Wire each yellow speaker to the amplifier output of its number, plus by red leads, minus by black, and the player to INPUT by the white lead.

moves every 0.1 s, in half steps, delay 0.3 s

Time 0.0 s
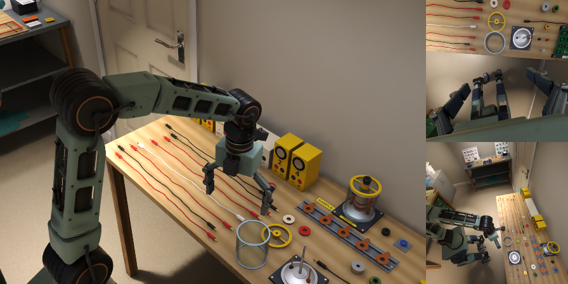C538 R514711453500600500588500452138e446608408

hold
B501501499
B502504498
B504507496
B507511494
B509515492
B511518490
B513521488
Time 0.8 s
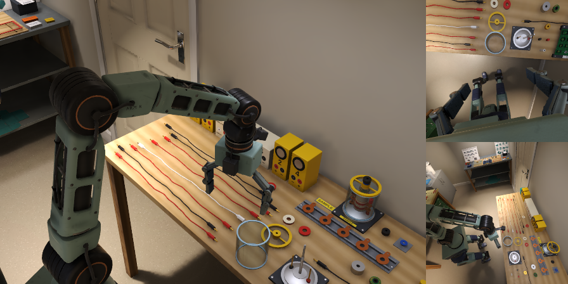C538 R513711455500600500587500451138e444608411

B514524487
B516527485
B518529484
B520531483
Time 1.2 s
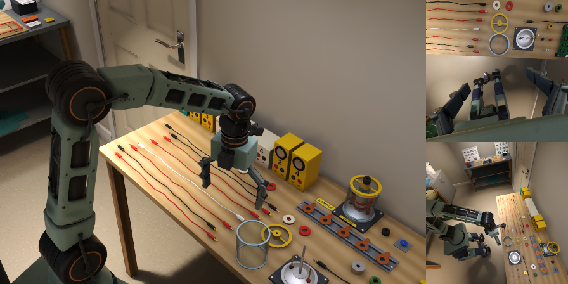C538 R511711460500600500586500448138e440608420

B521533481
B521534480
B522537479
B523537479
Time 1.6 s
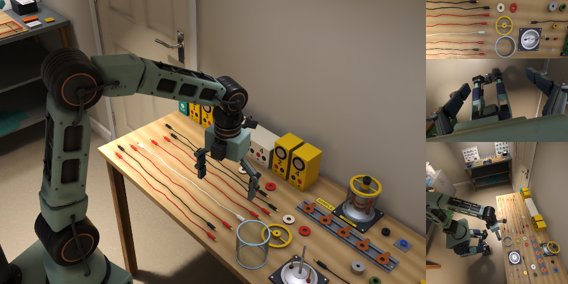C538 R507711470500600500583500444138e434608433

B524538479
B524538479
B524538479
B523537479
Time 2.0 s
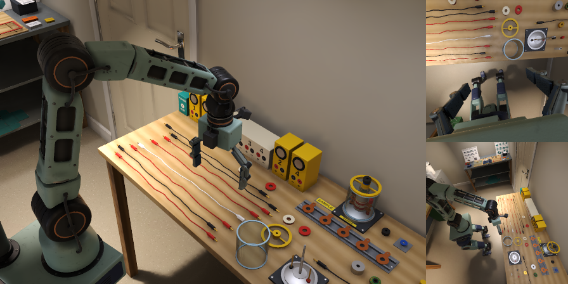C538 R502711481500600500579500439138e427608449

B523537479
B522536480
B521535481
B520533481
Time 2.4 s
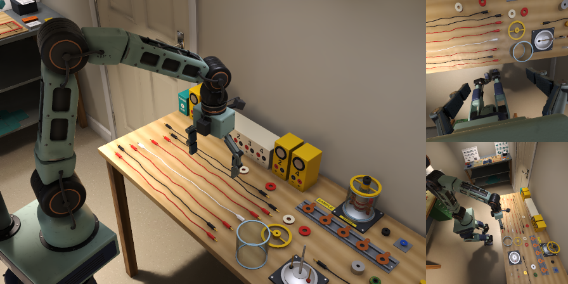C538 R499711493500600500575500434138e422608466

B519531482
B518529484
B516526486
B514523487
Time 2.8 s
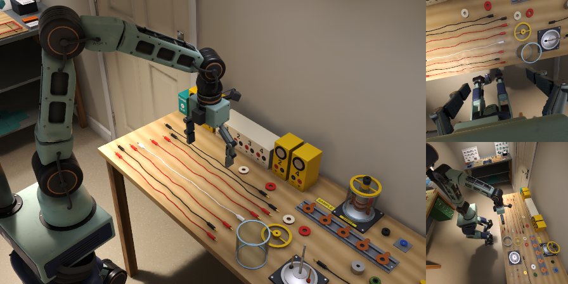C538 R496711504500600500571500430138e418608481

B512520488
B510516490
B508513493
B507510495
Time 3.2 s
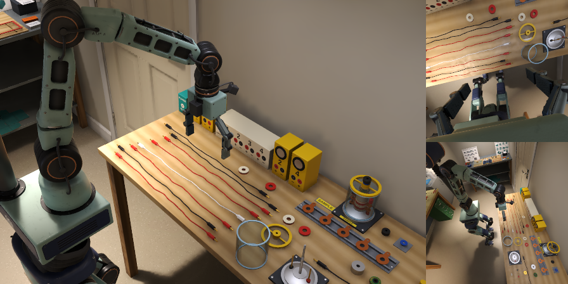C538 R494711512500600500568500427138e415608492

B504507496
hold
hold
hold
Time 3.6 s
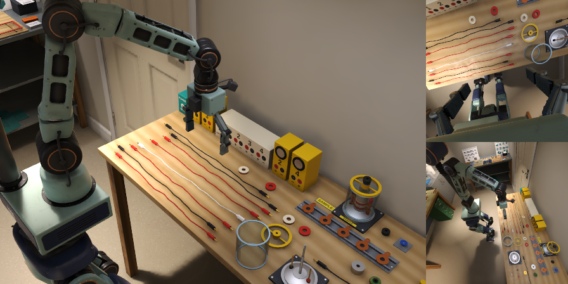C538 R494711516500600500566500425138e415608497

hold
hold
hold
R503502499500502500500
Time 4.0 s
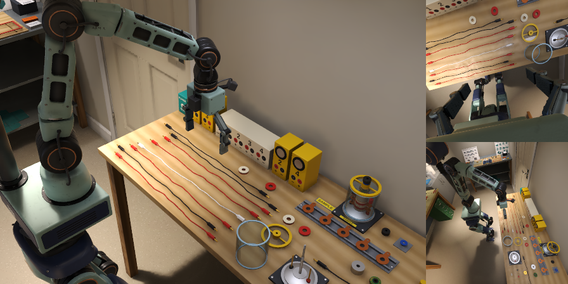C538 R494711516500600500566500425138e415608497

R507508499496506498500
R514516499496514495500
R522526501493522492500e518504500
R529534502492528489500e526506498
R535538507494532486500e530508498
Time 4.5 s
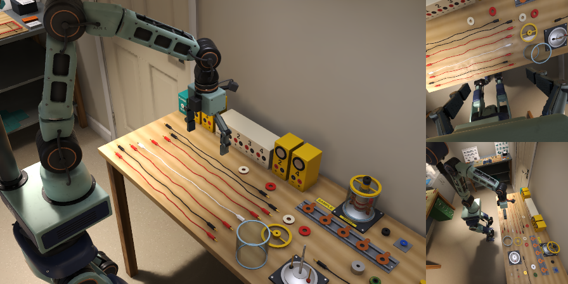C538 R495713516502600498562497422138e416609497

R538542513497534485500e535510498
R540542519502536483500e535512494
R540540526508536481500e535512489
R537534533511534483500e532510487
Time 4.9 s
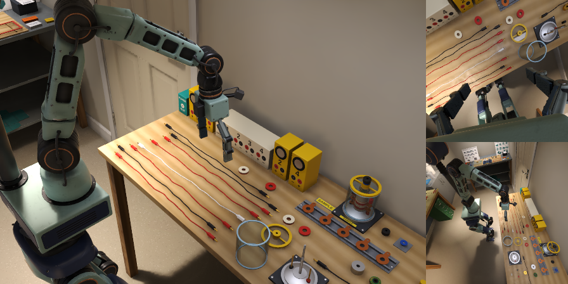C538 R503721517510599492542489410138e423610497

R530528537513532484500e530510486
R526524536515528485500e525508484
R522516532516522488500e517506484
R515510524514516491500e511506488
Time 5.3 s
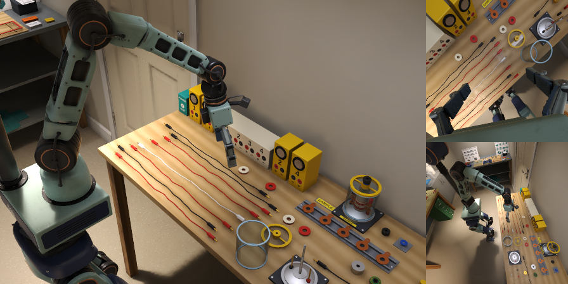C538 R511730525521598495513492401138e431613495

R508506515509508496500e506504492
Re502500496
R502498501
R500500500500500500500
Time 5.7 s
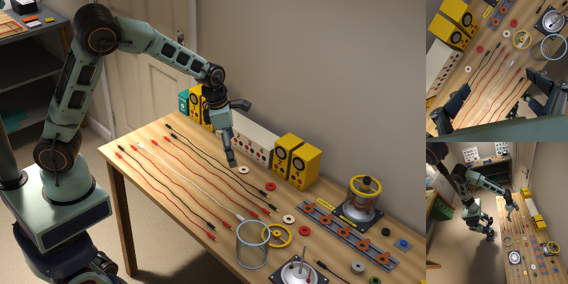C538 R514732530526597501503500400138e434615492

R500500500
R502502501500502500460
R512514504500510500460
R523530508500520500460
R533546515500530500460
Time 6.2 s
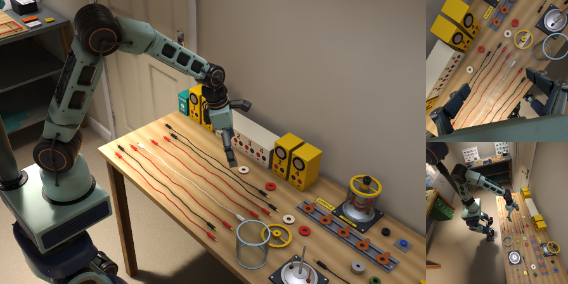C538 R515732530526597500501500400136e434614492

R539552516500536500460
R541554517500538500460
R543556516498538499460
R542556518498538499460
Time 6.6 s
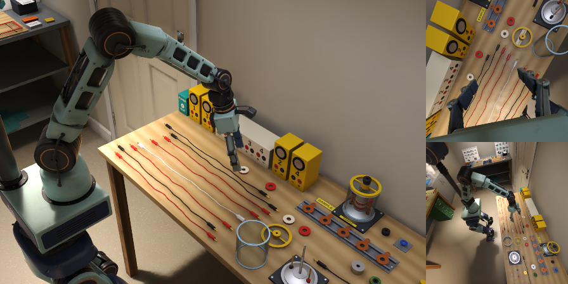C538 R521741532525597495481500402092e444620498

R542556518501538498460
R543556516501538498468e548556537
R542556515501538498500e547560536
R539552516501536498500e542560536
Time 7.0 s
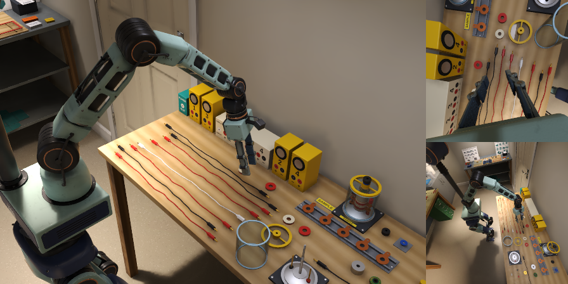C538 R530753536522597488454499411034e456631508

R534546516500532500500
R527536512500524500500
R520524506499516497500
R510514503499510497500
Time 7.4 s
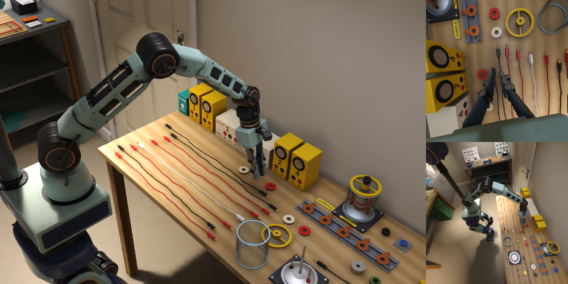C538 R539764539518597482431499427016e465645516

R505506503501504498500
hold
hold
R498500499500500500500
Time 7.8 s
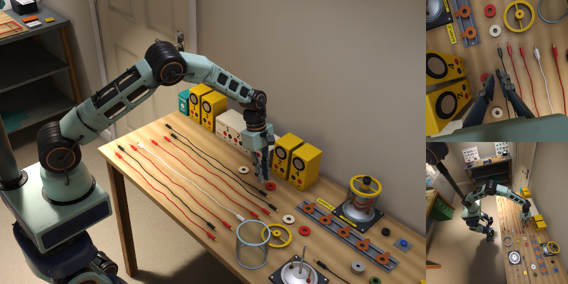C538 R542768540517597480425499433016e468650519

hold
R500502500
R500518500
R498538499
R496548498500498500500
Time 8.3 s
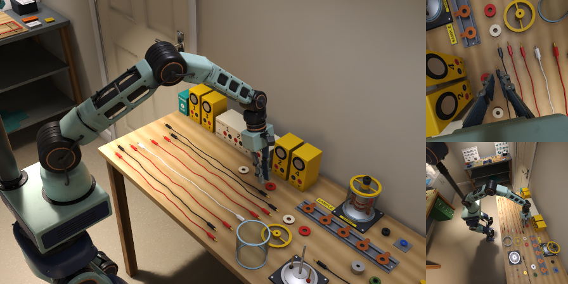C538 R542768540517597481425500434016e468650519

R496548498
R498540499
R500530500
R502518501
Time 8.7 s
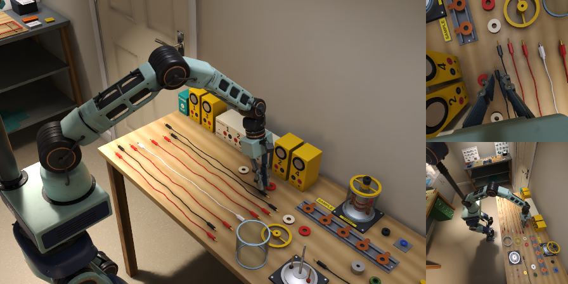C538 R541777540517597481426500433016e470654520

R500510500
hold
hold
R499500502500500500484
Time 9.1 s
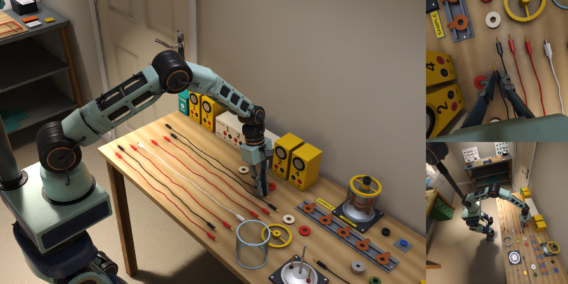C538 R541782540517597481426500433016e471657521

hold
hold
hold
hold
hold
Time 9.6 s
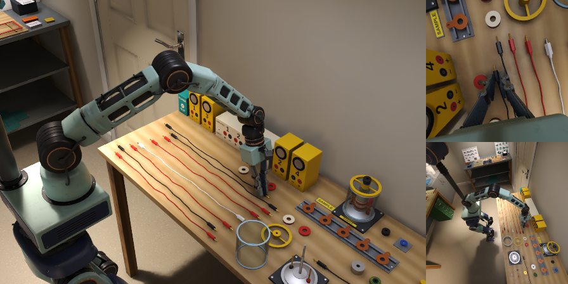C538 R541782540517597481426500433012e471657521

R500498500
R499482502
R497464505500498500500
R492462511500486500500
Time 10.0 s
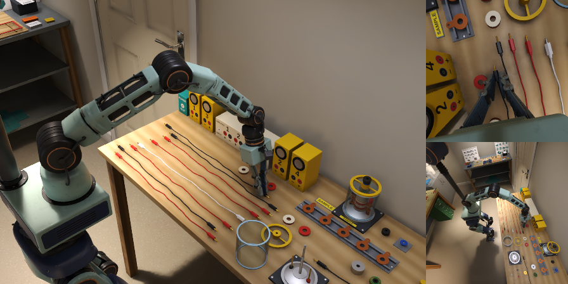C538 R541782540517597481426500433011e471657521

R488468518500470500500e488470484
R484474521500462500500
R484476526499460502500
R483476527499462502500
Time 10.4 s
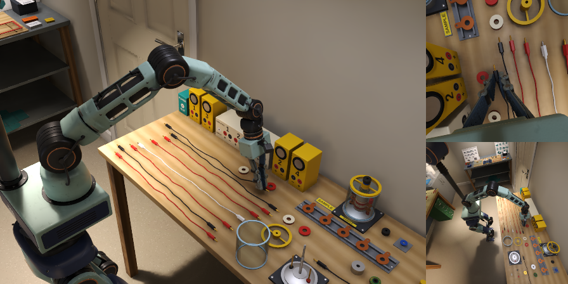C538 R540775543520597483434500425011e468651520

R484478526500462500500
R482480525502462501500
R481480526502460501500
R483484527500462500500
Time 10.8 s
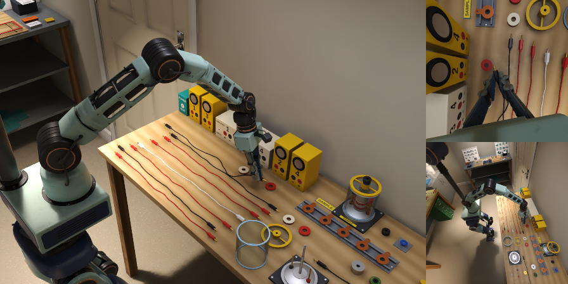C538 R536770548524597489459499409011e465645517

R483484527500462500500
R481488526500460500500
R481492526500462500500
R481496528500462500500e504496480
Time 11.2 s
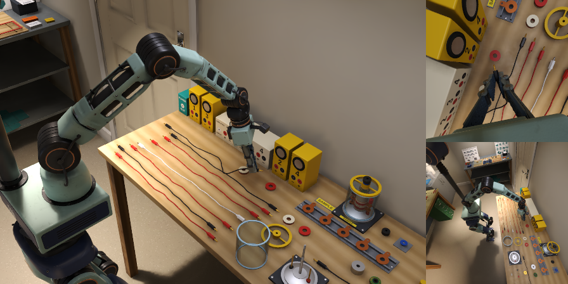C538 R532766555526597497491500400011e463641514

R480498530502462501500
R480504530502460501500
R479506532500460500500
R479510532500462500500
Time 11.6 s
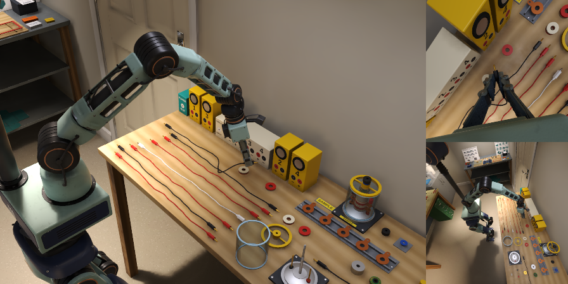C538 R527765561525597505520500402011e463640510

R479510532500462500500
R481512531500462500500
R484512530500462500500
R492512532502468501500
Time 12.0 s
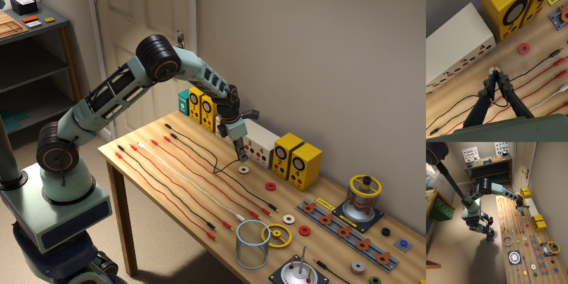C538 R523766567523597511545500411011e465641508

R501512532502474501500
R510512528
R514506521500496500500
R510502515
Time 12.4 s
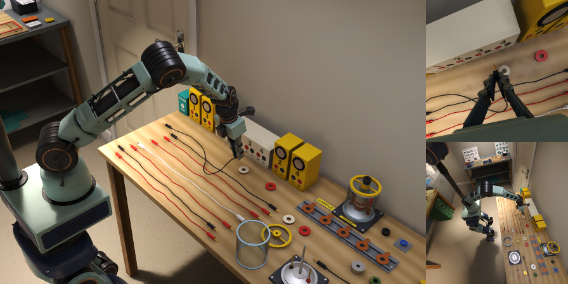C538 R522769574519597517565500424011e469646507

R508502506
hold
hold
hold
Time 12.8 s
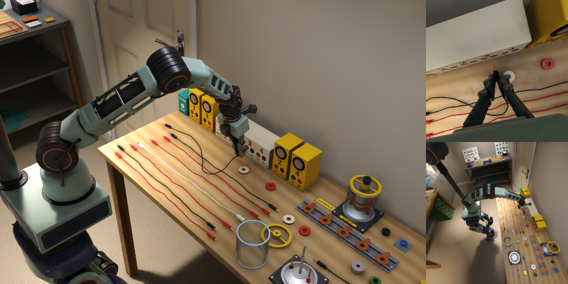C538 R524770577519597517567500425011e471649509

R512512504
R523522508500498500500
R524518510
R518506514
R514500516501500498500
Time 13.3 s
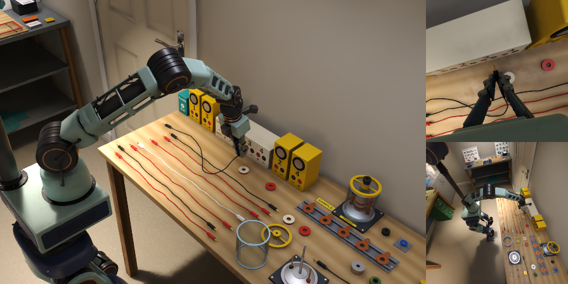C538 R527773578519597517567500426011e472652509

R513498514
R511498508
hold
hold
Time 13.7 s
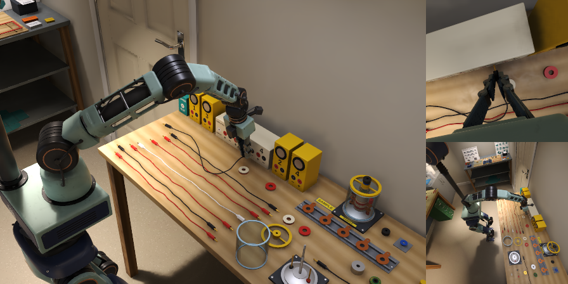C538 R530773581519597517567500426011e474656511

hold
R510498507
R516498513
R522498518e508520506
R526498523e510522507
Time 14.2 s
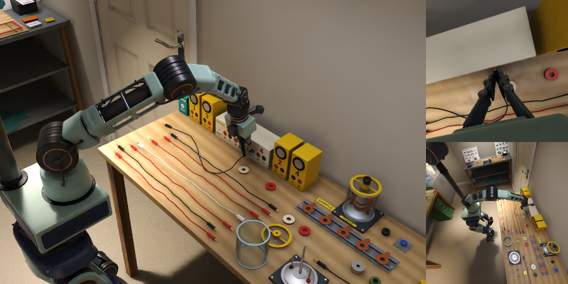C538 R530773581519597517567500426011e474656512

R524500522
R523500521
hold
R520500518
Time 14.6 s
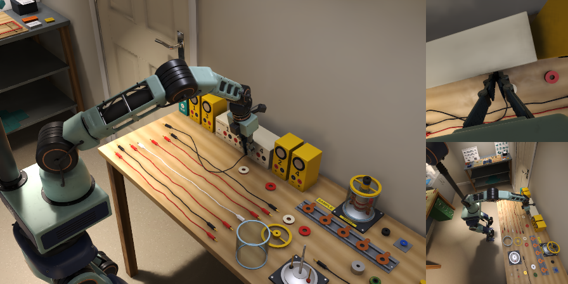C538 R532773583517597515567500426011e475660513

R511500508
R502498501
R498498499
hold
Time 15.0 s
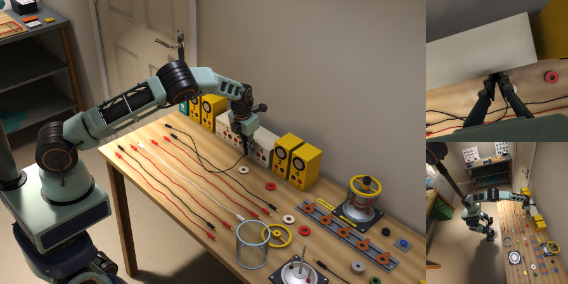C538 R532773583517597515567500426011e475660513

R500498500
hold
R500498500500500500510
R500498500500500500505
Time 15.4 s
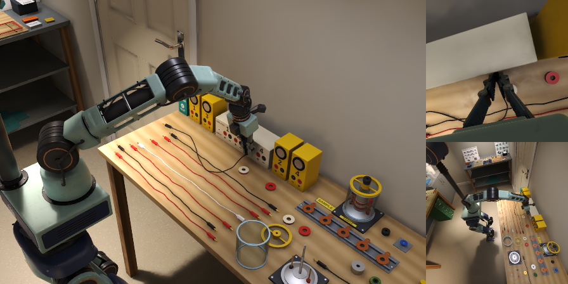C538 R532773583519597517567500426011e475658512

hold
hold
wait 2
R498498499
R493484496500498500500
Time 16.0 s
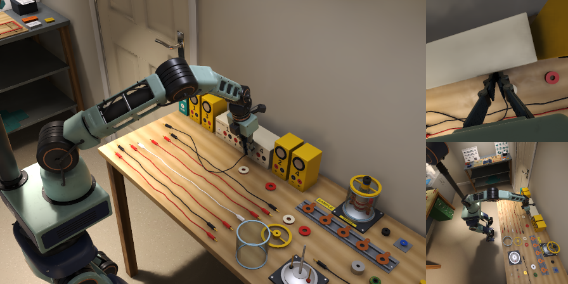C538 R532773583519597517567500426013e475658512

R481470497500496500500
R461468509501484498500
R439476524500470500500
R430482533500462500500
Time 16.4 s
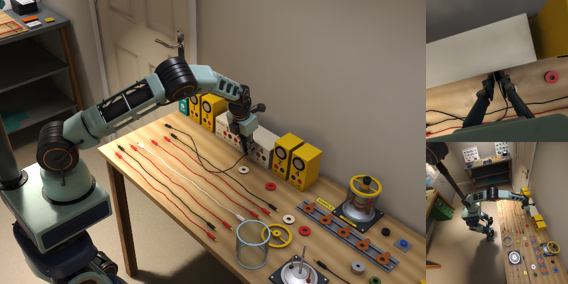C538 R530770583519597518568500427017e473655511

R427484536500462500500
R427488540499464502500e495494502
R428490546499466502500e499502506
R435494545499466502500
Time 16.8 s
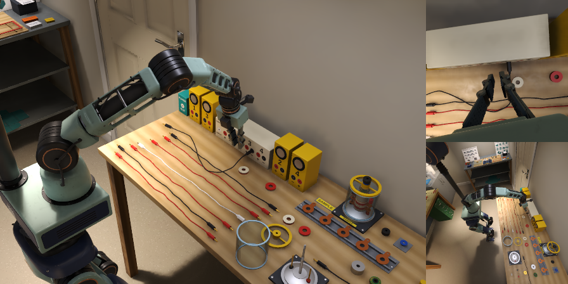C538 R518766588515596522583499444017e470649510

R444494541500464500500
R447498540500462500500
R445500543502464501500
R443500547502464501500
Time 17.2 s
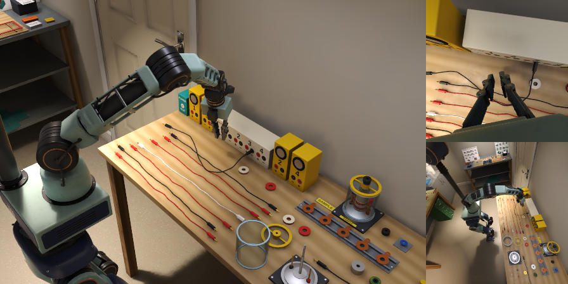C538 R502763598508597525596499471017e470649512

R440500549500462500500
R439500551500462500500e506526526
R439502551500462500500
R438504549499462502500
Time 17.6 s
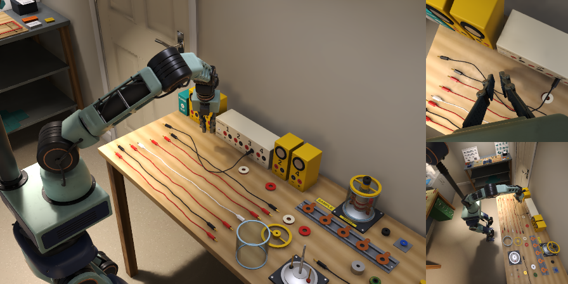C538 R491763607502596526600499495017e471653516

R437506550500464500500
R438506549502464501500
R437508546502462501500
R437510546500462500500
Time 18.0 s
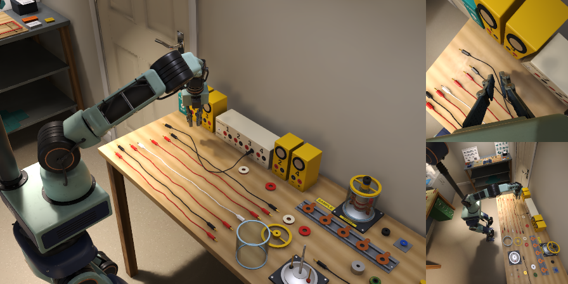C538 R476764620494597525596500526017e471659524

R437510546500464500500e492538545
R446510542500468500500
R455510533500472500500
R467506523500480500500
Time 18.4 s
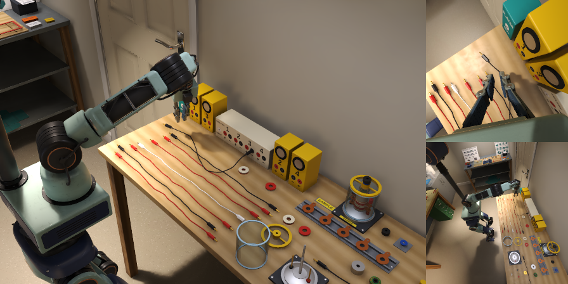C538 R464766629488597522587500550017e469666533

R478504516502488501500
R486502509502494501500
R495502504
R499500502501498498500
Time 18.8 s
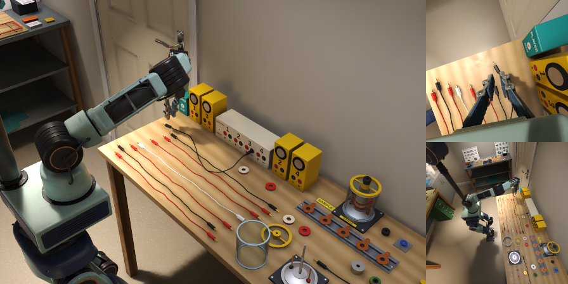C538 R455768635483597519576500565017e467670539

R500500500
R500500500500500500500
R500500500
R500502500500498500506
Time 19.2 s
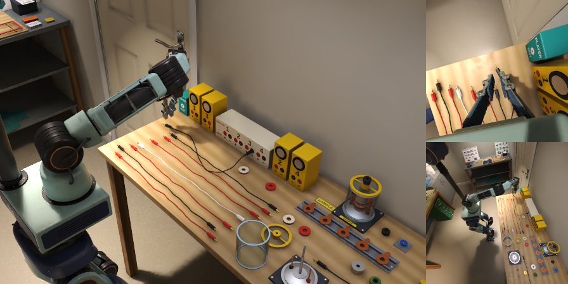C538 R454768636483597520574499567017e467670540

R501514503500490500500
R502528505500480500500
R501540507500474500500
R502542508500472500500
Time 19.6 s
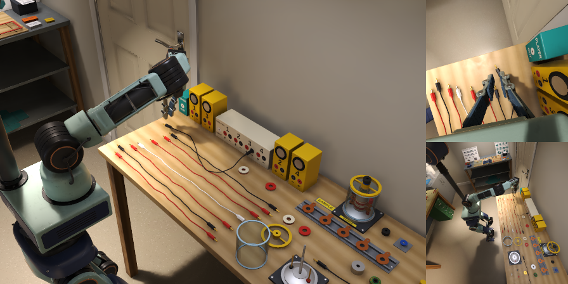C538 R454768636483597519573499568021e467672540

R502538505500480500500
R501534503500490500500
R502526501
R502520501
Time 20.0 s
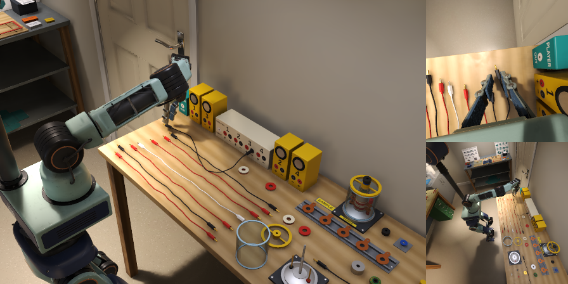C538 R454777638479597515559500580023e466681544

R500512500
hold
hold
hold
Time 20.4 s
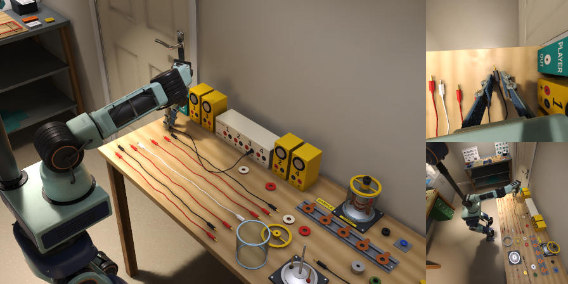C538 R454782638479597515557500582023e466684546

R502500501500500500477
hold
hold
hold
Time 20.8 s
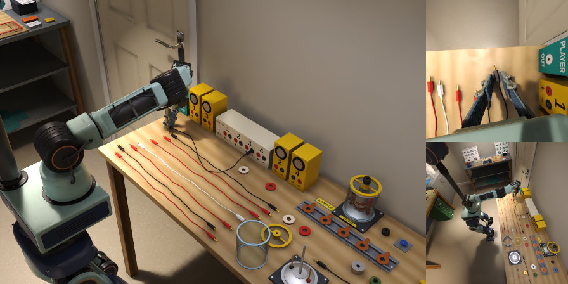C538 R455782638479597515558500582021e466684545

hold
hold
R500498500
R501482498e504494493
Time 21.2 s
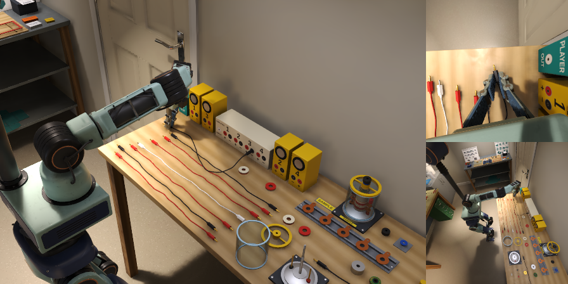C538 R455782638479597515558500582011e466684546

R504464497500502500500e506486489
R507464495500514500500
R506474494500528500500
R508480493500536500500
R514482491499538502500
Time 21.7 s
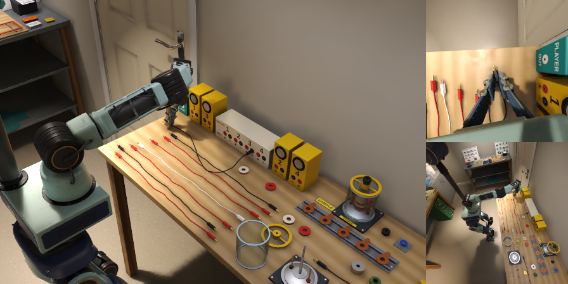C538 R455777637480597515559500581011e467680543

R514484491499538502500
R514484491500538500500
R511482492500538500500
R512482490500538500500
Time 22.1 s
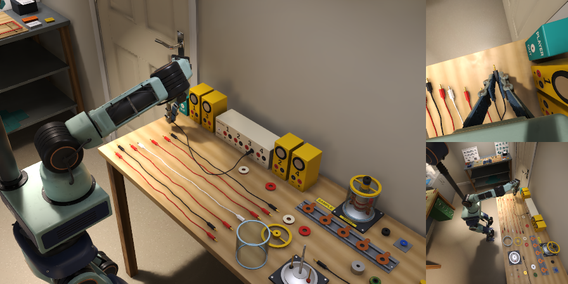C538 R457773636484597520579500562011e467672540

R512484490500538500500
R514486491500538500500e490468493
R514488491498538499500e489472494
R514490491498536499500e486470497
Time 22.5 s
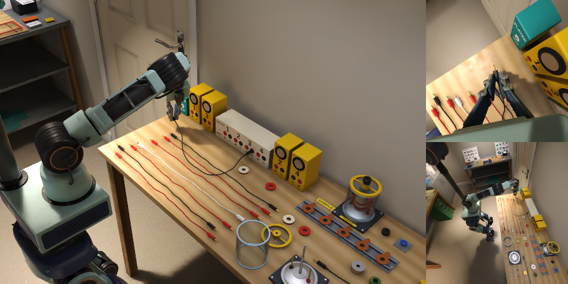C538 R460769634491597524593500537011e466664537

R512490490500536500500
R512492490499538502500
R515494490499538502500
R515496490500538500500
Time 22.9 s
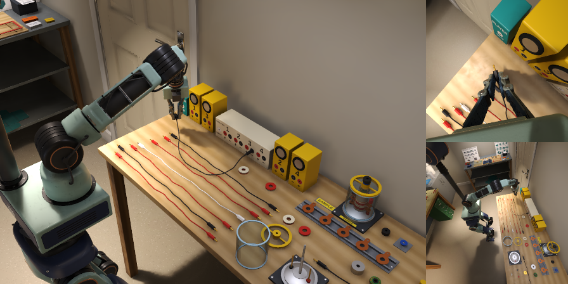C538 R463767632499597526600499506011e463657536

R516498488501538498500
R517500489500538500500
R518504487498538499500
R518508487498538499500
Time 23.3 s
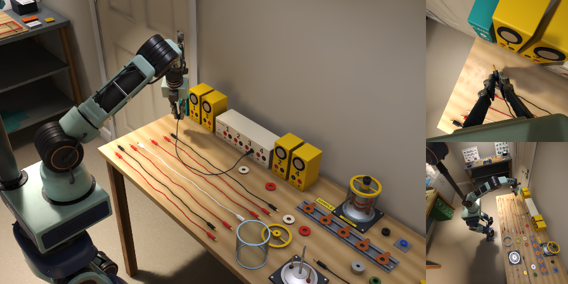C538 R466766630505597526598500480011e458651537

R516510488500538500500
R517510489500538500500
R516510491500538500500e486498513
R516508495500536500500
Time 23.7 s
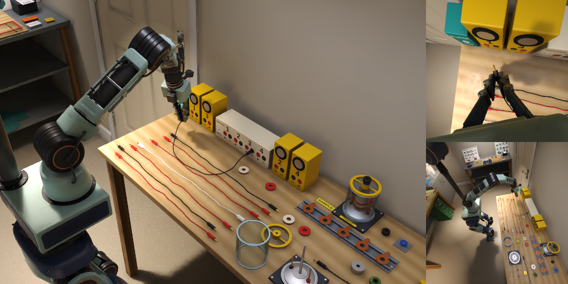C538 R470767627512597523588500453011e453648540

R523510499498530499500
R527510505500520500500
R525510509500510500500
R520506513
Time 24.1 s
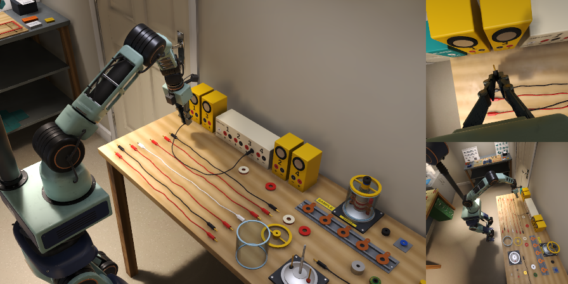C538 R474769625518597519572500431011e451649544

R512504511
R506502506501500498500
hold
hold
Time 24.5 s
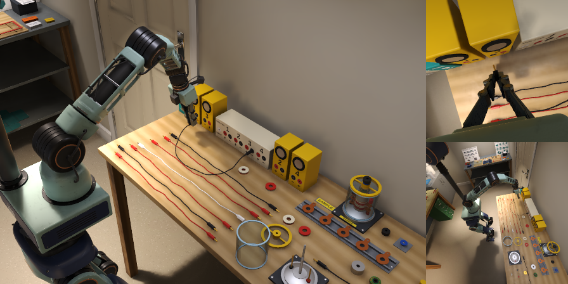C538 R479771627519597517567500426011e452652545

R500500500
hold
R502502501
R509510500500502500500
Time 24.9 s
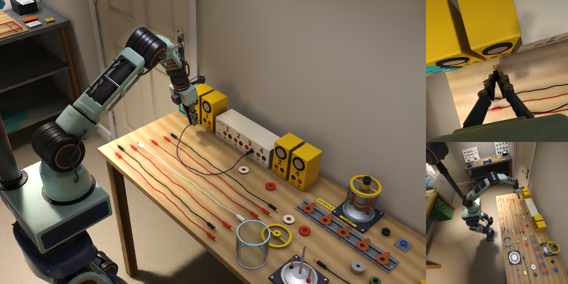C538 R479771628520596517567500426011e451652546

R517516502500504500500
R519512508
R518504512
R517500516
R515500515
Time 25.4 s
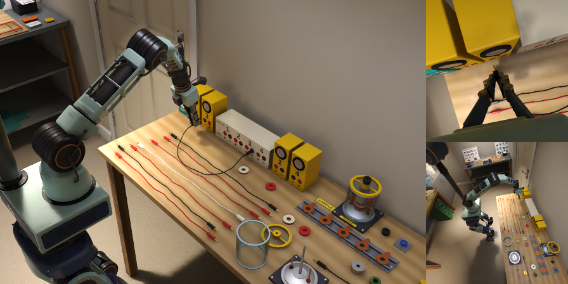C538 R482773629520596517566500425011e453655547

R509500509
R504500502503502499500
hold
hold
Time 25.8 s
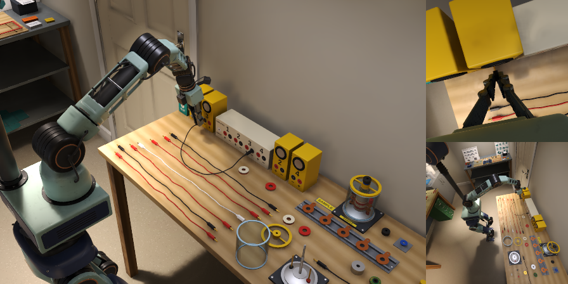C538 R485773631520597517566500425011e453658548

R510498507
R515498515
R523498521
R524500522
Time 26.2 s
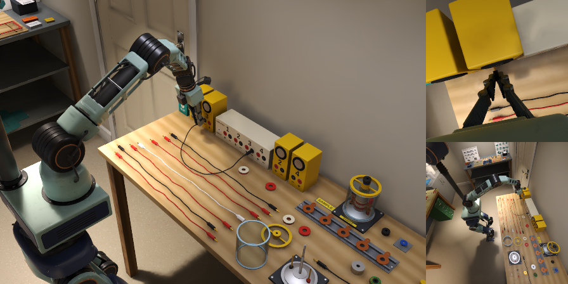C538 R485773631520596517565500424011e453658548

R524498522
R526498523
hold
R522498518
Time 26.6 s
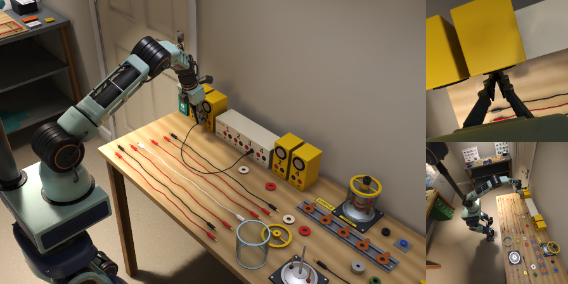C538 R486773632518597515565500424012e454661549

R511496508
R502496501
R501496498
hold
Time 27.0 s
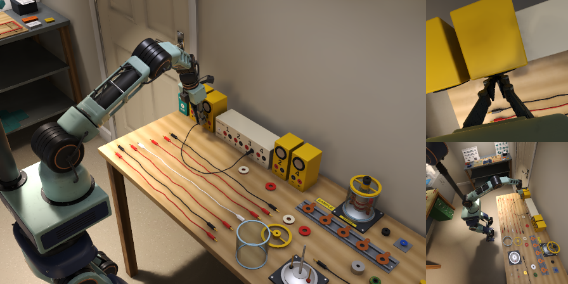C538 R486773633518597516565500424011e454661549

hold
R514498512
R523500521
R527500526
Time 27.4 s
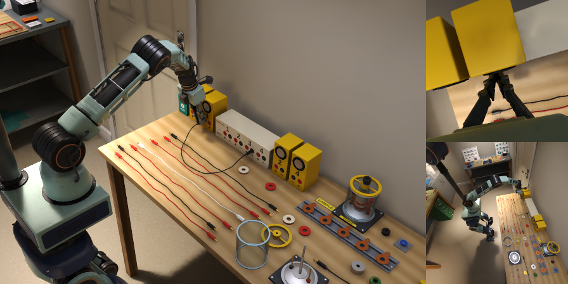C538 R486773633520596517565500424011e454659549

R527500526
hold
R520500518
R509500509e502490492
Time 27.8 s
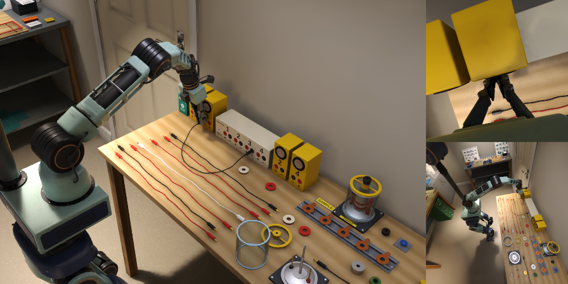C538 R487773634518597515565499424012e454663550

R500500500
R498500499
R498500499
hold
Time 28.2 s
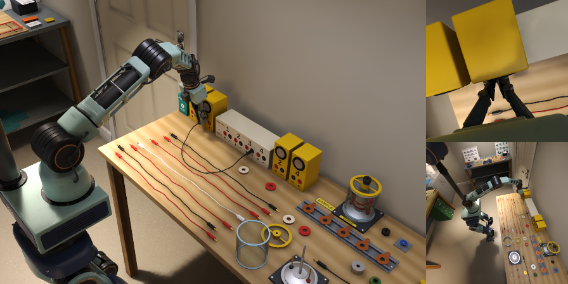C538 R487773634519597516565500424011e455661549

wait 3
R496498498
hold
hold
R496498498500500500510
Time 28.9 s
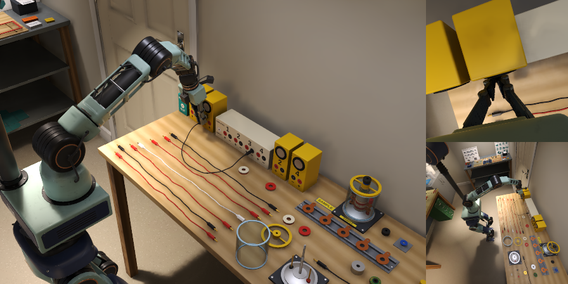C538 R487773633520596518565500424011e454660549

R496498498500500500505
hold
hold
hold
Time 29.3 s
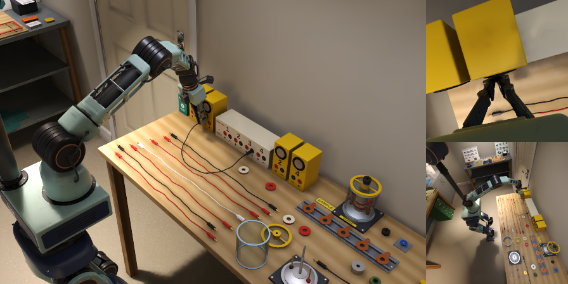C538 R487773633520596518565500424022e454660548

hold
R496492498
R490476493
R485468490500490500500
R483476489500476500500
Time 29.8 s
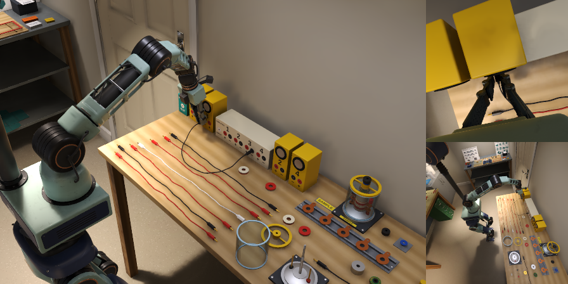C538 R487773633520596518565500424017e454659548

R482486491500466500500
R482492491497464501500
R481492490497464501500
R479492489500464500500
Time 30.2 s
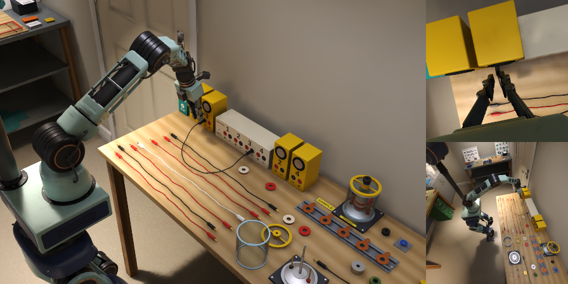C538 R482767631517596521578500438017e455654543

R479492489500464500500
R476494490500462500500
R477498488499462502500e524506472
R475500487499464502500e524508472
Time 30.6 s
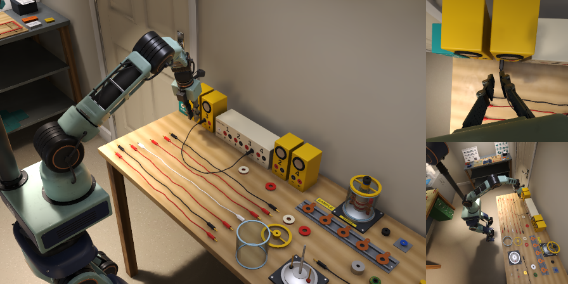C538 R478765628511596524592499461017e458652538

R474504486500464500500e522508476
R474504489500464500500e520510479
R479504489500464500500e519512481
R482506491499464502500
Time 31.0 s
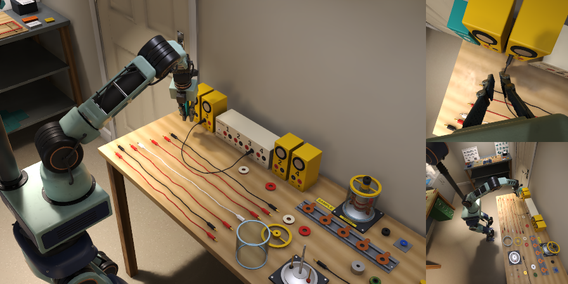C538 R473766626505596526599499485017e462653533

R482508491499462502500
R484506492500464500500
R484506492500464500500
R482508491500464500500
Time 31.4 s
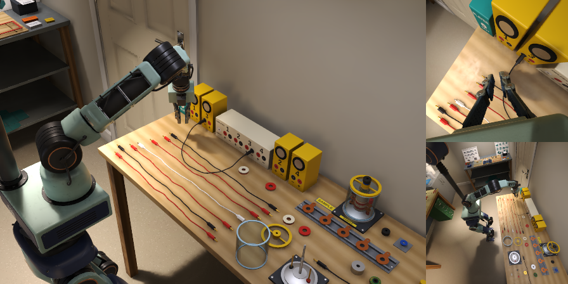C538 R468767624496597526599500516017e467656529

R484508492500464500500
R482508491500462500500
R482510491500464500500
R482510491499466502500
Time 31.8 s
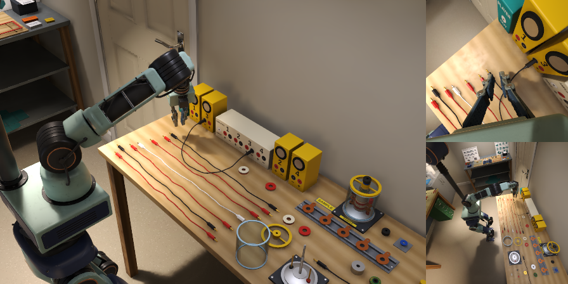C538 R465768622490597524592499539017e470660527

R486508492499472502500
R489506494500478500500
R493504496500486500500
R496504495500494500500
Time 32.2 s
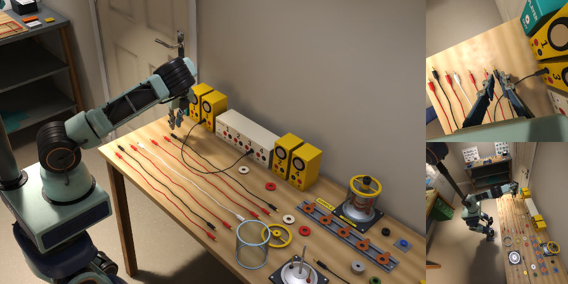C538 R461770620484597520578500563017e472665526

R498502499500496500500
hold
hold
hold
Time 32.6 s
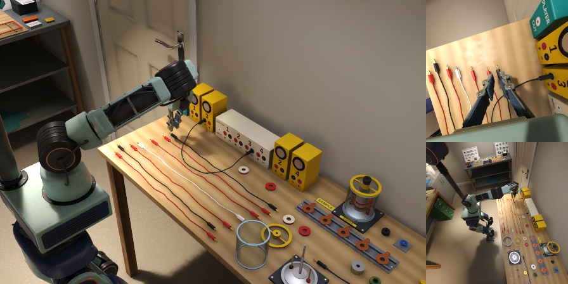C538 R460771619483597519574500567017e473666526

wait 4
R504518502e505516503
R505534503e507528508
R505542503e504526509
R504538502e502524513
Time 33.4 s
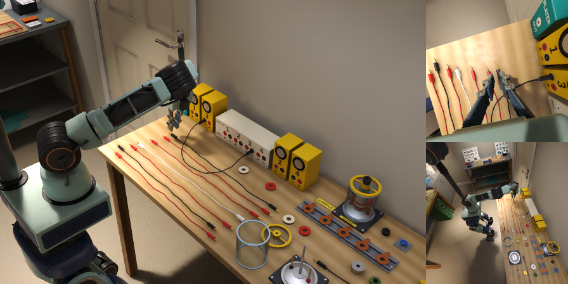C538 R460771619483597519574500567017e473668527

R502532501e502518508
R500524500e502514505
R500514500e501508503
R500508500
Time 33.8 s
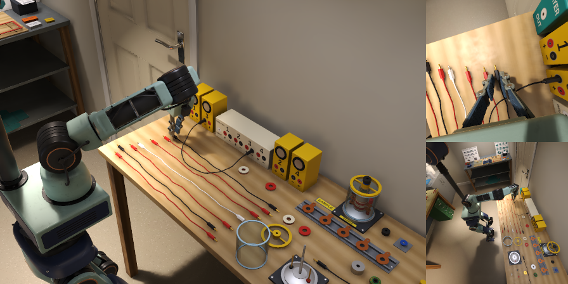C538 R461780620482597519574500567017e474673529

hold
hold
R500502500500500500492
R500502500500500500492
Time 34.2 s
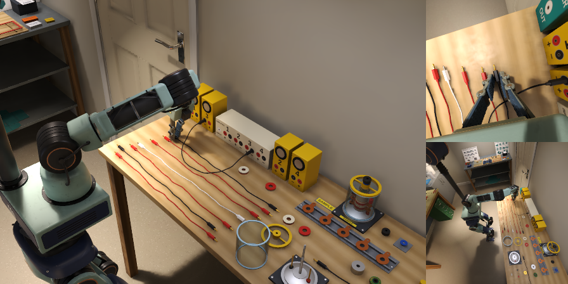C538 R461782620483597519574500567017e474674529

R500502500500500500485
hold
hold
hold
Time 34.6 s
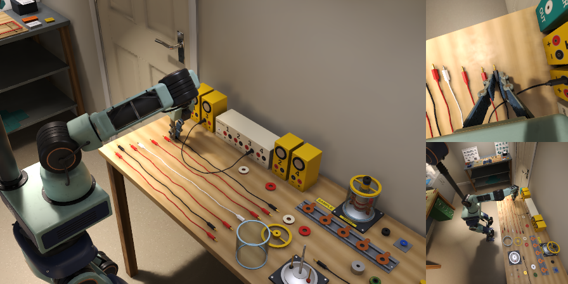C538 R461783620483597519574500567012e474674529

R501490498
R504472497
R511458492500510500500
R525460484500526500500
R536466476500536500500
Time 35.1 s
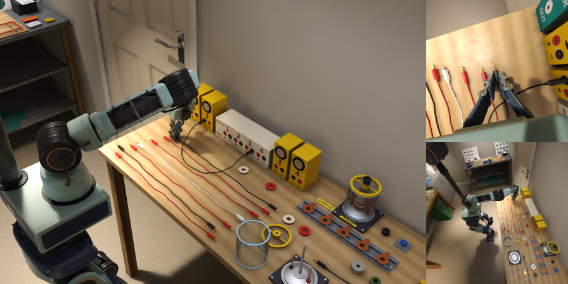C538 R461781620483597519574500567011e474672528

R538470471499538502500
R540470471497540501500e497462467
R539472473498538499500
R540474471500538500500
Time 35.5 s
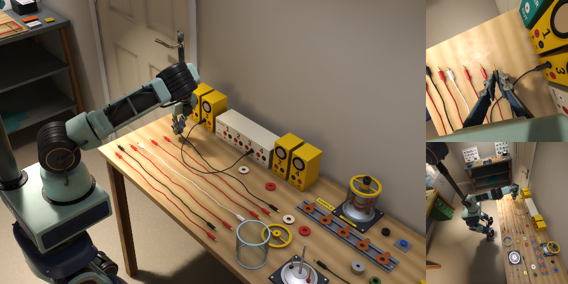C538 R467773616487597523586500551011e473663522

R541474470500538500500
R540478471500540500500
R537482472500538500500
R541488470498538499500
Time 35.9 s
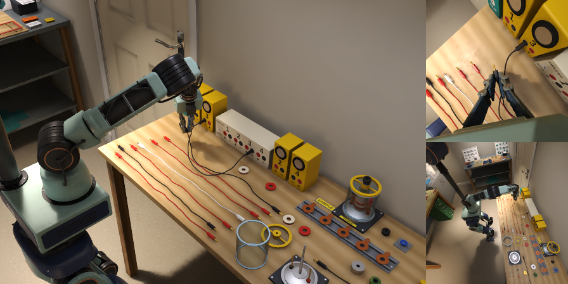C538 R476767609494597525597500524011e472654516

R541492470498538499500
R541496470500540500500
R544498469500540500500
R545504467500540500500
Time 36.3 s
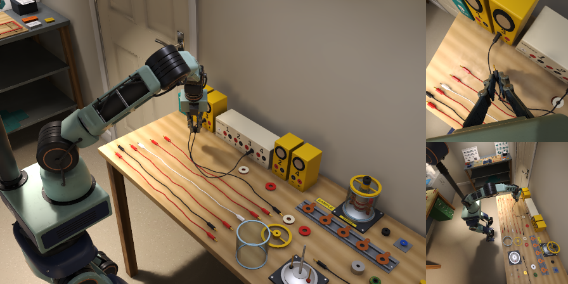C538 R485763603502597526600500494011e468647513

R541510470500538500500e495492497
R544514469498538499500
R545516467498538499500
R544516469500538500500
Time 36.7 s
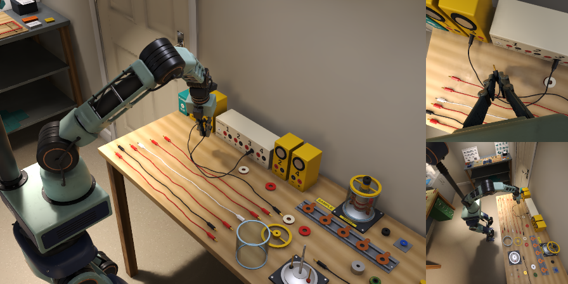C538 R495764595510597524592500462011e466644512

R544518469500540500500
R542518477500536500500
R542516489500528500500
R538512500500518500500
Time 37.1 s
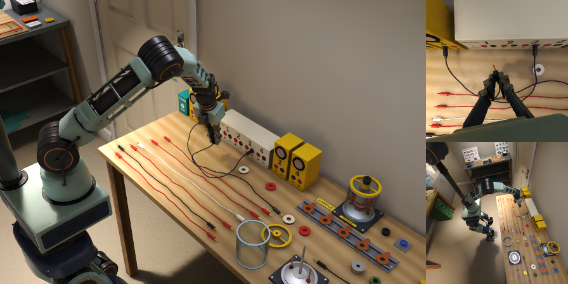C538 R505768588516597520577500436011e465643514

R531508510
R518506512
R510502510
R504500505
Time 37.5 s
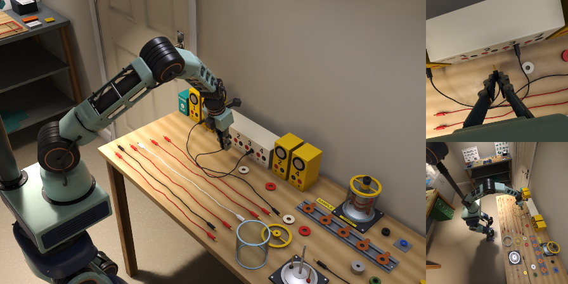C538 R512770587519597517567500426011e467647516

hold
hold
R511510501501502498500
R520518504501504498500
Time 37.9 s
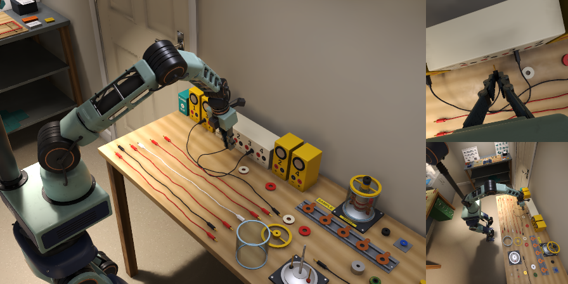C538 R514771589519597517567500426011e467648517

R522514510
R518504512
R515500515
R515500515
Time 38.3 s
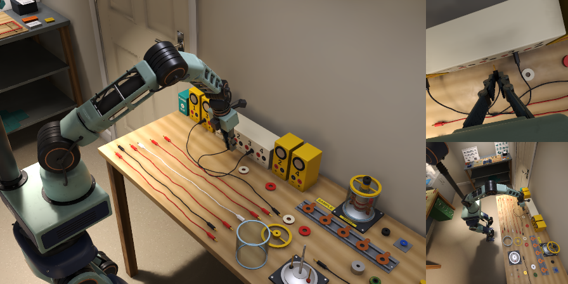C538 R517773589520597517566500425011e469651518

R509500509
R504500505501500498500
hold
hold
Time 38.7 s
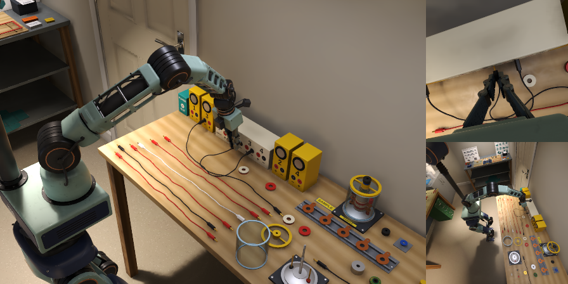C538 R520773592519597517566500425011e470654520

R508500506
R514498512
R518498517
R524500522
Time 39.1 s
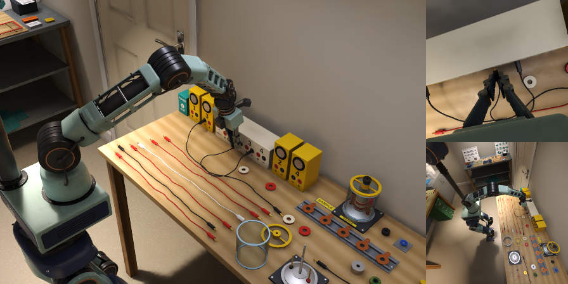C538 R520773593520596517566500425011e470654520

R523500521
R522498518
hold
R520498518
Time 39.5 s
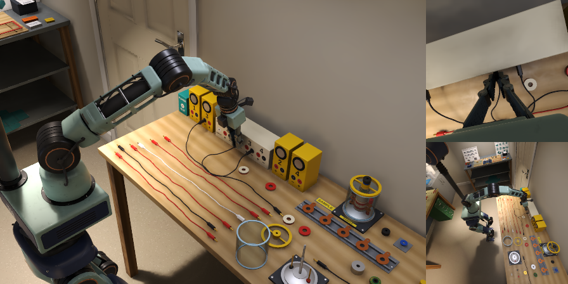C538 R522773594518597515566500425011e471657522

R510498510
R502498501e497484489
R498498499
hold
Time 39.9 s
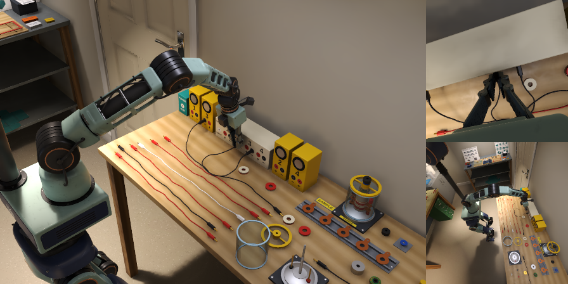C538 R522773594518597516566500425011e471657521

R500498500
hold
R500498500500500500510
R500498500500500500505
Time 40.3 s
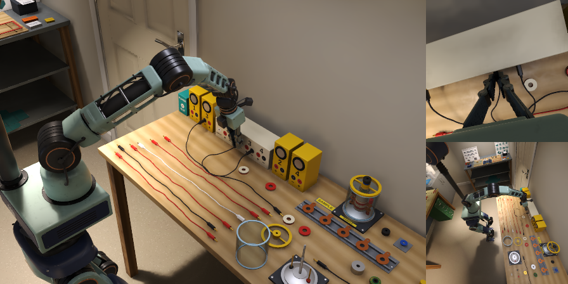C538 R522773594520596517566500425011e471655520

hold
hold
R499498497
R496484491
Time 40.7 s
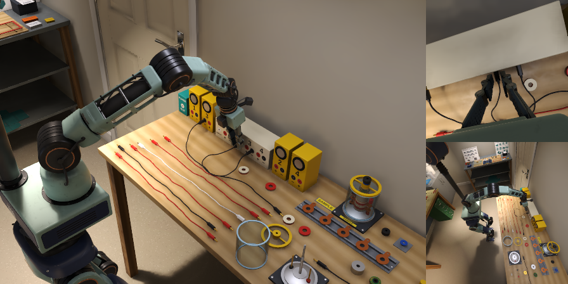C538 R522773594520596517566500425017e471655520

R495470484500504500500
R501470469500516500500
R509478453500530500500
R514484444500536500500
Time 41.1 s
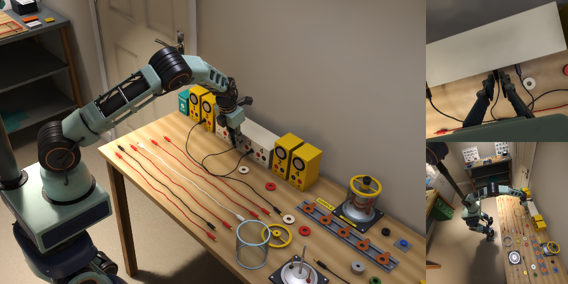C538 R521770592520596517565500424017e469652519

R516484440500536500500
R520488436499534502500
R525492436499534502500
R525494441499536502500e496490486
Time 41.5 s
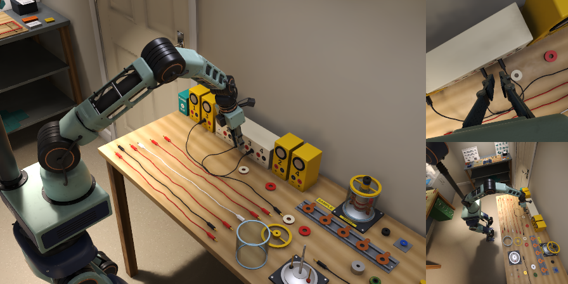C538 R524765579524596511542500409017e465645516

R523494449500536500500e496492491
R524496451498536499500e496494498
R525498450498536499500
R525500448500536500500
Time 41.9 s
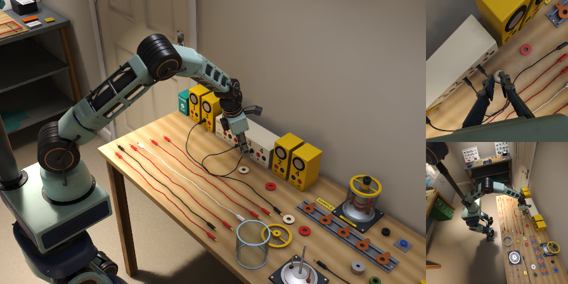C538 R529764568526596506519501402017e464642513

R528502447500536500500
R529502445499536502500
R527504444499536502500
R528506443500536500500
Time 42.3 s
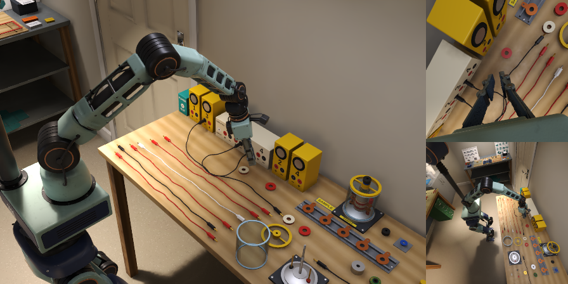C538 R534764556526596498492500400017e464641512

R527508444498536499500
R527510444498536499500
R526512446500536500500
R526514446500538500500
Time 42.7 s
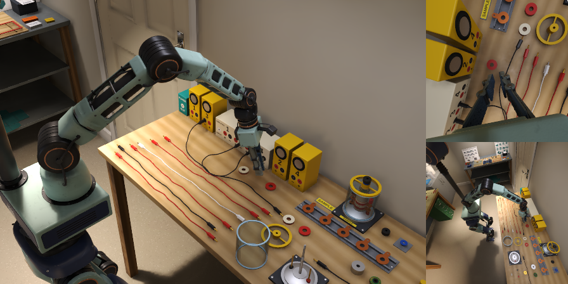C538 R540765544524597491465500406017e466643512

R523516449500536500500e518522492
R521516452500534500500e516522491
R520516454500530500500e514522494
R516512466498522499500e511518497
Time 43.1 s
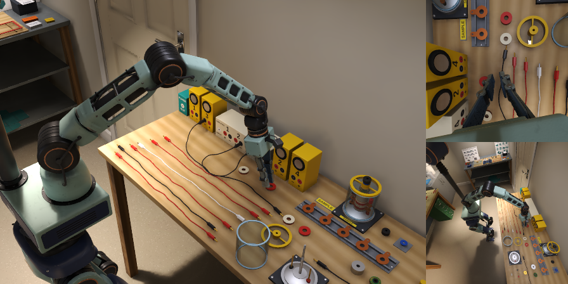C538 R546768533521597485441500420017e469647510

R510510478498516499500
R506504489500510500500
R503502495
R502502496
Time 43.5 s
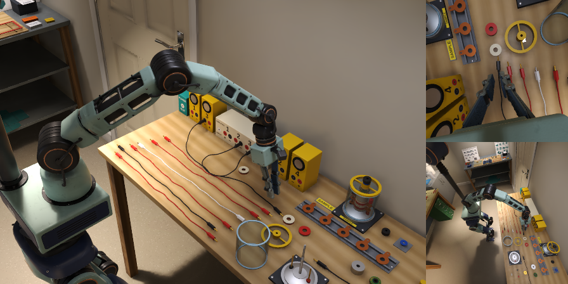C538 R549771524517597481426500433017e472651509

hold
hold
hold
R505514491500512500505
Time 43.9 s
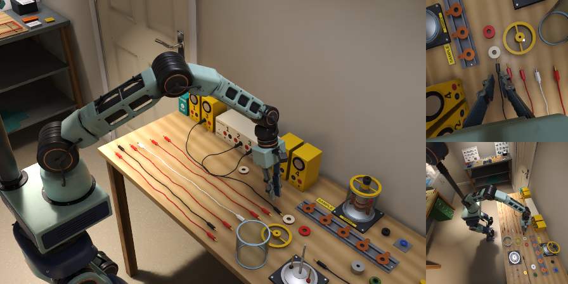C538 R549771524517597481426500433017e472652509

R509528482500522500500
R513538480500522500500
R511538483501516498500
R505532491501510498500
R502524496
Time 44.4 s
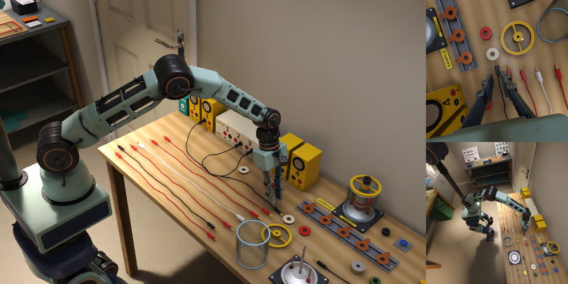C538 R551775521515597479419499441022e475657510

R500516500
R500508500
hold
hold
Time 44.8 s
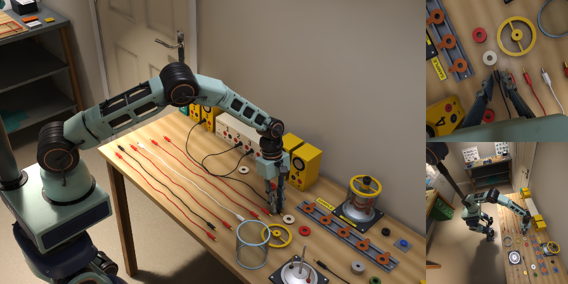C538 R552782520514597478416500446022e476661511

R500502500500500500478
hold
hold
hold
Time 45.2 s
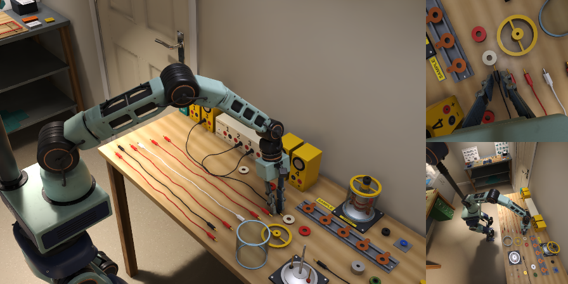C538 R552782520514597478416500446021e476661511

hold
hold
R499490502
R501472503
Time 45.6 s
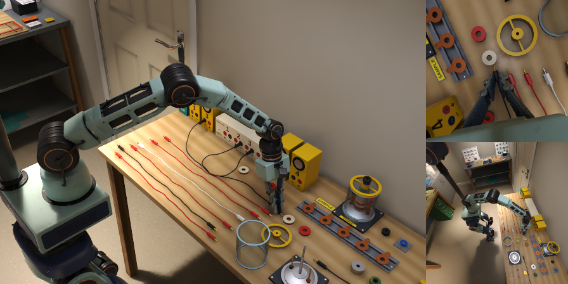C538 R552782520514597478416500446011e476661511

R499462506500492500500
R497468510499478502500
R496478512499468502500
R497482514500464500500
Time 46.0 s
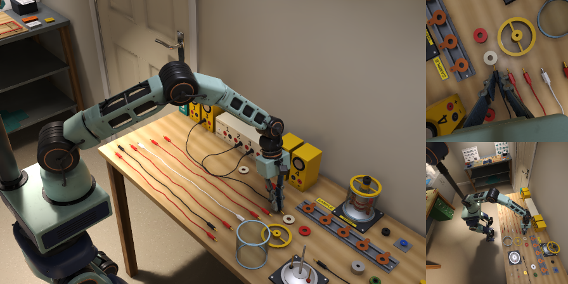C538 R552776521515597479418500442011e475658510

R495482518500462500500
R493482517500462500500
R495482518500464500500
R496484516500464500500e494482477
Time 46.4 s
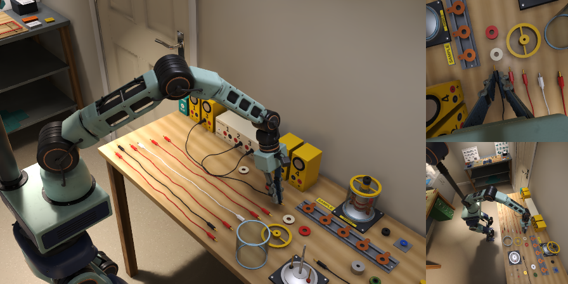C538 R551773523519597483434500425011e473653508

R495484518500464500500
R496486516502464501500
R495486518500462500500
R496488516500462500500
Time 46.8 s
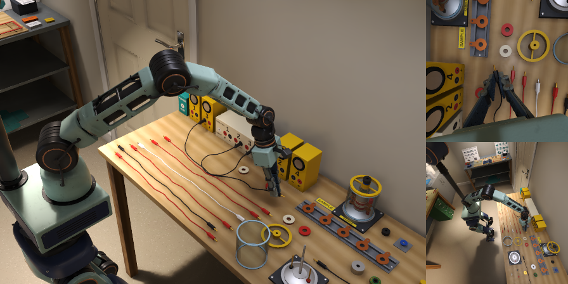C538 R550769528524597490461500408011e471648504

R494490520500464500500
R493494517500464500500
R495494518500464500500
R496494520502464501500
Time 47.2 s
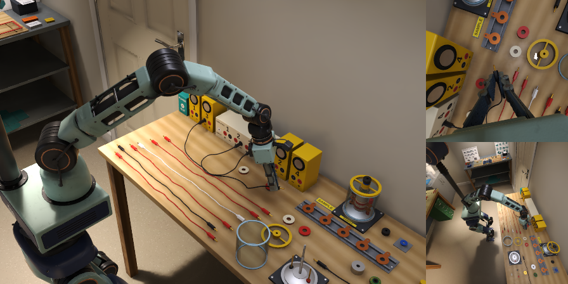C538 R549767531526597496484500401011e470646500

R493498521502462501500
R493502521500462500500
R493504521500464500500
R492506523500464500500e511514474
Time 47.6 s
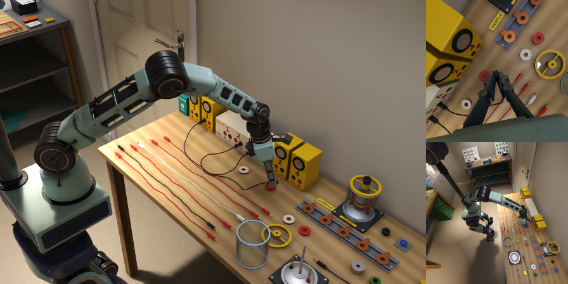C538 R547766536526597504516500401011e470645495

R493508521500464500500
R496510520500464500500
R496510520502464501500
R498508521502464501500
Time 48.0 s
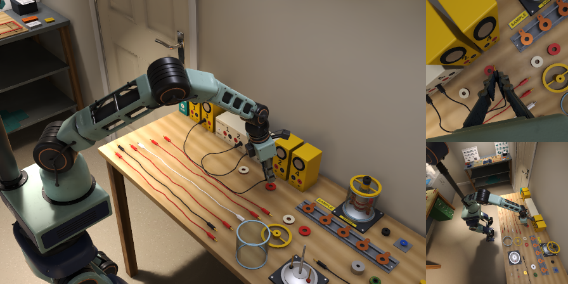C538 R546767540524597510539500408011e472648490

R503508524501468498500
R509510530501476498500
R511510526500488500500
R514506521
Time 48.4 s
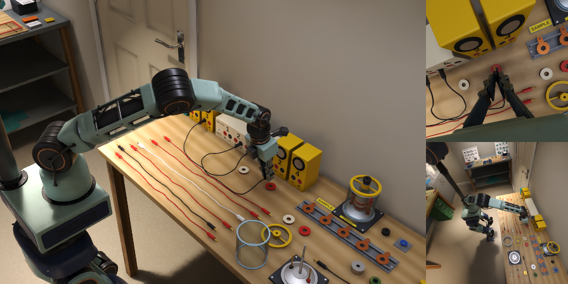C538 R546769546520597517564500423011e475653487

R513504514
R510502507
hold
hold
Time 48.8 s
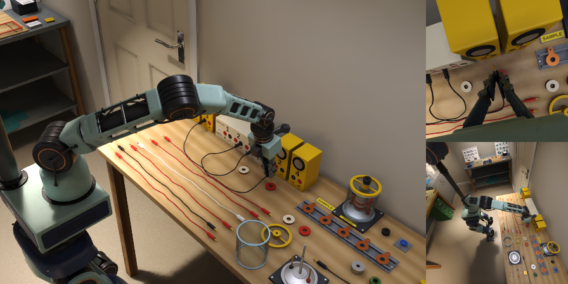C538 R549770550519597517567500425011e478658489

R500500500
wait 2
R510512503499498502500
R519520503
R520516509
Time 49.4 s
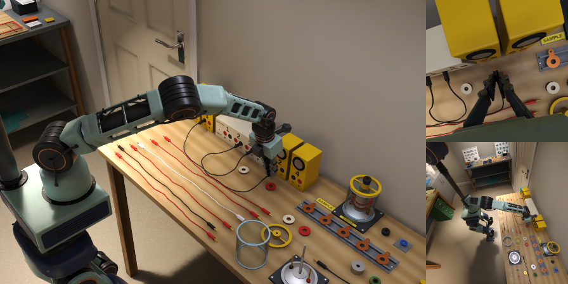C538 R549771550520597517566500425011e478658490

R516504513
R515498515
R515500515
hold
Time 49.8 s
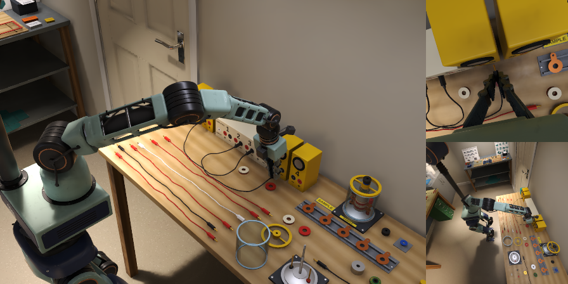C538 R553773552518597517567500426011e480663492

R504500505
hold
hold
R508500506
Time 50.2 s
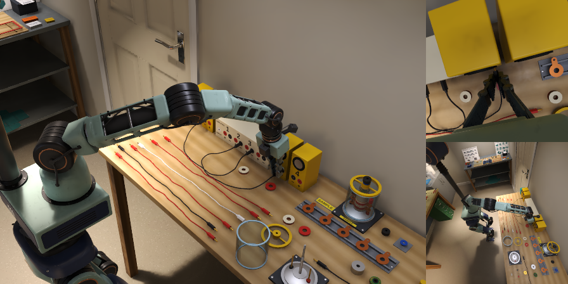C538 R555773553518597517567500426011e481665494

R516500513
R522498518
R523498521
R523500521
R519500519
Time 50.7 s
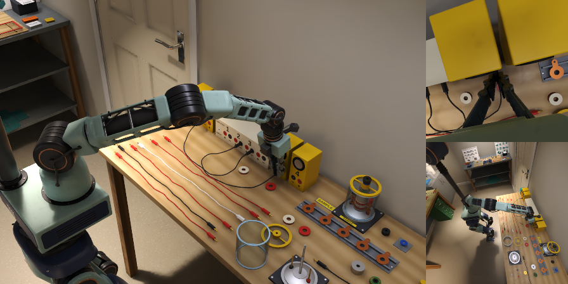C538 R556773555517597516567500426011e481667496

hold
R518500517
R510500507
R498500499e496484478
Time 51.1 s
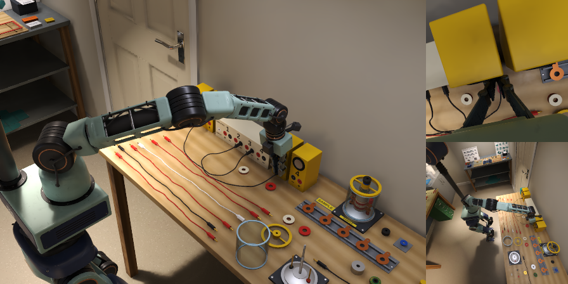C538 R557773555516598515567500426011e482669498

R496498498
R498498499
hold
hold
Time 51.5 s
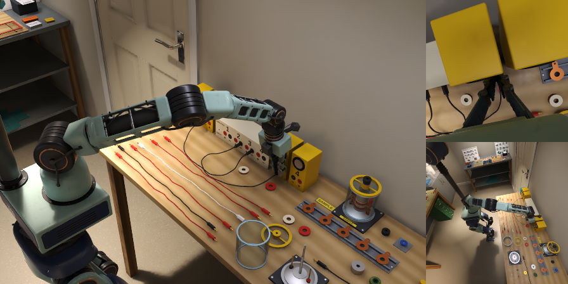C538 R557773555519597517567500426011e481667495

R498498499500498500510
R498498499500498500505
hold
hold
R497492496
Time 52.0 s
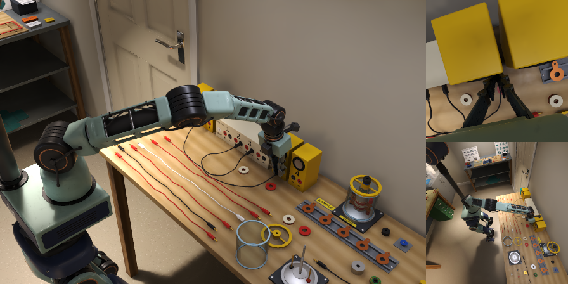C538 R556773555518597517568500426018e481667495

R494476490
R491468484500510500500
R489478478500524500500
R490488476500534500500
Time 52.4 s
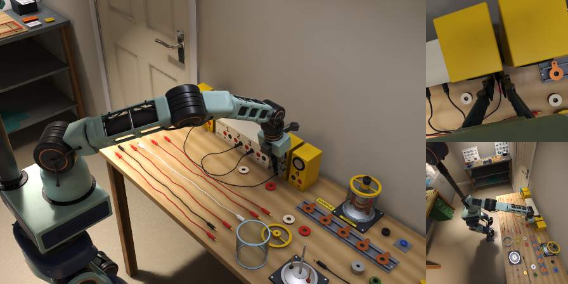C538 R556771554519597517568500426017e480665493

R491492475500536500500
R490492472500536500500
R491492470500536500500
R491492470499536502500
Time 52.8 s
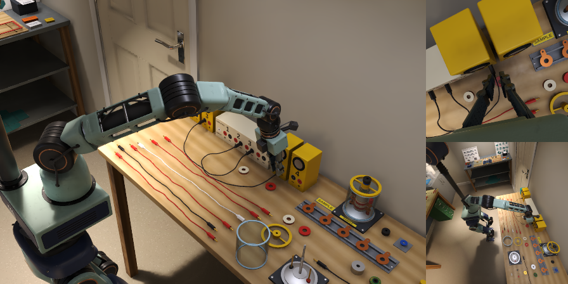C538 R554767549522597513550500413017e477657494

R491494470499536502500
R487498468500536500500e487478507
R487500464500536500500e488480505
R487502464500536500500e488482510
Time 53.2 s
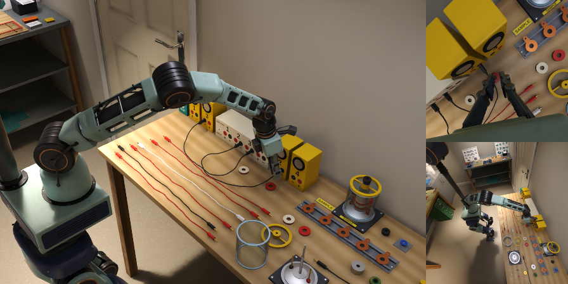C538 R551766543525597506524500403017e473651496

R488506467500536500500e491486513
R489506469497536501500e492490516
R491506475499536502500
R493506478500536500500
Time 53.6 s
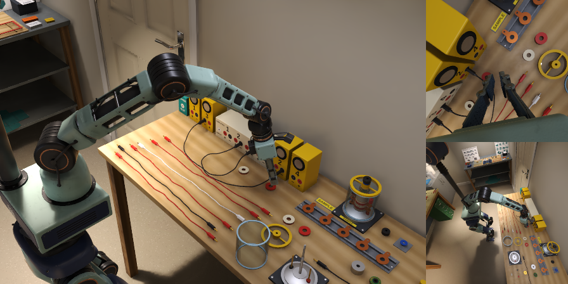C538 R548766534526597499493500400017e471646498

R492506477498536499500
R492506477500536500500
R492506477500536500500
R493508476500536500500
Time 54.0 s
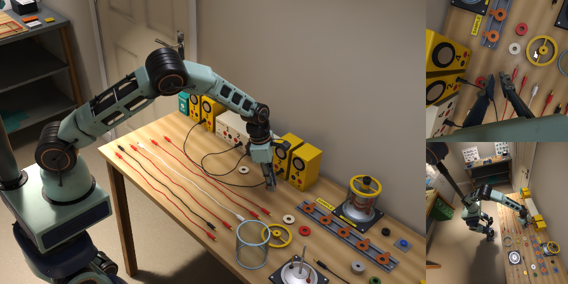C538 R546767529524597491466500406017e469645502

R491508475499536502500
R491510475499536502500
R490510476500534500500
R492508480498528499500
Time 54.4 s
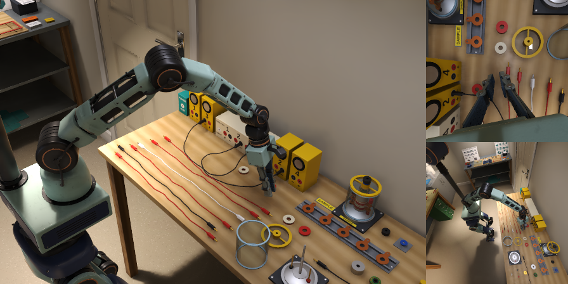C538 R545769524521597486445500417017e469645505

R494506486498520499500
R497504489500514500500
R499502493500508500500
hold
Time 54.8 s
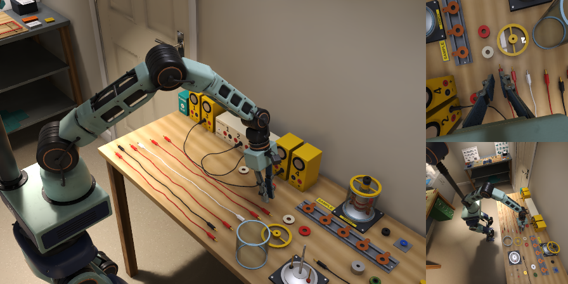C538 R543771520518597481428500430017e469646507

hold
hold
R495516497500500500506
R490534497
R492542498
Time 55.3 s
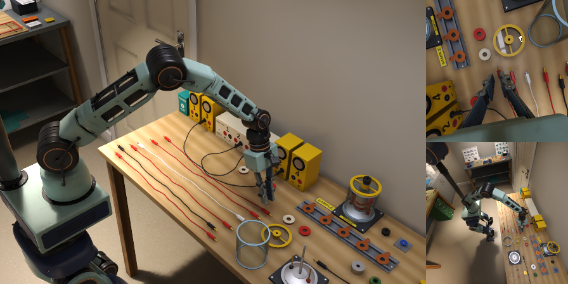C538 R543771519518597481426500433017e469646507

R495538497500498500500e513520498
R497528496
R499522497
R499514502
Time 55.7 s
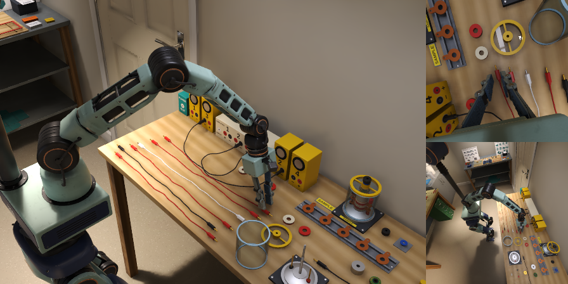C538 R542778519518597481426500433023e471650508

hold
R500502500
hold
hold
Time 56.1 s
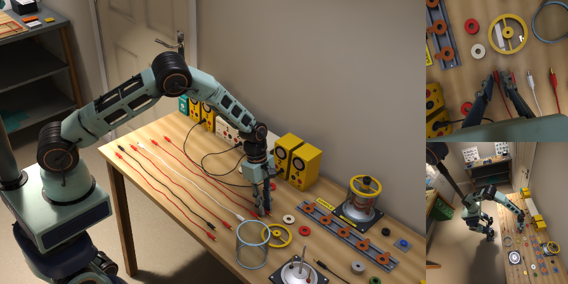C538 R541782518518597481426500432023e472652509

R500502500500500500477
hold
hold
hold
hold
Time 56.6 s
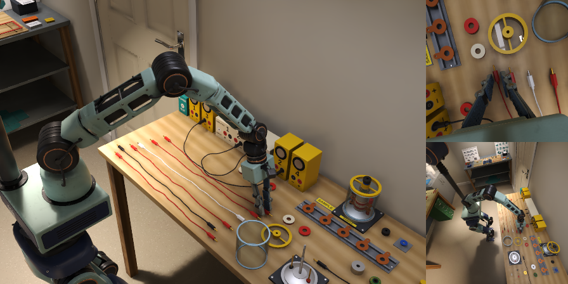C538 R541782518518597481426500433012e472652509

hold
R500490500
R499472502
R497456510500492500500
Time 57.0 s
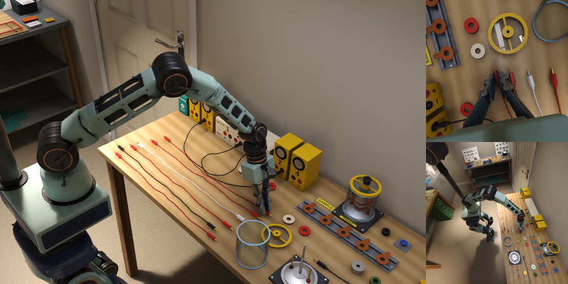C538 R541782518518597481426500432011e472652509

R490450522500478500500
R486452531499470502500
R483452536499466502500
R483454541500464500500
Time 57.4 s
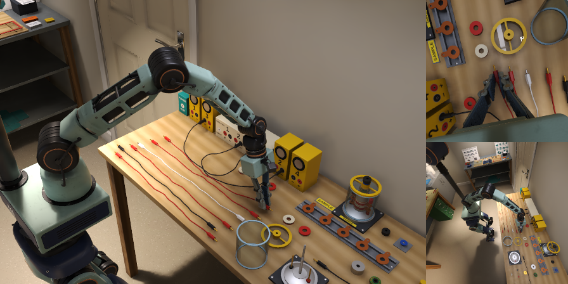C538 R540774521519597482432500427011e469646507

R482458542500464500500
R480466546502462501500
R478472550502462501500
R478478550500464500500
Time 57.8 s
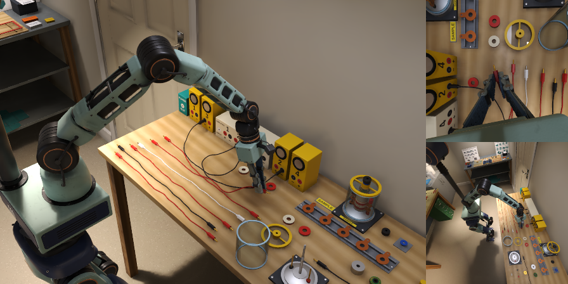C538 R537764529523596488453500412011e463638506

R478484550499464502500e492490494
R478490550499464502500e498494492
R477494551500464500500e497496496
R475498555502464501500
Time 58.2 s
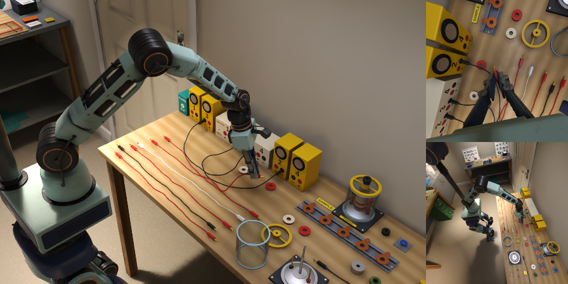C538 R531759541525597495483499401011e460635505

R475500555502464501500
R477502551500464500500
R475504550500464500500
R475508550502464501500
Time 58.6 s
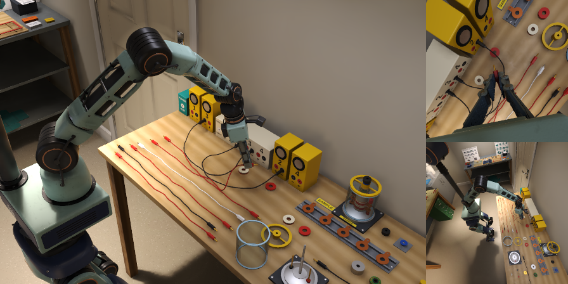C538 R527758552525597502507500400011e460634505

R477512551502466501500
R476518553500466500500
R475524555501464498500
R475530555501462498500
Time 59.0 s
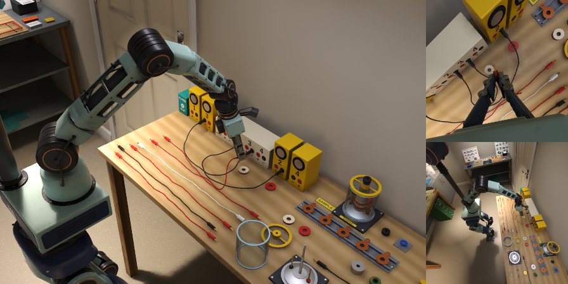C538 R522760563524597509533500406011e461636506

R478532550500462500500
R489530546502470501500
R503524542502478501500e528538508
R512518533500488500500e523534508
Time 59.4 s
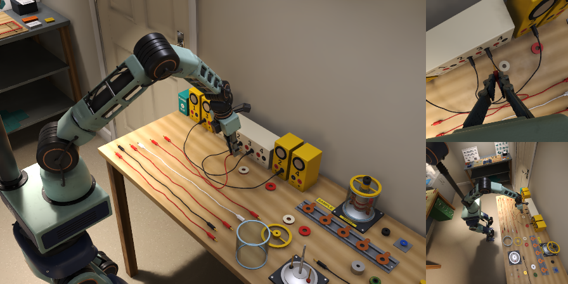C538 R517766575521597515558499419011e465641509

R515510524
R512504516
R507502508
hold
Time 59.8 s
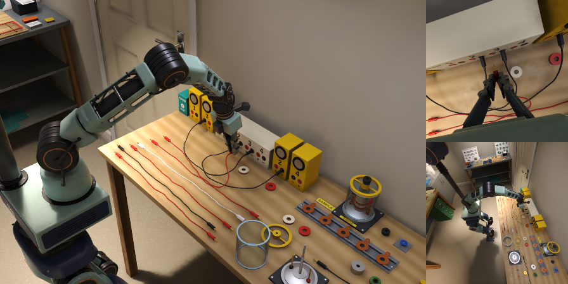C538 R519770582519597517567500426011e469648511

R502500501
hold
hold
hold
R509508500
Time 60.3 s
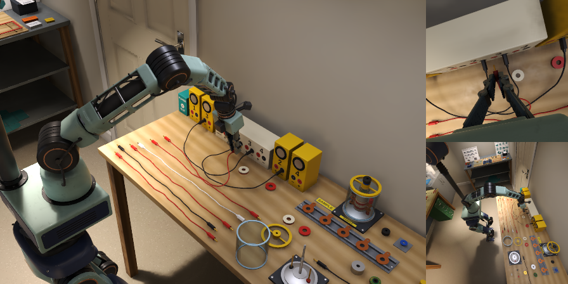C538 R520771583519597517567500425011e470649512

R519516503
R521514507
R518506512
R517500516
R513500514
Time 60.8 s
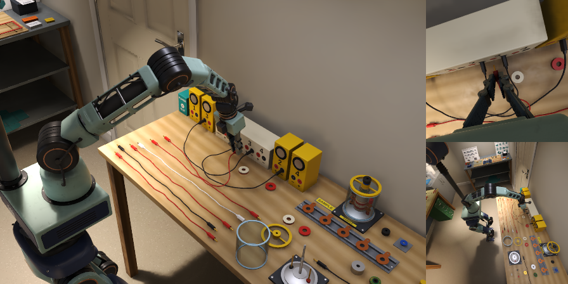C538 R522773583519597517567500425011e472653513

R509498509
hold
hold
R510498507
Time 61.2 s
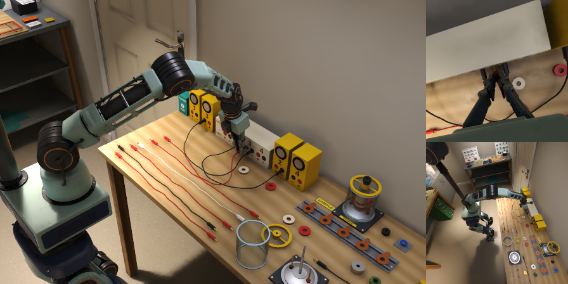C538 R525773586519597517567500425011e473655514

R516498513
R520498518
R523500521
R524500522
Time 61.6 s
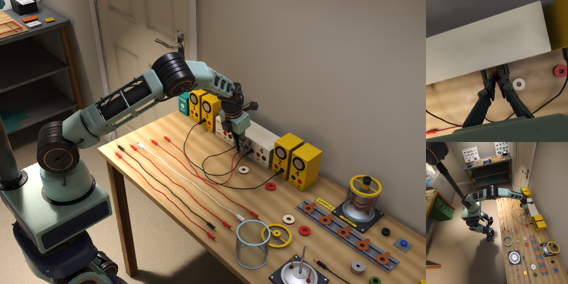C538 R526773587519597516567500426011e473657515

R520500518505500496500
hold
R517498516
R508498506
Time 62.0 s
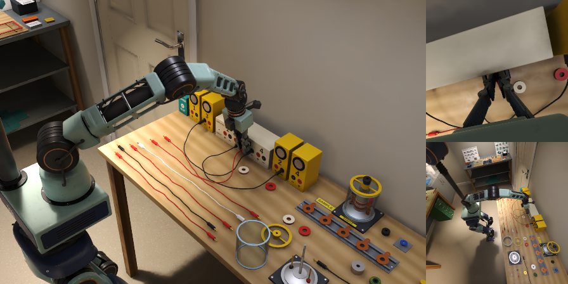C538 R527773588517597515567500425011e474659517

R498498499
R497498496
hold
hold
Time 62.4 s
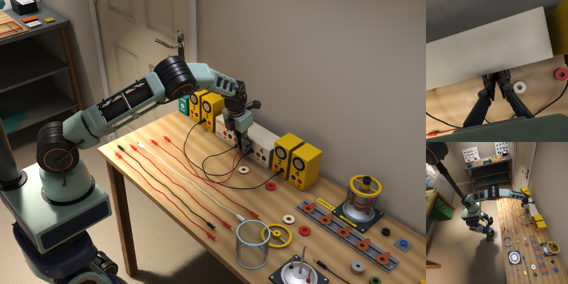C538 R527773588518597516567500426011e473657516

R498498499500500500510
R498498499500500500505
hold
hold
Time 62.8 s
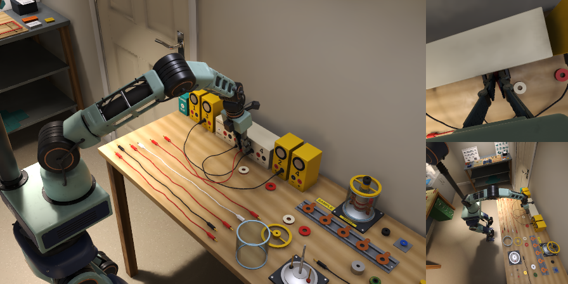C538 R527773588519597517567500426012e473657515

R498498499
R492484498
R483470498500496500500
R467468503500484500500
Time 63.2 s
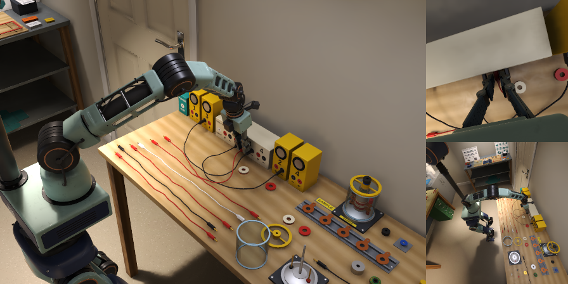C538 R527773588519597517567500426017e473656515

R452476513500470500500e497484480
R442482519499464502500
R439486522499462502500
R435488524500464500500
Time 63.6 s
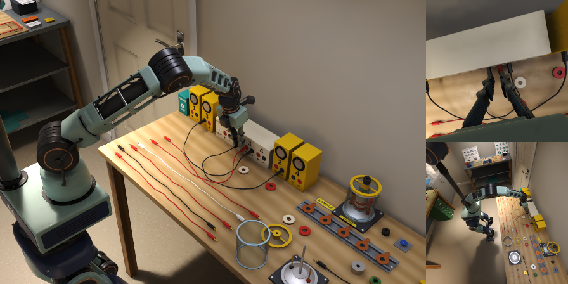C538 R520767589518596520575500434017e471651512

R435492524500466500500
R440494523500464500500
R448496522500464500500
R448498520499464502500
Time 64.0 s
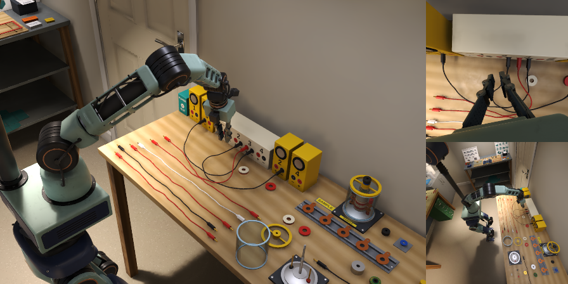C538 R506764594512597523590500456017e469648511

R446498521499464502500
R445500523502462501500e511514497
R442500524502462501500e510516498
R440502523500464500500e509516505
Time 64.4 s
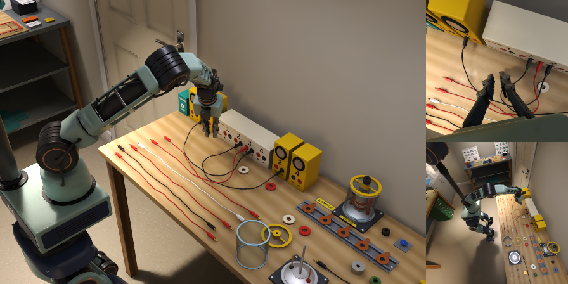C538 R493763599504597525599499486017e470649510

R439504524500464500500e506516510
R439506524499462502500
R440508523499464502500
R442510524500464500500
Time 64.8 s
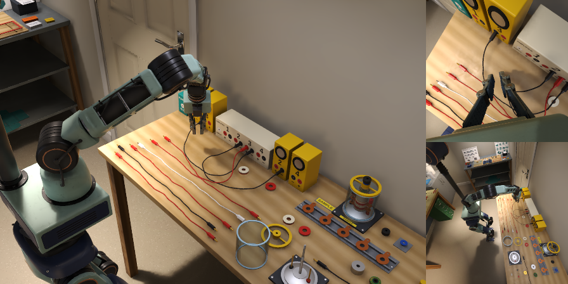C538 R482764604498597526599499511017e471652511

R441514521500462500500
R443514522502464501500
R446516521502464501500
R449516518500466500500
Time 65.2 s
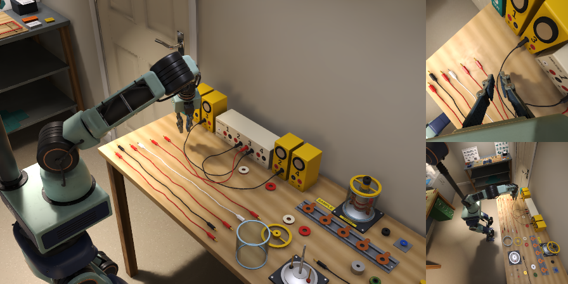C538 R469766609491597524592500538017e472656516

R454516519500470500500
R466512513500478500500
R475508509500484500500
R486504506500490500500
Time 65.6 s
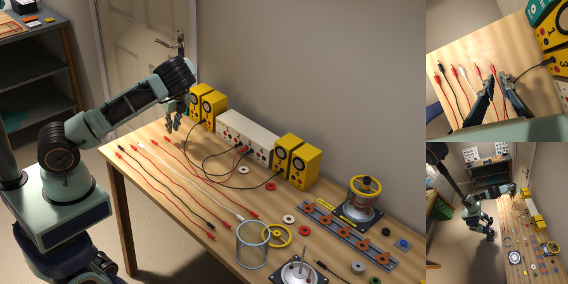C538 R458770613485597521580500560017e473661521

R494502503
hold
R500502500
hold
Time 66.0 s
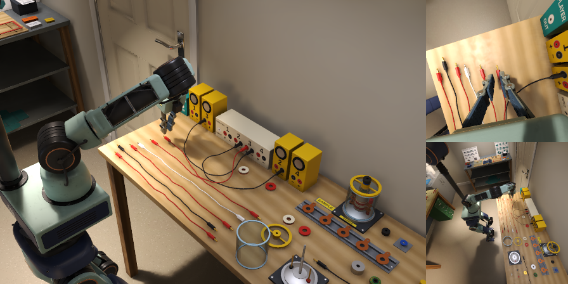C538 R454771615483597519574500567017e472663524

R500500500
R500502500e506508497
R503516499500502500500e507514499
R504534500500504500500
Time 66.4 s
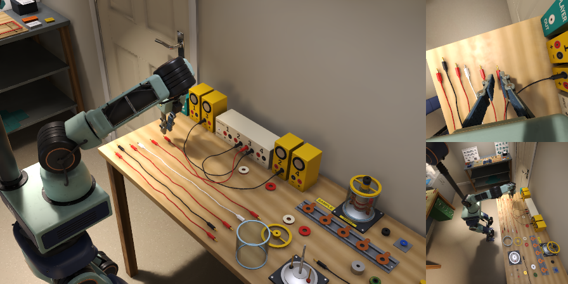C538 R454771615483597519574500567017e472663524

R504540500500504500500
R504538500500504500500
R502532501
R500524500
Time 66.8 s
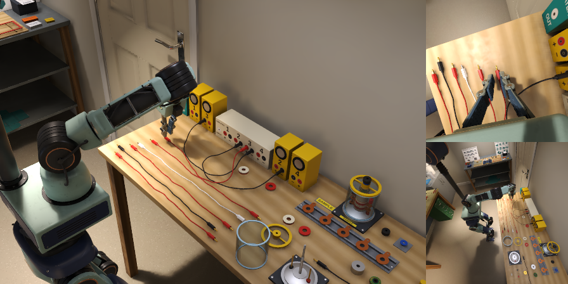C538 R454777615483597520576500565017e474666525

R500514500
R500506500
R500502500
R500502500
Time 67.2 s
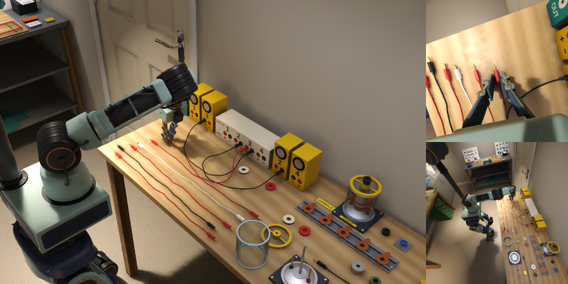C538 R455782615483597520577500564017e474669527

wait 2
R500502500500500500492
R500502500500500500492
R500502500500500500492
R500502500500500500494
R500502500500500500494
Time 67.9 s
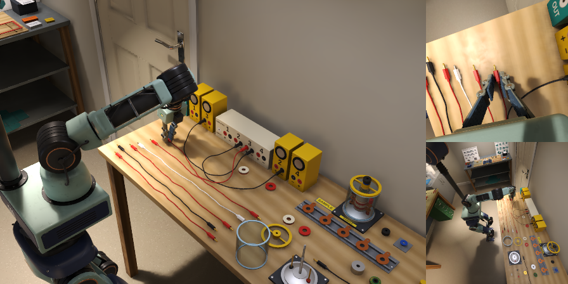C538 R455782615484597520577500564013e474669527

R500502500500500500494
R502490501
R504472502
R506462501500510500500
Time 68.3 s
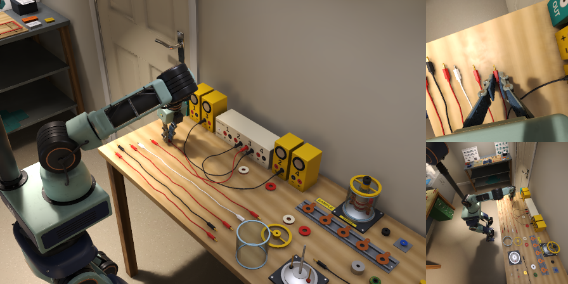C538 R455783615484597520577500564011e474669527

R509466500500524500500
R512474502500534500500
R516478504500538500500e488470496
R519480503500538500500e488472498
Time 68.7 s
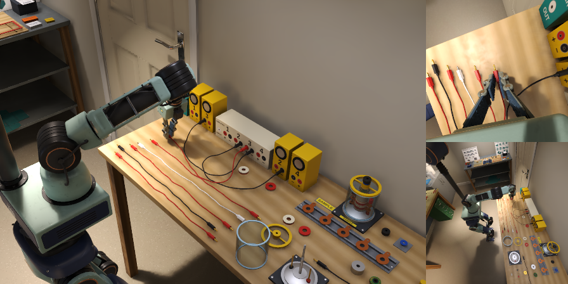C538 R456775615486597522584500555011e472664525

R519480503500538500500
R517480502500538500500
R517480502500538500500
R519482503500538500500
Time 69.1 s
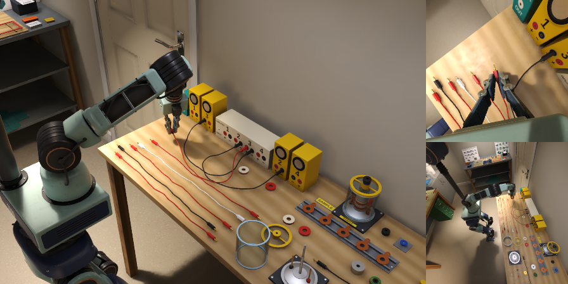C538 R460771616492597525595500531011e469656525

R519486503500538500500
R519488503500540500500
R517490502500538500500
R520492501500538500500
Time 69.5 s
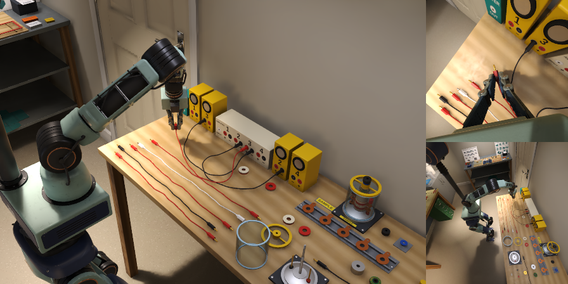C538 R464768616499597526600500503011e464649526

R521494502500538500500
R525498504498538499500e482492517
R525502504498538499500
R525506504500538500500
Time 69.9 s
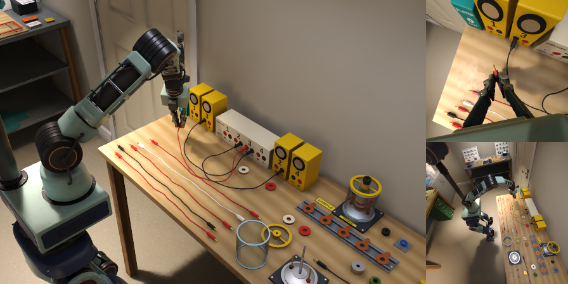C538 R468766617507596525596500474011e458645530

R523508503500538500500
R525510504501538498500
R524512506501540498500
R525512509500534500500
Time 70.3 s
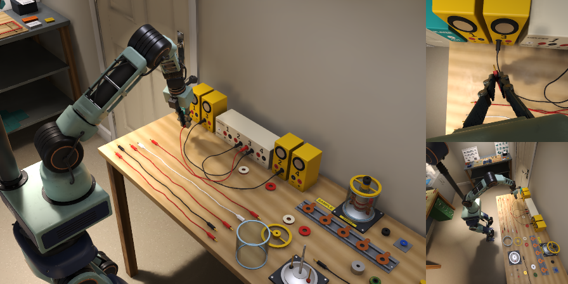C538 R474767617513597522585500447011e455644534

R529510513500524500500
R530510516500514500500
R523508517500506500500
R516506513
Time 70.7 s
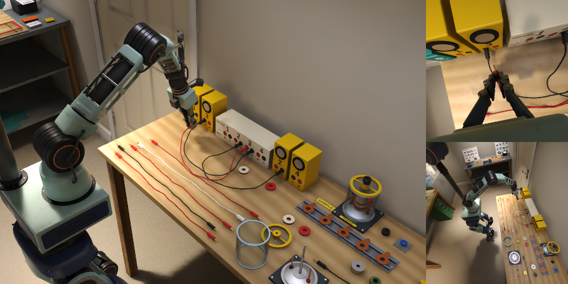C538 R479769619519597518569500428011e453647540

R510502507501500498500
R505500503
R502500501
hold
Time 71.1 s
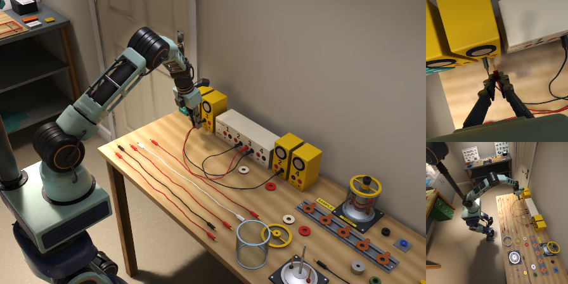C538 R483771622520597517567500426011e454650542

hold
hold
R512510502
R523518503
R523516508
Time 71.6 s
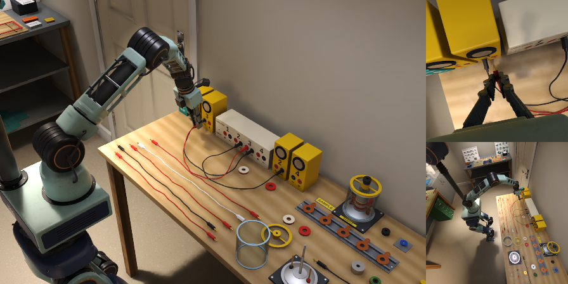C538 R483771622520596518567500426011e454650542

R518504514
R515500515
R515500515
R509500509
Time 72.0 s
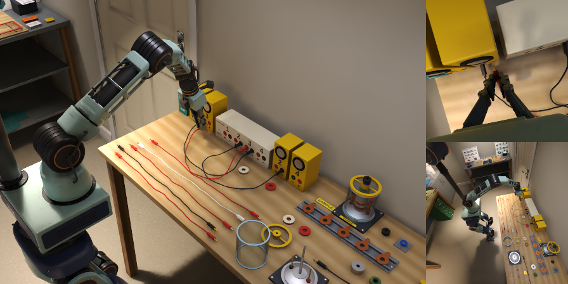C538 R488773625520597517567500426011e456655543

hold
hold
R510500507e508510498
R516500513
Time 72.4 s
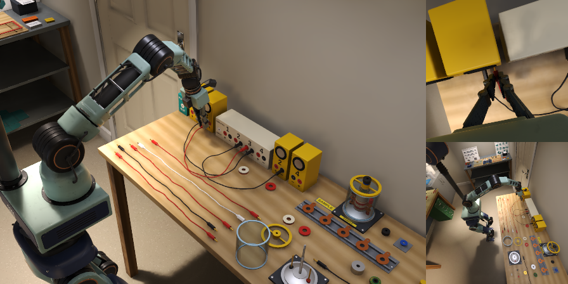C538 R489773626519597517567500426011e456656544

R523498521
R523500521
R524500522
R524498522
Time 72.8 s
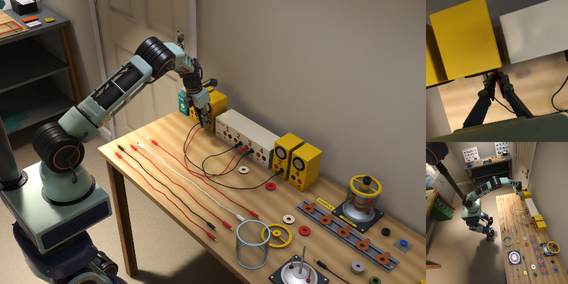C538 R491773627519597516567499426011e458659544

hold
hold
R508498506
R499498497
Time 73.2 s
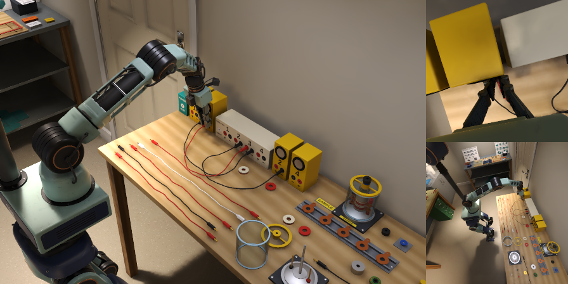C538 R492773628518597515567499426011e458661545

R497498496
hold
hold
R497498496500500500510
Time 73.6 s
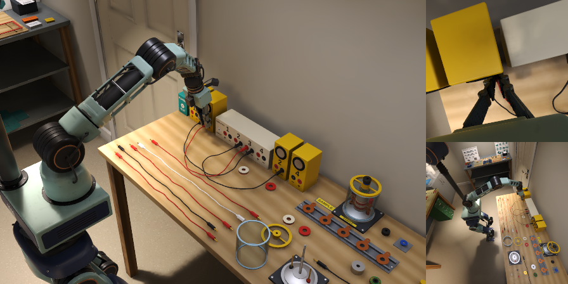C538 R492774628520596518567500426011e458659544

R497498496500500500505
hold
hold
R500498500
R493484496
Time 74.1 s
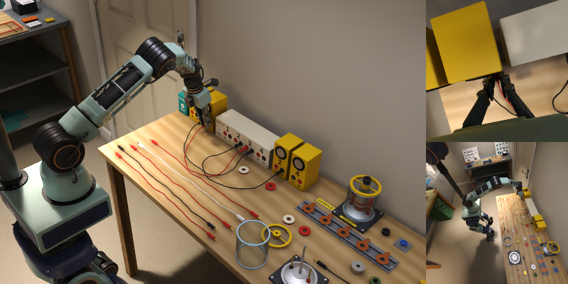C538 R491773627520596518567500426019e457658544

R486470492500498500500
R476472490500484500500
R468482488500470500500
R465490486500464500500
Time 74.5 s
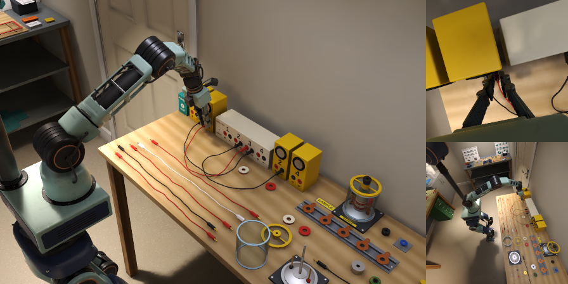C538 R490770627520596518568500426017e456655543

R462492487500462500500
R460492486500462500500
R460492486499464502500
R459492483499464502500e516494470
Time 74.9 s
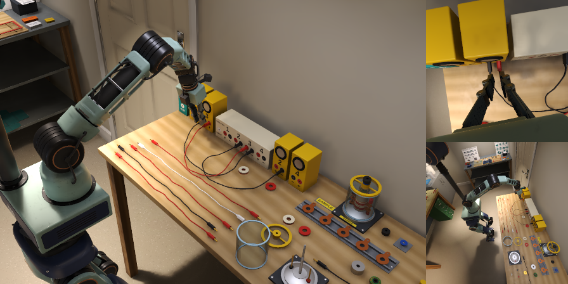C538 R483767624516596522582500443017e457650537

R458496485500464500500e517496473
R455500483500464500500
R450502483499462502500
R451502481499462502500
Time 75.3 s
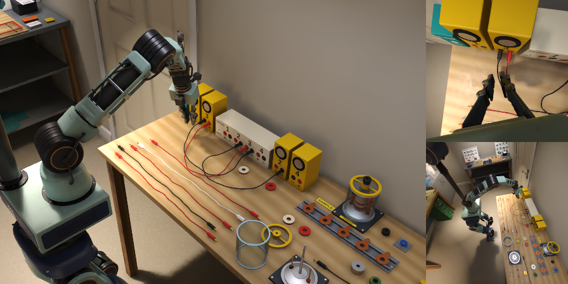C538 R474766621509596525594500467017e460648531

R455504483500464500500
R460506486500464500500
R466506487499464502500
R470508488499464502500
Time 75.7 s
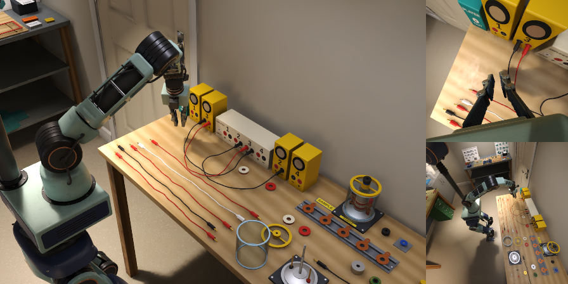C538 R463766616501596526600499498017e462647527

R470506488500462500500
R468506488500464500500
R466508487500464500500
R466510487500464500500e518526492
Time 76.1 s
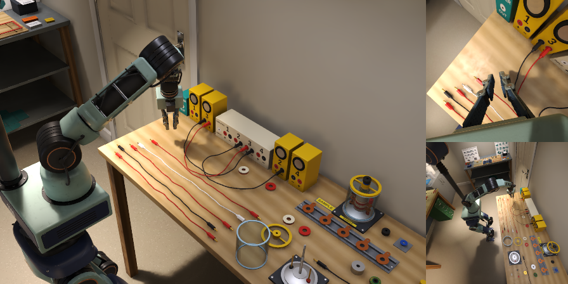C538 R457767614494596526597500522017e465650524

R465510488499464502500
R466508487499466502500
R468508488500468500500
R474508489500474500500
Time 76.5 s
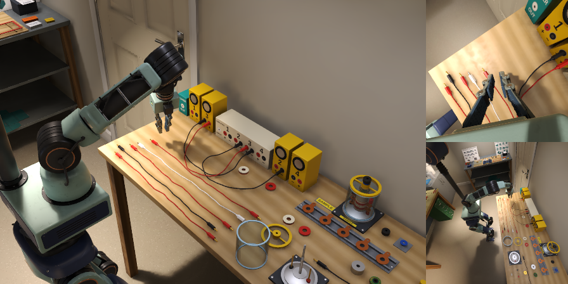C538 R449769611488597523588499548017e469654522

R481506492500482500500
R490504497500490500500
R494502499500494500500
hold
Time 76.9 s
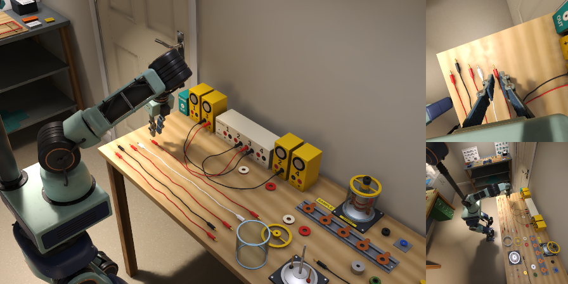C538 R443771609483597520574500567017e470657522

hold
hold
R502516501
R503534504500498500500
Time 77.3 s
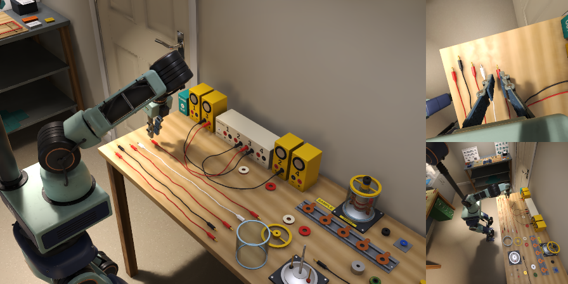C538 R442771609482597519572500569017e471657522

R502542505
R503538504
R502530501
R500522500
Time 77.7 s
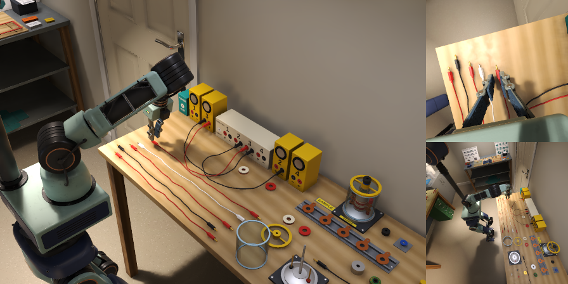C538 R442777609482597519572500570017e471661525

R500514500
R500508500
hold
R500502500
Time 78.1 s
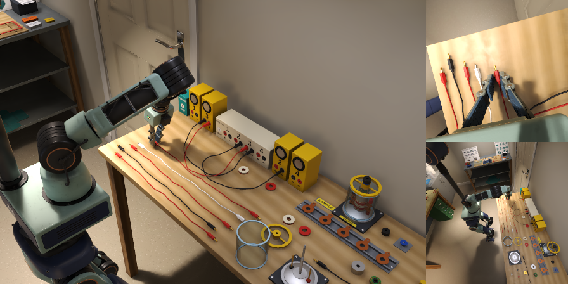C538 R442782609482597519572500570017e472664527

hold
hold
R500502500500500500483
hold
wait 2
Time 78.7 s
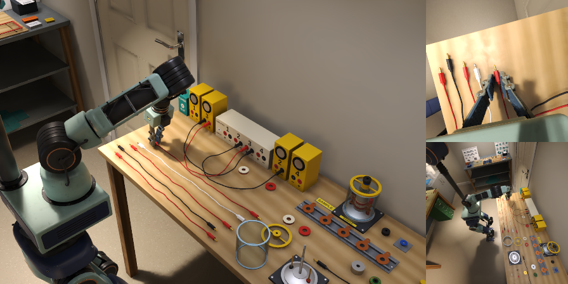C538 R442782609482597519572500570013e472664527

hold
hold
R502490501
R504472500e503490486
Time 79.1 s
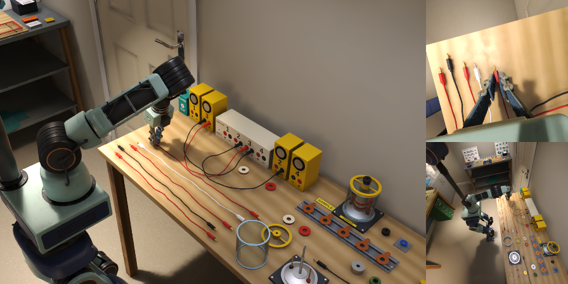C538 R442782609482597519572500570011e472664527

R514462496500508500500
R528462490500522500500
R539466487499532502500
R546470486499536502500
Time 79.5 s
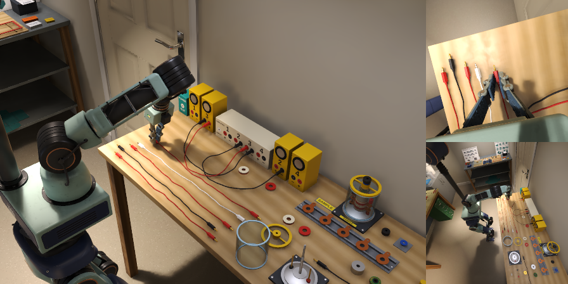C538 R444778609483597519574499568011e472661524

R548472487500538500500
R548472487498538499500
R546472486498536499500
R549474485500536500500e490472476
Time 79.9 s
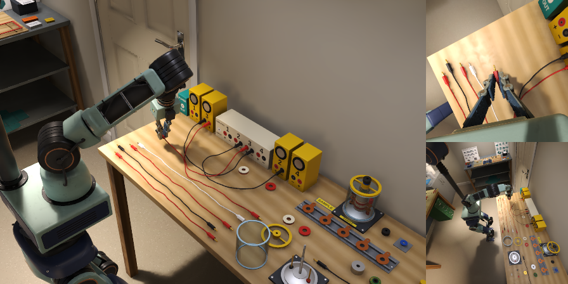C538 R453771606488596523589500546011e470653518

R549478485500538500500e491476479
R549480485500538500500
R548484487500536500500
R549488485500538500500
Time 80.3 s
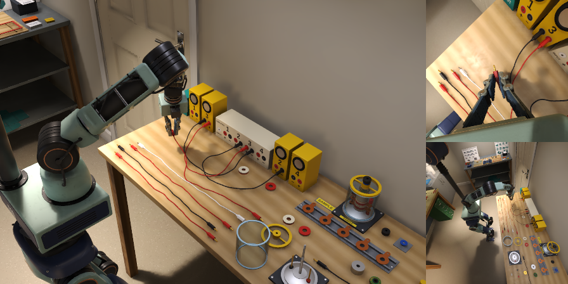C538 R464765603495597525598500520011e467647514

R549492485498538499500
R550496486498536499500
R551500484500536500500
R552504483501536498500
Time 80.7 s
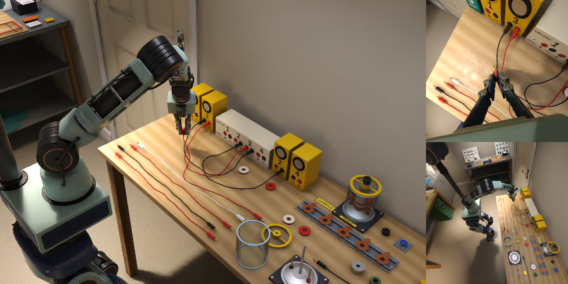C538 R474762599502597526600500491011e464642512

R554508483501538498500
R551514484500538500500
R551516484500536500500
R552518483500536500500e502508513
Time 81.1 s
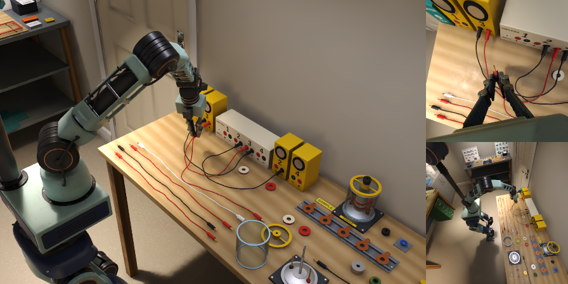C538 R486763596509597524593500464011e462640513

R551518484500538500500e504510514
R550518486498538499500e501512519
R549516492498532499500
R548514503501522498500
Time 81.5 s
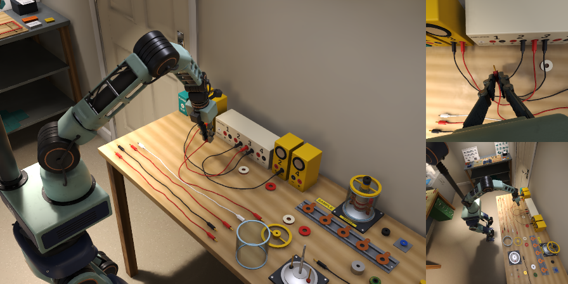C538 R497767592515597521580501439011e463642516

R539512512501512498500
R527508512500506500500
R516504513
R509502509
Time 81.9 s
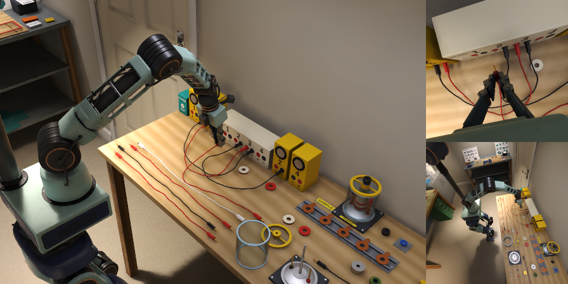C538 R507770592519597518567500426011e465646519

hold
hold
hold
R512510502501500498500
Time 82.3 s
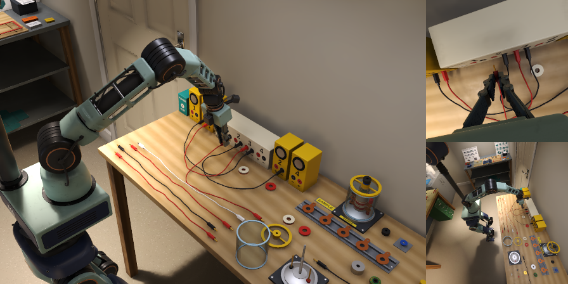C538 R509771594519597517567500426011e466648521

R522518505
R524514510
R518504514
R515500515501502498500
R515500515
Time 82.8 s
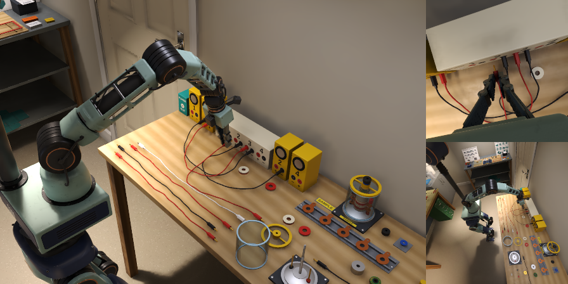C538 R512773595519597518567500426011e468652522

R509500509
hold
hold
R511500508
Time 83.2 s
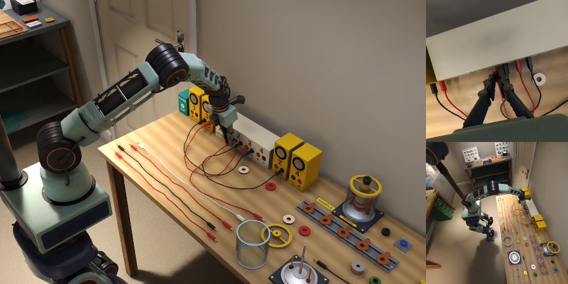C538 R515773598520596517566500425011e468654523

R518498514
R520498518
R524500522
R526500523
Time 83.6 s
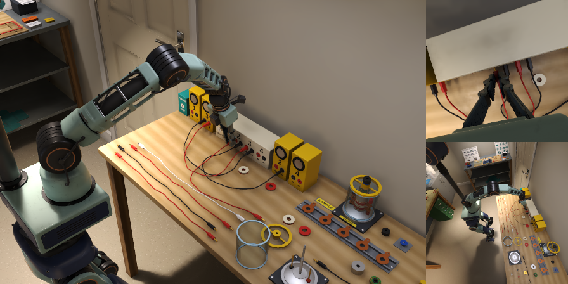C538 R516773598519597517566500425011e469655524

R522498518
R522498518
R520498518
R510498510
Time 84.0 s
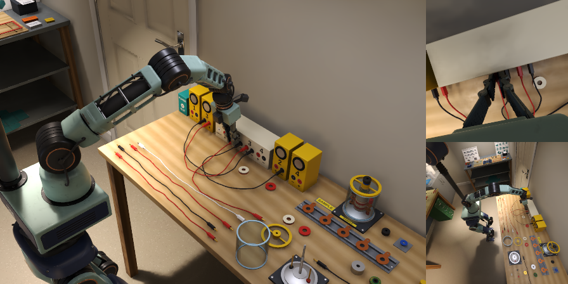C538 R517773599518597516566500425011e470658525

R502498501
R500498500505500496500
R500498500
hold
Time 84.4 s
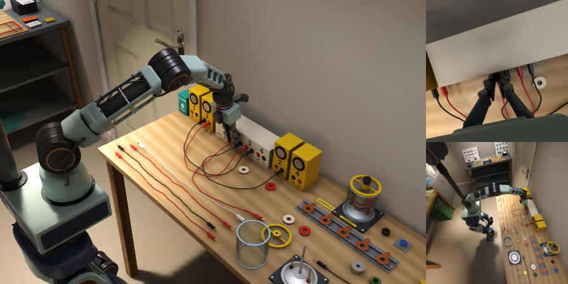C538 R517773599519597516566500425011e469656524

hold
R500498500500500500510
R500498500500500500505
hold
hold
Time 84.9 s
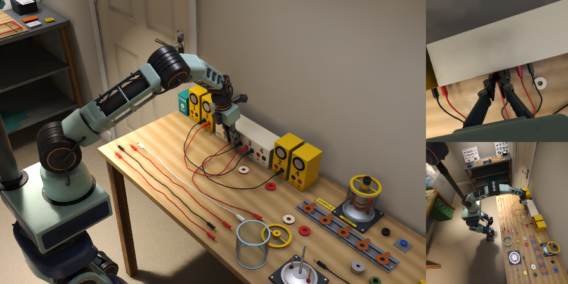C538 R517773599520597517566500425012e469656524

R497492496
R495476488
R496468473500510500500
R503474452500524500500e488464476
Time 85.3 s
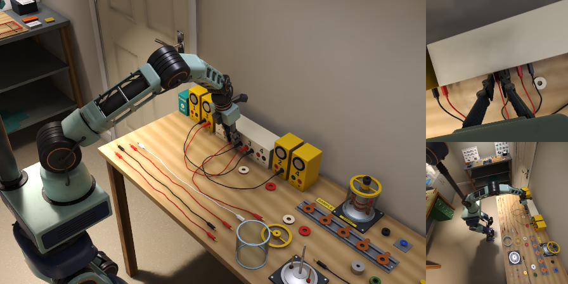C538 R517773599520596517566500425017e468655524

R513480437500534500500
R517484430500536500500
R516486427499534502500
R515490424499534502500
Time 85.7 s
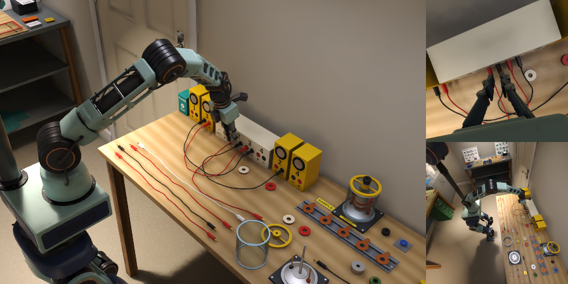C538 R518767590523596515554500416017e466647519

R515494429500534500500
R513496437498534499500
R514496440497536501500
R514498440499538502500
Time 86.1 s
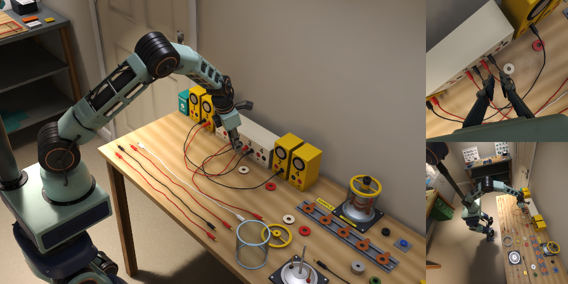C538 R521764572526596508528501404017e462640515

R513500437500536500500
R513500432500536500500e496490486
R514502431499536502500e500494484
R518502428499538502500e500494487
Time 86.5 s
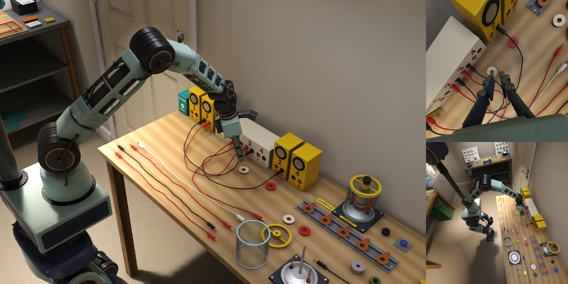C538 R524764560526596501503501400017e460637513

R517504430498536499500e500496491
R514508431498536499500
R513510428500538500500
R514512431500538500500
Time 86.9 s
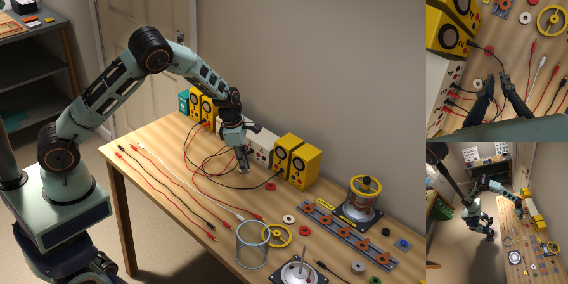C538 R527764545526597494476500403017e460636510

R514514435499536502500
R514516435499536502500
R513516437500534500500
R512514443498530499500
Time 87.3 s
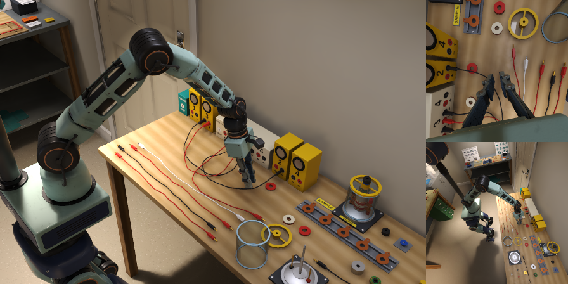C538 R530767530522597487450500413017e461637508

R509512457498524499500
R507510470500518500500
R504506480500512500500
R503504490
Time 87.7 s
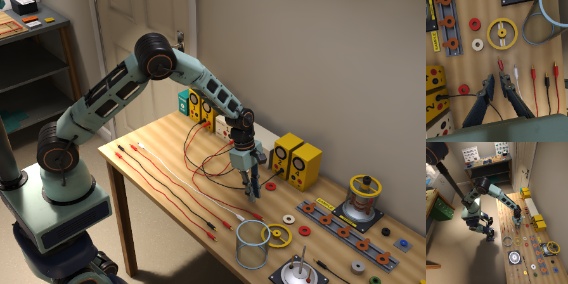C538 R533770517519597482430500428017e463639507

R502502496500502500500
hold
hold
hold
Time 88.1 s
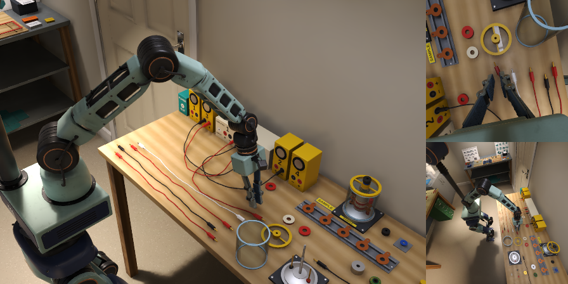C538 R533771515518597481427500431017e464640506

R501516494500488500506
R505532487500478500500
R505540487500480500500e516518486
R505536491500486500500e516518491
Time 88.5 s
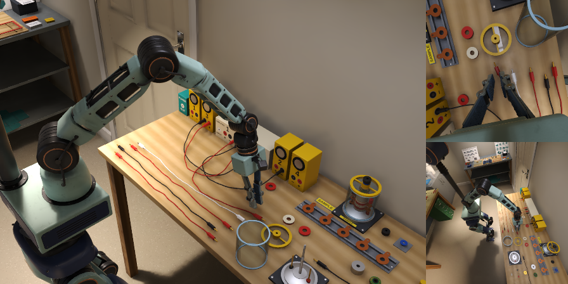C538 R534773514519597482432500427021e465640506

R502530496500492500500e512516499
R502524496e510514503
R500514500e505508503
R498508499e503504504
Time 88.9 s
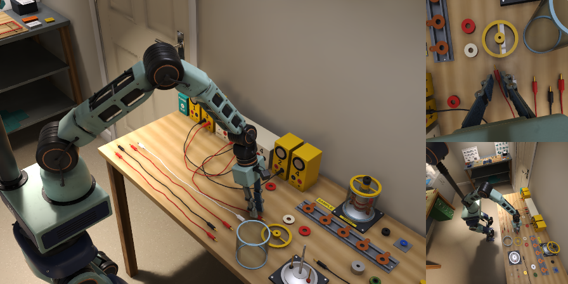C538 R534781512520597484439500421023e468644504

Re499500502
hold
hold
R500502500500500500477
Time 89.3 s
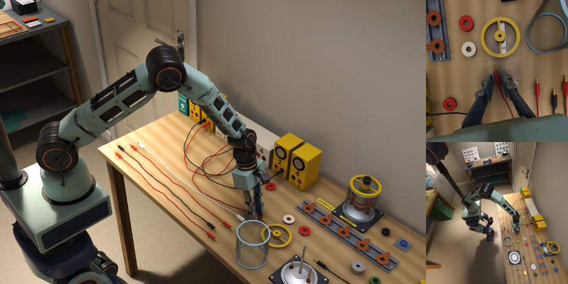C538 R534782512520597484438500421023e469645505

hold
hold
hold
hold
hold
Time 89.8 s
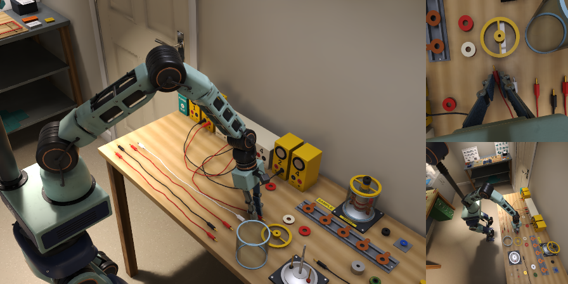C538 R534782512520597484438500421012e469646505

R502496501
R501480503
R501462507500498500500
R500460516500484500500
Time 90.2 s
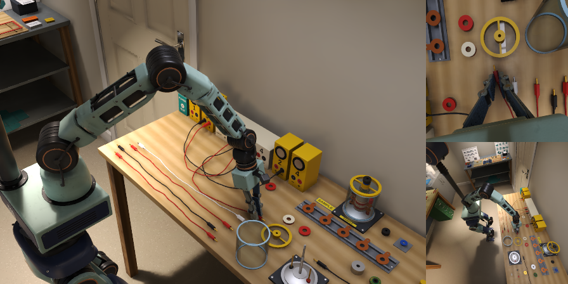C538 R534782512520597484438500421011e469645505

R503468524500468500500
R505472530500462500500
R507472533500462500500
R506474535500462500500
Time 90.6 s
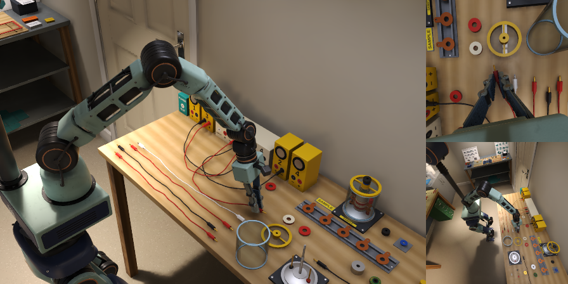C538 R535774516522597487449500414011e466641503

R505476534500460500500e497492476
R505478534500460500500e499494472
R505480534500462500500
R505484534500462500500
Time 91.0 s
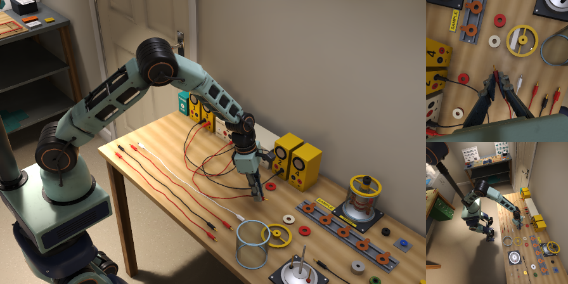C538 R536769523525597493476500403011e464638499

R504488536502462501500
R505494537502462501500
R506496540501462498500
R505502541501462498500
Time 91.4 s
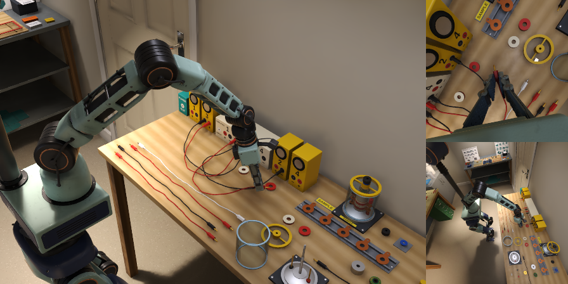C538 R537765531526597501505500400011e465638494

R505506541500460500500
R506510540500460500500
R503514540502462501500
R505514541503462499500
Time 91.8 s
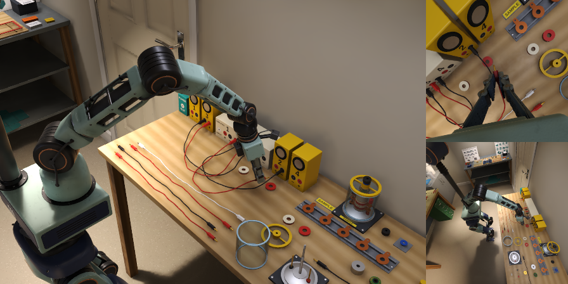C538 R538765539525597508534500406011e468642491

R508514540501462498500e525540486
R512514538500470500500
R520512535500480500500
R520510531
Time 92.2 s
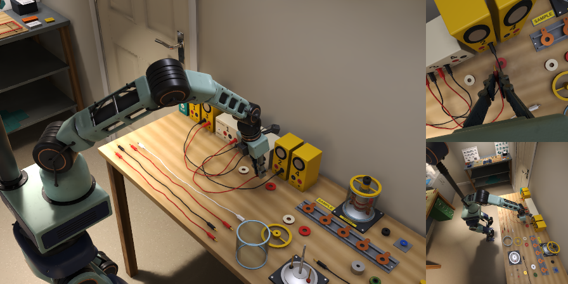C538 R540769549521597516562500421011e473649489

R516508520501496498500
R512504511
R508500506
hold
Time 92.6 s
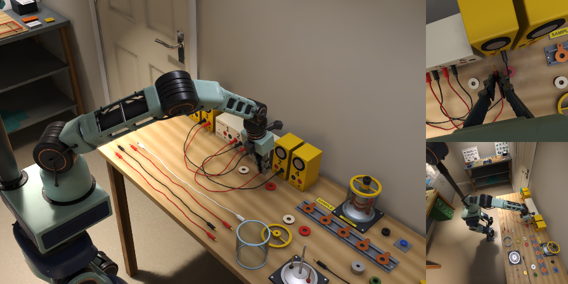C538 R543771555519597517567500426011e477656491

hold
R500500500
hold
R502502501499500502500
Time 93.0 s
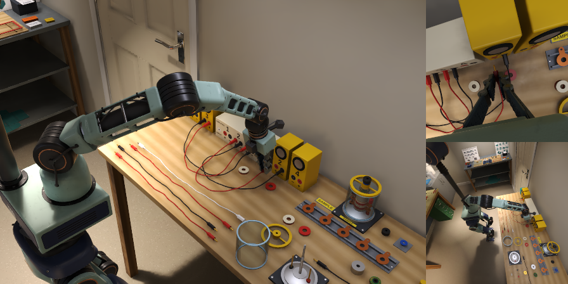C538 R544771555520596518567500426011e477657491

R511510501
R520518501499500502500
R520516506
R516504513
R514500516
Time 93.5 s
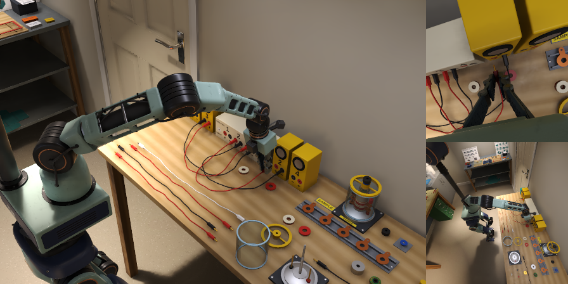C538 R546772556519597517567500426011e478660492

R515500515
R510500507
hold
R502500501
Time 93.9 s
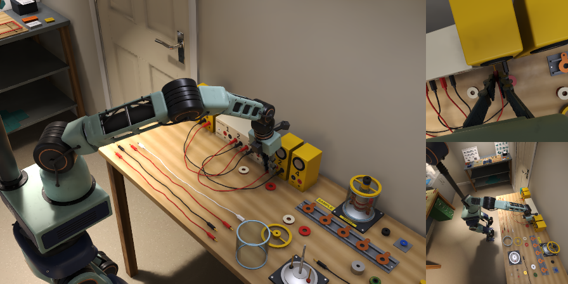C538 R550773559518597517567500426011e480663495

hold
R504500502
R508500506
R514500512
R518500517
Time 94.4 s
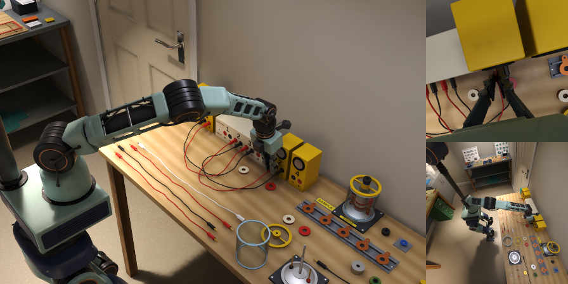C538 R550773559518597517567500426011e480664495

R521500520
R520500518
R518498517
hold
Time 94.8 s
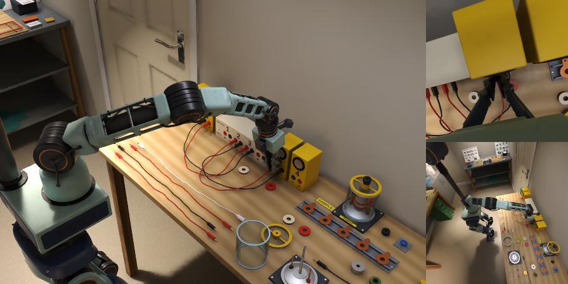C538 R552773560517597516567500426012e481667498

hold
R508498506
R498498499
R497498496
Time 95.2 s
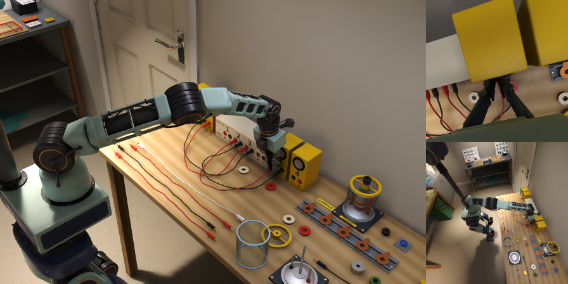C538 R552773561516597515567500426011e481668499

R496498498501500498500
hold
hold
R496498498500500500510
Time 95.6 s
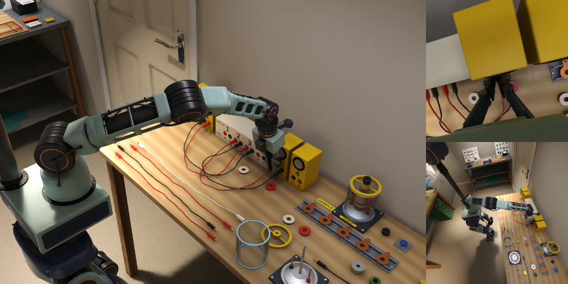C538 R552773560519597517567500426011e480665497

R496498498500500500505
hold
R501500498
R498492495
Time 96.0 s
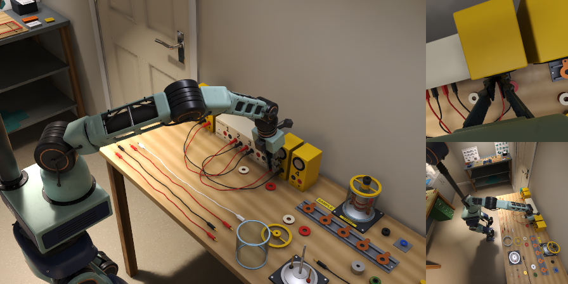C538 R551773560519597517567500426017e480665497

R492476489500502500500
R485468481500512500500
R479476471500526500500e482458486
R477488463499534502500
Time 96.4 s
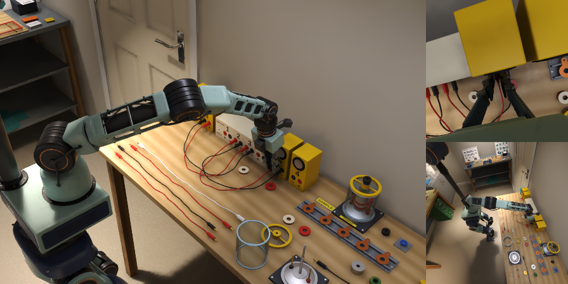C538 R551771559519597517567500425017e479662496

R477490458499538502500
R477492458500538500500
R475492457500538500500
R474494455500538500500
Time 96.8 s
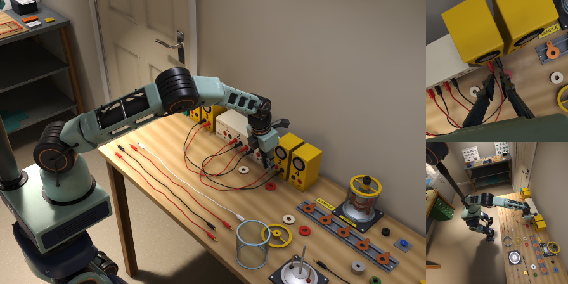C538 R546767551523597511544500410017e475653494

R473496454500538500500
R469500447499540502500
R468502445499538502500
R471504448499538502500
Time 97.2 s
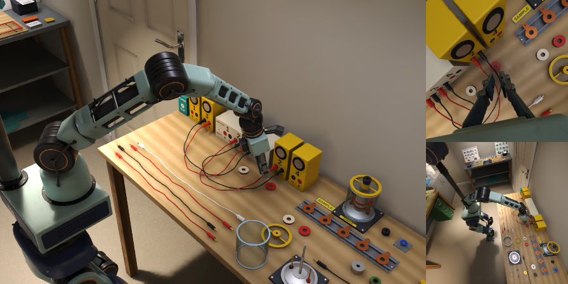C538 R540766540526597504517500401017e469643496

R473504456500538500500
R479506464500538500500
R480508465499538502500e491490513
R480506465497538501500e492492511
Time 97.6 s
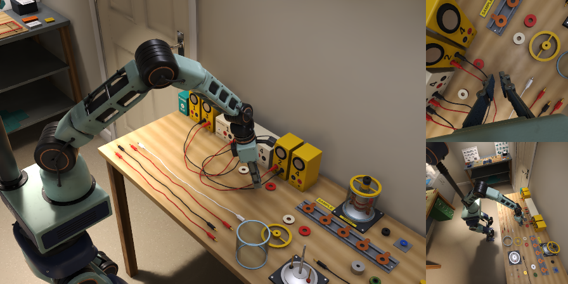C538 R534766531526597498491501400017e463637498

R480508465497536501500e491492513
R479508466500536500500
R477510463500538500500
R478510461500538500500
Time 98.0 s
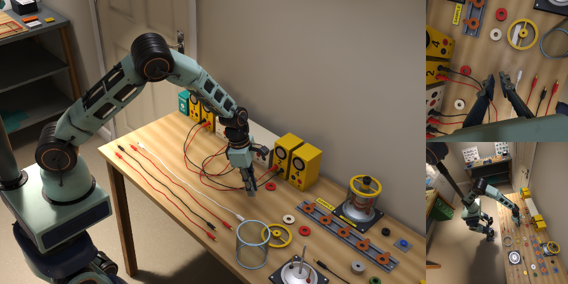C538 R529768522524597490460500408017e461635501

R479510464500536500500
R483508468500532500500
R485506476499524502500
R491506484497514501500
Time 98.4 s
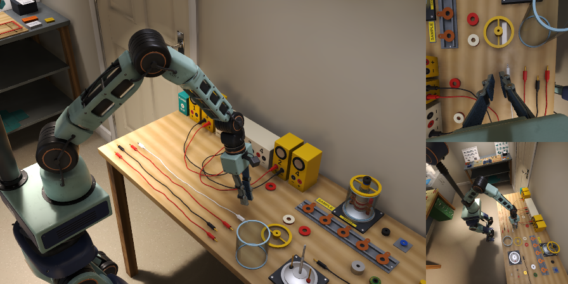C538 R525770515521597485439501421017e460634504

R494504490498508499500
R497502496500504500500
hold
hold
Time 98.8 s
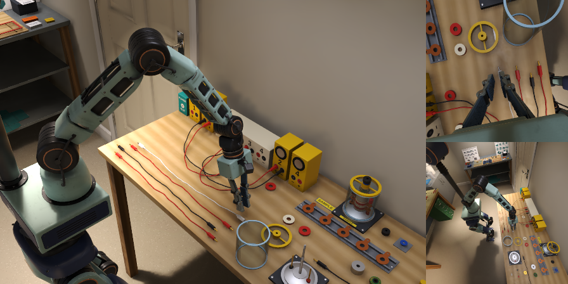C538 R522771511518597481429500430017e459634505

hold
R496516500500500500506
R491532500
R491538500
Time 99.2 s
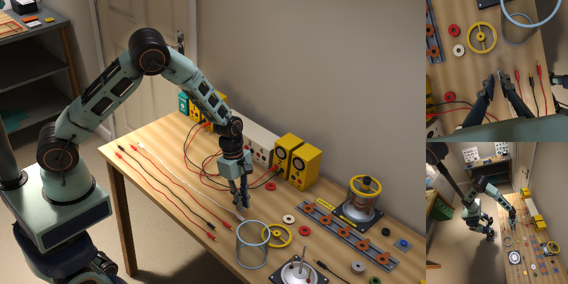C538 R522771511518597481428500430017e459634505

R493536501
R496530500
R500522500
R500514500
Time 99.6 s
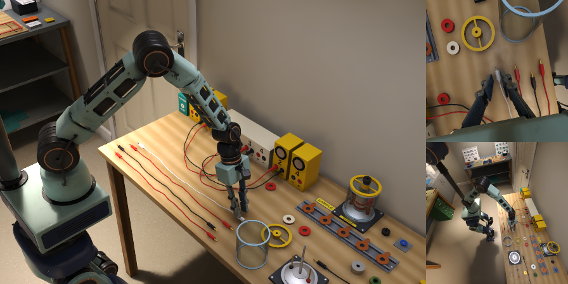C538 R521779511518597481428500430023e462638508

R500508500
hold
hold
R500500500500500500477
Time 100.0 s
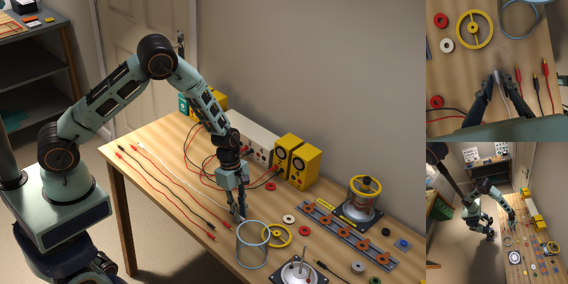C538 R521782511518597481428500430023e464640509

hold
hold
hold
hold
hold
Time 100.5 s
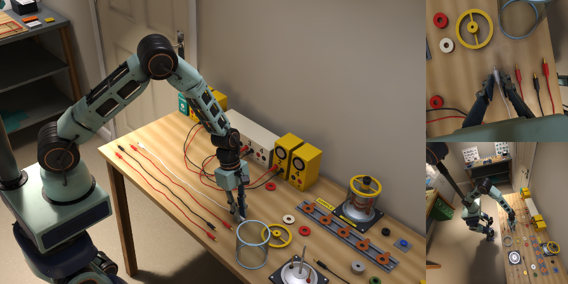C538 R521782511518597481428500430012e464640509

R500490500
R499472502e489482483
R496452516500492500500
R487440538500480500500
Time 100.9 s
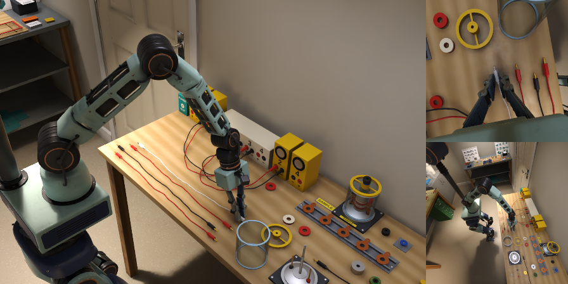C538 R521782511518597481428500430011e463639509

R481436558500468500500
R479436566499464502500
R478438572499462502500
R475444577500464500500
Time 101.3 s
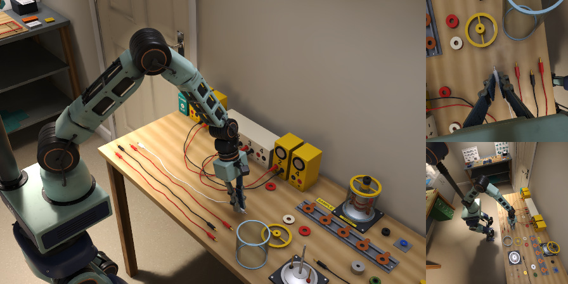C538 R519771516520596483436500423011e456631507

R473456581500464500500
R474468579502464501500
R475478577502466501500e490494502
R474484579502464501500
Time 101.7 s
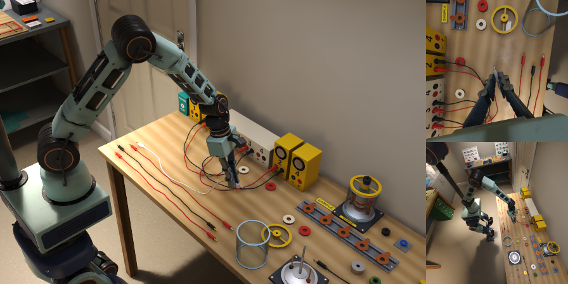C538 R514758533524596489460500409011e448625507

R475488582500462500500
R472494587500464500500
R470500586500464500500
R472502587502462501500
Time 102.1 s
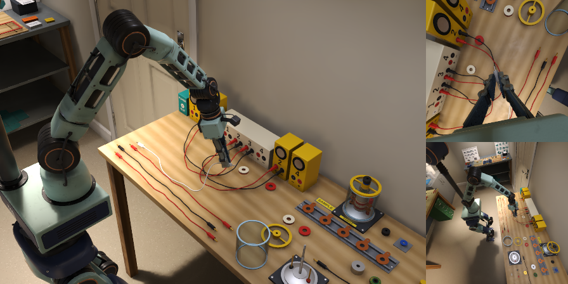C538 R507753552526597497490500401011e446624509

R474504583502464501500
R474508579502464501500
R472514578500464500500e520522522
R474520579501466498500
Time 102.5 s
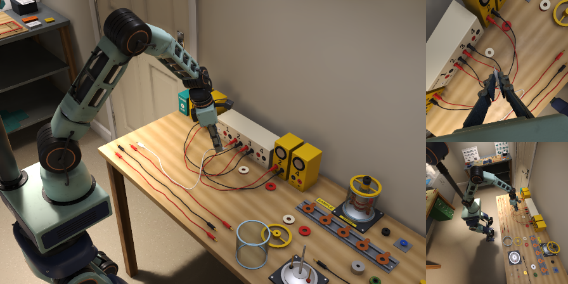C538 R502753569526597503514500401011e447626514

R474528583503466499500
R472538587502466501500
R473544581500466500500
R476546575501464498500
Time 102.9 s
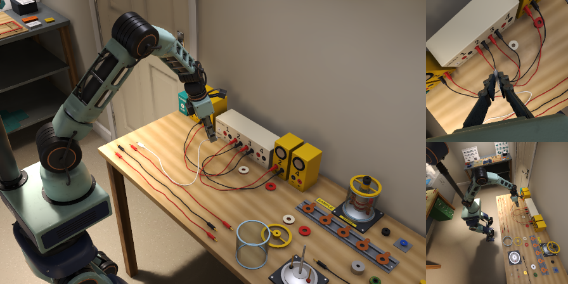C538 R495758589523597511542500409011e452632521

R485540567503470499500
R500532555502480501500
R513520539502490501500
R515510526
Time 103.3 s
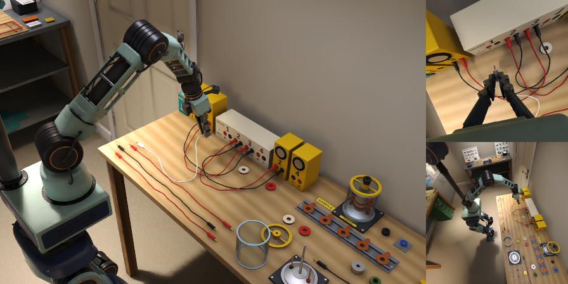C538 R491766604520597515562500421011e456643531

R512504516e509518505
R508502506e506510501
R505500503e503504499
hold
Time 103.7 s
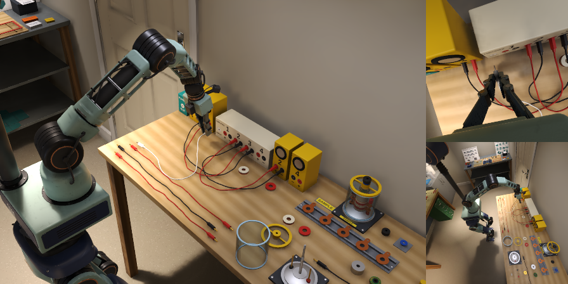C538 R493770611519597517567500426011e459649533

R500500500
hold
hold
R511510501500498500500
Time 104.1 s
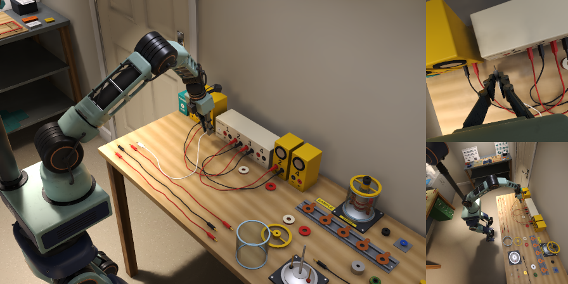C538 R494771612519597518567500426011e460650533

R519518503
R521516507
R518504512501500498500
R515500515
R513500514
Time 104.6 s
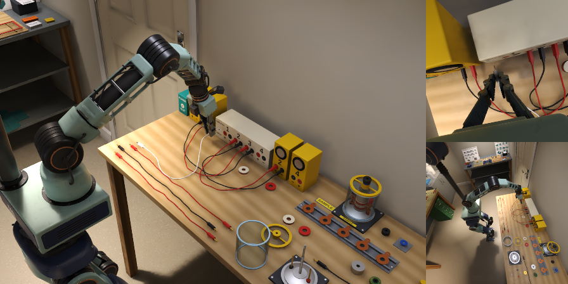C538 R497773613519597518567500426011e462653534

R509500509
hold
hold
R508498506
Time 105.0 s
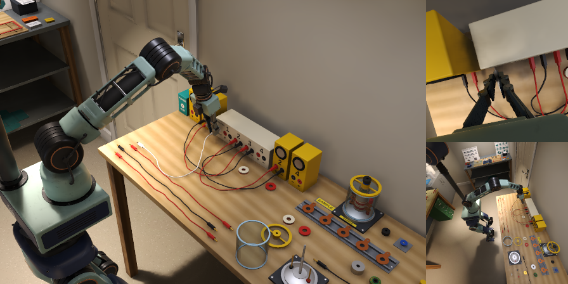C538 R500773615519597518568500426011e462655535

R512498511
R517498516
R522500518
R522500518
R520500518
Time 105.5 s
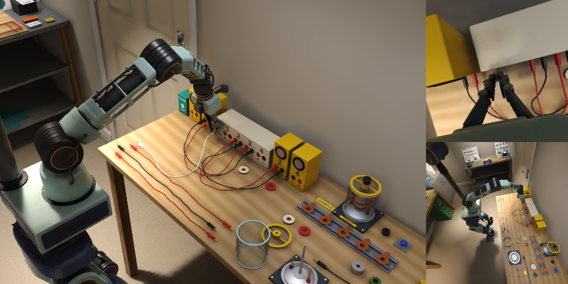C538 R501773616519597517567500426011e463657536

R520500518
R518500517
R510500507
R501500498
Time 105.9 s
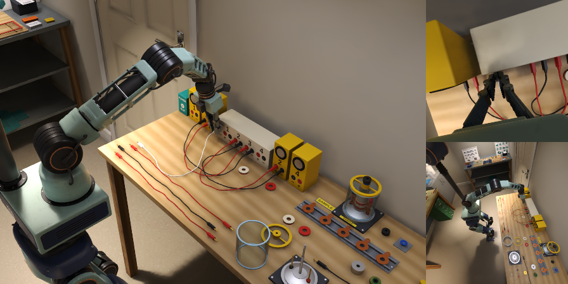C538 R501773617517597515567500426011e463659537

R497500496
hold
hold
R498498499500500500510
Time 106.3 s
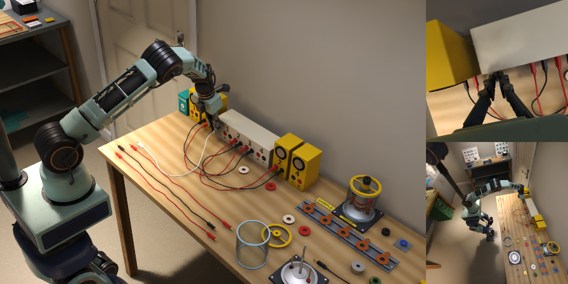C538 R501773617519597518567500426011e463656536

R499498497500500500505
hold
R500502500
R497498501
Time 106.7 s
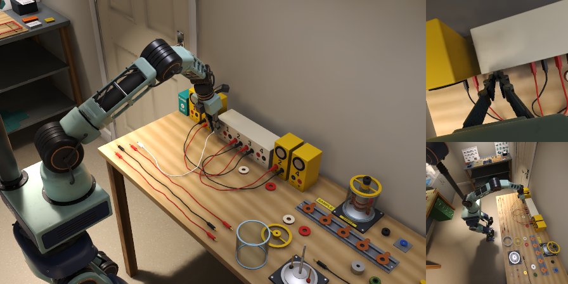C538 R501773616519596518568500426018e462656536

R493484496
R484468492500496500500
R469468490500484500500e499472477
R455476492498470499500
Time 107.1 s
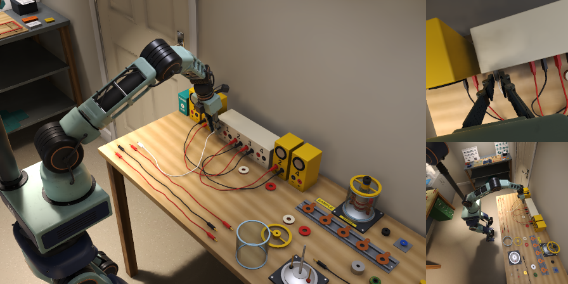C538 R501773616519596518568500426017e462655535

R447484490498464499500
R439486490499462502500
R438488489499464502500
R436490489499464502500
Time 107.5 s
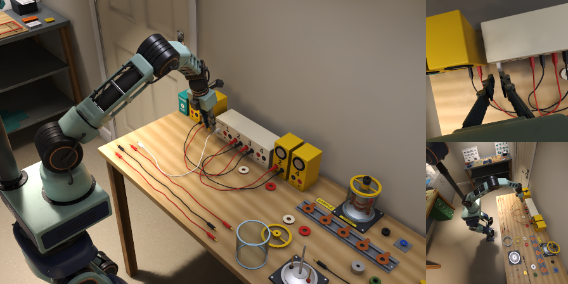C538 R493767614517596520578499438017e461648530

R442492490500464500500
R448496491500464500500
R450498492499462502500e514502478
R448500491499462502500e516506479
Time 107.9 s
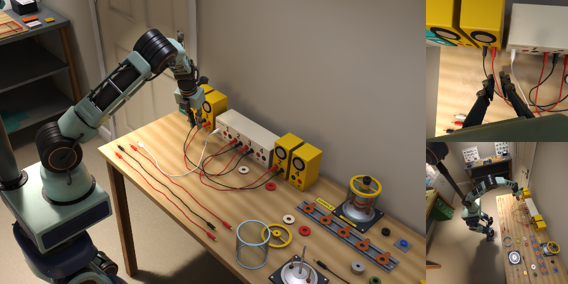C538 R480764612511597524592499461017e460644525

R447500490499464502500e512504482
R443500492500464500500
R442502490500462500500
R440504489499462502500
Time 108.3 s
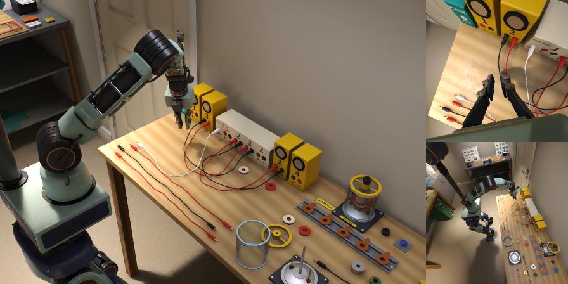C538 R468764610503597526599500488017e462644521

R442506490499464502500
R444508491500464500500
R442512490500462500500
R444512491499462502500
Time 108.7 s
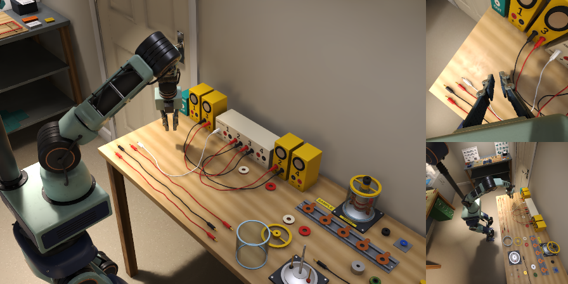C538 R454764608495597525598500520017e463644520

R444514491499464502500e515522501
R447516490500464500500
R448516491500464500500
R452516493499468502500
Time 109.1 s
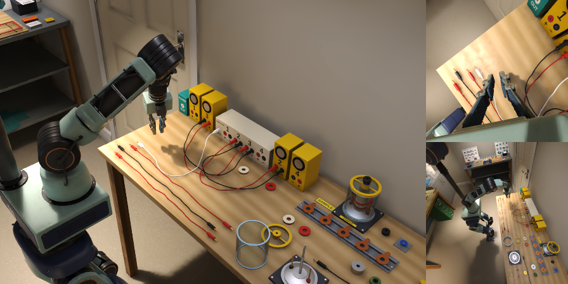C538 R443766606489597523590500543017e465647521

R464514492499474502500
R476510494500482500500
R486506497500490500500
R492502498500496500500
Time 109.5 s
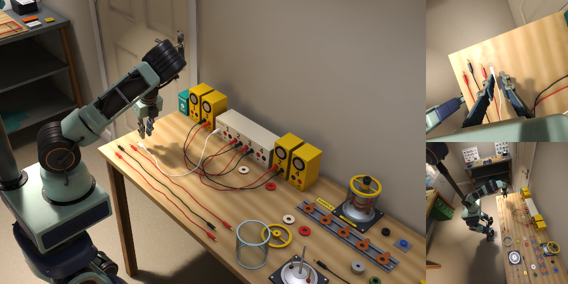C538 R432770604483597520576500564017e467651523

hold
R500500500
hold
hold
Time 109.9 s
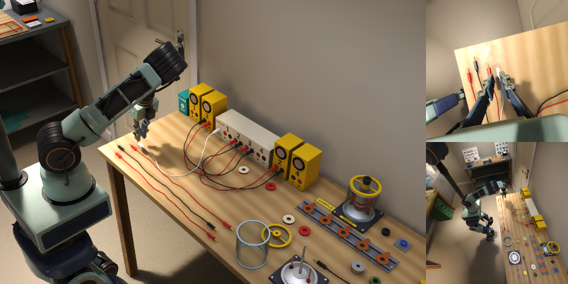C538 R430771603482597518572500570017e467652524

R500516504500504500500
R500534509500508500500
R499540511500506500500
R501538507500504500500
R501532503500504500500e505520512
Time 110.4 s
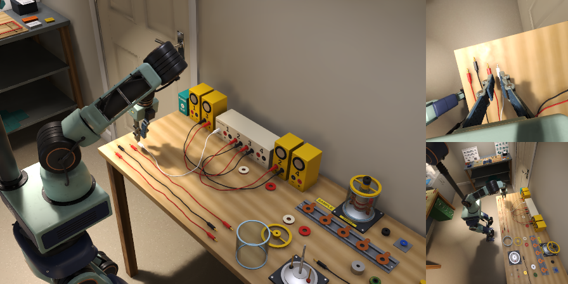C538 R430774604483597519574500568017e466653526

R501524503e505516507
R500514500
R500506500
R500502500
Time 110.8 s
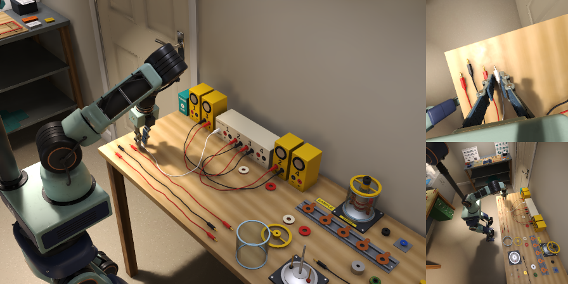C538 R429781605483597519575500566017e467658530

hold
hold
R500500500500500500483
hold
hold
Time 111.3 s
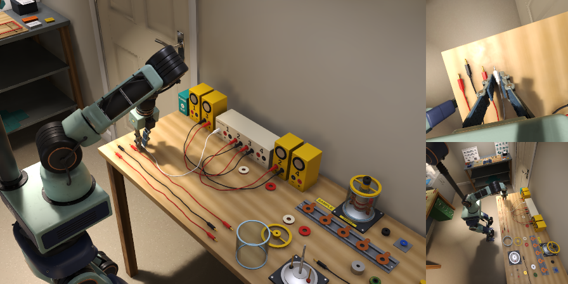C538 R430782605483597519575500566017e467658530

hold
hold
hold
R502490501
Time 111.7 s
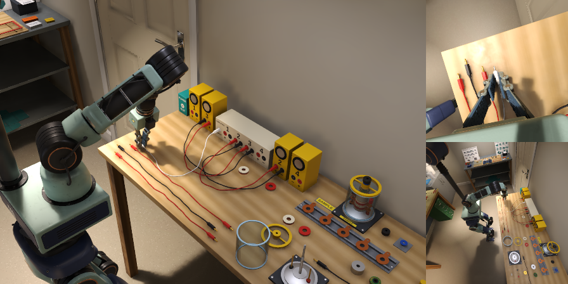C538 R430782605483597519575500566012e467658530

R501474503
R504464509500508500500
R508464518500520500500
R512468529500530500500
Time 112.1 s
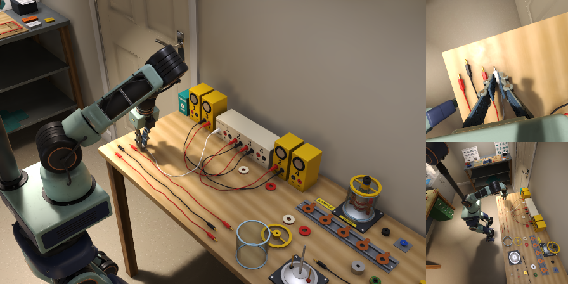C538 R430780606483597519575500566011e467656529

R513472534500536500500
R515474535500538500500
R515476535500536500500
R517474536502536501500
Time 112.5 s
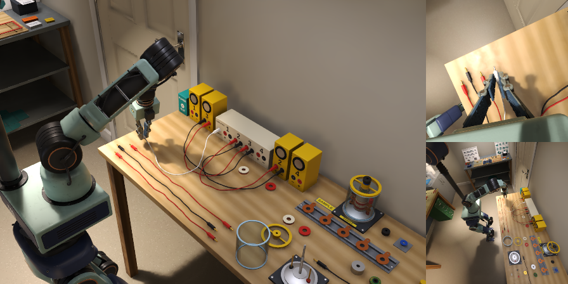C538 R432773611487597522587500549011e462650530

R518476534501536498500e476484515
R516478534501536498500e476486519
R515482535500536500500e473486522
R514484537500538500500e471490525
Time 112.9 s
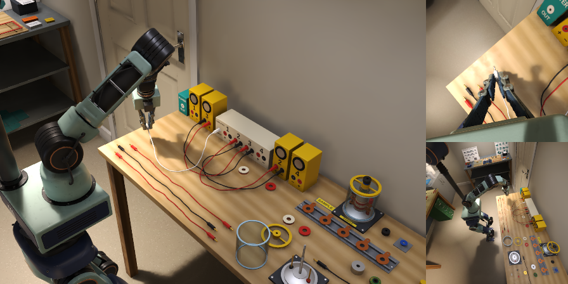C538 R436767619494597525597500523011e457646534

R515490535500536500500e472494526
R517492536501536498500e473498529
R517496536501536498500e475502530
R518500539500536500500e474508532
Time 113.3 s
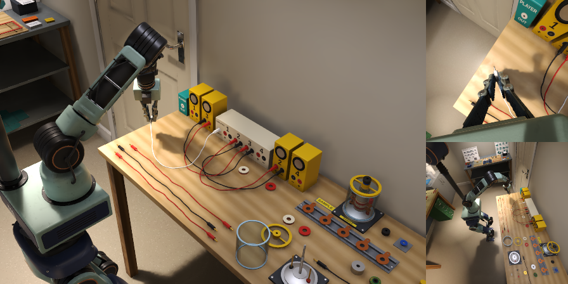C538 R440764627502597526600500492011e451644539

R518502539500536500500
R518506539500536500500
R518510539503536499500
R518514539503536499500
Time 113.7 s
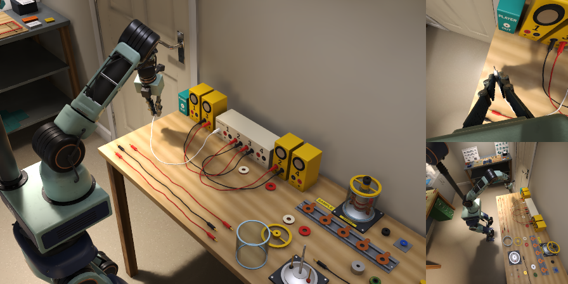C538 R443764635508597524595500468011e446646546

R516516538501536498500
R518516539500536500500
R519516537500536500500
R521514536500530500500
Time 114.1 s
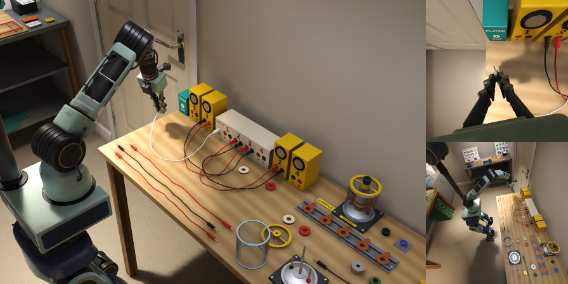C538 R447766643515597521582500443011e441652554

R524512536501520498500
R524510531501510498500
R523508521
R515504515
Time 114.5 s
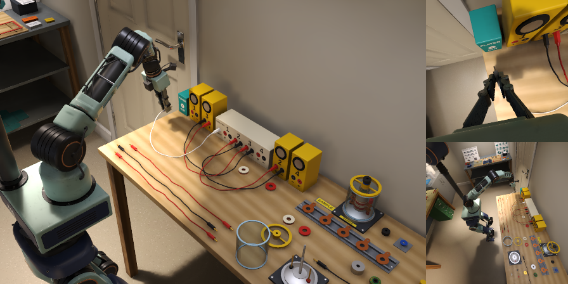C538 R452769651519597517568500427011e437661562

R507502508
R503500504
hold
hold
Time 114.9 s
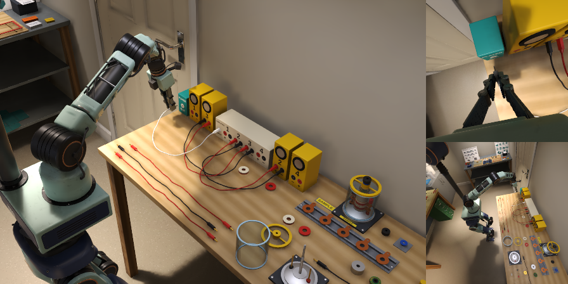C538 R455771655519597517567500426011e437665564

hold
R512508504500502500500
R521516507
R522516510
R518506512502500501500
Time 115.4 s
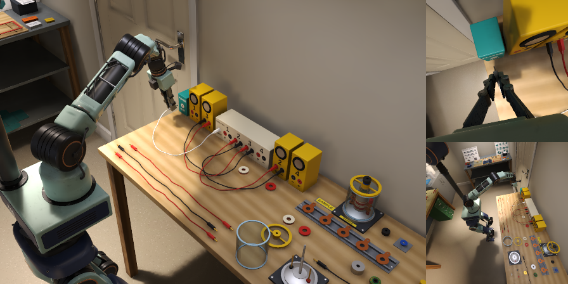C538 R456771655520596517567500426011e437666564

R515498515
R515500515
R509500509
hold
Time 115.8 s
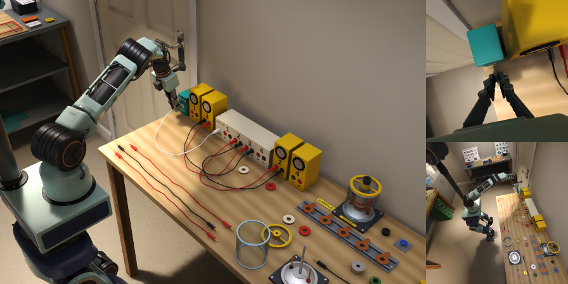C538 R460773657519597517566500425011e438671565

hold
hold
R508500506
R512498511
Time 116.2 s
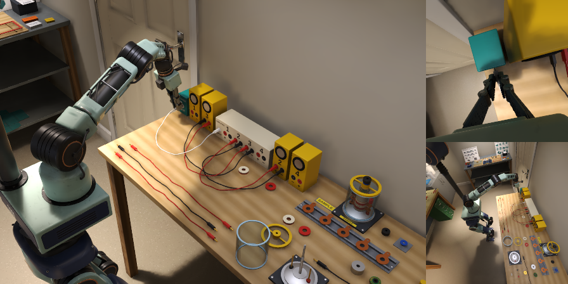C538 R461773659519597517566500425011e438672566

R518498517
R524500522
R524500522
R522498518
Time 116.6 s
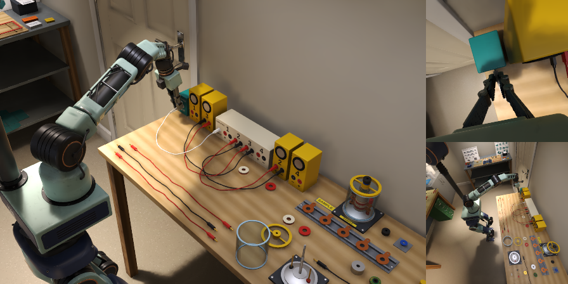C538 R462773659518597516566500425011e438675567

hold
R518498517
R510498507e509484491
R500498500e511474488
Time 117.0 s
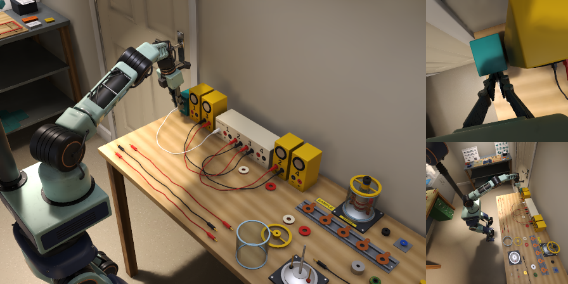C538 R463773660517597515567500425011e437678568

R499498497
hold
hold
R501498498500500500510
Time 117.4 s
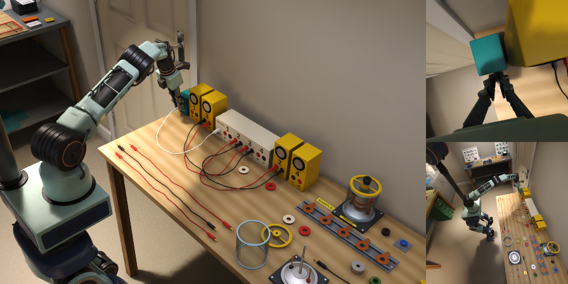C538 R463773660519597517567500425011e439674566

R501498498500500500505
hold
hold
R498498499
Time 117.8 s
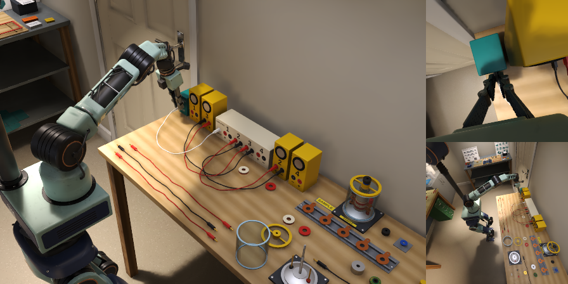C538 R463773660519597518567501425017e439674566

R492484494
R487470486500498500500
R480468474501484498500
R475476462500470500500
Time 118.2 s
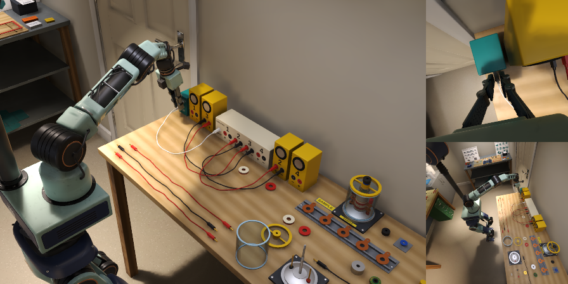C538 R462772659519597517567500425017e439672566

R468482454500464500500
R466486453500464500500
R465488447497464501500
R466490445497466501500
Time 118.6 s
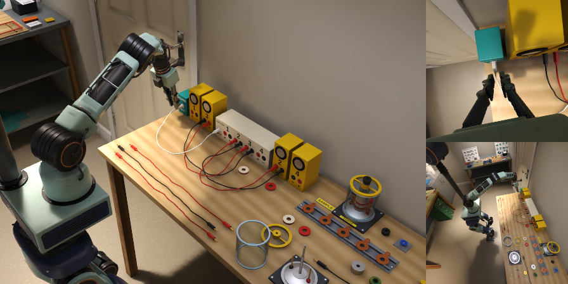C538 R457766652516596521579500439017e442660558

R465494450499464502500e524468459
R471496457499464502500e527480462
R474498459499464502500e523484465
R472498458500464500500e521486466
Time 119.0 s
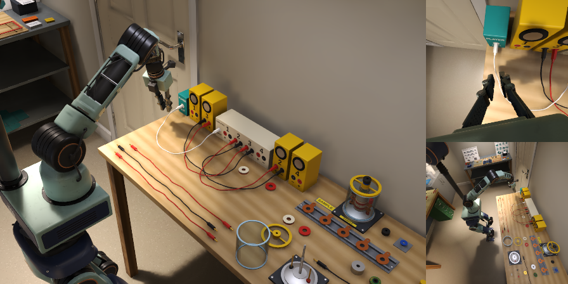C538 R448764639509596525594500466017e446650549

R470498455498464499500
R468500454497464501500
R468502454499464502500
R467506451499464502500
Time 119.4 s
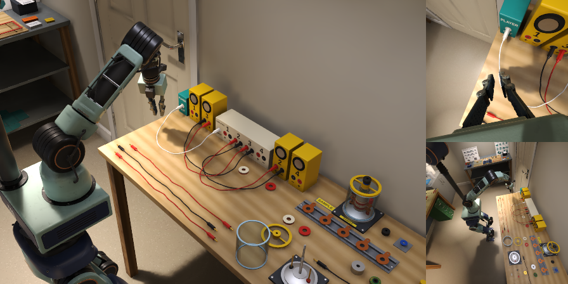C538 R443764631504596526599499489017e450646541

R467506451500464500500
R467508451500464500500
R467510451499464502500
R470512454497464501500e528512477
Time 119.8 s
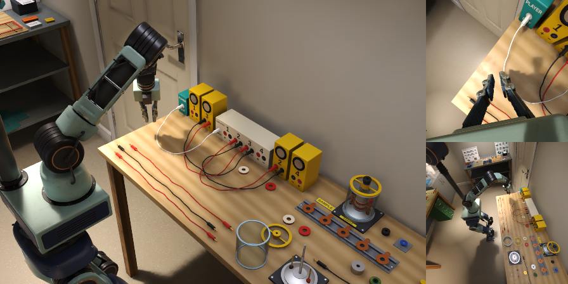C538 R436764621496596526599499516017e454643534

R470514455497462501500
R470516455500462500500
R472518458500466500500
R475516462499470502500
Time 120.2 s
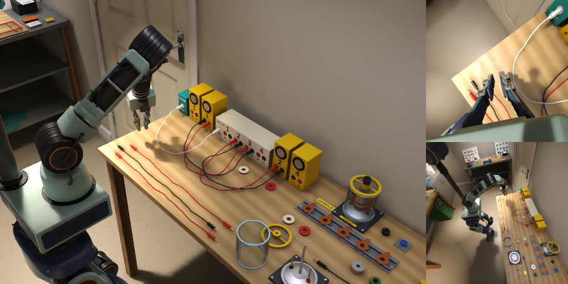C538 R429767610489597523590500543017e459644529

R480512469499476502500
R486510479500484500500
R490508488500490500500
R497504494
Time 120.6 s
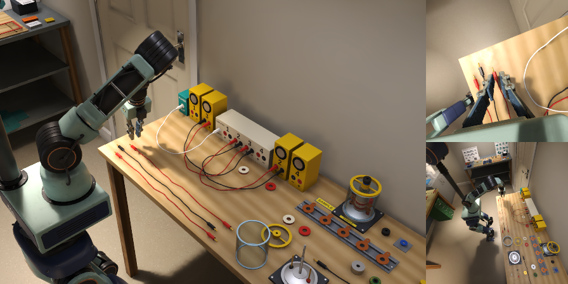C538 R424770602484597521578500562017e462646526

hold
R500500500498500499500
R500500500
hold
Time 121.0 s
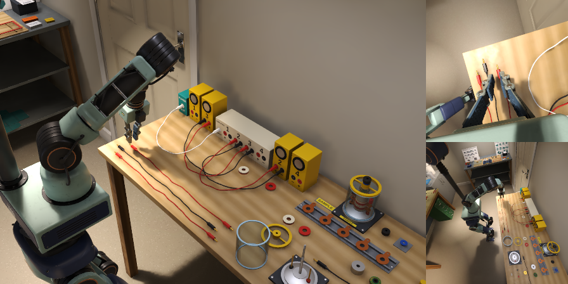C538 R422771600483596520575500566017e463647525

R501502498
R511514492
R522528484
R526536482502498501500
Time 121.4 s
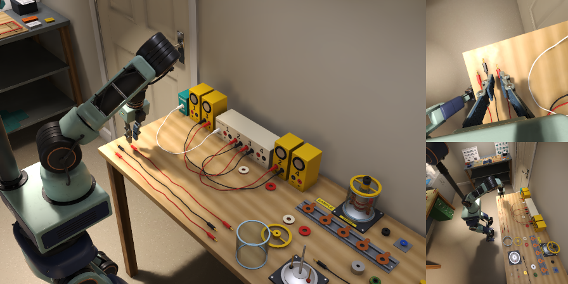C538 R422771600483597519575500566017e462647526

R522538484
R512534490
R504526497e507516508
R500516500
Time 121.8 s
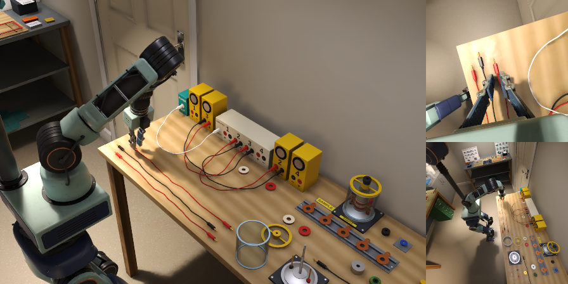C538 R427779596482596520574500567017e465650525

R499508502
R493502510
R484502517
R480502521
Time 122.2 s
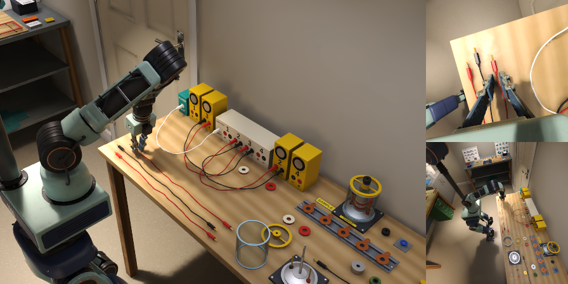C538 R427782596483597520574500567017e466653526

R481502519
R488502514
R493502510
hold
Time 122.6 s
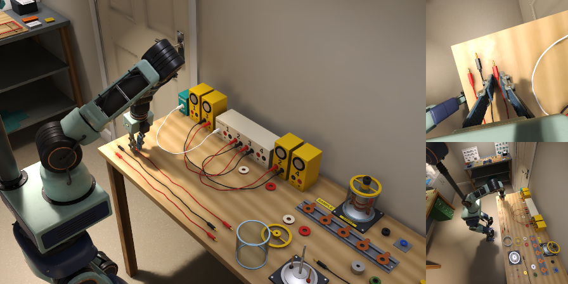C538 R424782600483597519575500567017e464653531

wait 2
R500500500500500500492
R500500500500500500492
R500500500500500500483
R500500500
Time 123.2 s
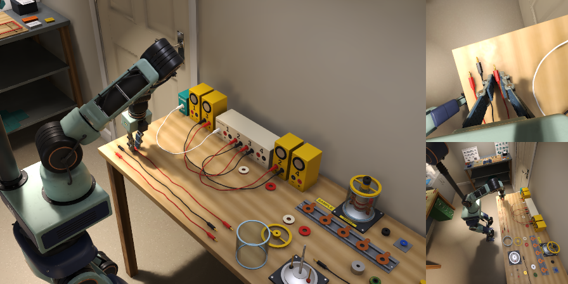C538 R423782601483597519575500567017e464654532

hold
hold
R506500492
R518500478
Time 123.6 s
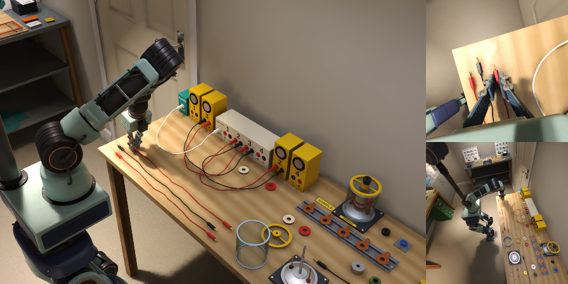C538 R423782601483597519575500567012e464654532

R531496467
R536488462
R535470469500504500500
R535448480500514500500
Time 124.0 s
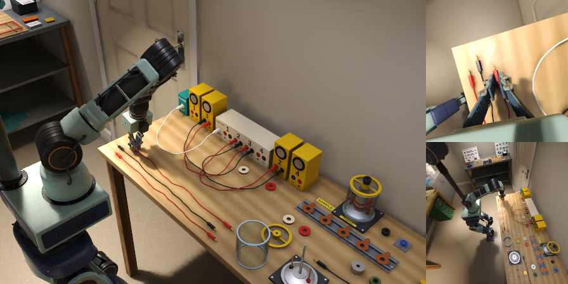C538 R426782598483597519575500567011e465652527

R542436486497524501500e497462442
R553432485497532501500e494462435
R566436483500536500500
R571438481500538500500
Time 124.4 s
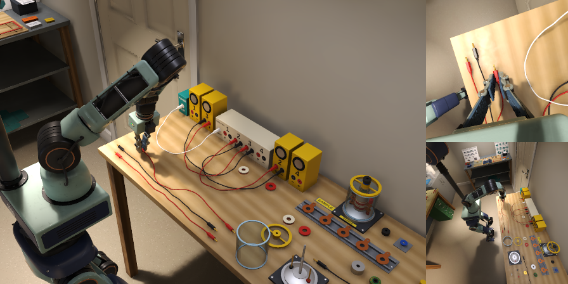C538 R434774592484597521579500561011e466645516

R574446480500538500500
R581456480500538500500
R579470479500536500500
R579478479500538500500
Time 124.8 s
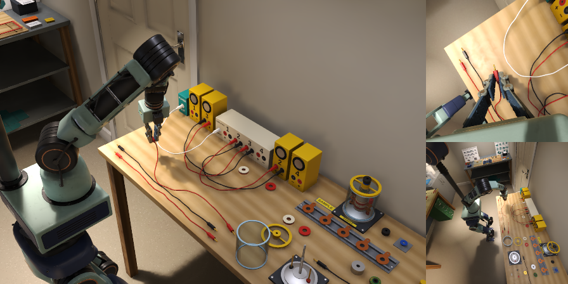C538 R448760588490597524593500537011e462636502

R579484479500538500500
R585490477500538500500e499496481
R587496476498538499500e503502486
R589500477500538500500
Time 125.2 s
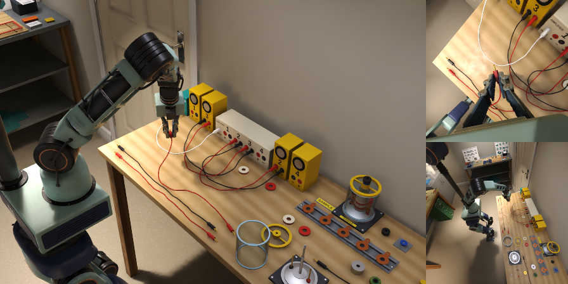C538 R465753584497596526600500510011e460633495

R587504476500540500500
R582508478501538498500
R579512479499536497500
R579518479498536499500
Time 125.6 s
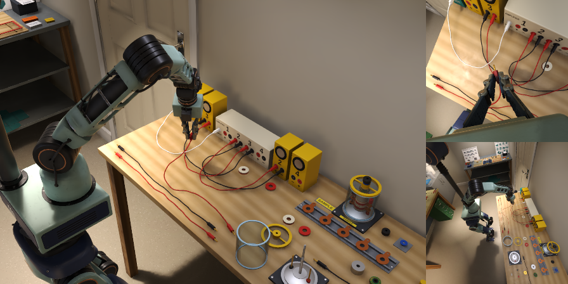C538 R484753578504597526598501481011e461634492

R581526480500536500500
R585536477501536498500
R583546476499538497500e525532520
R579552479499538497500
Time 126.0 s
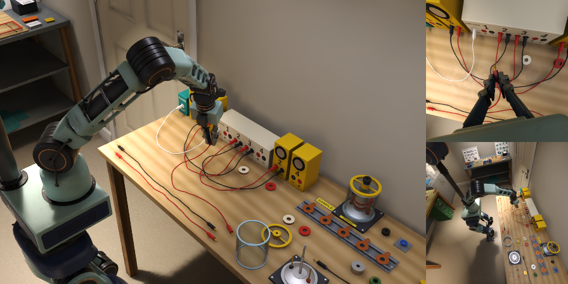C538 R502756573511597523589501454011e464637494

R570548487501532498500
R559536500501524498500
R543522509498514499500
R528512515
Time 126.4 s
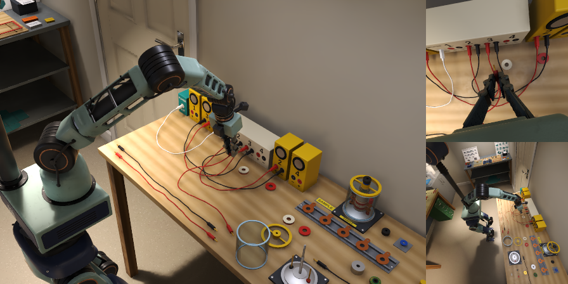C538 R520766568517597519573500432011e470645499

R518506514
R509500509
R503500504501500498500
R502500501
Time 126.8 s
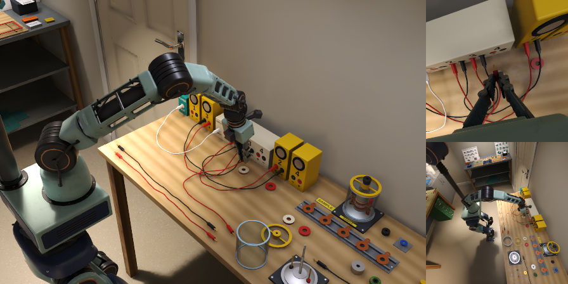C538 R528771570519597517567500426011e473651503

hold
hold
R512510504
R525518509
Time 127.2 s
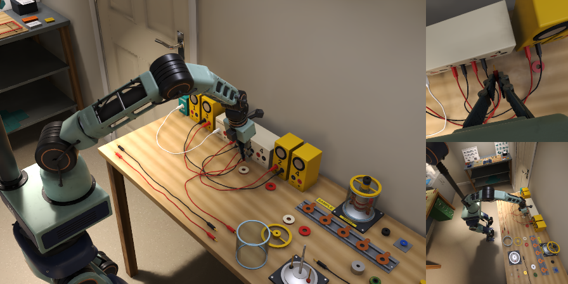C538 R529771571520597517567500426011e473651503

R526514511
R518504512
R515498515501500498500
R512500516
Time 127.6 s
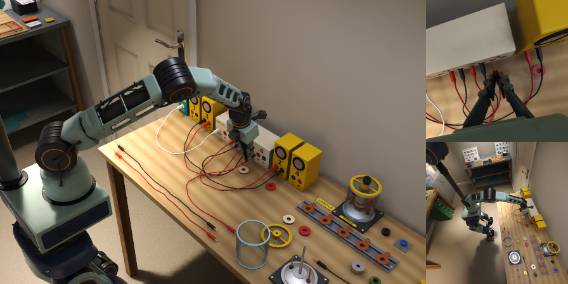C538 R533773573519597517567500426011e475655505

R509500509
hold
hold
R510500510
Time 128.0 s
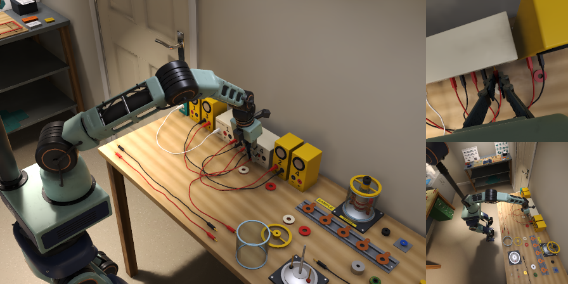C538 R535773575519597517567500425011e476657506

R517500516
R521500520
R524498522
R526498523
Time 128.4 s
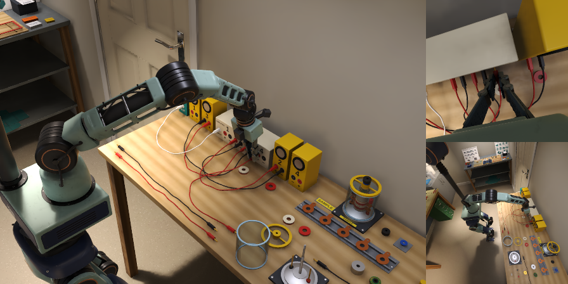C538 R536773576519597516567500426011e476658507

R523498521
hold
R518498517
R509498509
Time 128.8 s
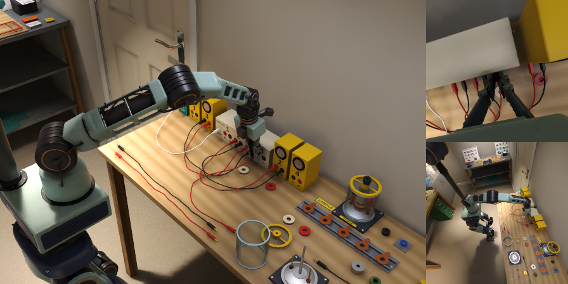C538 R537773577517597515567500426011e477661509

R500498500
R498498499
hold
hold
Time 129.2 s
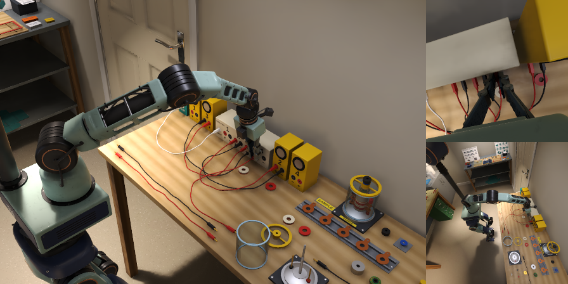C538 R537773577519597517567500426011e476659508

R500498500502500501510
R500498500502500501505
hold
hold
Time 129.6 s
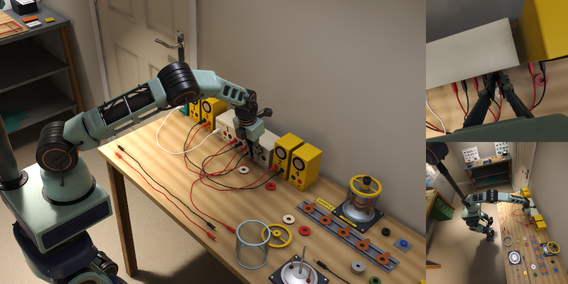C538 R537773577519597518567500426013e476659508

R499498497
R495484493e495486488
R488470484500504500500e489472483
R484468466500516500500e482458483
R482476452500530500500e474450489
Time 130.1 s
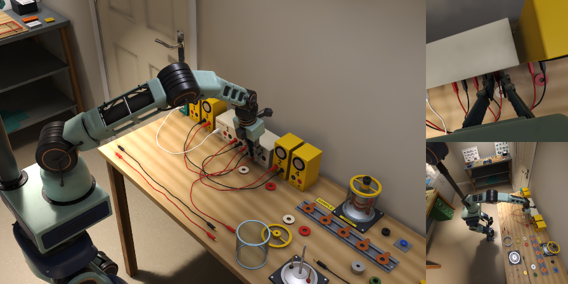C538 R537772576519596518567501426017e476658506

R481482442500536500500e471448491
R479486437499538502500e468450492
R477488436499536502500e470456493
R477492436497534501500e470460493
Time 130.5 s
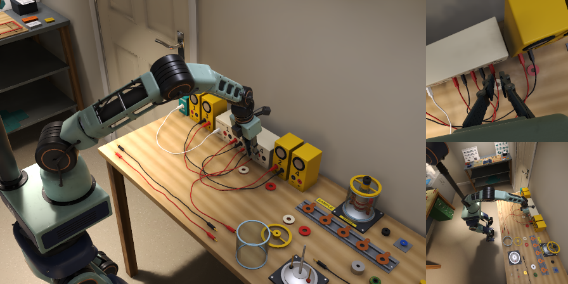C538 R533767569522596515554501416017e470647503

R480494440498534499500
R482496445499536502500
R483498448499538502500
R481500447499538502500
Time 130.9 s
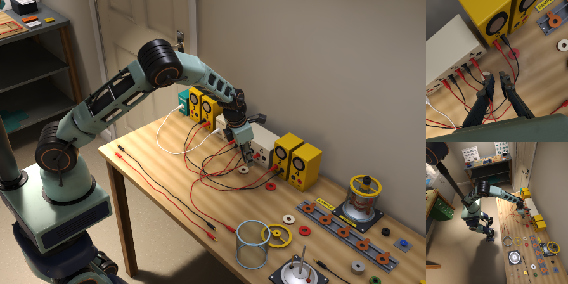C538 R528764555525596508530500405017e464638502

R480500444500536500500
R482500440500536500500
R479502441499536502500
R479504441499536502500
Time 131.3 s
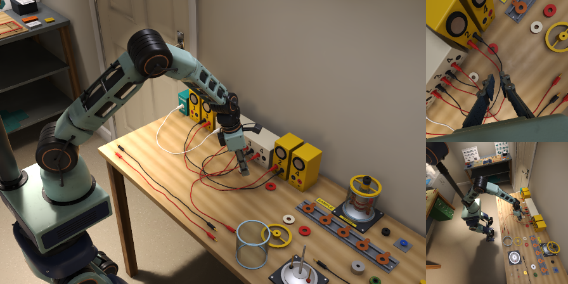C538 R524764541527596501499501400017e458632503

R478506439497536501500
R478508439497538501500
R480510440500538500500e494494499
R481512442500536500500e496496495
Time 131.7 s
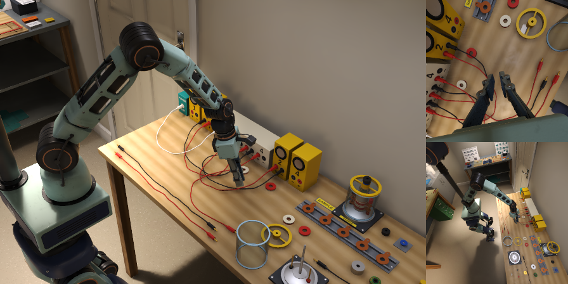C538 R520764530525597494475501403017e454629504

R481514442499536502500
R480516444499536502500
R481516447500534500500
R483516455498530499500
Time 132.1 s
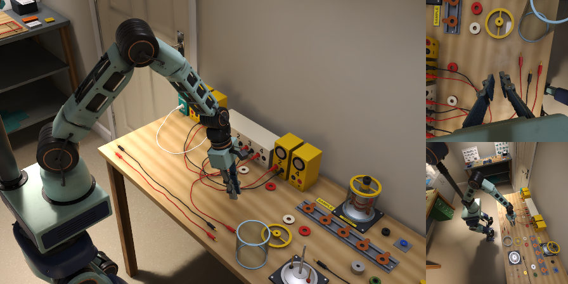C538 R515767517523597487449501414017e453628504

R487512466497524501500
R493510476499516502500
R497506485500510500500
R498502492
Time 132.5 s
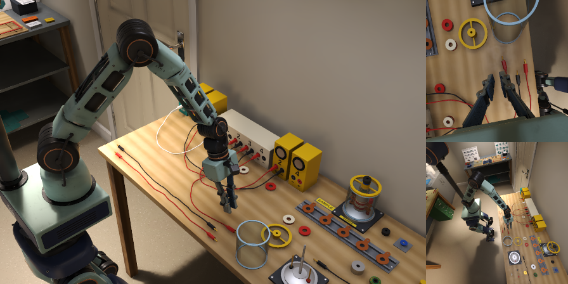C538 R511770506519597482430500429017e453628505

R498500499500502500500
R500500500
hold
hold
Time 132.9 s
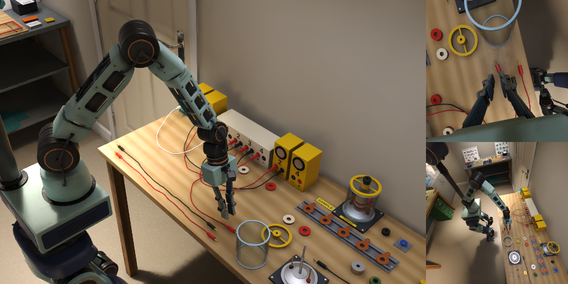C538 R510771503518597481425500434017e453629505

R503514490500492500506
R508528481500484500500
R509536480500484500500
R505538482500488500500
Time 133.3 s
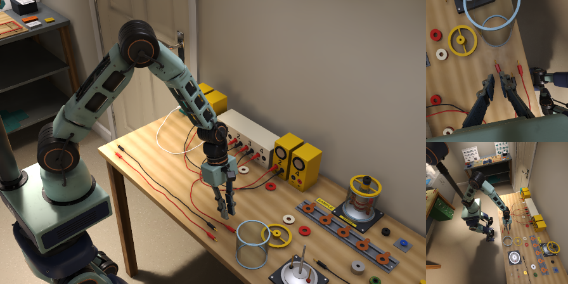C538 R511772503518597481426500432017e454629505

R503532490
R502524496500498500500
R500514500
R500508500
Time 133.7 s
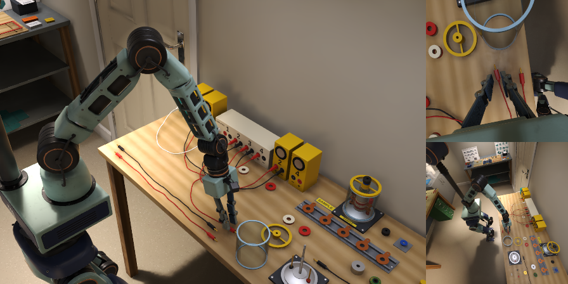C538 R512780499519597483433500426023e459634505

hold
hold
R500500500500500500477
hold
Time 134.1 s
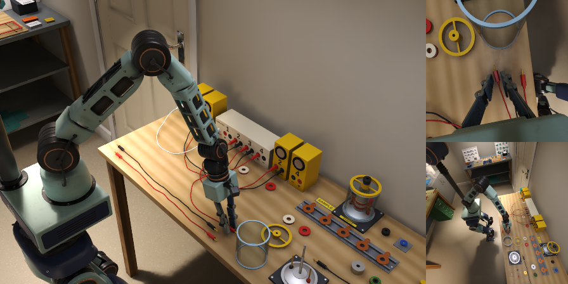C538 R512782499519597483433500426023e460635506

hold
hold
hold
hold
R499498502
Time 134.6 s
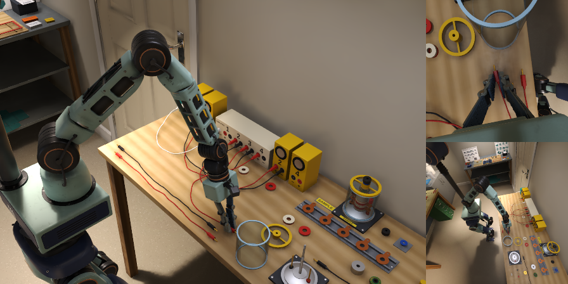C538 R512782499519597483433500426012e460635506

R501482503
R506464506500496500500
R518458509500484500500
R529462518500472500500
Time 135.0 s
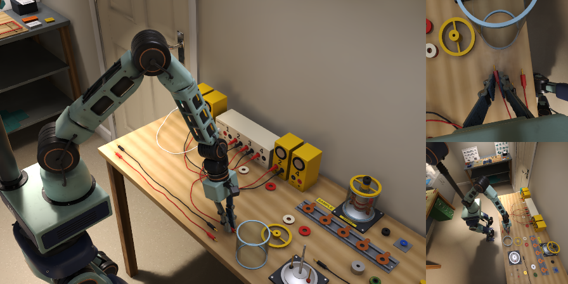C538 R512781499519597483433500426011e459634506

R535468523500464500500e498490461
R538470527500462500500e501494460
R540472528500464500500e502498462
R540472528500462500500
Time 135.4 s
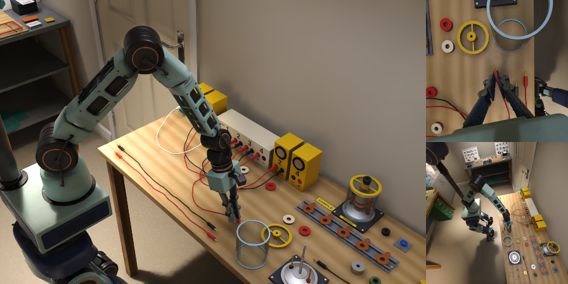C538 R517772503522597486448500415011e457630499

R538474527501462498500
R540476528503462499500
R540482528502462501500
R538486527500464500500
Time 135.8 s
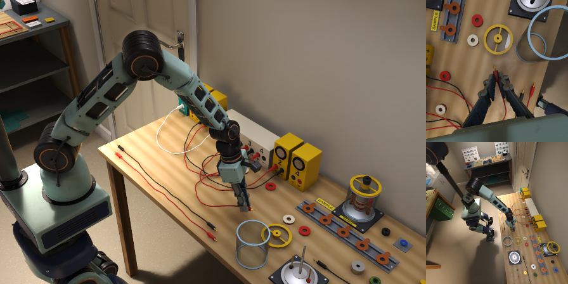C538 R526766509525597493474500403011e458630491

R538490527501464498500
R540494528501462498500
R542500527500462500500
R543504530500462500500
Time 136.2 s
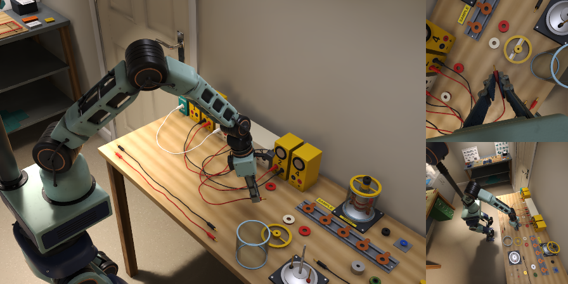C538 R534763515526597500502500400011e461634484

R542508531501462498500
R540512531501464498500
R543516530500462500500
R543518530501462498500e535560480
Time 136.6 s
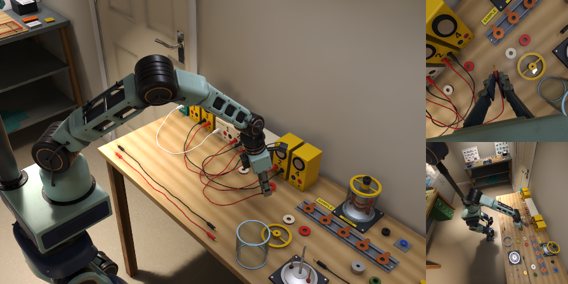C538 R545764522524597509534500406011e467642479

R543518530501464498500
R540518531501466498500
R539516532501474498500
R536514530501484498500
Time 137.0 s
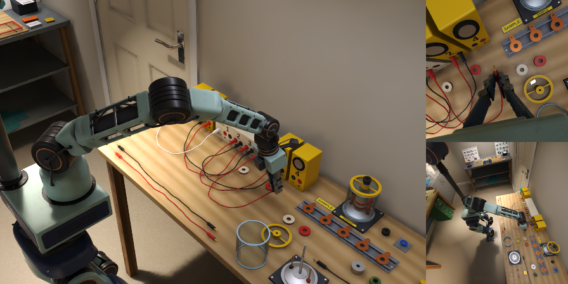C538 R553767527521597514556500417011e475655476

R528508524500492500500
R519506519
R512502511
R506502506501500498500
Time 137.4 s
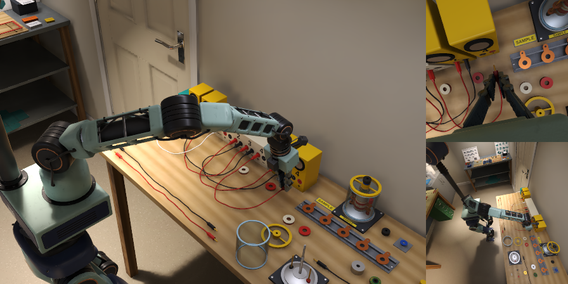C538 R561770534519597517567500426011e480665479

hold
hold
hold
R512510502
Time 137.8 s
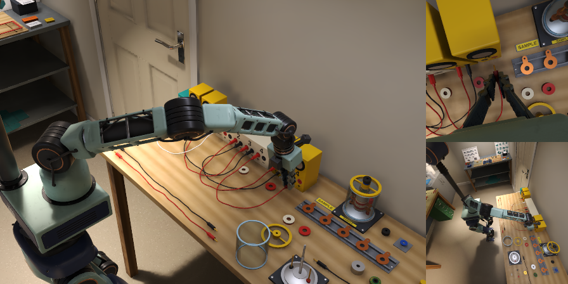C538 R562771535519597518567500426011e481667481

R523518503
R522514510
R518504514
R516500517
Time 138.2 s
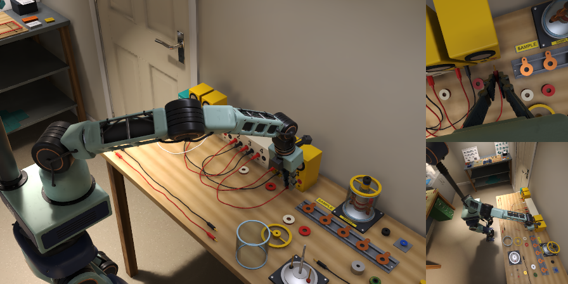C538 R565773536519597518567500426011e482670482

R515500515
R509500509
hold
R505500503
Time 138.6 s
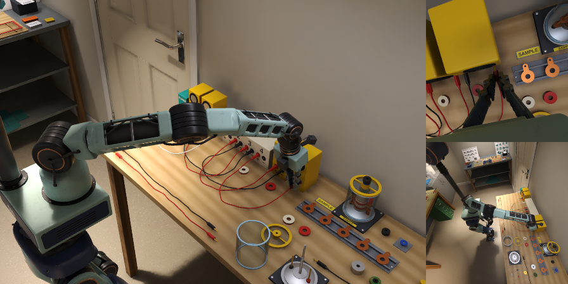C538 R568773539519597517567500426011e483674486

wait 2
R510500507
R515500515
R522500518
R524500522
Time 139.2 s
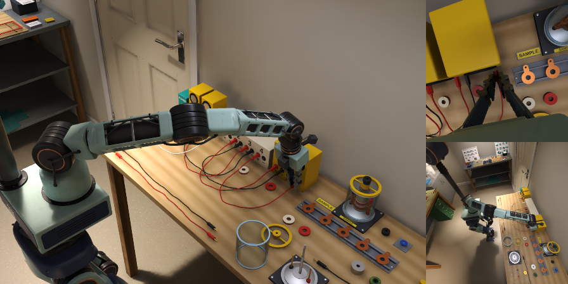C538 R569773539518597517567500426011e484675487

R526500523
R522500518
hold
R518500517
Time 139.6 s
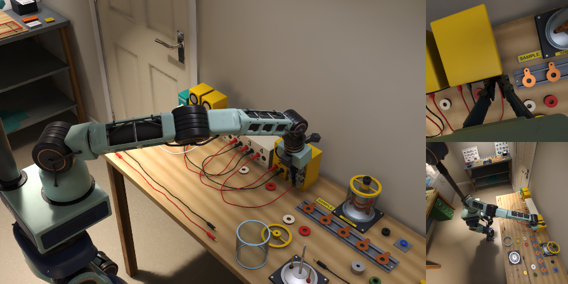C538 R570773540516597516567501426012e485679492

R510498507
R500498500
R499498497
R498498499
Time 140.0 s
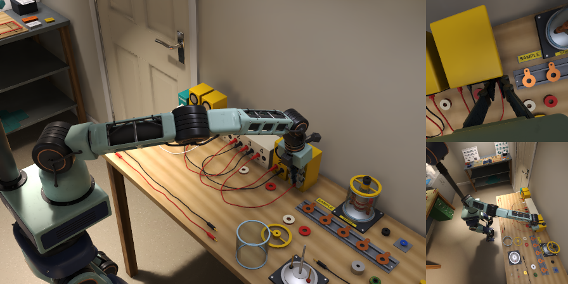C538 R570773541518597516567500426011e484678491

hold
hold
R498498499500498500510
R498498499500498500505
hold
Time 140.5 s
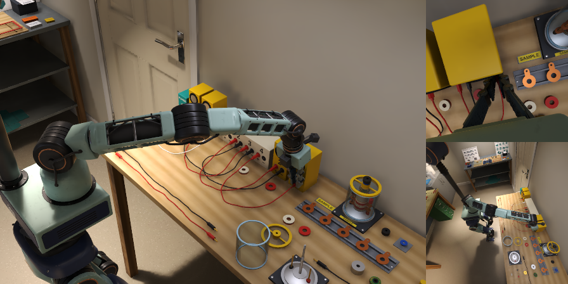C538 R570773541519597517567500426011e484676489

hold
R497492496500502500500
R490476493e493478483
R476466485500510500500e487456473
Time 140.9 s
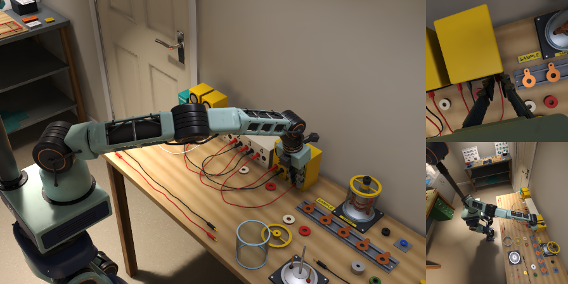C538 R570773540519597517568500426017e484676489

R459472478500524500500
R448480470500534500500
R442484469500536500500
R438486467499536502500
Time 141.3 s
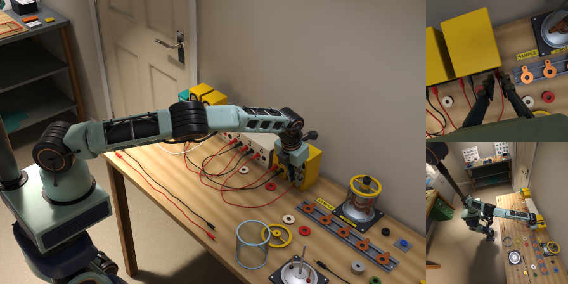C538 R565767537521597516560500420017e481666484

R435490465499534502500
R438494467501534503500
R445496471501536503500
R451496476499536502500e471458516
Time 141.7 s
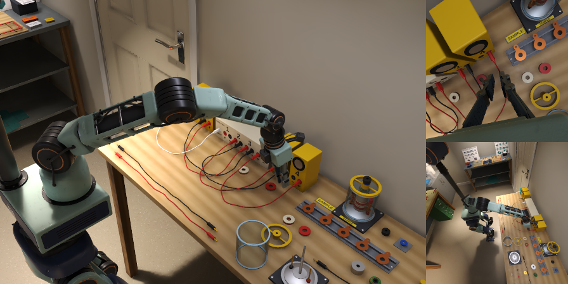C538 R553765531524596510540500408017e473649483

R450498475499538502500
R445500471499538502500
R444500470499538502500
R442500469500536500500
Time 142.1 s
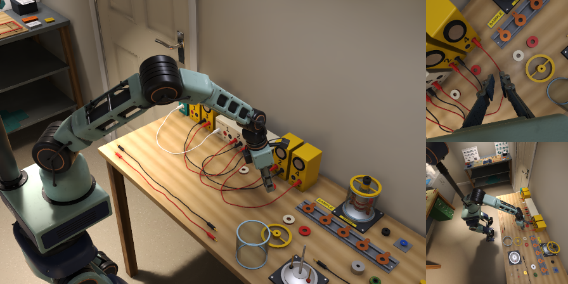C538 R541764525526596504514500401017e466639486

R440502468500538500500
R442506469499538502500
R442508469499536502500
R442510469499536502500e475482521
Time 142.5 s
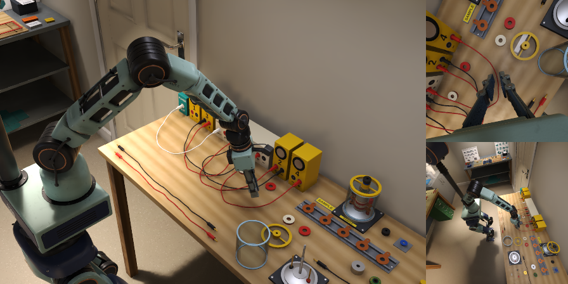C538 R529764518526596497485501401017e458630492

R442510469499538502500e478486520
R443514470499538502500e482488525
R443516472499538502500e484490526
R445518471499536502500e487494525
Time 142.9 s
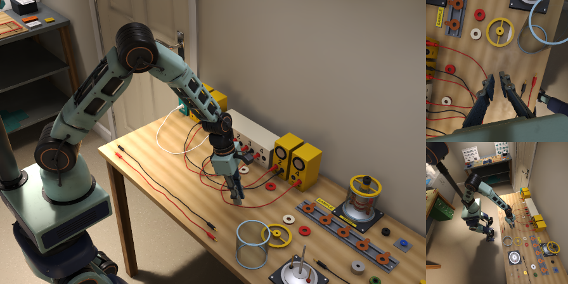C538 R516765511524597490458501409017e452626498

R451516474500532500500e490496522
R459514478500526500500e493498517
R471512487499520502500
R480508491499514502500
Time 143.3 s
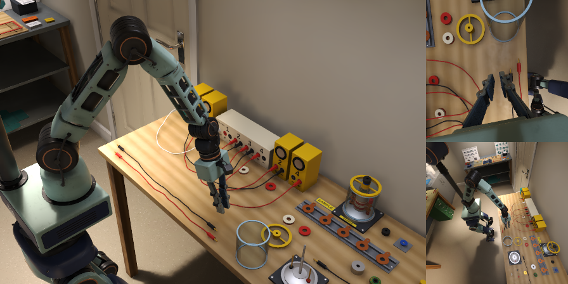C538 R502769504520597483433501426017e449624503

R491504495
R495502497500502500500
hold
R500500500
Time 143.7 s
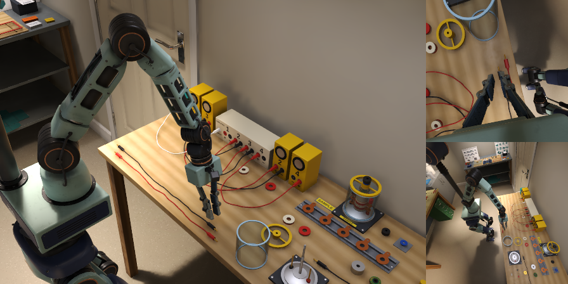C538 R498771502517597481425500434017e448624505

hold
hold
R497516501500500500505
R494532503
R493540505
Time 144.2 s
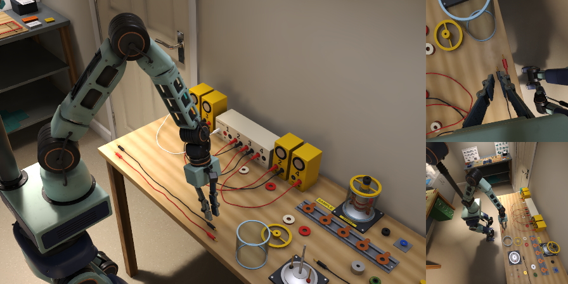C538 R498771502517597481425500434017e448624505

R496536503
R497530501
R500522500
R500514500
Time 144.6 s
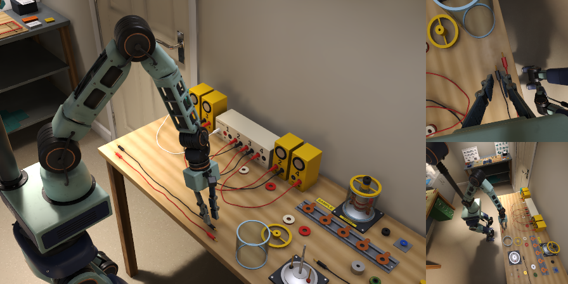C538 R496778503517597481425500434022e452629511

R500506500
R500502500
hold
hold
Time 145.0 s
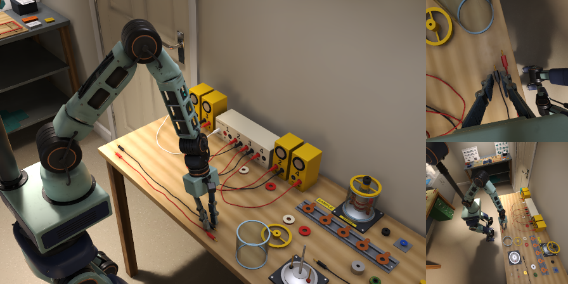C538 R496782503517597481425500434022e454632514

R500502500500500500478
hold
hold
hold
hold
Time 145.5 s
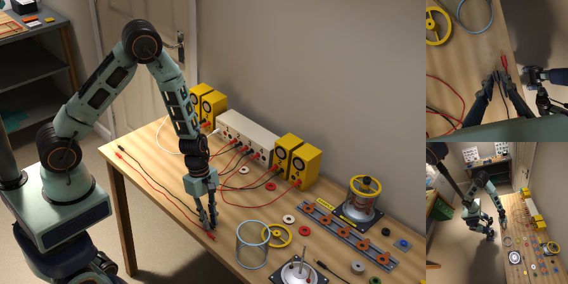C538 R496782503517597481425500434013e454632515

hold
R502490501
R501470503
R500452516500492500500
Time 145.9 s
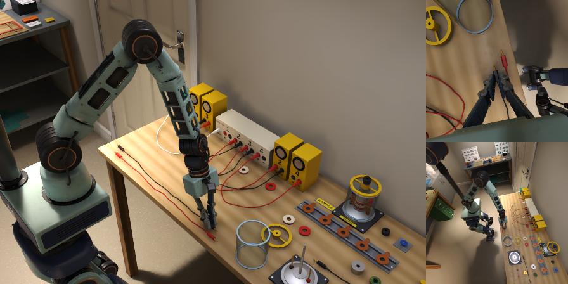C538 R496782503517597481425500434011e454632515

R500442538500478500500
R500438555499468502500
R501438562499462502500e461466466
R503442567500462500500e468472471
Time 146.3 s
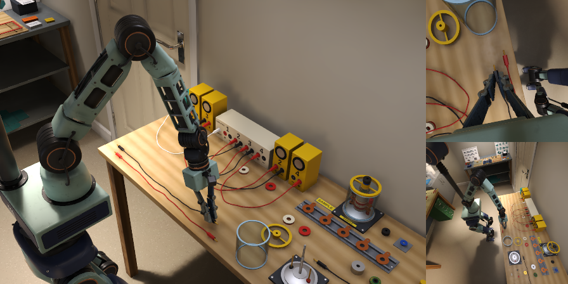C538 R497773507519597482430501428011e448625510

R503450572500462500500e473480483
R503458576500462500500
R503468576502464501500
R503478574502464501500
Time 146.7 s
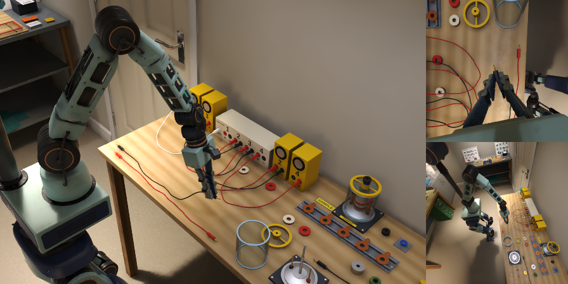C538 R497760521523596487453500412011e440619504

R502486573500464500500
R502490578500464500500
R501494582502462501500
R501498582502462501500
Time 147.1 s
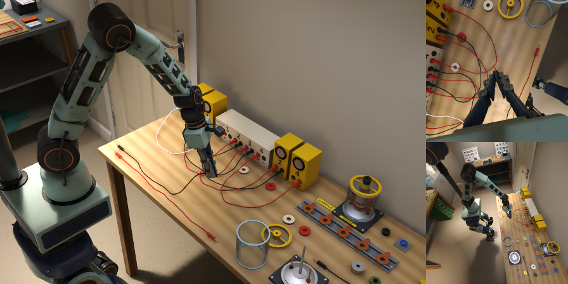C538 R498755538525597494479499402011e439619505

R503502583501464498500
R502504581501464498500
R503508576502462501500
R501512575502462501500e535528512
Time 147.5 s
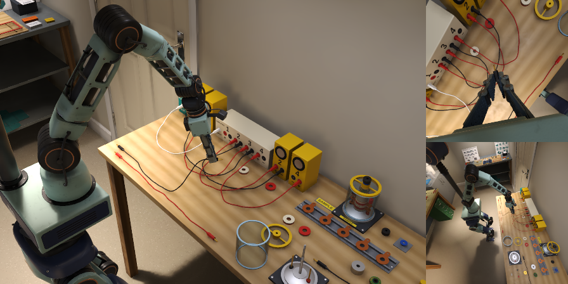C538 R498754556526597501507499400011e443622509

R502516578503466499500e536532517
R502524581501466498500
R502534582501464498500
R502544581502462501500
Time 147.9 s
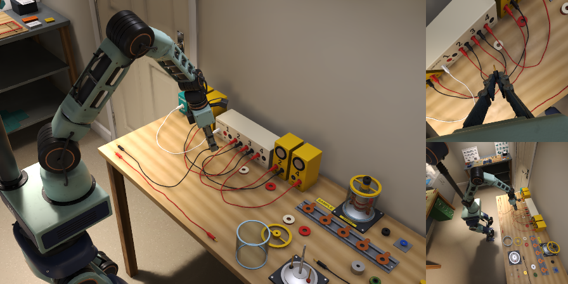C538 R499757573524597508534500406011e450628512

R503546576502462501500
R507540563503470499500
R515530553501480498500
R520518540501488498500
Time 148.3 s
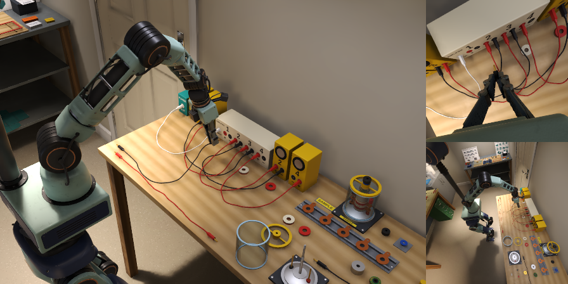C538 R499765590520597515559500419011e459639520

R518510526
R513504514
R509500509
hold
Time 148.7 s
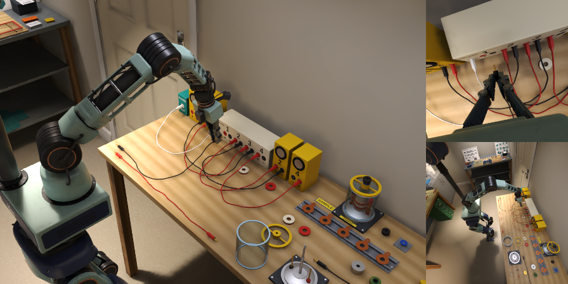C538 R503770599519597517567500426011e464647524

R502500501
hold
hold
R511512501
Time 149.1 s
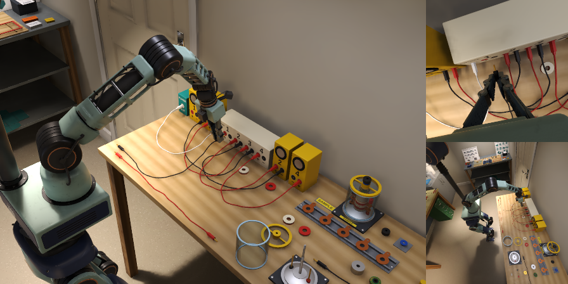C538 R504770600520597517567500426011e464648525

R520520504500498500500
R523516508
R520504513
R515500515
R513500514500500500500
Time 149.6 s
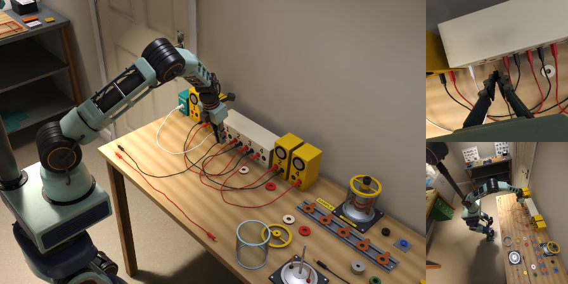C538 R508773601519597517568500426011e466652525

R509500509
hold
hold
hold
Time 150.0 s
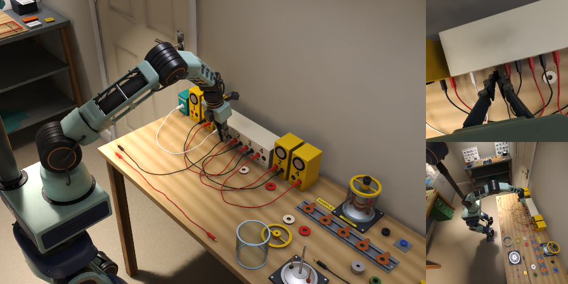C538 R510773604519597517568500426011e467655527

R508500506e508510498
R514498512
R520500518
R523500521
R522500518
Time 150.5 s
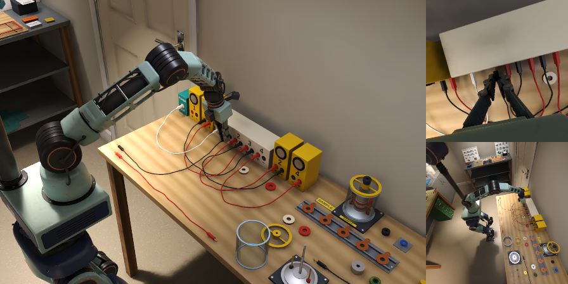C538 R511773604519597517568500426011e468656527

R522500518
hold
R518500517
R510500507
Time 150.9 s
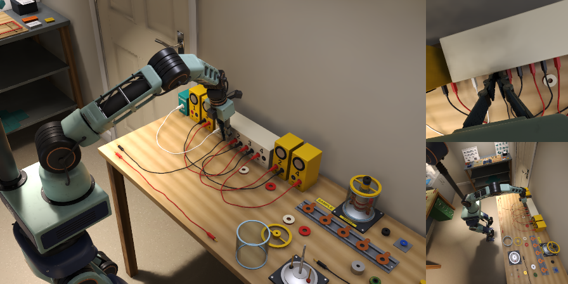C538 R512773605517597515568500426012e469659528

R500500500
R499500497
hold
hold
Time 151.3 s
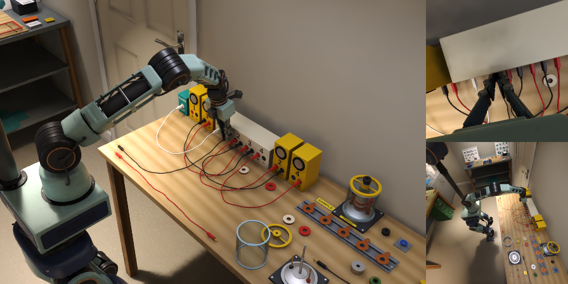C538 R512773605518597516568500426011e468657527

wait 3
R499498497
hold
hold
R499498497500500500510
R499498497500500500505
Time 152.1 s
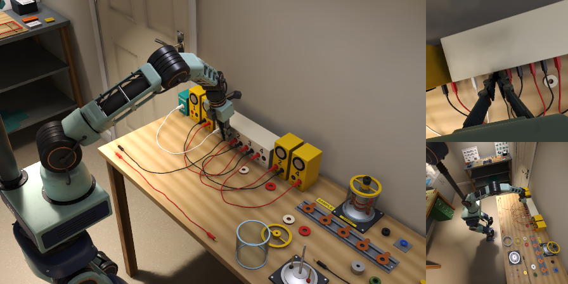C538 R512773605519597517568500426011e468657527

hold
hold
R496490500
R487474495
R468466492500490500500
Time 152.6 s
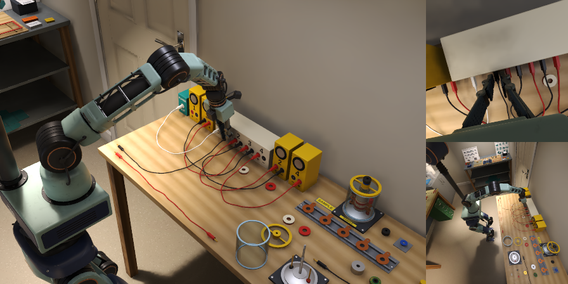C538 R512773605519597517568500426017e468656527

R441472491500474500500
R421480494500466500500
R412482496500462500500
R409486497499464502500e488472480
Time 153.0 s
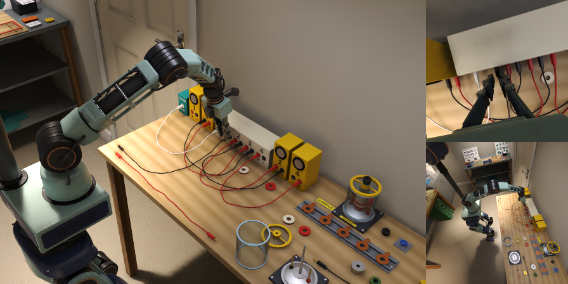C538 R505767603518597519574500433017e466649523

R410490495499466502500e489478483
R418494497499468502500e489482487
R422496497499464502500e495488488
R429496496500462500500e499492488
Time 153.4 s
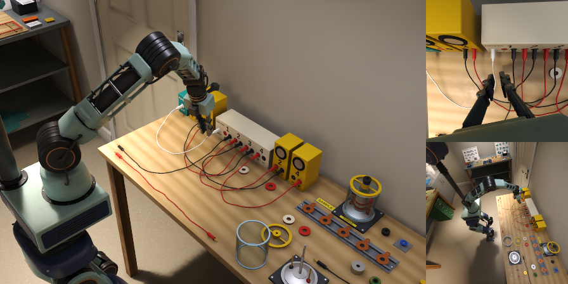C538 R485764603512597523589500455017e462642519

R426498495500462500500
R420500496499464502500
R418500497499464502500
R416502496499462502500
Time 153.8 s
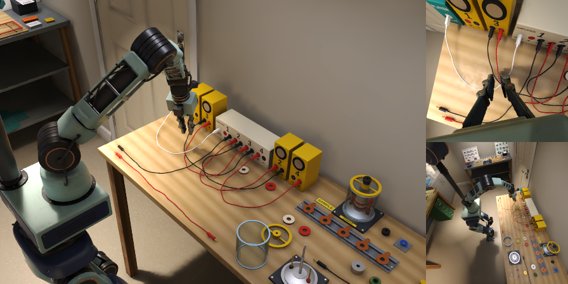C538 R471763602506597525597499477017e460639517

R412504496500462500500
R414506495500462500500e501504507
R414508495499462502500
R417510494499464502500
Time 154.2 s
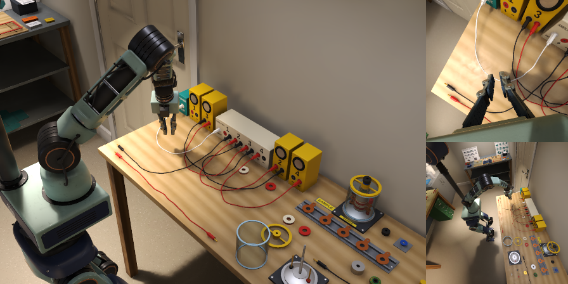C538 R453764601499597526600500506017e458638518

R416512496499462502500
R416514496500462500500
R416518496500462500500
R423518495499466502500
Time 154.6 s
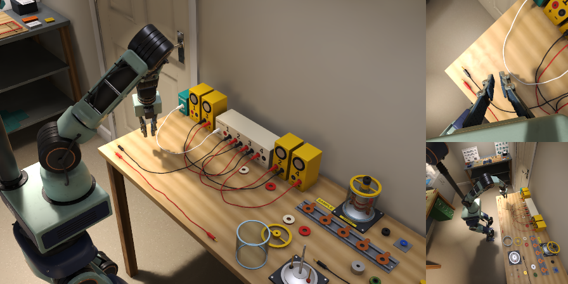C538 R432766600491597524593500537017e458639522

R437516496501472503500
R452512497502478501500e501516519
R465508497500484500500
R480506499499490502500
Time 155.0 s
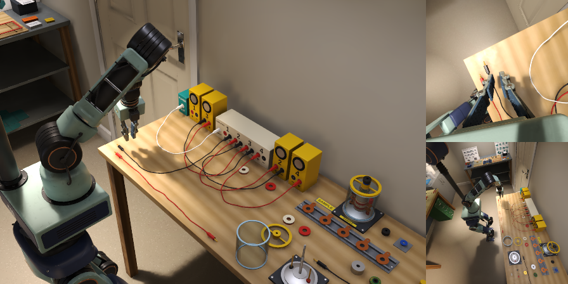C538 R415769600485597521581500559017e457642529

R488504501
R496502500500498500500
hold
hold
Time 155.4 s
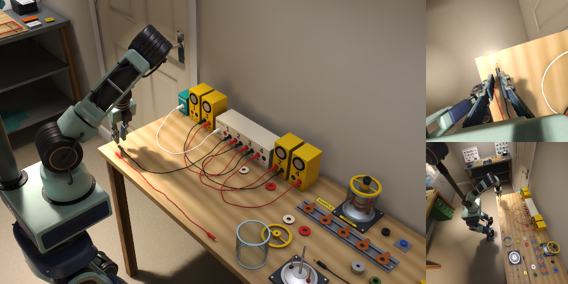C538 R410771599483597519575500566017e457644531

hold
hold
hold
R499500502
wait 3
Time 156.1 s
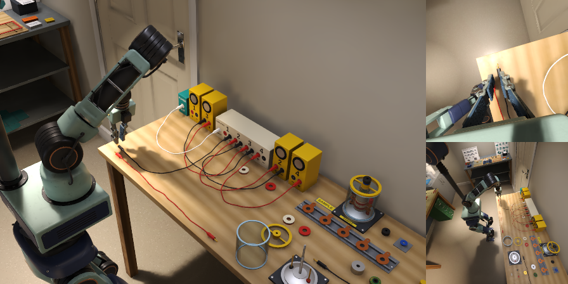C538 R410771599483597519575500566017e457644531

R512514490500504500500
R525528479500506500500
R528536477500506500500
R525536479500506500500
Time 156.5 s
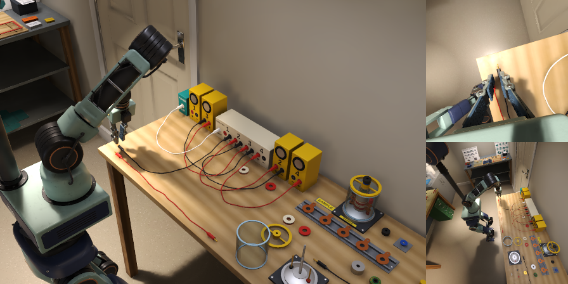C538 R411773598483597520576500565017e457644531

R514534487
R505528496
R500518500
R499510502
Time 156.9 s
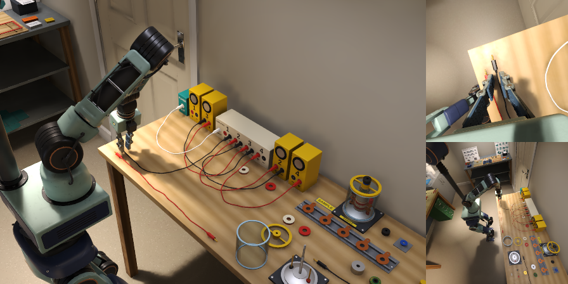C538 R416781594484597520578500562017e458646532

R494502508
R486502518
R482502522
R482502522
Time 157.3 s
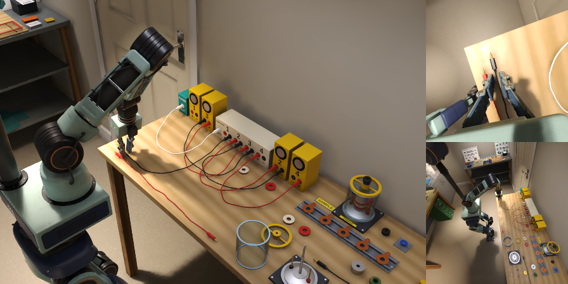C538 R415782595484597520578500562017e457647534

R484502521
R486502518
R491500513
hold
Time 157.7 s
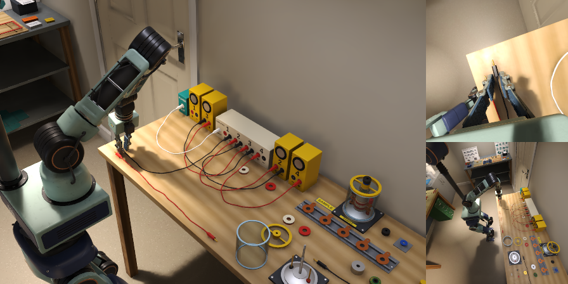C538 R412782599484597520578500562017e455648538

R499502502
hold
hold
R500500500500500500492
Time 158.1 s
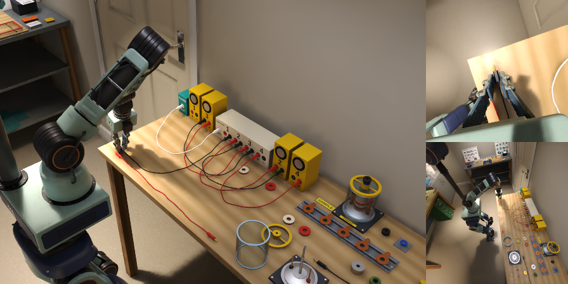C538 R410782601484597520578500562017e454649539

R500500500500500500492
R500500500500500500485
hold
hold
hold
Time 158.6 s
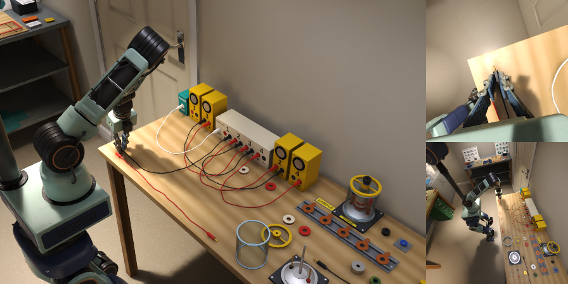C538 R410782601484597520578500562012e454649539

R506500492e509502491
R518500480
R527496467
R531492462
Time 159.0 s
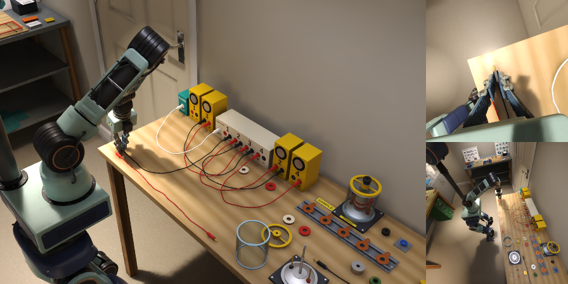C538 R410782601484597520578500562011e455649539

R528480472500504500500
R523462492500510500500
R525456513500518500500
R532464526499528502500
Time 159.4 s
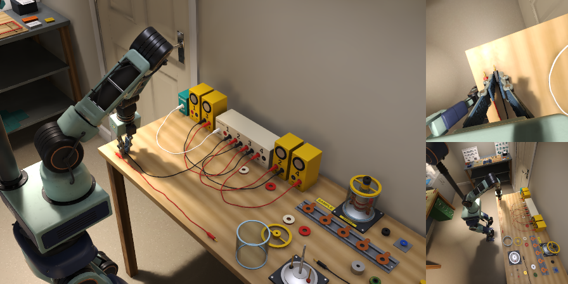C538 R416781594484597520578500562011e458645531

R539468534499536502500
R540470535500538500500e487484495
R539470534501538498500e485484499
R539472534500538500500e483484502
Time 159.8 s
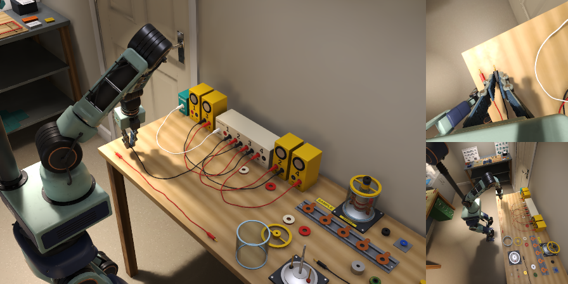C538 R424772598488597523589501545011e456640527

R539474534500536500500e482486504
R539476532501536498500e483488507
R539480532501536498500e483490511
R540484535500538500500
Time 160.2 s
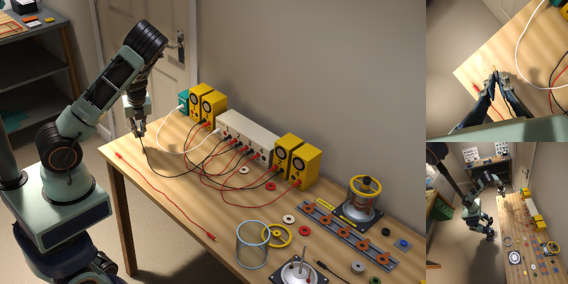C538 R431766605494597525598501521011e453637527

R542490536500538500500
R540494535500536500500
R540500535501536498500
R545504535501538498500
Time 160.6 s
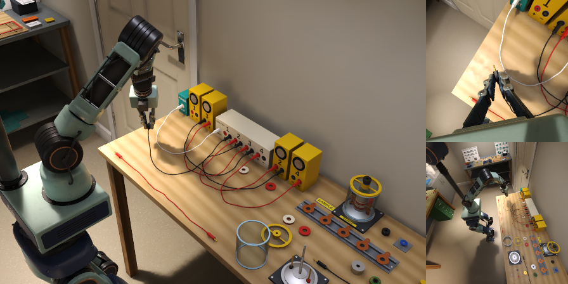C538 R440762612501597526600500493011e450636530

R543508534501536498500
R543514534500536500500
R542518536500538500500
R544518537501538498500e498532538
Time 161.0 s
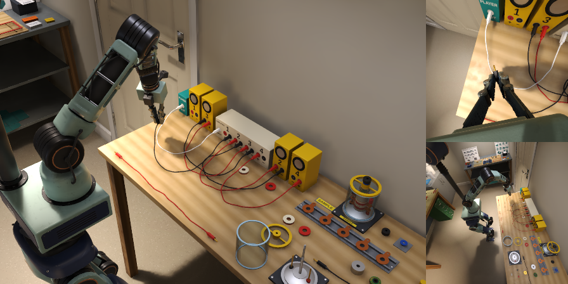C538 R449762620509597524594500466011e448639536

R542520536501536498500e499534536
R544520537501536498500
R540518535500530500500
R537514533502520501500
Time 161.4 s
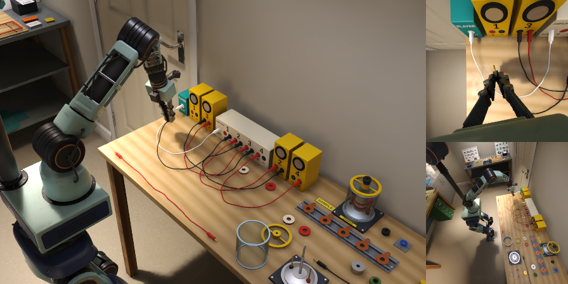C538 R459766627515597520581500441011e448646544

R533510527503510499500
R524506522501504498500
R514504512
R508502506
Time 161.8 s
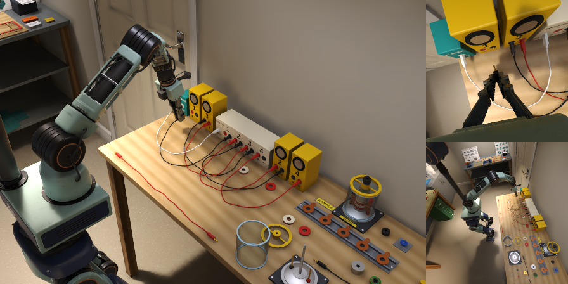C538 R468770635519597517567500426011e448654550

R504500505
hold
hold
hold
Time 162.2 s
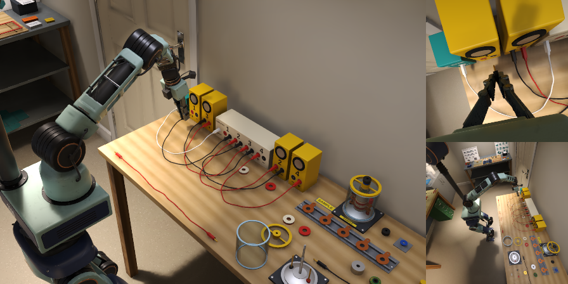C538 R470771637519597517567500426011e448656552

R512510504
R523518508500502500500
R524514510
R518504512
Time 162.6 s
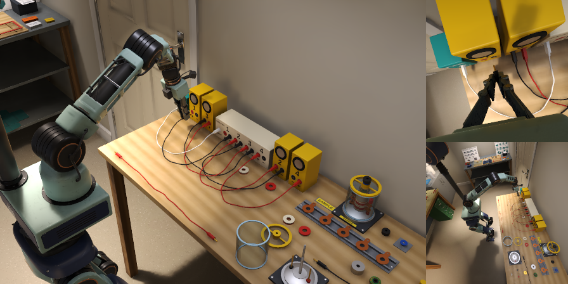C538 R471771638520597517567500426011e448657552

R515498515
R513500514
R509500509
R504500505503500499500
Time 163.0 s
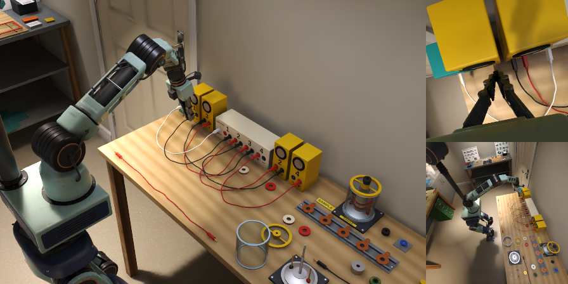C538 R476773640519597517566500425011e450661554

hold
hold
R508498506
R514498512
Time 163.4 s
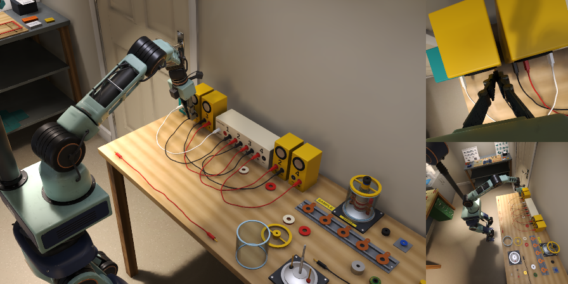C538 R476773641519597517566500425011e450662554

R522498518
R524500522
R524500522
R521498520
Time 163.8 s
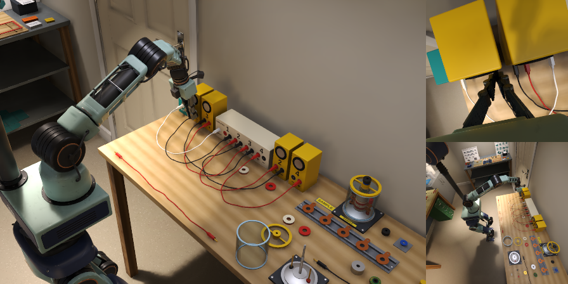C538 R478773642519597516566500425011e450665555

hold
R520498518
R510498507
R500498500
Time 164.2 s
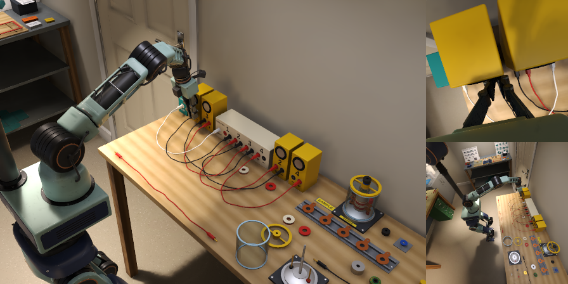C538 R478773643517597515566500425011e450667556

R498498499
hold
R500498500
hold
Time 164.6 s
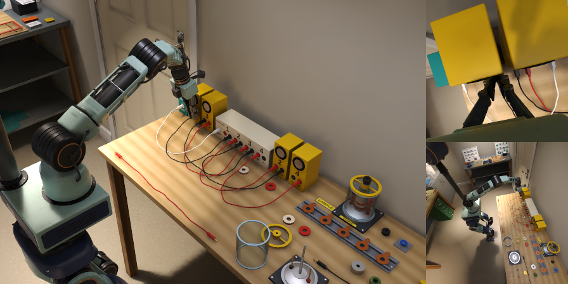C538 R478773643519597517566500425011e450664555

R498498499
R494500494
R490500490e504492493
R488500489
R490500490
R496500495
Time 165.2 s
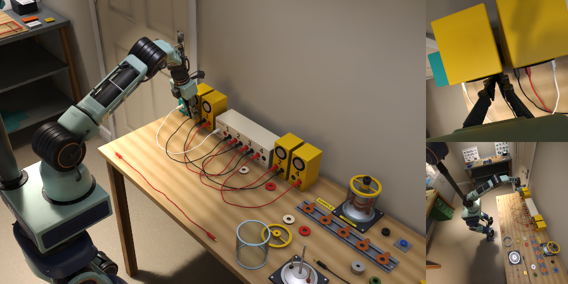C538 R478773643520596519566500425011e450663554

R504500502
R512500511
R520500518
R523502521
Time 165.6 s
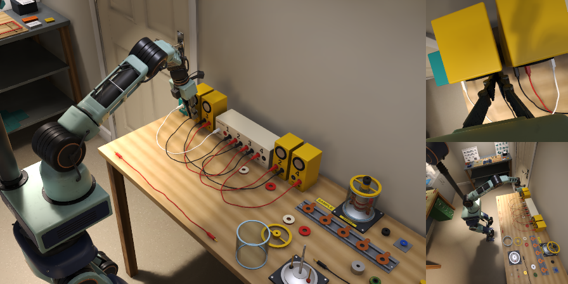C538 R478773643519597517566500425011e451664554

R524502519
hold
R520500518
R511500508
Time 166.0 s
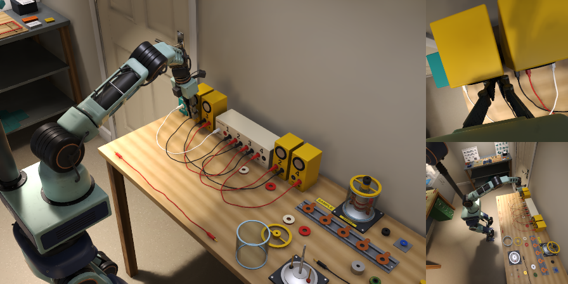C538 R478773643517597515566500425011e451668556

R500500500
R499500497
hold
hold
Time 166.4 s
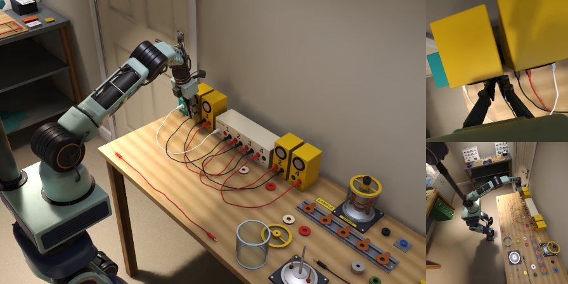C538 R478773643519597517566500425011e451665555

R500500500500500500510
R500500500500500500505
hold
hold
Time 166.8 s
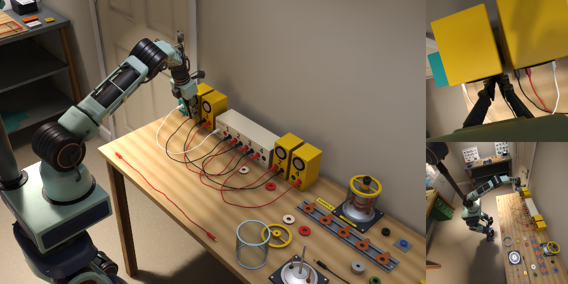C538 R478773643519597518566501425017e451664554

R499496497
R496482491
R495468479500504500500
R500470448498514499500
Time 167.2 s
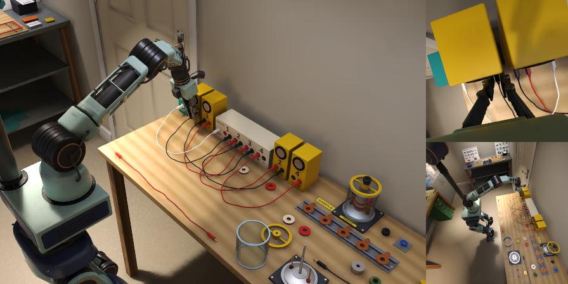C538 R478773642519597518566500425017e451664554

R508480416498524499500
R512484400500530500500e500434448
R514486392499532502500
R516490393499530502500
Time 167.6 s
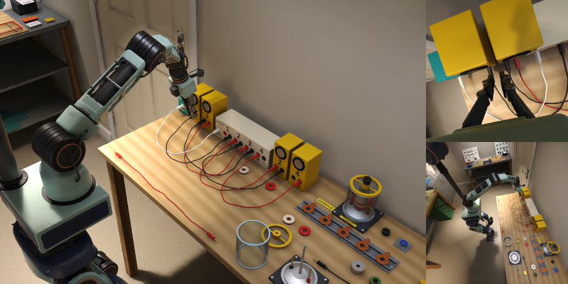C538 R478767632522596516559500419017e450653548

R516492393499528502500
R515492395497528501500
R515494395497530501500
R515498395497534501500
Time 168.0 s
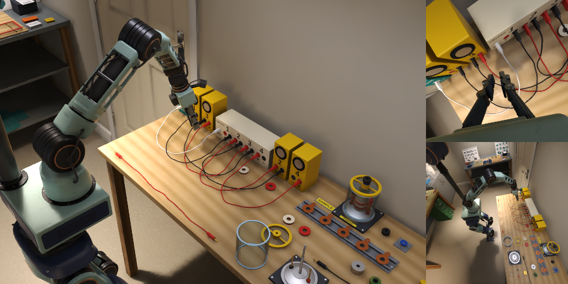C538 R482765606524596511537501407017e448639537

R516498393499536502500
R516498393500536500500e488470462
R515498390498536499500
R515500390497534501500
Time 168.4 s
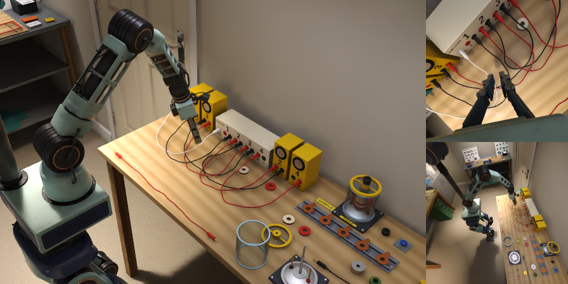C538 R485764586526597505515501401017e444631528

R515502390497534501500
R514502392499532502500
R514502392500532500500
R516506393498532499500
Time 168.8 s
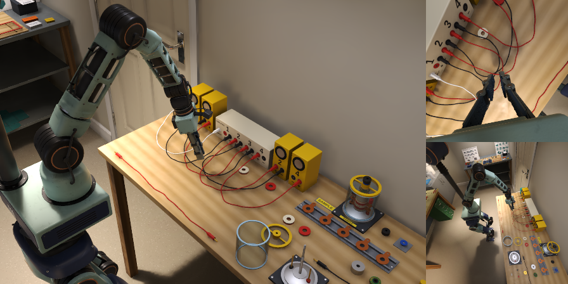C538 R488764561526597498489501401017e441625521

R516508393497534501500e505492469
R516508393499534502500
R515510390500532500500
R514512392498532499500
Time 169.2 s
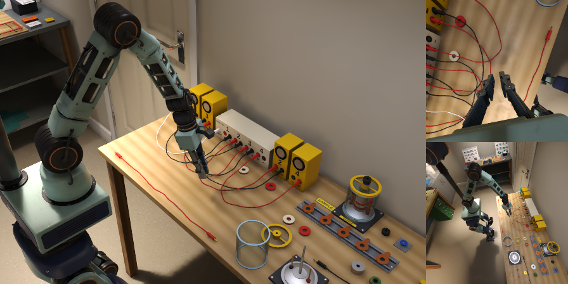C538 R491765538524597491465501406017e441622514

R515514395497532501500
R514514397497532501500
R514516401500530500500
R510512422500524500500
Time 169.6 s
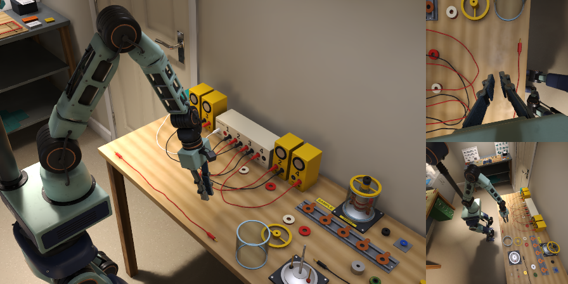C538 R494767514521597486443500418017e443621507

R508510438498518499500
R507508456498514499500e512506486
R503506472498510499500e509504487
R502502483e506502494
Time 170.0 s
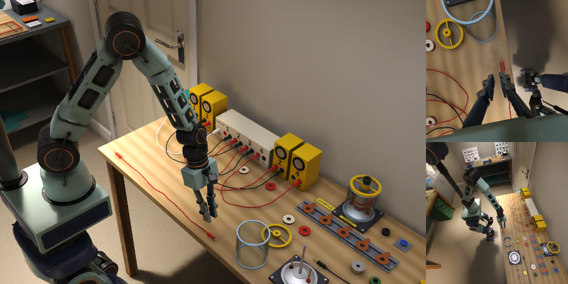C538 R497770496518597482429500430017e447623503

R501500494500502500500e503500499
hold
hold
R500500500
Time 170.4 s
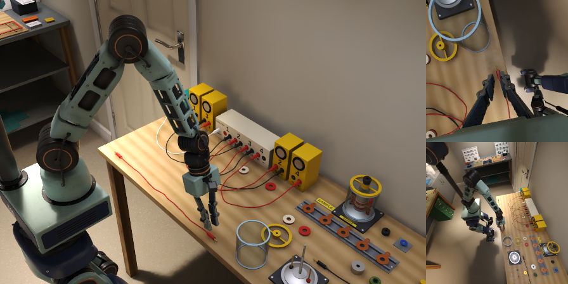C538 R497771492517597481425500434017e448624500

hold
R500504500500500500506
R497516501
R495530502
R493538501
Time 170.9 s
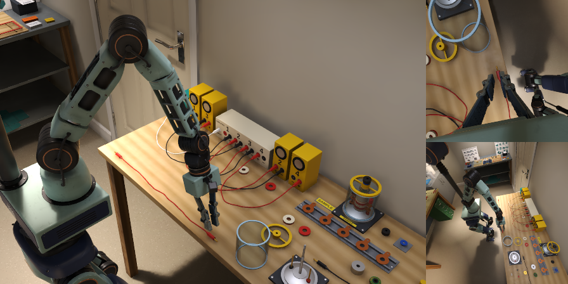C538 R497772492517597481425500434020e449624501

R496538500
R498530499
R500520500
R500512500
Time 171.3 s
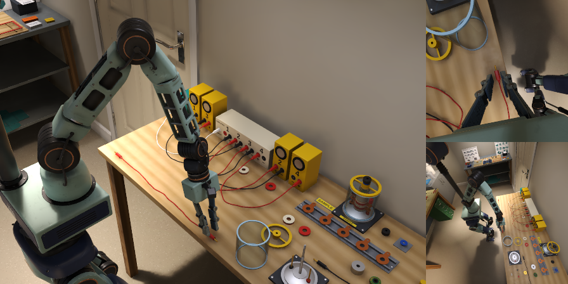C538 R496779492517597481425500434023e453629507

R500508500
hold
hold
R500502500500500500477
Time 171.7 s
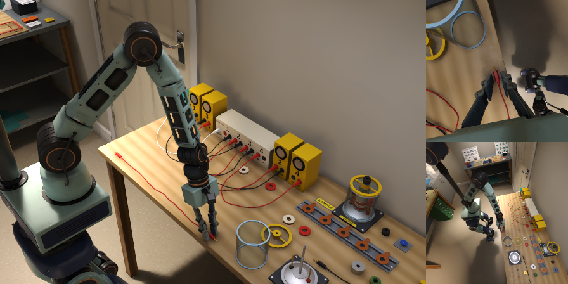C538 R496782492517597481425500434023e455631510

hold
hold
hold
hold
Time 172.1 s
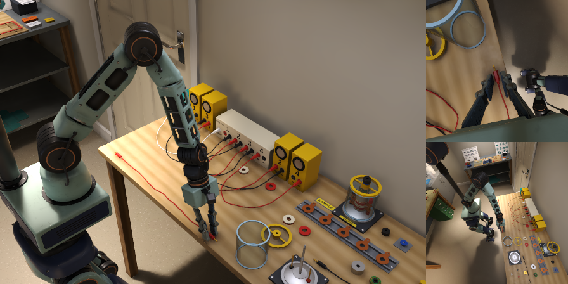C538 R496782492517597481425500434013e455632511

hold
R501490503
R500470504
R500450518500490500500
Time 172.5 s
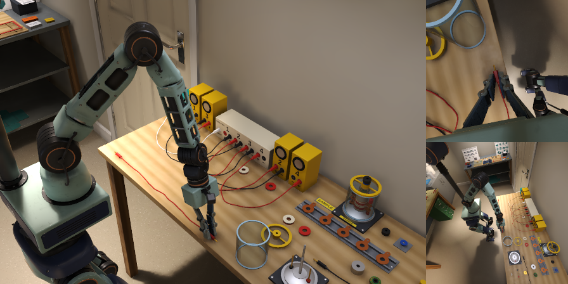C538 R496782492517597481425500434011e455632511

R499438545500476500500
R499434565499468502500
R498432576499464502500
R498438580500462500500
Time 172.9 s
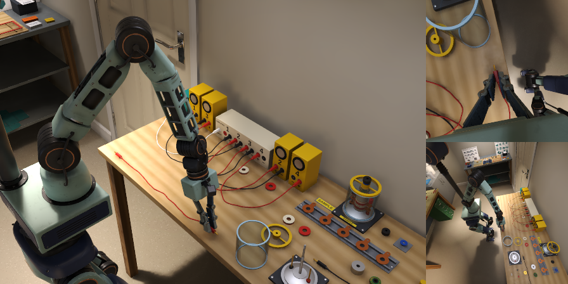C538 R496773497519597482431501428011e448624505

R499446588502462501500
R500454593502462501500e476486490
R499468588500464500500e488494496
R499480583500464500500e497500505
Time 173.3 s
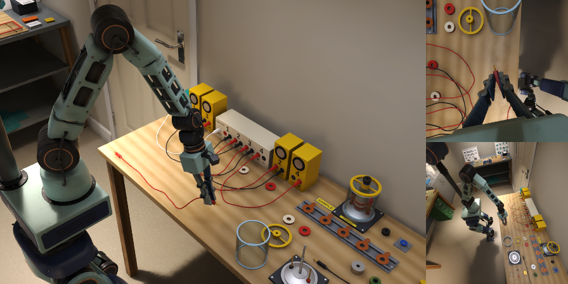C538 R496759514523596488454500411011e438617502

R499484588502464501500
R499490592502464501500
R498494597502462501500
R498500601502462501500
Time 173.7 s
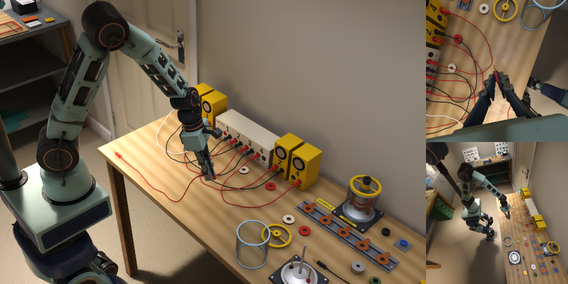C538 R496753536526597495483499401011e436617502

R498504598501462498500
R498506594501460498500
R499508588502462501500
R499512588502464501500e537530520
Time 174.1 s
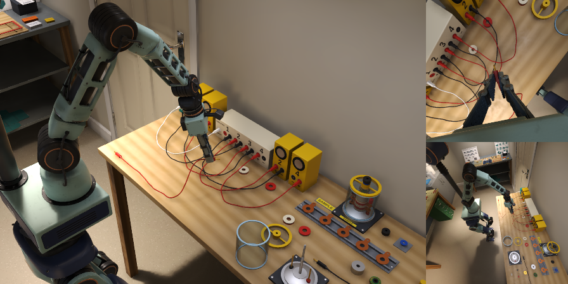C538 R495753555526597502508499400011e441620508

R498520589503466499500
R498528594501466498500
R498538594501466498500
R500546590502464501500
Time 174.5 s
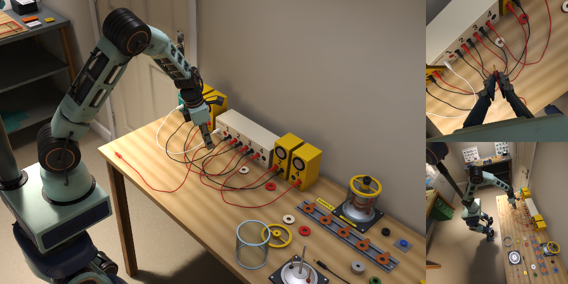C538 R495756574524597509535500406011e448627513

R500550586502464501500
R503544574503470499500
R513532557503480499500
R518518539503488499500
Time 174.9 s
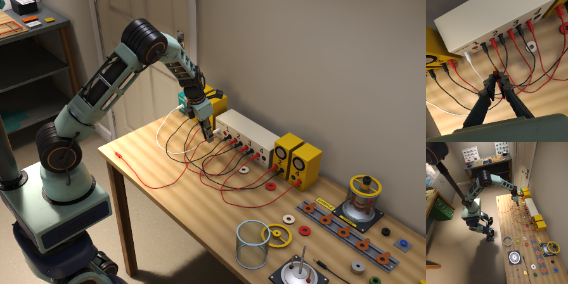C538 R495767597520597515561500421011e457639523

R518510526e516526508
R514504516e511518506
R510502507e505510503
R505502503
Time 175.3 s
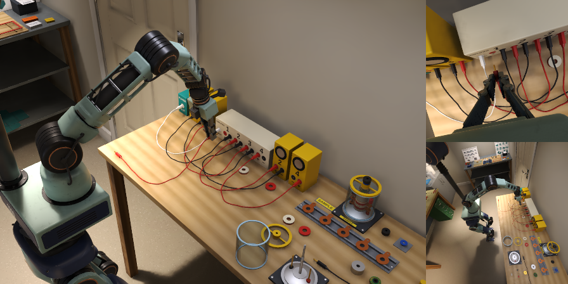C538 R498770604519597517567500426011e462648528

hold
hold
hold
R511508501
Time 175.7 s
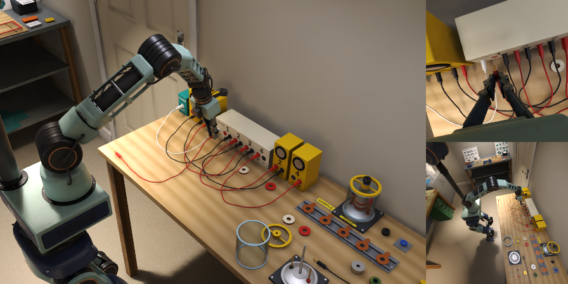C538 R499771605519597518567500426011e463649528

R523518503
R523516508500498500500
R518504512
R515498515
R513500514
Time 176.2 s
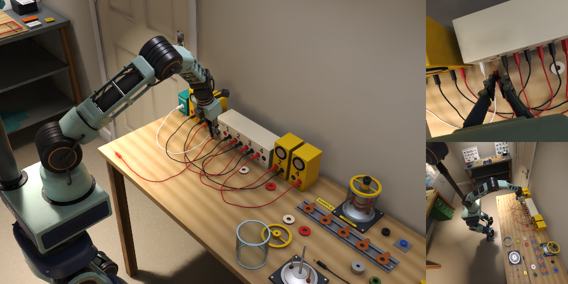C538 R502773606519597517567500426011e465653529

R510500510
hold
hold
R510500507
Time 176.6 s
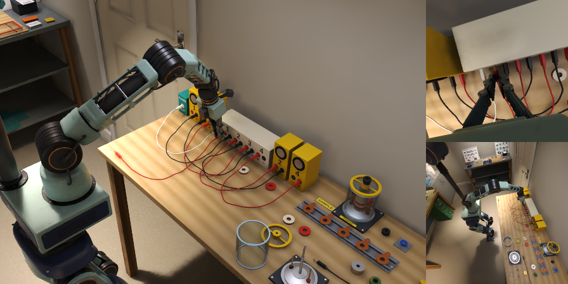C538 R505773609519597517568500427011e466655530

R516500513
R520498518
R525500520
R524500522
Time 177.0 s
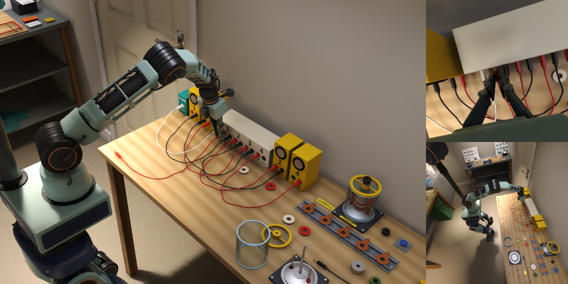C538 R506773609518597517568500427011e466656530

R522498518
hold
R520498518
R510498507
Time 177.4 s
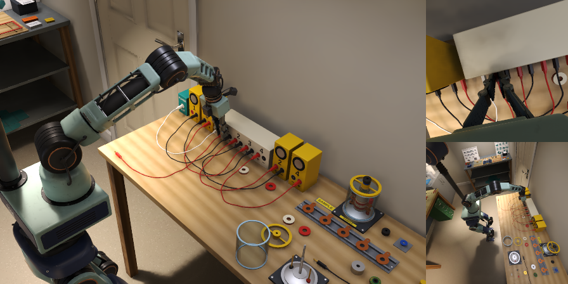C538 R507773611517597515568500426011e467659532

R501498498506500494500
R499498497
hold
hold
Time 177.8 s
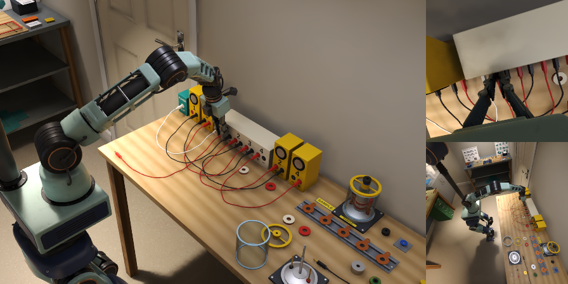C538 R507773610518597516568500426011e466657531

R501498498500500500510
R501498498500500500505
hold
hold
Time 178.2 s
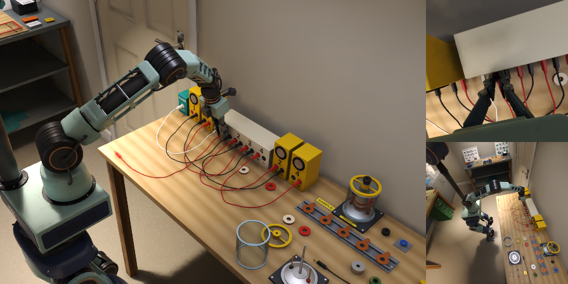C538 R507773610519597517568500426015e466657531

R495492497
R486474492
R467466489500490500500e492466477
R444472486500474500500e491462470
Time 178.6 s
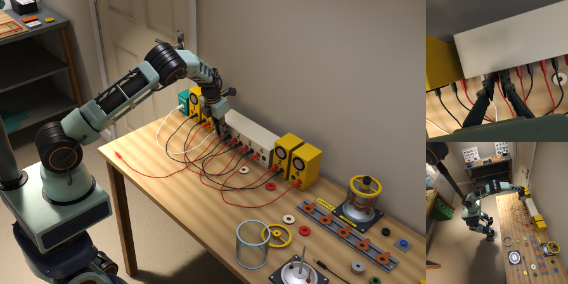C538 R507772610519597518568500426017e466656530

R425482483500466500500e489460469
R415484482500462500500e486460470
R413486481500464500500e486464475
R416490480499466502500
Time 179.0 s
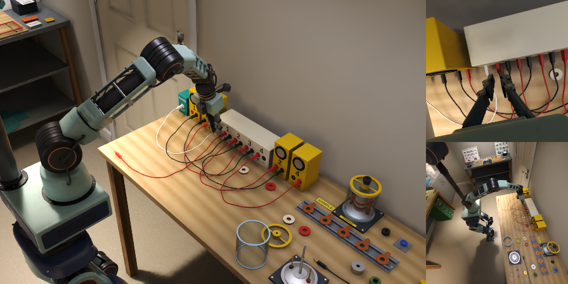C538 R498767608517597520576500435017e463647525

R421494483499466502500
R429496485499466502500
R429498485499464502500
R428498487500462500500
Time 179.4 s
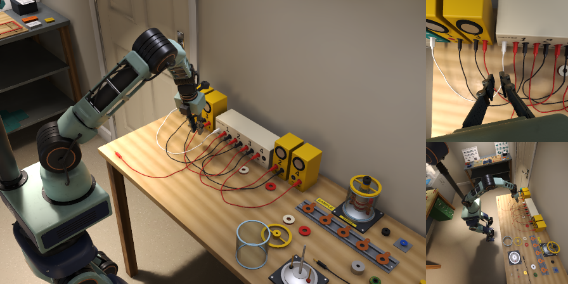C538 R480764603511596524591500458017e460640520

R427500484500462500500
R421500483499462502500e501496485
R417500481499462502500e501498489
R417504481499462502500e498496495
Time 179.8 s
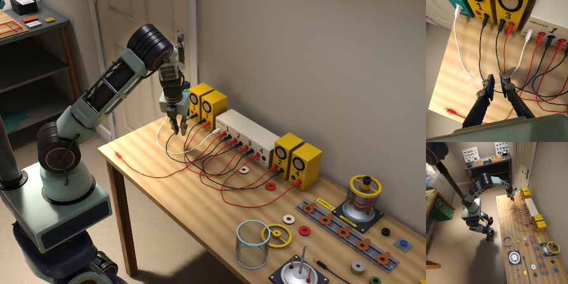C538 R462764600504596526599499488017e458636517

R417506481500462500500e497498501
R419508482500464500500
R417510481499462502500
R419512482499462502500
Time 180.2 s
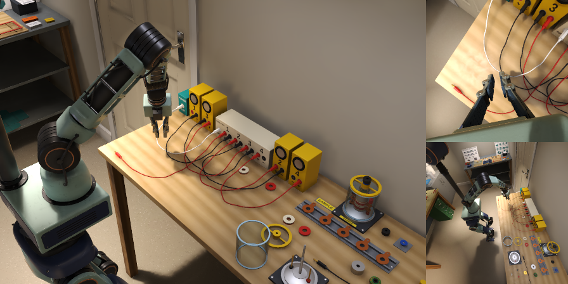C538 R446764596497597526599500513017e457635516

R419516482499462502500
R419518482500462500500
R427516484500466500500e500512525
R438516485500470500500e502514522
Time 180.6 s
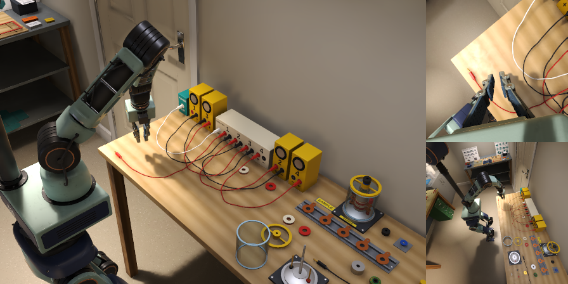C538 R428766592490597524592500540017e456636519

R454514489499478502500e500512521
R468510492499484502500e499508515
R480506496500490500500e500506509
R490504497500496500500e502504505
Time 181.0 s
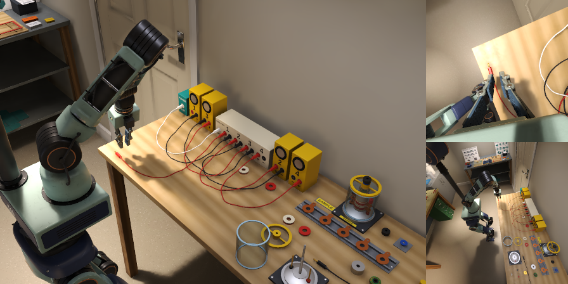C538 R413770589485597521579499561017e455638525

R494502499500498500500e501502503
Re502502501
R500500500
hold
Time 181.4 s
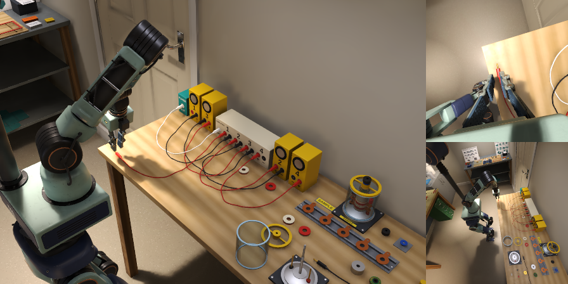C538 R409771588483597520575500566017e455638526

hold
R513512489499504502500
R526524477499508502500
R530534473500508500500
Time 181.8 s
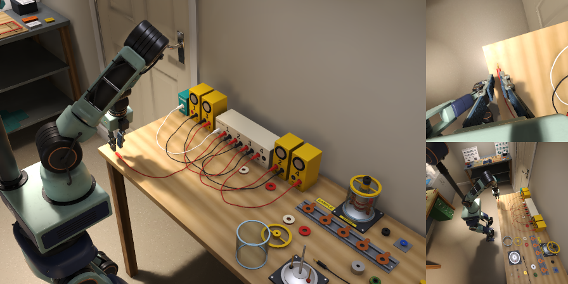C538 R409771588483597520575499566017e455639526

R526536477501506498500
R515534485500504500500
R506528494
R501518498
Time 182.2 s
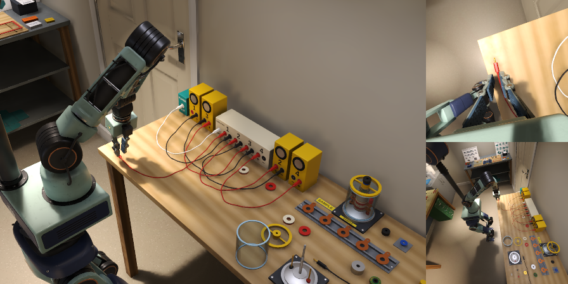C538 R414777584484597520578500563017e455639527

R499510502
R493504510
R486502518
R482500522
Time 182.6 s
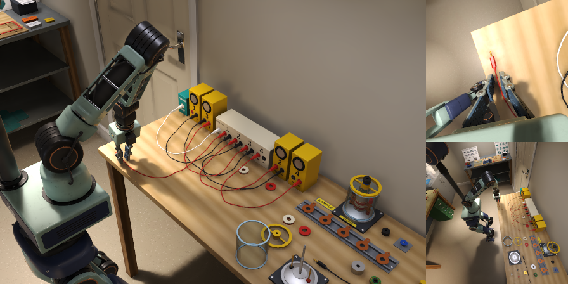C538 R415782582483596521579500562017e455641530

R481500524
R482500520
R486500518
R491500513
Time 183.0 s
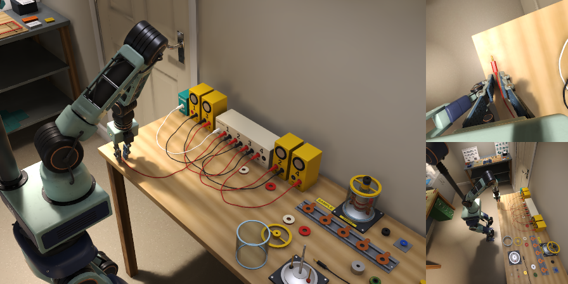C538 R413782586484597520579500562017e453642533

R496500507
hold
hold
hold
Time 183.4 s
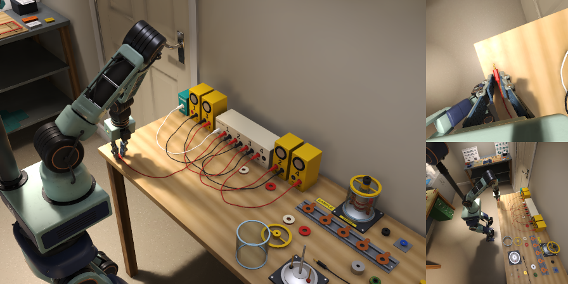C538 R410782589484597520579500562017e452643536

R500500500500500500483
hold
hold
hold
hold
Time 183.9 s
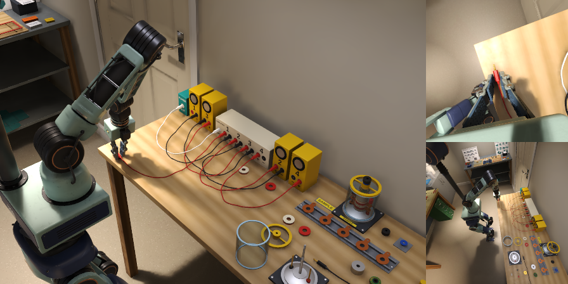C538 R410782590484597520579500562013e452643536

hold
R505500491
R516500479
R527496467
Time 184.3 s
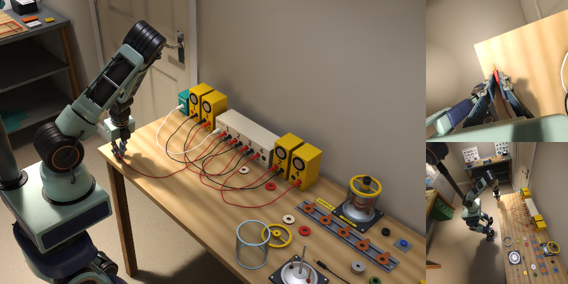C538 R410782590484597520579500562011e452643536

R532490461
R528476472500504500500
R521456495498510499500
R517446518498520499500
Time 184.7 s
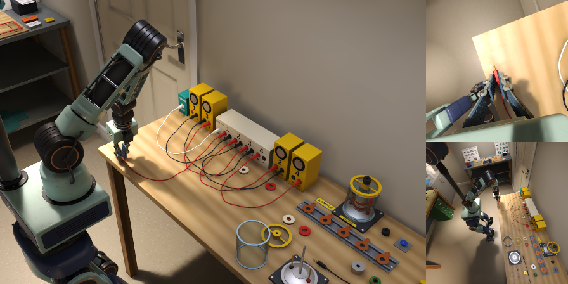C538 R415781583484596521579500562011e454640530

R523446533500530500500
R529448538500536500500
R532450542500536500500e490482481
R535454546500536500500
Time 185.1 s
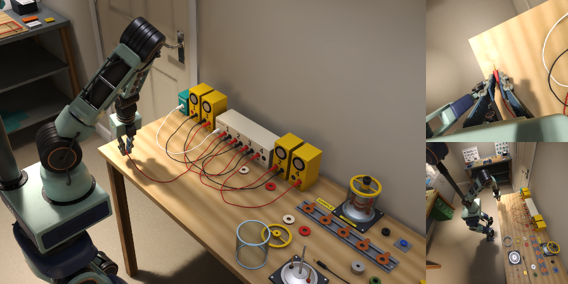C538 R421769587488597523588500547011e453634521

R535464548500536500500
R538472552500538500500
R539480550500538500500
R539486550503536499500
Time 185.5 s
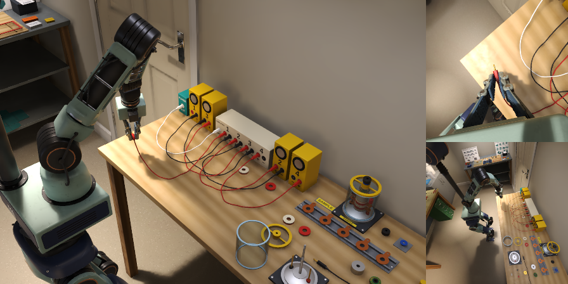C538 R428760597495597525598500521011e450630519

R539490550503536499500
R540494553501538498500e492512532
R542500554500538500500e496518537
R542504554500536500500e492518541
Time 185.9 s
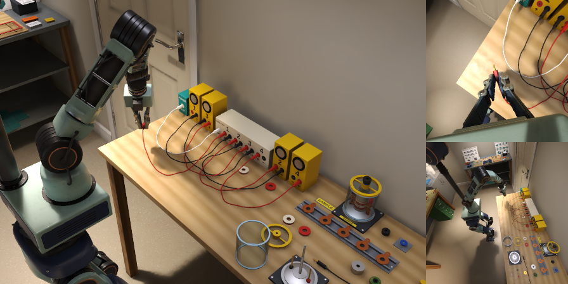C538 R436757606501597526600500496011e447631524

R538504552501536498500e489518542
R539508550501536498500
R539512550501536498500
R539520550501534498500
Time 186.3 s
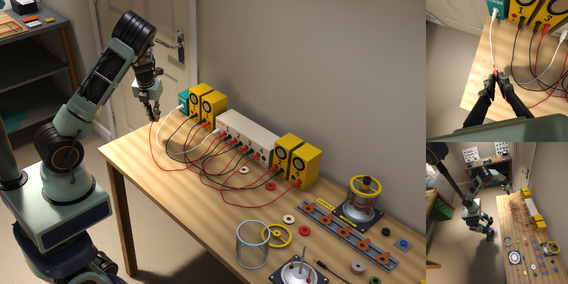C538 R445758619509597524594500465011e446635533

R540526553501536498500
R540534553502538501500
R539538550502538501500
R537534545501530498500
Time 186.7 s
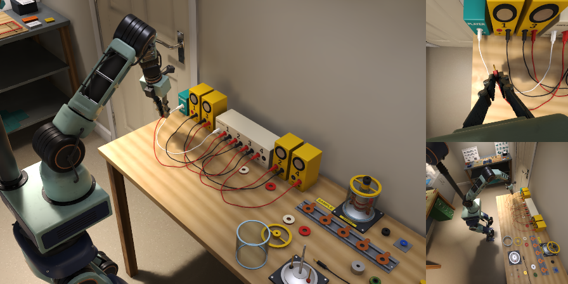C538 R453762629514597521583500444011e445643543

R536526539501520498500
R531518532501510498500
R523510521
R516504513
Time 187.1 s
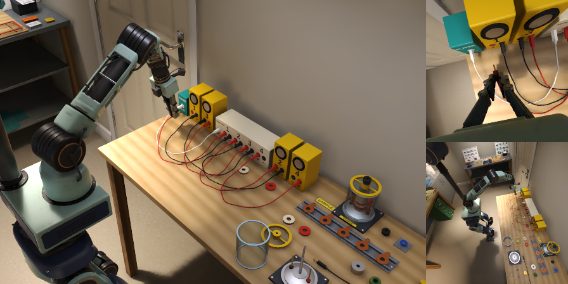C538 R462769639518597517568500427011e444654553

R509502509
R504500505
hold
hold
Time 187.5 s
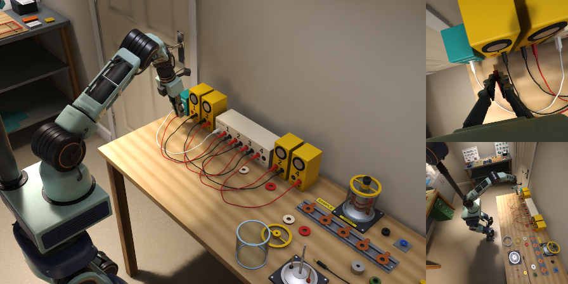C538 R465771642519597517567500426011e445658555

hold
R512510502503502499500e511512501
R522518505
R525516509
R518504514
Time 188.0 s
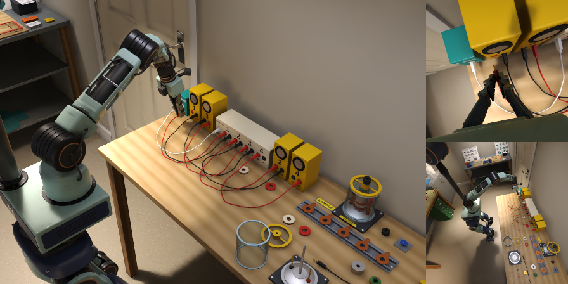C538 R466771642519597517567500426011e445659555

R515500515
R512500516501500498500
R509500509
hold
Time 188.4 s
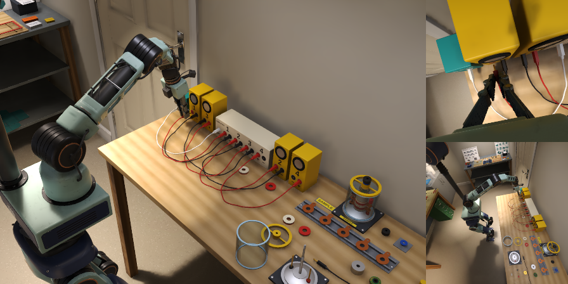C538 R470773645520596518567500425011e447663556

hold
R511500508
R517500516
R521500520
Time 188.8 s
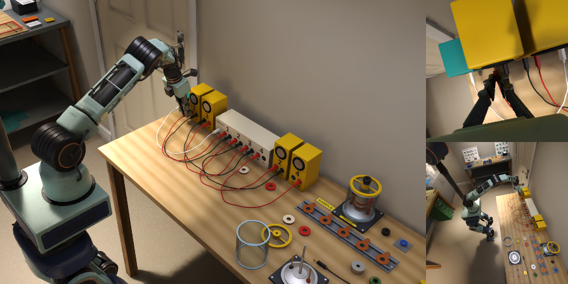C538 R471773646520596518567500425011e447664557

R524498522
R526498523
R526498523
hold
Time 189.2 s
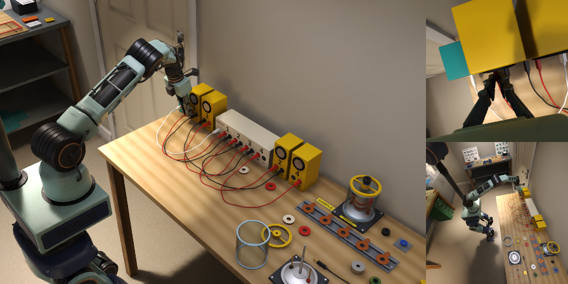C538 R473773647519597516567500425012e447668559

R519498515
R510498507
R501498498
R497498496
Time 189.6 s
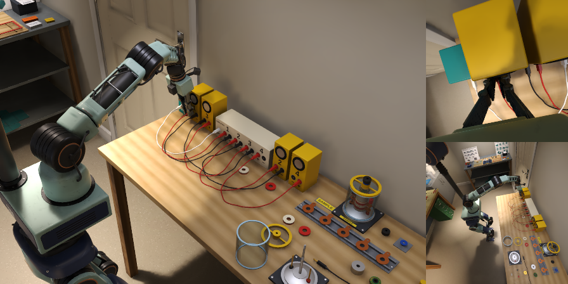C538 R473773648518597516567499425011e447669559

hold
R499498497
hold
R499498497500500500510
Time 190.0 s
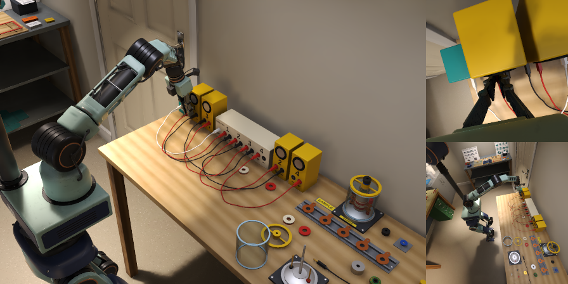C538 R473773648520596518567500425011e447666558

R499498497500500500505
hold
hold
R500498500
R498482492
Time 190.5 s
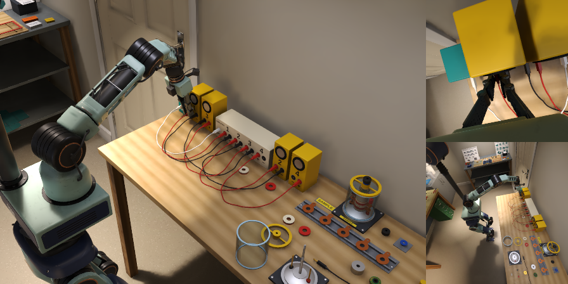C538 R473773647520596518567500426017e447665558

R499464481500496500500
R513456455500484500500
R530456430499472502500e544444426
R544456413499466502500e553446408
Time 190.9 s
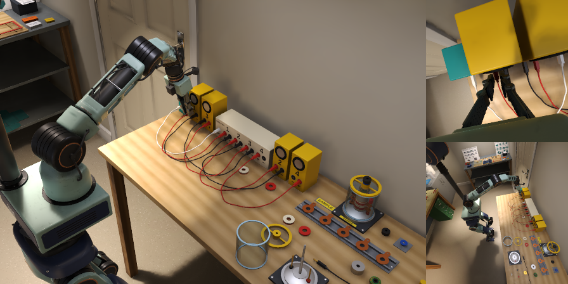C538 R473769646520596519568500426017e447661555

R546456409498464499500e547450403
R545460406498466499500
R548466405499468502500
R548472410499468502500
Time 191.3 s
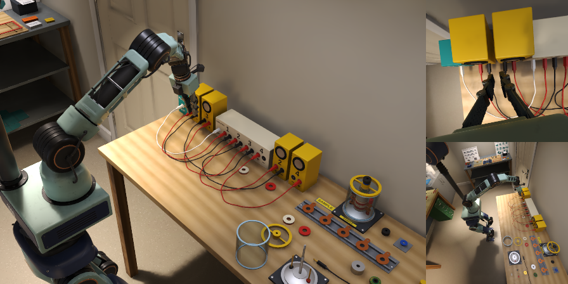C538 R481760629516596523583500444017e456649538

R546478413497466501500
R544480417497464501500
R548482414499462502500e536508406
R551482409499462502500e535516401
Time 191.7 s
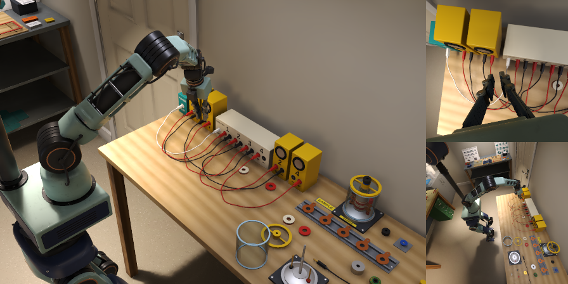C538 R491753609510596525594499466017e464643517

R551484405500462500500e528520404
R551486405500462500500
R552484403498462499500
R553484404497462501500
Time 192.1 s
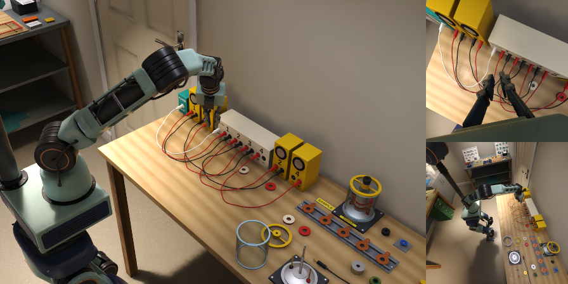C538 R502749587501596527600500497017e470646496

R552484406499462502500
R552484403500462500500e509530432
R551482405498464499500e507530440
R552480403498462499500
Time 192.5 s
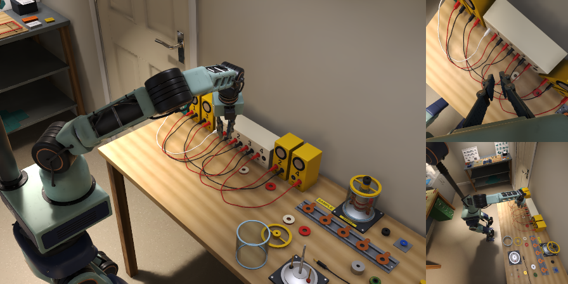C538 R512746568494596526598500522017e473650479

R550480406498462499500
R549480408498464499500
R546480413500466500500
R538484429500472500500
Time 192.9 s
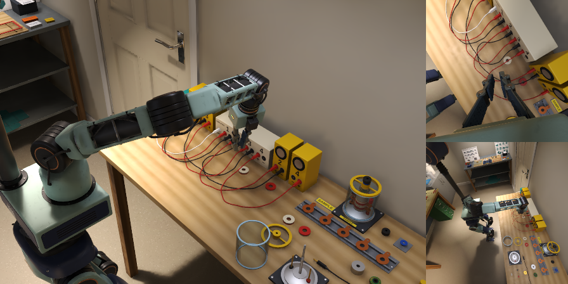C538 R523741547488596523588500548017e474656467

R529486445498478499500e506516494
R520490463498486499500e505512498
R513494475498490499500e503508499
R508496486
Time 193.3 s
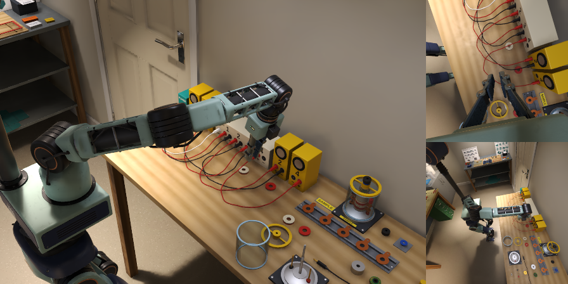C538 R532737531483596520575500566017e475660464

R504498493
hold
hold
R501500503500498500500
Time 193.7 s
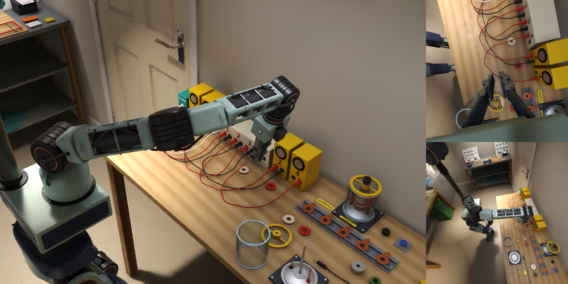C538 R534736527482597519572500569017e475661463

hold
R500502500
hold
hold
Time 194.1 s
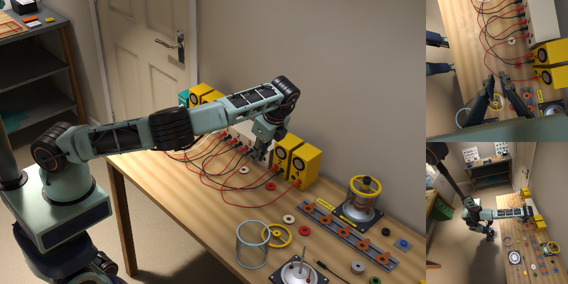C538 R534736527482597519572500570017e475662464

B500499500
B499496500
B499493500
B499489500
B498485500
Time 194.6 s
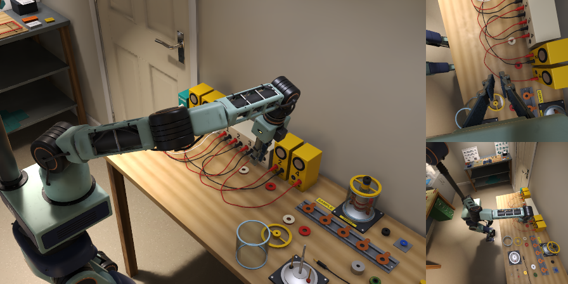C538 R534736527482597519572500570017e475662463

B498481500
B497477500
B497475500
B496472500
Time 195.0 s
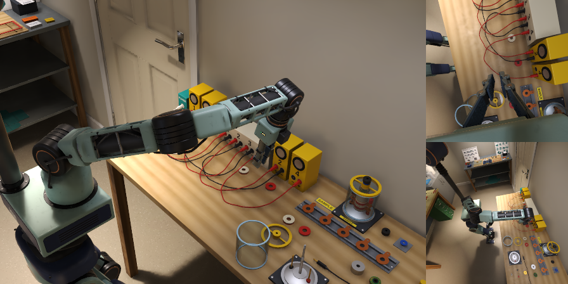C538 R537736523482597519572500570017e479662458

B496469500
B496467500
B496466500
B496464500
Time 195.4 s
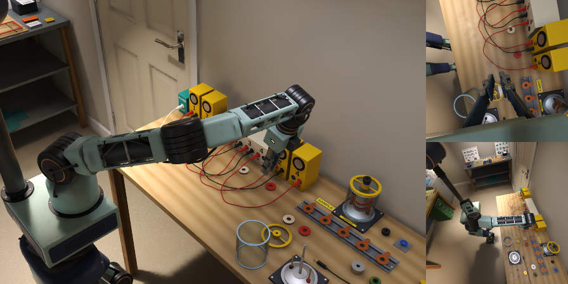C538 R544736512482597519572500570017e486662448

B496462500
B496462500
B495462500
B495462500
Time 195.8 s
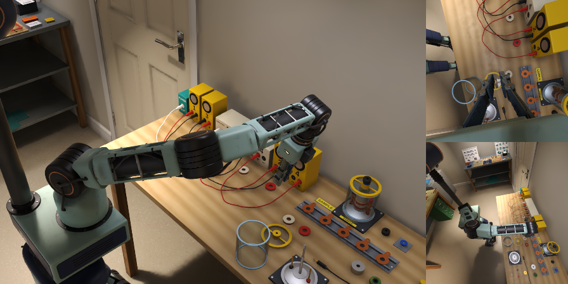C538 R552736500482597519572500570017e495662435

B495462500
B496463500
B496465500
B496465500
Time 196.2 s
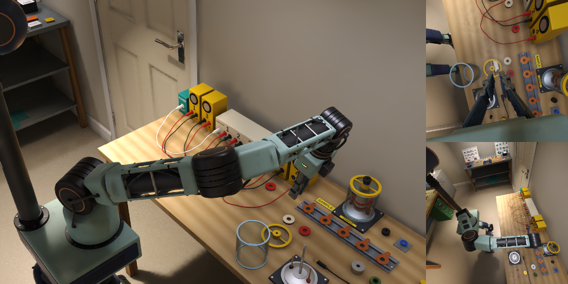C538 R563736485482597519572500570017e505662421

B496467500
B496470500
B496473500
B497477500
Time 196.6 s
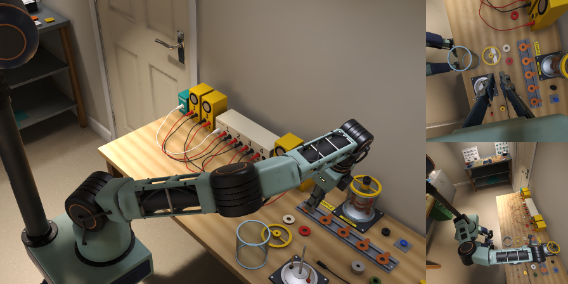C538 R571736474482597519572500570017e513662409

B498479500
B498482500
B498486500
B499490500
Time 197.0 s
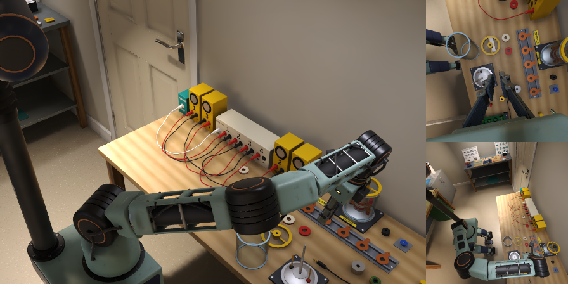C538 R577736464482597519572500570017e519662400

B499493500
hold
hold
hold
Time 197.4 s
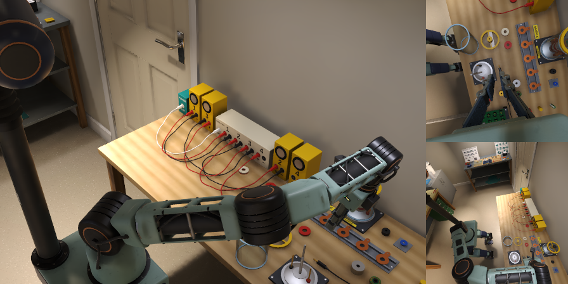C538 R581736460482597519572500570017e522662396

hold
hold
hold
R499520502
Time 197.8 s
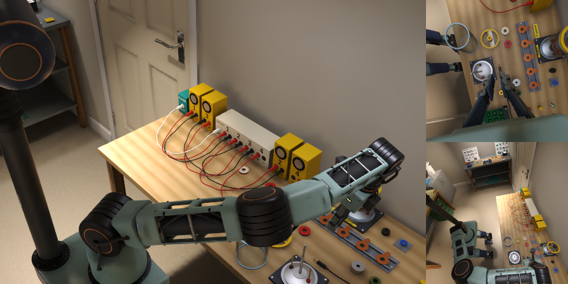C538 R581736459482597519572500570017e522662396

R498542504
R499568506
R499586506
R497596505e515546497
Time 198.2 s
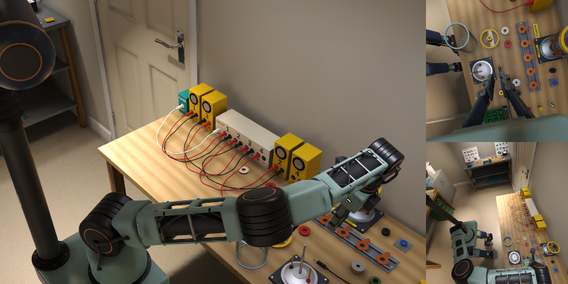C538 R581739460482597519572500570017e523663395

R499588502e514546496
R500574500e511540497
R500556500
R499540502
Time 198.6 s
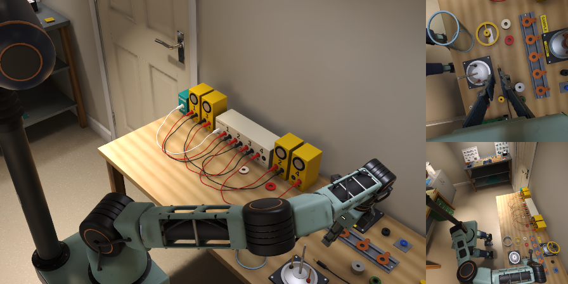C538 R580760461482597519572500570017e526672395

R500526500
R500514500
R500508500
hold
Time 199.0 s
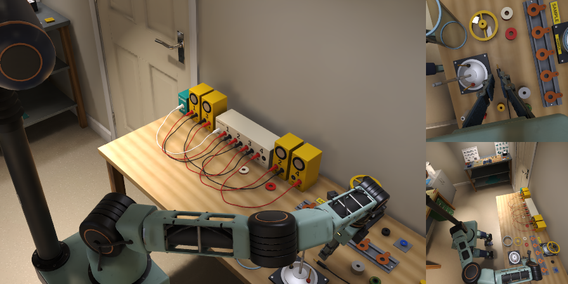C538 R580769461482597519572500570017e527677395

hold
hold
R502516501500500500506
R503534504
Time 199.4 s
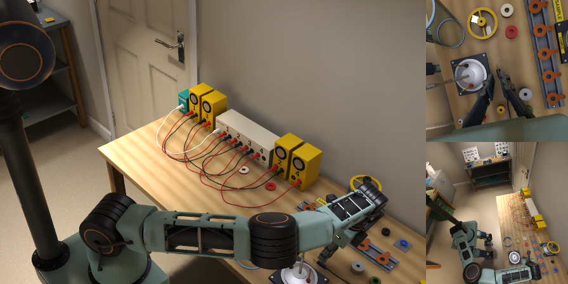C538 R580771461482597519572500570017e527678395

R502542505
R503540504500502500500
R501532503
R500526500
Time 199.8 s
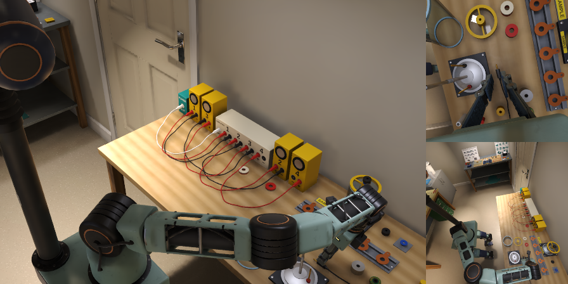C538 R581777461482597519572500570023e528681396

R500516500
R500508500
hold
hold
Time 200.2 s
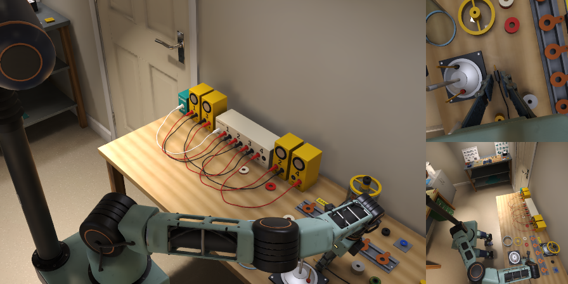C538 R581782462482597519572500569023e529684397

R500502500500500500477
hold
hold
hold
hold
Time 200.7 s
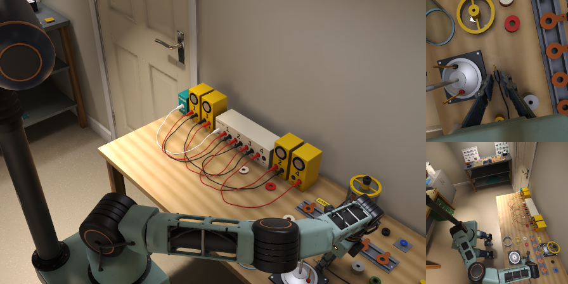C538 R581782462482597519572500569021e529684397

hold
R502490501
R502470501
R504442502e495472497
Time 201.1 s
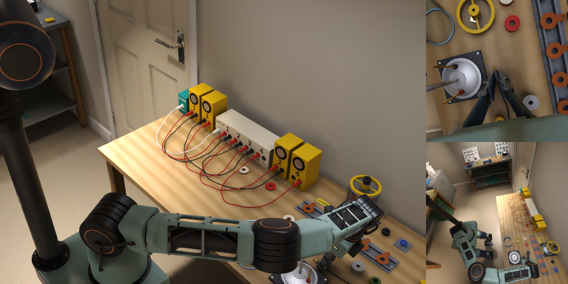C538 R581782462482597519572500569011e529684397

R504416505e494464499
R506398506e491452504
R505390507e489450508
R503392506502502501500
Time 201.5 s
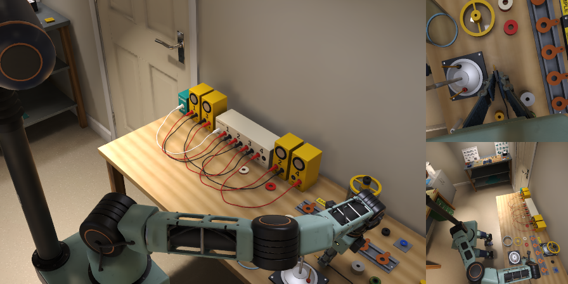C538 R581774462482597519572500569011e528678397

R503392506504508502500
R504398505507514504500
R502400505510520503500
R502402505512524504500e478466482
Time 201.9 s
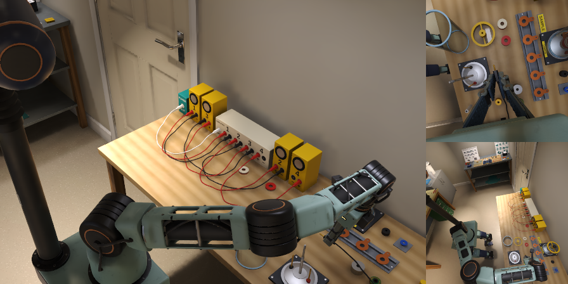C538 R583750463483596520573499568011e525667398

R501398507513526505500e478468482
R502402505513526505500e477468483
R502402505514526503500e474464484
R500400504514526503500e475464487
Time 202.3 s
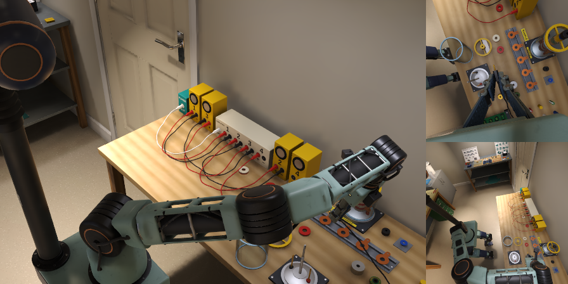C538 R583728465485594529583496555011e520658395

R501398507514526503500e476466490
R502402505512524502500
R502404505512524504500
R502402505513526505500
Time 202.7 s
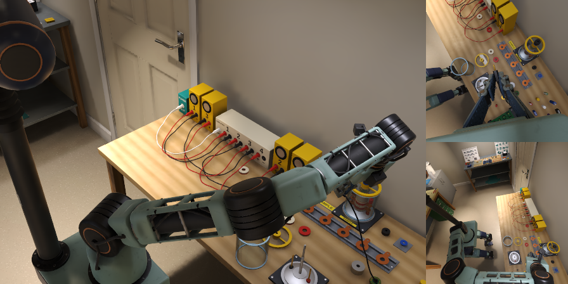C538 R583706466490590542593493537011e515650392

R501404507514526503500
R502402505512526502500
R502402505512524502500e478474504
R502400505514524503500e481476506
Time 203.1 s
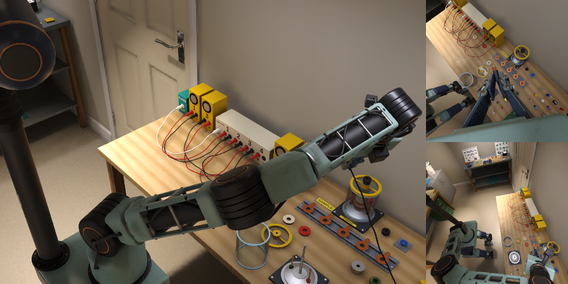C538 R584682467498585553599493515011e509643392

R502402505514526503500e480474508
R502402505512526502500
R500402509512526502500
R495402513514528503500
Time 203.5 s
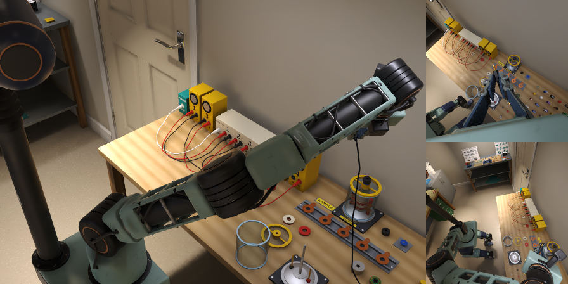C538 R584660468508580560600494495011e504637393

R484410521516530504500
R469422533509528505500
R450438548496522507500
R435462563484514509500
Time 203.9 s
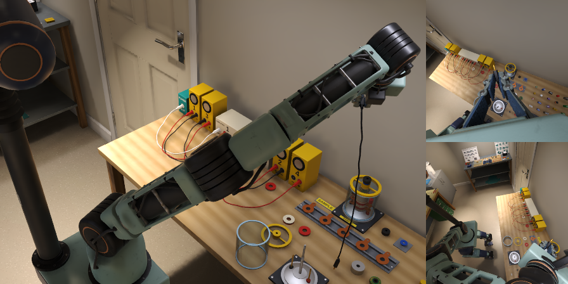C538 R583641471517575564597497477011e498629396

R427486570478510511500
R420504573478508511500e474474557
R417512571478508511500e479480552
R415514570478508511500
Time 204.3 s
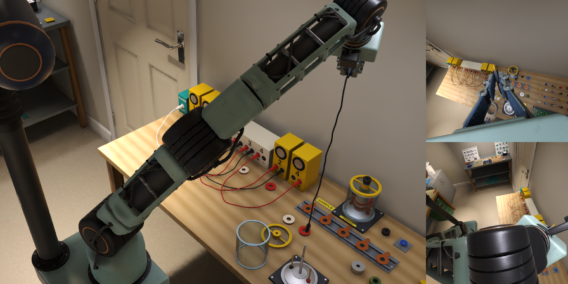C538 R572630482522579557593501462011e490621408

R415516570478506511500
R412520564478506511500
R408526558478506511500
R405534547478508511500
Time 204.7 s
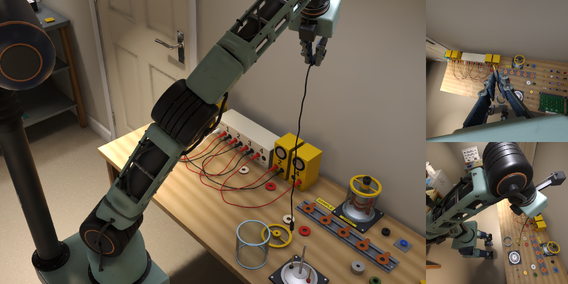C538 R551633499518590540590502456011e485617420

R402540539480508512500
R403542532480506512500e485494524
R403546530478506511500e492498528
R408552533481506510500
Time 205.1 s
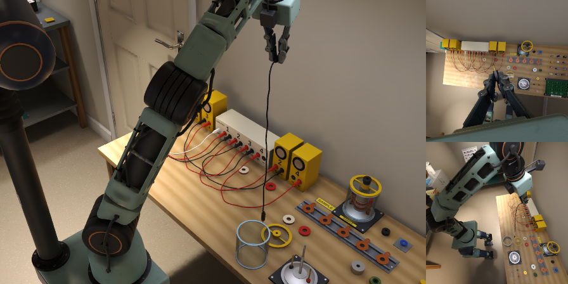C538 R534639509514596526587501451011e479614429

R413558535484506509500
R420562539490506506500
R430570547499506502500
R437574550503506499500
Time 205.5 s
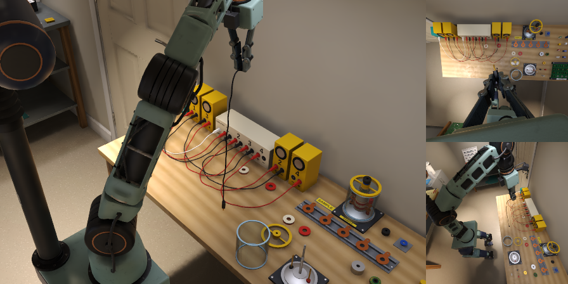C538 R513649517507599511584500446011e477614434

R442578553505508498500e496500512
R448582556505508498500
R456584553505506498500
R466592552505506498500
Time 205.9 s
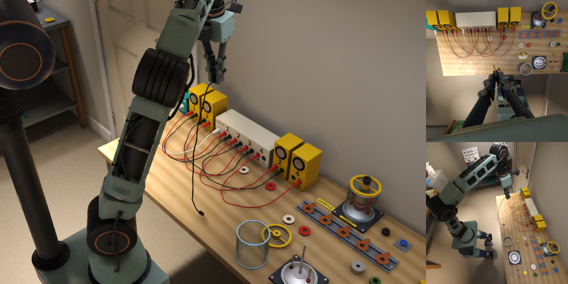C538 R498665527507599508582499442011e474613438

R484596548506506497500
R503600542506506497500e529522531
R520598535505506498500
R536598530505506498500
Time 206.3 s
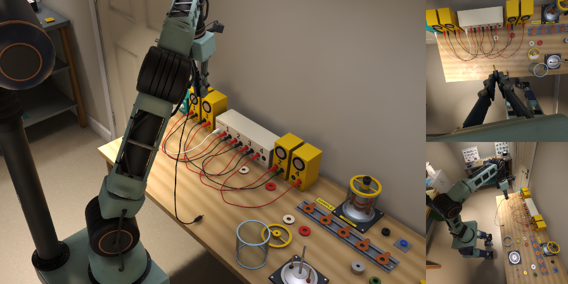C538 R489687539510599511578499437011e477616444

R548598525506508497500
R556598523505508496500
R558594519504506497500e542536527
R558596519504506497500e544540528
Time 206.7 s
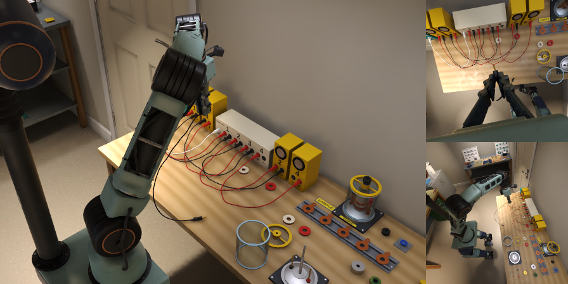C538 R494706546512598513575499434011e484622451

R557594521505506496500e539542530
R557594521505506496500
R557594521505506496500
R557594521505506496500
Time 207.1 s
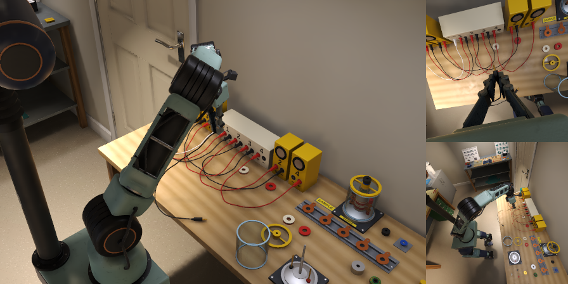C538 R506728550515598514572499430011e493631458

R558592524505506496500
R552578525
R544562523504502497500e525550525
R540550523
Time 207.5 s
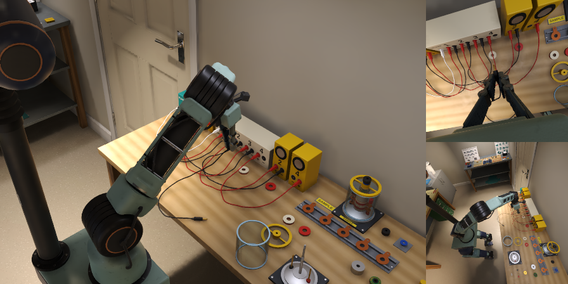C538 R517748555518597516568499427011e499642467

R539544525503502499500
R534538525
R533536527
R528530524
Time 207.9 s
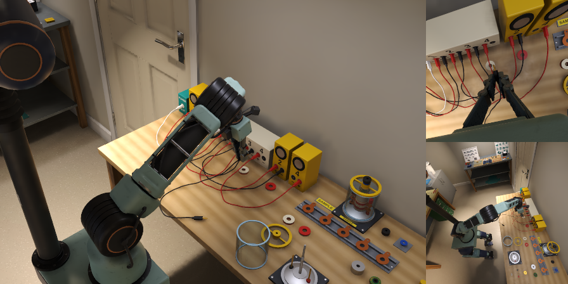C538 R527763561519597517567500426011e504653473

R522522518
R514512512
R506508506
R503502504
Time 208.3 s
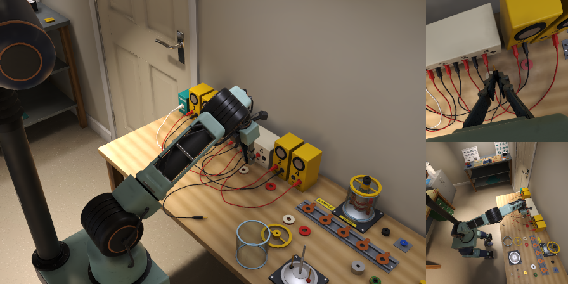C538 R532769565519597517567500426011e506661477

hold
R500500500
hold
hold
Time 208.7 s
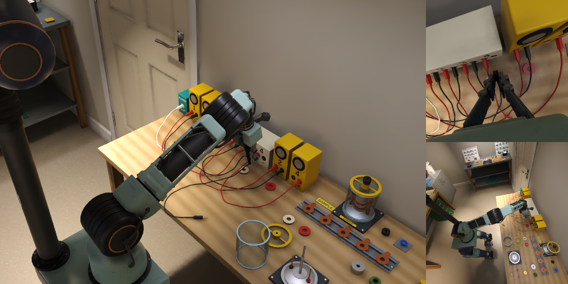C538 R534770567519597518567500426011e506663478

R511510501500502500500
R520520504
R522516510500502500500
R518506512
R515500515
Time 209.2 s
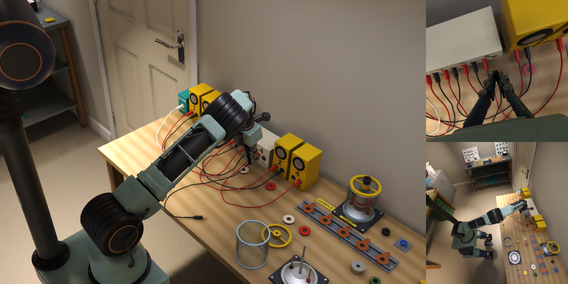C538 R536773567519597517566500425011e506665478

R515500515
R510500510
hold
R502500501
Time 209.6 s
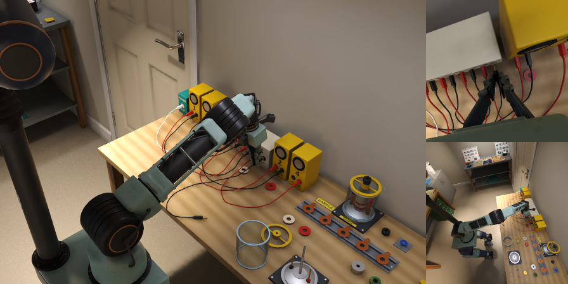C538 R539773570519597517566500425011e506669481

hold
R504500502
R508500506
R514498512
R520498518
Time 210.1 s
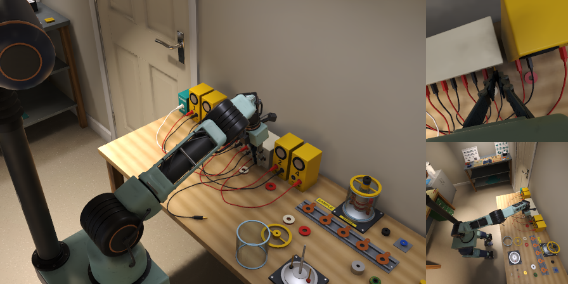C538 R540773570519597517566500425011e506670481

R522500518
R523500521
R518500517
hold
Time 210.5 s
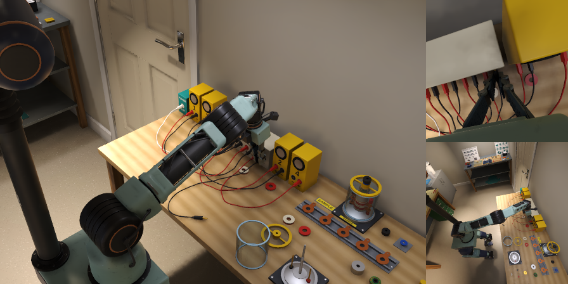C538 R542773572518597515566500425012e506674483

R518498514
R506498506
R497498496e508478486
R496498495e507484488
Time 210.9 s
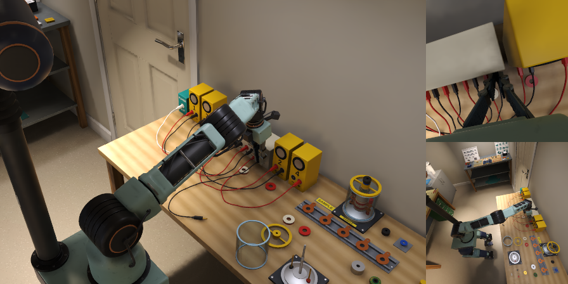C538 R542773572518597515566500425011e505675484

hold
hold
R497498496500500500510
R497498496500500500505
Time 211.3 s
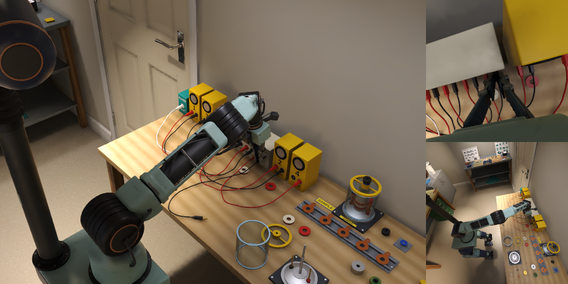C538 R542773572519597517566500425011e507672482

hold
hold
R498498499
R492482494
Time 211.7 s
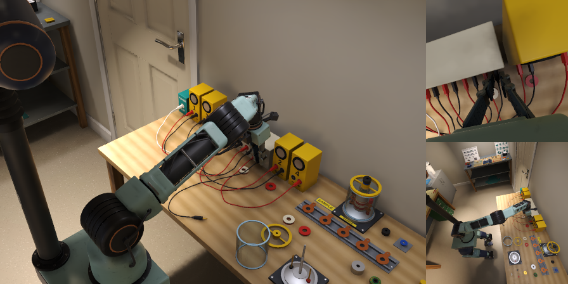C538 R542773572519597518566500425017e507672481

R484466483498504499500
R463464460500514500500
R441472437499524502500
R430478422499528502500e475414466
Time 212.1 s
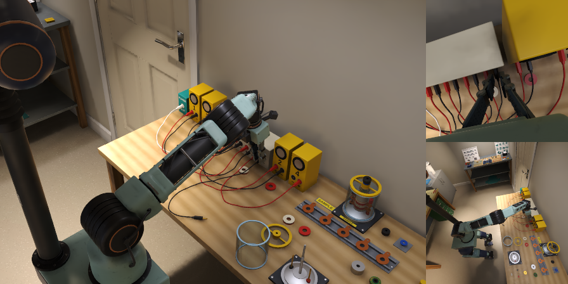C538 R540769570520596517565500424017e506667480

R427484420497528501500e469420468
R426492418497530501500e460428477
R425496419499534502500e453436482
R422498417499536502500e449442484
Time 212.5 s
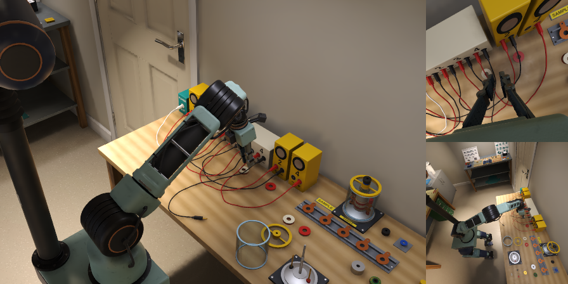C538 R526764554523596513549500413017e500648473

R424502417497534501500e450450487
R424508417497532501500e450456492
R423512418497532501500e453462495
R428518423499532502500e457472500
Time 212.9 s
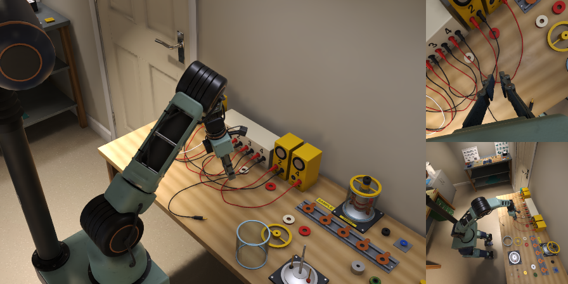C538 R509764536525596507526501403017e489635469

R433522426499530502500e460480503
R444520439497524501500e468488505
R456518451497520501500e476494507
R469514468499514502500e486498506
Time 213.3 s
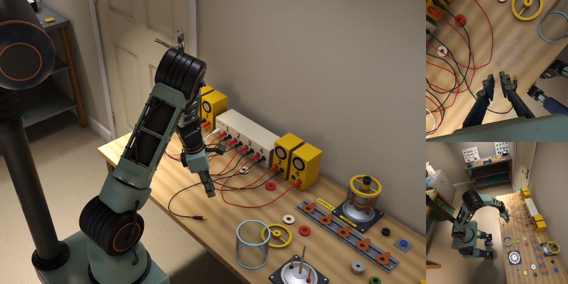C538 R494767519526597502503501400017e479628468

R482510479500508500500e493500505
R489506487500506500500e495500504
R494504494
hold
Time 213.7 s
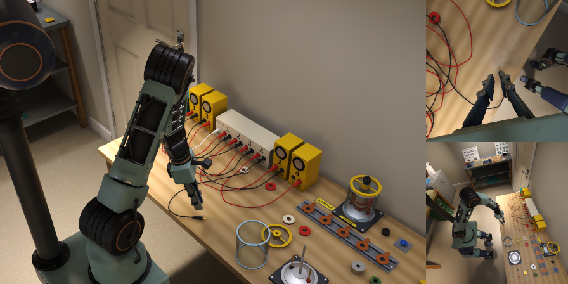C538 R486770511526596498492501400017e475627469

hold
R500500500
hold
R500502500498500499506
R500516500498502499500
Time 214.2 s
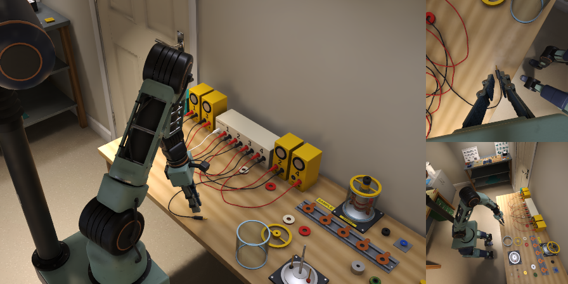C538 R486771511526597498490501400017e474627470

R500532500500504500500
R498540499500504500500
R498536499500504500500
R498530499
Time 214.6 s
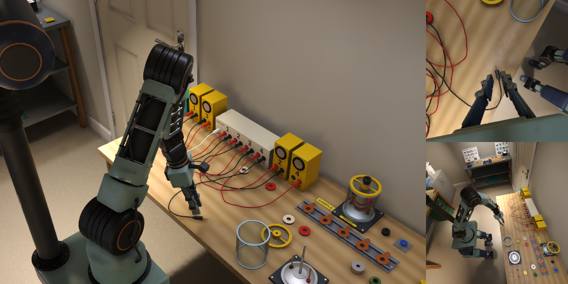C538 R486774511526597497489500401023e475629473

R500522500
R500514500
R500508500
hold
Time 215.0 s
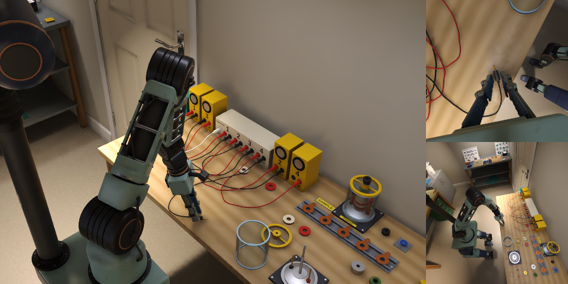C538 R485781511526597496487500401023e475633478

hold
R500500500500500500477
hold
hold
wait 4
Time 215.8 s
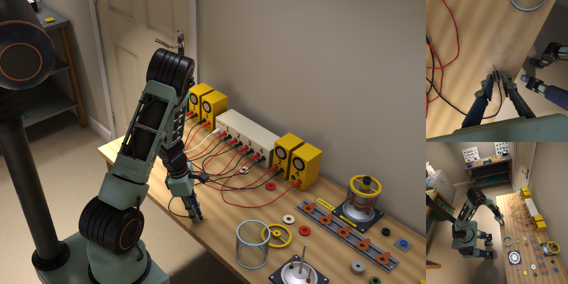C538 R485782510526596496487500401023e475634479

hold
R500498500
R502480501
R507460504500498500500
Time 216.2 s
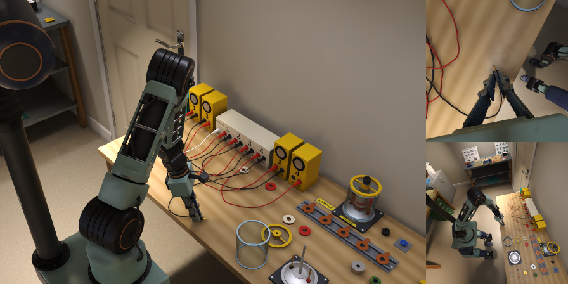C538 R485782510526596496487500401012e475634479

R527442510500488500500
R547432518499476502500
R565428523499472502500e531472433
R575432529500470500500e534480436
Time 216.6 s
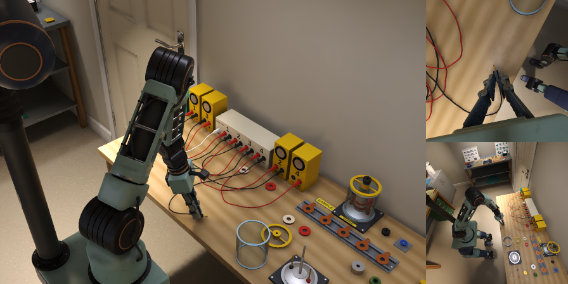C538 R487776511526596497489500401011e475629473

R584448533500466500500e537492452
R593462538501464498500e544504464
R597480538501466498500
R600490537500466500500
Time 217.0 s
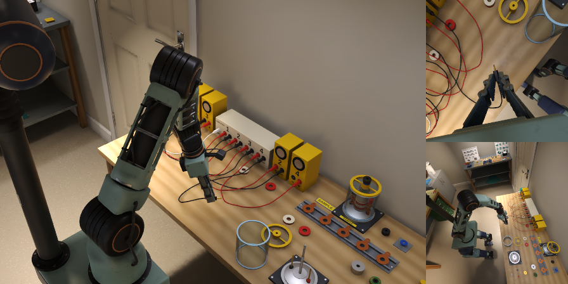C538 R501761517526597503511500401011e482625459

R602500538500464500500
R600510537501464498500
R597522538503466499500
R591532537503470499500e567566497
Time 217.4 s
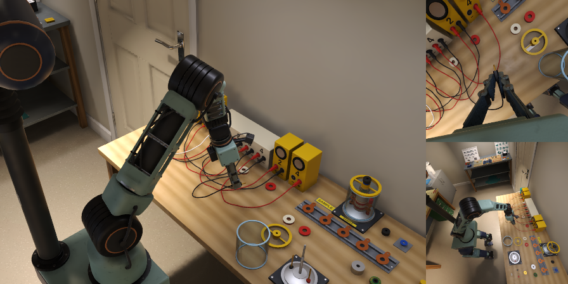C538 R522757525523597508535499407011e495631455

R584544533501472498500e564572500
R576548531502472496500
R559540529502480496500
R542526527501490498500
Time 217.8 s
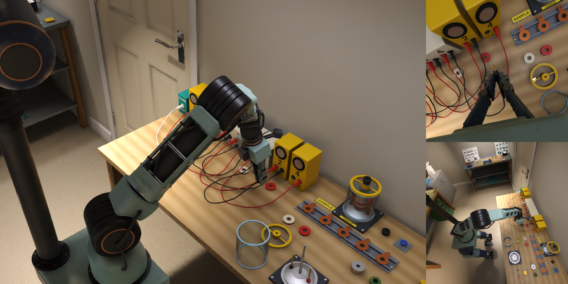C538 R543762532520597514557500418011e510645455

R528514524501496498500
R519508519
R510502512
R503500506
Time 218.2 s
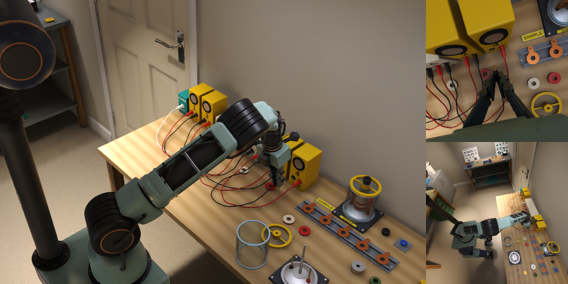C538 R556770539519597517566500425011e516656457

R501500503
hold
hold
R512510502500498500500
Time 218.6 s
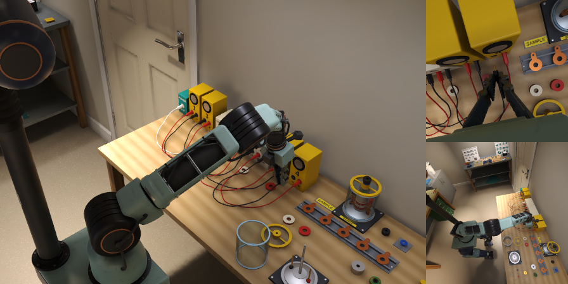C538 R557770540520597517567500425011e516658459

R525518504
R525516509
R518506514501500498500
R514498516
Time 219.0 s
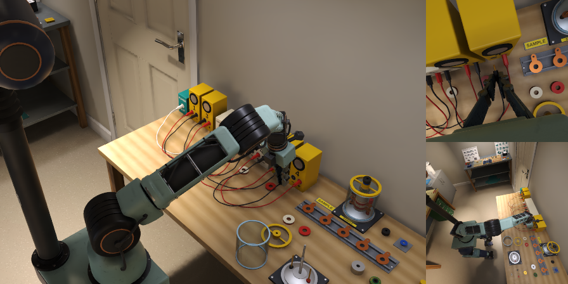C538 R561773541519597517567500426011e517661459

R513500514
R509500509
hold
hold
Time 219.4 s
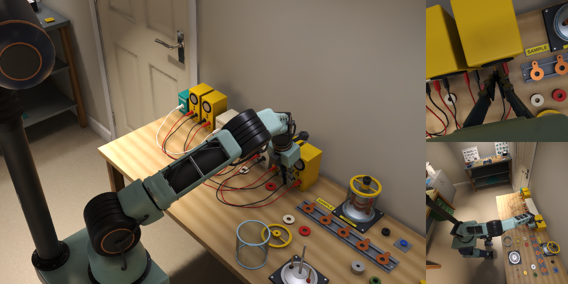C538 R564773544520596517567500426011e518664461

R510500507
R516500513
R520500518
R523500521
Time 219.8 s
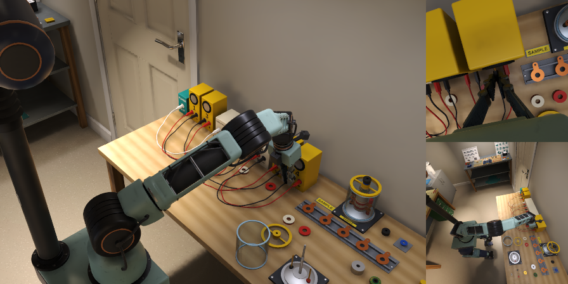C538 R564773544520597517567499426011e518665462

R524500522504500497500
R520498518
R520498518
R518498517
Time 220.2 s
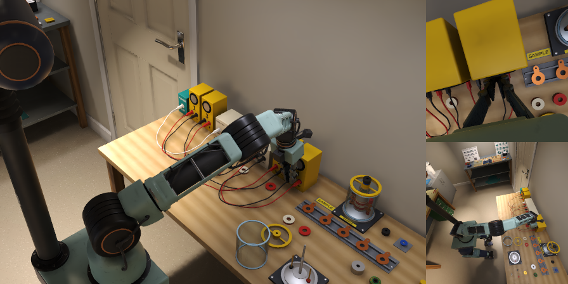C538 R566773546518597515567499426011e518669464

R510498507e504494493
R500498500e502482483
R498498499
R498498499
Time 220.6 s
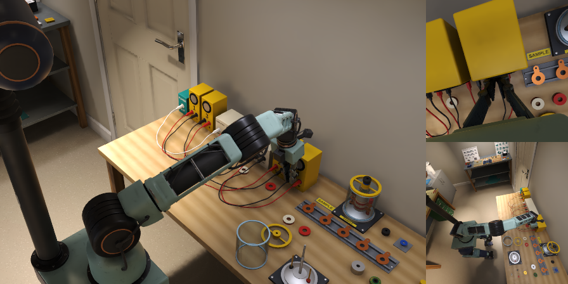C538 R566773546518597516567499426011e518668463

hold
hold
R498498499500500500510
R498498499500500500505
hold
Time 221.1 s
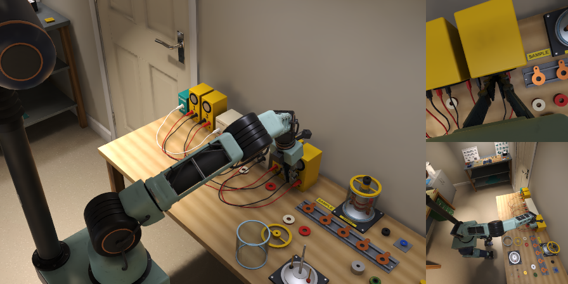C538 R566773546520596518567500426011e518667462

R501500498
R499494497
R496480495
R490464490
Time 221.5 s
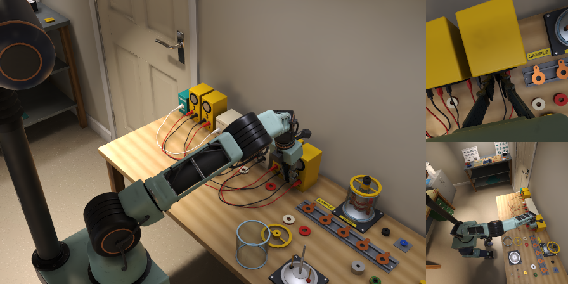C538 R565773546520596518567500426017e518666462

R483454484
R483452484
R486462488
R492476494
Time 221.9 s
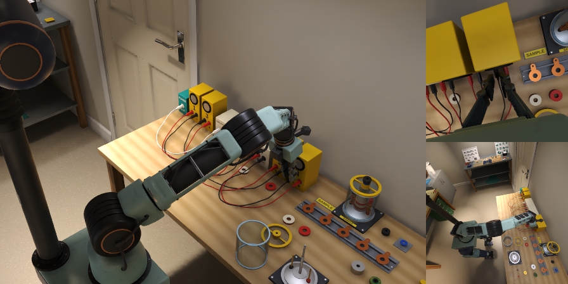C538 R563766544520596518567500426017e517660459

hold
hold
R500502500
hold
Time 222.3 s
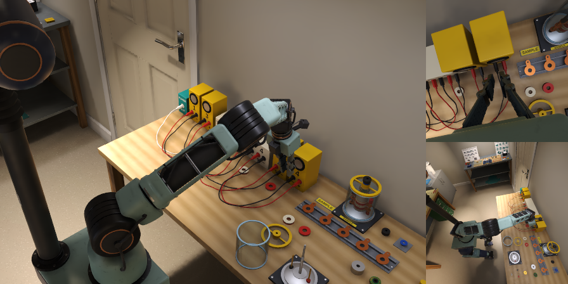C538 R561760542520596518567500426017e515655457

R492494502500500500540
R476486507503500499540
R454474514505500496540
R435462520506500492534e466448500
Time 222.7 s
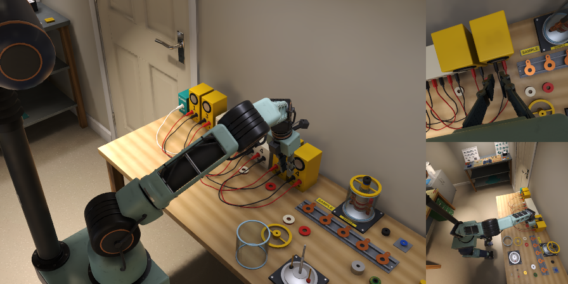C538 R561760542520596518567500426017e515655457

R421454526507500490500e456442502
R416452526507500490500
R411450527507500490500
R413448526509500491500
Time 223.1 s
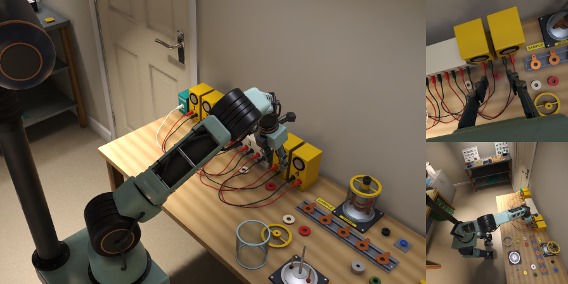C538 R548752546525594522567500426059e508644457

R413448528508500493500
R413450526506500492500
R416452526507500490500
R422454524508500493500e447468501
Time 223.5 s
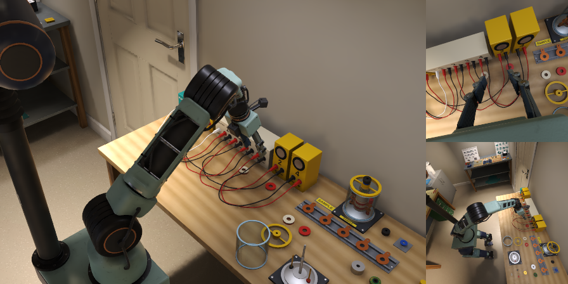C538 R529741552532590529567500426059e494631459

R432462521506500494500e461478502
R446470517505500496500e467484503
R458478514505500496500e474488502
R473484508
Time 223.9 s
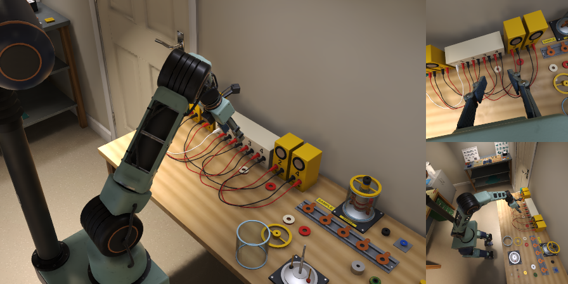C538 R512731557537587533567500426059e482624460

R484490505501500498500
hold
R497498501
hold
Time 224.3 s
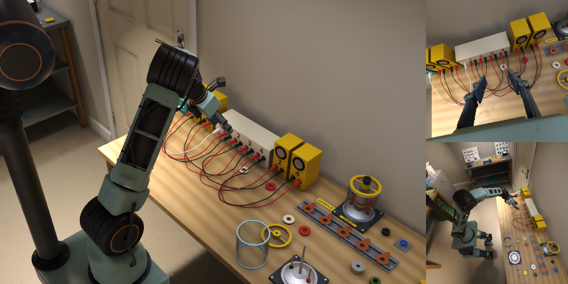C538 R505728560539585535567500426059e477622460

hold
hold
hold
hold
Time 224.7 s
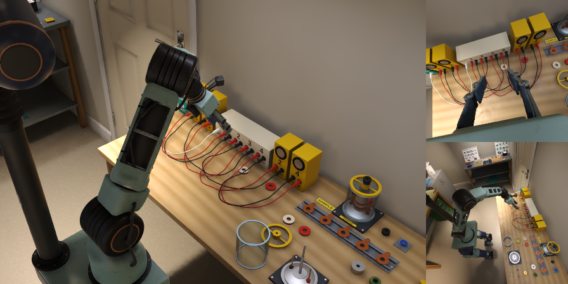C538 R505727560540585535567500426059e477622460

hold
hold
hold
hold
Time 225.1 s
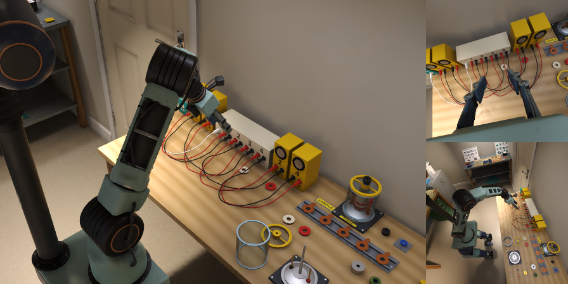C538 R505727560539585535567500426059e477622460

hold
hold
hold
hold
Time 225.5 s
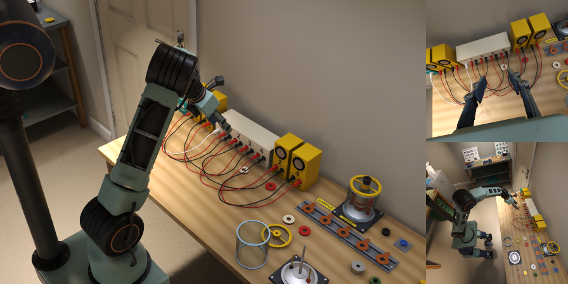C538 R505727560539585535567500426059e477622460

done
